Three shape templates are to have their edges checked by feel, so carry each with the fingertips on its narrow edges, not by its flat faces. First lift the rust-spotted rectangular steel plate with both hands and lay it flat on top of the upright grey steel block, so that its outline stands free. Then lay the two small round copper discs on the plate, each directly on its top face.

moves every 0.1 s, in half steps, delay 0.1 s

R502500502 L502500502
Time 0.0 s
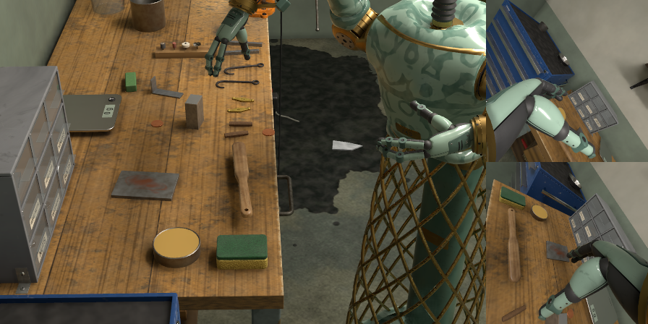C535 R488691617500600500429500430081t513490603i518589604m503590605e530621600 L559667515424497565563472573081t513510603i518411604m503411605e660677510

Rt500499500i500502500
Rt500493497i500508496m500505498
Rt499487493i500515491m500512493 L500500504
Rt500483488i500518488m500514490
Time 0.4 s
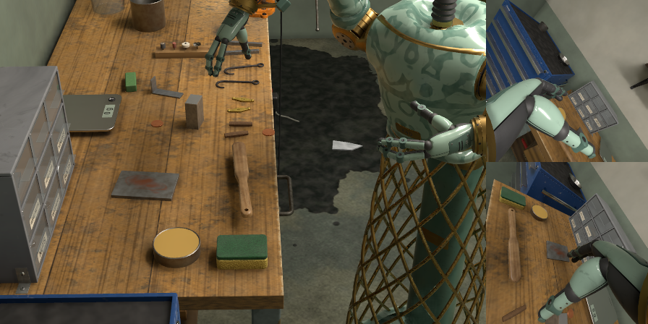C535 R488691617500600500429500430081t512486602i518591603m503592604e530621600 L559667515424497565563472573081t513510603i518411604m503411605e660677510

Rt499485489i500516488m500514490
Rt499491491i500511490m500512491
Rt500496495
Rt501498498m500504497
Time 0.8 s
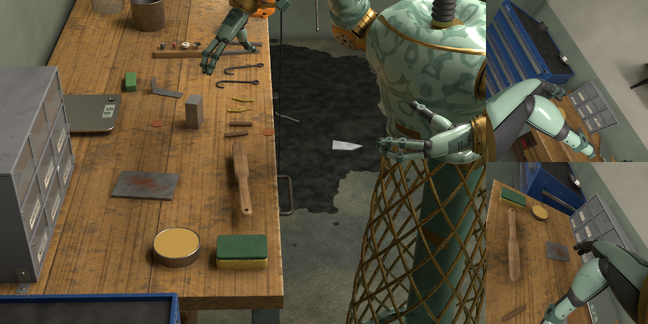C535 R488691617500600500429500430081t511470590i518608592m503609593e530621599 L559667515424497565563472573081t513510603i518411604m503411605e660677510

Ri500501499
R496502504
R486506505505496506500
R466512505513490513500
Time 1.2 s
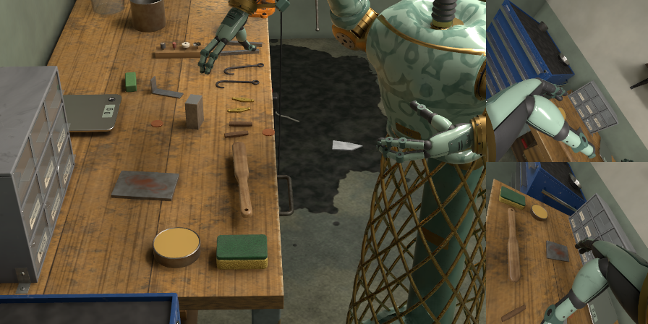C535 R488691617500600500429500430081t513469589i518610590m503611591e530621600 L559667515424497565563472573081t513510603i518411604m503411605e660677510

R444518505522484518500e480510500
R422524504529478525500e474514505
R401528500533474533500e466520505
R388532489538474538500e460526504
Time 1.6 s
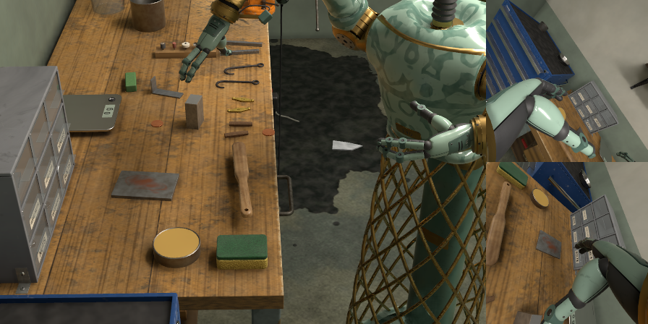C535 R475695618486598514437502422081t513469589i518610590m503611591e526623600 L559667515424497565563472573081t513510603i518411604m503411605e660677510

R381532475538474540500e456530506
R380534466536478541500e455536508
R387534457534486537500e453542513
R403536451531496529500e455544514
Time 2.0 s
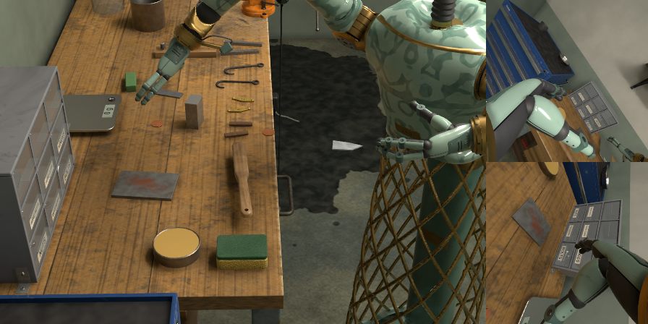C535 R445703613452580536452511413081t513469589i518610590m503611591e516630602 L558667515424497565563472573081t513510603i518411604m503411605e660677510

R423538453526504518500e455548516
R450544457518508502500e457552516
R476548458511510485500e462554518
R500548460501510470500e468552521
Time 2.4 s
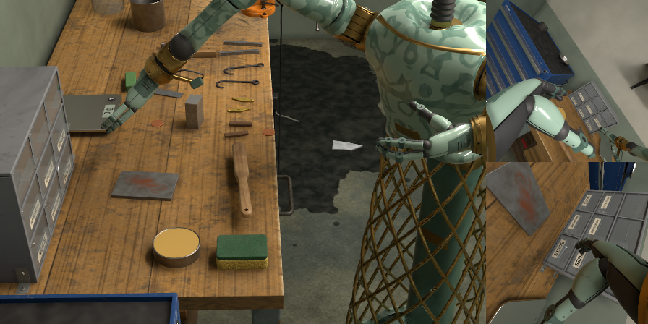C535 R430712602448568551448523418081t513469589i518610590m503611591e507640605 L558667515424497565563472573081t513510603i518411604m503411605e660677510

R522542458492504459500e472550525
R534532454481494454500e477548528
R540516452471486453500e479546528
R540498452464480457500e482542526
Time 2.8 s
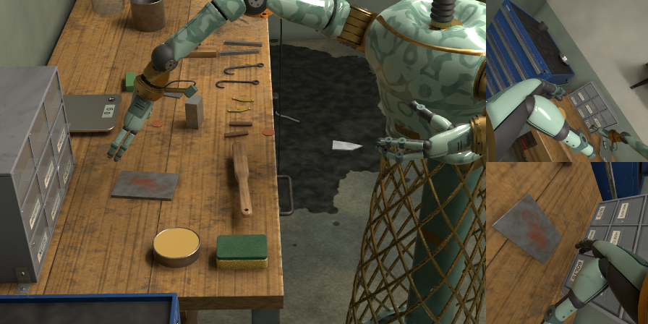C535 R435721592473585545457531415081t513469589i518610590m503611591e501650610 L558667515424497565563472573081t513510603i518411604m503411605e660677510

R534484458460476466500e490536521
R529472465459474476500
R524466474462476484500
R516468482467482489500
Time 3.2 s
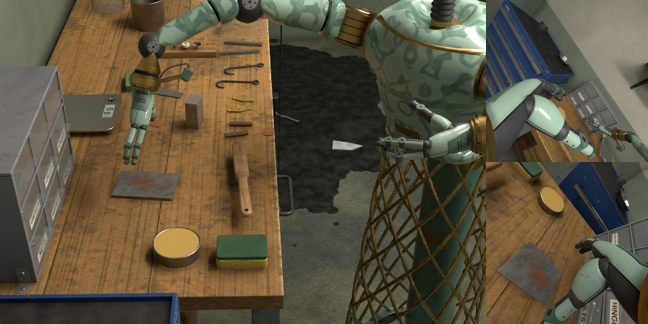C535 R442717582490598515479512403081t513469589i518610590m503611591e498657616 L558667516424497565563472573081t513510603i518411604m503411605e660677510

R511476491475488494500
R510486495486492499500
hold
hold
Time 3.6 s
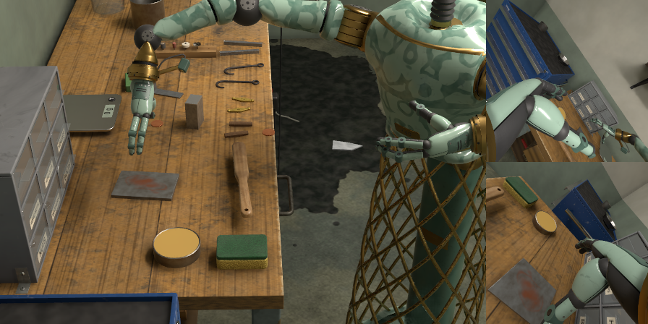C535 R443713580493600499488498401081t513469589i518610590m503611591e498660619 L558667516424497565563472573081t513510603i518411604m503411605e660677510

hold
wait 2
R504508502e499514492 L504508502e498506496
R504524502e499530492 L504526502e498522496
R506538501e499544494 L502540500e498536496
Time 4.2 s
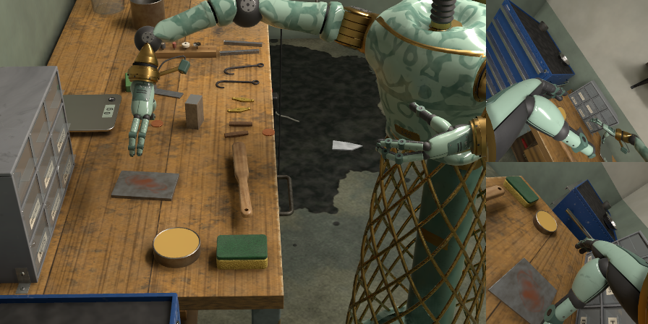C535 R443714580493600499488498401081t513469589i518610590m503611591e498660619 L559669516424497565563472573081t513510603i518411604m503411605e660678510

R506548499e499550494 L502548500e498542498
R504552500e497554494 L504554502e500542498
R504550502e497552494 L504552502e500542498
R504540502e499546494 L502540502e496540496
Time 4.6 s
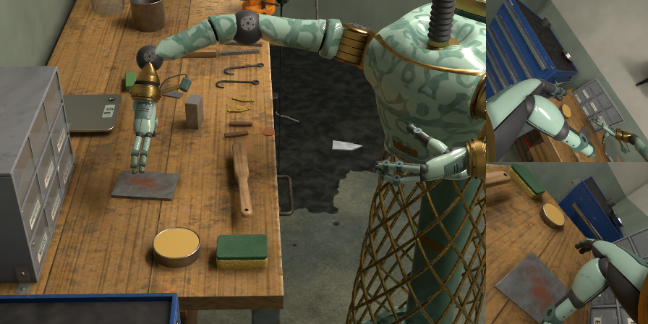C535 R443725579493600499488498401081t513469589i518610590m503611591e498670619 L559680515424497565563472573081t513510603i518411604m503411605e660688511

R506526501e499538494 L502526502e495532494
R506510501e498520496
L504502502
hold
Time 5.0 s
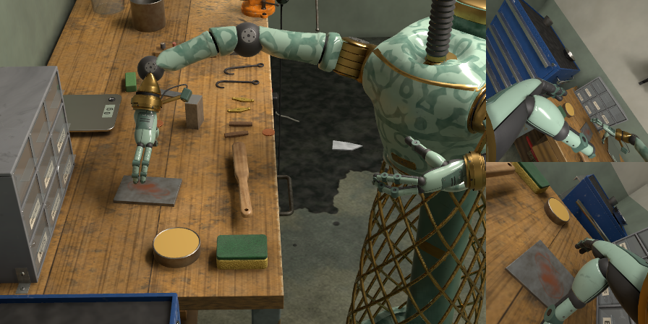C535 R443730579493600499488498401081t513469589i518610590m503611591e498677619 L558685515424497565563472573081t513510603i518411604m503411605e660695510

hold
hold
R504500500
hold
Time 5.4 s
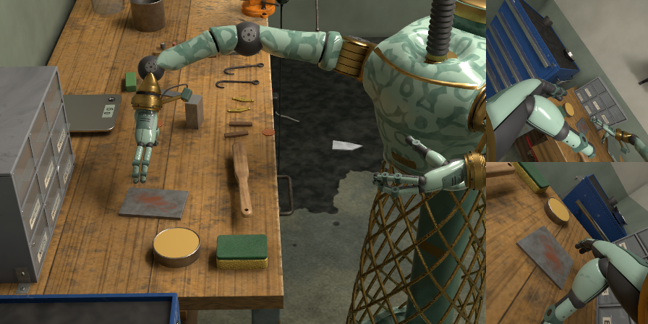C535 R444730580493600499488498401081t513469589i518610590m503611591e498677619 L559685516424497565563472573081t513510603i518411604m503411605e660695510

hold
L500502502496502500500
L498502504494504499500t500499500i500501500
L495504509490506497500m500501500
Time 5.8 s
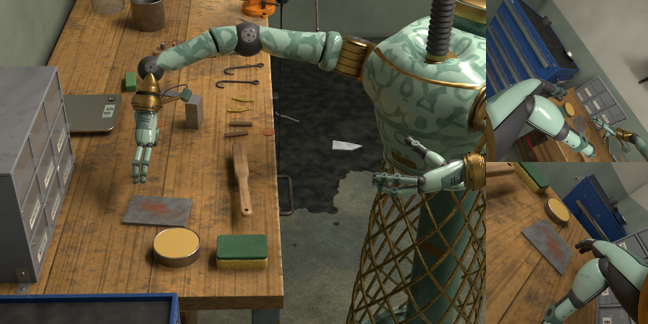C535 R444730579493600499488498401081t513469589i518610590m503611591e498677619 L558685516424498565563473572081t513510603i518411604m503411605e660694510

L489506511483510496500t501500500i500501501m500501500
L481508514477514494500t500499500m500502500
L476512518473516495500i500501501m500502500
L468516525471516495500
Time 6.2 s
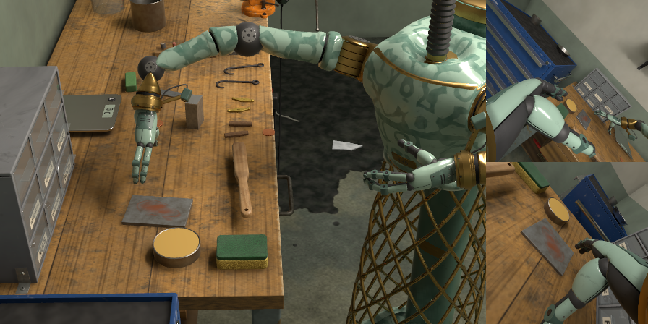C535 R444730579493600499488498401081t513469589i518610590m503611591e498677619 L555687518431511571569480570081t513509603i518413605m503412605e657689507

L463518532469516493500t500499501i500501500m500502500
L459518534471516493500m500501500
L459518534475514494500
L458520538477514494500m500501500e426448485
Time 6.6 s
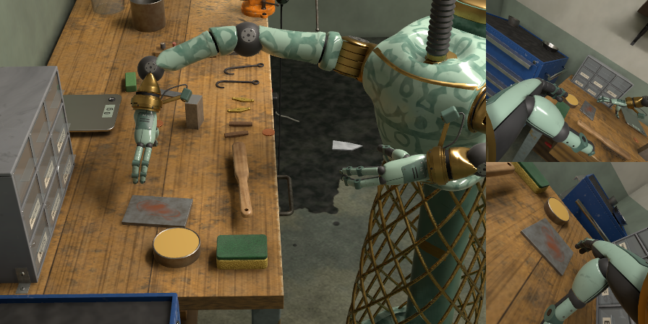C535 R443730579493600499488498401081t513469589i518610590m503611591e498677619 L546692525441530575576491564081t513508604i518414605m503414605e646675501

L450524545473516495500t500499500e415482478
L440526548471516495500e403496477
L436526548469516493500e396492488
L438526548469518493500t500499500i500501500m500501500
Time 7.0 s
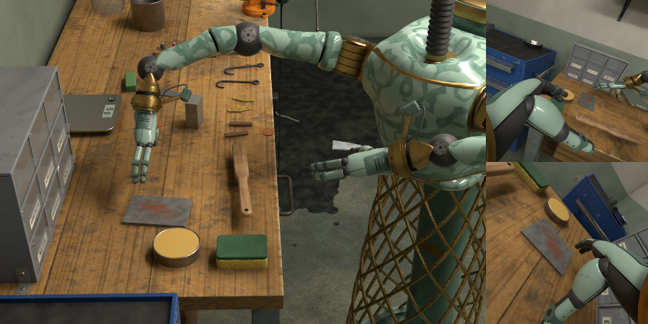C535 R443730580493600499488498401081t513469589i518610590m503611591e498677619 L535697533451546574583498556080t513507604i518414605m503414605e628668497

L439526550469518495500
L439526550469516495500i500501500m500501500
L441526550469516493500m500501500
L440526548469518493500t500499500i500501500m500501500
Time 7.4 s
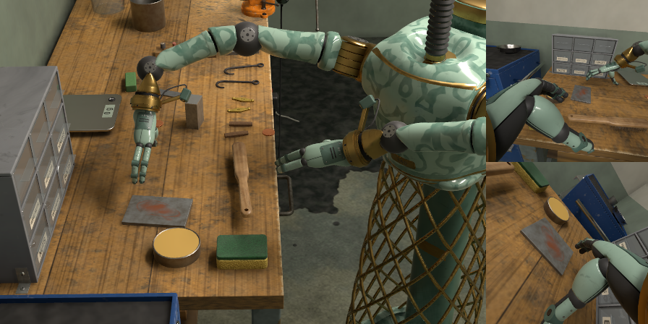C535 R443730579493600499488498401081t513469589i518610590m503611591e498677619 L519704545466567566591505542078t513506604i518416605m503415605e606663501

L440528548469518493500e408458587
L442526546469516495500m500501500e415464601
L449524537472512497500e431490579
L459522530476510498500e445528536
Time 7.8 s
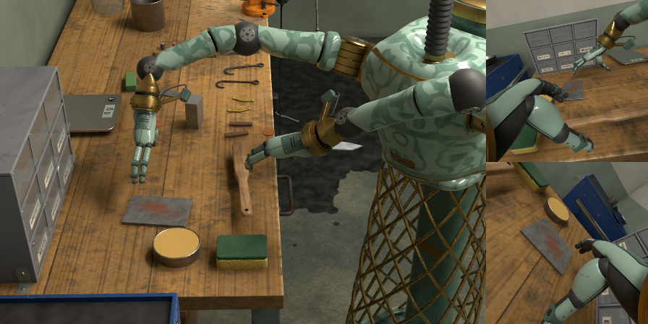C535 R443730580493600499488498401081t513469589i518610590m503611591e498677619 L506711555478582553596508528076t513505604i518417605m503416605e587653518

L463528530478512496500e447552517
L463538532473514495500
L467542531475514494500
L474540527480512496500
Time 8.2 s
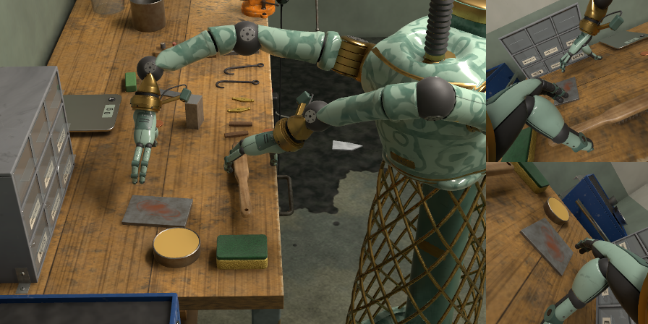C535 R443730579493600499488498401081t513469589i518610590m503611591e498677619 L497719562487592538598507516076t513505604i518417605m503416605e575661526

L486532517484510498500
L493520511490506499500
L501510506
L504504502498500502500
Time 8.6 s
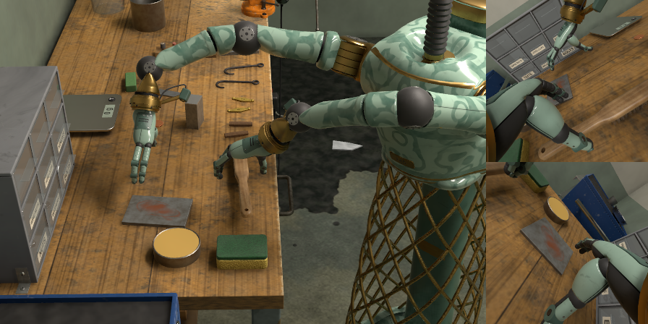C535 R443730580493600499488498401081t513469589i518610590m503611591e498676619 L493725565491595529599506509076t513505604i518417605m503416605e569669531

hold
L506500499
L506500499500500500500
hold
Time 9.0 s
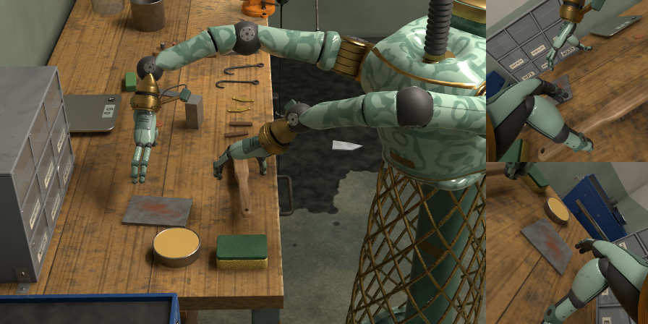C535 R443730579493600499488498401081t513469589i518610590m503611591e498676619 L493725565491595528599507509076t513505604i518417605m503416605e569669532

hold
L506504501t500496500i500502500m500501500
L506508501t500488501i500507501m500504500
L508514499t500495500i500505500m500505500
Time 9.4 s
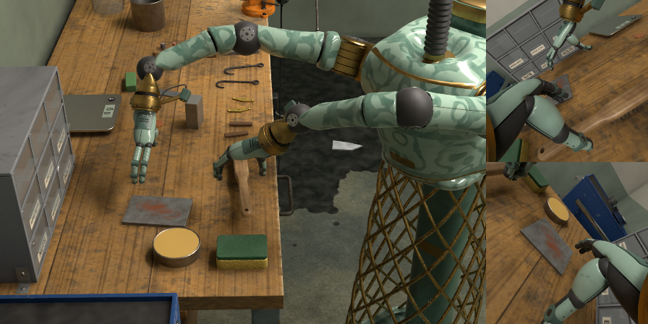C535 R443730579493600499488498401081t513469589i518610590m503611591e498676619 L493726565491595528599507509073t513503604i518418605m503417605e569669532

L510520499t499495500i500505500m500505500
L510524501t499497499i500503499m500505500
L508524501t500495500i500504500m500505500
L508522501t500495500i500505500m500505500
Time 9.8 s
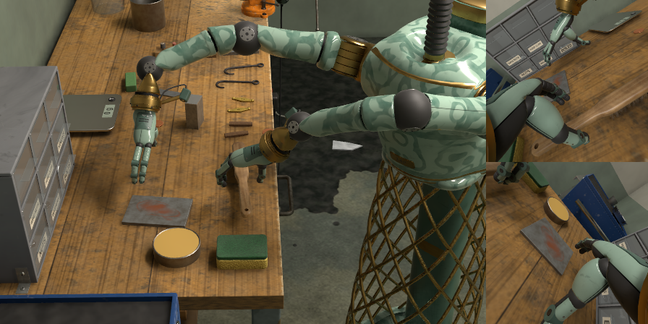C535 R443730579493600499488498401081t513469589i518610590m503611591e498676619 L493730565491595529599507509059t513495604i518424605m504423605e568670532

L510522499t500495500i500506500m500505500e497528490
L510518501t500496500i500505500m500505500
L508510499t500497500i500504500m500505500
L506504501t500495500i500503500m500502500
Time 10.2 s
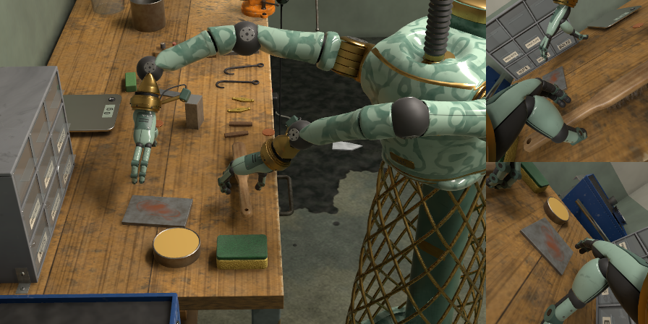C535 R443730579493600499488498401081t513469589i518610590m503611591e498677619 L494735565491595529599507509048t513490604i517430605m504429605e568673531

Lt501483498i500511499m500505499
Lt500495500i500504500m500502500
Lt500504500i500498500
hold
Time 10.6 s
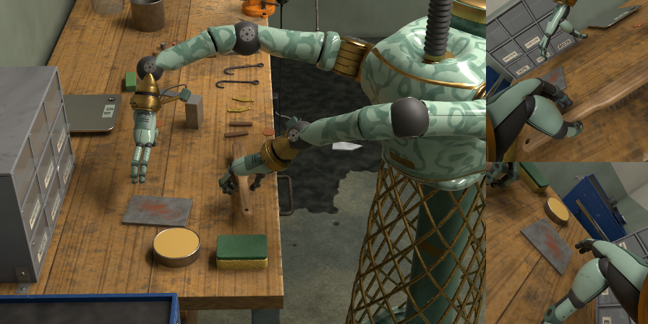C535 R443730579493600499488498401081t513469589i518610590m503611591e498677619 L494735565491595528599507509032t513480604i517438605m504433605e567674531

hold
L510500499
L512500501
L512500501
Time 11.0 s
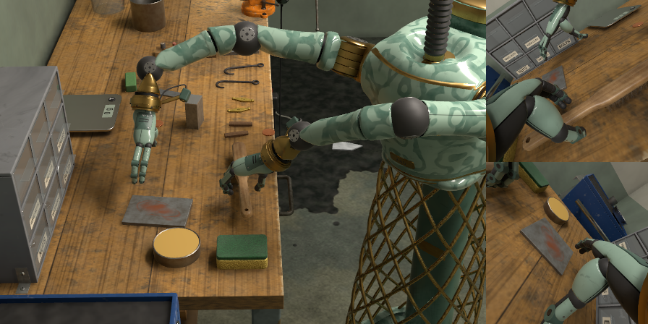C535 R443730579493600499488498401081t513469589i518610590m503611591e498677619 L494735565491595529599507509044t513489604i518432605m504433605e568674531

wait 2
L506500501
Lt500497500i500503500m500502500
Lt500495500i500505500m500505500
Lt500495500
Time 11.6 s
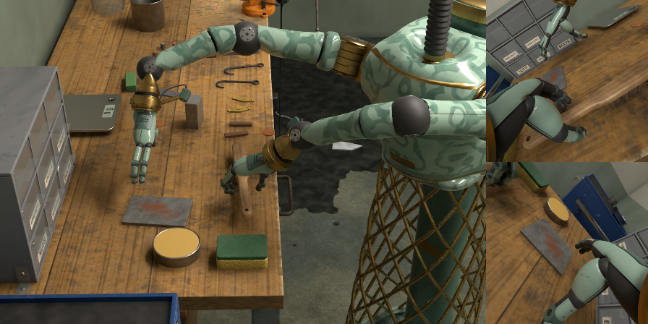C535 R443730579493600499488498401081t513469589i518610590m503611591e498677619 L494735565491595528599507509043t513489604i518433605m504433605e568673531

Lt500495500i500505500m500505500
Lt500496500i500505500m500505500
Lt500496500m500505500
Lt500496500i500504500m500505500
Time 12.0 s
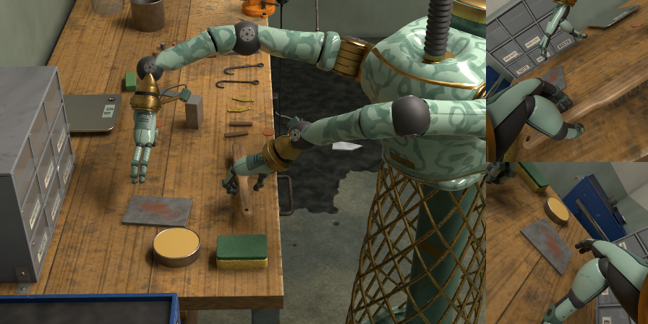C535 R443730579493600499488498401081t513469589i518610590m503611591e498677619 L494735565491595529599507509032t513483604i517439605m504439605e568673531

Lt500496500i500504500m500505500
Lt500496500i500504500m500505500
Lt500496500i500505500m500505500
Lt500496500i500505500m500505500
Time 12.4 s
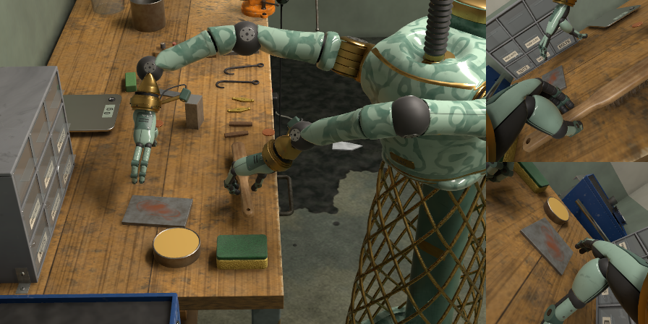C535 R443730579493600499488498401081t513469589i518610590m503611591e498677619 L494735565491595529599507509022t513479604i517444605m504445605e568673531

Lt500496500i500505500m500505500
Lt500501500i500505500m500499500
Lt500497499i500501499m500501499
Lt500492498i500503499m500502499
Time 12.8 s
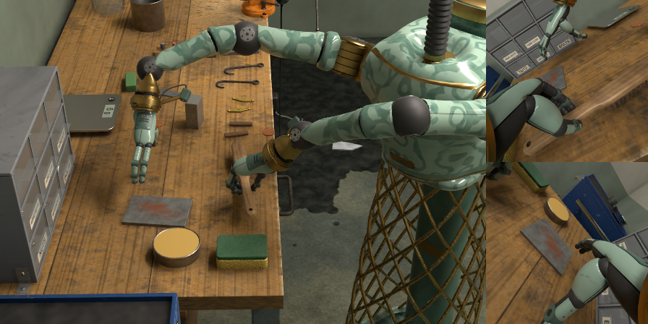C535 R443730579493600499488498401081t513469589i518610590m503611591e498677619 L494735565491595528599507509018t513478605i518449606m504448606e568673531

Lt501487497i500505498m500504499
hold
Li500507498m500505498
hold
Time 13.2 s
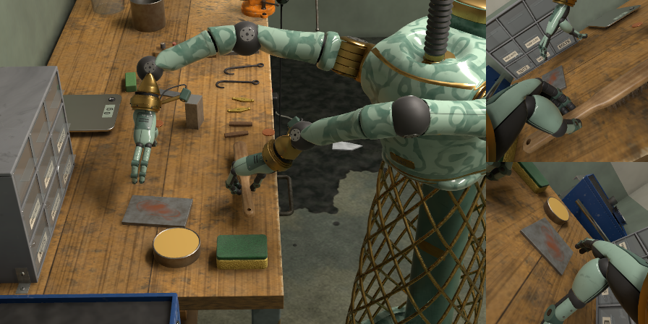C535 R443730579493600499488498401081t513469589i518610590m503611591e498677619 L494735565491595529599507509016t513476604i518448605m504447606e568673531

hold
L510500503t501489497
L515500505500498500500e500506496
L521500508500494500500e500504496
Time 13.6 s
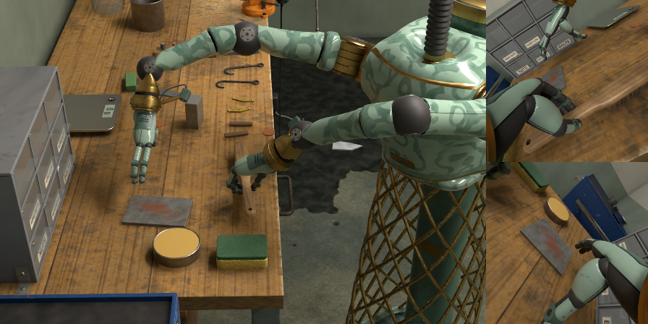C535 R443730579493600499488498401081t513469589i518610590m503611591e498677619 L495735565491595528599507509015t513476604i518449605m504448605e568673531

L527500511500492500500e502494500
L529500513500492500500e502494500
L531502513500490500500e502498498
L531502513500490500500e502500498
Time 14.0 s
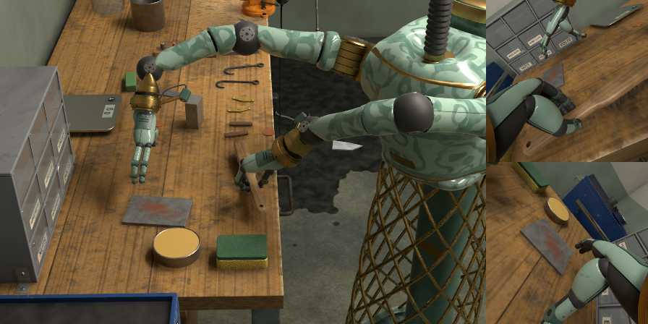C535 R443730579493600499488498401081t513469589i518610590m503611591e498677619 L499735568489595528599507515015t513476604i518449605m504448605e569671530

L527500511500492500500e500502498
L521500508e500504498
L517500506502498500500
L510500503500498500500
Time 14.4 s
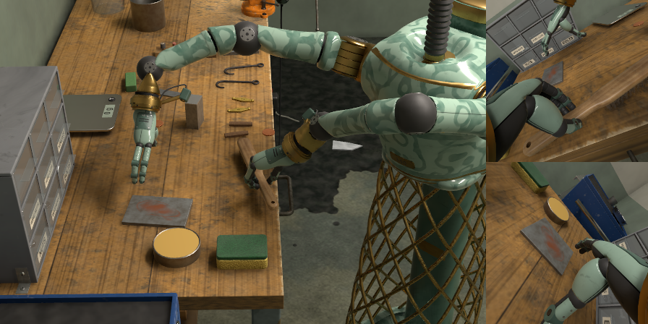C535 R443730579493600499488498401081t513469589i518610590m503611591e498677619 L503735570488595527598507520015t514476605i518449605m504448605e569670529

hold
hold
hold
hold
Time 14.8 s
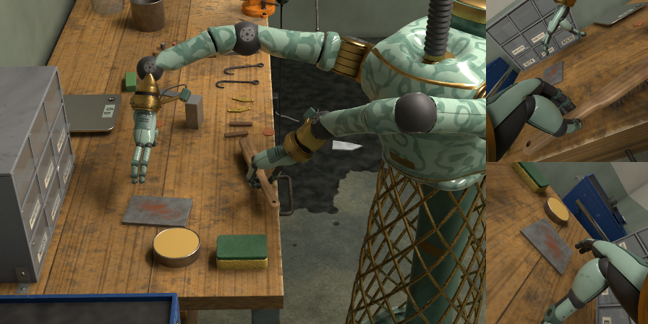C535 R443730579493600499488498401081t513469589i518610590m503611591e498677619 L504735570488595527598507521015t513476604i518449605m504448605e570670529

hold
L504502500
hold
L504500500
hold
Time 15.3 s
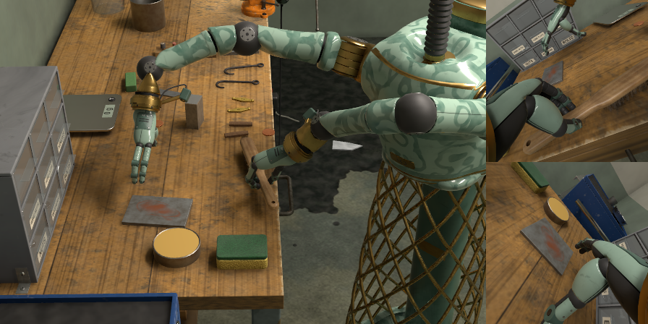C535 R443730579493600499488498401081t513469589i518610590m503611591e498677619 L504735570488595527598507521015t513476604i518449605m504448605e570670529

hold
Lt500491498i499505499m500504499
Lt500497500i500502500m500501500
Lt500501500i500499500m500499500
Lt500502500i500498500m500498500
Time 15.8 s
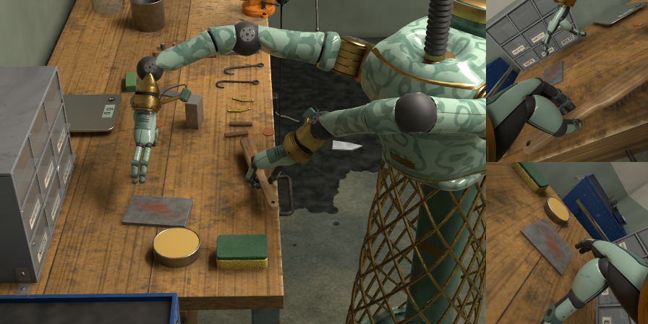C535 R443730579493600499488498401081t513469589i518610590m503611591e498677619 L504735570488595527598507521016t513477605i518448606m503448606e570670529

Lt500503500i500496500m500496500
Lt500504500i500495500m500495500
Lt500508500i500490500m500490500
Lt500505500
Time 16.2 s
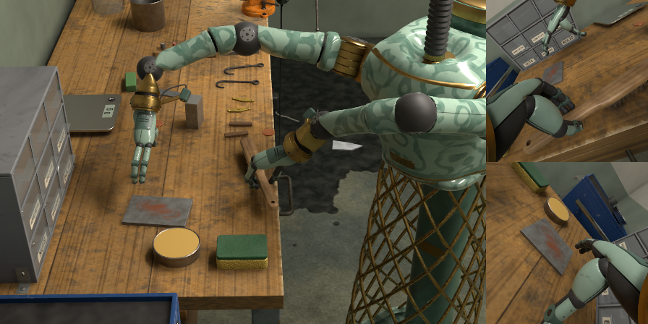C535 R443730579493600499488498401081t513469589i518610590m503611591e498677619 L504735570488595527598507521023t513480605i518445606m503444606e570670529

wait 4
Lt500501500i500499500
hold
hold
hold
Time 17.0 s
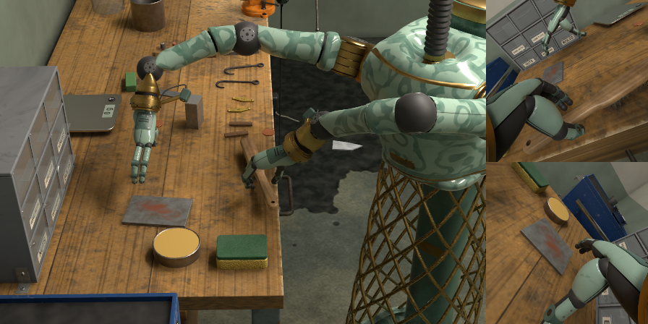C535 R443730579493600499488498401081t513469589i518610590m503611591e498677619 L504735570488595527598507521037t513486605i518436606m503436606e570670529

Lt500501500i500499500m500499500
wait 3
Lt500502500i500499500m500498500
hold
R510498499i500499500m500499500 L506496499t500503500i500498500m500497500
R512498497t500501501i500499501m500499501 L506486497i500498500
R511498493t500503502i500497502m500497502 L508474497t500503500i500497500m500497500
R515500486t500506504i500496503m500497501 L509462493i500497500
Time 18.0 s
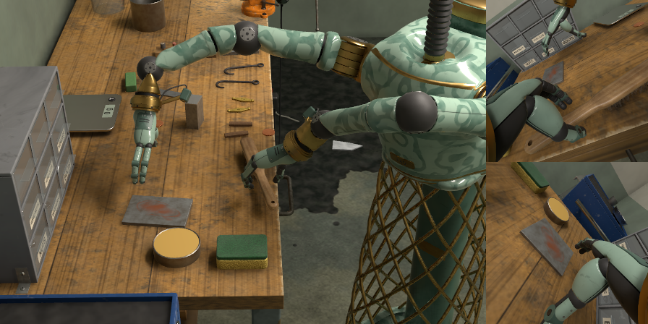C535 R443730579493600499488498401081t513469589i518609590m503610591e498676619 L504733570488595527598507521043t513489605i518433606m503432606e570669529

R518500478t500502502m500497503 L512452483502498500500t500503500i500496500m500497500
R519502470t500503503m500499501 L516452462502494498500t500503500m500497500
R522504460t500509506i500493504m500496502 L519456444502492498500t500504500i500496500m500497500
R527506449t500502502i500497503m500495504 L523462425504490500500t500504500i500496500m500496500
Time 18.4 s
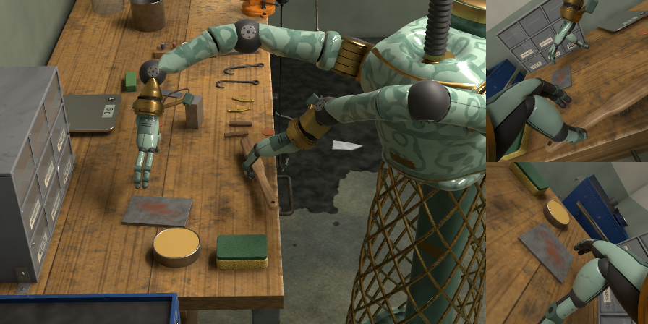C535 R445731574493600499488498401081t513473592i518606593m503607594e498675618 L506724565488595528597506523049t513491605i518429606m503429606e575662526

R529508447t500501501i500498503 L526468413504488498500t500504500i500496500m500496500
R527510449t500499500i500498502m500497503 L527470411502488498500t500504500i500496500m500496500
R522512458t500501500i500495503m500495503 L526472413502488498500t500505500i500496500m500495500
R517516470t500502502 L526474417504488498500
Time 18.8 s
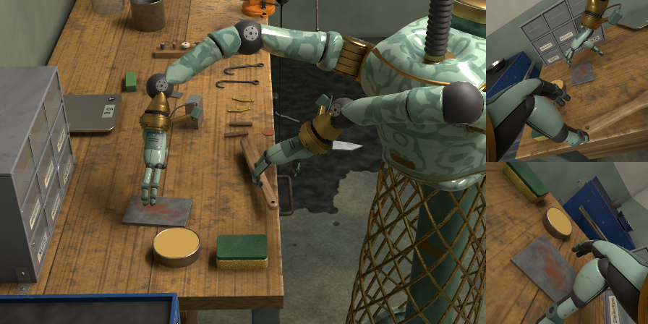C535 R450733563493600499488498401081t513476595i518602596m503603597e499673613 L510716547486595529595504531058t512496605i518425606m503425606e586658515

R514518481t500503502i500497502m500497502 L524476421504488498500t500505500i500496500m500496500
R513518489500502500500t500505503m500499500 L523478429502490498500
R511516493t500514505i500491503m500495501 L520482438500492498500
R508512497t500502501i500500501m500499501 L516486454500494500500
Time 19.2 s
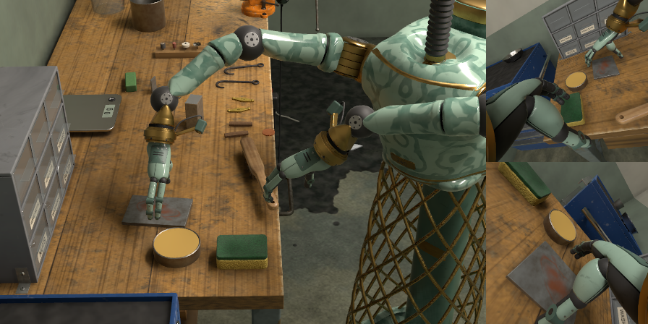C535 R452737557493600499487498401081t513480598i518598599m503599600e499675610 L515710530485594531592502539068t512501605i518420606m503420606e596659507

R506506499t500508503i500494502m500497501 L511492471500496500500
Rt500493498i500504499m500502501 L507496487
R506500501t500495498
Rm500502500
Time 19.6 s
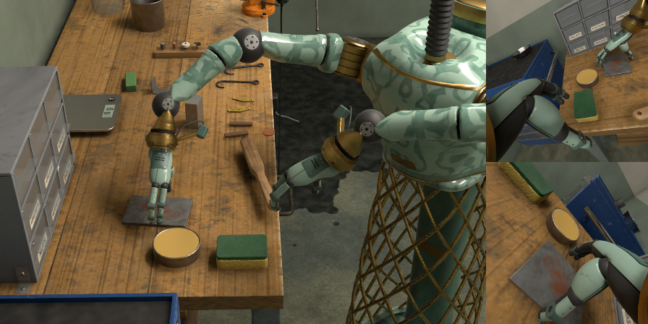C535 R452739557493600499487498401081t513487601i517594601m503596601e499676609 L517708522485594531591501542070t512502605i518420606m503420606e599660505

Rt500498499
hold
hold
R504500502
R502504502
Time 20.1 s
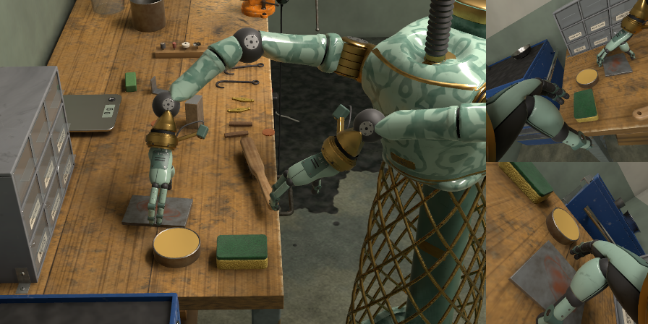C535 R453739557493600499487498401081t513481599i518597600m503598601e499676610 L517708523485594530591501542070t512502605i518420606m503420606e599660505

R502506502
R504508502
R504508502
R504508502
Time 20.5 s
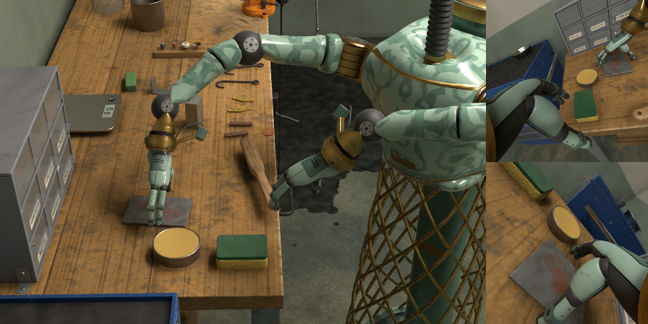C535 R452740557493600499487498401081t513481599i518597600m503598601e498677609 L517708523485594530591501542070t512502605i518420606m503420606e599660505

R506508501
R506508501
R506508501
R506508501
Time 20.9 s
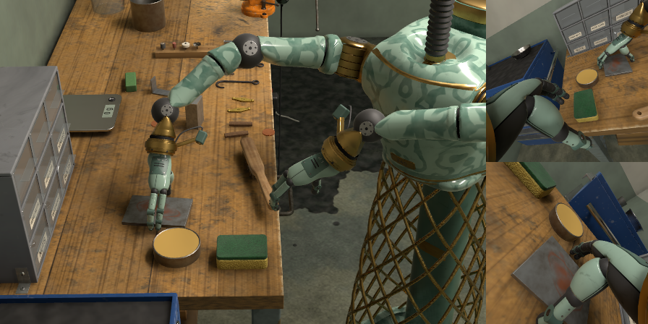C535 R452742557493600499487498401081t513481599i518597600m503598601e498679609 L517708523485594530591501542070t512502605i518420606m503420606e599660505

R506508501
R506510501
R504500502
hold
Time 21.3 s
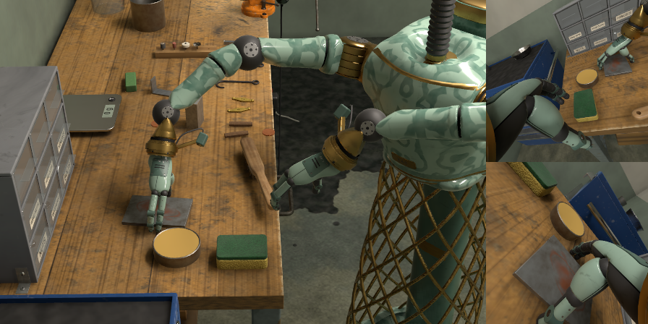C535 R452743557492600499487498401081t512481599i518597600m503598600e498680608 L517708523485594530591501542070t512502605i518420606m503420606e599660505

R504500500
Rt501501500
hold
R506500501
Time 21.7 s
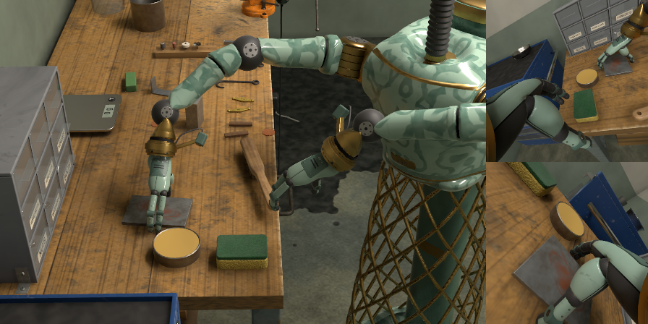C535 R452743557493600499487498401081t513481599i518597600m503598600e498680608 L517708523485594530591501542070t512502605i518420606m503420606e599660505

Rt501504503i500494503m500495503
R506498501t500504503i500494504
Ri500494503m500494503
Rt500507503i500495502m500493503
Rt500508503i500496502
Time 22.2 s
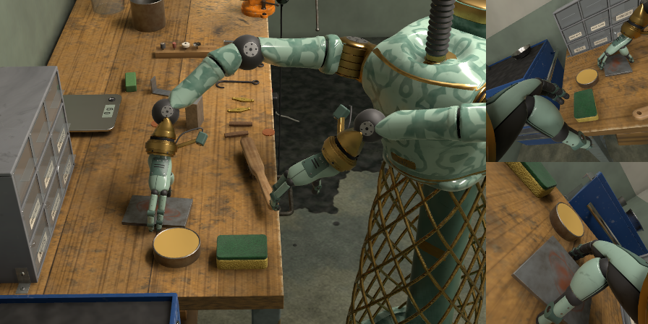C535 R452743557493600499487498401081t512482600i517593603m503596602e498679608 L517708522485594530591501542070t512502605i518420606m503420606e599660505

Rt500509503i500497501m501497500
Rt501520505i500490503m501493501
Rt501531505i500482504m501489501
Rt502534504i500480504m500489502
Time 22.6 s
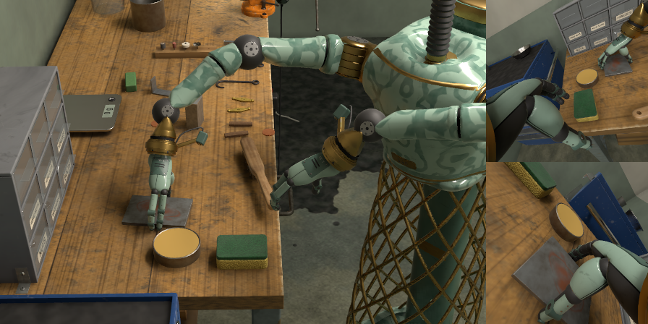C535 R452742557493600499487498401081t512487602i517590604m503593603e498679608 L517708523485594530591501542070t512502605i518420606m503420606e599660505

Ri500480503m500492501
Rt502533503i499478504m500492502
R504504500m500491502
hold
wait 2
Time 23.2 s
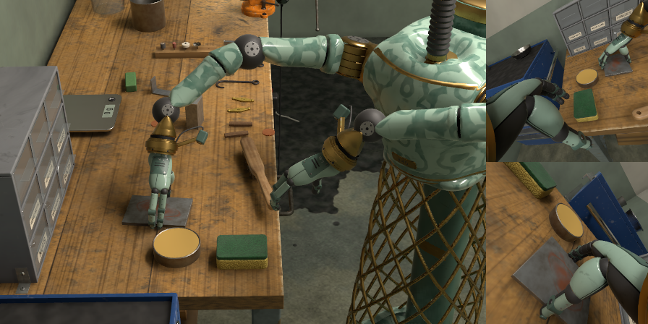C535 R452742557493600499487498401081t512491603i517589604m504589605e498679608 L517708523485594530591501542070t512502605i518420606m503420606e599660505

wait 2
R508506503500504498500
R515506505500508498500
R525506506500512500500
R535504509500518500500t506532503i500477504
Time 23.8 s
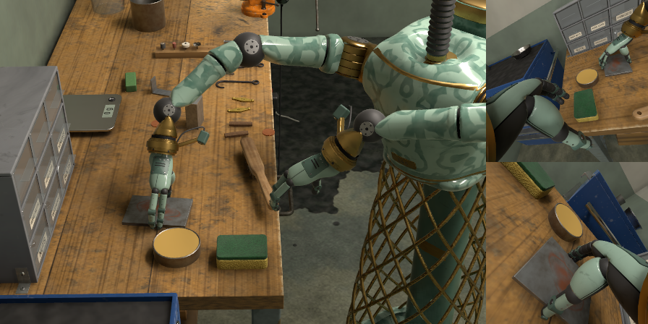C535 R453742557493600499484498401081t509491603i517589604m503589605e498678609 L517708522485594530591501542070t512502605i518420606m503420606e599660505

R547504509500524500500
R555504511500530500500t511531504
R555504507500534498500
R551504503500536498500
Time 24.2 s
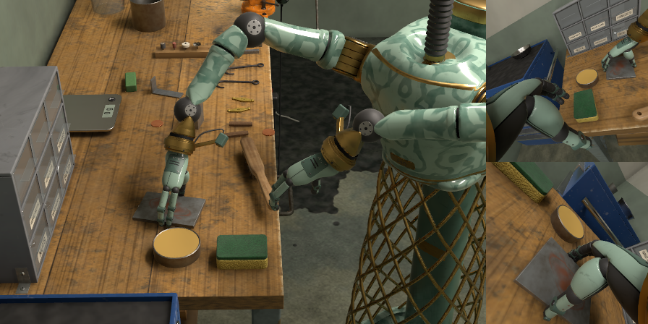C535 R460742558492600500467497406081t507492603i518589604m504590605e501667613 L517708523485594530591501542070t512502605i518420606m503420606e599660505

R548504499500538498500t510531503i498476504m499490501
R546504498500538498500
R544504498500536498500
R544504498500536500500t510531503m499490501
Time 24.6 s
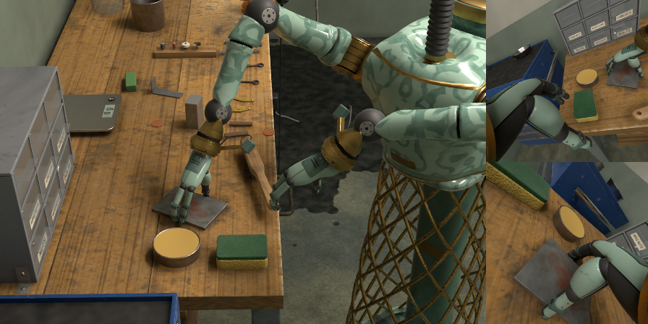C535 R469742559493600502443498418081t510492604i517589604m503590605e507658606 L517708523485594530591501542070t512502605i518420606m503420606e599660505

R544504496500536500500
R542504496500538500500
R542504496500536500500
R540504496500534500500
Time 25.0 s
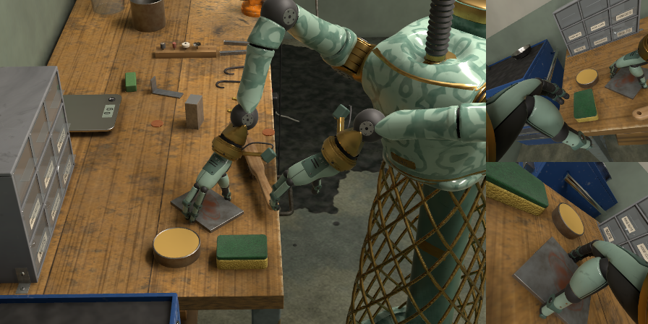C535 R477742558494600504423498436081t513491604i517589604m503590605e515652595 L517708523485594530591501542070t512502605i518420606m503420606e599660505

R536504496498530500500t505531503m500491501
R530504499498524500500
R522504500500516500500
R516506500500510500500
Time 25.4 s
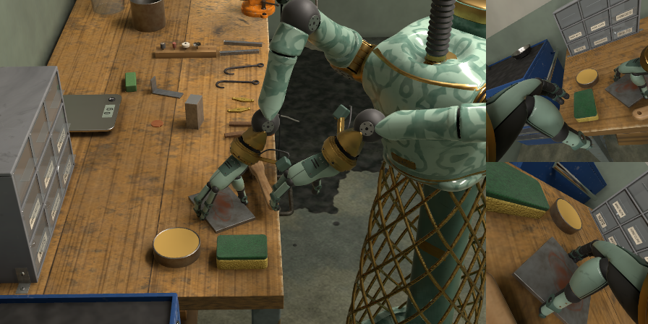C535 R484742557495600505411498454081t513491604i517589604m503589605e524650585 L517708522485594530591501542070t512502605i518420606m503420606e599660505

R510504501500506500500t504531503i500475504
R508504501
hold
hold
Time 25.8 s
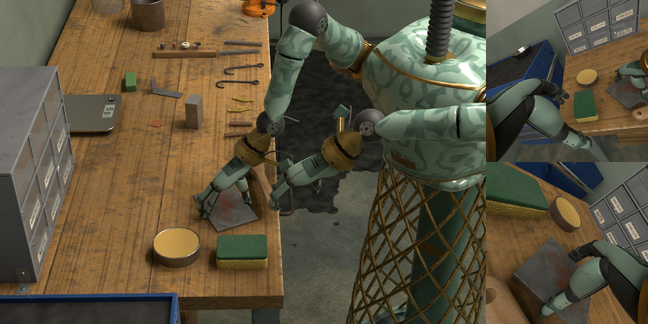C535 R485742557496600506409498458081t513492604i517589604m503590605e527650583 L517708523485594530591501542070t512502605i518420606m503420606e599660505

Rt503530503m501491501
R510504499
R512504499
R512504501
hold
Rt503528503i500477504
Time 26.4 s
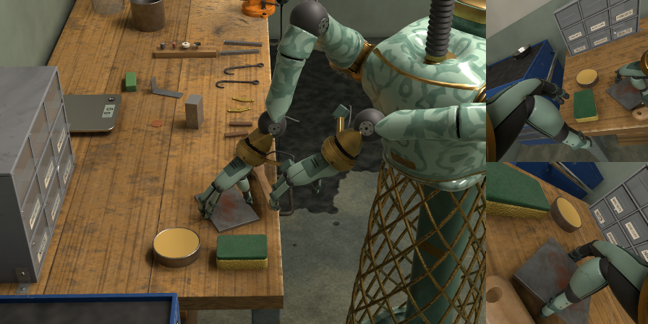C535 R486742557496600505409498458081t512492604i517589604m503590605e528650583 L517708523485594530591501542070t512502605i518420606m503420606e599660505

Ri500476504
Rt502520504i500484504m500494501
R508502499t501506502i500495502m500498500
R508498499t500499500i500501499m500501500
R506484501t500497499i500503498m500503499
R502464504t500501500i500499500m500499500
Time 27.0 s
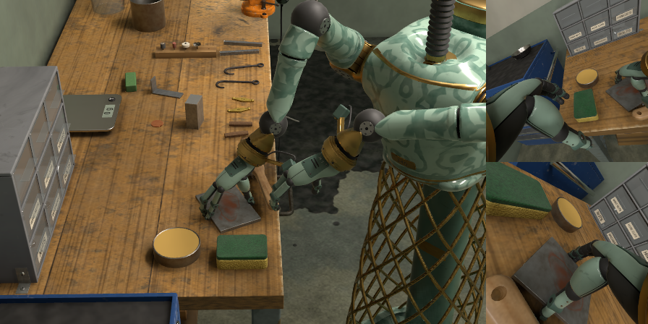C535 R487742557496600506409499458081t511490603i517590604m503590605e528650583 L517708523485594530591501542070t512502605i518420606m503420606e599660505

R501446508498502500500t501500500i500502499m500502500
R500436518498504500500t501498499i500504498m500502499
R492438541494508501500t501495498i500506497m500504498
R484446564492514499500t501498500i501504499m501500500
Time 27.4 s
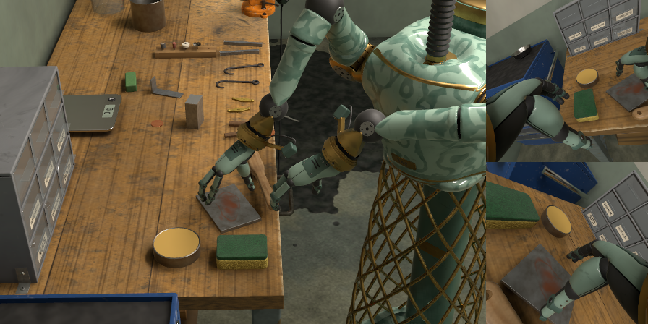C535 R487733558496600505409498459081t512490603i517587605m503592604e536644586 L517708522485594531591501542070t512502605i518420606m503420606e599660505

R478452583490518499500m500499501
R475458593488520499500t500503501i501499500m500496502
R475468597488522499500
R479478594488524499500t500504501i500496501m500495501
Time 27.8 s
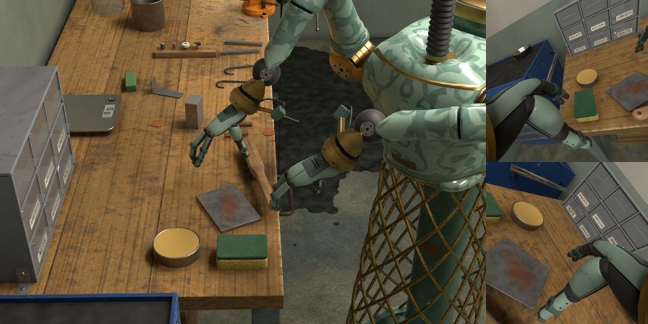C535 R482720574497600497404496471081t513488603i518591604m503592604e536636602 L517708522485594531591501542070t512502605i518420606m503420606e599660505

R487488572490518499500i500499500m500499500
R492496545494512501500t500513503i499493502m500496500
R493498531498508500500t500502501i500498501m500499500e498500500
R495498531498508500500t500499500i500500501m500498500e501500486
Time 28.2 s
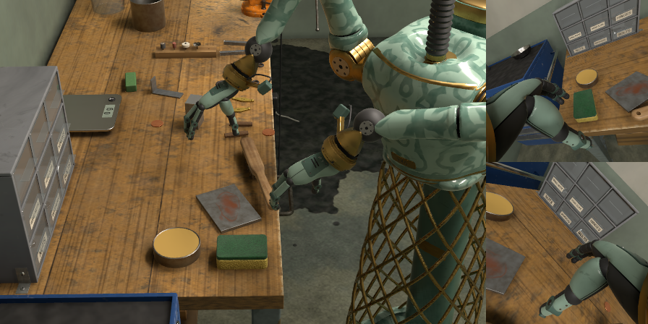C535 R478717590497599488401495484081t513493604i518587605m503588605e535634616 L517708523485594530591501542070t512502605i518420606m503420606e599660505

R497498532498508500500e501500488
R497496532496508500500t500499500i500501500m500499500e497500494
R494496539494510499500t500504501i500497501m500498500e496502496
R491496549492512499500t500514503i500492502m500495501e494502499
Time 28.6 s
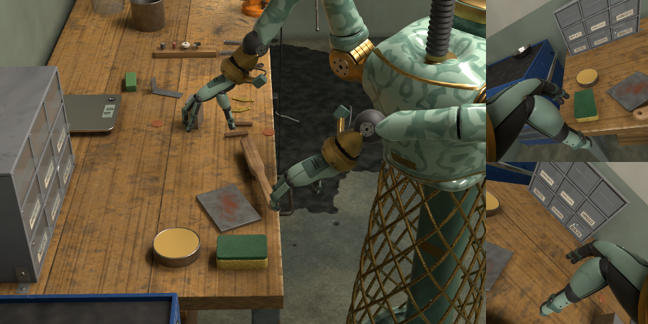C535 R476716596496599486401495490081t513493604i518586605m503587605e536634616 L517708522485594531591501542070t512502605i518420606m503420606e599660505

R491496555492514499500t500505501i500498500m500498500e492504501
R490496559492516499500t500500499i500501499m500497500e490504505
R487494574490520499500i500502499m500501500e485506514
R483494592488522499500t500503500i500498500m500497500e478508520
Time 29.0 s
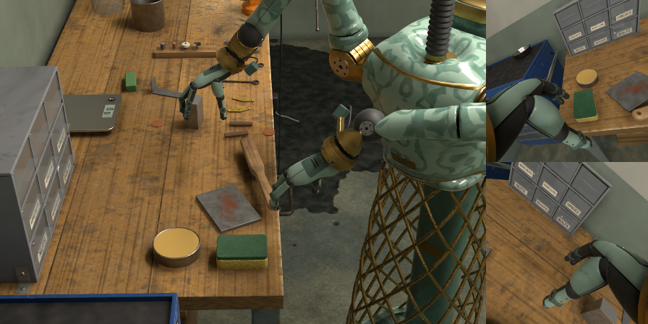C535 R473716608496598480400496501070t513500606i518582606m504583605e535634617 L517708523485594530591501542070t512502605i518420606m503420606e599660505

R482498600486522499500t500500499i500498500m500497500e467514513
R483504598488522499500t500504500i500498500m500498500e454522502
R483516590490520499500t500513500i500492501m500496500e442530502
R484524580492516499500t500501500i500501500m500499500e436538504
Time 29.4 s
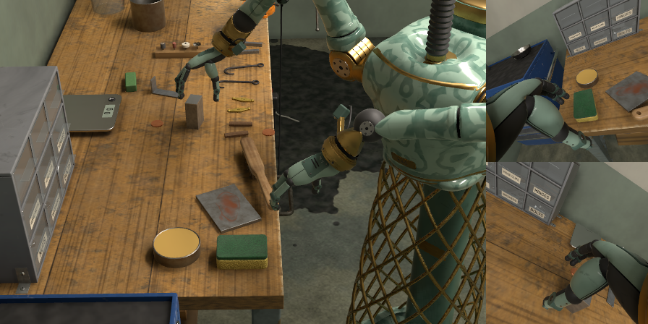C535 R469715626493596471401498516068t513500605i518581606m504581605e529637621 L517708523485594530591501542070t512502605i518420606m503420606e599660505

R490522559496512500500t500507500i500495500m500496500e448536503
R496516537498506500500t500493499i500501499m500499500e464528502
R500508518e480516500
hold
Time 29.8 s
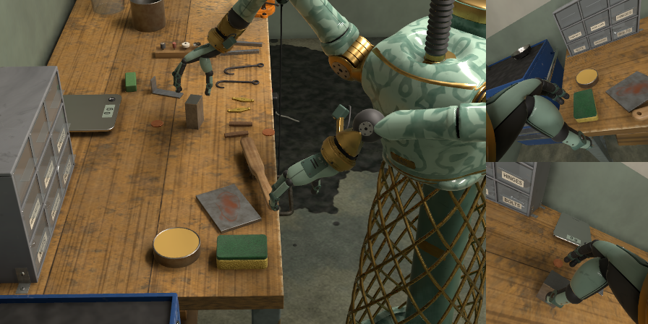C535 R465720641491594467403500526058t513507605i518577606m504578605e518644622 L517708523485594530591501542070t512502605i518420606m503420606e599660505

hold
Rt500499500
hold
hold
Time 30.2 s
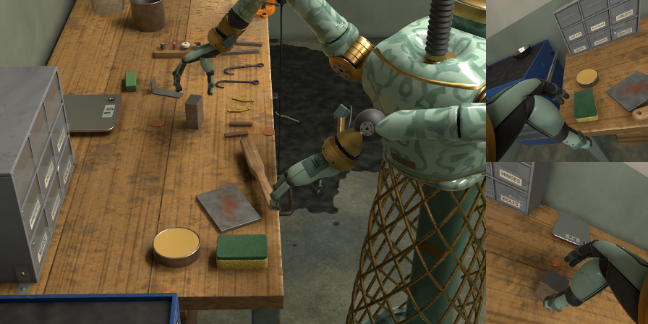C535 R465720643491594467404500526065t513501604i518578605m504578605e518644622 L517708523485594530591501542070t512502605i518420606m503420606e599660505

hold
R504498500
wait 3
R504506500t500504500i500499500m500499500
R504514500t500509501i500495501m500497500e485512495
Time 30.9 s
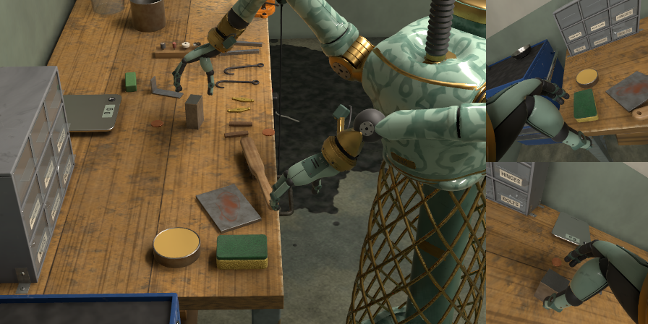C535 R465720643491594467404500526065t513500604i518578605m504578605e518644622 L517708523485594530591501542070t512502605i518420606m503420606e599660505

R502524500t500503500i500499500m500499500e480518498
R500532500t500511500i500493500m500496500
R500534498500500502500t500501499i500500499
R502534498t500502500i500497500m500495500
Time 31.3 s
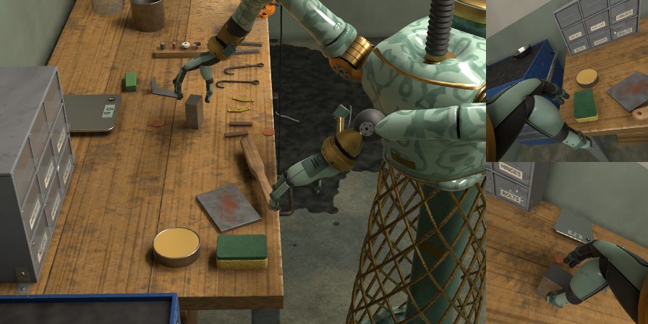C535 R465726643491594467404500526053t513509605i518573606m504575605e515647623 L517708523485594530591501542070t512502605i518420606m503420606e599660505

R504526500t500503500i500498500m500498500
R504516500t500512499i500492500m500496500
R504508500t500503500i500499500m500499500
Rt500496500i500500499m500499500
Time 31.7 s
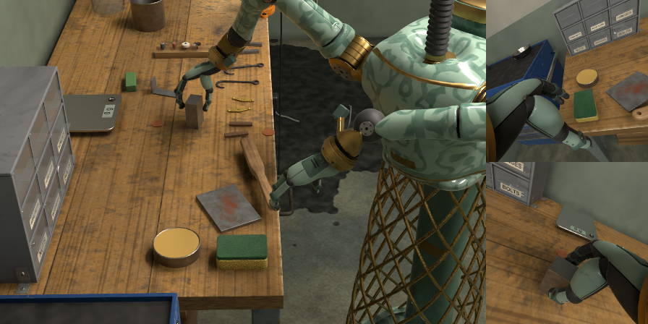C535 R465731642491594467404500526046t513512605i518570606m504572605e512650625 L517708523485594530591501542070t512502605i518420606m503420606e599660505

Ri500502500
Ri500501500
Rt500504500i500496500m500496500
Ri500495500m500495500
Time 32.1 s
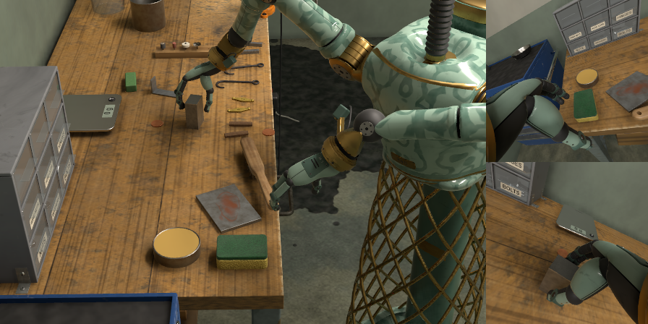C535 R465732642491594467404500526049t513509605i518570605m504571605e512650625 L517708523485594530591501542070t512502605i518420606m503420606e599660505

Ri500495500m500495500
Rt500504500i500495500m500495500
Rt500504500i500495500m500495500
Rt500504500i500495500m500495500
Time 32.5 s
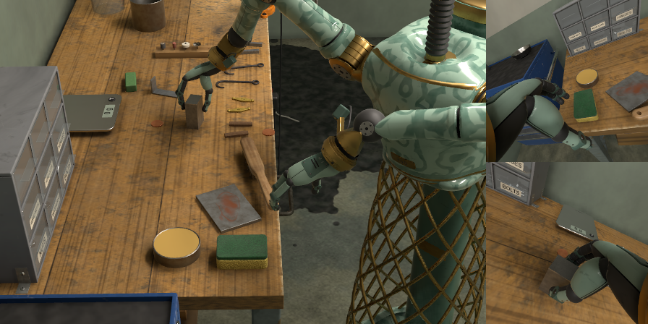C535 R465732642491594467404500526037t513515605i518564605m504564605e512650625 L517708523485594530591501542070t512502605i518420606m503420606e599660505

Rt500504500i500495500m500495500
Rt500504500i500495500m500495500
Rt500504500i500499500m500495500
Rt500502500i500501500m500500499
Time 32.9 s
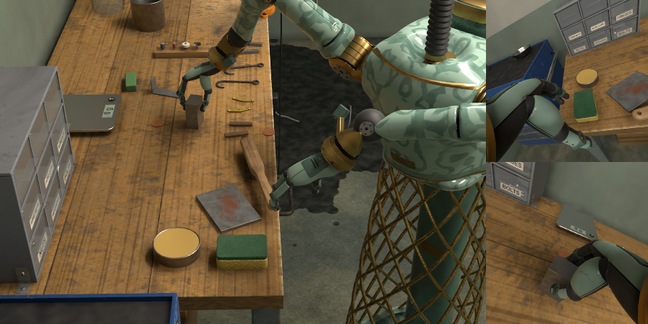C535 R465732642491594467404500526028t513519605i518559606m504559606e512650625 L517708523485594530591501542070t512502605i518420606m503420606e599660505

Rt501513497i500491498m500496498
Rt502527490i499481494m500491496
R502500500t504536484i499475491m500486495
Rt504534484
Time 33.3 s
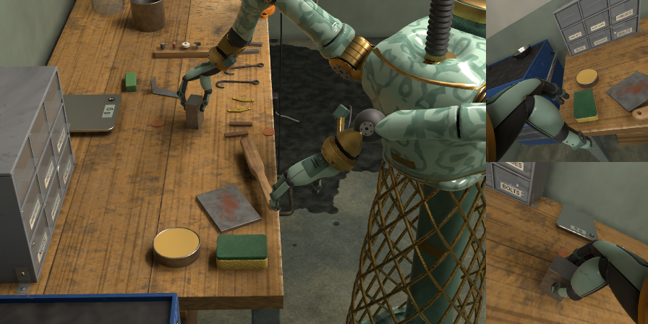C535 R465732642491594467404500526024t513521604i517558605m504558605e512650625 L517708523485594530591501542070t512502605i518420606m503420606e599660505

Rt504535484i500476491
hold
hold
R502496500
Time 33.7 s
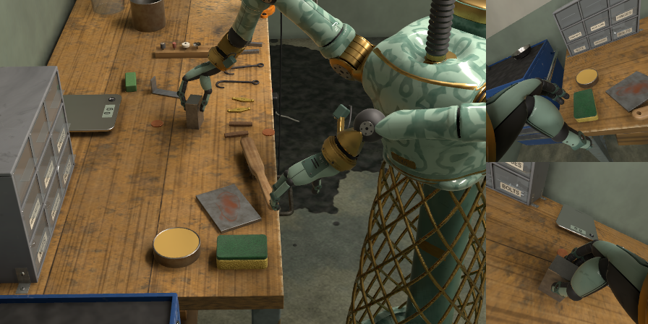C535 R465732642491594467404500526024t513521604i521557605m504558605e512650625 L517708523485594530591501542070t512502605i518420606m503420606e599660505

R504492498
R504488496
R503482490
R504476478500502502500
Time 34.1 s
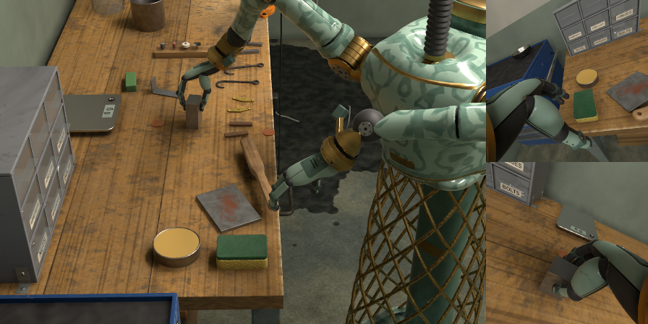C535 R464731642491594467404500526024t511521604i522556605m504559605e512650624 L517708523485594530591501542070t512502605i518420606m503420606e599660505

R503474466500504502500t507536483m500486495
R499472448500506500500
R496478434500510500500
R494486422498510500500
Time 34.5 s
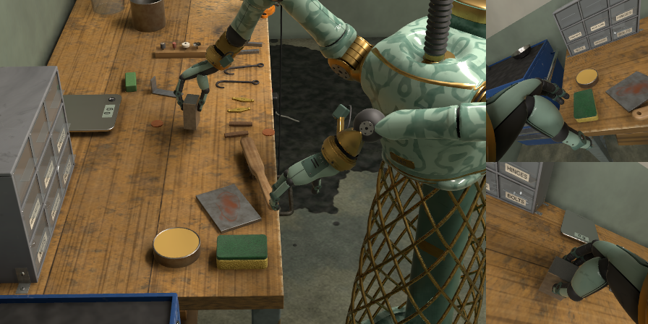C535 R464727635490594468404500529024t511521604i522556605m504559605e515646617 L517708523485594530591501542070t512502605i518420606m503420606e600660505

R493492412498510500500t508536483i495477490m500485494
R495496408500512500500
R497496408500512500500
R497496408498512502500t509536482i491477489
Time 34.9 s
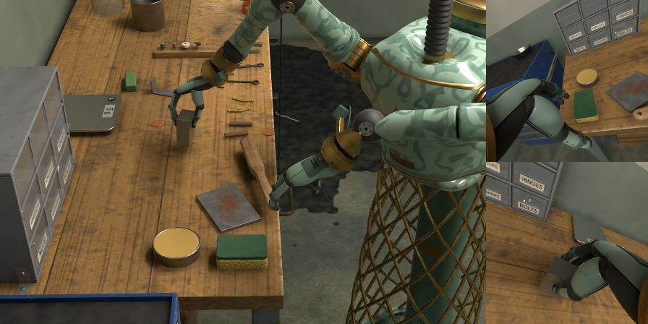C535 R461726613487594469408500539023t511521605i526554605m505559606e520645601 L517708522485594530591501542070t512502605i518420606m503420606e600660505

R495494408498512502500
R495494408498510500500
R495494408498510500500t509537482i496477490m500487495
R495496408498512500500
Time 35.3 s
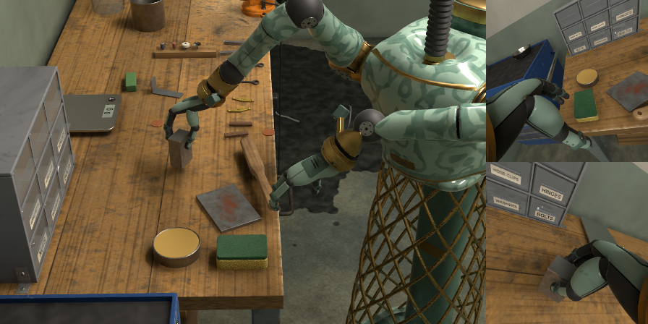C535 R460726592484594470412500547024t515520605i520557605m504557605e526647588 L517708522485594530591501542070t512502605i518420606m503420606e600660505

R497496408498512500500
R501496411500510500500t506537482i490475488
R506496415500510502500
R512496420498510502500
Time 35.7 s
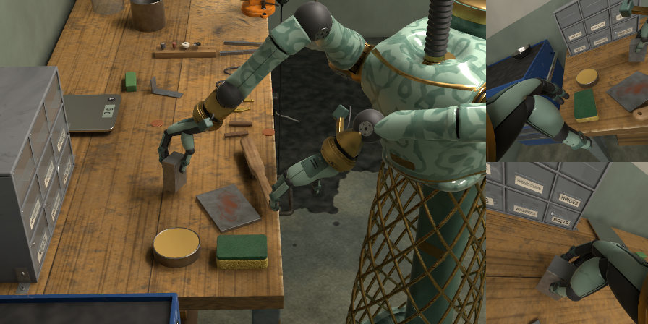C535 R458726572481594472416499555024t515520605i523556605m504557605e530650582 L517708522485594530591501542070t512502605i518420606m503420606e600659505

R519498426498508500500t505537482i496475489
R522502436498506500500i498476490m501491496
R521506444498506500500
R516508458t500536483i502478492
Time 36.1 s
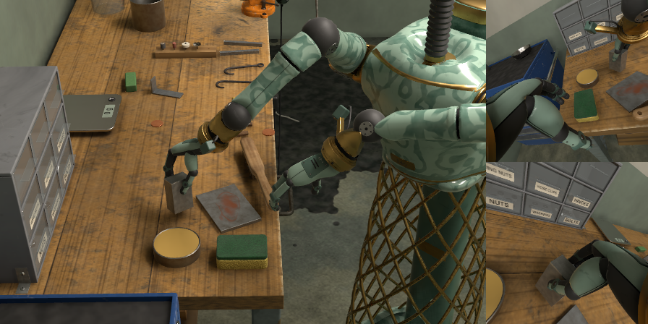C535 R462728556479594473420499560022t520521604i514557605m504554604e533655575 L517708522485594530591501542070t512502605i518420606m503420606e600659505

R514508475e485518493
R511504487500500500500t497535483i503477491e484512500
R508500495e486510499
Re488508499
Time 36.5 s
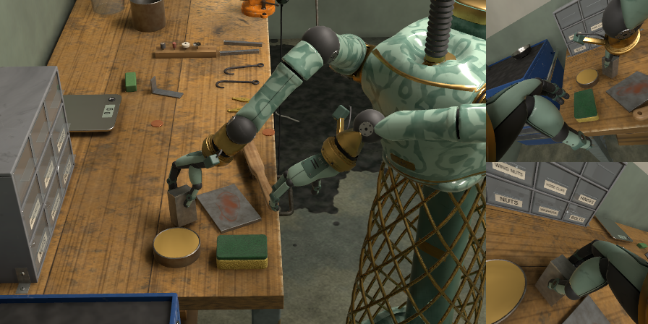C535 R463730550479594473421500561023t519521604i516558605m504555604e532658573 L517708522485594530591501542070t512502605i518420606m503420606e599659505

Rt498535483i501475490
hold
hold
hold
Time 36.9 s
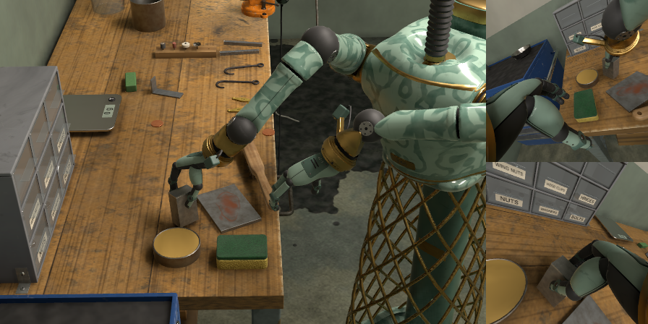C535 R464730550479594473421500561023t516521604i512558605m503556604e532658573 L517708522485594530591501542070t512502605i518420606m503420606e599659505

Rt499535484i504476491
R506494503
R508494503
hold
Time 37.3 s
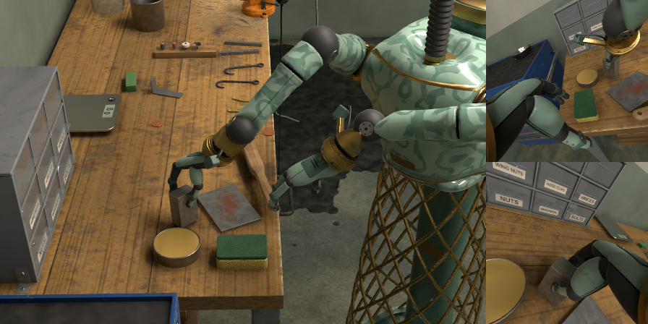C535 R464730550479594473421500561023t513521604i514558605m504557605e532658573 L517708522485594531591501542070t512502605i518420606m503420606e599659505

hold
hold
R504494502502500502500
R502496500506498503500
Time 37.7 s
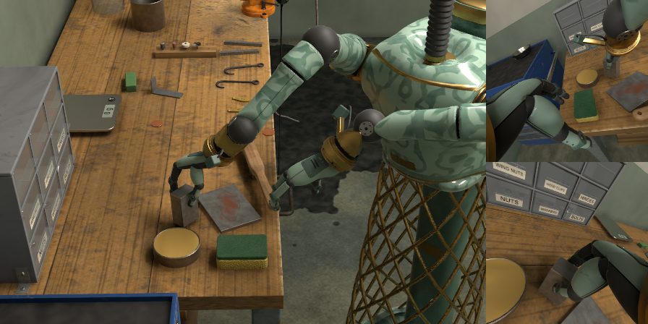C535 R464730550479594473421500561024t511521604i514558605m504557605e533658573 L517708522485594530591501542070t512502605i518420606m503420606e599659505

R502498498509494505500e483516496
R502498498511494505500
R502500500508496503500
R502502502
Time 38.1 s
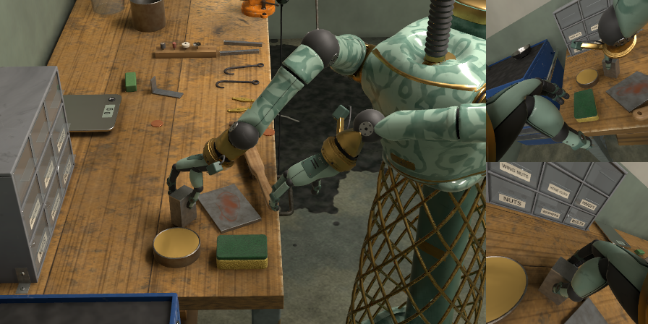C535 R463731550477595479419493558024t511521604i514558605m504558605e532659572 L517708522485594530591501542070t512502605i518420606m503420606e599659505

R504504504e484512500
R504506504e480510504
R504494504e490508499
R504494502
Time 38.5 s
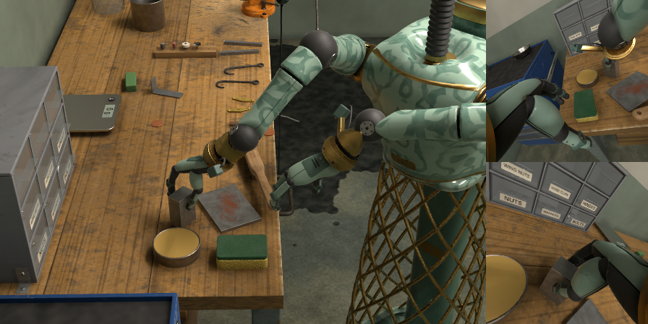C535 R463731550476595479419492558024t511522604i514558605m504558605e531660572 L517708523485594530591501542070t512502605i518420606m503420606e599659505

hold
hold
hold
hold
R506498501i502475490m500488496
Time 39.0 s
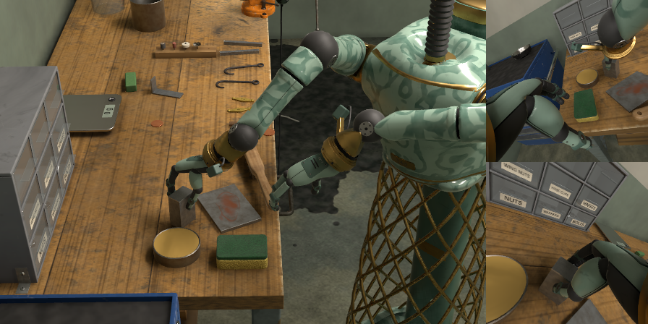C535 R463731550477595479419493558024t511522604i514558605m504558605e532660572 L517708522485594530591501542070t512502605i518420606m503420606e599659505

R506502501t503527490i502480493m500491497
R504502502t501510498i502493499m500497499
R504502502t500499500i501501500m501501500
Rt500498500i500502500m501502500
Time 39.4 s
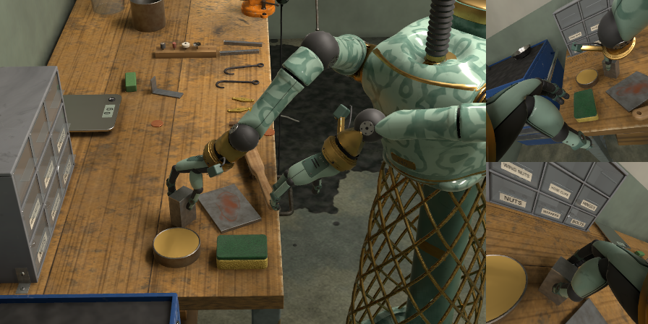C535 R463731550476595479419492558025t511521604i515559606m504558605e532661572 L517708523485594530591501542070t512502605i518420606m503420606e599659505

Rt500497500i499503500m500503500
Rt500496500i499504500m500504500
Rt501488500i501512500m500511500
Rt501485500i501514500m500515500
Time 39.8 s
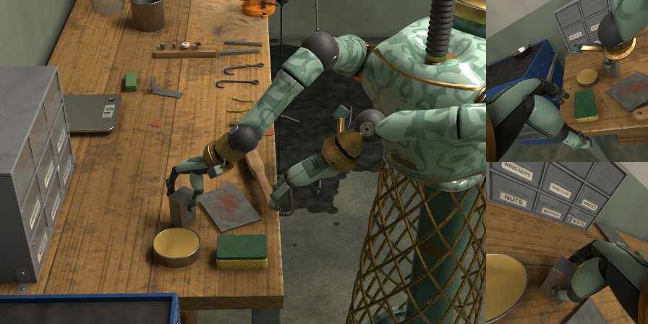C535 R463732550477595479419493558031t511518604i514562606m504562605e532661572 L517708522485594531591501542070t512502605i518420606m503420606e599660505

Rt501488500i501510500m500511500
Rt501493500i502505500
Rt501498500
Ri502500500
hold
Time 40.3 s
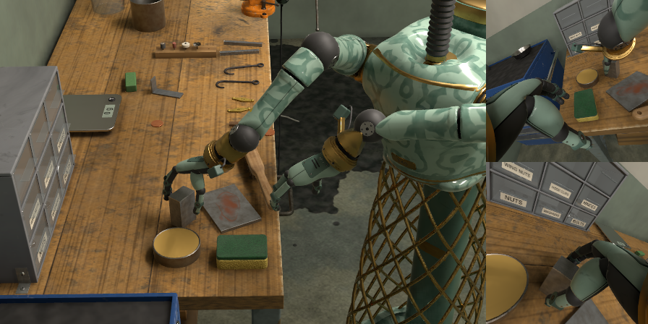C535 R463732549477595479419492558059t512504604i517575606m504575605e532661571 L517708522485594531591501542070t512502605i518420606m503420606e599660505

hold
R502498502t500498500i500502500m500502500
R502492502e489498507
R502482502e487492513
R502466504e488482519
R504448504e494474521
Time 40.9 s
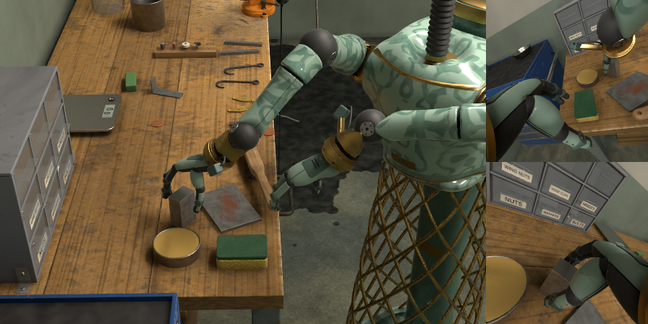C535 R463730549477595479419492558062t512502604i517576606m504577605e531659573 L517708522485594531591501542070t512502605i518420606m503420606e599660505

R504442504e498474520
R502446502e498480518
R502466502e495492511
R502488502e494502503
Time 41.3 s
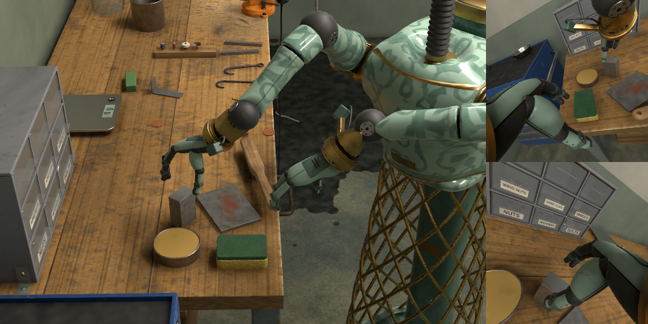C535 R463718550477595479419493558062t512502604i517576606m504577605e531652578 L517708522485594531591501542070t512502605i518420606m503420606e599659505

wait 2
R502500502
hold
Li499499500m500500499
Lt500502500i498497500m500512497
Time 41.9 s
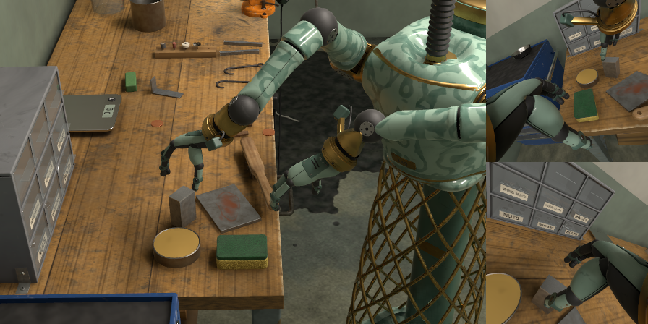C535 R463717550477595479419492558062t512502604i517576606m504577605e531652578 L517708522485594531591501542070t512502605i518420606m503420606e599659505

Lt500505499i496494499m501531486
Lt500507498i496493498m502540467
Lt501507498m502530462
Li498497499m501514474
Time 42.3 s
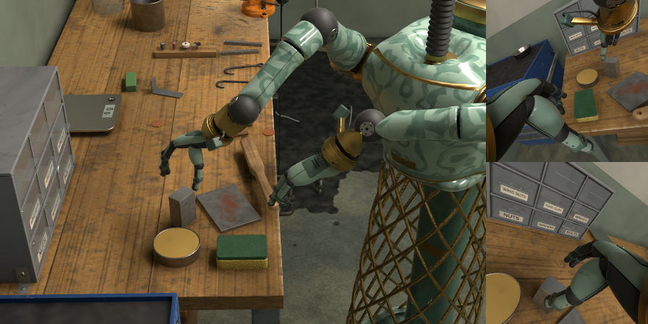C535 R463717550477595479419492558062t512502604i517576606m504577605e531652578 L517708522485594531591501542062t512506604i515414605m504449592e599659505

hold
Lt500501500m500501495
hold
Lm500500497
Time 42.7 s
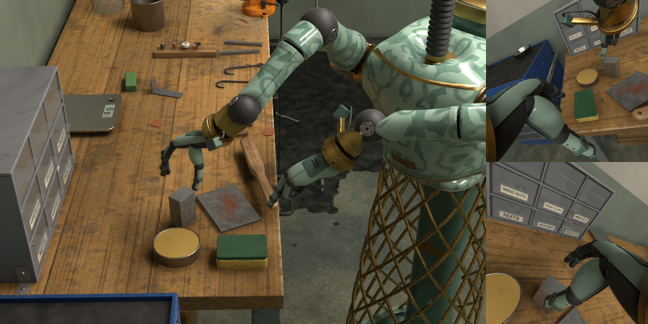C535 R463717550477595479419492558062t512502604i517576606m504577605e531652578 L517708522485594531591501542061t513511603i513411604m505463566e599659505

Ri500501500m500499500
Rt500497500i499504500m500489497
Rt500492500i497508499m500473486
Rt500489499i496511498m501463467
Rt500490499m501472463
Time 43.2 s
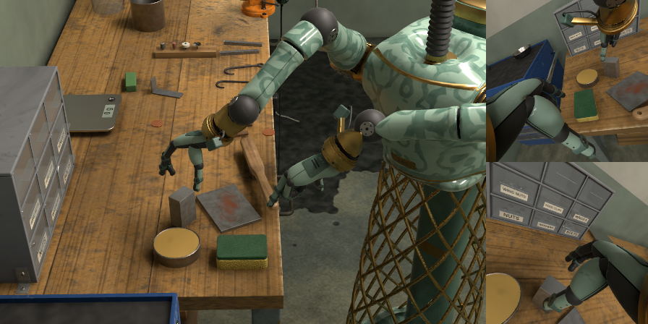C535 R463717550477595479419492558060t512497605i516582605m504558598e531652578 L517708522485594531591501542061t513511603i513411604m505463563e599659505

Ri498505499m501486472
hold
Rm500499495
hold
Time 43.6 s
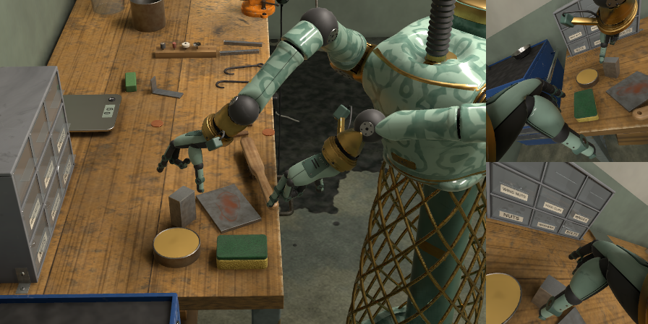C535 R463717550477595479419492558061t512490603i513589604m505537564e531652578 L517708522485594531591501542061t513511603i513411604m505463563e599659505

R504498504500498500500t500501500i500499500 L500502504t500499500i500501500
R505498508500494500500 L499504506
R508496515500488500500t500506502i500498501 L493508511t500495502i500503501
R510492523502482500500t500503501i500498501 L485512515498500500500t500497501
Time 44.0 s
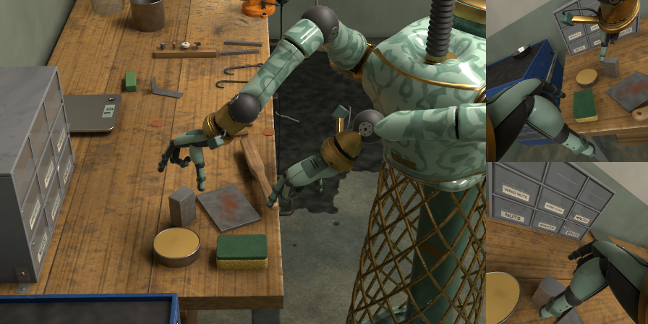C535 R464717550477595479417492555059t512491603i513588604m505537563e532651579 L516709523485594531591501542059t513510603i513412604m505463563e599659505

R513490529502476500500t501507502i500493502 L480514520t500494502i500506502
R515490533502470498500t500516502i500483503m500500498 L476514522498498498500t500491502i500510502m500500498
R515492535502466496500t500505500i500495500m501500500 L476512522496498498500t500494500i500505500m500500499
R515494533502464498500i500499499 L478510522t500497499i500502499
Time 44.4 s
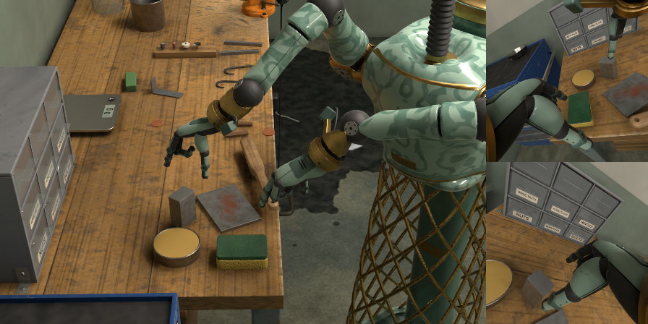C535 R466714556483596476407493537043t513501606i513577607m505537562e535645584 L511712527486595529591501542048t513502605i513420606m505463562e593660508

R515498531502464498500t500503500i500497500m501500500 L480506520498500500500i500501499m500500501
R515500529502462498500t500499499i500500499m499500500 L482504518498500500500t500498500i500502500
R515500527502462498500t500502500i500497500m499500500 L482502518498500498500t500496501i500505501
R515500527502464498500t500501499 L482502518496500498500t500496500i500503500
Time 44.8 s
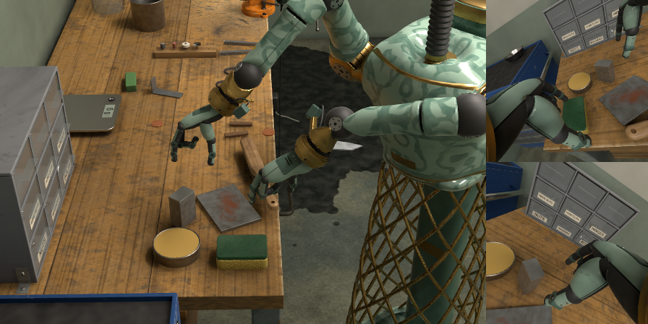C535 R469714563492596473401494509041t513503605i513576606m505537562e536640591 L506713531486595527591501542044t513500605i513422605m505463562e587661512

R515502527502464496500t500503500i500496500 L482504518i500504500
R515504529502462496500 L482506518498498500500
R515514531502464498500t500504500i500497500 L480516520498498500500t500497500i500503500
R517528532502466498500t500510500i500492500m500500499e479508510 L476528522496500500500t500499500i500499500
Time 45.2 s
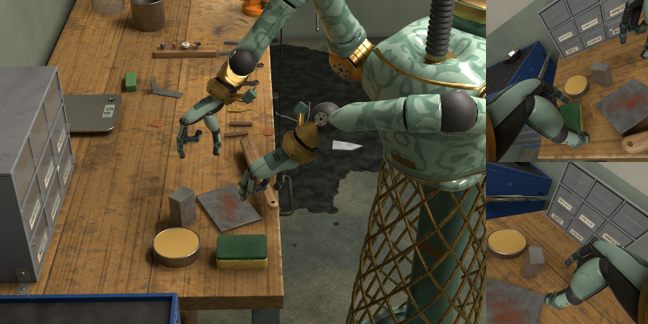C535 R472715569502596473402497481037t513505605i513572606m505537562e531637603 L501715535487596525590501543039t513496605i513427606m505463562e581662516

R519536530502470498500t500501500i500499500m501500500e477514492 L476536520t500496500i500504500m500500499
R519540528502476498500t500506500i500492500 L480540518t500498500i500502500m500501500
R516536525502484500500t500498500i500503500m500500501 L483536516500500500500
R512526519500490500500 L489526513t500493500i500506500m500500499
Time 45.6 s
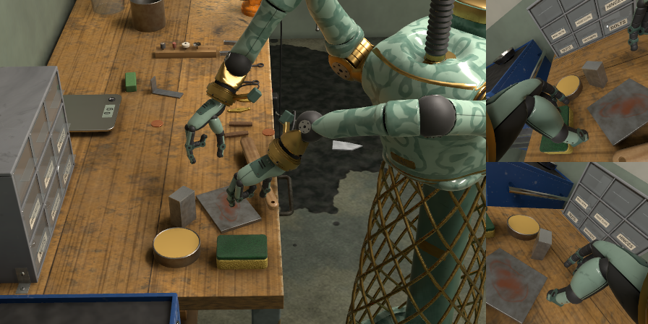C535 R475722576509597476408498461029t513510605i513567606m506537562e527639605 L495723539488596524590501543034t513493605i513429606m505464562e575667521

R509516511500494500500 L497514508t500499500i500501500m500499500
L502504504t500494500i500505500m500500499
Lt500502500i500497500m500500501
hold
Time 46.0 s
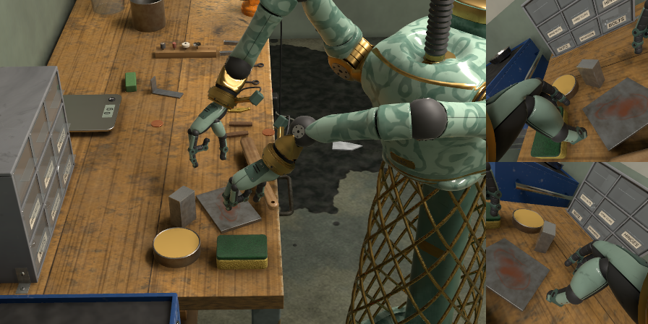C535 R476725578510597476410498457032t513509605i513571606m505537563e525641604 L493725541488596523590501543028t513489605i513433606m505463562e572670523

hold
hold
hold
R502502500
hold
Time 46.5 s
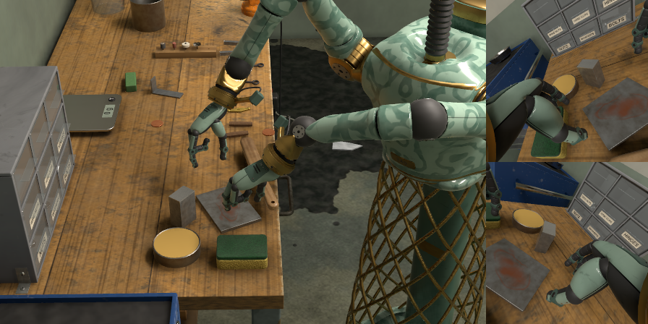C535 R476725578510597476410498457033t513509605i513571606m505537563e525641604 L493725541488596523590501543032t513492605i513430606m505463562e572670523

R504502500
hold
hold
R504506500502500500500 L504508502498498500500
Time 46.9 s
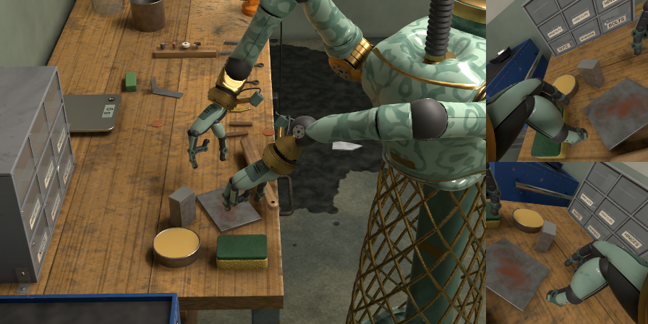C535 R476726577510597476410498457033t513509605i513571606m505537563e524641604 L493725540488596523590501543032t513492605i513430606m505463562e572670523

R506516497504500502500 L504518502496498498500
R506528495506500503500 L504530502494500497500
R506538495506500503500 L504540502492500497500
R506544495508500503500 L504544504490498497500
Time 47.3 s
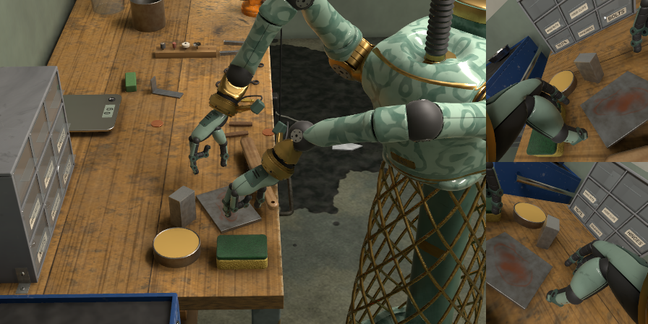C535 R476730577508598480410499457033t513509605i513571606m505537563e523643599 L493730541489597520590501543032t513492605i513430606m505463562e571671525

R508542495509500505500 L504544504490498497500
R508532495506498503500 L506532501492500497500
R506520497504498502500 L506520501
R504508500502500502500 L506510501
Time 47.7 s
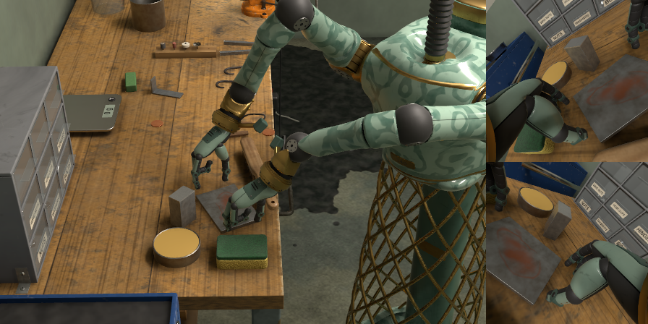C535 R477739576506599485410499457033t513509605i513571606m505537563e521649590 L493739541492599513590501544032t513492605i513430606m505463562e568675528

hold
hold
hold
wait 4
R504502500 L504502502
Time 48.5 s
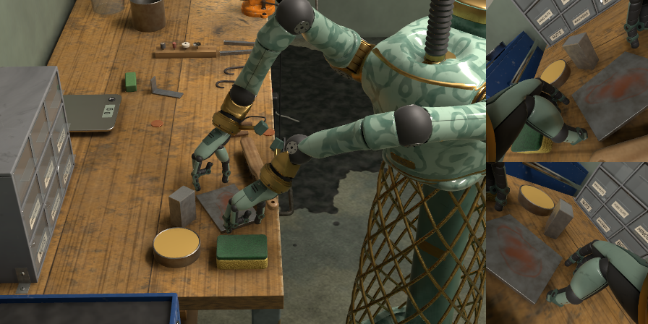C535 R477739576506599486410499457033t513509605i513571606m505537563e521650589 L493740541492599513590502544032t513492605i513430606m505463562e568676528

R504506500 L504506504
R504508498 L504508504
R504508498500502500500 L502506504500500498500
hold
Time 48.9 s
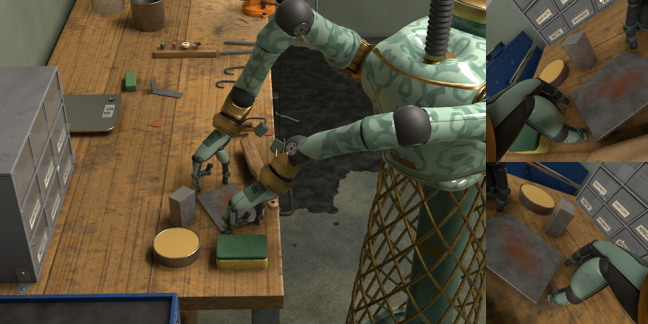C535 R477740576505599486410499457033t513509605i513571606m505537563e521651588 L493741541492599513590502544032t513492605i513430606m505463562e568677529

hold
hold
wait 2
L506502499
R504502500 L506504501
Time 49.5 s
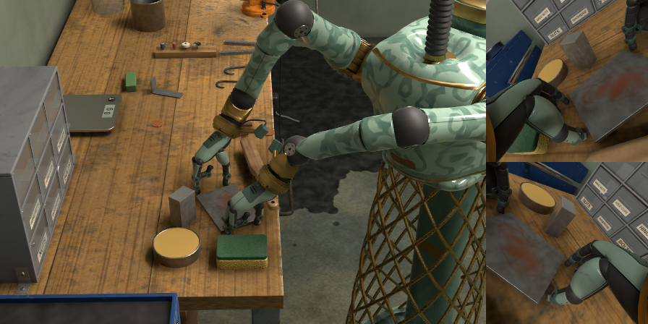C535 R477741576506599486409499458033t513509605i513571606m505537563e521652587 L493741542493599513590501544032t513492605i513430606m505463562e567677529

L506504501
L504504502t500501500
hold
hold
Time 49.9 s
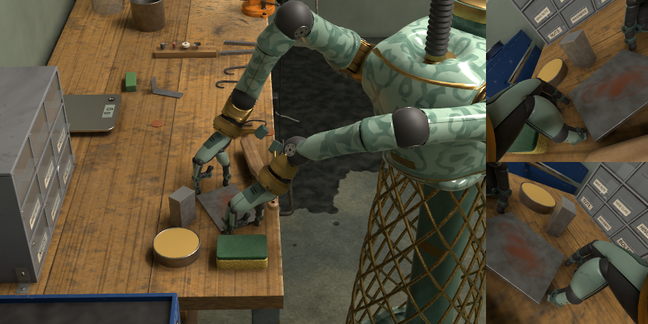C535 R477741576505599486409499458033t513509605i513571606m505537563e521652587 L493741542493599513590501544032t513492605i513430606m505463562e567678529

hold
R502502500
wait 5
Rt500499499 Lt499502500
Rt499499499
hold
hold
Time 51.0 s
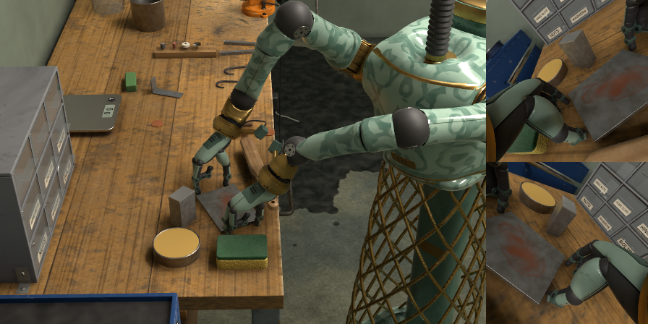C535 R477742576506599486409499458034t513508604i513571606m505537563e520652587 L493742542493599513590500544033t513492604i513430606m505463562e567678530

R506500495 L503504506
R509500491498502500500 L501504512500498502500
R509500487498504500500 L500504516500496502500e495516509
R509500485500506500500t501500501 L498504516500494502500t503502500e493522509
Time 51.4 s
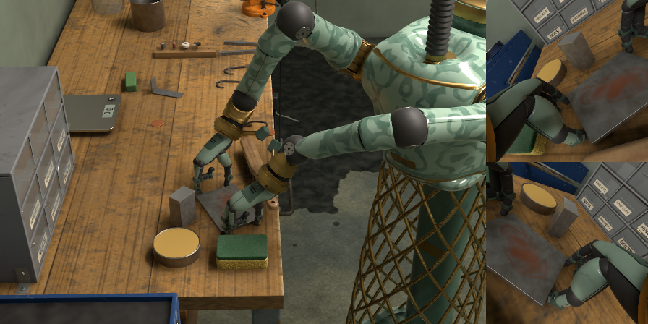C535 R477742575506599485409499458034t512508604i513571606m505537563e521652586 L493741543493599513590501544033t510492604i513430606m505463562e567678530

R510500483500506500500 L498504518500494502500e493518513
R512500481t505500501i501499500 L496504520500496502500t506501501i501500500e492518517
R510500483498500500500t508500501 L498504520t508500501e493520511
R508500483t508501501i503499500m500500499 L498504520t510500501
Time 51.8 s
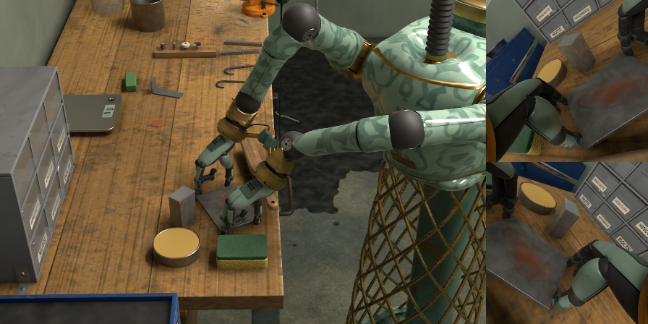C535 R478741573505599486407499463033t505509604i510573605m505537563e524652584 L492741544492599511587501549034t505493604i510429605m505463562e566680532

L498504518504502502500i503501500
Lt509499501m500500499
Rm500500499 Lt508499501i502501500
hold
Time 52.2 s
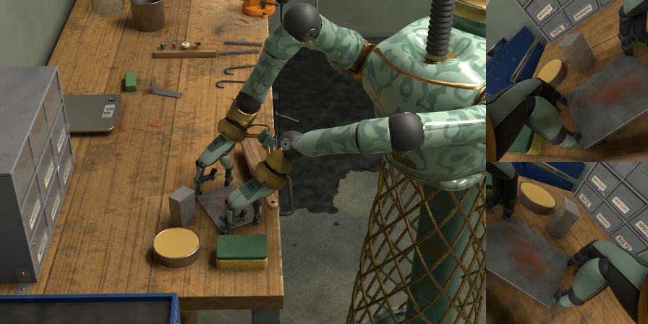C535 R479741573505599486407500464033t504511604i510575605m505537562e524652584 L491742544493599512587501550034t504493604i510429605m505463562e566682532

Lm500500499
hold
R506500483
R508500481 L498504522
R508500479496496502500
R510500479 L496504524
R510500477 L497504526504504504500
R508500479492496499500 L498502524509504505500
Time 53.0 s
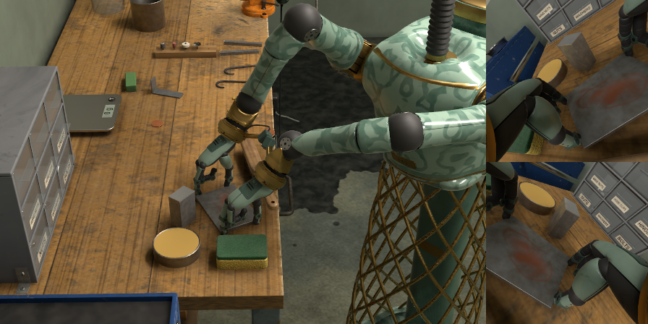C535 R479741573505599486406500465032t503511604i510575605m505537561e524652583 L491742544493599512587501550034t503493604i510428605m505463561e565682532

R506500479488496497500 L498502522513504507500
R506498481485494495500 L498502522515504509500
R508498481483494494500 L498502522517504508500
R508498481481494494500 L498500522517506508500
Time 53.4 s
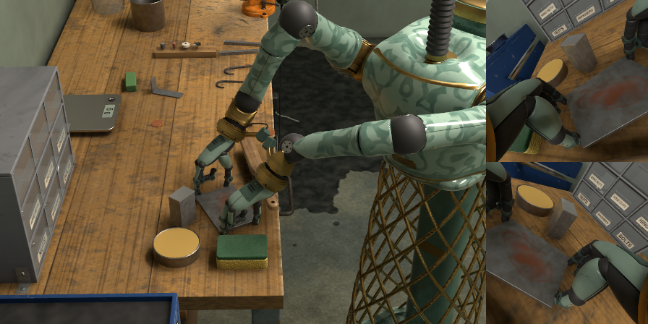C535 R479741573507598482406501466032t503512604i510576605m505537561e522652587 L491741544490598516586500551034t503492603i510427605m505463561e566682530

R508496481481494494500 L500500524517506508500
R508494481483494494500 L501496526517504508500
R510490481485494495500 L499492526517506508500
R512484483485494495500 L501486526517506508500
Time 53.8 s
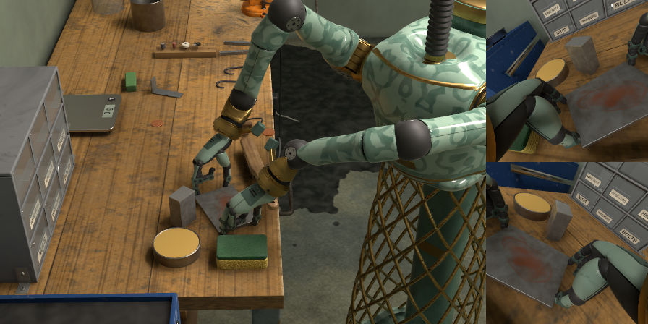C535 R478741573513595471406503466032t502513603i510577604m505537561e517651593 L491741544486595527585498552033t502490603i510426605m505463561e568682526

R514482483485494495500 L505482528515506509500
R514484483488494497500 L505484530513506507500
R514488483490494497500 L503486528511506505500
hold
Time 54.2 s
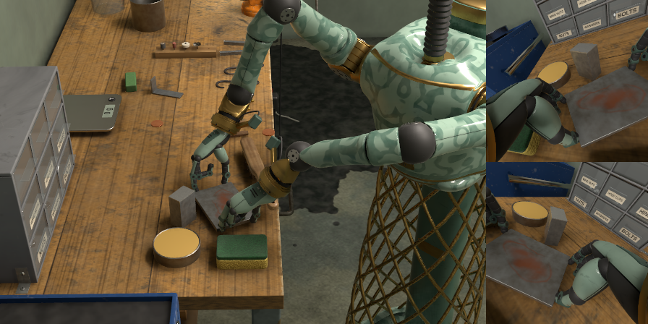C535 R478738573516592464406503467031t502514603i510578604m505537561e516649599 L491739544483593534585497553032t501489603i510425604m505463561e570681523

R512496479 L501496528506508503500
hold
L503498528
hold
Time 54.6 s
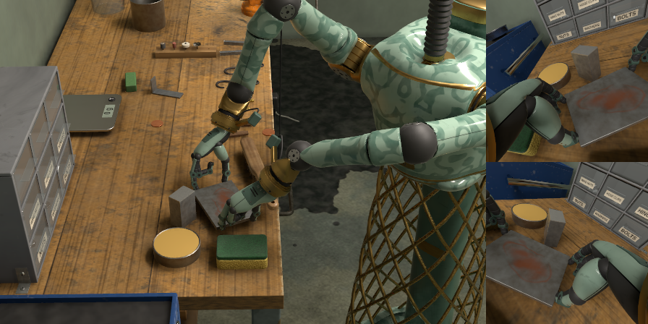C535 R478738573516592463405504468031t502514603i510578604m505537561e516649600 L491738544483592535585496552032t501489603i510424604m505463561e570681523

hold
R514492481 L503492530
R514486483 L503486530
R514478483 L505476530
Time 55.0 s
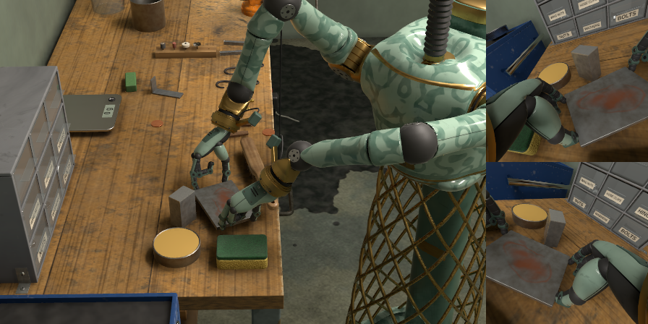C535 R478737573516592463405504468031t502514603i510578604m505537561e517648600 L491738544482592535585496553032t501488603i510424604m505463561e570680522

R516470482 L507466527
R517458484t511496501i503493501 L507456527
R517450484 L507450529
R515446485 L505446528504506504500
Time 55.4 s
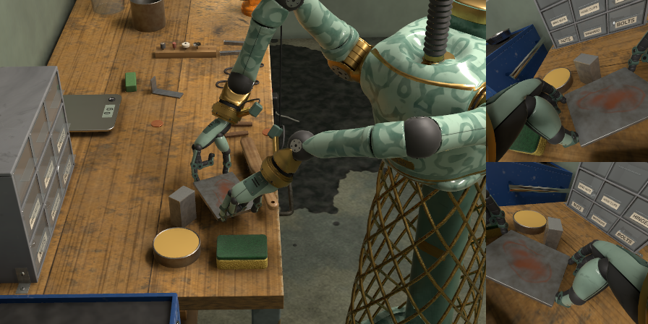C535 R479731573516591463405504468031t502514603i510578604m505537561e520644604 L492731544482592535585496553032t501488603i510424604m505463561e571676522

R510450481494490499500e507488550 L503450526506504503500
R500458478494486501500e497498534 L496458522506502503500
R491468475496484500500e492504505 L490468521506500503500
R485480471496482500500 L484480520509496505500
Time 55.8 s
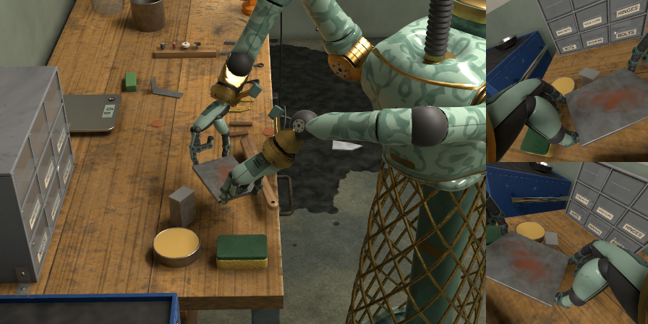C535 R478721573517591463406504465032t502513603i510578604m505537561e525639614 L492721544481592535584496554032t501488603i510424604m505463561e573672522

R481490470496480498500 L482488518511492507500
R479494470496478498500 L482494518513492509500
R479496470496478498500 L479496516515490509500
R479496468496478498500 L479496516517490510500
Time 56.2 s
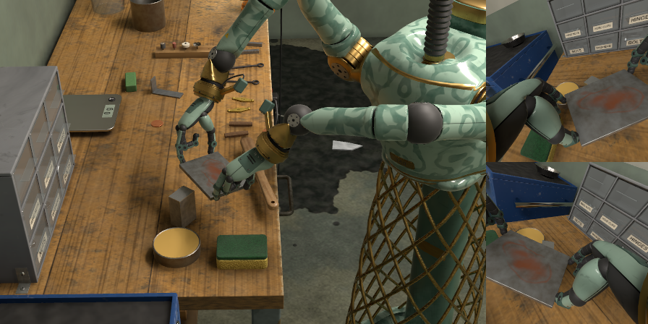C535 R471718570521592465410504456032t502513603i510577604m505537561e522641609 L488719543476590537578496562032t501488603i510424604m505463561e571672524

R481498470496476498500 L480496518519490512500
R481498470496476498500 L480496518519490514500
R481498468496476498500 L480496518517490514500
R483500468496478498500 L480500518517490514500
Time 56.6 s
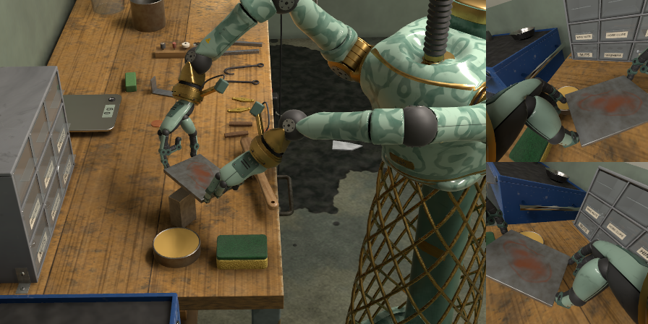C535 R463718567525592468416504445031t502513603i509578604m505537561e516647604 L483718542465584542571494571032t501489603i510424604m505463561e570674525

R487502469496478498500 L480502520517490514500
R491506471496480498500 L482504520515490513500
R493508473496480498500 L484506522513494511500
R499506474496482498500 L488508523511496511500
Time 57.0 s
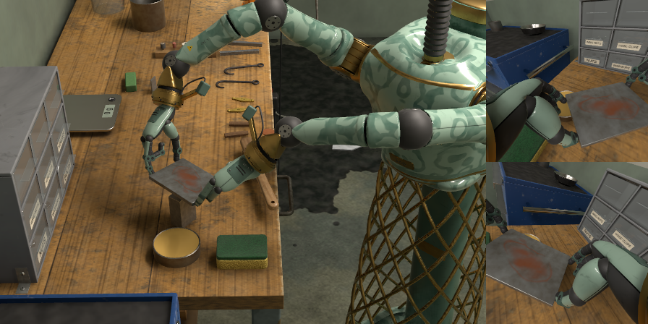C535 R455719564528592471423504437031t502514603i509578604m505537561e510655601 L478719540454577545562492578032t500489603i510424604m505463561e568676527

R506506475496486498500 L490508523509498509500
R512504479496488496500 L494504523507500507500
R518502482 L498502524
hold
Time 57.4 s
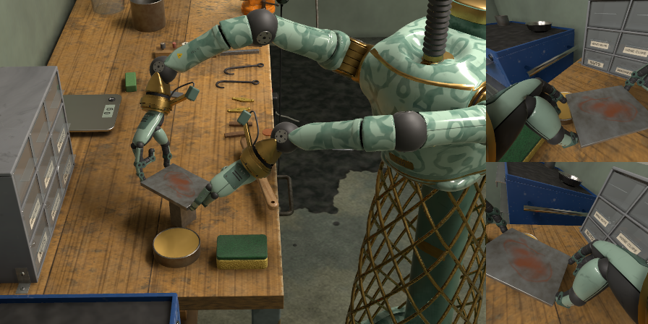C535 R451721562529592473426504433031t502514603i509579604m505537561e506662600 L475720540449573545558491581032t499489603i510424604m505463561e567678529

R523498484496492498500
hold
L500500524
hold
hold
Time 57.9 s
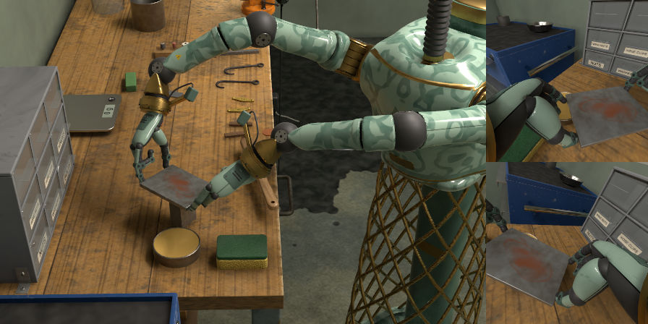C535 R451721562530592473427504432031t502514603i509579604m505537561e506662600 L475720540448573544557491582032t499489603i510424604m505463561e567679529

R525498486 L505500526
R527500485 L507502525
R528502483 L506504523
R528504483 L508506523
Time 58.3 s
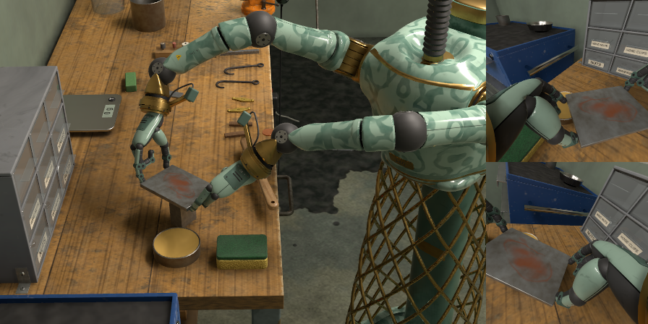C535 R451722562530592473427504432031t502514603i509579604m505537561e506662600 L475721540448573544557491582032t499489603i510424604m505463561e567678529

R528504483 L507506525
R527502485 L504506524
R523502486 L502506524
R523502486 L500506524
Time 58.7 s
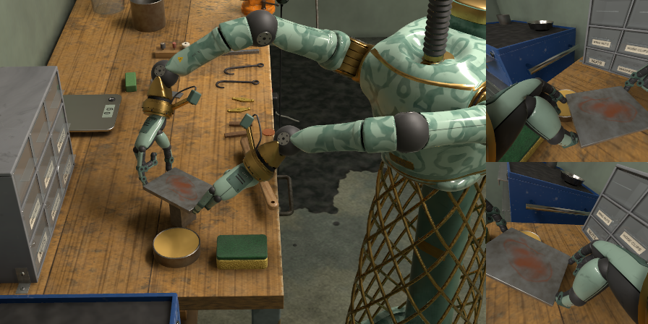C535 R452723562530592473427504432031t502514603i509579604m505537561e506662600 L476722540448573544557491582032t499489603i510424604m505463561e568678528

R523502484
R523500484 L500502524
hold
R523500484496492496500
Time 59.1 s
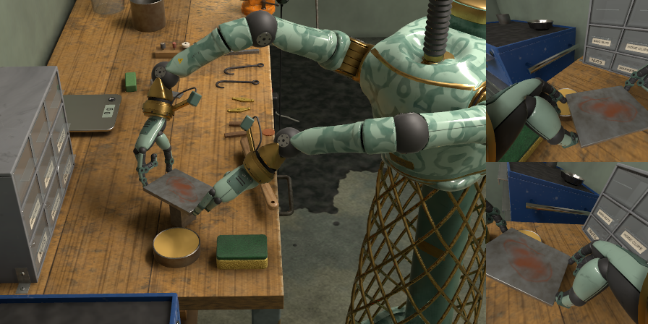C535 R452724562530592473427504432031t502514603i509579604m505537561e506662600 L476723540448573544557491582032t499489603i510424604m505463561e568679528

hold
hold
R521500486 L500500524
R517500486 L502500522
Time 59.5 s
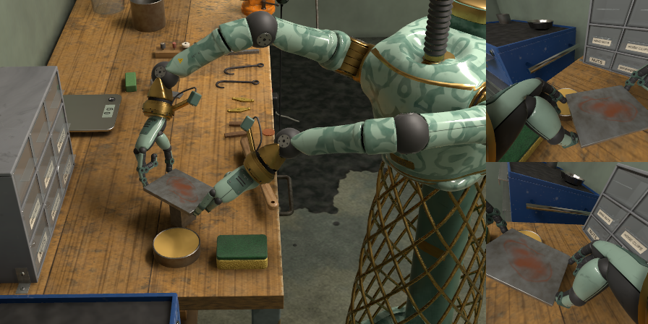C535 R453724562530592473427504432031t502514603i509579604m505537561e506662600 L476723540448573544557491582032t499489603i510424604m505463561e568679528

R513502489 L504500518
R511502491 L505502514t512503502
R505502493t510496502 L507502507
R502502498t510494502i503496501m500500501 L510502503t511505501i503503501m500500501
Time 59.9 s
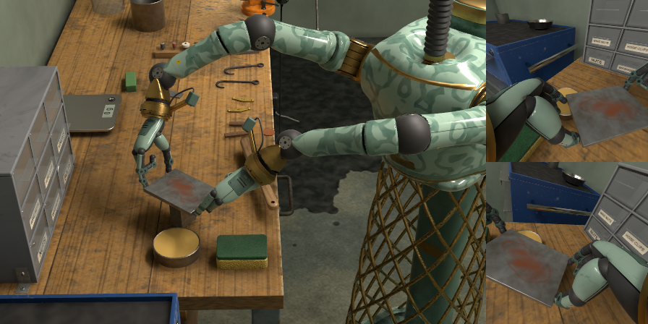C535 R452724562531591473428504430033t503511603i510576605m505537561e505664600 L477723540448572545558491581033t502490603i510425605m505463561e568679527

R500502502t509494501i502499501 L512502499t510505501i502500501
R497502506t509494501i502502501 L516502494t509506501i502498501
R491500509t508494500i501503500 L519500492t509506500m500500501
R489496513t506495500 L523496488t507505500
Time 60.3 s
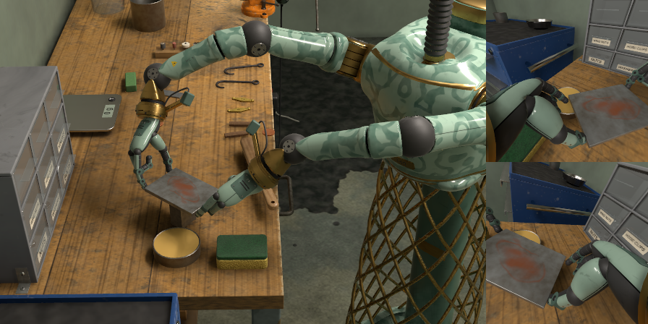C535 R450725562532591473430504429038t511505605i513575606m505537562e503668601 L479724538448572547559491580039t511495605i513425606m505463562e569679525

R488486517t502498500 L524488482t502502500
R486478519t499500500 L528480479t499500500
R492472523498504500500 L534470479498500500500t498499500
R499468526494510501500 L538462478496502498500
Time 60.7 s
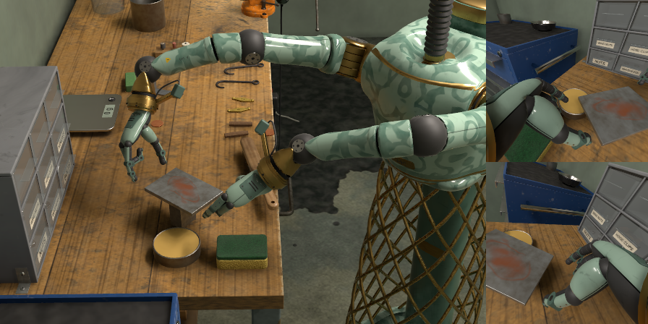C535 R445721566532591472429504429042t514502605i513576605m505537562e500674604 L483721534448571547559491580042t514498604i513424606m505463562e573675520

R511470531490518501500 L544460476492504499500
R521476534488524501500e520434524 L550460475490506499500
R529482533486528499500e525438532 L556462476488508497500
R533488531484530500500e526448536 L558466476485508495500
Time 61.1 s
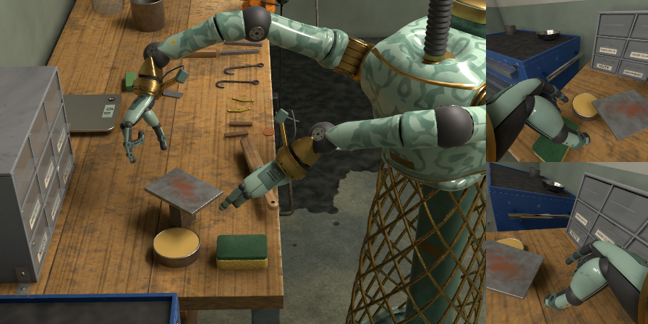C535 R446715572527588460420498441041t513503604i513576605m505537562e503663608 L492712529450575544562495578041t513498604i513424606m505463562e581667514

R535494527484532500500e526456538 L562472478483508496500
R536498521484532500500i500499500e524466542 L567476483483508496500
R537504512484532500500t500501500e523476548 L573478487483508496500
R539506506484532498500 L579480488482510496500
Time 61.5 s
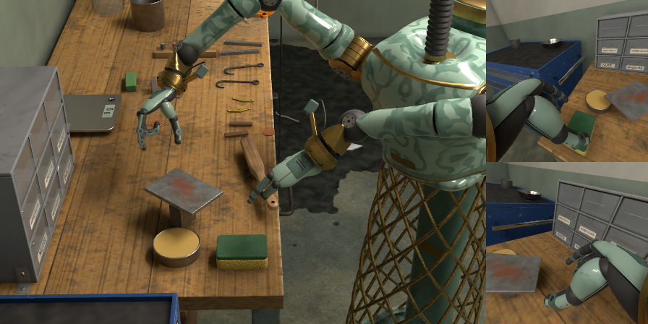C535 R452714577515581444408492463041t513503604i513576605m505537562e510651618 L506706524455581537567503574041t513498604i513424606m505463562e592659509

R541506504484530498500e516496559 L581482488482510496500
R544508502484528498500i500499500e513496535 L579484490482510496500
R544512502484530498500 L579484490481510494500
R540510502484532500500 L577484488481510494500
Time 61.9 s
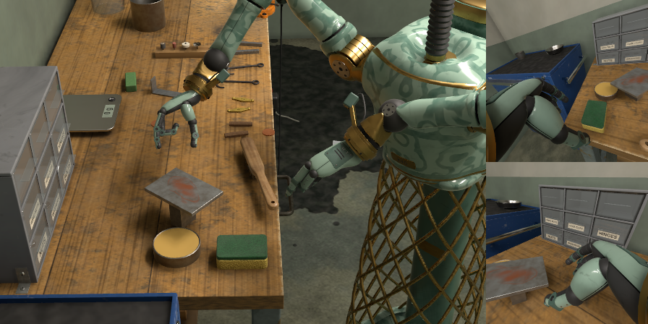C535 R461715577503573431401491486040t513503604i513575605m505537562e515649630 L523702522460587528572511568041t513498604i513424606m505463562e607654506

R536510498484532500500 L569486489485508495500
R534514495484532498500 L558488492487506495500
R531518491484534498500 L538492496492504497500
R531520487482534500500 L520496500496502498500
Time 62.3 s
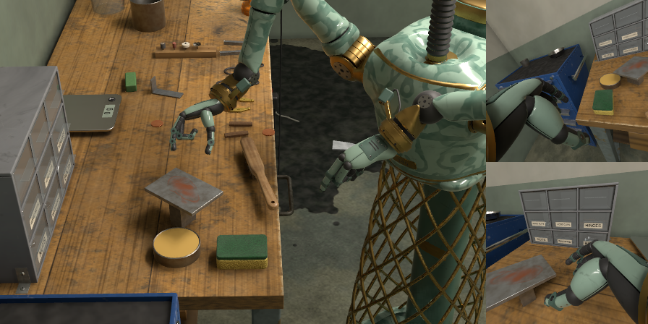C535 R467717577488565425401491508040t513503604i513574605m505537562e517645620 L536699520464591521576516563041t513498604i513424606m505463562e621653506

R530524481482532500500 L508500501498502498500
R530526477484532500500
R530524477484532500500 L502500500
R530522479484530498500
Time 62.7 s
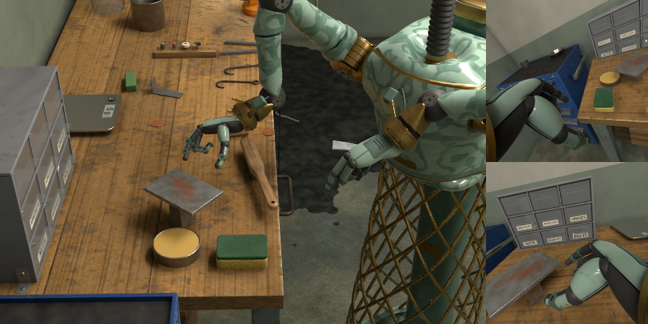C535 R473723572466554423407495537040t513503604i513574605m505537562e513649608 L538698519465592520577516561041t513498604i513424606m505463562e624653506

R530522479484528500500
R526520481486526499500
R519514488490520499500
R511508493494512499500
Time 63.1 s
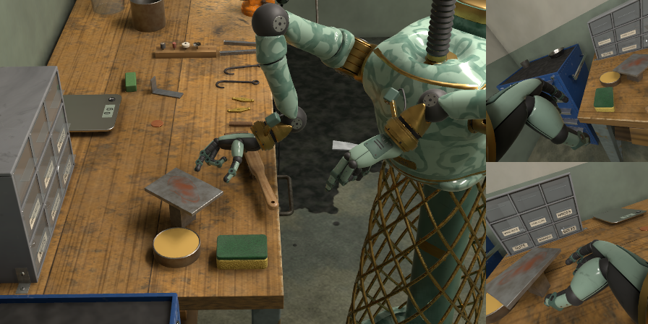C535 R479727567451547426417501555040t513503604i513574605m505537562e509658598 L538698519465592520577516562041t513498604i513424606m505463562e624653506

R506504497496506500500
hold
R502500502
hold
hold
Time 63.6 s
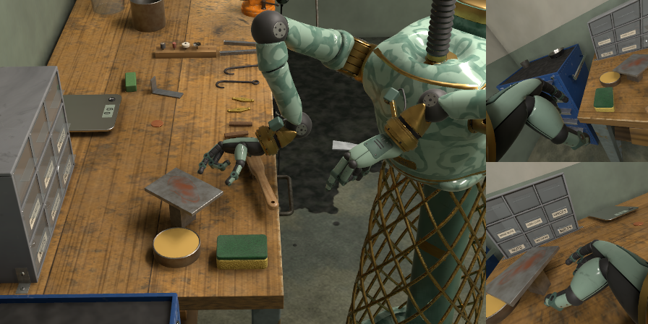C535 R479728567448545427419502559040t513503604i513574605m505537562e509660595 L538698519465592520577516561041t513498604i513424606m505463562e624653506

hold
R500500502 L500500502
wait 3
R498504498t500501500
R491508495t499500500i500499500
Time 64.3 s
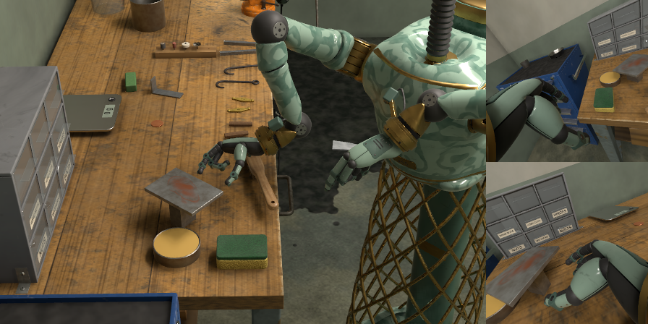C535 R479728567448545427419502559040t513503604i513574605m505537562e509660595 L538698519465592520577516561041t513498604i513424606m505463562e624652506

R483512490502498500500t500501500i500498500 L500500502
R476516484504498500500t500503500
R474520480504500500500t500501500
R474522478504500500500t500502500
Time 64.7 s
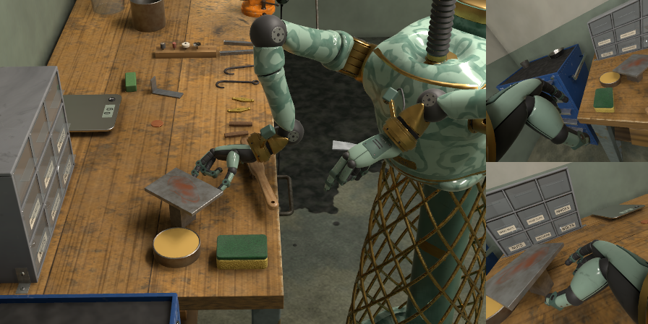C535 R475731564449546428419501558038t513504604i513573605m505537562e508662594 L538698519465592520577516562041t513498604i513424606m505463562e623652506

R476520480i500498500
R480518480i500499500
R484516479
R486514479
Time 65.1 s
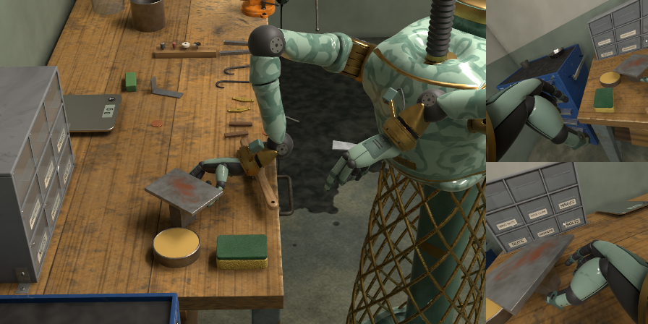C535 R469736559449547428419500558035t513506604i513572605m505537562e507666592 L538698519465592520577516562041t513498604i513424606m505463562e623652506

R486514479
R488514481
R491510487
R495506492
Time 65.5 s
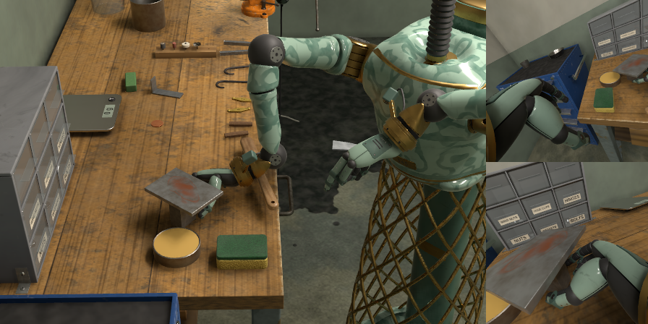C535 R466739554449547428419500558035t513506604i513572605m505537562e507670589 L538698519465592520577516562041t513498604i513424606m505463562e623652506

hold
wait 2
Rt500505500i499495500
hold
Ri500495500
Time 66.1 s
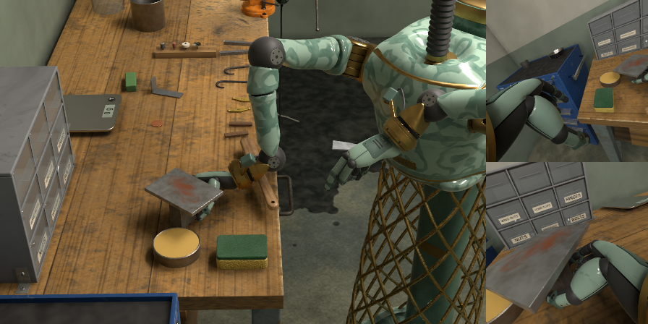C535 R465740553449547428419500558034t513507604i513571605m505537562e507671589 L538698519465592520577516561041t513498604i513424606m505463562e623652506

Rt500504500i500495500
Rt500504500i500495500
Rt500504500i500495500
Rt500504500i500495500
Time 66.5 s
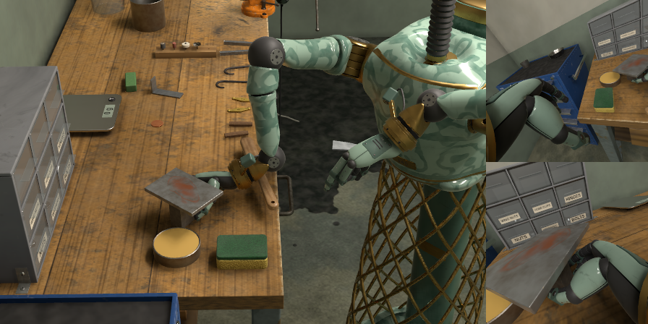C535 R465740553449547428419500558026t513512604i513564605m505537562e507671589 L538698519465592520577516562041t513498604i513424606m505463562e623652506

Rt500504500i500495500
Rt500504500i500495500
Rt500504500i500495500
Rt500504500i500499500
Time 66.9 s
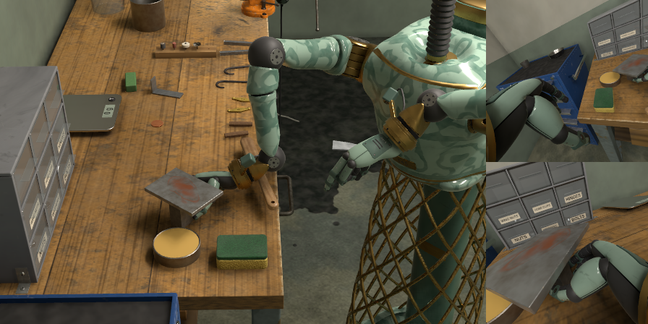C535 R465740553449547428419500558019t513517605i513559605m505537562e507671589 L538698519465592520577516561041t513498604i513424606m505463562e623652506

Rt500504500
Rt500505499i501493498
Rt501514496i502483495m500500498
Rt502522493i504475491m500500497
Rt502524492i504474490
Rm500500497
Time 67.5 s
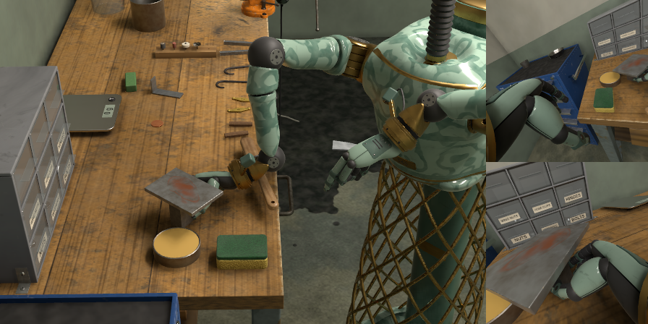C535 R465740553449547428419500558014t513520604i513557605m505537560e507671589 L538698519465592520577516561041t513498604i513424606m505463562e623652506

hold
Rm500500497
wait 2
Rt502524492m500500498
hold
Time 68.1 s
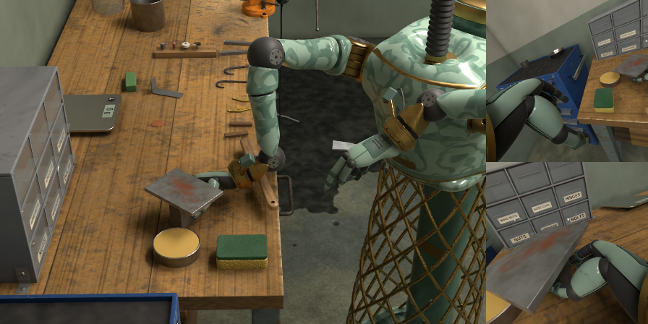C535 R465740553449548428419501559014t514520604i515557605m505537556e507671589 L538698520465592520577516561041t513498604i513424606m505463562e623652506

R504496500
Rm500501498
hold
hold
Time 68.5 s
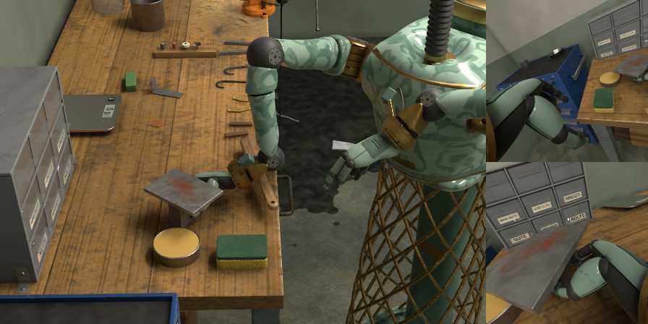C535 R465740553449548428419501558014t514521604i516557605m505537555e507671589 L537698520465592520577516561041t513498604i513424606m505463562e624652506

R504496502
R502496504
R501496508
R499496514t503524492
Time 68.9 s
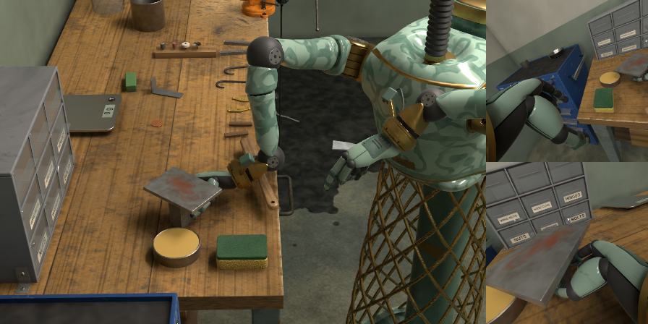C535 R465740553449548428419501558014t514520604i516557605m505538553e507671589 L538698519465592520577516561041t513498604i513424606m505463562e624652506

R496496520
R495496529
R491496535
R488496541
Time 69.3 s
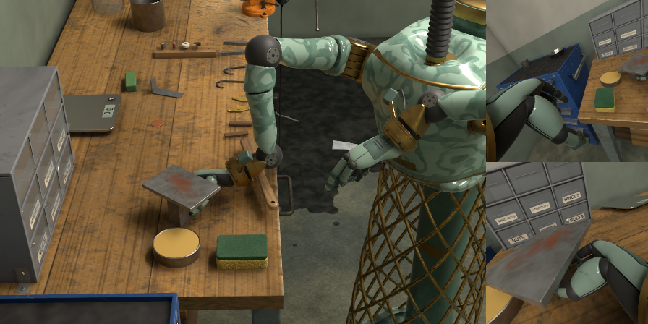C535 R464740556449548428418501558015t514520604i516556605m505538553e506670591 L538698519465592520577516562041t513498604i513424606m505463562e624652506

R486496544t504525491
R486496546500500500500
R486496544 L504500502
R488496541500500502500
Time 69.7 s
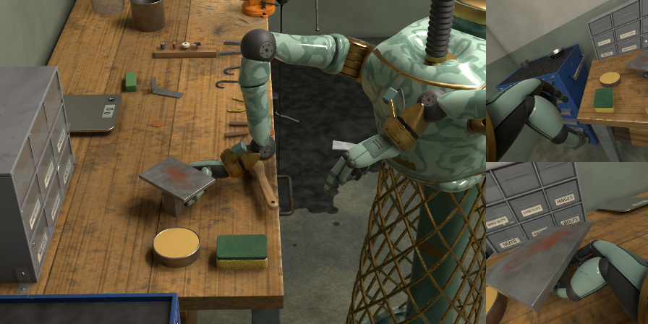C535 R461740564450548428418501558015t514519605i516556605m505538553e504670597 L538698519465592520577516561041t513498604i513424606m505463562e624652506

R488496543500500502500
R488496545
R488494545
R488494543500500502500
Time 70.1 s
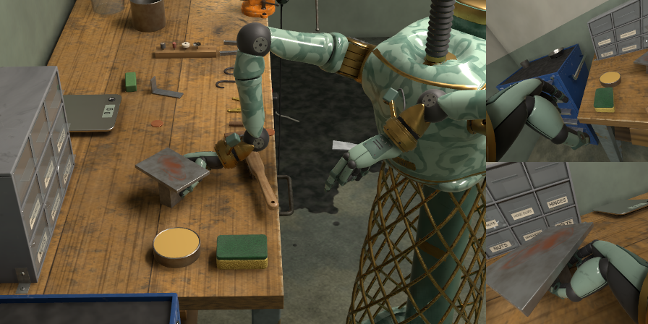C535 R458740572450548428418501557015t514519604i516555605m505538553e502669603 L538698519465592520577516561041t513498604i513424606m505463562e624652506

R490496543
R490494543
R492494545t505526491i501477491
R492494545
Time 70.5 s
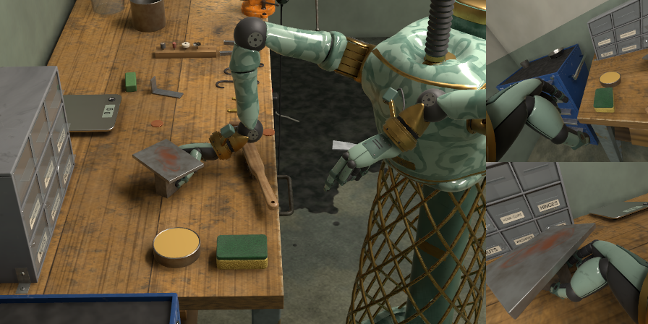C535 R455740580451548427417500556015t514519604i516555605m505538553e501669609 L538698519465592520577516561041t513498604i513424606m505463562e624652506

R492494543500500500500
R494494543i498476490
R496494543500500502500
R496494543500500502500e499502514
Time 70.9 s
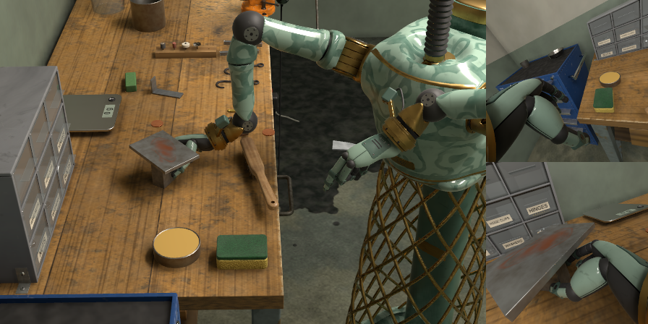C535 R452740589451548427417501556015t515519604i517555606m505538553e500668615 L538698519465592520577516561041t513498604i513424606m505463562e624652506

R494498545t505527491i504479492
R493500547
R495500547
R499498546t498527491
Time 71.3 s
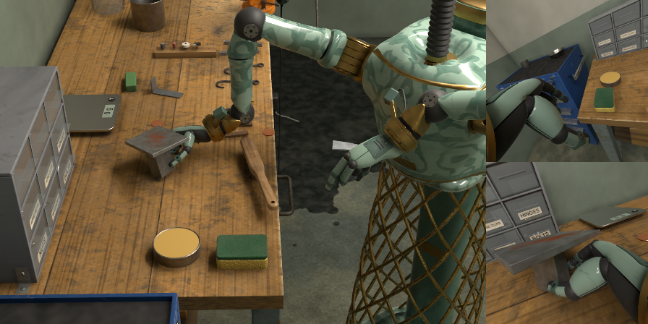C535 R451739597451547427417500556015t521519604i513554605m505538553e500668620 L538698519465592520577516561041t513498604i513424606m505463562e624652506

R502498546t493525492i504478491
R506498542t490523492
R510498539 L504500500
R514498539t491523492i505476490
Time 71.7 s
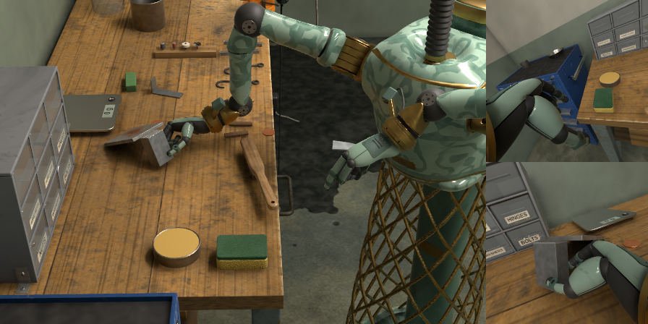C535 R450739605451547427417501556013t524521604i512556605m505538553e501668625 L538698520465592520577516561041t513498604i513424606m505463562e624652506

R518498536
R520498536502498500500
R520498536
R522500536500500500500
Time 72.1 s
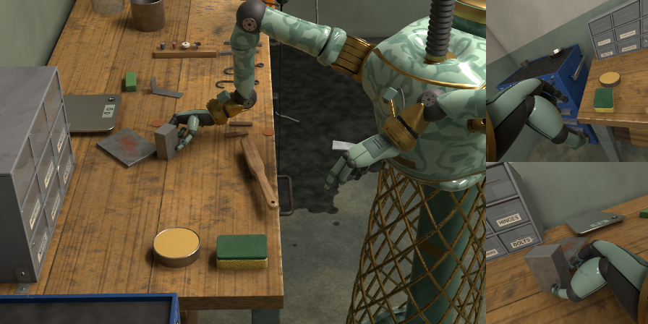C535 R453739614451548427417500555015t512519604i512555605m505538553e502668628 L538698520465592520577516562041t513498604i513424606m505463562e623652506

R526500536t505526492i504477491
R528498535
R527498533
R529498531
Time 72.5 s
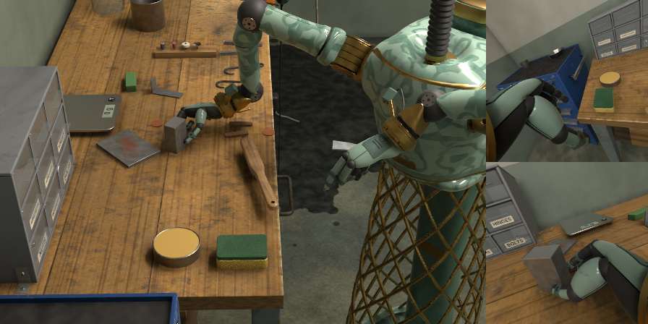C535 R457739621452548427417500555015t511519604i512555605m505538553e502669632 L538698519465592520577516562041t513498604i513424606m505463562e623652506

R529498529
R531498529
R533498529
R533498529
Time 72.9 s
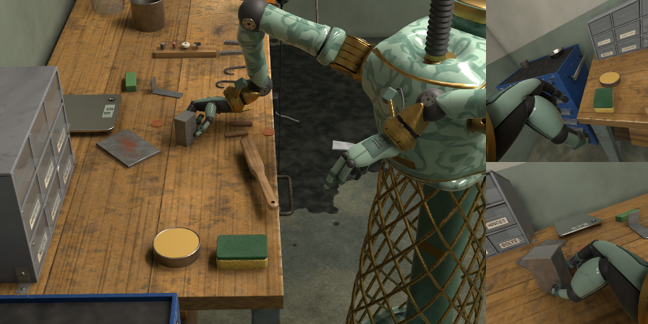C535 R462739627451548427417500555015t512519604i513555605m505538553e503670634 L538698520465592520577516561041t513498604i513424606m505463562e624652506

R531498525
R528498523
R526498522
R522498518t505526491
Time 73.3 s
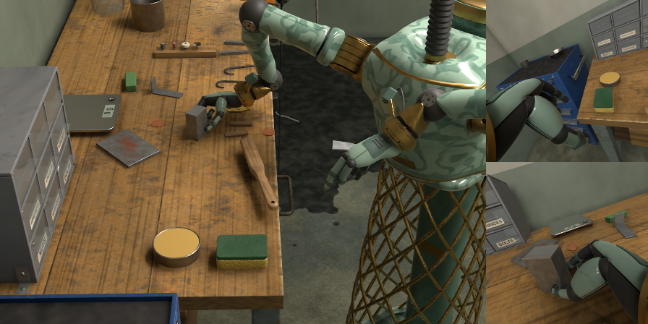C535 R469739634451548427417500555015t512519604i513555605m505538553e503671637 L538698520465592520577516561041t513498604i513424606m505463562e624653506

R518498516
R515498513
R513498509
R509498505
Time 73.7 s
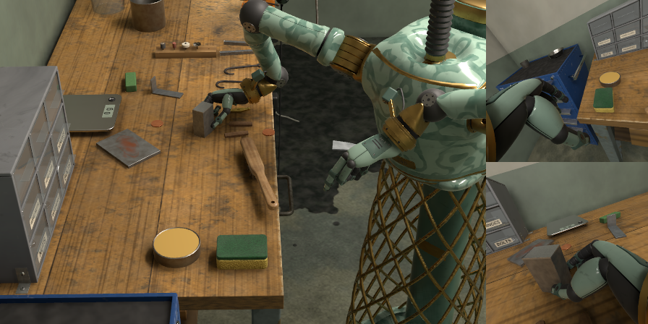C535 R472739637451548427417500555015t512519604i513555605m505538553e503673639 L538698520465592520577516562041t513498604i513424606m505463562e624653506

hold
R504498502
hold
hold
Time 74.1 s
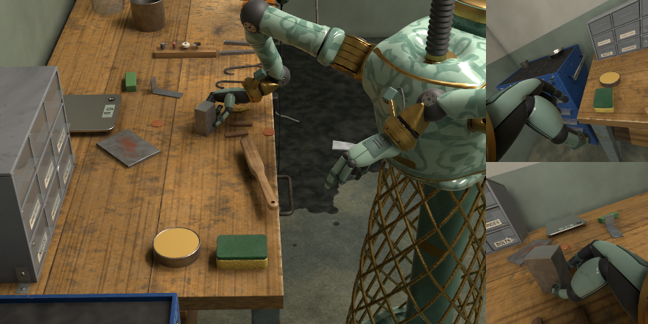C535 R473739638451548427417500555015t512519604i513555605m505538553e503673639 L538698520465592520577516561041t513498604i513424606m505463562e624653506

Rt505520494i503483494
Rt502507499i501494499
Rt500499500i500501500
Rt500498500i499502500
Rt500497500i500503500
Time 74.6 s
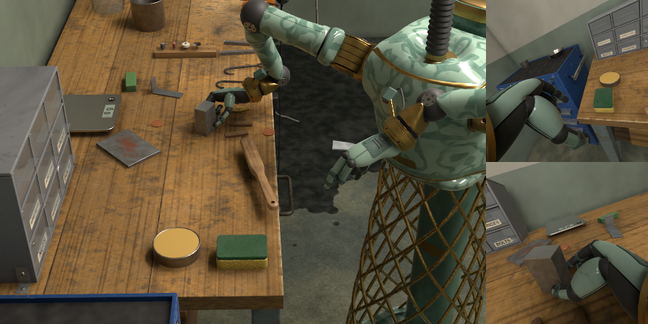C535 R473739638451548427417500555017t512517605i513557606m505538553e503673639 L538698520465592520577516561041t513498604i513424606m505463562e623653506

Rt500496500i500504500
Rt501490500i500512500m500499504
Ri500512500m500499506
Rt501494500m500499506
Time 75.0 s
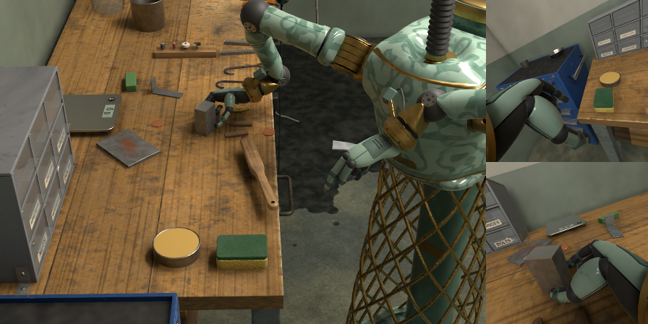C535 R473739638451548427417500555027t512511605i513565606m505537555e503673639 L538698520465592520577516562041t513498604i513424606m505463562e623653506

Rm500500505
Rm500500504
R502500500
Rt500499500
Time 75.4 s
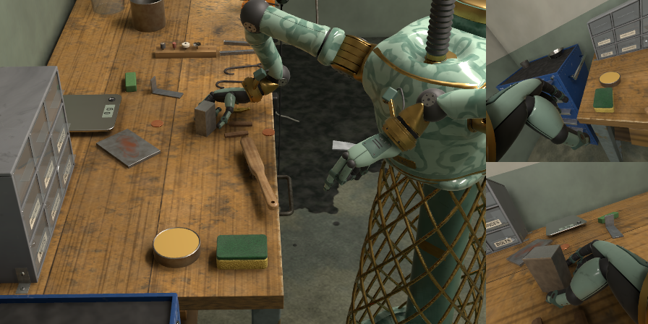C535 R473739638451548427417500555034t512507605i513571606m505536561e503673639 L538698520465592520577516561041t513498604i513424606m505463562e623653506

hold
R504500500i499501500
R504500502
R504498504t500499500
R509492509i500501500
R514486517
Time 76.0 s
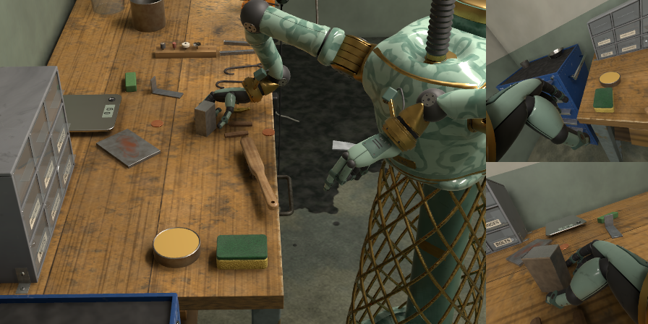C535 R473739638451548427417500555035t512506605i512572606m505536562e503673639 L538698520465592520577516561041t513498604i513424606m505463562e623653506

R520480524
R525474530
R523462530502498502500
R517448528504496502500
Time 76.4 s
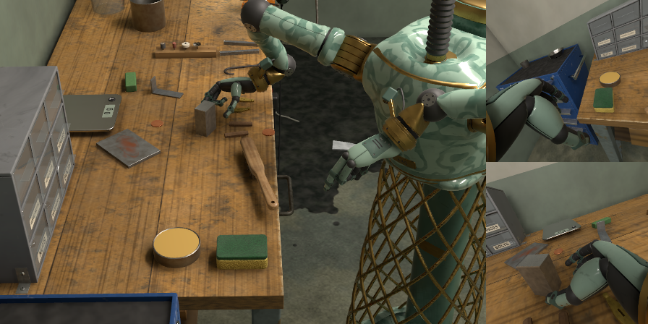C535 R477734644452548427417500555036t512506605i512572606m505536562e504673639 L538698520465592520577516561041t513498604i513424606m505463562e623653506

R508436519508494501500e504464478
R499430512512492501500t500498500i500502500e509450473
R487440509518492502500e509456469
R477456508524492502500t500497500i500504500
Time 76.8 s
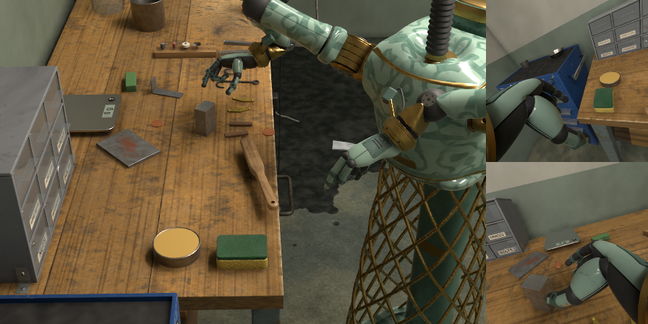C535 R478721648455554429414496551037t512505605i512573606m505536562e505665634 L538698520465592520577516562041t513498604i513424606m505463562e623653506

R469476507528492501500
R464492505532494501500t500497500i500503500
R462498506534494503500
R462496506536492502500t500497500i500502500
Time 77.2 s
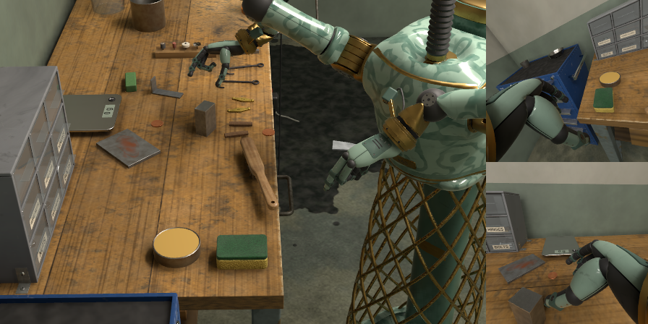C535 R470717650459569440411484543042t512502605i512577606m505536562e505661627 L538698520465592520577516562041t513498604i513424606m505463562e623653506

R460496504536492502500
R458496502534492503500
R458498500534492501500
R456498498534492501500
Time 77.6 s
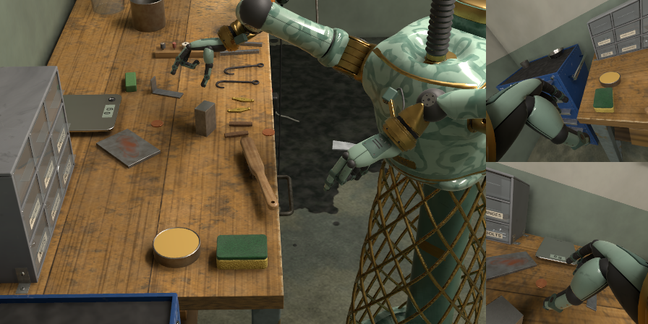C535 R461717651461582458409473531045t512500605i512578606m505536562e503662620 L538698520465592520577516561041t513498604i513424606m505463562e623653506

R456496498534490503500
R455496496534490501500
R453498493536492500500
R451498491536492500500
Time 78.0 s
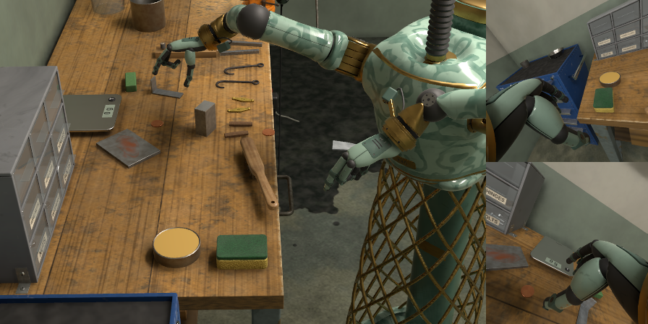C535 R450717651463590478407466516045t512500605i512579606m505536562e502665614 L538698520465592520577516561041t513498604i513424606m505463562e623653506

R450498487534492499500
R452498481534492497500
R451498475533490493500
R453498468531488491500t500501500
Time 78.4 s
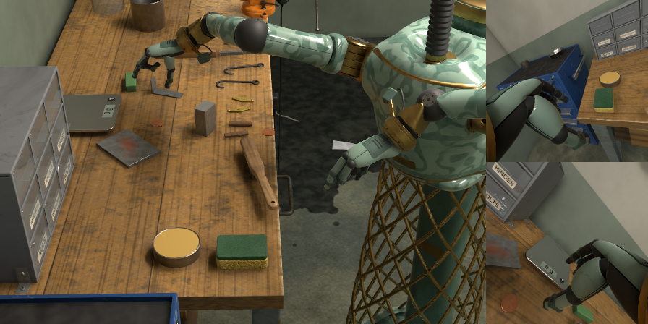C535 R438717648466594501406466501045t512500605i512579606m505536562e501669607 L538698520465592520577516562041t513498604i513424606m505463562e623653506

R458502462527486487500t501507501i501494501m500500499
R466510457525484484500t501500500i500501500m500500501e496530482
R473518450518482482500t500498500
R481522446512478481500t500495499i500505499m500500501
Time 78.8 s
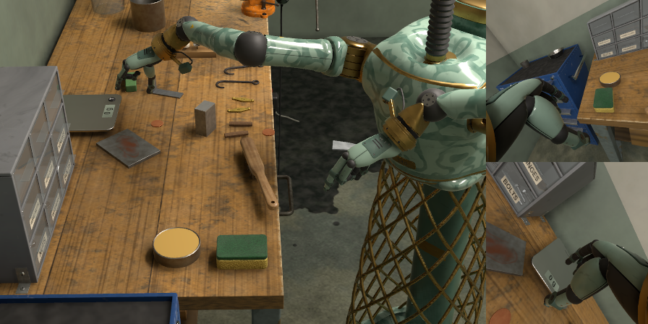C535 R429719640476596517404479484042t513502605i513577606m505536562e500674602 L538698520465592520577516561041t513498604i513424606m505463562e624652506

R491520445506474481500
R497514446502474484500
R503508447498472484500t500499500
R509506449494468484500
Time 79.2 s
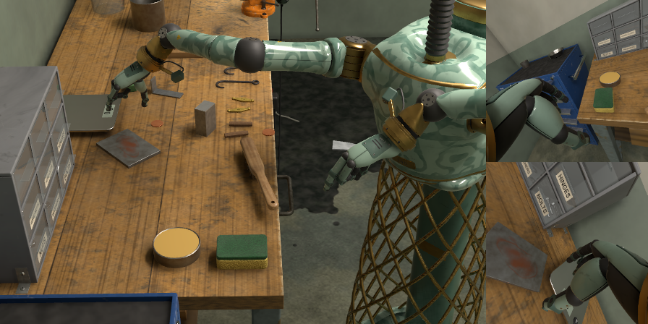C535 R427723628486597518407493465048t513498604i513581605m505536563e500678602 L538698520465592520577516561041t513498604i513424606m505463562e624652506

R513508450493468487500
R514514454491468491500
R514520458489470493500
R515520466489472495500
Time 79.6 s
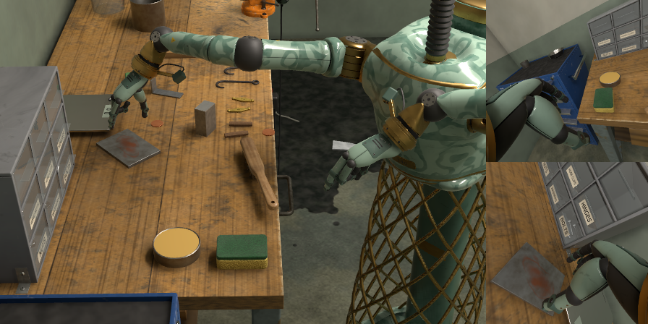C535 R429726617492599510417499444048t513498604i513581605m505536563e499678604 L538698520465592520577516561041t513498604i513424606m505463562e624652506

R512516477492480497500
R509510485494488499500
R507504493
R506500497500498500500
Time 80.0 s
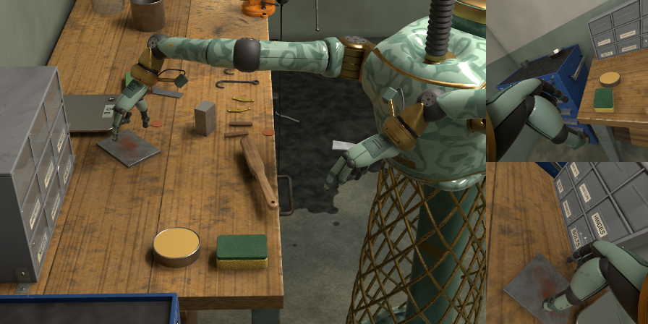C535 R430729612493600504426498433048t513498604i513581605m505536563e498680607 L538698520465592520577516561041t513498604i513424606m505463562e624652506

hold
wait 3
R506500499
R508500499
hold
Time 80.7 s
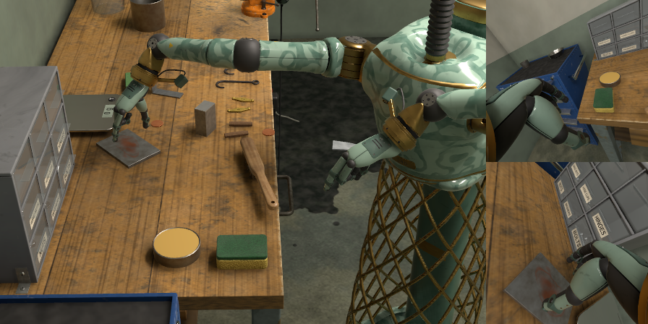C535 R431729612494600504426498433048t513498604i513581605m505536563e498680607 L538698520465592520577516561041t513498604i513424606m505463562e624652506

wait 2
Rt500499500i500502499
Rt500492499i501510497m500503510
Rt500482494i503520491m498523529
Rt499477489i504524488m498555532
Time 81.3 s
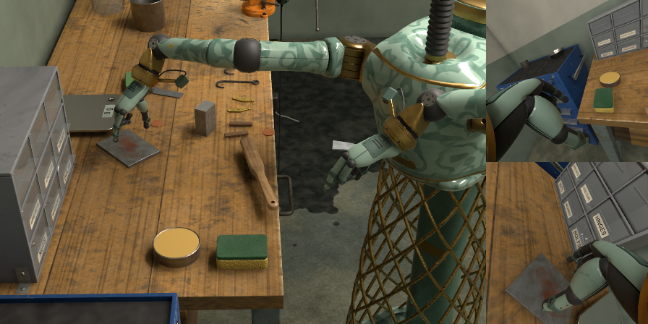C535 R431729612493600504426498433049t513497604i513582605m505536563e498680606 L538698520465592520577516561041t513498604i513424606m505463562e624652506

Rt499479487i504520487m499568518
Rm500551502
Rt501494494m501525495
Rt501497496m500511495
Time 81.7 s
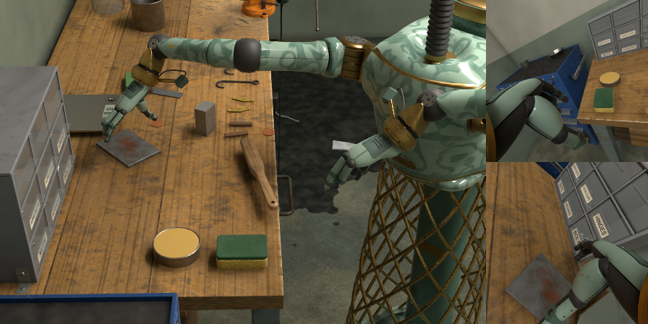C535 R431729612494600504426498433081t512473594i517607592m503592597e498680606 L538698520465592520577516561041t513498604i513424606m505463562e624652506

Rt501499498
R504502500t500501500i500499501m500503499
R504506500t500501501
R506512499t500503503
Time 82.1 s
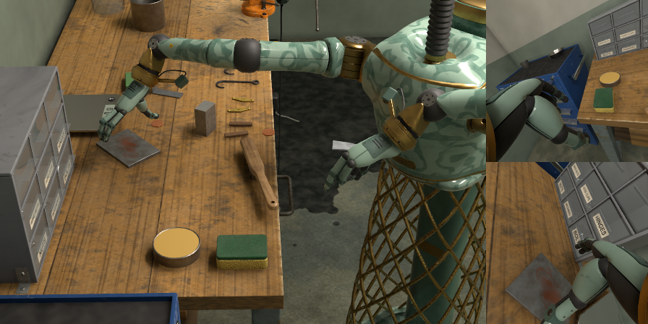C535 R431729612493600504426498433081t513469589i518610590m503610591e498680606 L538698520465592520577516561041t513498604i513424606m505463562e624652506

R506520501t500504503i500497502m500498501
R506524501t500502502i500498502m500496503
R506526499498500500500t500503503i500497503m500495504
R506526499t500508506i500491507m500495504
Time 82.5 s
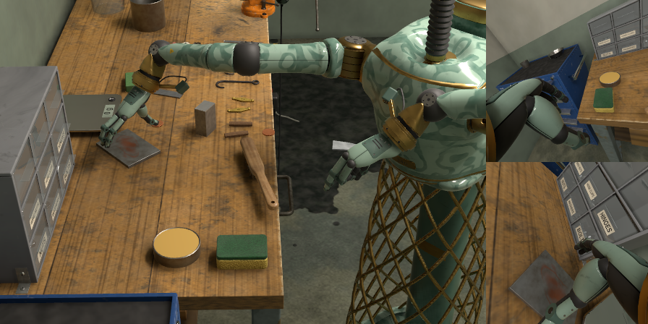C535 R431734612494600504426498433081t513472592i517607592m503608593e498682606 L538698520465592520577516561041t513498604i513424606m505463562e624652506

R506524499i500496504m500495504
R506522499t500507505i500495504m500495504
R504514500t500502502i500496503m500495504
R504508500t500498499m500496503
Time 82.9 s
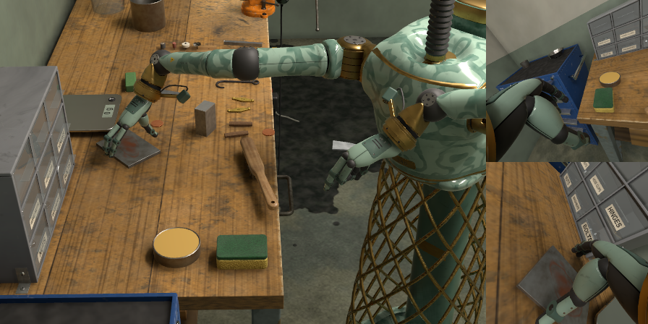C535 R431739612494600503426497433081t513480598i517602597m503602598e498685607 L538698520465592520577516561041t513498604i513424606m505463562e624652506

Rt500499499
R506498499500498500500t500501500
Rt500503501i500496502m500497501
R504498500500500500500t500499500i500499500m500499500
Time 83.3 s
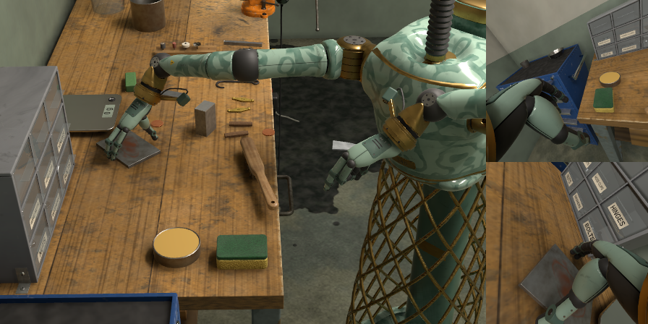C535 R431741612494600503426498432081t513480598i517598599m503598601e498686607 L538698520465592520577516561041t513498604i513424606m505463562e624652506

Rt500500501
hold
R506500501t500501500m500501500
R504504502
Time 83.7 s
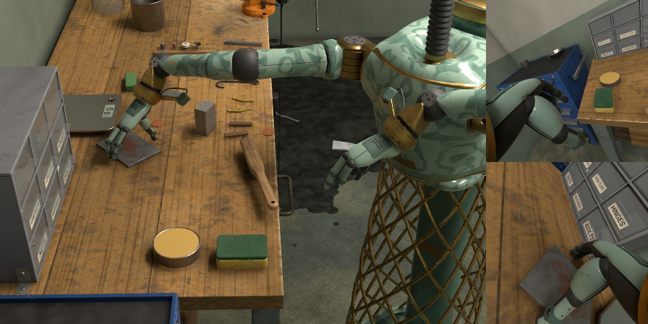C535 R431741612494600503426498432081t513481599i517596600m503597601e498686607 L538698520465592520577516561041t513498604i513424606m505463562e624652506

R504508500502500500500
R504510500
R506510499
R506508501
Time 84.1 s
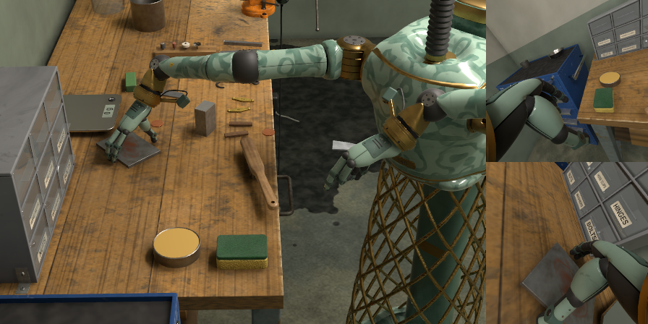C535 R431742612494600504426498432081t513482599i517597599m503598601e497687607 L538698520465592520577516561041t513498604i513424606m505463562e624652506

R506508499
R504512500
R502498500
R502498502m501499500
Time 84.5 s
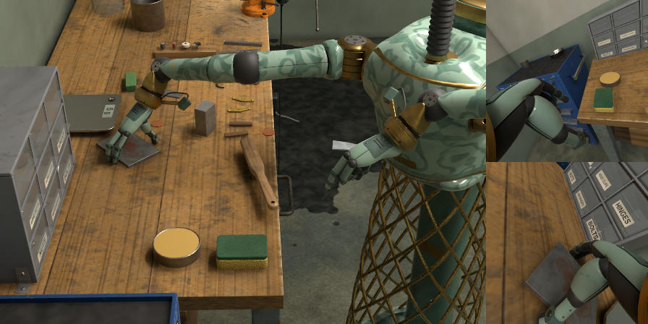C535 R431743612493600504426498433081t512481599i517597599m503599600e497688608 L538698520465592520577516562041t513498604i513424606m505463562e623652506

hold
hold
hold
Rm500499501
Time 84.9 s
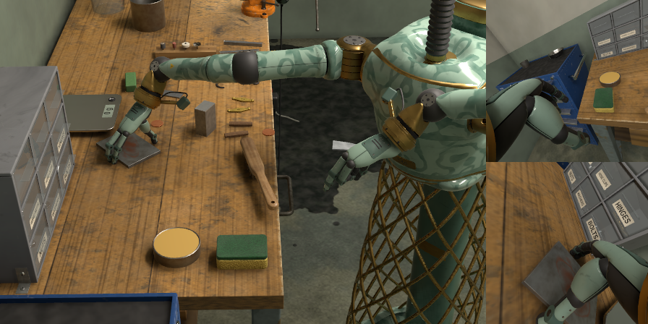C535 R431743612494600504426498432081t513481599i517597599m504598600e497688608 L538698520465592520577516561041t513498604i513424606m505463562e623652506

Rt500504503i500496503m500495503
hold
R504498500t500505502i500495503m500494503
Rt500508503i500494503m500494503
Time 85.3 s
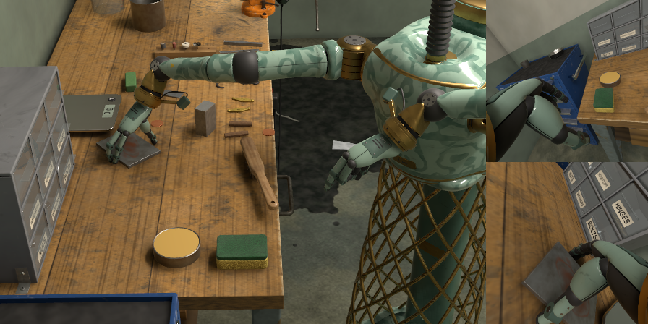C535 R431743612494600504426498432081t513482600i517595601m504597602e497688608 L538698520465592520577516561041t513498604i513424606m505463562e623652506

Rm500494503
Ri500498501m500498501
Rt500514503i500491502m500494500
Rt501525504i500483504m500490501
Rt501531503i500480504m500488501
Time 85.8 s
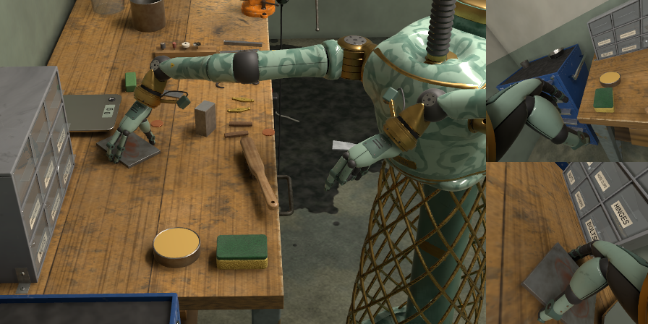C535 R431742612494600504426498433081t512488602i517590604m503594604e497688608 L538698519465592520577516561041t513498604i513424606m505463562e623652506

Ri500481503m500492501
R502504500t502531503i499478504m500491502
R502504500t502531503
hold
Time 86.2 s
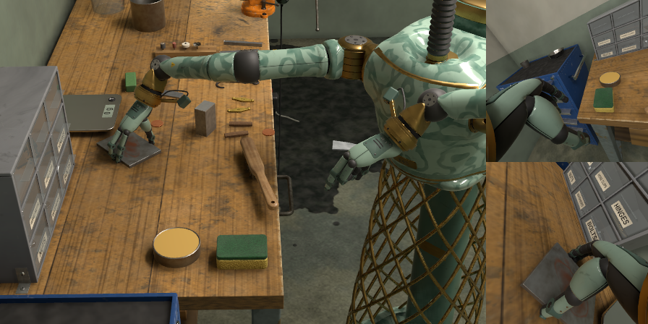C535 R431742612494600504426499433081t512491603i518588604m503589604e497688608 L538698520465592520577516561041t513498604i513424606m505463562e623652506

hold
hold
hold
hold
Re501488510
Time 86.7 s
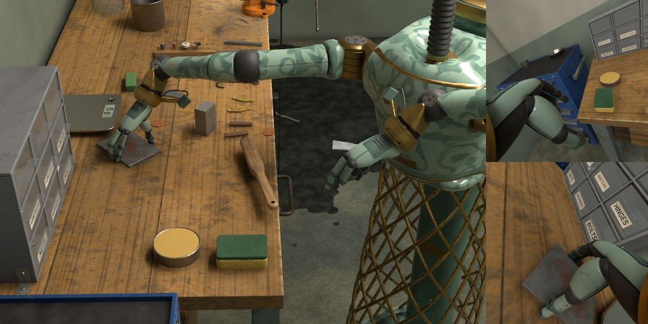C535 R431742612494600504426498433081t512490603i517588604m503588605e497687608 L538698519465592520577516562041t513498604i513424606m505463562e623652506

Re498476518
Re500476520
Re500478522
Re501480528
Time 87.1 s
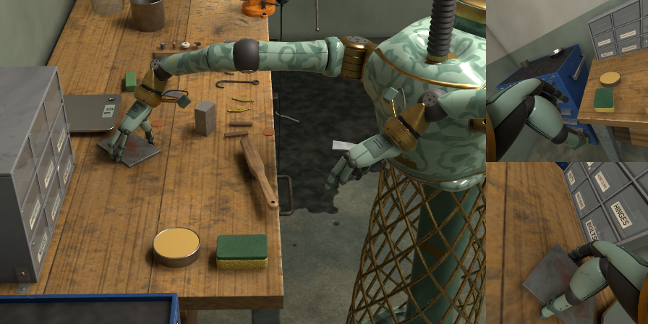C535 R431742612494600504426498433081t512491603i517588604m503589605e497683610 L538698519465592520577516562041t513498604i513424606m505463562e623652506

Re501484530
Re503488530
Re503492530
R506504499
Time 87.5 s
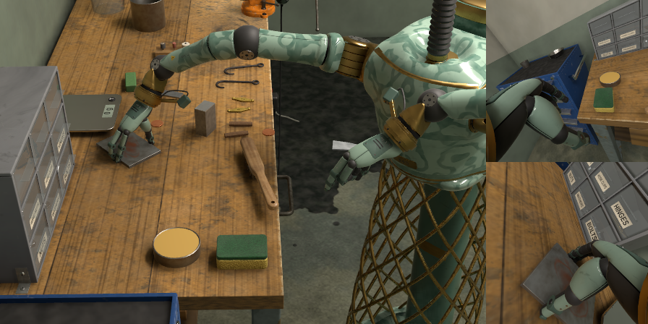C535 R431742612494600504426499432081t512491603i517588604m503589605e498678617 L538698519465592520577516561041t513498604i513424606m505463562e623652506

R510504495
R517506484498502500500
R526504473498504500500
R538504462t507531503
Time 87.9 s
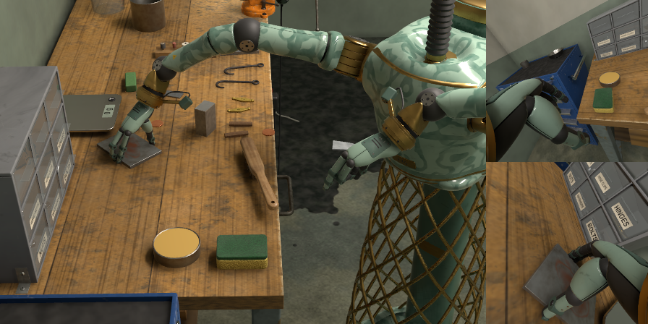C535 R433742610494600504425498434081t508491603i516588604m502589605e498675618 L537698520465592520577516561041t513498604i513424606m505463562e623652506

R545504451500502500500e513460491
R549504447500504500500
R549504449500504500500
R548504453498506498500t508531503
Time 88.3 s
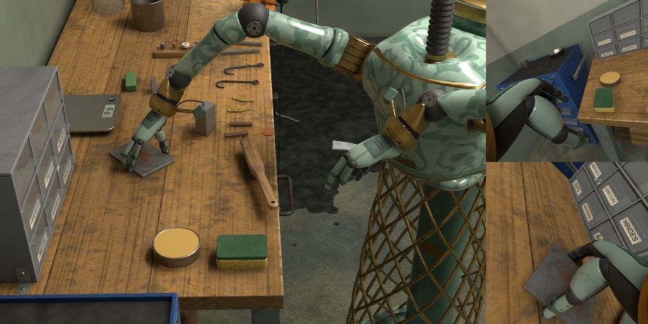C535 R441742600493600505424498435081t509491603i517588604m503589605e502665615 L538698519465592520577516562041t513498604i513424606m505463562e624653506

R548506453498506498500
R549506451498506500500
R553506451500506498500e500516578
R553506451500506498500e495530569
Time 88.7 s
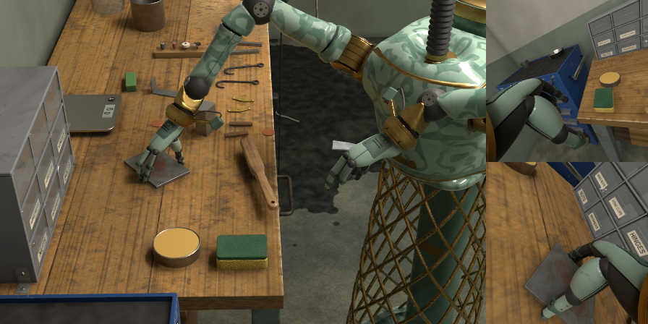C535 R451742590494600505421498439081t510491603i517589604m503589605e504660620 L538698520465592520577516561041t513498604i513424606m505463562e623652506

R549506449498508500500e492530539
R547504449498508500500e491522511
R549504449498508498500
R549504451498508498500
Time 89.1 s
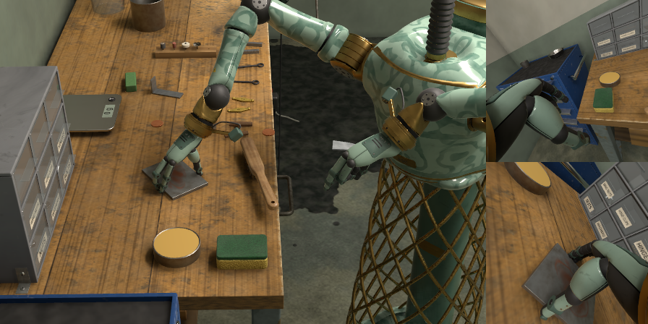C535 R461742580494600505418498443081t511491603i517588604m503589605e504664629 L538698520465592520577516561041t513498604i513424606m505463562e623652506

R552504453498508500500t508531503i499477504
R552504453498508500500
R552504453500508500500
R551504451500510500500
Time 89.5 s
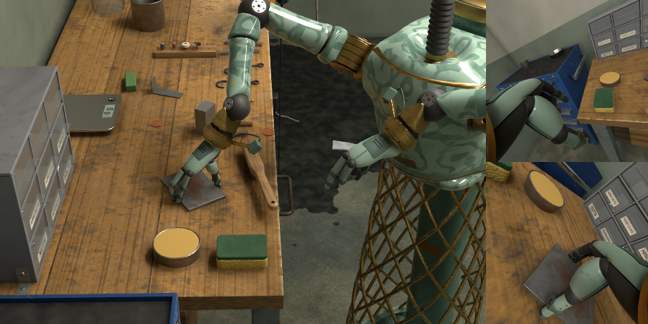C535 R471742570495600505414498448081t512491603i516588604m503589605e502664624 L538698520465592520577516562041t513498604i513424606m505463562e623652506

R551504451498510500500
R550504453498508500500
R548504455498508498500
R542504460498508498500t504531503m500492501
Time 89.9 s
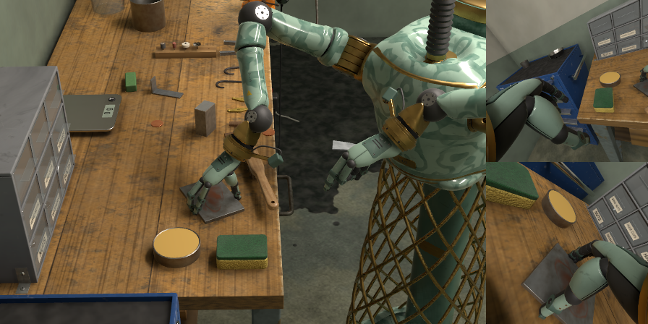C535 R481742560495600506411498454081t513491603i516588604m503588605e503663613 L538698520465592520577516562041t513498604i513424606m505463562e623652506

R535504466498506500500
R528504477500504500500
R519504486
R511504491
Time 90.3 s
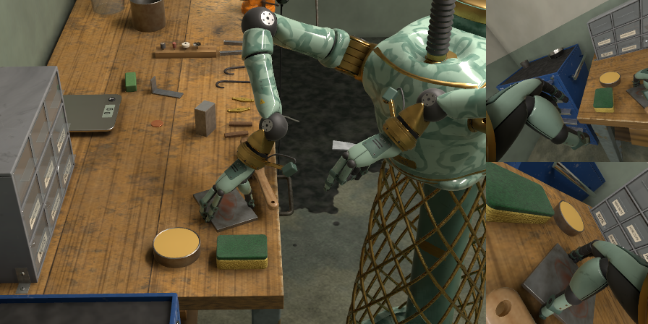C535 R486742554496600506410499457081t512491603i516589604m502589605e504663604 L538698520465592520577516562041t513498604i513424606m505463562e623652506

hold
hold
hold
R502500500t503531503i501476504m501492501
hold
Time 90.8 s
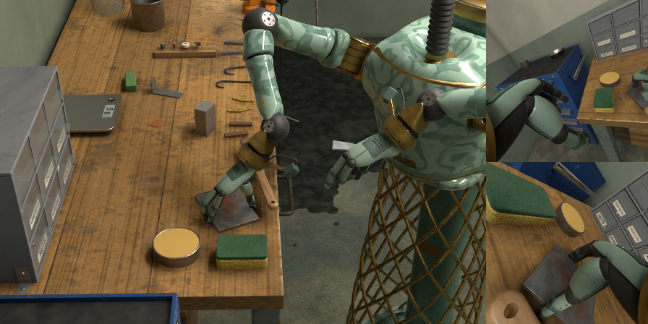C535 R487742553496600506410499457081t512491603i516588604m502589605e504663603 L538698520465592520577516561041t513498604i513424606m505463562e623652506

hold
hold
R502500500
hold
hold
R504500500
R502500500
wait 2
Rt501531503
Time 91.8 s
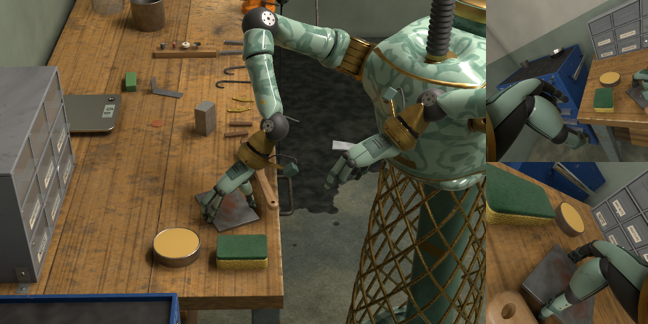C535 R487742553496600506409499458081t512490603i517588605m503588605e504662604 L538698520465592520577516561041t513498604i513424606m505463562e623652506

Rt501528503i500479504m501494500
R504502500t500512502i500491502m500497500
R506504497t500499500i500501500m500501500
R506504497t500499499i500501499m500502500
R506504499t501498499i500502499m500503499
Rt501498499i500503498m500504498
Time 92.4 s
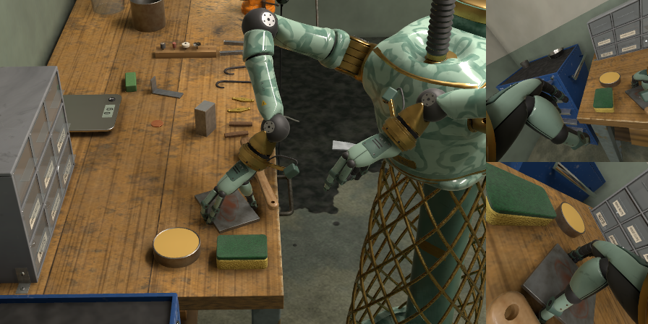C535 R487742553496600506409498458081t511487602i516589604m502590605e504663603 L538698520465592520577516561041t513498604i513424606m505463562e623652506

R504502502500500500500t501497499i501505497m501505498
Rt501498499i502506497m501502500
Rt501500499i502506496
R502500502t501501500i501503498m500499501
Rt500501501i500501499m500499500
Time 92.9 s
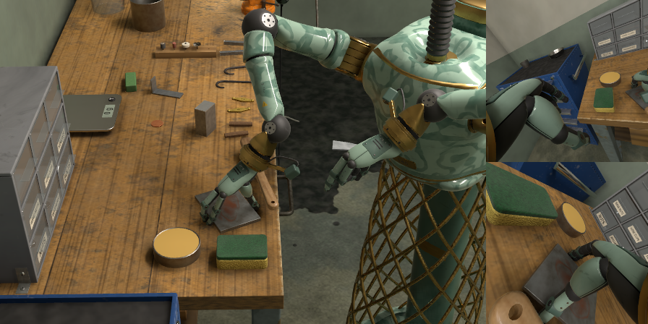C535 R488742553496600506409498458081t513484601i518592603m503594603e504663603 L538698519465592520577516562041t513498604i513424606m505463562e623652506

Ri500500499
Rt500501500i500501499
Rt500501499i500503498
Ri500504498
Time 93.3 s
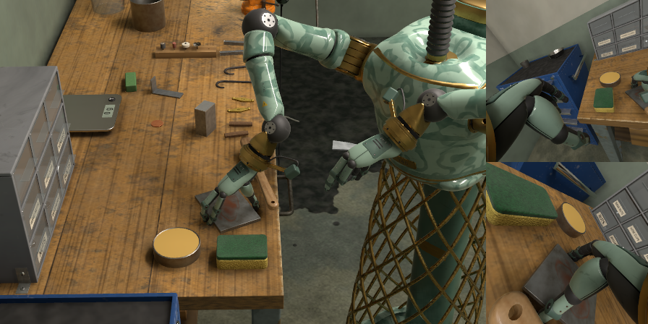C535 R488742553496600506409498458081t513486602i518590604m503593604e504663603 L538698519465592520577516561041t513498604i513424606m505463562e623652506

Ri500504497
Rt500499500i501505496m500501500
R500500502i501505495
R500496502i500502498m500501499
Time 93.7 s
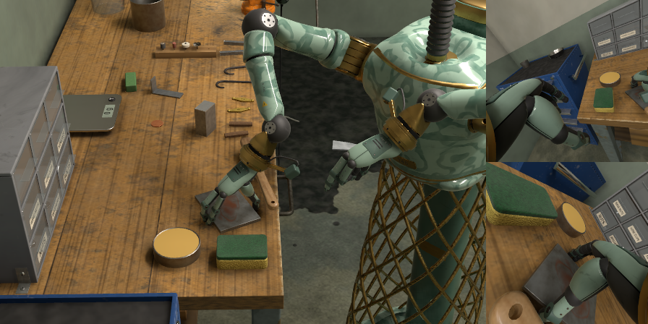C535 R488742553496600506409498458081t513486601i518593602m503593604e504663603 L538698519465592520577516561041t513498604i513424606m505463562e623652506

R500484500t500499500
R500468500i500499502
R498452504498502500500
R499442508t500502501m500499501
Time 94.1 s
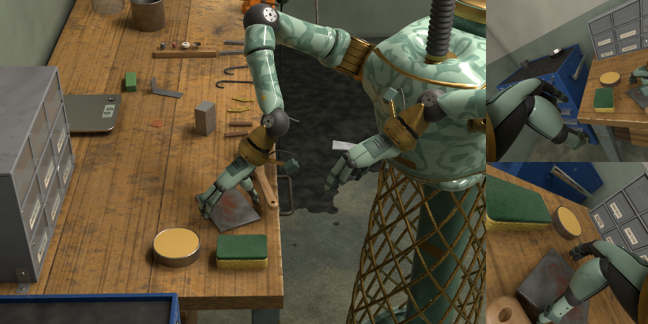C535 R487737553496600506409498458081t513485601i518595601m503594603e505661604 L538698519465592520577516562041t513498604i513424606m505463562e623652506

R497440526496508500500t500504501i500498500
R493444551494516501500t500502501i500499501m500500501
R491448573492524501500t500503501i500497501m500499500
R491454589490528501500t500512503i499491503m500496501
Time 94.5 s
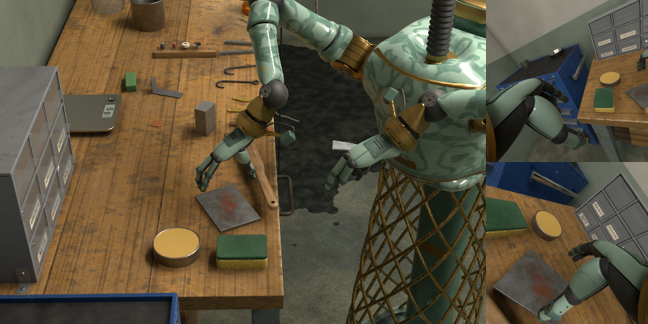C535 R486726558496600503407497464081t513487602i518593602m503593604e508654615 L538698519465592520577516561041t513498604i513424606m505463562e623652506

R489464596488532501500t500503501i500495502m500495501e510516602
R487474596486534499500t500505502i500496502m500498501e508538604
R487484590488532499500t500494499i500500501m500501500e504564598
R490490579490528501500t500499500i500498501m500497501e496602585
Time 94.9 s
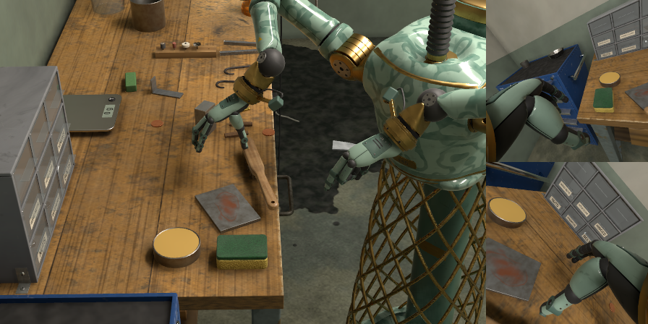C535 R483717580495600492401495489081t513493604i518587605m503590605e511657638 L538698520465592520577516561041t513498604i513424606m505463562e623652506

R489494573492526501500t500501500i500497500e493644569
R488496578490528501500t500503501i500497500e503666548
R488496588490532501500t500506501i500499500e521646528
R489496594490534501500t500515502i500494502m500495500e536610521
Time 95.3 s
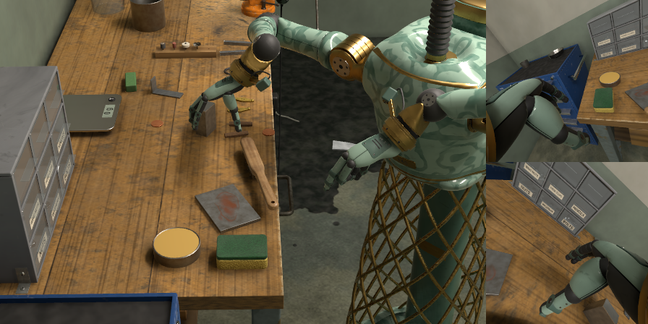C535 R479716596493598484401495509080t513493604i518584605m503587605e510688654 L538698520465592520577516561041t513498604i513424606m505463562e623652506

R487498598488536499500t500505500i500496500e547574524
R488500600488536499500m500495500e551548527
R488504600490534501500t500498499i500500499m500495500e555532529
R487516594492530501500m500499500e559522530
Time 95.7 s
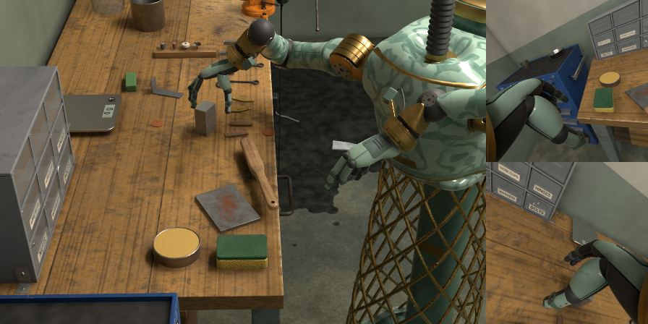C535 R476715617489596476406498534068t513500605i518579606m503582605e520707659 L538698520465592520577516561041t513498604i513424606m505463562e623652506

R488526586492526501500t500510501i500496501m500497500e561514528
R491524567496518500500t500501500i500499500e548510521
R494518545498512500500t500507500i500496500m500497500
R498510522t500496499i500502499m500499500
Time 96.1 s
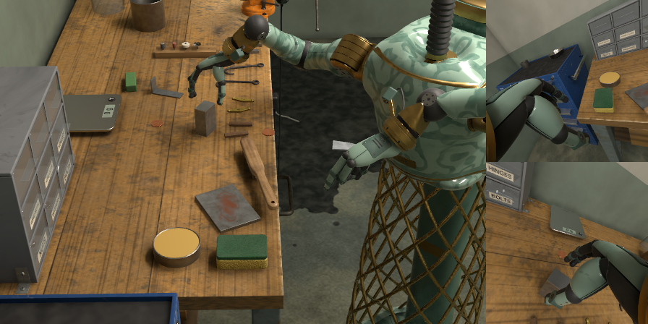C535 R473720633485595472413500549061t513504605i518578606m503579605e532711665 L538698520465592520577516561041t513498604i513424606m505463562e623652506

Ri500501499
hold
hold
hold
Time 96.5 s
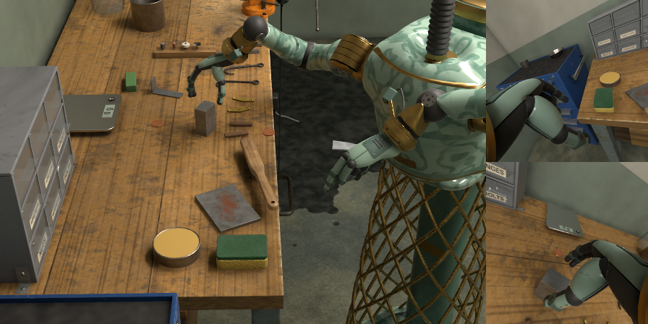C535 R472721634485595473413500550065t513501604i518578605m503578605e534712665 L538698520465592520577516562041t513498604i513424606m505463562e623652506

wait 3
R502498500
hold
hold
R502506500t500501500i500498500m500499500
R502514500t500503500i500496500m500496500
R502524500t500508501i500494501m500498500
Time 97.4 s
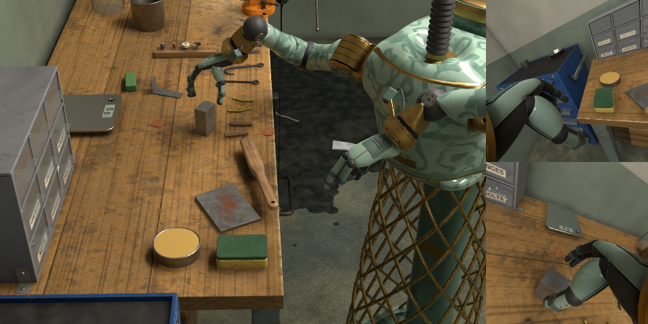C535 R472721634485595473413500550064t513501604i518578605m503578605e534712665 L538698520465592520577516561041t513498604i513424606m505463562e623652506

R500532500500502502500t500504500i500495500m500497500
R500534500t500505500i500496500
R502532500t500512499i500491499m500495499
R502526500502500500500t500501500i500498500m500499500
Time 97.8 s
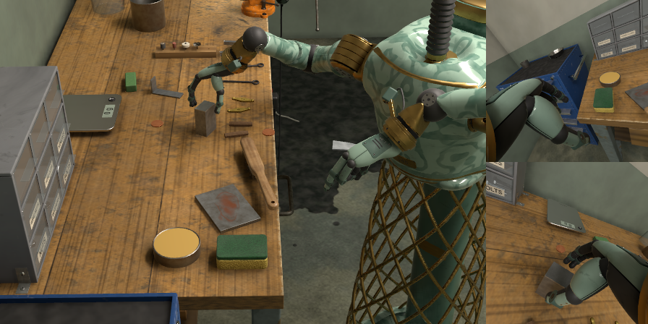C535 R472728634484595473414500551054t513507605i518572605m503574605e538714665 L538698520465592520577516561041t513498604i513424606m505463562e623652506

R502518500t500511499i500492500m500495500
R502508500t500496500i500503500m500498500
Ri500503500
hold
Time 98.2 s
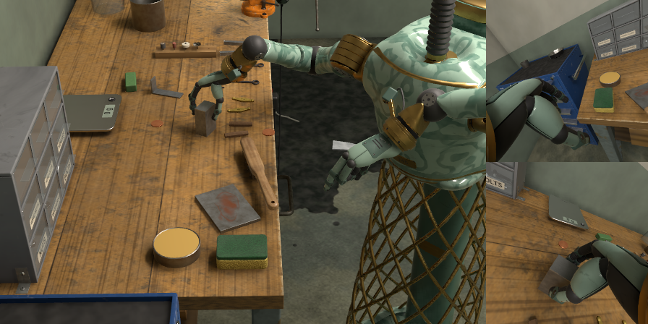C535 R472732634484595474414499551041t513515604i518566605m503570605e539715665 L538698520465592520577516562041t513498604i513424606m505463562e623652506

hold
Rt500505500i500495500m500496500
Rm500495500
hold
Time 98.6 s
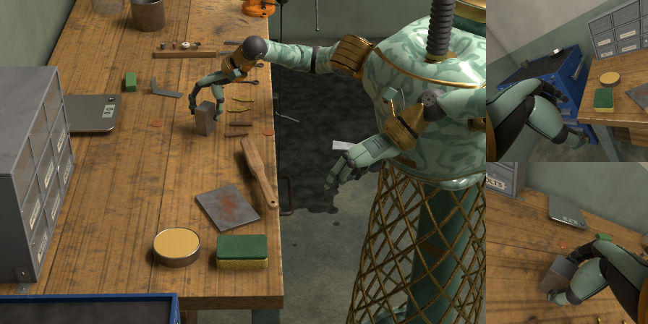C535 R472732634484595474414499551044t513511604i518568605m504568605e539715665 L538698520465592520577516561041t513498604i513424606m505463562e623652506

Rt500504500i500495500m500495500
Rt500504500i500495500m500495500
hold
Rt499504500i500496500m500496500
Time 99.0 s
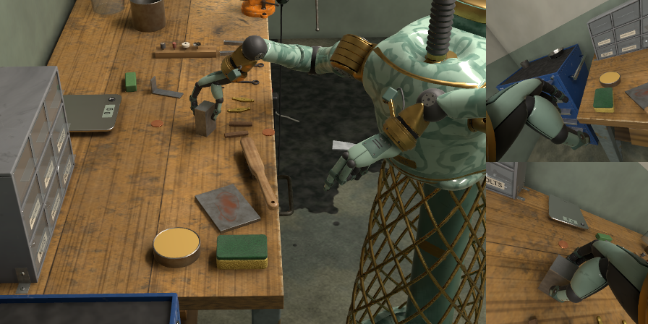C535 R472732634484595474414499551033t513516604i518562605m504562605e539715665 L538698520465592520577516561041t513498604i513424606m505463562e623652506

Rt499504500i500496500m500496500
Rt500504500i500496500m500496500
Rt500499500i501500500m500501500
Rt501513497i500492498m500496499
Rt503527491i499484495m500492497
Rt504536484i499477491m500488495
hold
Rt504535484i499476491m501487495
hold
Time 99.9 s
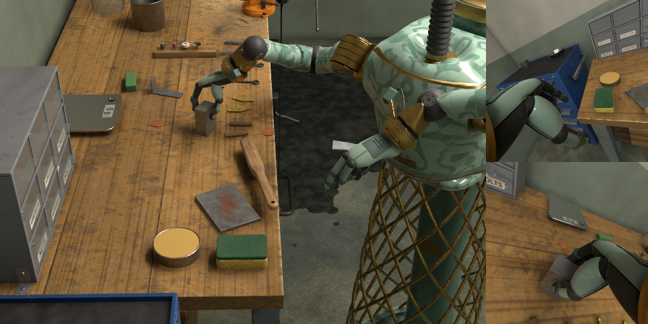C535 R472732634484595474414499551024t513522604i517558605m504558605e539715665 L538698520465592520577516562041t513498604i513424606m505463562e623652506

Rt504534484
hold
R502496502
R502492502
R502488498
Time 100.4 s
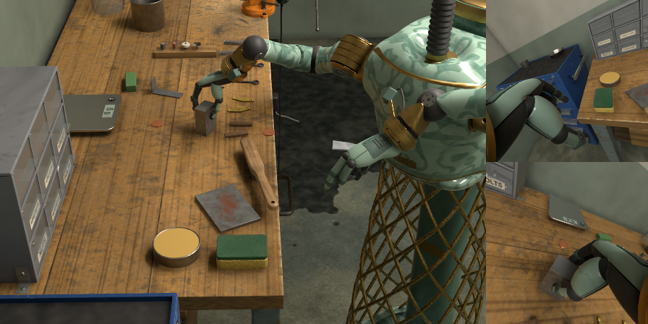C535 R471732634484595474414500551024t512522604i516558605m504558605e539715665 L538698520465592520577516561041t513498604i513424606m505463562e623652506

R501480492
R496474484
R491472475500502502500
R488472463
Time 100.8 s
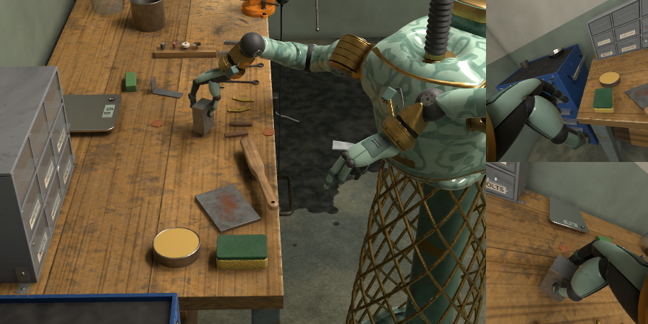C535 R470729633484595474414500551024t512522604i516558605m504558605e536714665 L538698520465592520577516561041t513498604i513424606m505463562e624652506

R485478453500504500500
R484486441
R485490433498502500500
R487492427498502500500
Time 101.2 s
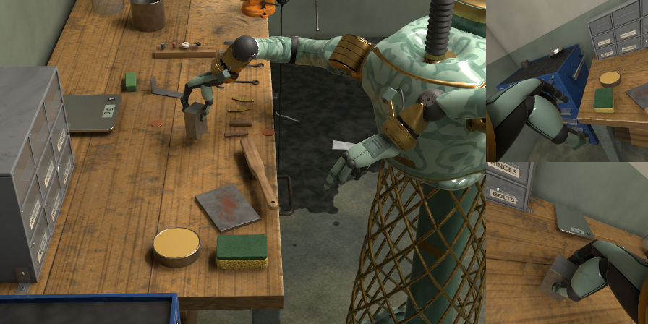C535 R466726621484595474415500553024t512522604i516558605m504558605e525707663 L538698520465592520577516562041t513498604i513424606m505463562e624652506

R488492423500504502500
R490492423500504502500
R491492425498504500500
R489494427498504500500
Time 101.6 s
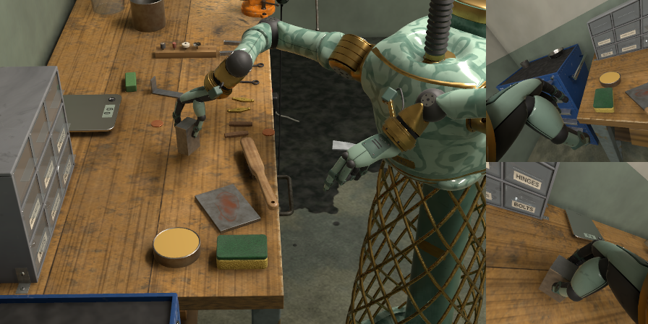C535 R463726604483595475417499556024t512522604i516558605m504558605e512691656 L538698520465592520577516562041t513498604i513424606m505463562e624652506

R489494425498504500500
R490494423498504500500
R490492423
R490494423500502500500
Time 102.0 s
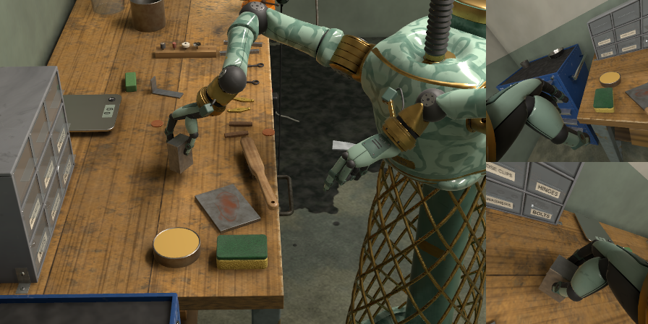C535 R460726587482595475419500558024t512522604i515558605m504558605e503674639 L538698520465592520577516562041t513498604i513424606m505463562e624652506

R495494424500504502500
R501496428498504502500
R505496429
R511498433498502500500
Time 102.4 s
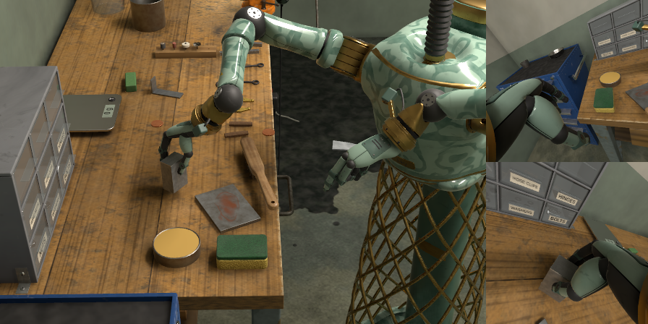C535 R458726570481595476420499560024t512522604i515558605m504558605e500669620 L538698519465592520577516562041t513498604i513424606m505463562e624652506

R518500436
R518502442500502500500
R517504450
R516506462
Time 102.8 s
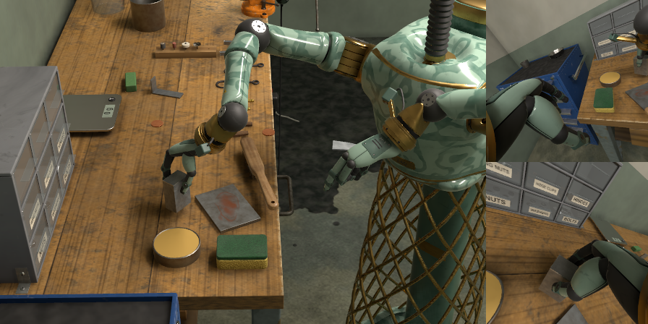C535 R461727556481595476422499562024t512522604i515558605m504558605e501669605 L538698519465592520577516562041t513498604i513424606m505463562e624652506

R514506475
R511504487
R508500495
hold
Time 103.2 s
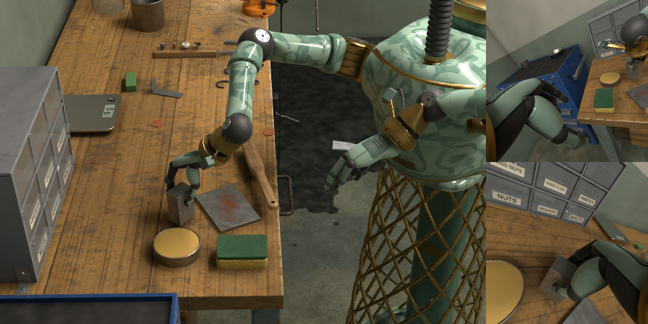C535 R463730550481595476421500562024t512522604i515558605m504558605e503670598 L538698519465592520577516562041t513498604i513424606m505463562e624652506

hold
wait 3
R506494503
hold
hold
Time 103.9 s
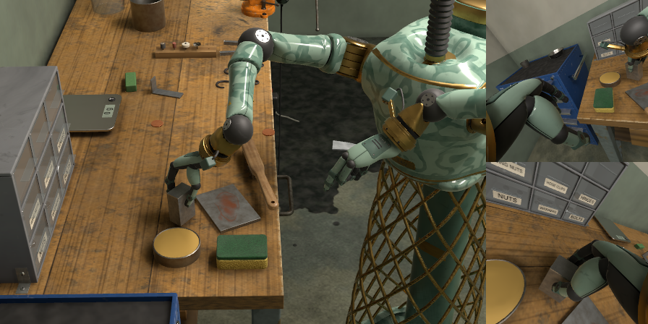C535 R463730550481595476421500562024t512522604i515558605m504558605e503670598 L538698519465592520577516561041t513498604i513424606m505463562e624652506

hold
R504496502
R504498500500496500500
R504502500500492500500t503534484i501475490m499488496
R504502502
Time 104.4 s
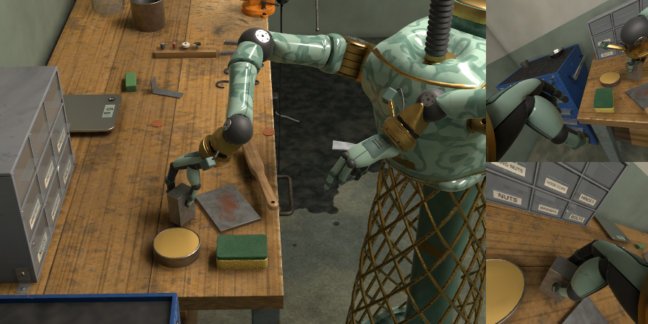C535 R463730550481595476421500561024t512522604i515558605m504558605e503670598 L538698519465592520577516561041t513498604i513424606m505463562e624652506

R506502503
R506502501
R504502502i504474489
R504504502
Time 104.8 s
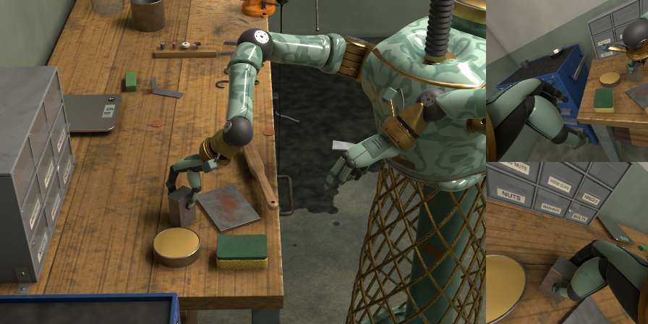C535 R463732550482595475419500559023t512522604i513558605m502558605e502671599 L538698520465592520577516561041t513498604i513424606m505463562e624652506

R502506502
R500496502i502476490m501489496
hold
hold
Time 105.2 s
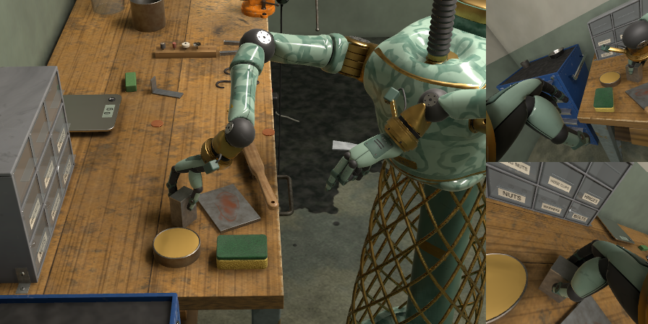C535 R463732550482595476419500559024t512521604i516557605m502558605e502671598 L538698519465592520577516561041t513498604i513424606m505463562e623652506

Rt504535484i499478491
hold
hold
R504498504i501476490
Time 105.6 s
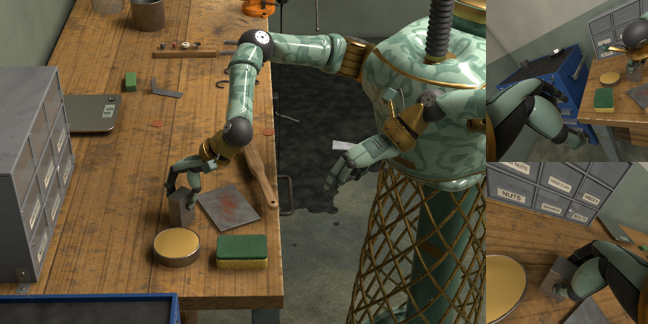C535 R463732550482595475419500559024t511521604i516557605m502558605e502671598 L538698519465592520577516561041t513498604i513424606m505463562e623652506

R504504504t503527490i502480493m501491497
Rt501510498i501494499m500497499
Rt500499500i499501500m500501500
R502502502500498500500t499498500i498502500m500502500
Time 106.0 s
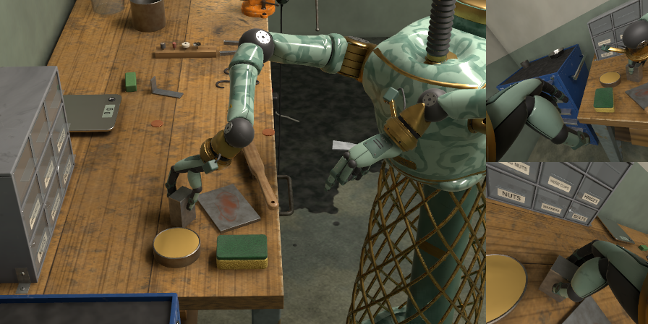C535 R463732550481595475419500559025t511521604i517557605m502558605e502671598 L538698519465592520577516561041t513498604i513424606m505463562e624652506

Rt499497500i499503500m500503500
Rt500497500i499504500m500504500
Rt501487499i501512500m500512500
R502500502t501485500i501515500m501514500
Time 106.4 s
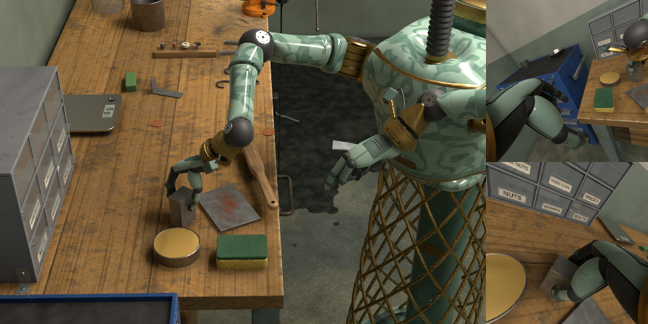C535 R463732550482595475419500558030t511518604i515560605m502561605e502671599 L538698519465592520577516561041t513498604i513424606m505463562e623652506

Rt501488500i502511500m501511500
Ri502505500
hold
Rt501500500
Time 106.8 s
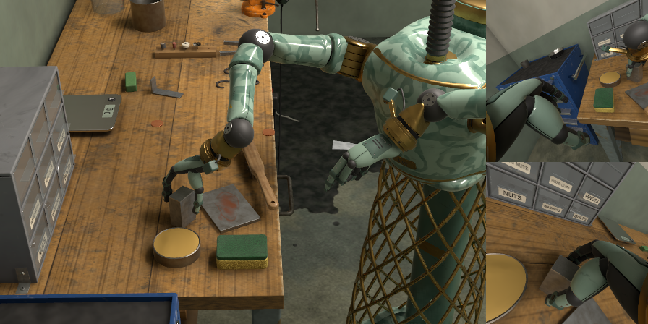C535 R463733550482595475419500558059t512503604i517574605m503575605e502671599 L538698519465592520577516562041t513498604i513424606m505463562e623652506

hold
Rm501500500
R502498502t500498500i500502500m501502500
R502492502
R504482502i500502500
R504464502
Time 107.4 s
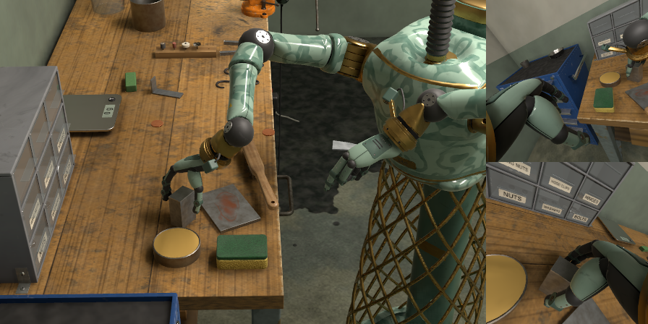C535 R463731550482595475419500558061t513502604i518576605m504576605e502671599 L538698519465592520577516562041t513498604i513424606m505463562e623652506

R504448502
R502442502
R502446502
R502466502
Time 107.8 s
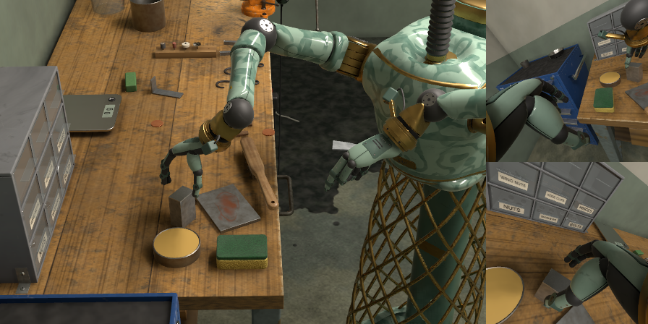C535 R463720550482595475419500558062t513502604i518576605m504577605e504666600 L538698519465592520577516561041t513498604i513424606m505463562e623652506

hold
hold
hold
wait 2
R502500504
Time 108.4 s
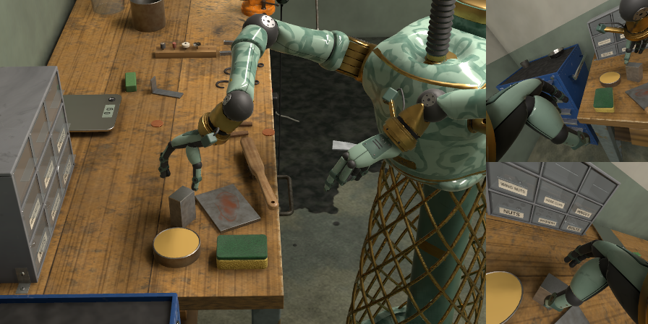C535 R463718550482595475419500558062t513502604i518576605m504577605e504664601 L538698519465592520577516561041t513498604i513424606m505463562e623652506

hold
R502500502
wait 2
Ri500501500m500499500
Rt500497500i499504500m500490499
Rt500493500i497508500m500473486
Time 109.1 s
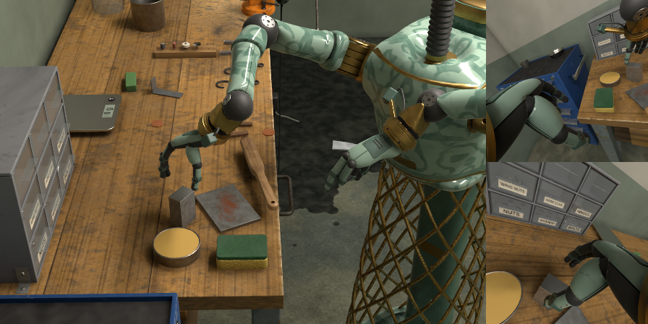C535 R463718550482595475419500558062t513502604i518577605m504577605e504664601 L538698519465592520577516562041t513498604i513424606m505463562e623652506

Rt500489499i496511499m501463467
Rt500490499i496508498m501471462
Rm501486472
hold
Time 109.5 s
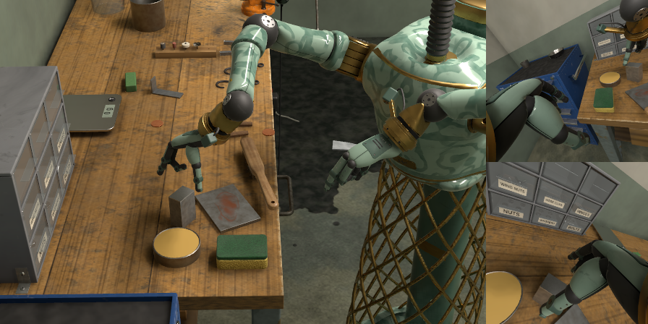C535 R463718550482595475419500558060t512490604i513587605m505538571e504664601 L538698519465592520577516561041t513498604i513424606m505463562e623652506

Rm500499495
hold
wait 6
R505498506500498500500t500501500i500503499 L498502504
R507496509500494500500t500503501i500501500 L494504505500502500500t500499500i500501499
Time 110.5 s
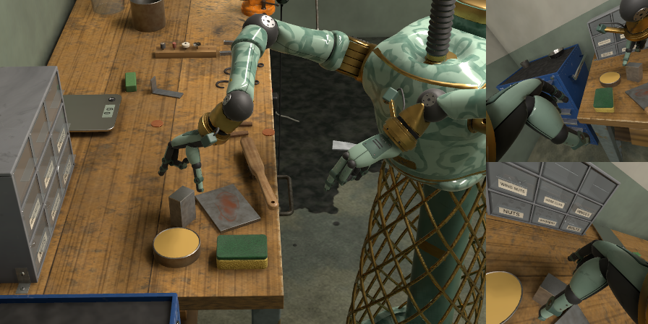C535 R463718550482595475419500558059t512489603i513585605m505536563e504664601 L538698519465592520577516562041t513498604i513424606m505463562e623652506

R508492515500488500500t500503501 L489508507500502498500t500498500i500499500m500500499
R510490521500482500500t500506501i500497500e491500535 L481512512500504496500i500501500m501500500
R513488529502476500500t500512502i500490502m500500499 L472516519500506496500t500498500i500501500
R513488533502472500500t500505500i500497500 L466518519500506496500m500500499
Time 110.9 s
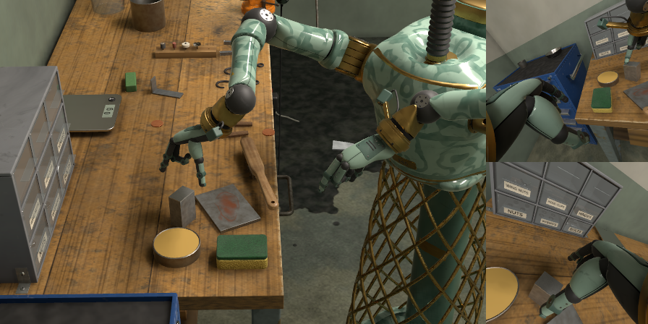C535 R464716553484595474414500551056t513493604i513585605m505536563e503663606 L535700521467592520579515560040t513496604i513424606m505463562e619651506

R513490531502468500500t500506501i500494501 L460520520499506494500i499500500m499500500
R513494529502466500500t501515501i501485501m501500498 L456520522499506494500t500498500i499500500
R514496525502466500500t500501500i500499500m501500500 L454520525499506494500i500502500m500500501
R514498523502466500500t500509500i500492500m500500499 L452518525500506496500t500499500i501501500m501500500
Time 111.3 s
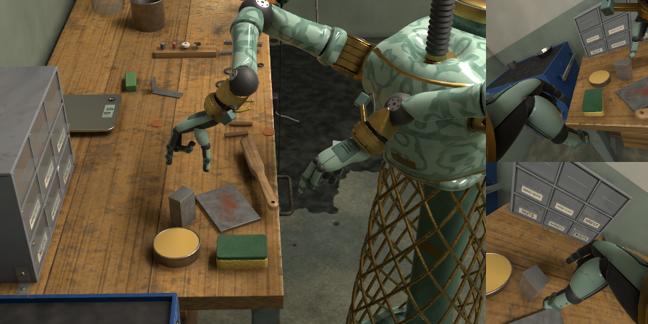C535 R467714559490596472404499529041t513503605i513576607m505536562e503663620 L526704525472594522582511556038t513495604i512425606m505463562e607651508

R514500523502466502500t499494498i499506498m500500501 L452518525500506496500t500499500i501502500
R514500523502466502500t500501500i500499500 L452518525498506496500t500499500
R512500523502466500500t501514499i501486499m500500499 L452518525500506496500i500501500m500500499
R512500523502466500500t500501500i500500499m500500501 L452520525499508494500t500499500i500501500m499500500
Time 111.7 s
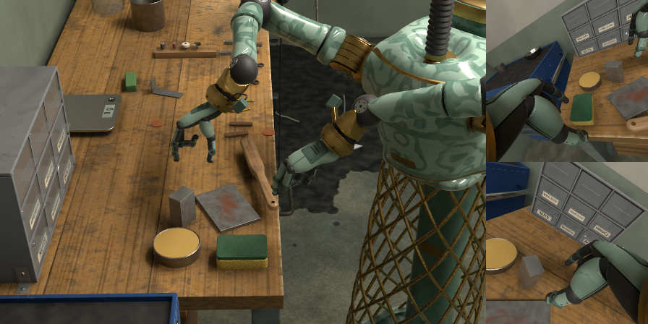C535 R469714564496596472400498507036t513506605i513573606m505536561e503666632 L516708530477595522585508553036t513494604i513427605m506463562e594653513

R514504525502466500500t500508499i500492499m500500499 L452524525499508494500t500499500
R515512527502466500500t501513497i501488497m500500499 L454528525500506496500t500498500
R515522529502470500500t501511498i501489498 L456536522500506496500i500501500
R517532530502472500500t500499500i500502500m500500501 L460542520500504496500
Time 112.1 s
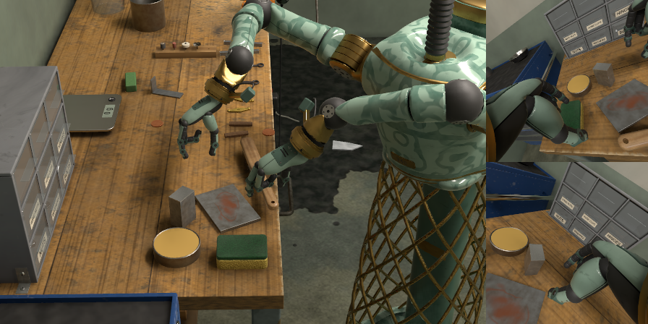C535 R471715569504596473402498480026t513512605i513566605m505536561e505673643 L504713535483596523588504548035t513493604i513428605m505463562e582659518

R517536528502476500500t499488501i499513501 L468542517500504498500t500500501
R516534523502482500500t499487501i499513501m500500502 L475538514t500501500
R514526517502488500500 L485528510500502500500
R509518511500492500500 L494518505
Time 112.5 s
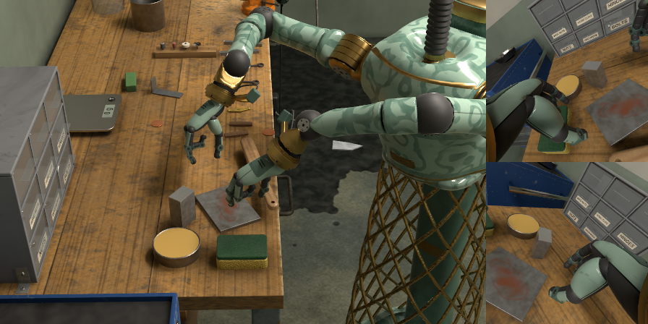C535 R474723576509596475408498460027t513512604i513568605m505536562e508683650 L495723540487596523589501545033t513492605i513429605m505463562e574667523

R507510505 L500508502
hold
hold
hold
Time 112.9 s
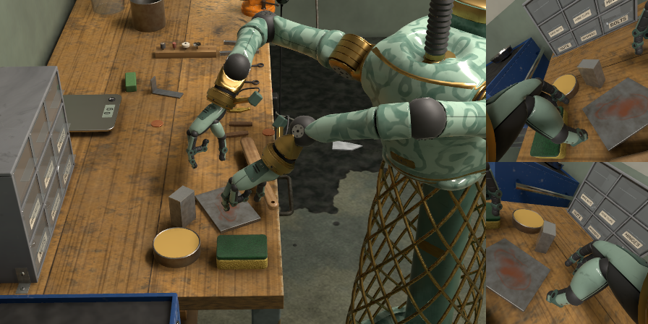C535 R475726577510596476410498457033t513508604i513571605m505536562e509686652 L493726541487596523590501544034t513493604i513429605m505463562e572670524

hold
hold
L508500499
R504498502
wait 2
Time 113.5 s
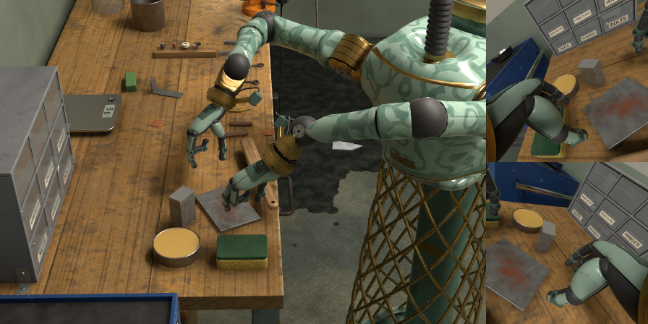C535 R475726577510596476410498457033t513508604i513571605m505536562e509686652 L493726541487596523590501544034t513493604i513429605m505463562e572669523

hold
R504508500502500502500 L504506502498500498500
R504516498504500502500 L504516502496500498500
R504528498506500501500 L504530504494500497500
R506538495508498503500 L504540504492500497500
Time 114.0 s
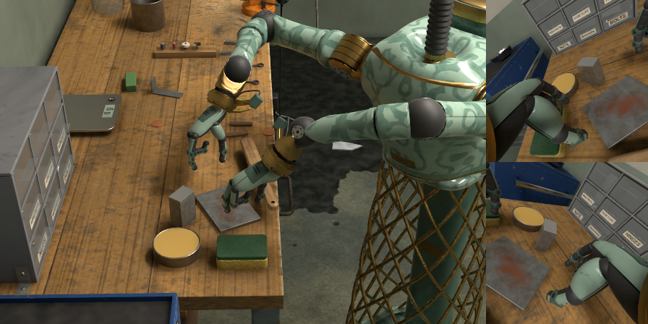C535 R475728577509597477410499457033t513508604i513571605m505536562e509685652 L493727541488597522590501544034t513493604i513429605m505463562e572670524

R506544495509498505500 L502544504490500497500
R506542495509500505500 L502542504492498497500
R506532495506500503500 L504532502494498497500
R504520498504498502500 L504520502496500498500
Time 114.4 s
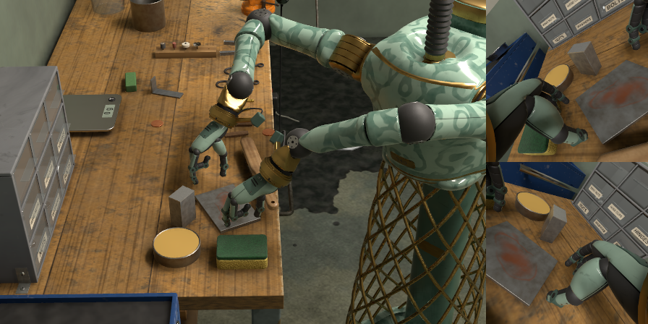C535 R476737577507598484410499456033t513508604i513571605m505536562e506682648 L493737541491598515590501544034t513493604i513429605m505463562e569674528

R504508500 L506510501
L506502501498500500500
hold
hold
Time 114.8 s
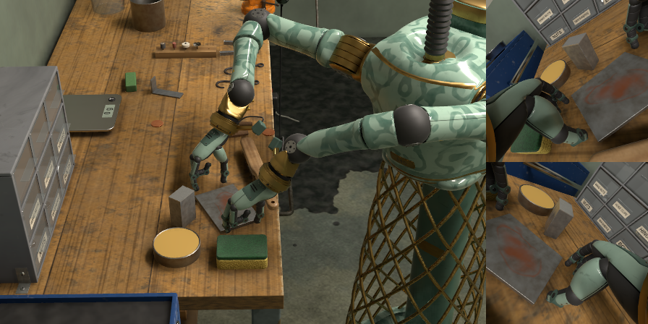C535 R476740576506599486411499455033t513508604i513571605m505536562e505681646 L493740541492599513590501545034t513493604i513429605m505463562e568676529

hold
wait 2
R504498498
hold
hold
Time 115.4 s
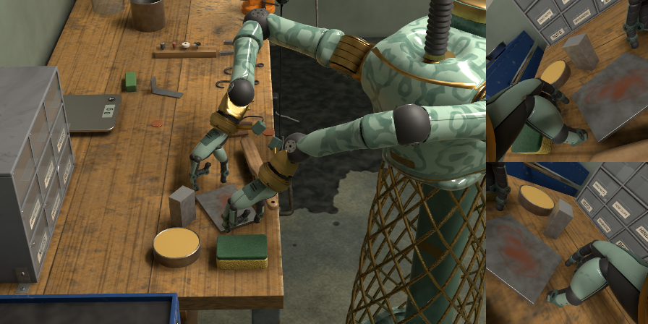C535 R476739576506599485411499455033t513508604i513571605m505536562e505681646 L493739541492599513590501545034t513493604i513429605m505463562e568676529

R502500502
hold
R504502502500502500500 L506502501
R506504499 L504506502
R506506499 L504508502502502500500
R506508501500502502500 L504508502
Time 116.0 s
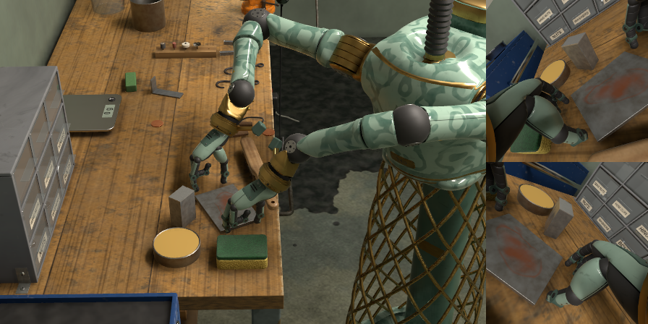C535 R476740576506599485410499456033t513508604i513571605m505536562e505681646 L493740541492599513590501545034t513493604i513429605m505463562e567676529

R504506502 L504506502
hold
hold
hold
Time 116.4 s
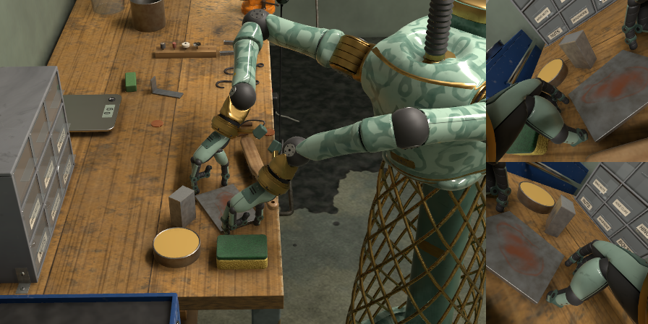C535 R476741576505599485410498457033t513508604i513571605m505536562e505681645 L493741542492599514590501544034t513493604i513429605m505463562e567678529

R504500500
L506502499
R504502500 L506504499
L506504501t500499500
hold
R502504500
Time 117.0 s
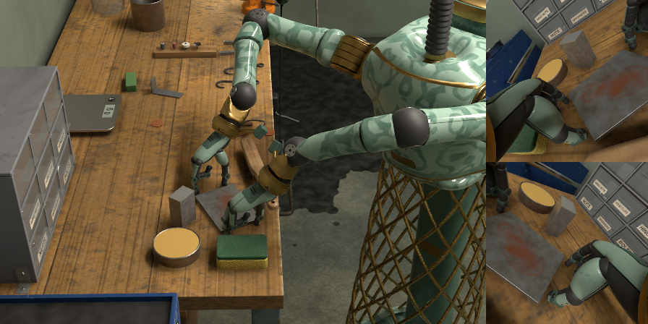C535 R476741576505599485410498457033t512508604i513571605m505536562e505681645 L493742542492599514590501544033t513492604i513429605m505463562e567678529

hold
hold
R506504495500502500500 L500504504t499501501
R507504491500504500500 L499504510500496502500
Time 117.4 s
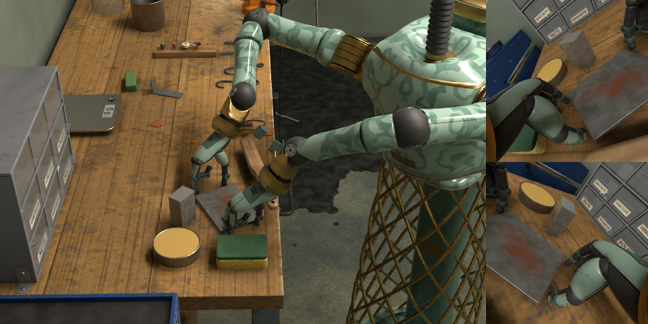C535 R476741576505599485410499457033t512508604i513571605m505536562e504681645 L493742542493599514590501544033t513491604i513429605m505463562e567678529

R509504487500506500500 L497504514e493516511
R509504485500506500500t503499500 L496504517500496500500t503501500e491522513
R511504485498506500500 L496506518500494500500i500501500e490522517
R510502483498504500500t507499501 L494504521500496502500e492518517
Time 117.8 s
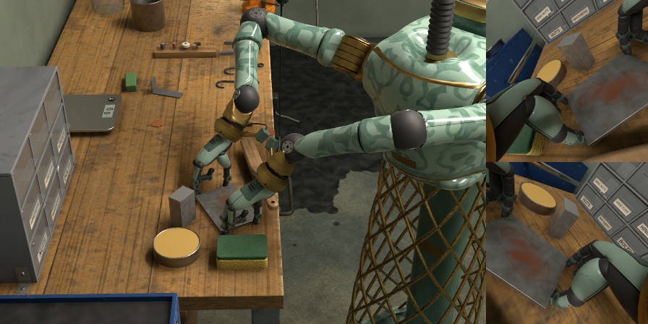C535 R477742573505599486408499461033t507508604i511571605m505536562e503679641 L492741544493599513588500547034t508493604i511429605m505463562e566680531

R511502485498502500500t510499502 L496504520i502502500e493516513
Rt512499502i503499501 L498504518502500502500m500500499e495514511
Rt515499501i504498501 Lt508499501
R509504487t517499501
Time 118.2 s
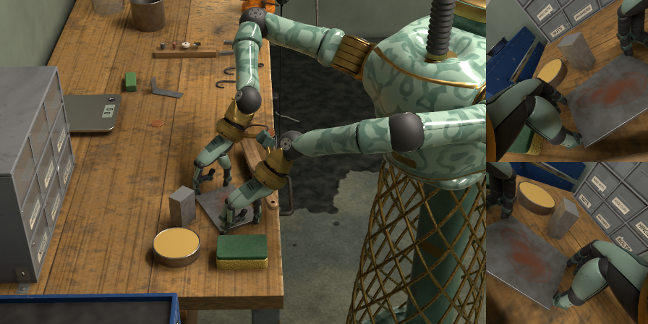C535 R478741573505599486407499463033t504509604i510572605m505536562e502678639 L491742544492599512587501550034t505493604i510429605m505463562e566682532

Rt511498501i503497501m500500499
Rt509499501
hold
Rt508499501m500500499
L498504518
R511504485 L496504520
L496504522
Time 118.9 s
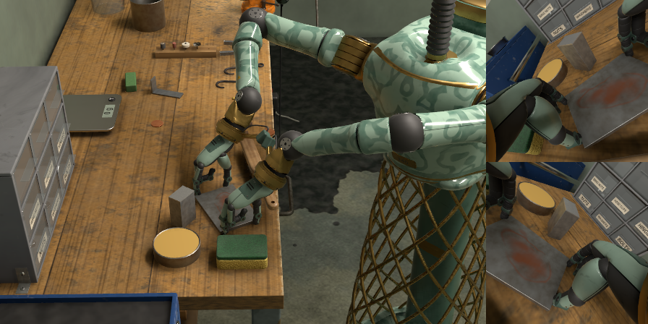C535 R478741573505599486407499464033t504509604i510572605m505536561e502678639 L491741544492599512586501550034t504493604i510429605m505463561e566682532

R510504483 L496504524
R512504483496496500500 L496504524504506504500
R510502483492496497500 L496504524509504505500
R511502485487496495500 L498504522513504507500
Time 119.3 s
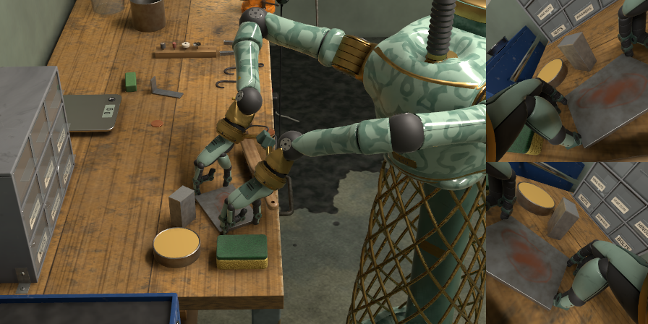C535 R478741573505599486407499464033t503509604i510573605m505536561e502678639 L491741544492599513586501551034t504493604i510428605m505463561e566682532

R511502487485496493500 L498502522517506508500
R511502485483496494500 L498502522517506508500
R511500485483496494500 L496502522519504508500
R511500485483494492500 L496500524519504508500
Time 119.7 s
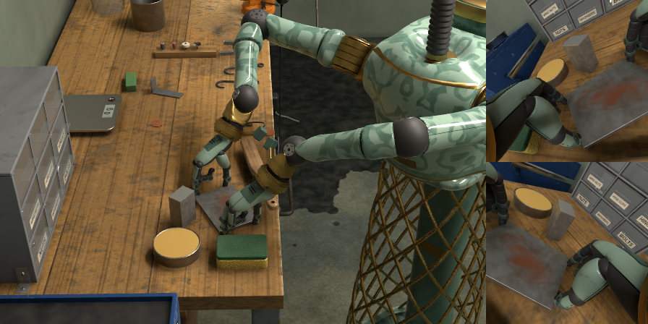C535 R478741572509597477406501466033t502510604i510574605m505536561e503680642 L491741544488597521586499552034t503492604i510428605m505463561e567682528

R511496485481494494500 L498496524517506508500
R513492485483494494500 L499492526517506508500
R513486485485494493500 L499486526515506509500
R515480485485494495500 L501482526515506509500
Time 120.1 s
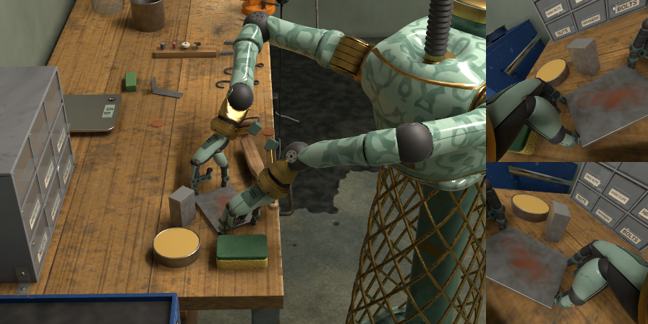C535 R477741572515594469406504466032t502511604i510575605m505536561e505683646 L490741544484594531585497553033t502490603i510426605m505463561e568683525

R519480486486494497500 L505484528513506507500
R521484486490494497500 L507486529511506505500
R517488486492494497500
R515492485
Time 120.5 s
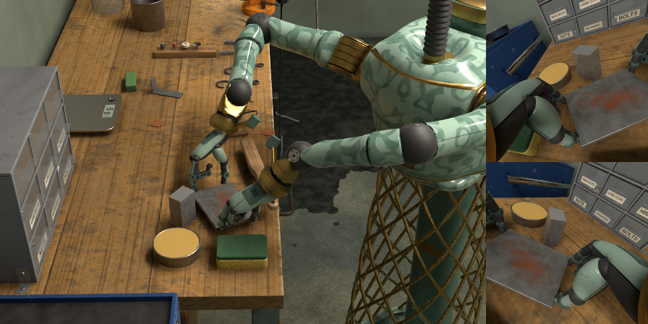C535 R477738572516592464406504467032t502512604i510576605m505536561e507685649 L491738543482592535584497553032t501489603i510425604m505463561e570681522

L501500528506508503500
hold
hold
R517490484 L503492530
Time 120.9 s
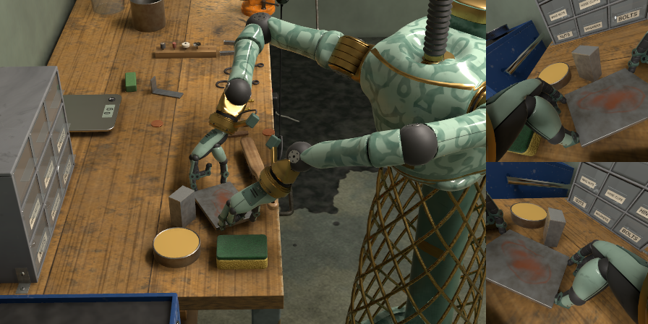C535 R477738572517592464406504467032t502512604i510576605m505536561e507685649 L490738543482592535585496553032t501489603i510425604m505463561e570681522

R519484486 L505486530
R519476488 L505478530
R519466488 L507468529
R519456488 L509458529
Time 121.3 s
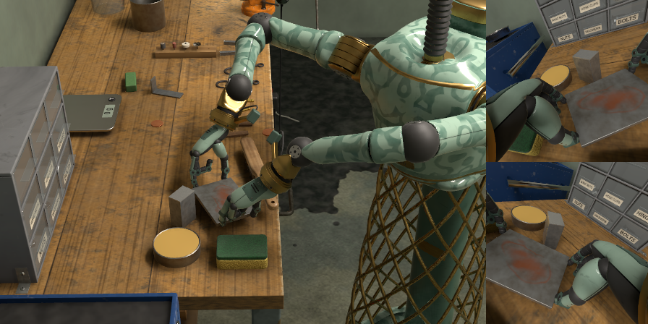C535 R478735573517592464406504467032t502512604i510576605m505536561e508686650 L491735544482592535585497553032t501489603i510425604m505463561e571680522

R519448488 L507452527
R517446488 L507450525
R515450486496492500500 L505450526
R508456483496490500500 L498458522504504504500
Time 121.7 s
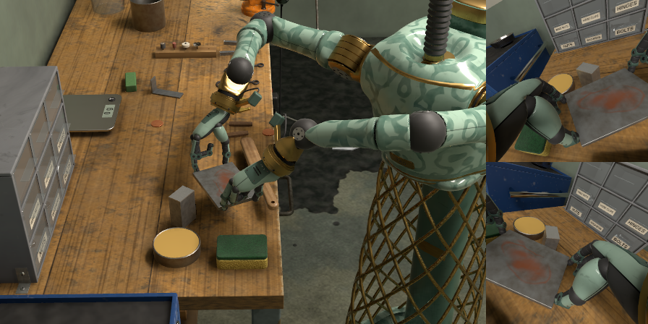C535 R478725573517592463406504467032t502511604i510576605m505536561e509686652 L492725544482592535585497553032t501489603i510425604m505463561e572674521

R500464482496488498500 L494466521506500503500
R492474479494484499500 L490476521506496503500
R488482475494482499500 L486484519509494505500
R486490475496480500500 L484492518511494505500
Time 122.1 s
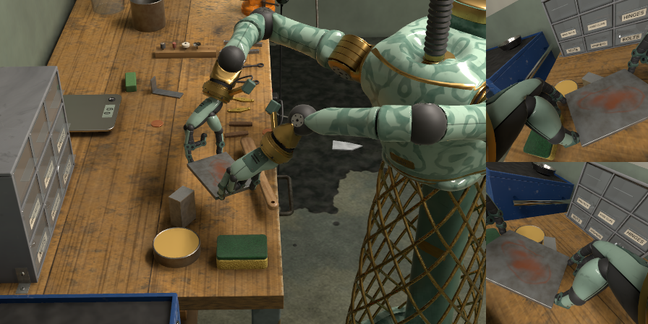C535 R475719572519591464408504461032t502511604i510576605m505536561e508683650 L490719544479591535581497558032t501489603i510425604m505463561e573671522

R483494473496478500500 L482496518513492507500
R481496472496478498500 L482496518515490509500
R481496472496480500500 L481496516517490510500
R483494472496480500500 L481498516517490512500
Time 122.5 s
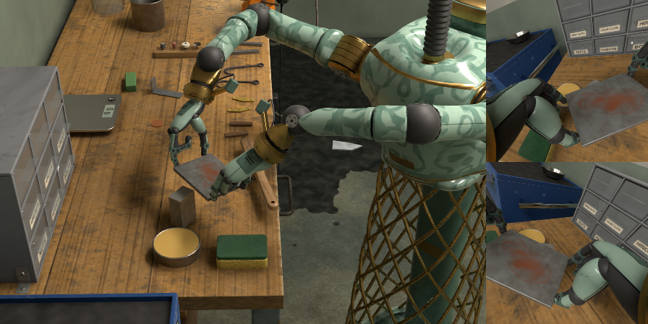C535 R467719569524591467413504451032t502512604i510576605m505536561e506678645 L486718542472588539575495566032t501489603i510425604m505463561e571672524

R485494471496478500500 L481498516517490512500
R485494471496478500500 L482496518517490512500
R485496471496480500500 L482498518515490515500
R487498471496480498500 L482500518515490515500
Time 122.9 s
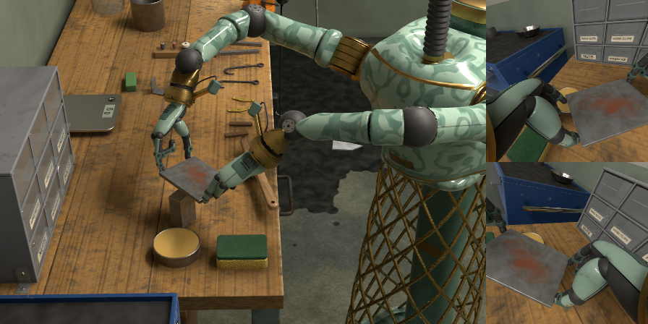C535 R461718566527591469419504442032t502512604i510576605m505536561e503675638 L482718541463582543568493573033t501490603i510425604m505463561e570674525

R491500473496480498500 L484504518515490513500
R493502473498480500500 L484506520513492511500
R497504474498482500500 L486506519511492511500
R504506476496484498500 L490508519509494509500
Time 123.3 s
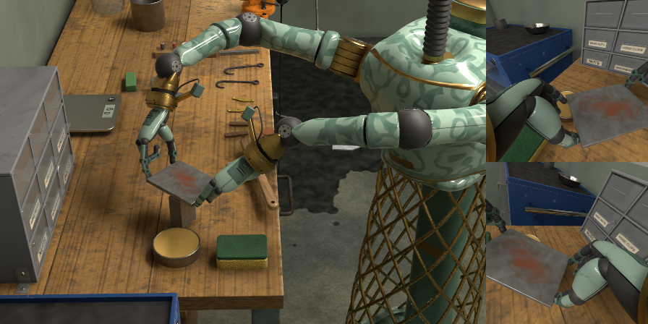C535 R454719563529592472425504434032t502512604i510576605m505536561e499676629 L478718540452576544560492579033t501490603i510425604m505463561e569676527

R508504479496486498500 L492506521509498507500
R514502481 L494504521507500507500
R520500482498490498500 L498502520
R523498486 L500502522
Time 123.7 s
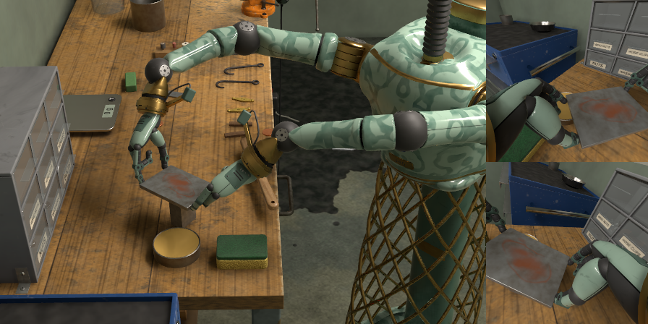C535 R450721561530592474429503430032t502512604i510577605m505536561e498678623 L475720540447573543555491583033t500490603i510425604m505463561e567678528

hold
hold
hold
R527498485 L502500522
R527500485 L504502520
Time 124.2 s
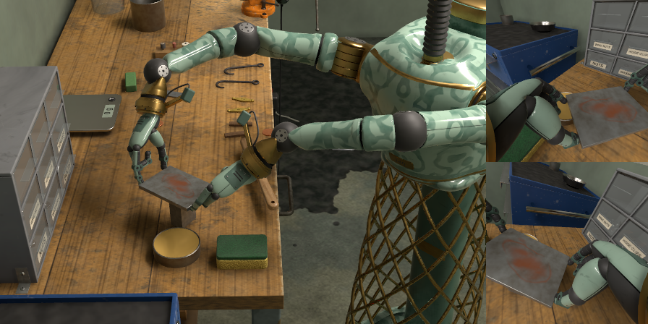C535 R450721561530592474430503429032t502512604i510577605m505536561e498678622 L475720540447573543555491583033t500490603i510425604m505463561e567678529

R528502483 L504504520
R527502483 L504506520
R527504485 L502506520
R527504485 L502506520
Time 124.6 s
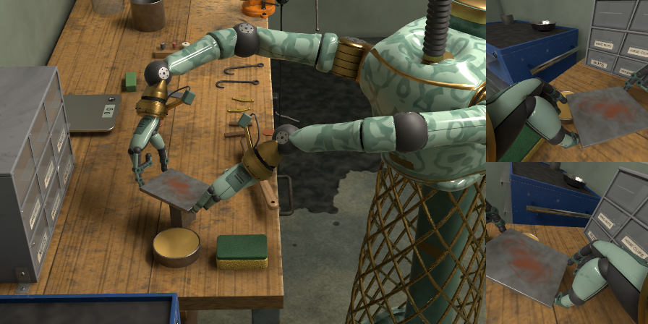C535 R450722560530592474430503429032t502512604i510576605m505536561e498678622 L475721539447573543555491583033t500490603i510425604m505463561e567679528

R527502487498494496500 L502504522
R527502487 L502504522
L502504522
hold
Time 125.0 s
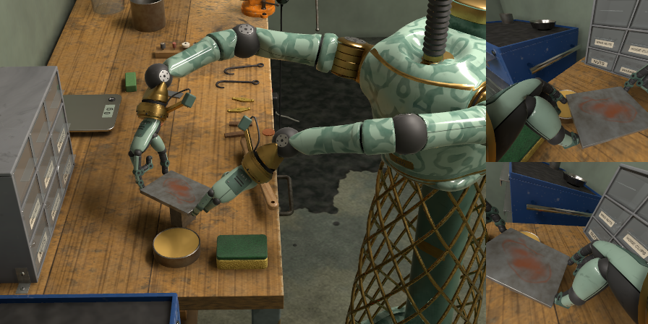C535 R450724560531592474429503429032t502512604i510577605m505536561e498679622 L475723539447573543555491583033t500490603i510425604m505463561e567679528

R525500486 L500502522504504504500
L500500522
hold
hold
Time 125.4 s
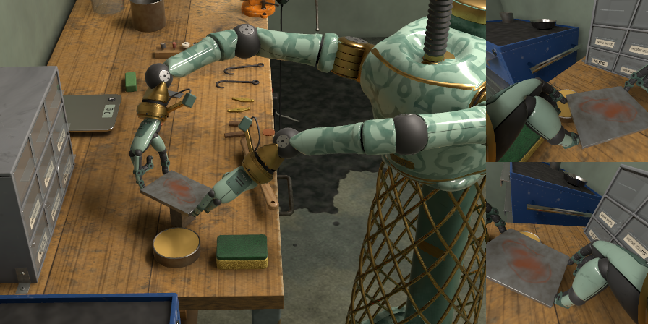C535 R451724560531592474430503429032t502512604i510577605m505536561e498679621 L476723539447572544555490583033t500490603i510425604m505463561e567680528

R523500488 L500502522
R521500490 L502502520
R517500490 L504502516
R511502493i503494500 L507502511t512502501
R508502495 L509502507i502504501
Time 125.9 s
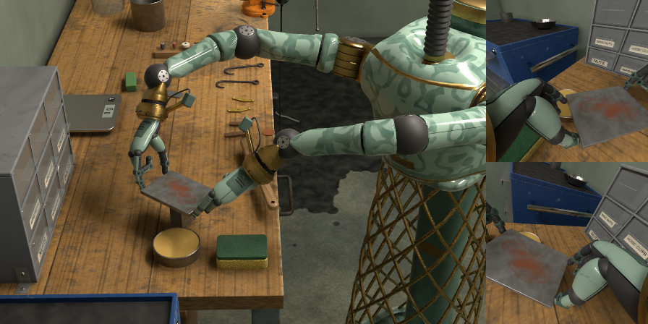C535 R450724560531591474430504429033t502511604i510576605m505536561e498679621 L476723539447572544555490583033t501490603i510425604m505463561e567680528

R506502499t510498501 L512500501t510503501i502501501m500500501
R502502504t509499501i502499501 L514502497t509503501i502499500
R501500508t508497500i501502500m500500501 L517502492t508505501i502497500
R503498514t505496500i500504500 L521500490t507504501
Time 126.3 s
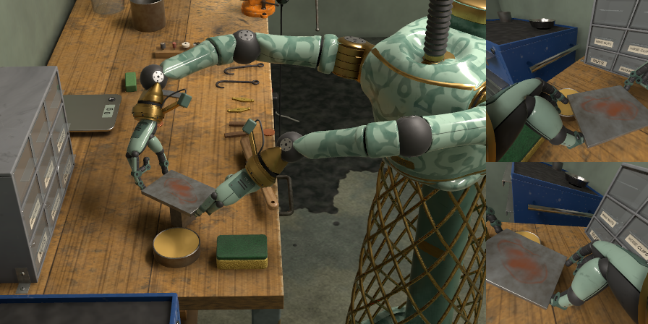C535 R449724560532591474431504427034t506508604i512571605m505536561e497681618 L477723538447571545557490582035t507493604i512427605m505463561e568679526

R504494522t503495500i500504500 L523496488t503503500i500498500
R509486529t501497500m500500501 L527488483t500501500
R513478535 L528478483
R518470536 L536466480498502500500
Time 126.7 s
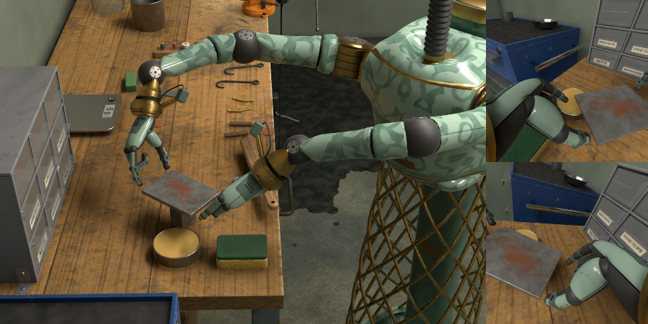C535 R448723564533591474432504427040t513503605i512576605m505536562e497681620 L481723535446571546557490582041t514497605i513424605m505463562e571677521

R519464534 L544458476494504499500
R521464530t500502500i500499500m500500499 L555454470488506497500
R523468526i500498500m500501500 L567452467483508496500
R522472520i500499500m500500499 L579454468481512494500
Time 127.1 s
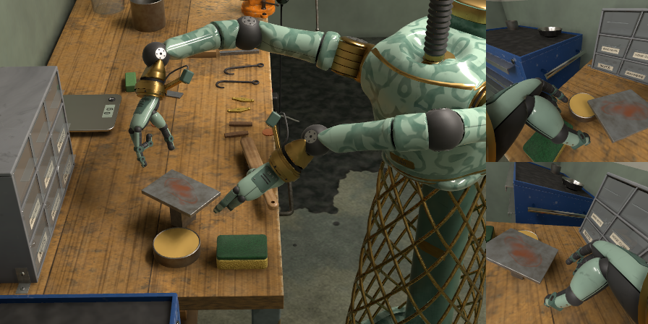C535 R450716572533591474432504427040t513503604i512576605m505536562e499677629 L489714530448574544559494581041t513498605i513424605m505463562e579668515

R522476516t500501500i500498500m500500501 L588458471477514494500
R519484512t500501500i500499500m500499500 L594466479475514494500
R515488511i500498500m500500501 L599474486475514492500
R513490511t500501500i500499500m500500499 L601478488475514492500
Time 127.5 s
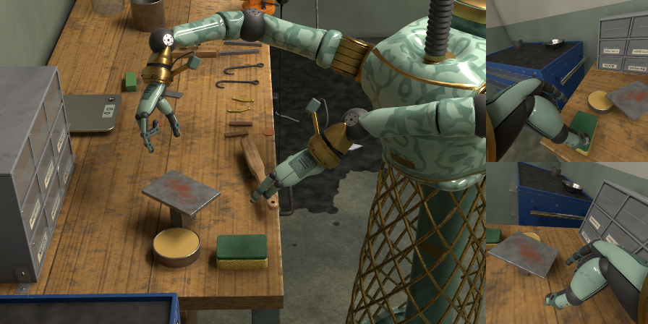C535 R454711575533591474432504427038t513505604i513574605m505536562e501676634 L507705523455582535566504575041t513498605i513424605m505463562e596658508

R515492511t500501500i500498500m500501500 L602478490477514492500
R513492509t500501500i500499500m500500499 L596480491477512494500
R511492507t500499500i501500500m500500501 L585484490479510494500e571498491
R509494505t500501500i500499500 L564488492485508493500
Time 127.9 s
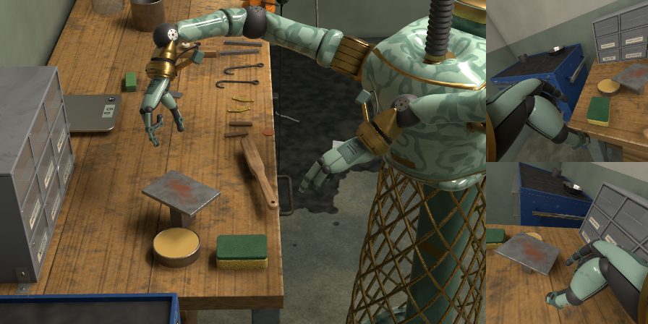C535 R456709577533591474432504427036t513506604i513572605m505537562e502675637 L529700521461589524573514567041t513498605i513424605m505463562e615653506

R508496503i500499500 L540494496491506495500
Rt500501500i499500500 L518498498
hold
hold
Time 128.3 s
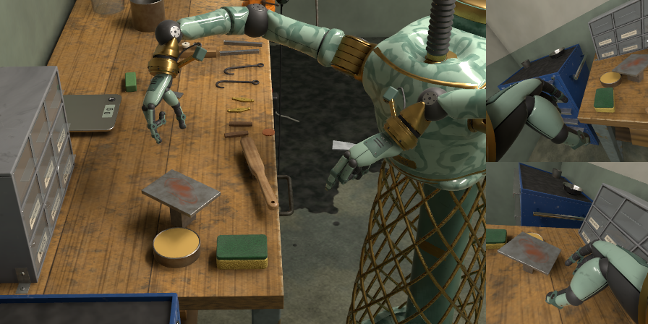C535 R457708578533591474432504427035t513507604i513572605m505537563e502675638 L538698520465592519577517562041t513498605i513424605m505463562e624653505

hold
Ri501500500
R506498495498500500500
R506494483494500503500
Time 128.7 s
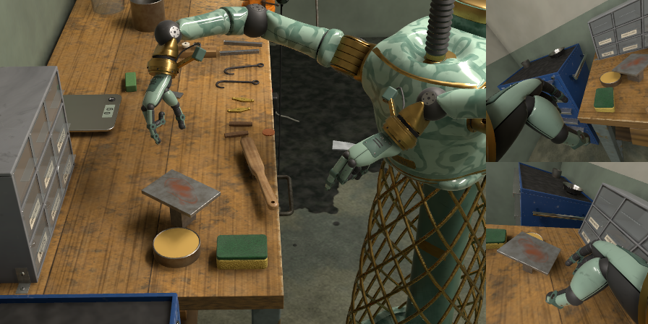C535 R456708578533591474432504427035t513507604i512572605m505537563e502675638 L538698520465592519577516562041t513498605i513424605m505463562e624653505

R511488467488500503500
R515482448480500504500
R520476434474500503500 L504500500
R527470423470502501500
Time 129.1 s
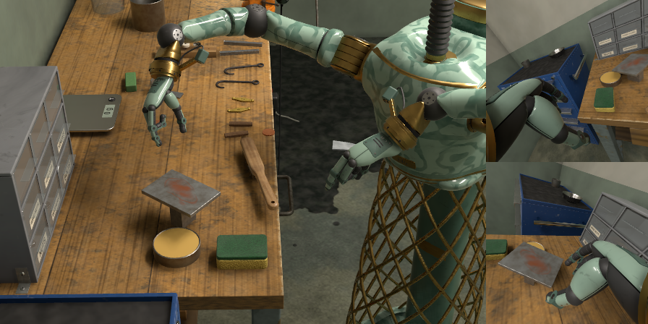C535 R457707573532589468432498427035t513507604i513572605m505537563e502675637 L538698520465592519577516562041t513498605i513424605m505463562e624653505

R534466416464504498500e496490484
R540462412459506494500e498486484
R544462413459512490500e496488482
R547464421458516482500e498488484
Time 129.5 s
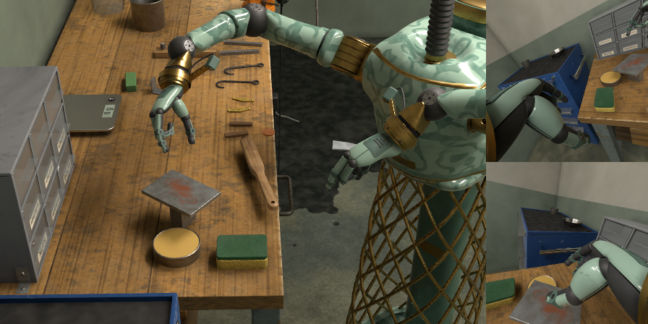C535 R463700554531579447430481431035t513507604i513572605m505537563e502673635 L538698519465592519577516562041t513498605i513424605m505463562e624653505

R544468431457520476500e498488482
R539478444461528472500
R532490459467534469500
R524504478475538466500e500488482
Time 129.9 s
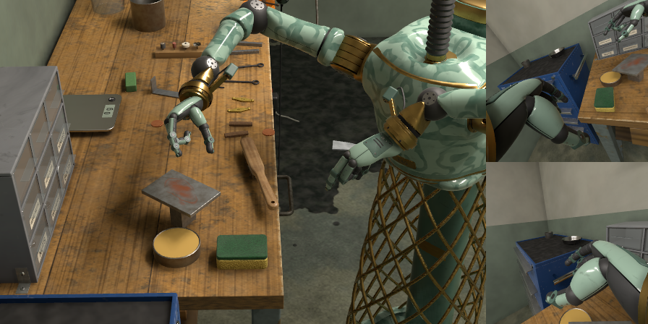C535 R473692535531550419416475452035t513507604i513572605m505537563e502670632 L538698520465592519577516562041t513498605i513424605m505463562e624653505

R516520494483544466500
R507538513489550467500
R503548532497554472500
R501556550506554477500
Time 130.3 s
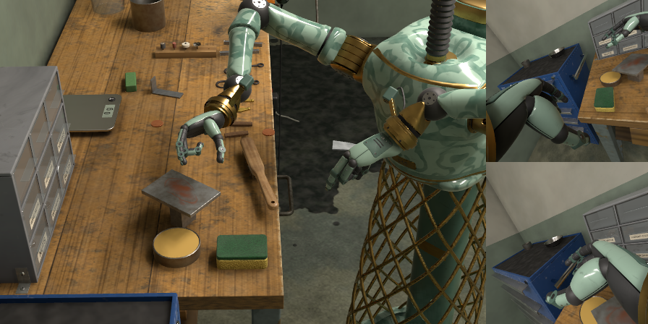C535 R475695533512531406401494485035t513507604i513572605m505537563e502667629 L538698520465592519577516562041t513498605i513424605m505463562e624653505

R502556564510552481500e504482482
R503552572515550486500
R506546578519548492500
R508538578520542496500
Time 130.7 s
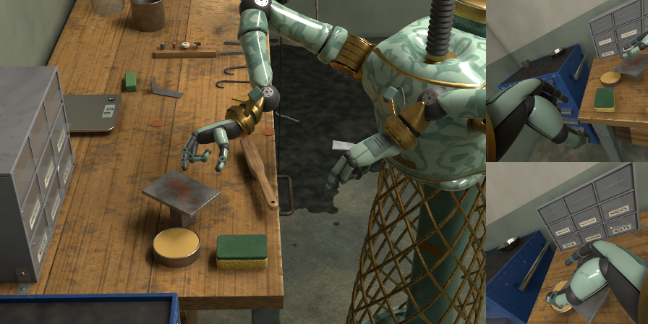C535 R475707544484536408402508520035t513507604i513572605m505537563e503663626 L538698520465592519577516562041t513498605i513424605m505463562e623653505

R507528572520536500500
R508518562518528502500e504486483
R507510550514522503500
R505506534510514503500
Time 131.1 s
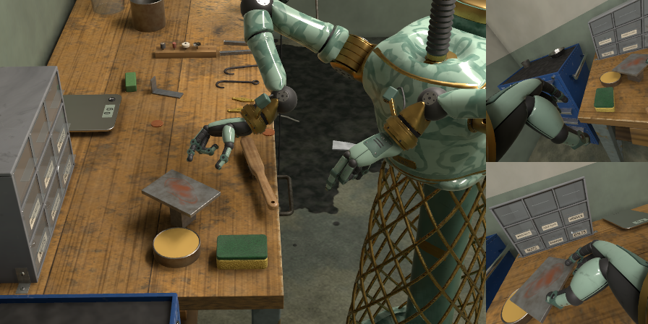C535 R475715563458551425414504551035t513507604i513572605m505537563e504661625 L538698520465592519577516562041t513498605i513424605m505463562e623653505

R504502518506508501500
hold
hold
R502508500500500502500
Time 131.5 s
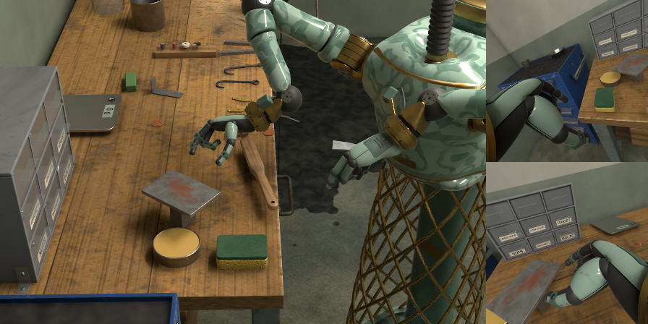C535 R475716568452554431418501557035t513507604i513572605m505537563e504660624 L538698520465592519577516562041t513498605i513424605m505463562e623653505

R502518498
R500532498
R498544496
R495548492
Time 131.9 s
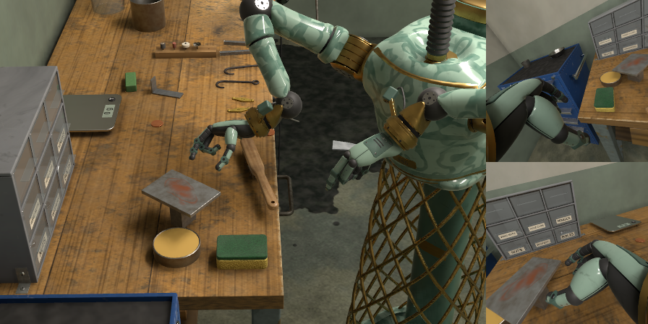C535 R475720567451554431418500557035t513507604i513572605m505537563e503663621 L538698520465592519577516562041t513498605i513424605m505463562e623653505

R495546490
R490540485
R486532477
R486524475
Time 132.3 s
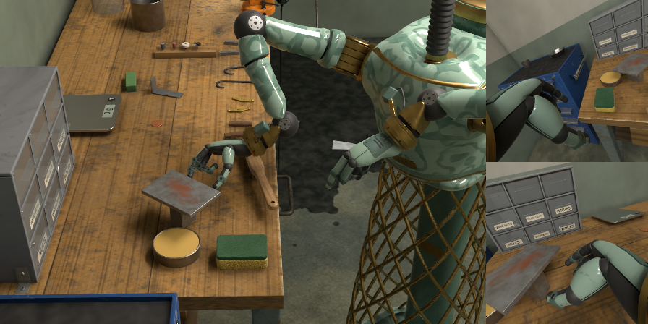C535 R473731565451554431418500557035t513507604i513572605m505537563e500669614 L538698519465592519577516562041t513498605i513424605m505463562e623653505

R486520475
R486518477
R486516479
R488514481
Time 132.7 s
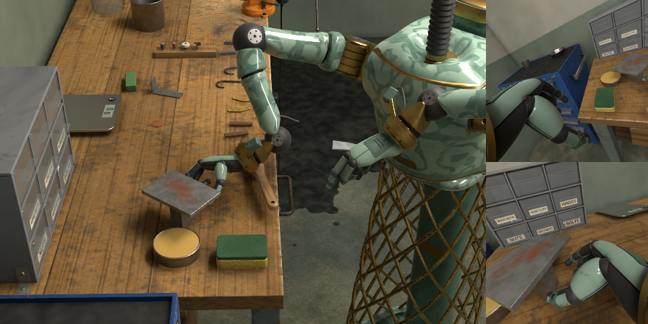C535 R469736559451554431418500557035t513507604i513572605m505537563e499673608 L538698519465592519577516562041t513498605i513424605m505463562e623653505

R488514483
R488514483
R490512485
R495508488
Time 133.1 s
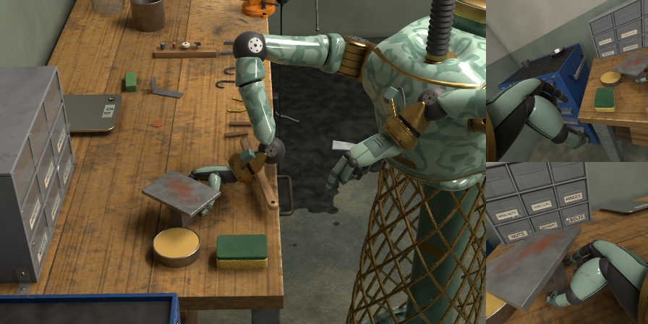C535 R466739555451554431418500557035t513507604i513572605m505537563e499676604 L538698519465592519577516562041t513498605i513424605m505463562e623653505

R497504492
R500502498
hold
hold
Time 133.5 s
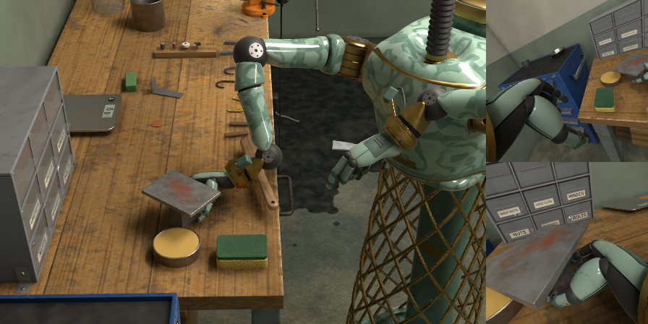C535 R465741553452554431418500557035t513507604i513572605m505537563e500677602 L538698519465592519577516562041t513498605i513424605m505463562e623653505

hold
Rt500504500i500496500
Rt500505500
Ri500495500
Rt500504500i500495500
Rt500504500i500495500
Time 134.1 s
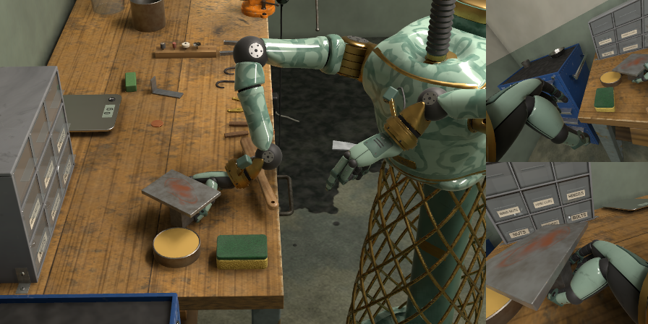C535 R465741553452554431418500557029t513511604i513568605m505537563e500677602 L538698519465592519577516562041t513498605i513424605m505463562e623653505

Rt500504500i500495500
Rt500504500i500495500
Rt500504500i500495500
Rt500504500i500495500
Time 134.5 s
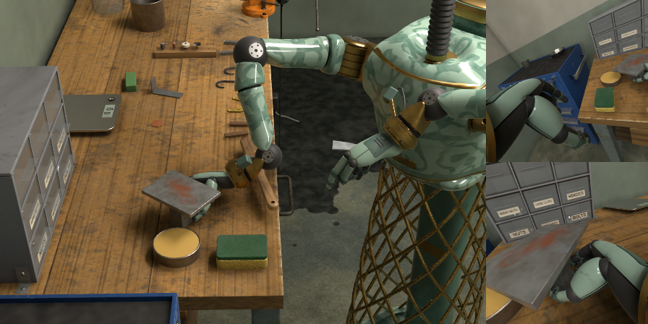C535 R465741553452554431418500557021t513515604i513562606m505537563e500677602 L538698519465592519577516562041t513498605i513424605m505463562e623653505

Rt500504500i500495500
Rt500504500i500495500
Rt500499500
Rt500512497i501487496m500500498
Rt502525492i503476490m500500497
Rt503535486i505468484
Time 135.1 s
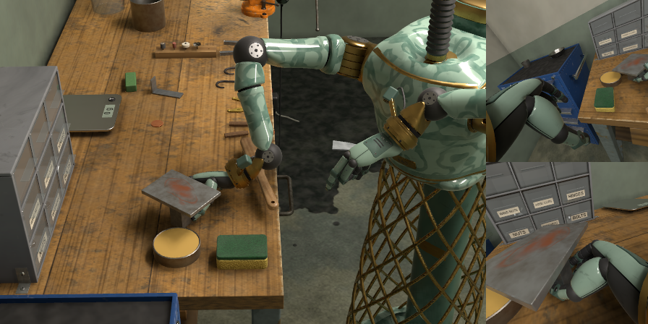C535 R465741553452554431418500557015t513518604i513556605m505537562e500677602 L538698519465592519577516562041t513498605i513424605m505463562e623653505

Rm500500497
Rm500500497
Rt504534486i506468484
Rm500500497
R502498502500498502500
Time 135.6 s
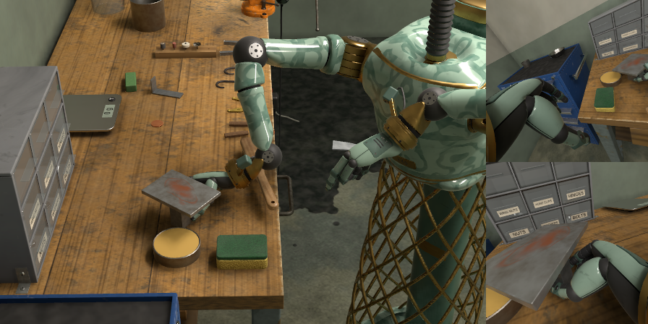C535 R465741553452554431418500557014t513520604i513555605m505537558e500677602 L538698519465592519577516562041t513498605i513424605m505463562e624653505

hold
R502498504m500500498
R503498508500498500500
R501500510500494500500
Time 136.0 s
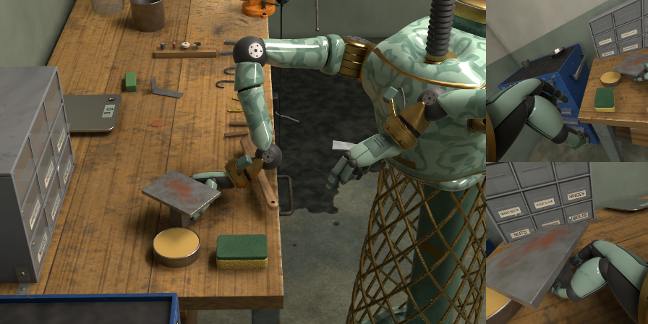C535 R465741553452553431418499557014t513519604i513555605m506537556e500677603 L538698519465592519577516562041t513498605i513424605m505463562e624653505

R502498516500494500500m500501498
R500498520500492500500
R498498522500490500500
R499498526500490500500
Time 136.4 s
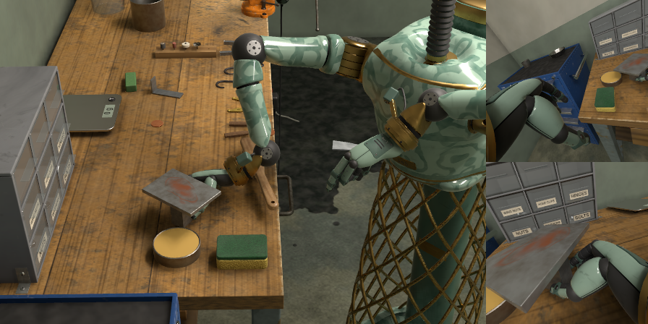C535 R465741554456554428415499552015t513519605i513555605m506538553e499676606 L539698519465592519577516562041t513498605i513424605m505463562e624653505

R497498532500488500500
R497498534500488500500 L501500506498500500500
R497498532500488500500
R497498528500486500500 L502500504
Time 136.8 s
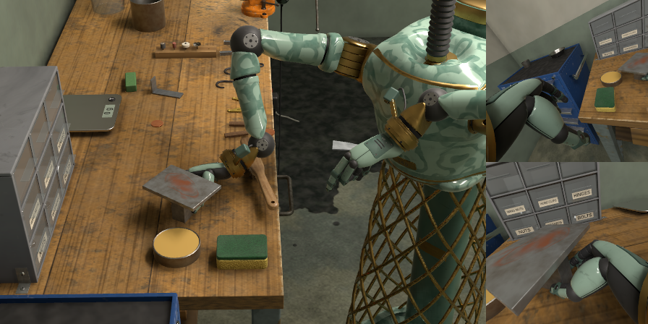C535 R464741559463554425410499544015t513519605i513555605m506538553e498675613 L539698519465592519577517562041t513498605i513424605m505463562e624653505

R497498528500486500500
R497498530500486500500
R497498528500488500500t502535485i506470485
R497498526500488500500
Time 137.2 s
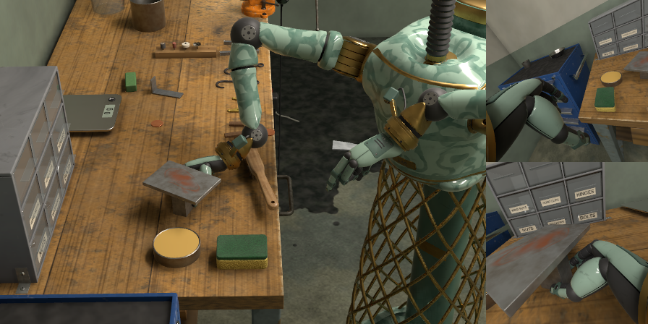C535 R463741564471554421406500534015t514519605i513555605m506538553e498675622 L539698519465592519577517562041t513498605i513424605m505463562e624653505

R497498526500490502500
R496500524500492502500
R498500520500494500500
R500500516500496500500
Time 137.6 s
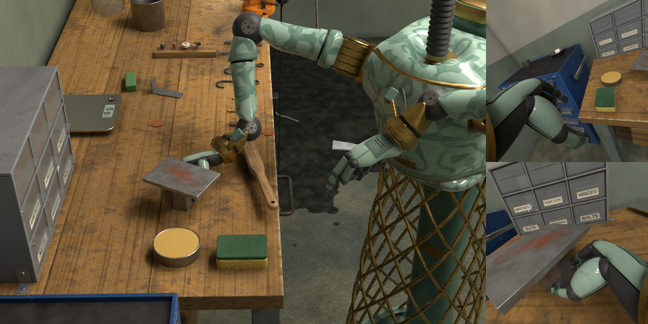C535 R463741567477554419404499526015t513519605i513555605m506538553e499675628 L539698519465592519577517562041t513498605i513424605m505463562e624653505

R499498514500496500500
hold
hold
R501500506
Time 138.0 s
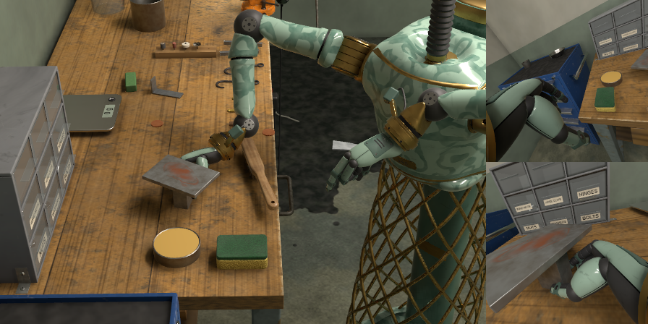C535 R463741569480554418403499523015t513519605i513555605m506538553e500675631 L539698519465592519577517562041t513498605i513424605m505463562e624653505

hold
hold
R501498506 L500500502
hold
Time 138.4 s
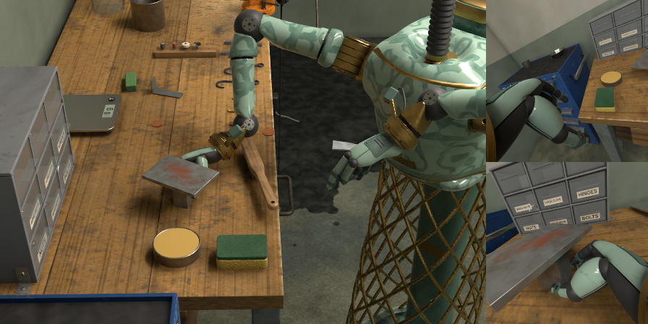C535 R463741569480554418403499523015t513519604i513555605m506538553e500675631 L539698519465592518577517562041t513498605i513424605m505463562e624653505

R501500508
R501500510
R501498512
R501498514
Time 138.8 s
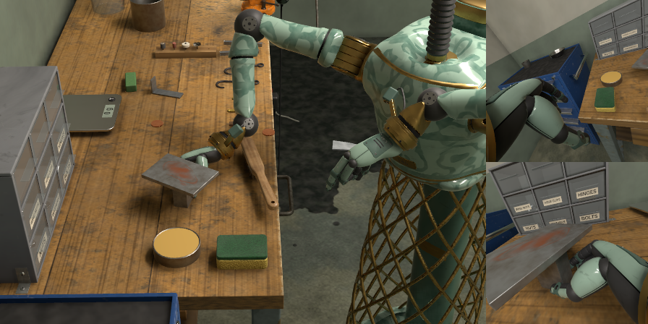C535 R463741570480554418403499523015t513519604i513555605m506538553e500675632 L538698519465592518577517562041t513498605i513424605m505463562e623653505

R501500514
R501500514
R504498516
R504498516
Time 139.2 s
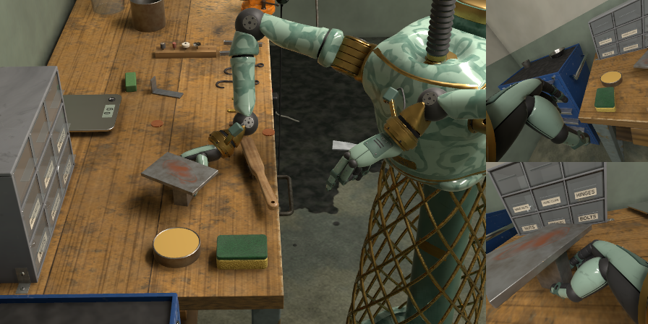C535 R463741572480554418403499523015t513519604i513555605m506538553e501675633 L538698519465592519577517562041t513498605i513424605m505463562e623653505

R502500516
R502500516
R502498516
R502498516 L502500502
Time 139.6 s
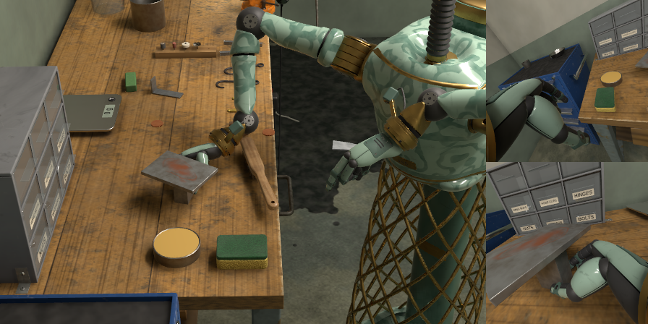C535 R463741573480554418403499523015t513519604i513555605m506538553e501676635 L538698519465592519577517562041t513498605i513424605m505463562e623653505

R502500516
R501500514
R503498514
R502498516
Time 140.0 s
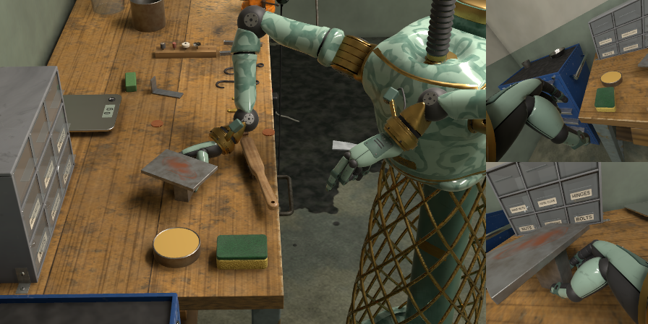C535 R463741575480554418403499523015t513519604i513555605m506538553e502676637 L538698519465592519577517562041t513498605i513424605m505463562e624653505

R502500516
R502500516
R502498516
R502498516
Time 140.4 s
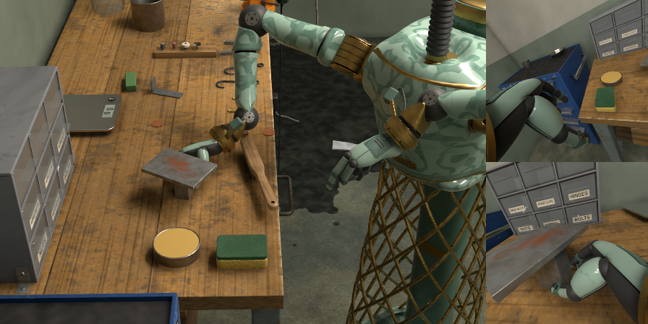C535 R463741577480554418403499523015t513519604i513555605m506538553e503676639 L539698519465592519577517562041t513498605i513424605m505463562e624653505

R502500516
R502500516
R502500516
R504498516 L502500504
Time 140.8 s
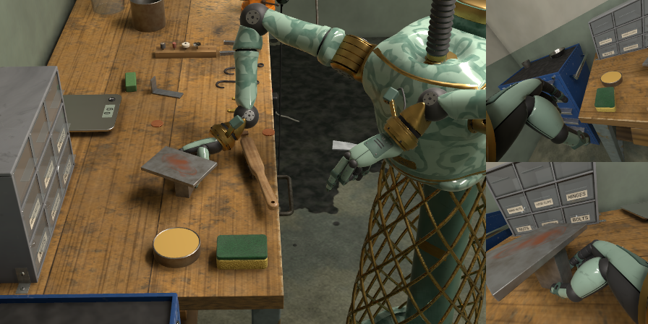C535 R463741579480554418403499523015t513519604i513555605m506538553e503676640 L538698519465592519577517562041t513498605i513424605m505463562e624653505

R502500516
R502500516t501535485i506469484
R502498516500500500500
R501500514
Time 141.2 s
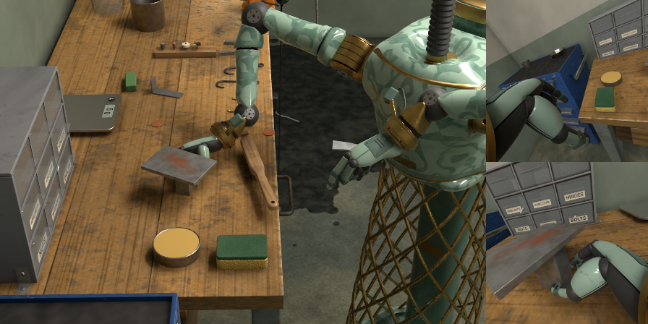C535 R463741581480554418403499523015t513519604i513555605m506538553e504675642 L539698519465592519577517562041t513498605i513424605m505463562e624653505

R501500512
hold
R503500508
hold
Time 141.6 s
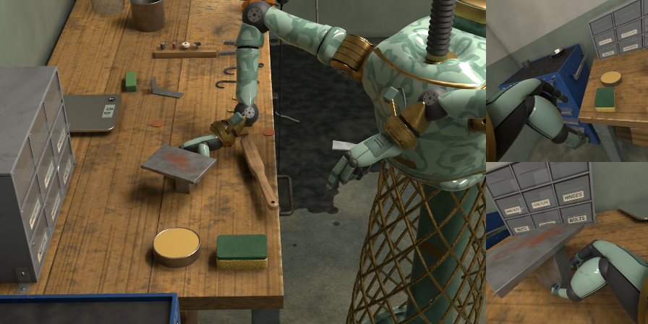C535 R463741582480554418403499523015t513519604i513555605m506538553e504675642 L539698519465592518577517562041t513498605i513424605m505463562e623653505

hold
hold
R502498502
hold
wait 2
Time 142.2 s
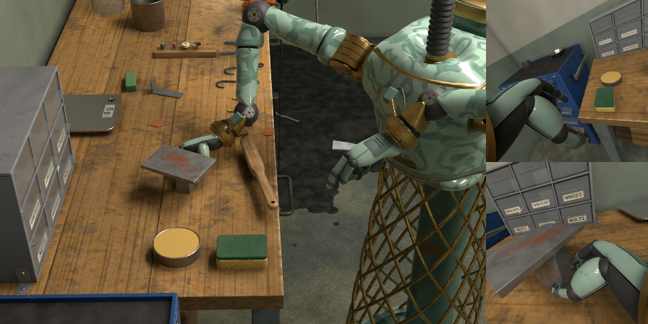C535 R463741582480554418403500523015t512519604i513555605m506538553e504675642 L538698520465592518577517562041t513498605i513424605m505463562e623653505

R502498502
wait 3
Rt500525492i504477491
Rt500508498i501493498
Rt500499500i500501500
Rt500498500i500502500
Rt500497500i500503500
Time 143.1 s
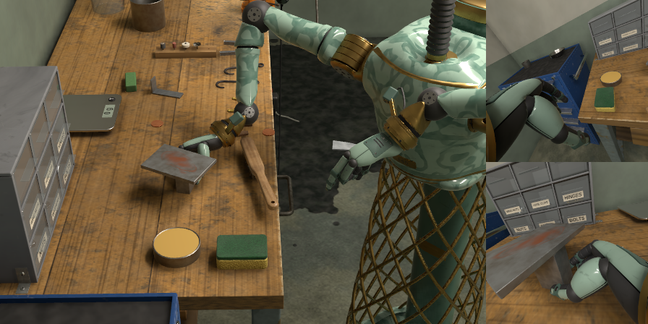C535 R463741582480554418403500523017t513517605i513557605m506538553e504675642 L538698520465592518577517562041t513498605i513424605m505463562e623653505

Rt500496500i500504500
R504498500t500491500i500510500m500499504
Rt500494500m500498506
Rt500497500m500499507
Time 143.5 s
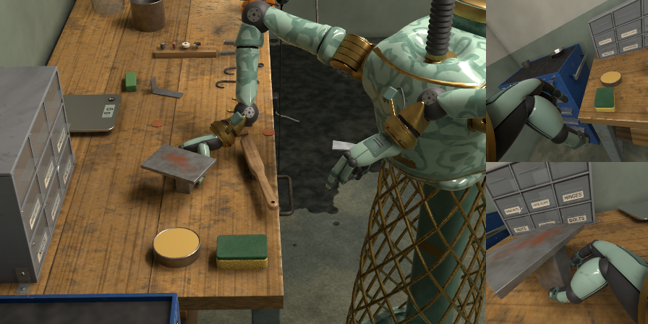C535 R463741582480554418403500523026t512511605i513564605m506537555e504675642 L538698520465592518577517562041t513498605i513424605m505463562e623653505

Rm500500505
Ri500502500m500501504
hold
Rt500499500i500502500
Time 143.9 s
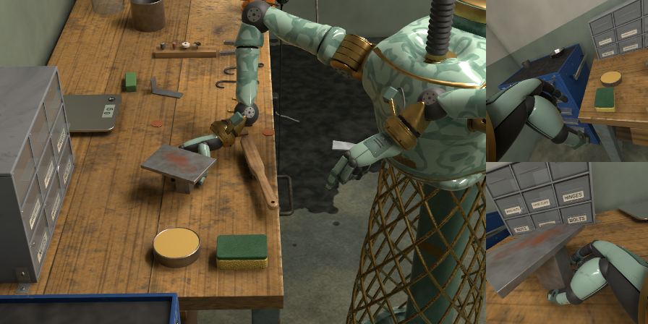C535 R463741582480554418403499523030t512510605i513568605m506537561e504675642 L538698520465592518577517562041t513498605i513424605m505463562e623653505

hold
Rt500498500i500502500
R503498506i500501500
R505496512t500498500i500502500
R508490519i500501500
R511482527i500501500
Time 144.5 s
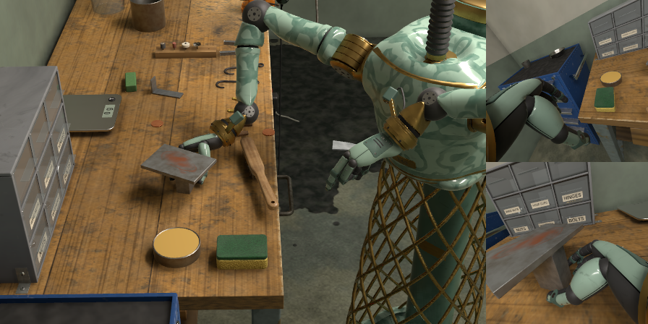C535 R463740583480554418403499523033t512508605i513570605m506537562e505675643 L538698520465592518577517562041t513498605i513424605m505463562e623653505

R513474535502500500500i500501500
R516466539506500497500e517440486
R514454537514502497500e522416460
R511442529520502494500e532404439
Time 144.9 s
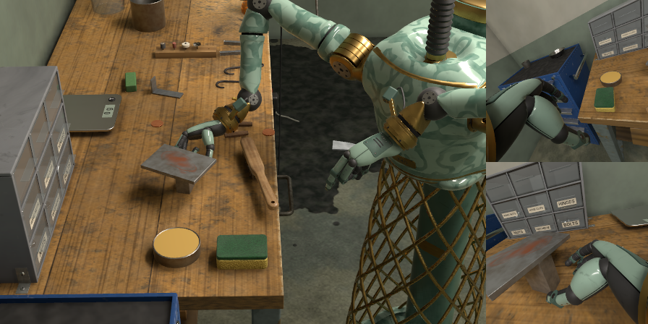C535 R465735590481555419403500523034t512507605i513572605m506537562e508665643 L538698520465592518577517562041t513498605i513424605m505463562e623653505

R509434513523504494500e544400419
R506430497527508493500t500499500e557410402
R498438480529510491500e561430385
R490452463531510491500e557456384
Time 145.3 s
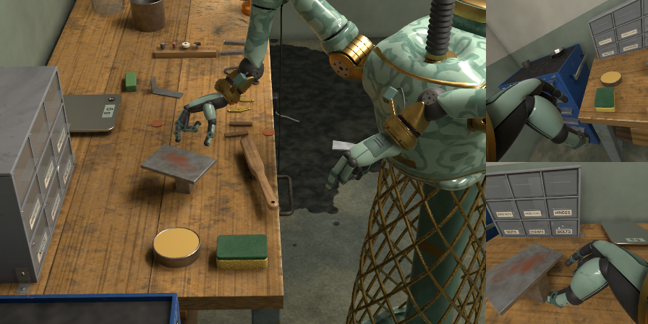C535 R467722594481570431404500527035t512507605i513572605m506537562e518644626 L538698520465592518577517562041t513498605i513424605m505463562e623653505

R483470445533510489500e543482387
R478484436533510489500i500501500
R475490432533510489500
R475492432533512487500
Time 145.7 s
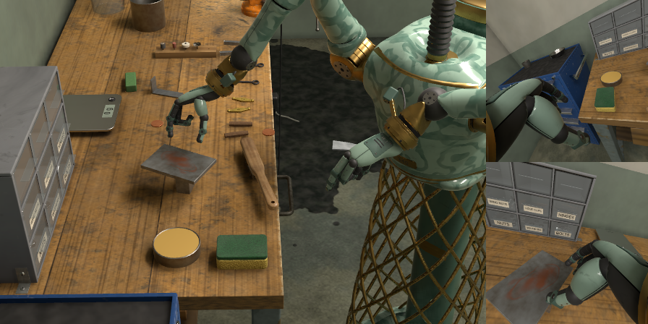C535 R463715584483586452406500535035t512507605i513572605m506537562e529638602 L538698519465592518577517562041t513498605i513424605m505463562e623653505

R476496438533512487500
R474502442531510487500
R473510448531510485500
R475514454529510485500
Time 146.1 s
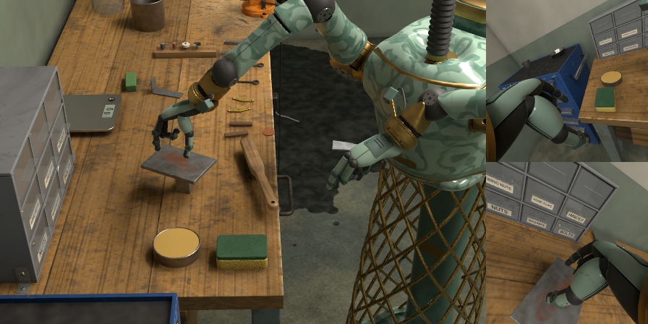C535 R457715570489597476410500543036t512507605i513573605m506537562e530646587 L539698519465592518577517562041t513498605i513424605m505463562e623653505

R480518464523506488500
R488524477517504492500
R495528492512502495500
R502526504506502497500
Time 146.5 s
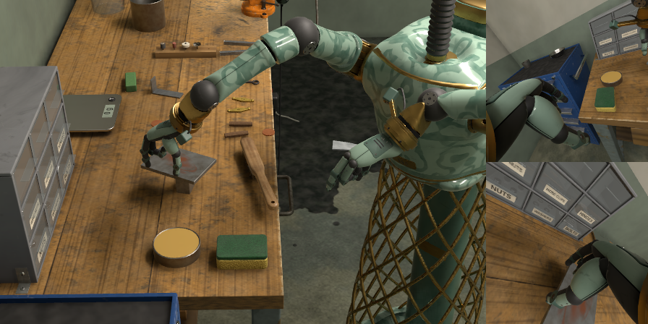C535 R453720561498600495412500548036t512507605i513573605m506537562e522658579 L538698519465592518577517562041t513498605i513424605m505463562e623653505

R505520506502500500500
R505514506
R502508504500500500500
hold
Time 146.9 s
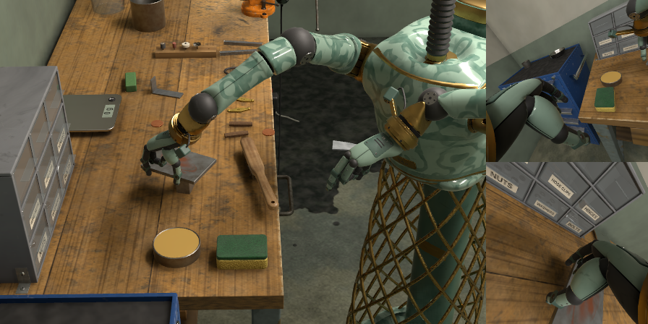C535 R453724562499600498412500548036t512507605i513573605m506537562e521661578 L539698519465592518577517562041t513498605i513424605m505463562e624653505

hold
hold
hold
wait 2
R505500506
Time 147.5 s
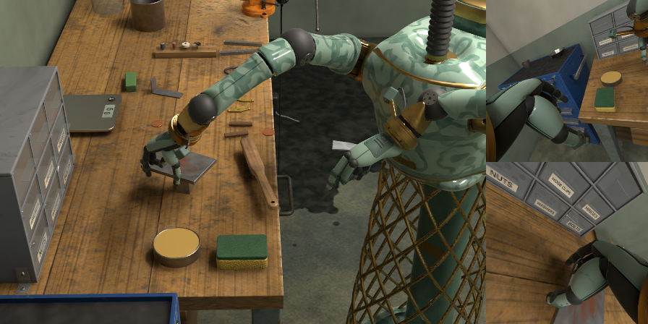C535 R453725562499600499412500548036t512507605i513573605m506537562e521662578 L539698519465592518577517562041t513498605i513424605m505463562e624653505

hold
hold
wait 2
R505500506502498500500
R509500509
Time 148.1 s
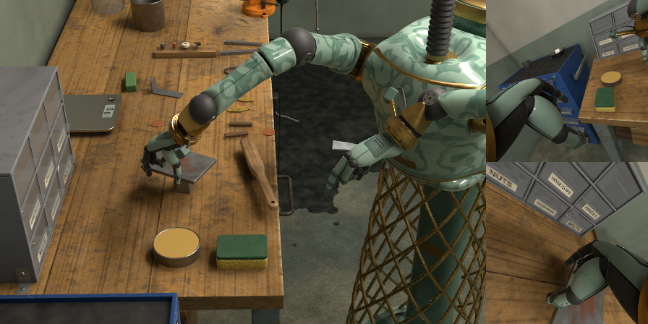C535 R453725562499600499412500548036t512507605i513573605m506537562e521661578 L539698519465592518577517562041t513498605i513424605m505463562e624653505

R511500511502498498500
R511498511502496498500
R513500511502494500500t500499500
R513500511500492500500
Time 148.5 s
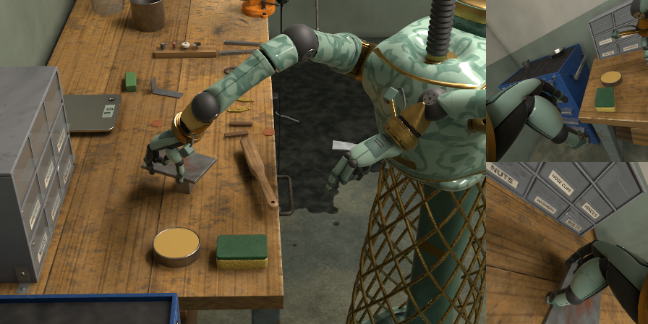C535 R455725564500600500411500546036t513506605i513573605m506537562e522660578 L538698519465592518577517562041t513498605i513424605m505463562e624653505

R515498513500492500500
R515500513500490500500
R513500513500488500500
R515500513500488500500
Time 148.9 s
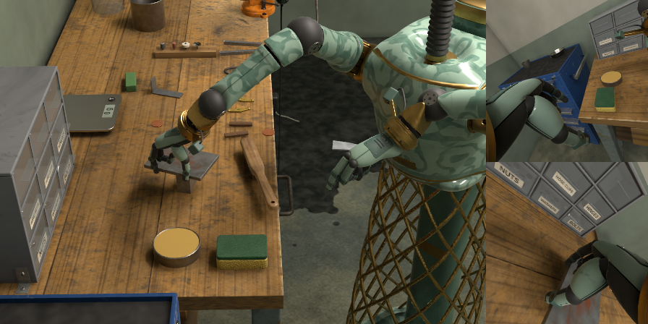C535 R457725566500600500408500539036t514506605i513573605m506537562e525656579 L538698519465592519577517562041t513498605i513424605m505463562e624653505

R515500513500488500500
R511500511500492500500t498499499
R507500509500496500500t497499499i499500500
R505500506
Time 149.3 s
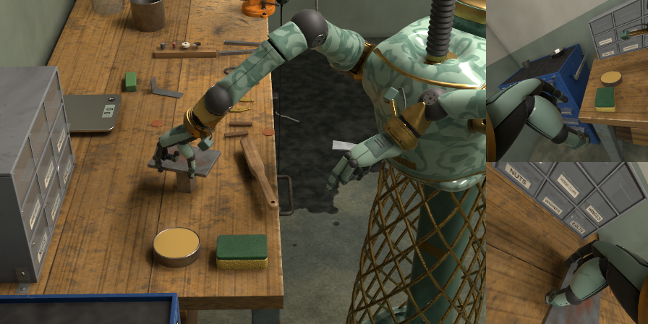C535 R459725567500600500405500532036t514506604i513573605m506537562e527653580 L539698519465592518577517562041t513498605i513424605m505463562e624653505

hold
Rt498499500
hold
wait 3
R500500502t500500501
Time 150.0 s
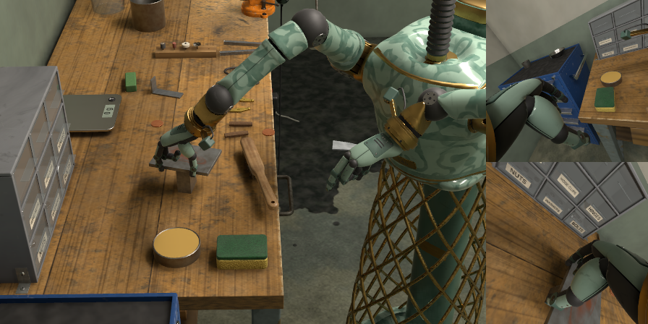C535 R460725567500600500405500532037t512505604i512573605m506537562e527653580 L539698519465592518577517562041t513498605i513424605m505463562e623653505

hold
Rt501501500
Rt501501500i500498500
Rt501510500i501490500m500500499
R502498500500498500500t501500500i501500500m500499500
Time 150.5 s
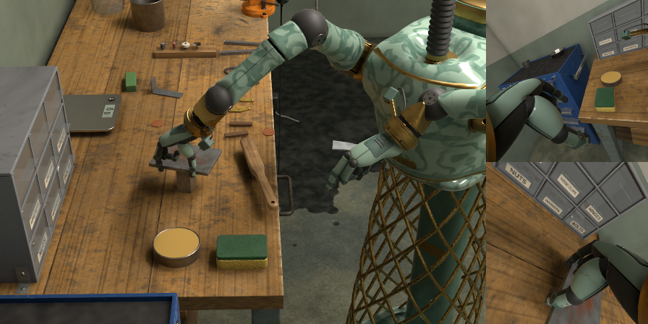C535 R459725567500600500405500532037t512506605i512573605m506537562e527653580 L539698519465592518577517562041t513498605i513424605m505463562e623653505

R502494496i500503500
R501486494496498500500m500500501
R502472496490498501500
R505464508484498504500
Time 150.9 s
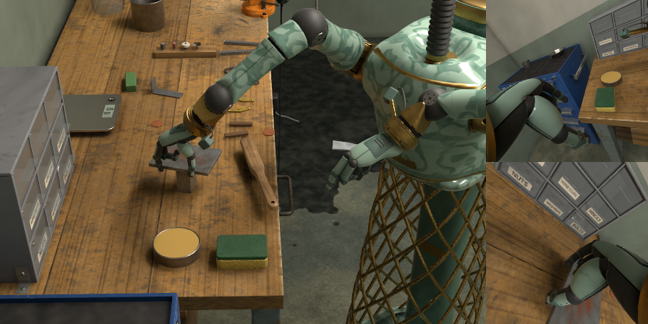C535 R459723566500600499405500531035t513507605i513572605m506536562e527653581 L539698519465592518577517562041t513498605i513424605m505463562e623653505

R509464527479498508500
R514470545473498509500
R520480560469498509500
R523490568467498511500
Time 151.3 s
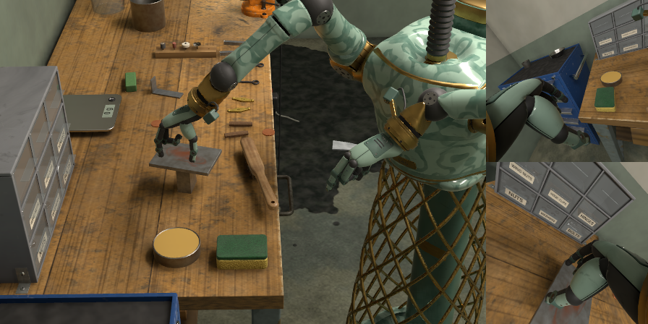C535 R461716571495599484404500529036t513506605i513573605m506537563e530644589 L539698519465592519577517562041t513498605i513424605m505463562e624653505

R521496566467496509500
R518502563467496509500
R516508559467498509500
R514508557467498509500t500501500i500499500e476504587
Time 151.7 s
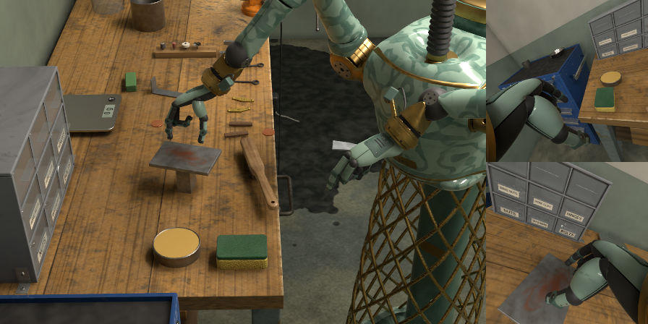C535 R464714584489590459404500527037t513506605i513573605m506537563e530637606 L539698520465592519577517562041t513498605i513424605m505463562e623653505

R514510557467498509500e475514593
R513518551467498509500e470526585
R512532539467498509500e460538564
R511546527471500509500e446550541 L502500500
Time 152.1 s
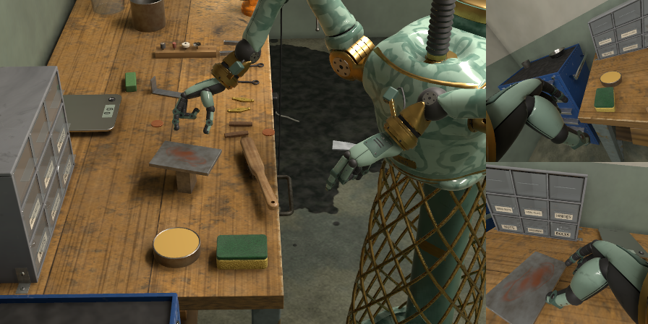C535 R467717595484575436403501525035t513506605i513572605m506537563e525640626 L538698520465592519577517562041t513498605i513424605m505463562e623653505

R508556515473500509500e436562522
R505552508478500506500e443562512
R505536506484500504500e463548508
R505518506490500503500e478528504
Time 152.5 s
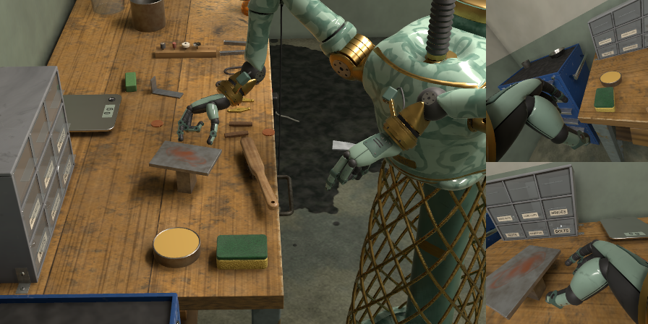C535 R468728599481559422403501524035t513507605i513572605m506537563e513652633 L538698520465592518577517562041t513498605i513424605m505463562e623653505

R504506504e490512501
hold
hold
hold
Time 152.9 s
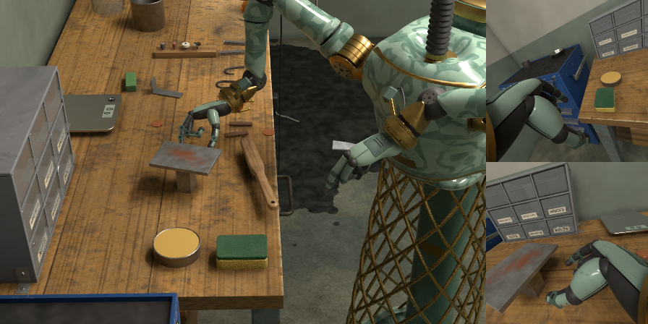C535 R468730600480556419403500524035t513507605i513572605m506537563e510655634 L538698520465592518577517562041t513498605i513424605m505463562e623653505

hold
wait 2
R504498500
hold
hold
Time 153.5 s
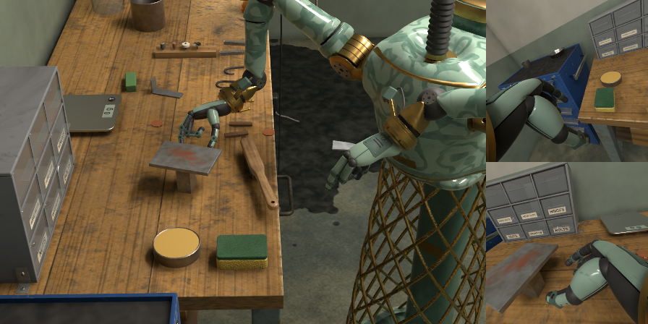C535 R468730599480556419403501524035t513507605i513572605m506537563e510655634 L538698520465592518577517562041t513498605i513424605m505463562e623653505

R501504494
R499508488
R498514478498502502500
R495520472496502502500
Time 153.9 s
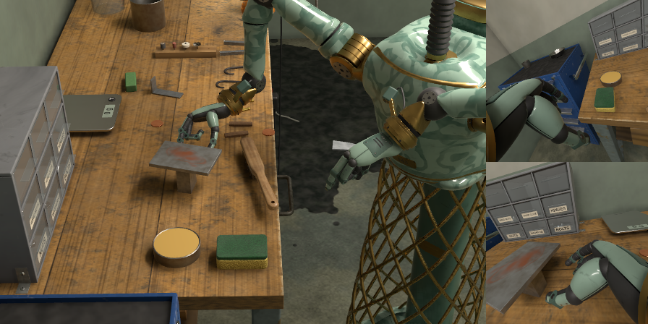C535 R467731597480556419403500524035t513507605i513572605m506537563e509656633 L538698520465592518577517562041t513498605i513424605m505463562e623653505

R495520470
R495518470
R497516470498500500500
R497514474
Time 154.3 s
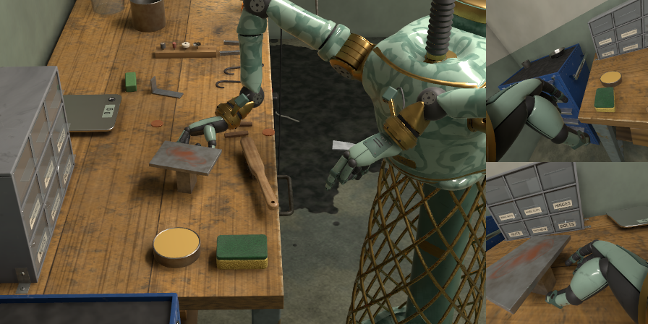C535 R466736591479554419403500525035t513507605i513572605m506537563e505662632 L538698520465592518577517562041t513498605i513424605m505463562e623653505

R496514476
R496514476
R496512476
R498510478
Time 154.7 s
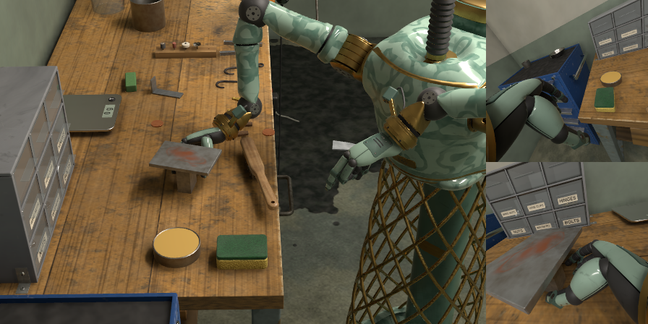C535 R464739585479554418403500525035t513507605i513572605m506537563e503666631 L538698520465592518577517562041t513498605i513424605m505463562e623653505

R498508484
R501504490
hold
hold
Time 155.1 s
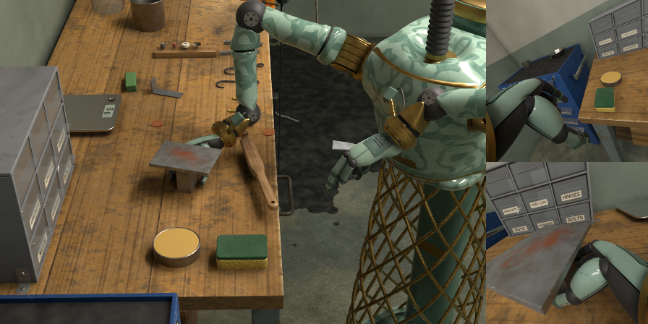C535 R464741582479554418403500525035t513507605i513572605m506537563e501669628 L538698520465592518577517562041t513498605i513424605m505463562e623653505

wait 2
R502500500t500504500i500496500
hold
Rt500504500i500496500
Rt500504500i500495500
Rt499504500i500495500
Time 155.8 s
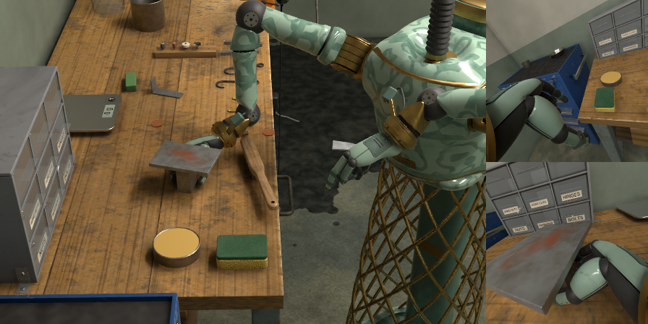C535 R463741582479554418403500525031t513509605i513569605m506537563e501669628 L538698520465592518577517562041t513498605i513424605m505463562e623653505

Ri500495500
Rt500504500i500495500
Rt500504500i500494500
Rt500504500i500494500
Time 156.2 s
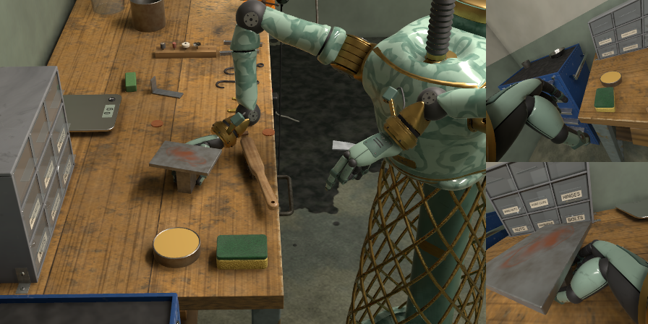C535 R464741582479554418403500525023t512514605i513563605m506537563e501669628 L538698520465592518577517562041t513498605i513424605m505463562e623653505

Rt500504500i500494500
Rt500505500i500494500
Rt500501500i500498500
Rt501513497i502487496m500500498
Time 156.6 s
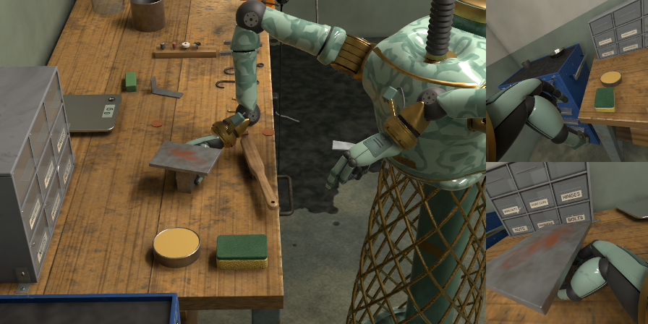C535 R463741582479554418403500525016t513518605i513557606m506537562e501669628 L538698520465592518577517562041t513498605i513424605m505463562e623653505

Rt502525492i504475490m500500497
Rt503534486i506467483
Rm500500497
Rt504534486i507467483m500500497
hold
Rm500500497
R502498502
R503498506
R505498514m500500498
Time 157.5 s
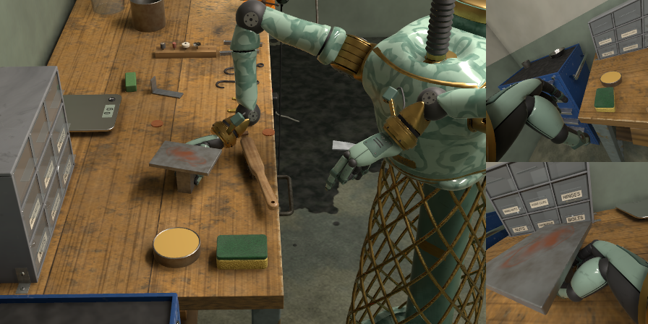C535 R464741582479554418403500525014t513520604i512555605m506537556e501669628 L538698520465592518577517562041t513498605i513424605m505463562e623653505

R507498527
R508498539
R509498549500500502500m500501498 L505498506
R510498559
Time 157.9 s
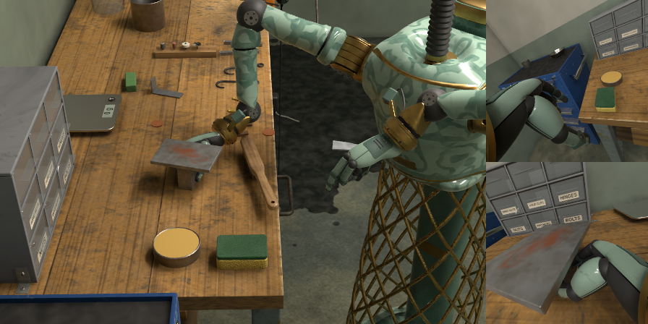C535 R464741585479554418403500525014t513519605i512555605m506537554e502668631 L538698519465592519577517562041t513498605i513424605m505463562e623653505

R510498561
R510498557
R507498550
R506498542
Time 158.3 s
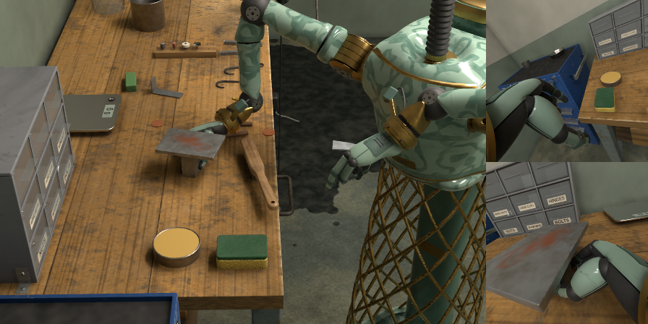C535 R465741597479553418403500525015t513519605i512555605m506538553e504668636 L538698520465592518577517562041t513498605i513424605m505463562e624653505

R505498532
R504498522
hold
hold
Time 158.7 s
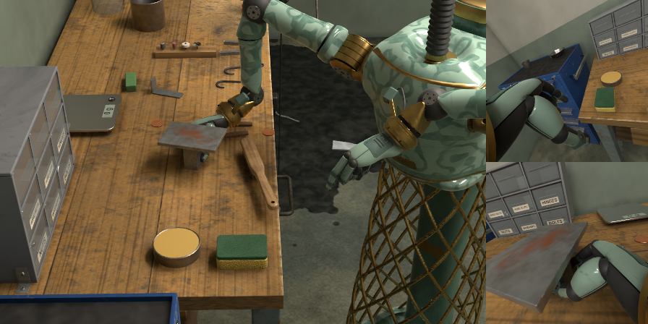C535 R466741603479554418403499525015t513519605i512555605m506538553e505667638 L538698519465592518577517562041t513498605i513424605m505463562e624653505

hold
R502498502
hold
L502500500
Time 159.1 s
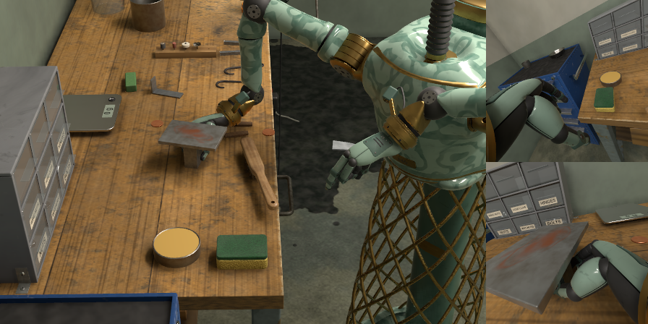C535 R466741604479554418403500525015t513519605i512555605m506538553e505667638 L538698520465592518577517562041t513498605i513424605m505463562e623653505

R505498506
R505498514
R509498529 L504500500
R512498545
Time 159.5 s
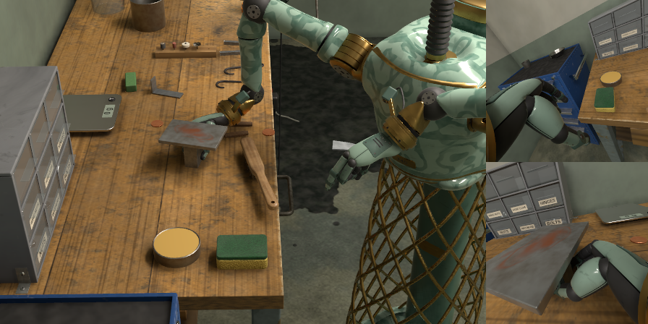C535 R466741605479554418403500525015t513519605i512555605m506538553e505667638 L538698519465592518577517562041t513498605i513424605m505463562e623653505

R514498559
R515498569
R517498571
R514498565 L504500502
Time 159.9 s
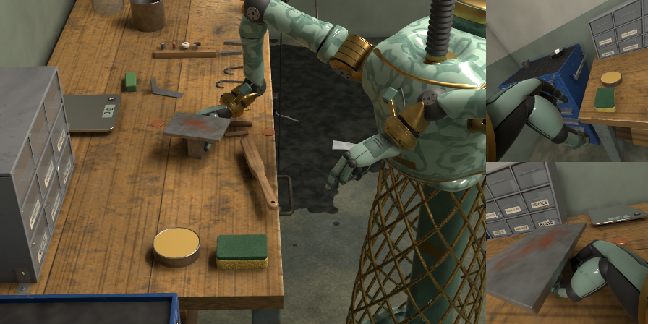C535 R468741616479553418403499525015t513519605i512555605m506538553e506668640 L538698519465592518577517562041t513498605i513424605m505463562e623652505

R514498561
R514498561
R514498557
R513498551t502534485
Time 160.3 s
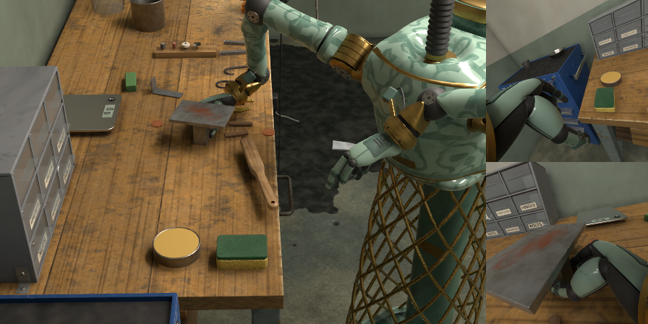C535 R470741629479553418403499525015t513519605i512555605m506538553e506670643 L538698519465592519577517562041t513498605i513424605m505463562e624653505

R510498537
R508498523
R505498514
hold
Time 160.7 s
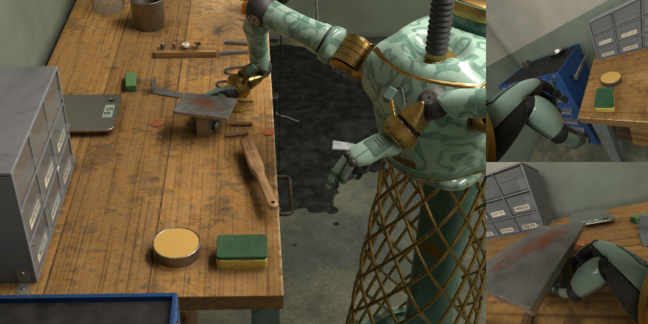C535 R472741637479553418403500525014t513520604i512555605m506538553e507672645 L538698520465592518577517562041t513498605i513424605m505463562e624653505

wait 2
Rt501518495i503482494
Rt501500500i500499500
Rt500499500i500501500
Rt500498500i500503500
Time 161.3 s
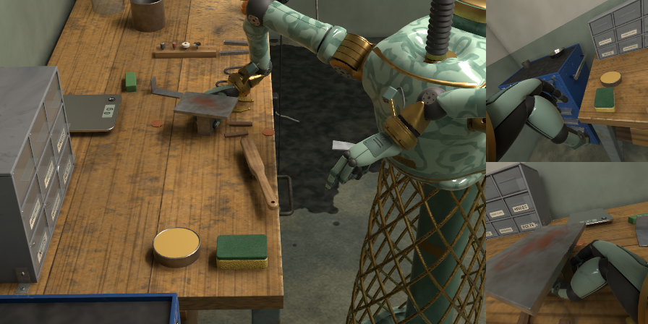C535 R472741637479554418403500525017t513518605i512556606m506538553e507673645 L538698520465592518577517562041t513498605i513424605m505463562e623653505

Rt500497500i500503500
Rt500494500i500507500m500499502
Rt500492500i500509500m500499506
Rt500495500m500498506
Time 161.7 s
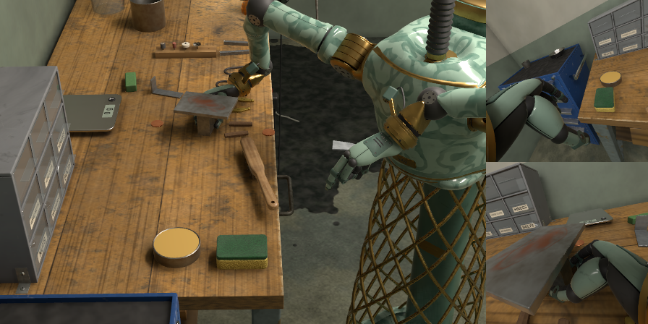C535 R472741638479554418403499525023t513514605i512562606m506537554e507673645 L538698520465592518577517562041t513498605i513424605m505463562e623653505

Rt500498500m500499506
Rm499500504
Rm499501503
hold
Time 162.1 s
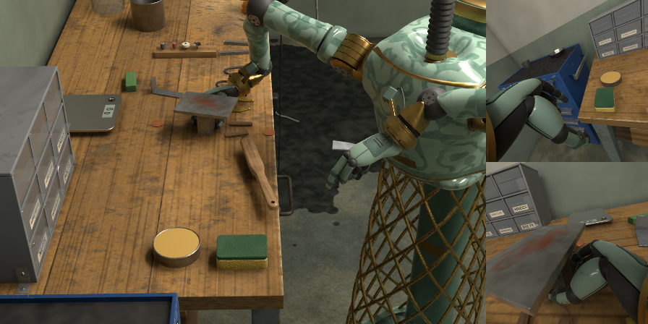C535 R472741637479554418403500525029t513510605i512567606m505536561e507672645 L538698520465592518577517562041t513498605i513424605m505463562e623653505

Ri500501500m500500501
hold
R504498500
R504496502
R505492510t500499500
R508486519
R511480529i500501500
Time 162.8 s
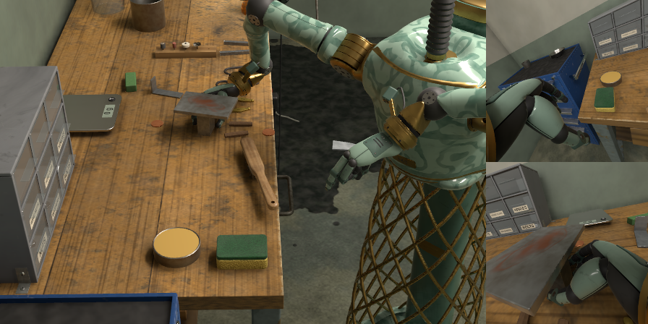C535 R472740638479553418403500525030t513510605i512568606m505536562e507672645 L538698520465592518577517562041t513498605i513424605m505463562e623653505

R512474537502500498500
R514468541504500498500
R516464545508500497500
R514456541512500497500t500499500i500501500
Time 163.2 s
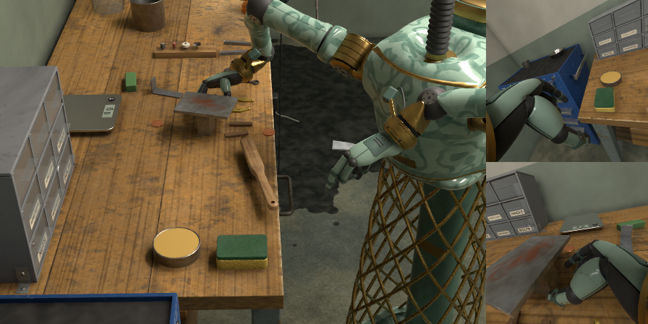C535 R474735646479555419403500525031t513509605i512569606m505536562e507671645 L538698520465592518577517562041t513498605i513424605m505463562e623653505

R507446531516498496500
R504438518520494496500t500498500i500502500e501462470
R499432506524492496500
R496438498522492496500t500498500i500502500
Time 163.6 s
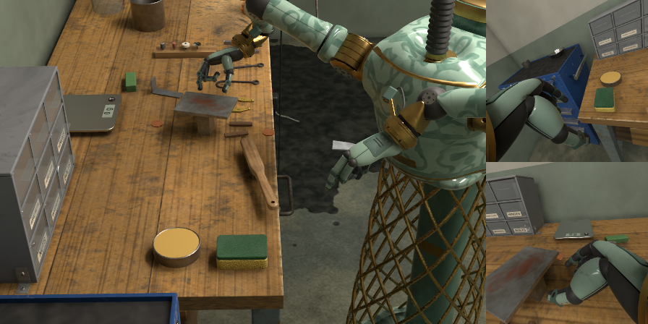C535 R476724654483565426403501523032t513509605i512570606m505536562e507665640 L538698520465592518577517562041t513498605i513424605m505463562e623653505

R498456496516494498500
R500474498508496499500
hold
R502498502
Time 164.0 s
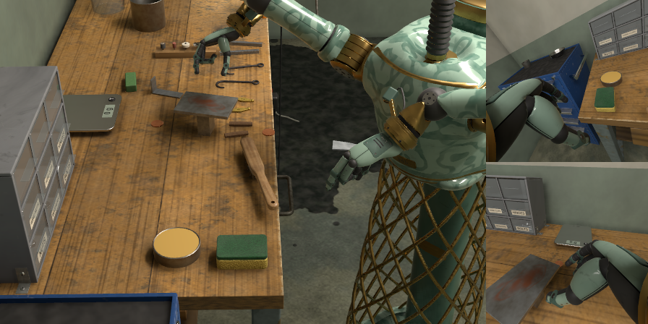C535 R475714653488574434402500519034t513507605i512572606m505536562e507660633 L538698519465592518577517562041t513498605i513424605m505463562e623653505

hold
hold
Rt500499500i500501500
Rt500495500i500505500
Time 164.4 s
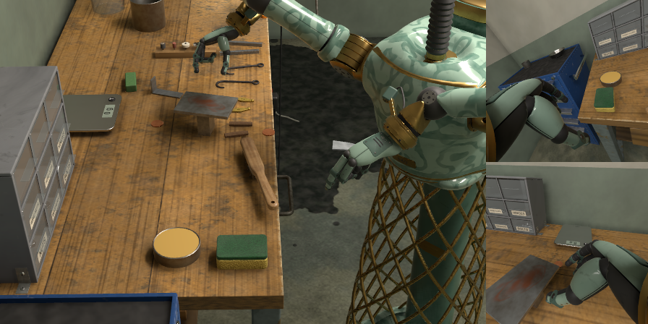C535 R475713654488574434402500518034t513507605i512572606m505536562e507660633 L538698520465592518577517562041t513498605i513424605m505463562e623653505

Rt500490500i500511500
Rt500485499i501515499
Rt500487498i501512498
hold
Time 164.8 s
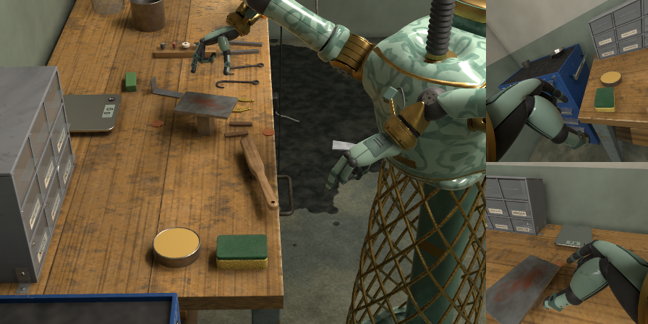C535 R475713654488574434402500518049t512498605i512582605m505536562e507660633 L538698520465592518577517562041t513498605i513424605m505463562e623653505

hold
Rt500498500
hold
hold
hold
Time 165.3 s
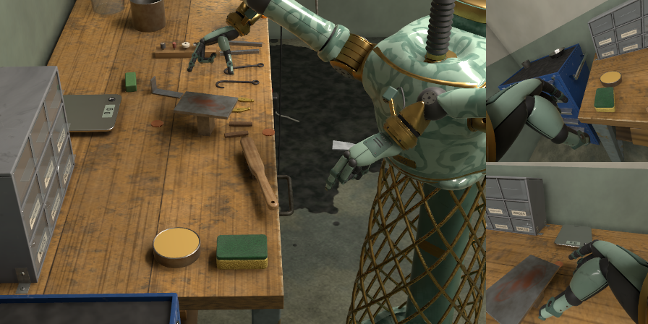C535 R475713654488574434402500518061t512489603i513589604m505536562e507660633 L538698520465592518577517562041t513498605i513424605m505463562e623653505

hold
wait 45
R498500498504498502500t500501500i500499500
R490500497508494501500t500505501i500496501
R480498496512488501500
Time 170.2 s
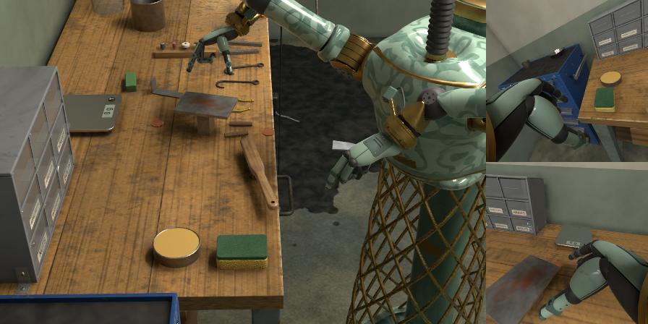C535 R474714653488576436401499517060t513490603i513588604m505536562e507660633 L538698520465592518577517562041t513498605i513424605m505463562e623653505

R469498495516482502500t500506501i500494501
R459500492521478506500t500506499i500494500
R455500490525476506500t500510502i500489502m500500499
R453500489525476506500t500501499i500498498m500500501
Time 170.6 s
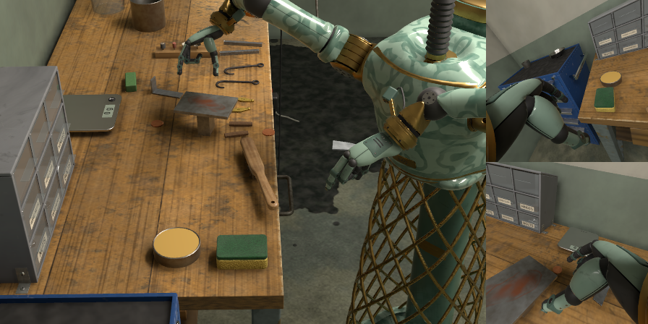C535 R466714652495584445400496502048t513498604i513581605m505536562e506661631 L538698520465592518577517562041t513498605i513424605m505463562e623653505

R453502489525476506500t500503496i500497494
R452508487525476506500t500506489i500494487m500500501
R452514483525474506500i500495490
R450522479525474506500t500507490
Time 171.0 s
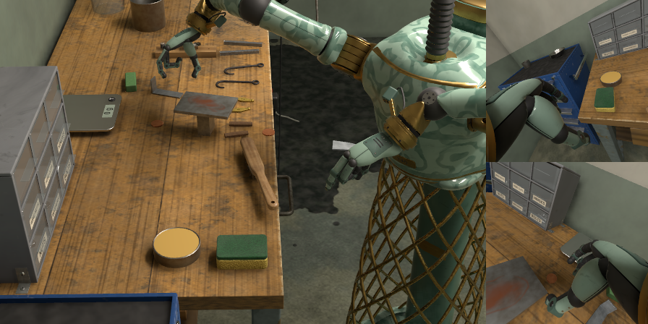C535 R455716650501592462402494482037t513505599i513572597m505536563e503664629 L538698520465592518577517562041t513498605i513424605m505463562e624653505

R447530475525476506500t500503494i500497496
R453538476523480506500t500504496i500496497
R464544479519484506500t500504498i500495498
R479550486513488505500t500505499i500496499m500500499
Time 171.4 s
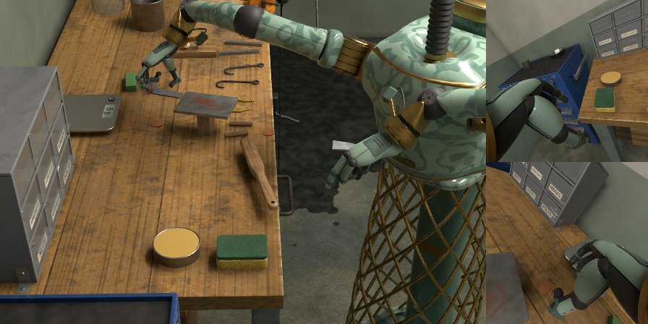C535 R443724645504598479407496464030t513510591i513568591m505536563e500671628 L538698520465592518577517562041t513498605i513424605m505463562e624653505

R491554491506492503500t501512498i502489497m500500497
R499552494t500502500i500498500m500500499
R506546497502500500500t500498500i499502501m500500501
R508532499i499505502
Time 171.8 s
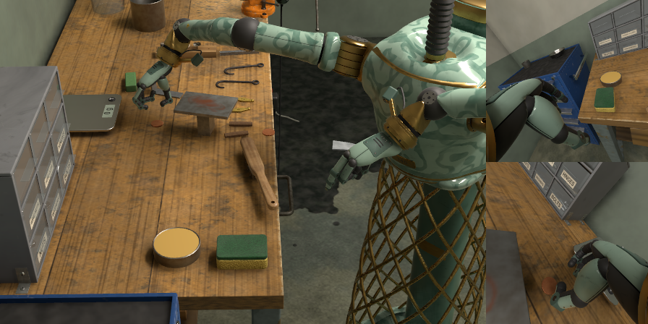C535 R441735643503599484409496459019t513517590i514561590m505536561e499679628 L538698520465592518577517562041t513498605i513424605m505463562e624653505

R506520499
Ri500501500
R506502499
hold
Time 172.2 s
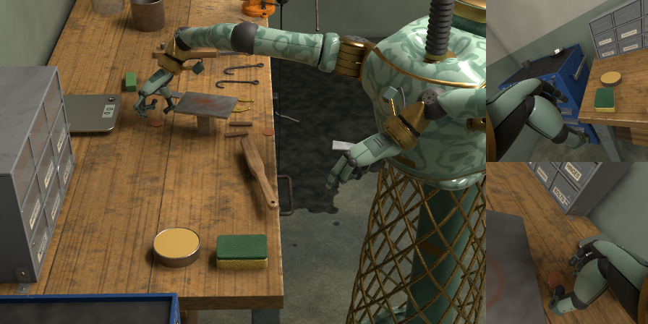C535 R441739643503599485409497459025t513513590i513565591m505536563e498681628 L538698520465592518577517562041t513498605i513424605m505463562e624653505

R504498498
hold
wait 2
R506498497
hold
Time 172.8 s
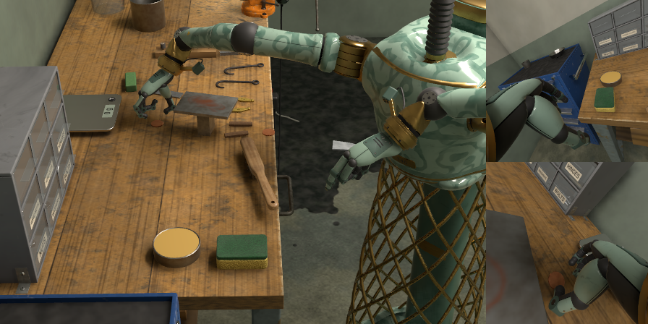C535 R441740643503599485409497459025t513513590i513566591m505536563e498681628 L538698520465592518577517562041t513498605i513424605m505463562e624653505

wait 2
R504500500
R504504500
R504508500
R504508500
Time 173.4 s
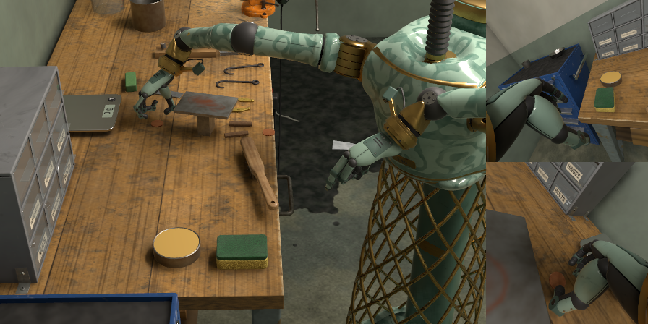C535 R441740643503599484409497459025t513513590i513566591m505536563e498681628 L538698520465592518577517562041t513498605i513424605m505463562e624653505

R504508500498500502500
R504508500
R504508500
R504506500
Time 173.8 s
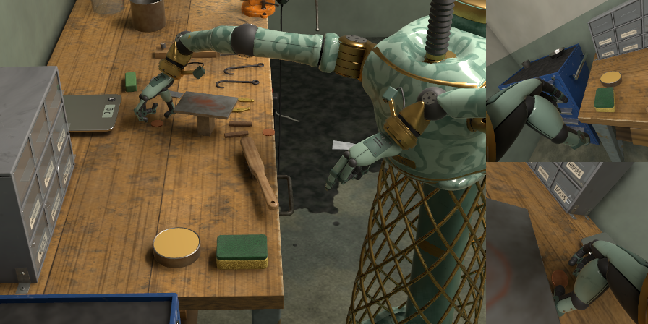C535 R441742643502599484409496459025t513513590i513566591m505536563e498683628 L538698520465592518577517562041t513498605i513424605m505463562e624653505

R504506500
R504508500
R506508499
R506508499
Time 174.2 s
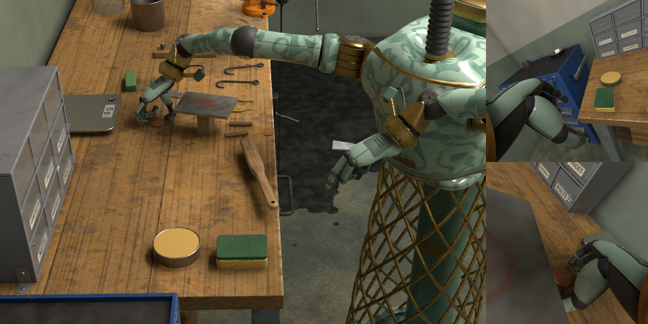C535 R441744643502599484409496459025t513513590i513566591m505536563e498684629 L538698520465592518577517562041t513498605i513424605m505463562e624653505

R504508498
R504498500t501499501
R502498500
Rt500499501
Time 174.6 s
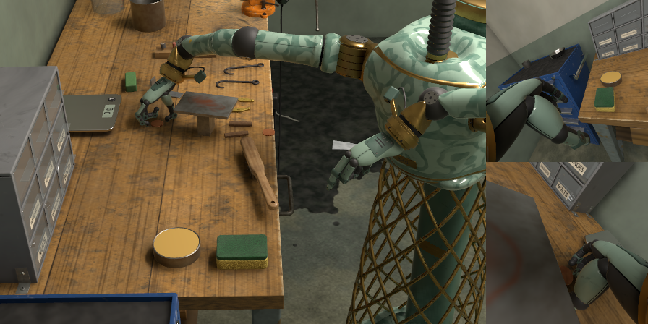C535 R442745643503599484409496459025t513513590i513566591m505536563e498685629 L539698520465592518577517562041t513498605i513424605m505463562e623653505

hold
Rt499500500
hold
Rt500505500i500495500
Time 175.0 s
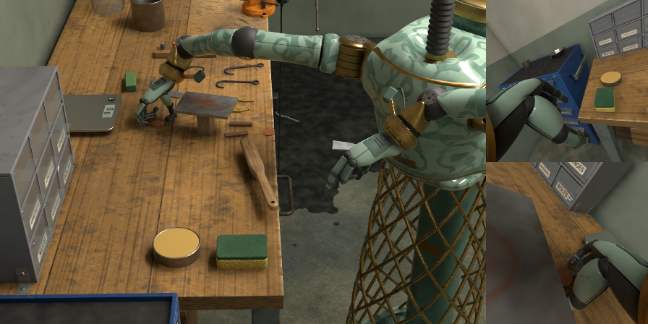C535 R441745643503599484409496459026t514513591i513566591m505536563e498685629 L538698520465592518577517562041t513498605i513424605m505463562e623653505

hold
hold
Ri501495500
Ri501495500
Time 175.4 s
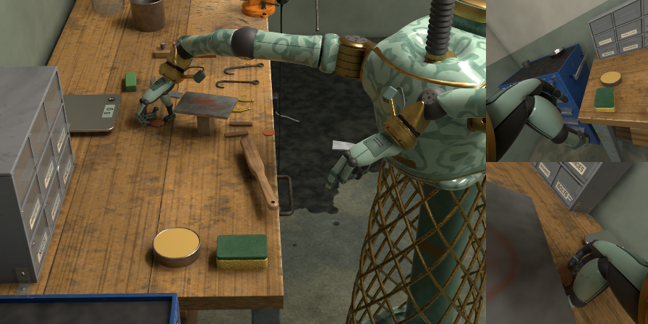C535 R441745643503599484409496459019t514517590i514561591m505536563e498685629 L538698520465592518577517562041t513498605i513424605m505463562e623653505

Rt500502500i500495500
Rt500503500i500495500
Rt501504500i501495500
Rt500500499i500499500
Rt500503499i500497498m500500499
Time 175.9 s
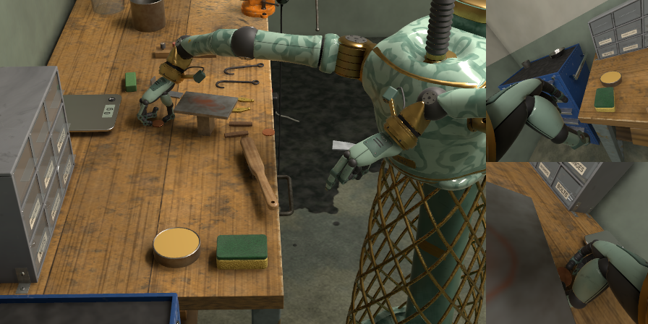C535 R441745643502599484409496459015t514519591i514556592m505536563e498684629 L538698520465592518577517562041t513498605i513424605m505463562e624653505

Rt500505498i501494497m500500497
Rt500507498i501493496
Rm500500497
Rm500500497
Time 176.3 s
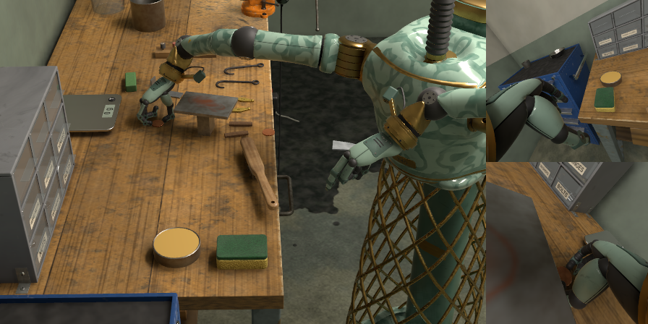C535 R441745643502599484409496459015t514520591i514557592m505537560e498684629 L538698520465592518577517562041t513498605i513424605m505463562e624653505

hold
Rm500500497
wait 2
R504498498m500500498
R504494498
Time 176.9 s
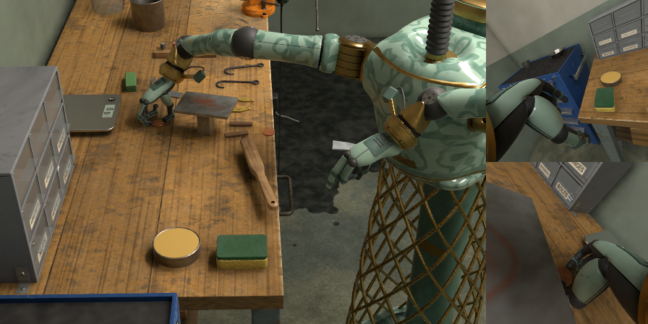C535 R441745643503599484409496459014t514520591i514557592m505537556e498684629 L538698520465592518577517562041t513498605i513424605m505463562e623653505

R504490500t500504498i501493497m500500498
R506482499t500502498i501495498m500501498
R508466499t500501499i501496499m500501499
R510450497m500501501
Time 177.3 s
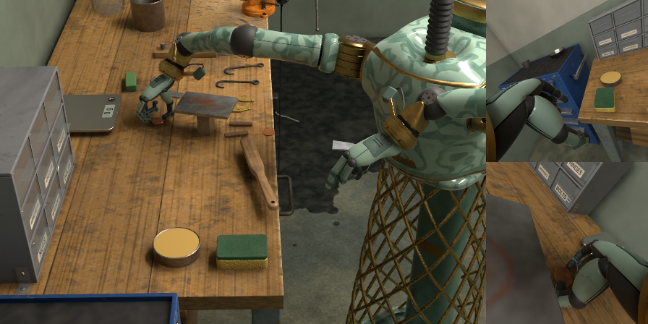C535 R441743643503599484409496459015t514520591i514557592m505537554e498683628 L538698520465592518577517562041t513498605i513424605m505463562e624653505

R512434495t499501499
R515426492t499502499
R523430490500498500500i500495498
R535440487500496500500t500503498i501494497m500500499
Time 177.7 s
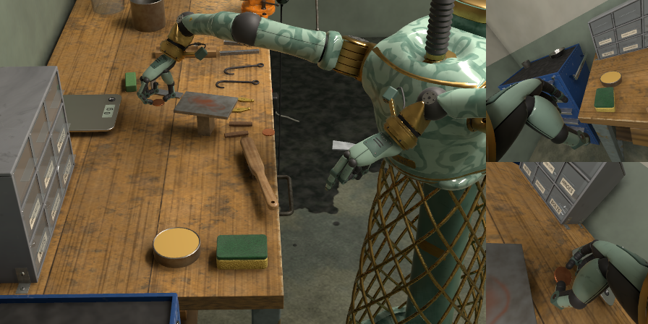C535 R444728642502599484409495459015t514519591i515557592m505538555e499674625 L538698520465592518577517562041t513498605i513424605m505463562e624653505

R550458479500492500500t500504498
R564476472502490498500t500505498i501493497
R570492471500490498500i501492497m500500499
R566504471500492498500
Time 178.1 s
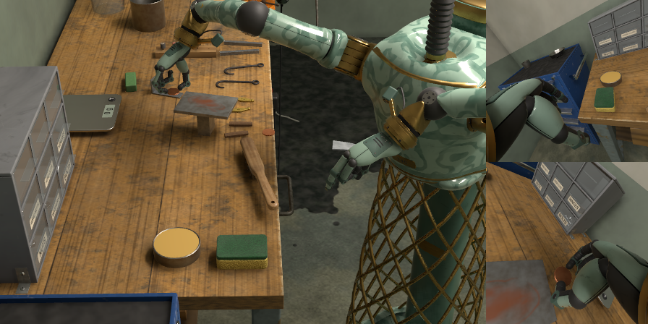C535 R455720637503599485411496454015t514520591i514557592m505538554e502664616 L538698520465592518577517562041t513498605i513424605m505463562e624653505

R554514477500494498500t500506497
R543518484
R529516489
R518510494t500504497i501493497
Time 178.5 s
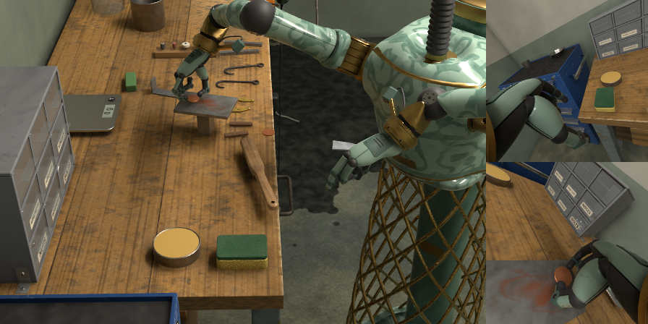C535 R465722633504599485413496451015t514520591i514557592m505538553e504661610 L538698520465592518577517562041t513498605i513424605m505463562e623653505

R510506497t500502498i501495498
Ri501496498m500500501
Rt499501498
Rt499501499m500499502
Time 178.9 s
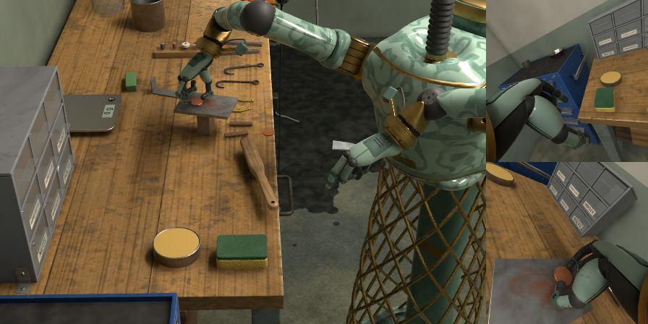C535 R466724632505599485413496451015t514520591i514557592m505538553e504661609 L538698520465592518577517562041t513498605i513424605m505463562e623653505

hold
hold
R502498502
hold
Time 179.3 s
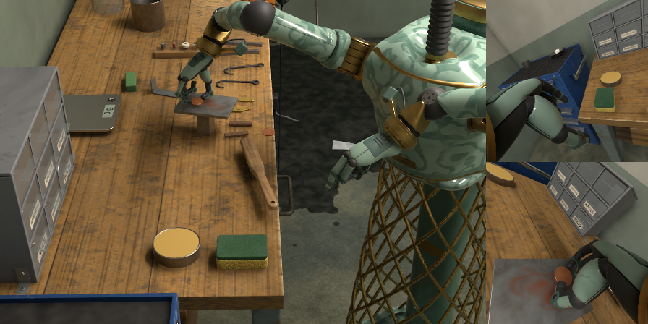C535 R466723632505599485413497451015t514519591i515557592m505537555e504661609 L538698520465592518577517562041t513498605i513424605m505463562e623653505

R502500502
hold
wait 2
R504500500
R504504498500500502500
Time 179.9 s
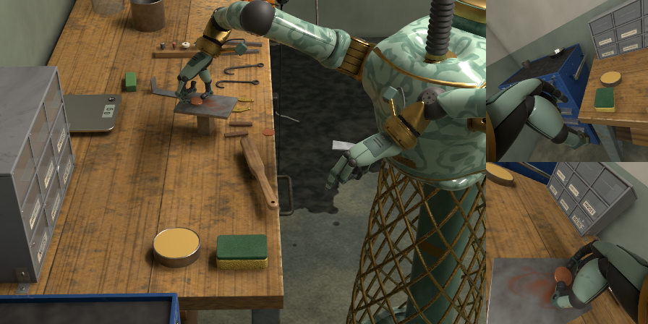C535 R466724633505599485413496451015t514519591i515557592m505537555e504661609 L538698520465592518577517562041t513498605i513424605m505463562e623653505

R502506498
R502506500
R502504502
hold
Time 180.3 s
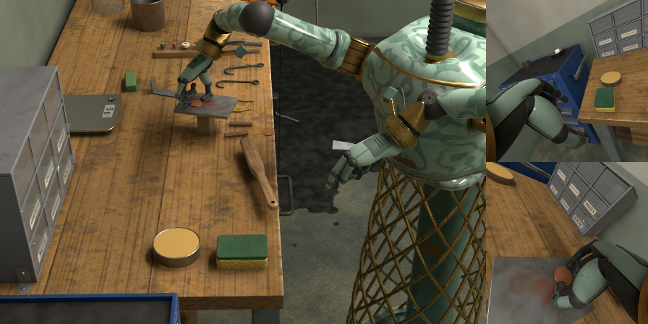C535 R466725632504599485413496451015t514519591i515557592m505537555e504661609 L538698520465592518577517562041t513498605i513424605m505463562e623653505

R504500500
hold
hold
Ri500498499
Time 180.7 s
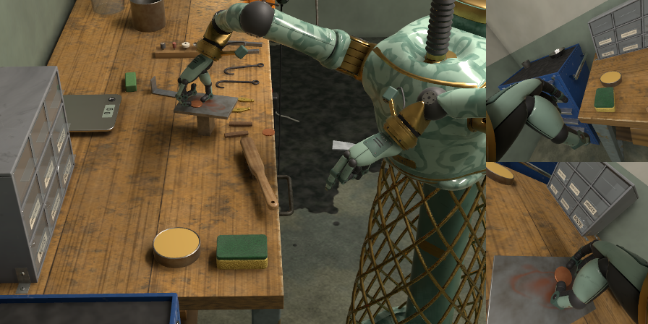C535 R466725632504599485413496451015t514519591i515557592m505537555e504661609 L538698520465592518577517562041t513498605i513424605m505463562e623653505

Rt500499500i500501500
Rt500498500i500502500
Rt500496500i500503500
Rt499496500i499506500m500500502
Rt500497500m500500504
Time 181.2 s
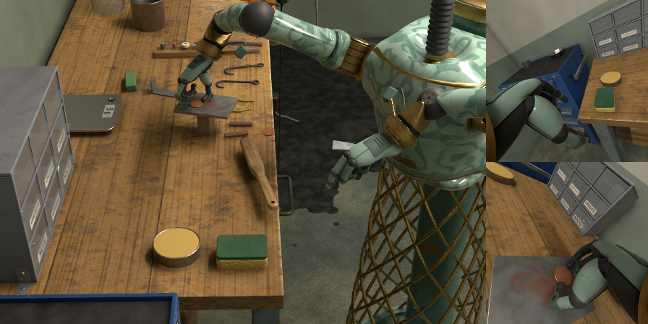C535 R466725632504599485413496451017t513518591i515558592m505537555e504661609 L538698520465592518577517562041t513498605i513424605m505463562e623653505

Rt500499500m500500505
Rm500500505
Ri500501500
Rm500500502
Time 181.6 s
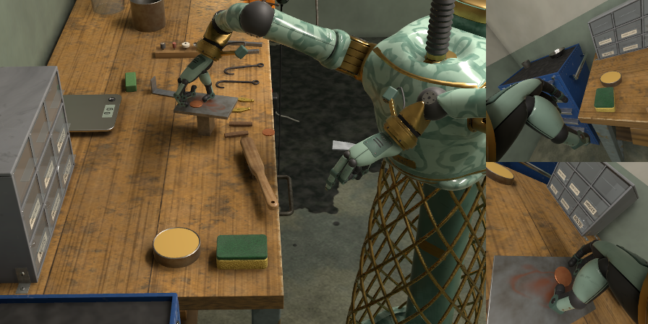C535 R466725632504599485413496451022t513515591i514563592m505537560e504661609 L538698520465592518577517562041t513498605i513424605m505463562e623653505

Rt500499500i500502500
R502498500i500501500
R502496500t500498500i500502500
R504492500t500499500i500501500
R504486500t500499500
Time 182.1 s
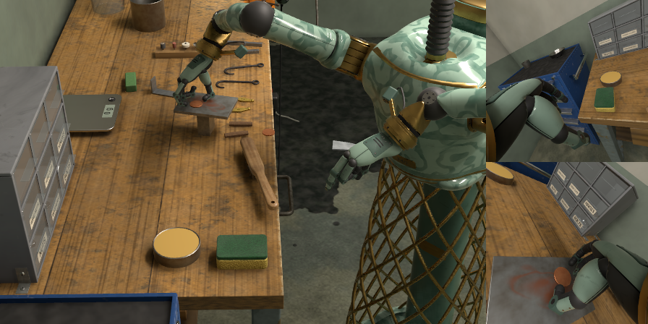C535 R466725632504599485413496451025t513514591i514565592m505537562e504661609 L538698520465592518577517562041t513498605i513424605m505463562e623653505

R506478499500498500500
R512472499502494504500
R518468498503490508500
R528474499505482510500
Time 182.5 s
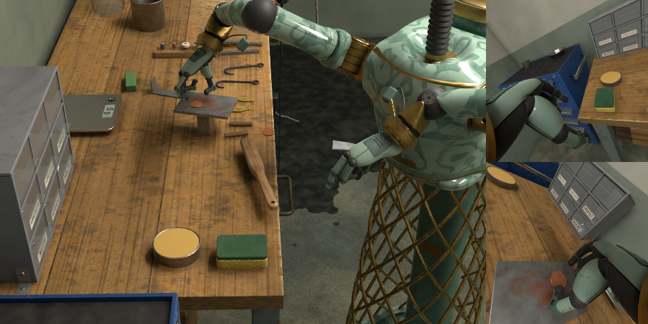C535 R467720632502599486414495449025t513513591i514565592m505537562e505659608 L538698520465592518577517562041t513498605i513424605m505463562e623653505

R540482498507474511500
R546488498508472515500
R548492497510470517500
R550492497510468515500
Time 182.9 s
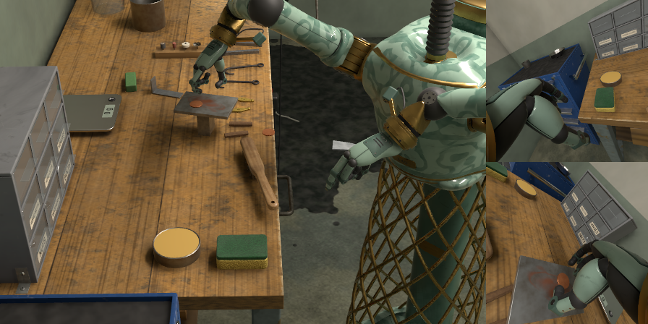C535 R475716632494599491426489433025t513513591i514565592m505537562e508655608 L538698520465592518577517562041t513498605i513424605m505463562e623653505

R550492497510468515500
R550496497507468513500
R548498497507466509500e509486507
R550502497506466503500e513482513
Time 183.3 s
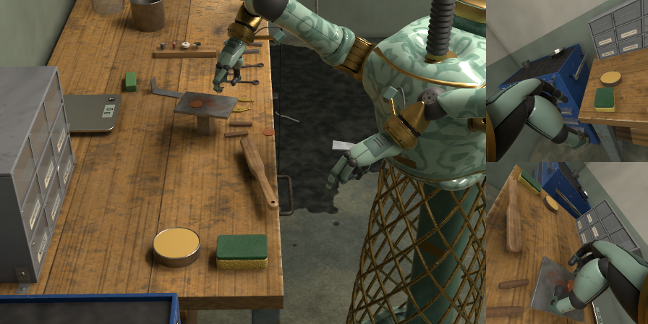C535 R486715631485599495446487417025t513513591i514565592m505537562e510652608 L538698520465592518577517562041t513498605i513424605m505463562e623653505

R552508497504466498500e511486513
R552514497503466492500e501498510
R552516499505466489500
R550518497505466489500
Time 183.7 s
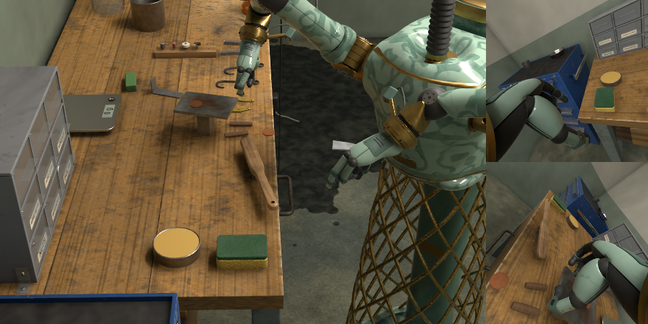C535 R496717631488599495469491405025t513513591i514565592m505537562e512649611 L538698520465592518577517562041t513498605i513424605m505463562e623653505

R550518497503466488500
R546522498503468488500
R538532498503474492500
R526544499501484494500
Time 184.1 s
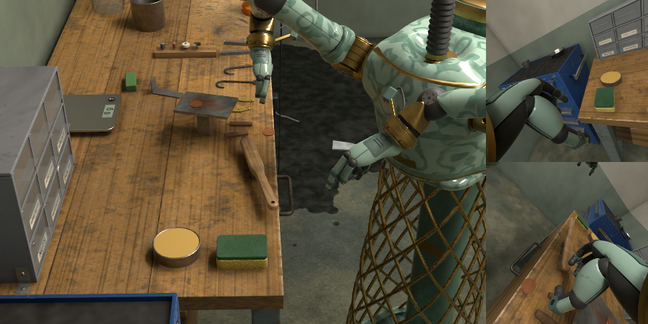C535 R507722631497600496493496400025t513513591i514565592m505537562e510651612 L538698520465592518577517562041t513498605i513424605m505463562e623653505

R512554501502492496500
R504556502
R502554502500498500500
R502542500
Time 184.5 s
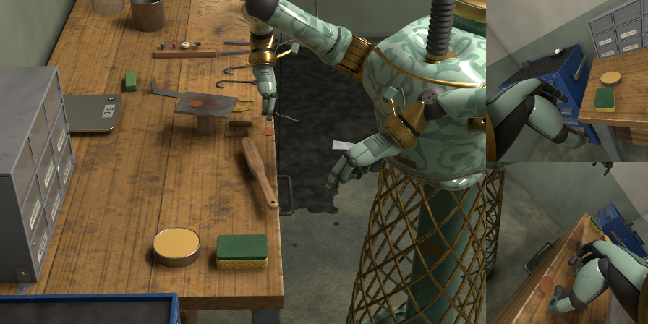C535 R509734631500600496499496400025t513513591i514565592m505537562e506656615 L538698520465592518577517562041t513498605i513424605m505463562e623653505

R502528500
R502514500
hold
hold
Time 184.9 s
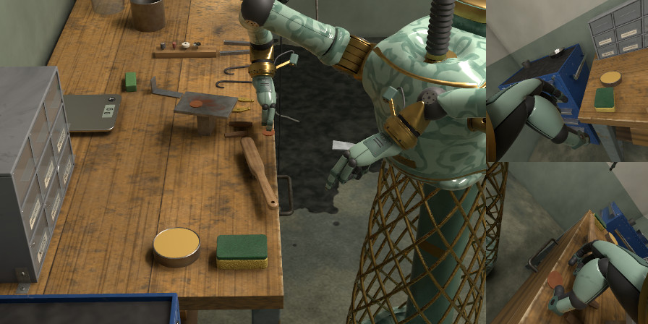C535 R509739631500600496499496400025t513513591i514565592m505537562e504660618 L538698520465592518577517562041t513498605i513424605m505463562e623653505

hold
R502502500
R502506502
R502508502
R502510500
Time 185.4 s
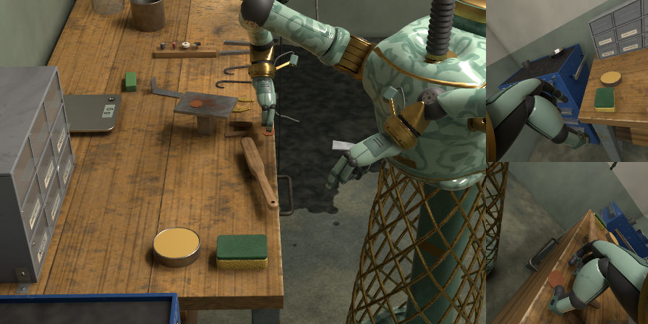C535 R508740631500600496499496400025t513513591i514565592m505537562e504660619 L538698520465592518577517562041t513498605i513424605m505463562e623653505

R502510500
R502508500
R502508500
R502510502
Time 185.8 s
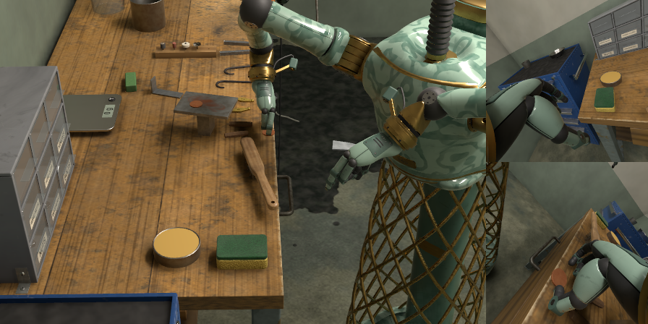C535 R508742631500600496499496400025t513513591i514565592m505537562e503661620 L538698520465592518577517562041t513498605i513424605m505463562e623653505

R504510502
R504508500
R502508500
R502508500
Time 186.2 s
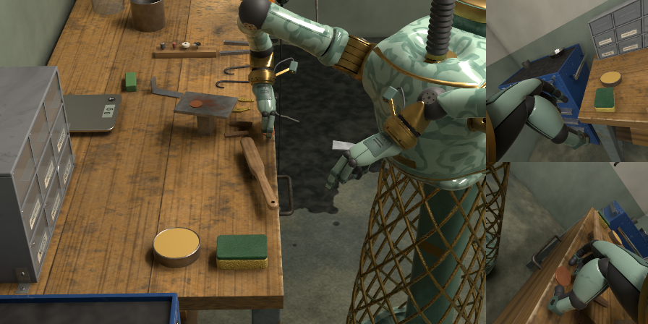C535 R508745631500600496500496400025t513513591i514565592m505537562e503663621 L538698520465592518577517562041t513498605i513424605m505463562e623653505

R502508500
R502498500
hold
hold
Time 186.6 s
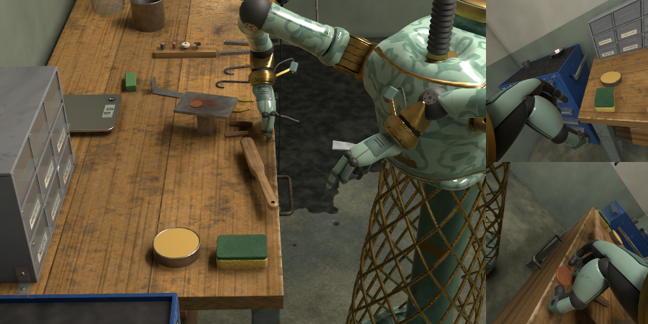C535 R508745631500600496500496400025t513513591i514565592m505537562e503663621 L538698520465592518577517562041t513498605i513424605m505463562e623653505

hold
hold
hold
R504500500t500505500i500495500
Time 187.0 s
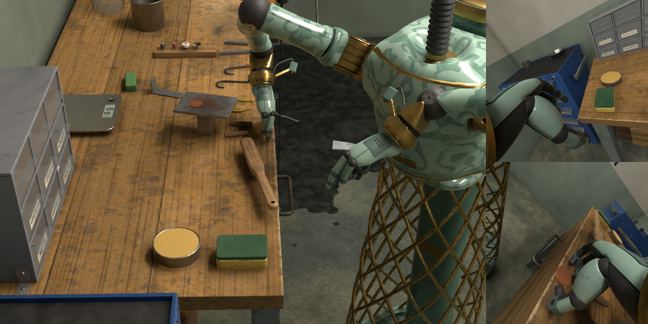C535 R508745631500600496499496400025t513513591i514565592m505537562e503663621 L538698520465592518577517562041t513498605i513424605m505463562e623653505

hold
Ri500495500
Ri501495500
Ri501495500
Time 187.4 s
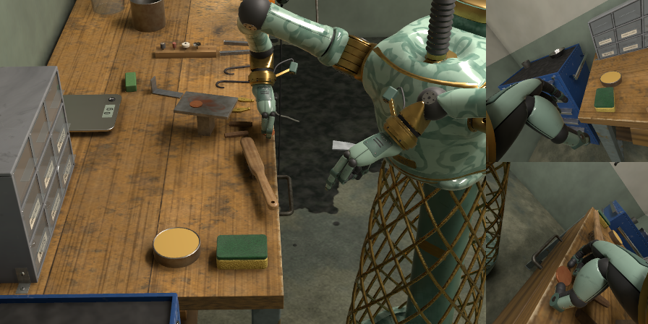C535 R508745631500600496499496400018t513517591i514560592m505537562e503663621 L538698520465592518577517562041t513498605i513424605m505463562e623653505

Rt501501500i501495500
Rt501503500i501495500
Rt501504500i501495500
Rt500501499i500498499
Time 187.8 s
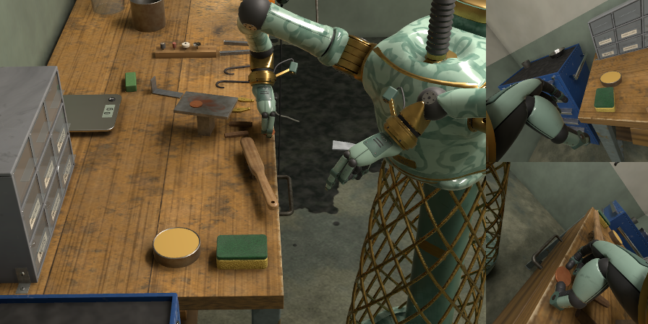C535 R508745631500600496499496400015t514519591i515556592m505537562e503663621 L538698520465592518577517562041t513498605i513424605m505463562e623653505

Rt500504498i500496497m500500498
Rt500507497i501493496m500500497
hold
Rm500500497
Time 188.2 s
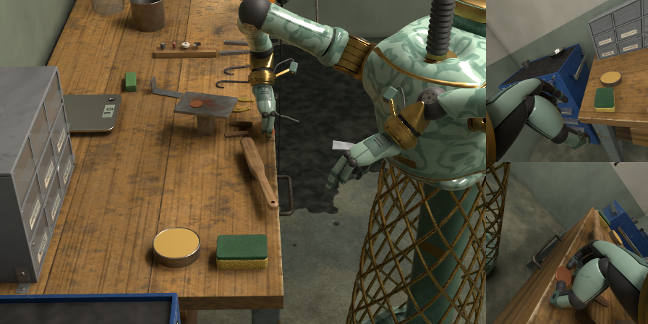C535 R508745631500600496499496400015t514520591i514557592m505537560e503663621 L538698520465592518577517562041t513498605i513424605m505463562e623653505

Rt500505498
Rm500500497
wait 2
R502498500m500500498
R502496500
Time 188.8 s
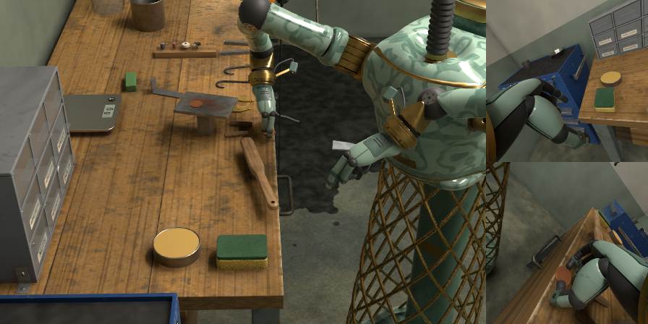C535 R508745631500600496499496400014t514520591i515557592m505537556e503663621 L538698520465592518577517562041t513498605i513424605m505463562e623653505

R502492500
R502488500m500501498
R500476500
R496460500
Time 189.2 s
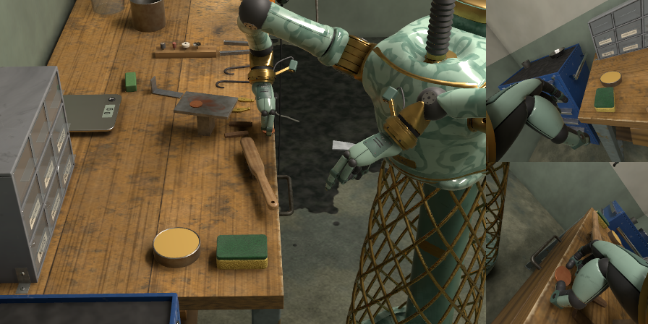C535 R508743631500600496499496400015t514520591i515557592m505537554e503662620 L538698520465592518577517562041t513498605i513424605m505463562e623653505

R490444501
R486434503
R480430504
R474434505500502500500
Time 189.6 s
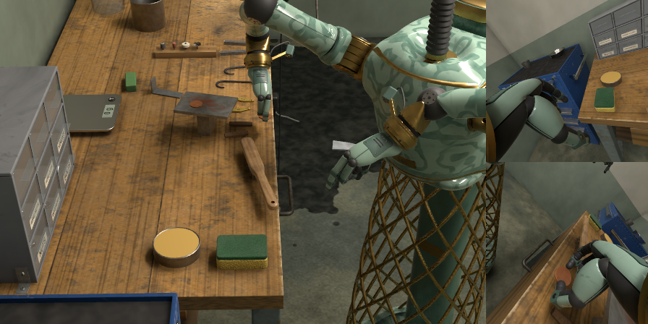C535 R506732631500600496499496400015t514520591i515557592m505538553e506657615 L538698520465592518577517562041t513498605i513424605m505463562e623653505

R460448506500504500500
R447466509500506500500
R435482512500508502500
R429492513500510502500
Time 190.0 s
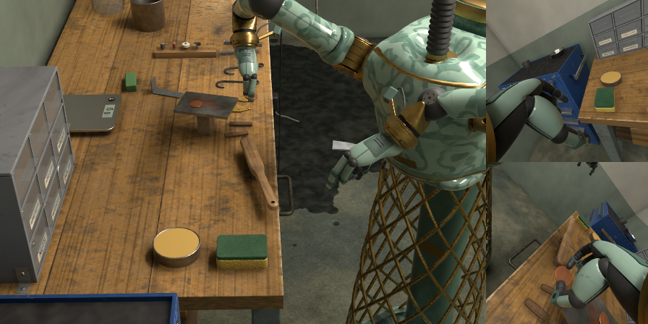C535 R497720632500600497497497400015t514520591i515557592m505538553e508654613 L538698520465592518577517562041t513498605i513424605m505463562e623653505

R433502511500508502500
R439510510498506502500
R453514509
R464516505500502502500
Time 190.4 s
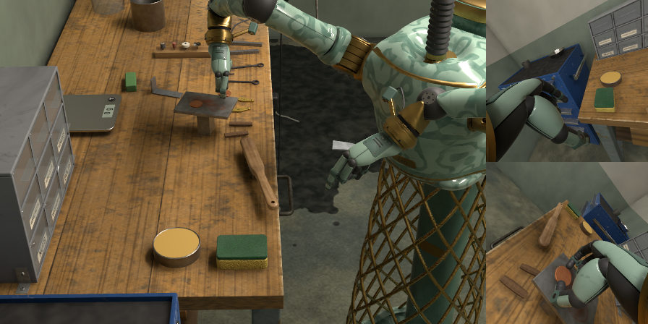C535 R481720635500600496491496400015t514520591i515557592m505538553e505658618 L538698520465592518577517562041t513498605i513424605m505463562e623653505

R476514504
R488510503
hold
R502500500
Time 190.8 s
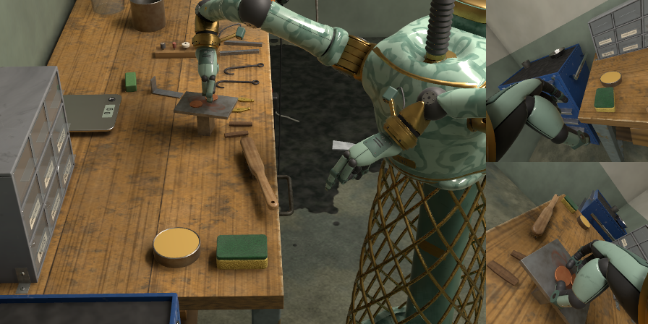C535 R475723636500600496491496401015t514520591i515557592m505538553e503662621 L538698520465592518577517562041t513498605i513424605m505463562e624653505

hold
hold
R502502500
R502506500
R504508500
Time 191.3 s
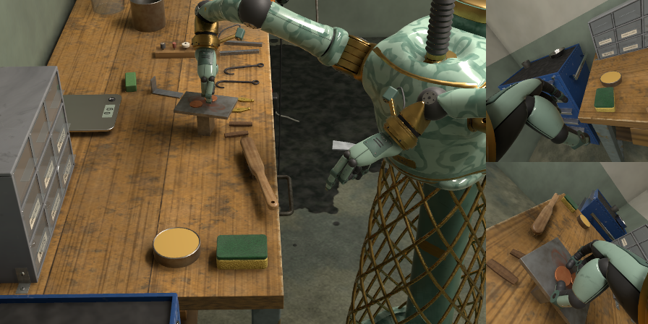C535 R475724636499600496491496401015t514520591i515557592m505538553e503662621 L538698520465592518577517562041t513498605i513424605m505463562e623653505

R504506500
R504504500
hold
hold
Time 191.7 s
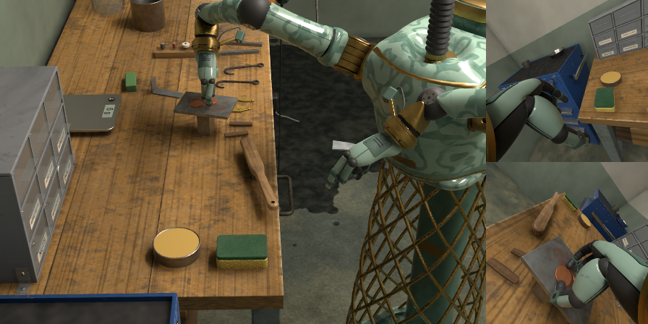C535 R475725636499600496491496401015t514520591i515557592m505538553e503663621 L538698520465592518577517562041t513498605i513424605m505463562e623653505

Rt499504498i501493497
Rt499501499i500498499
Rt500499500i500501500
Rt500497500i500502500
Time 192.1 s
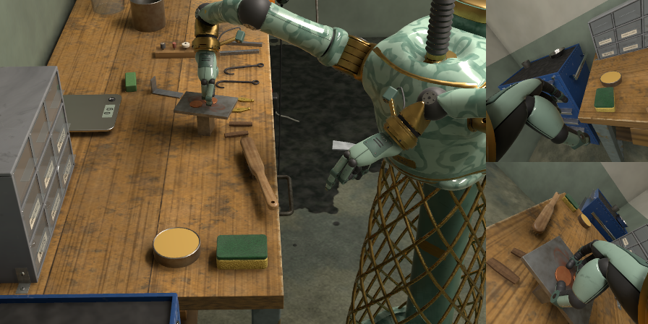C535 R475725636499600496491496401015t514520591i515557592m505538553e503663621 L538698520465592518577517562041t513498605i513424605m505463562e623653505

Rt500496500i500504500
Rt499496500i499506500m500499503
Rm500500505
Rt500499500m500500505
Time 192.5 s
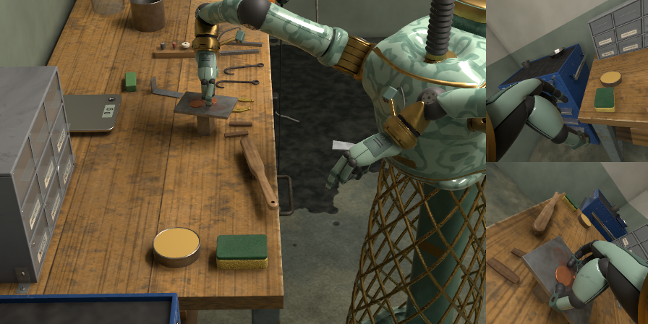C535 R475725636499600496491496401021t514516591i514562592m505537554e503663621 L538698520465592518577517562041t513498605i513424605m505463562e623653505

Rt500499500m500500505
Rm500500504
Rt500499500i500501500m500499504
hold
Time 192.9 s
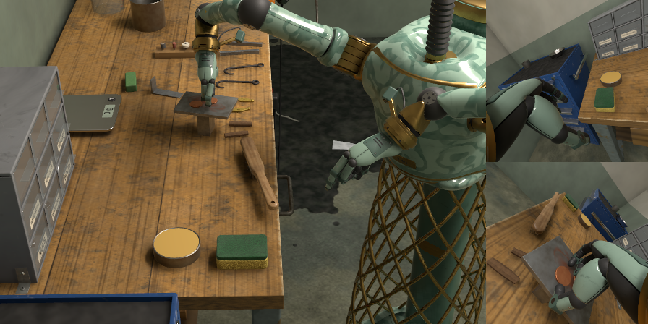C535 R475725636499600496491496401023t513515591i514563592m505537560e503663621 L538698520465592518577517562041t513498605i513424605m505463562e623653505

Rt500499500i500502500
R502496500
R502494500t500499500
R504486500
R504476498t499498500i499502500
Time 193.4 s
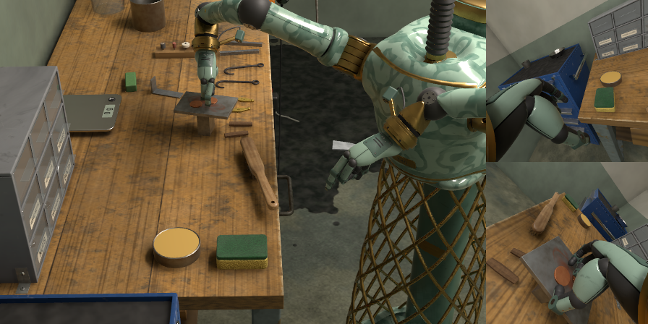C535 R475725636499600496491496401025t514514591i514565592m505536562e503663621 L538698520465592518577517562041t513498605i513424605m505463562e623653505

R507462489498504498500e512478497
R508450481496510496500t499497500i499504499e522462494
R513444465493516495500t500497500e524458480
R517444448491520493500i500503500e529458467
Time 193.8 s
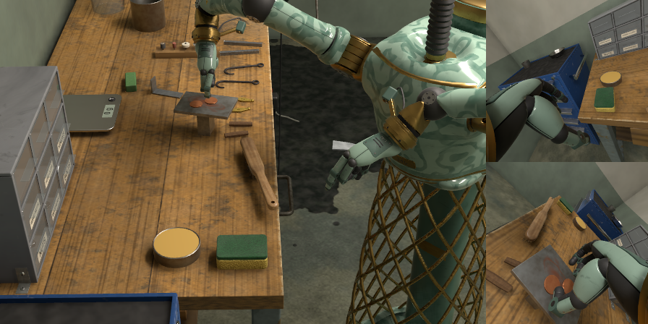C535 R475717633501600495487495401028t513511591i513567592m505536562e506657620 L538698520465592518577517562041t513498605i513424605m505463562e624653505

R519450432489522491500t501496503i500504503e534462454
R520458420489524491500t501496504i500504505
R521466411489524491500t500495506i500505506
R521472409489524491500t499497503i500502504
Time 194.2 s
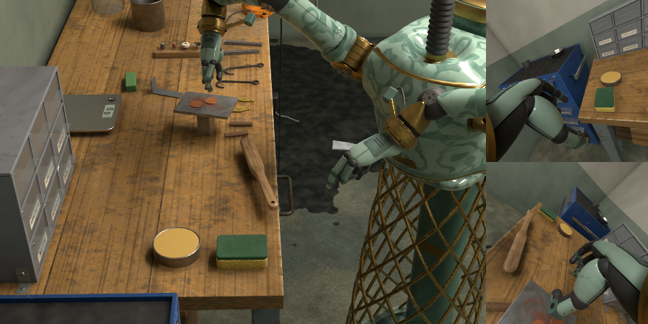C535 R479706619505599488470490405035t513507593i513573594m505536562e514648609 L538698520465592518577517562041t513498605i513424605m505463562e623653505

R521474409487524489500t499496505i500504505
R521476409487524489500t500496504i500503504
R518478418489522491500t500496506i500504505
R515482432491518493500t500497504i500502503
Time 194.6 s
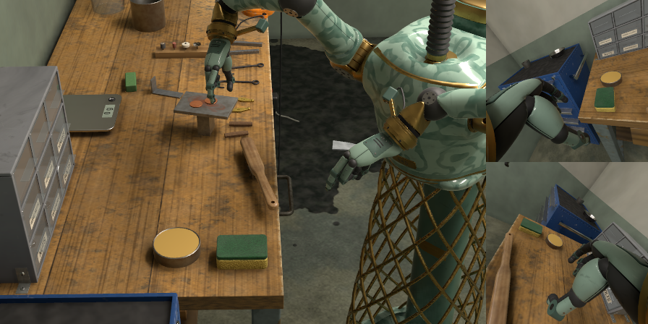C535 R484700598509597478452485414042t513502599i512578600m505536562e524644594 L538698520465592518577517562041t513498605i513424605m505463562e623653505

R513486452494512497500t500497503i500502503
R509492471496508498500
R505496487
hold
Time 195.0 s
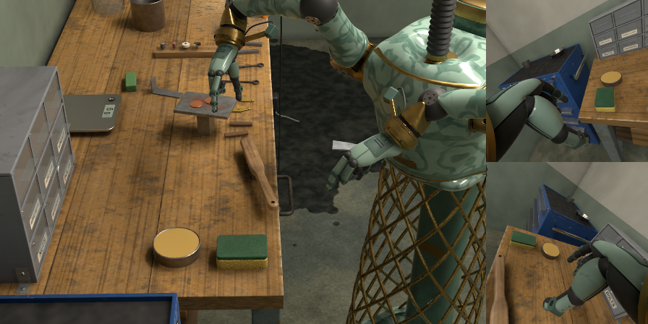C535 R486697587510596474443484419047t513499603i512581604m505536562e532644586 L539698519465592518577517562041t513498605i513424605m505463562e623653505

hold
hold
hold
hold
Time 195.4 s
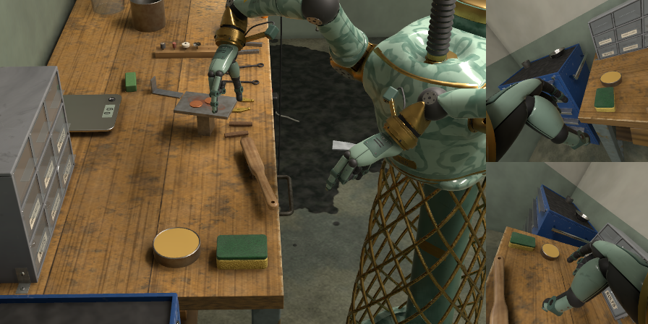C535 R486697586510596473442483420048t513498603i512581605m505536562e532644586 L538698520465592518577517562041t513498605i513424605m505463562e623653505

hold
hold
hold
hold
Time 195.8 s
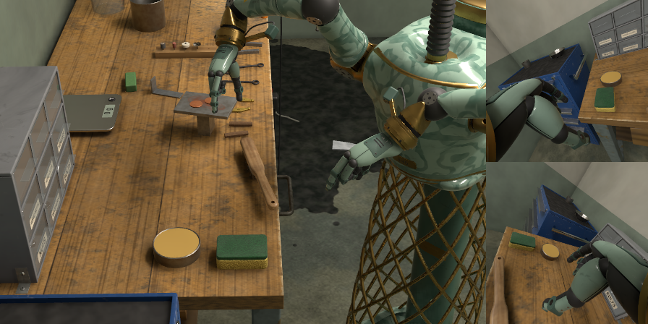C535 R486697586510596473442483420048t513498603i512581605m505536562e532644586 L538698519465592518577517562041t513498605i513424605m505463562e623653505

hold
hold
hold
hold
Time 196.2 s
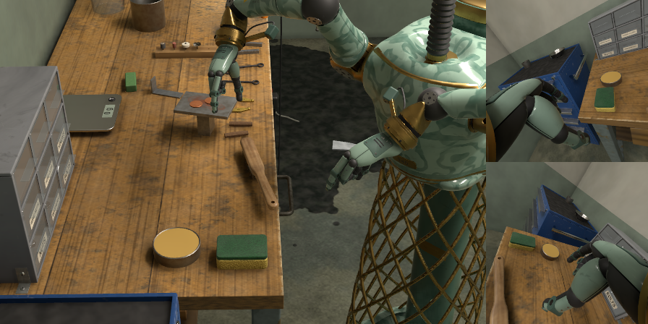C535 R486697586510596473442483420048t513498603i512581605m505536562e532644586 L538698519465592518577517562041t513498605i513424605m505463562e623653505

done
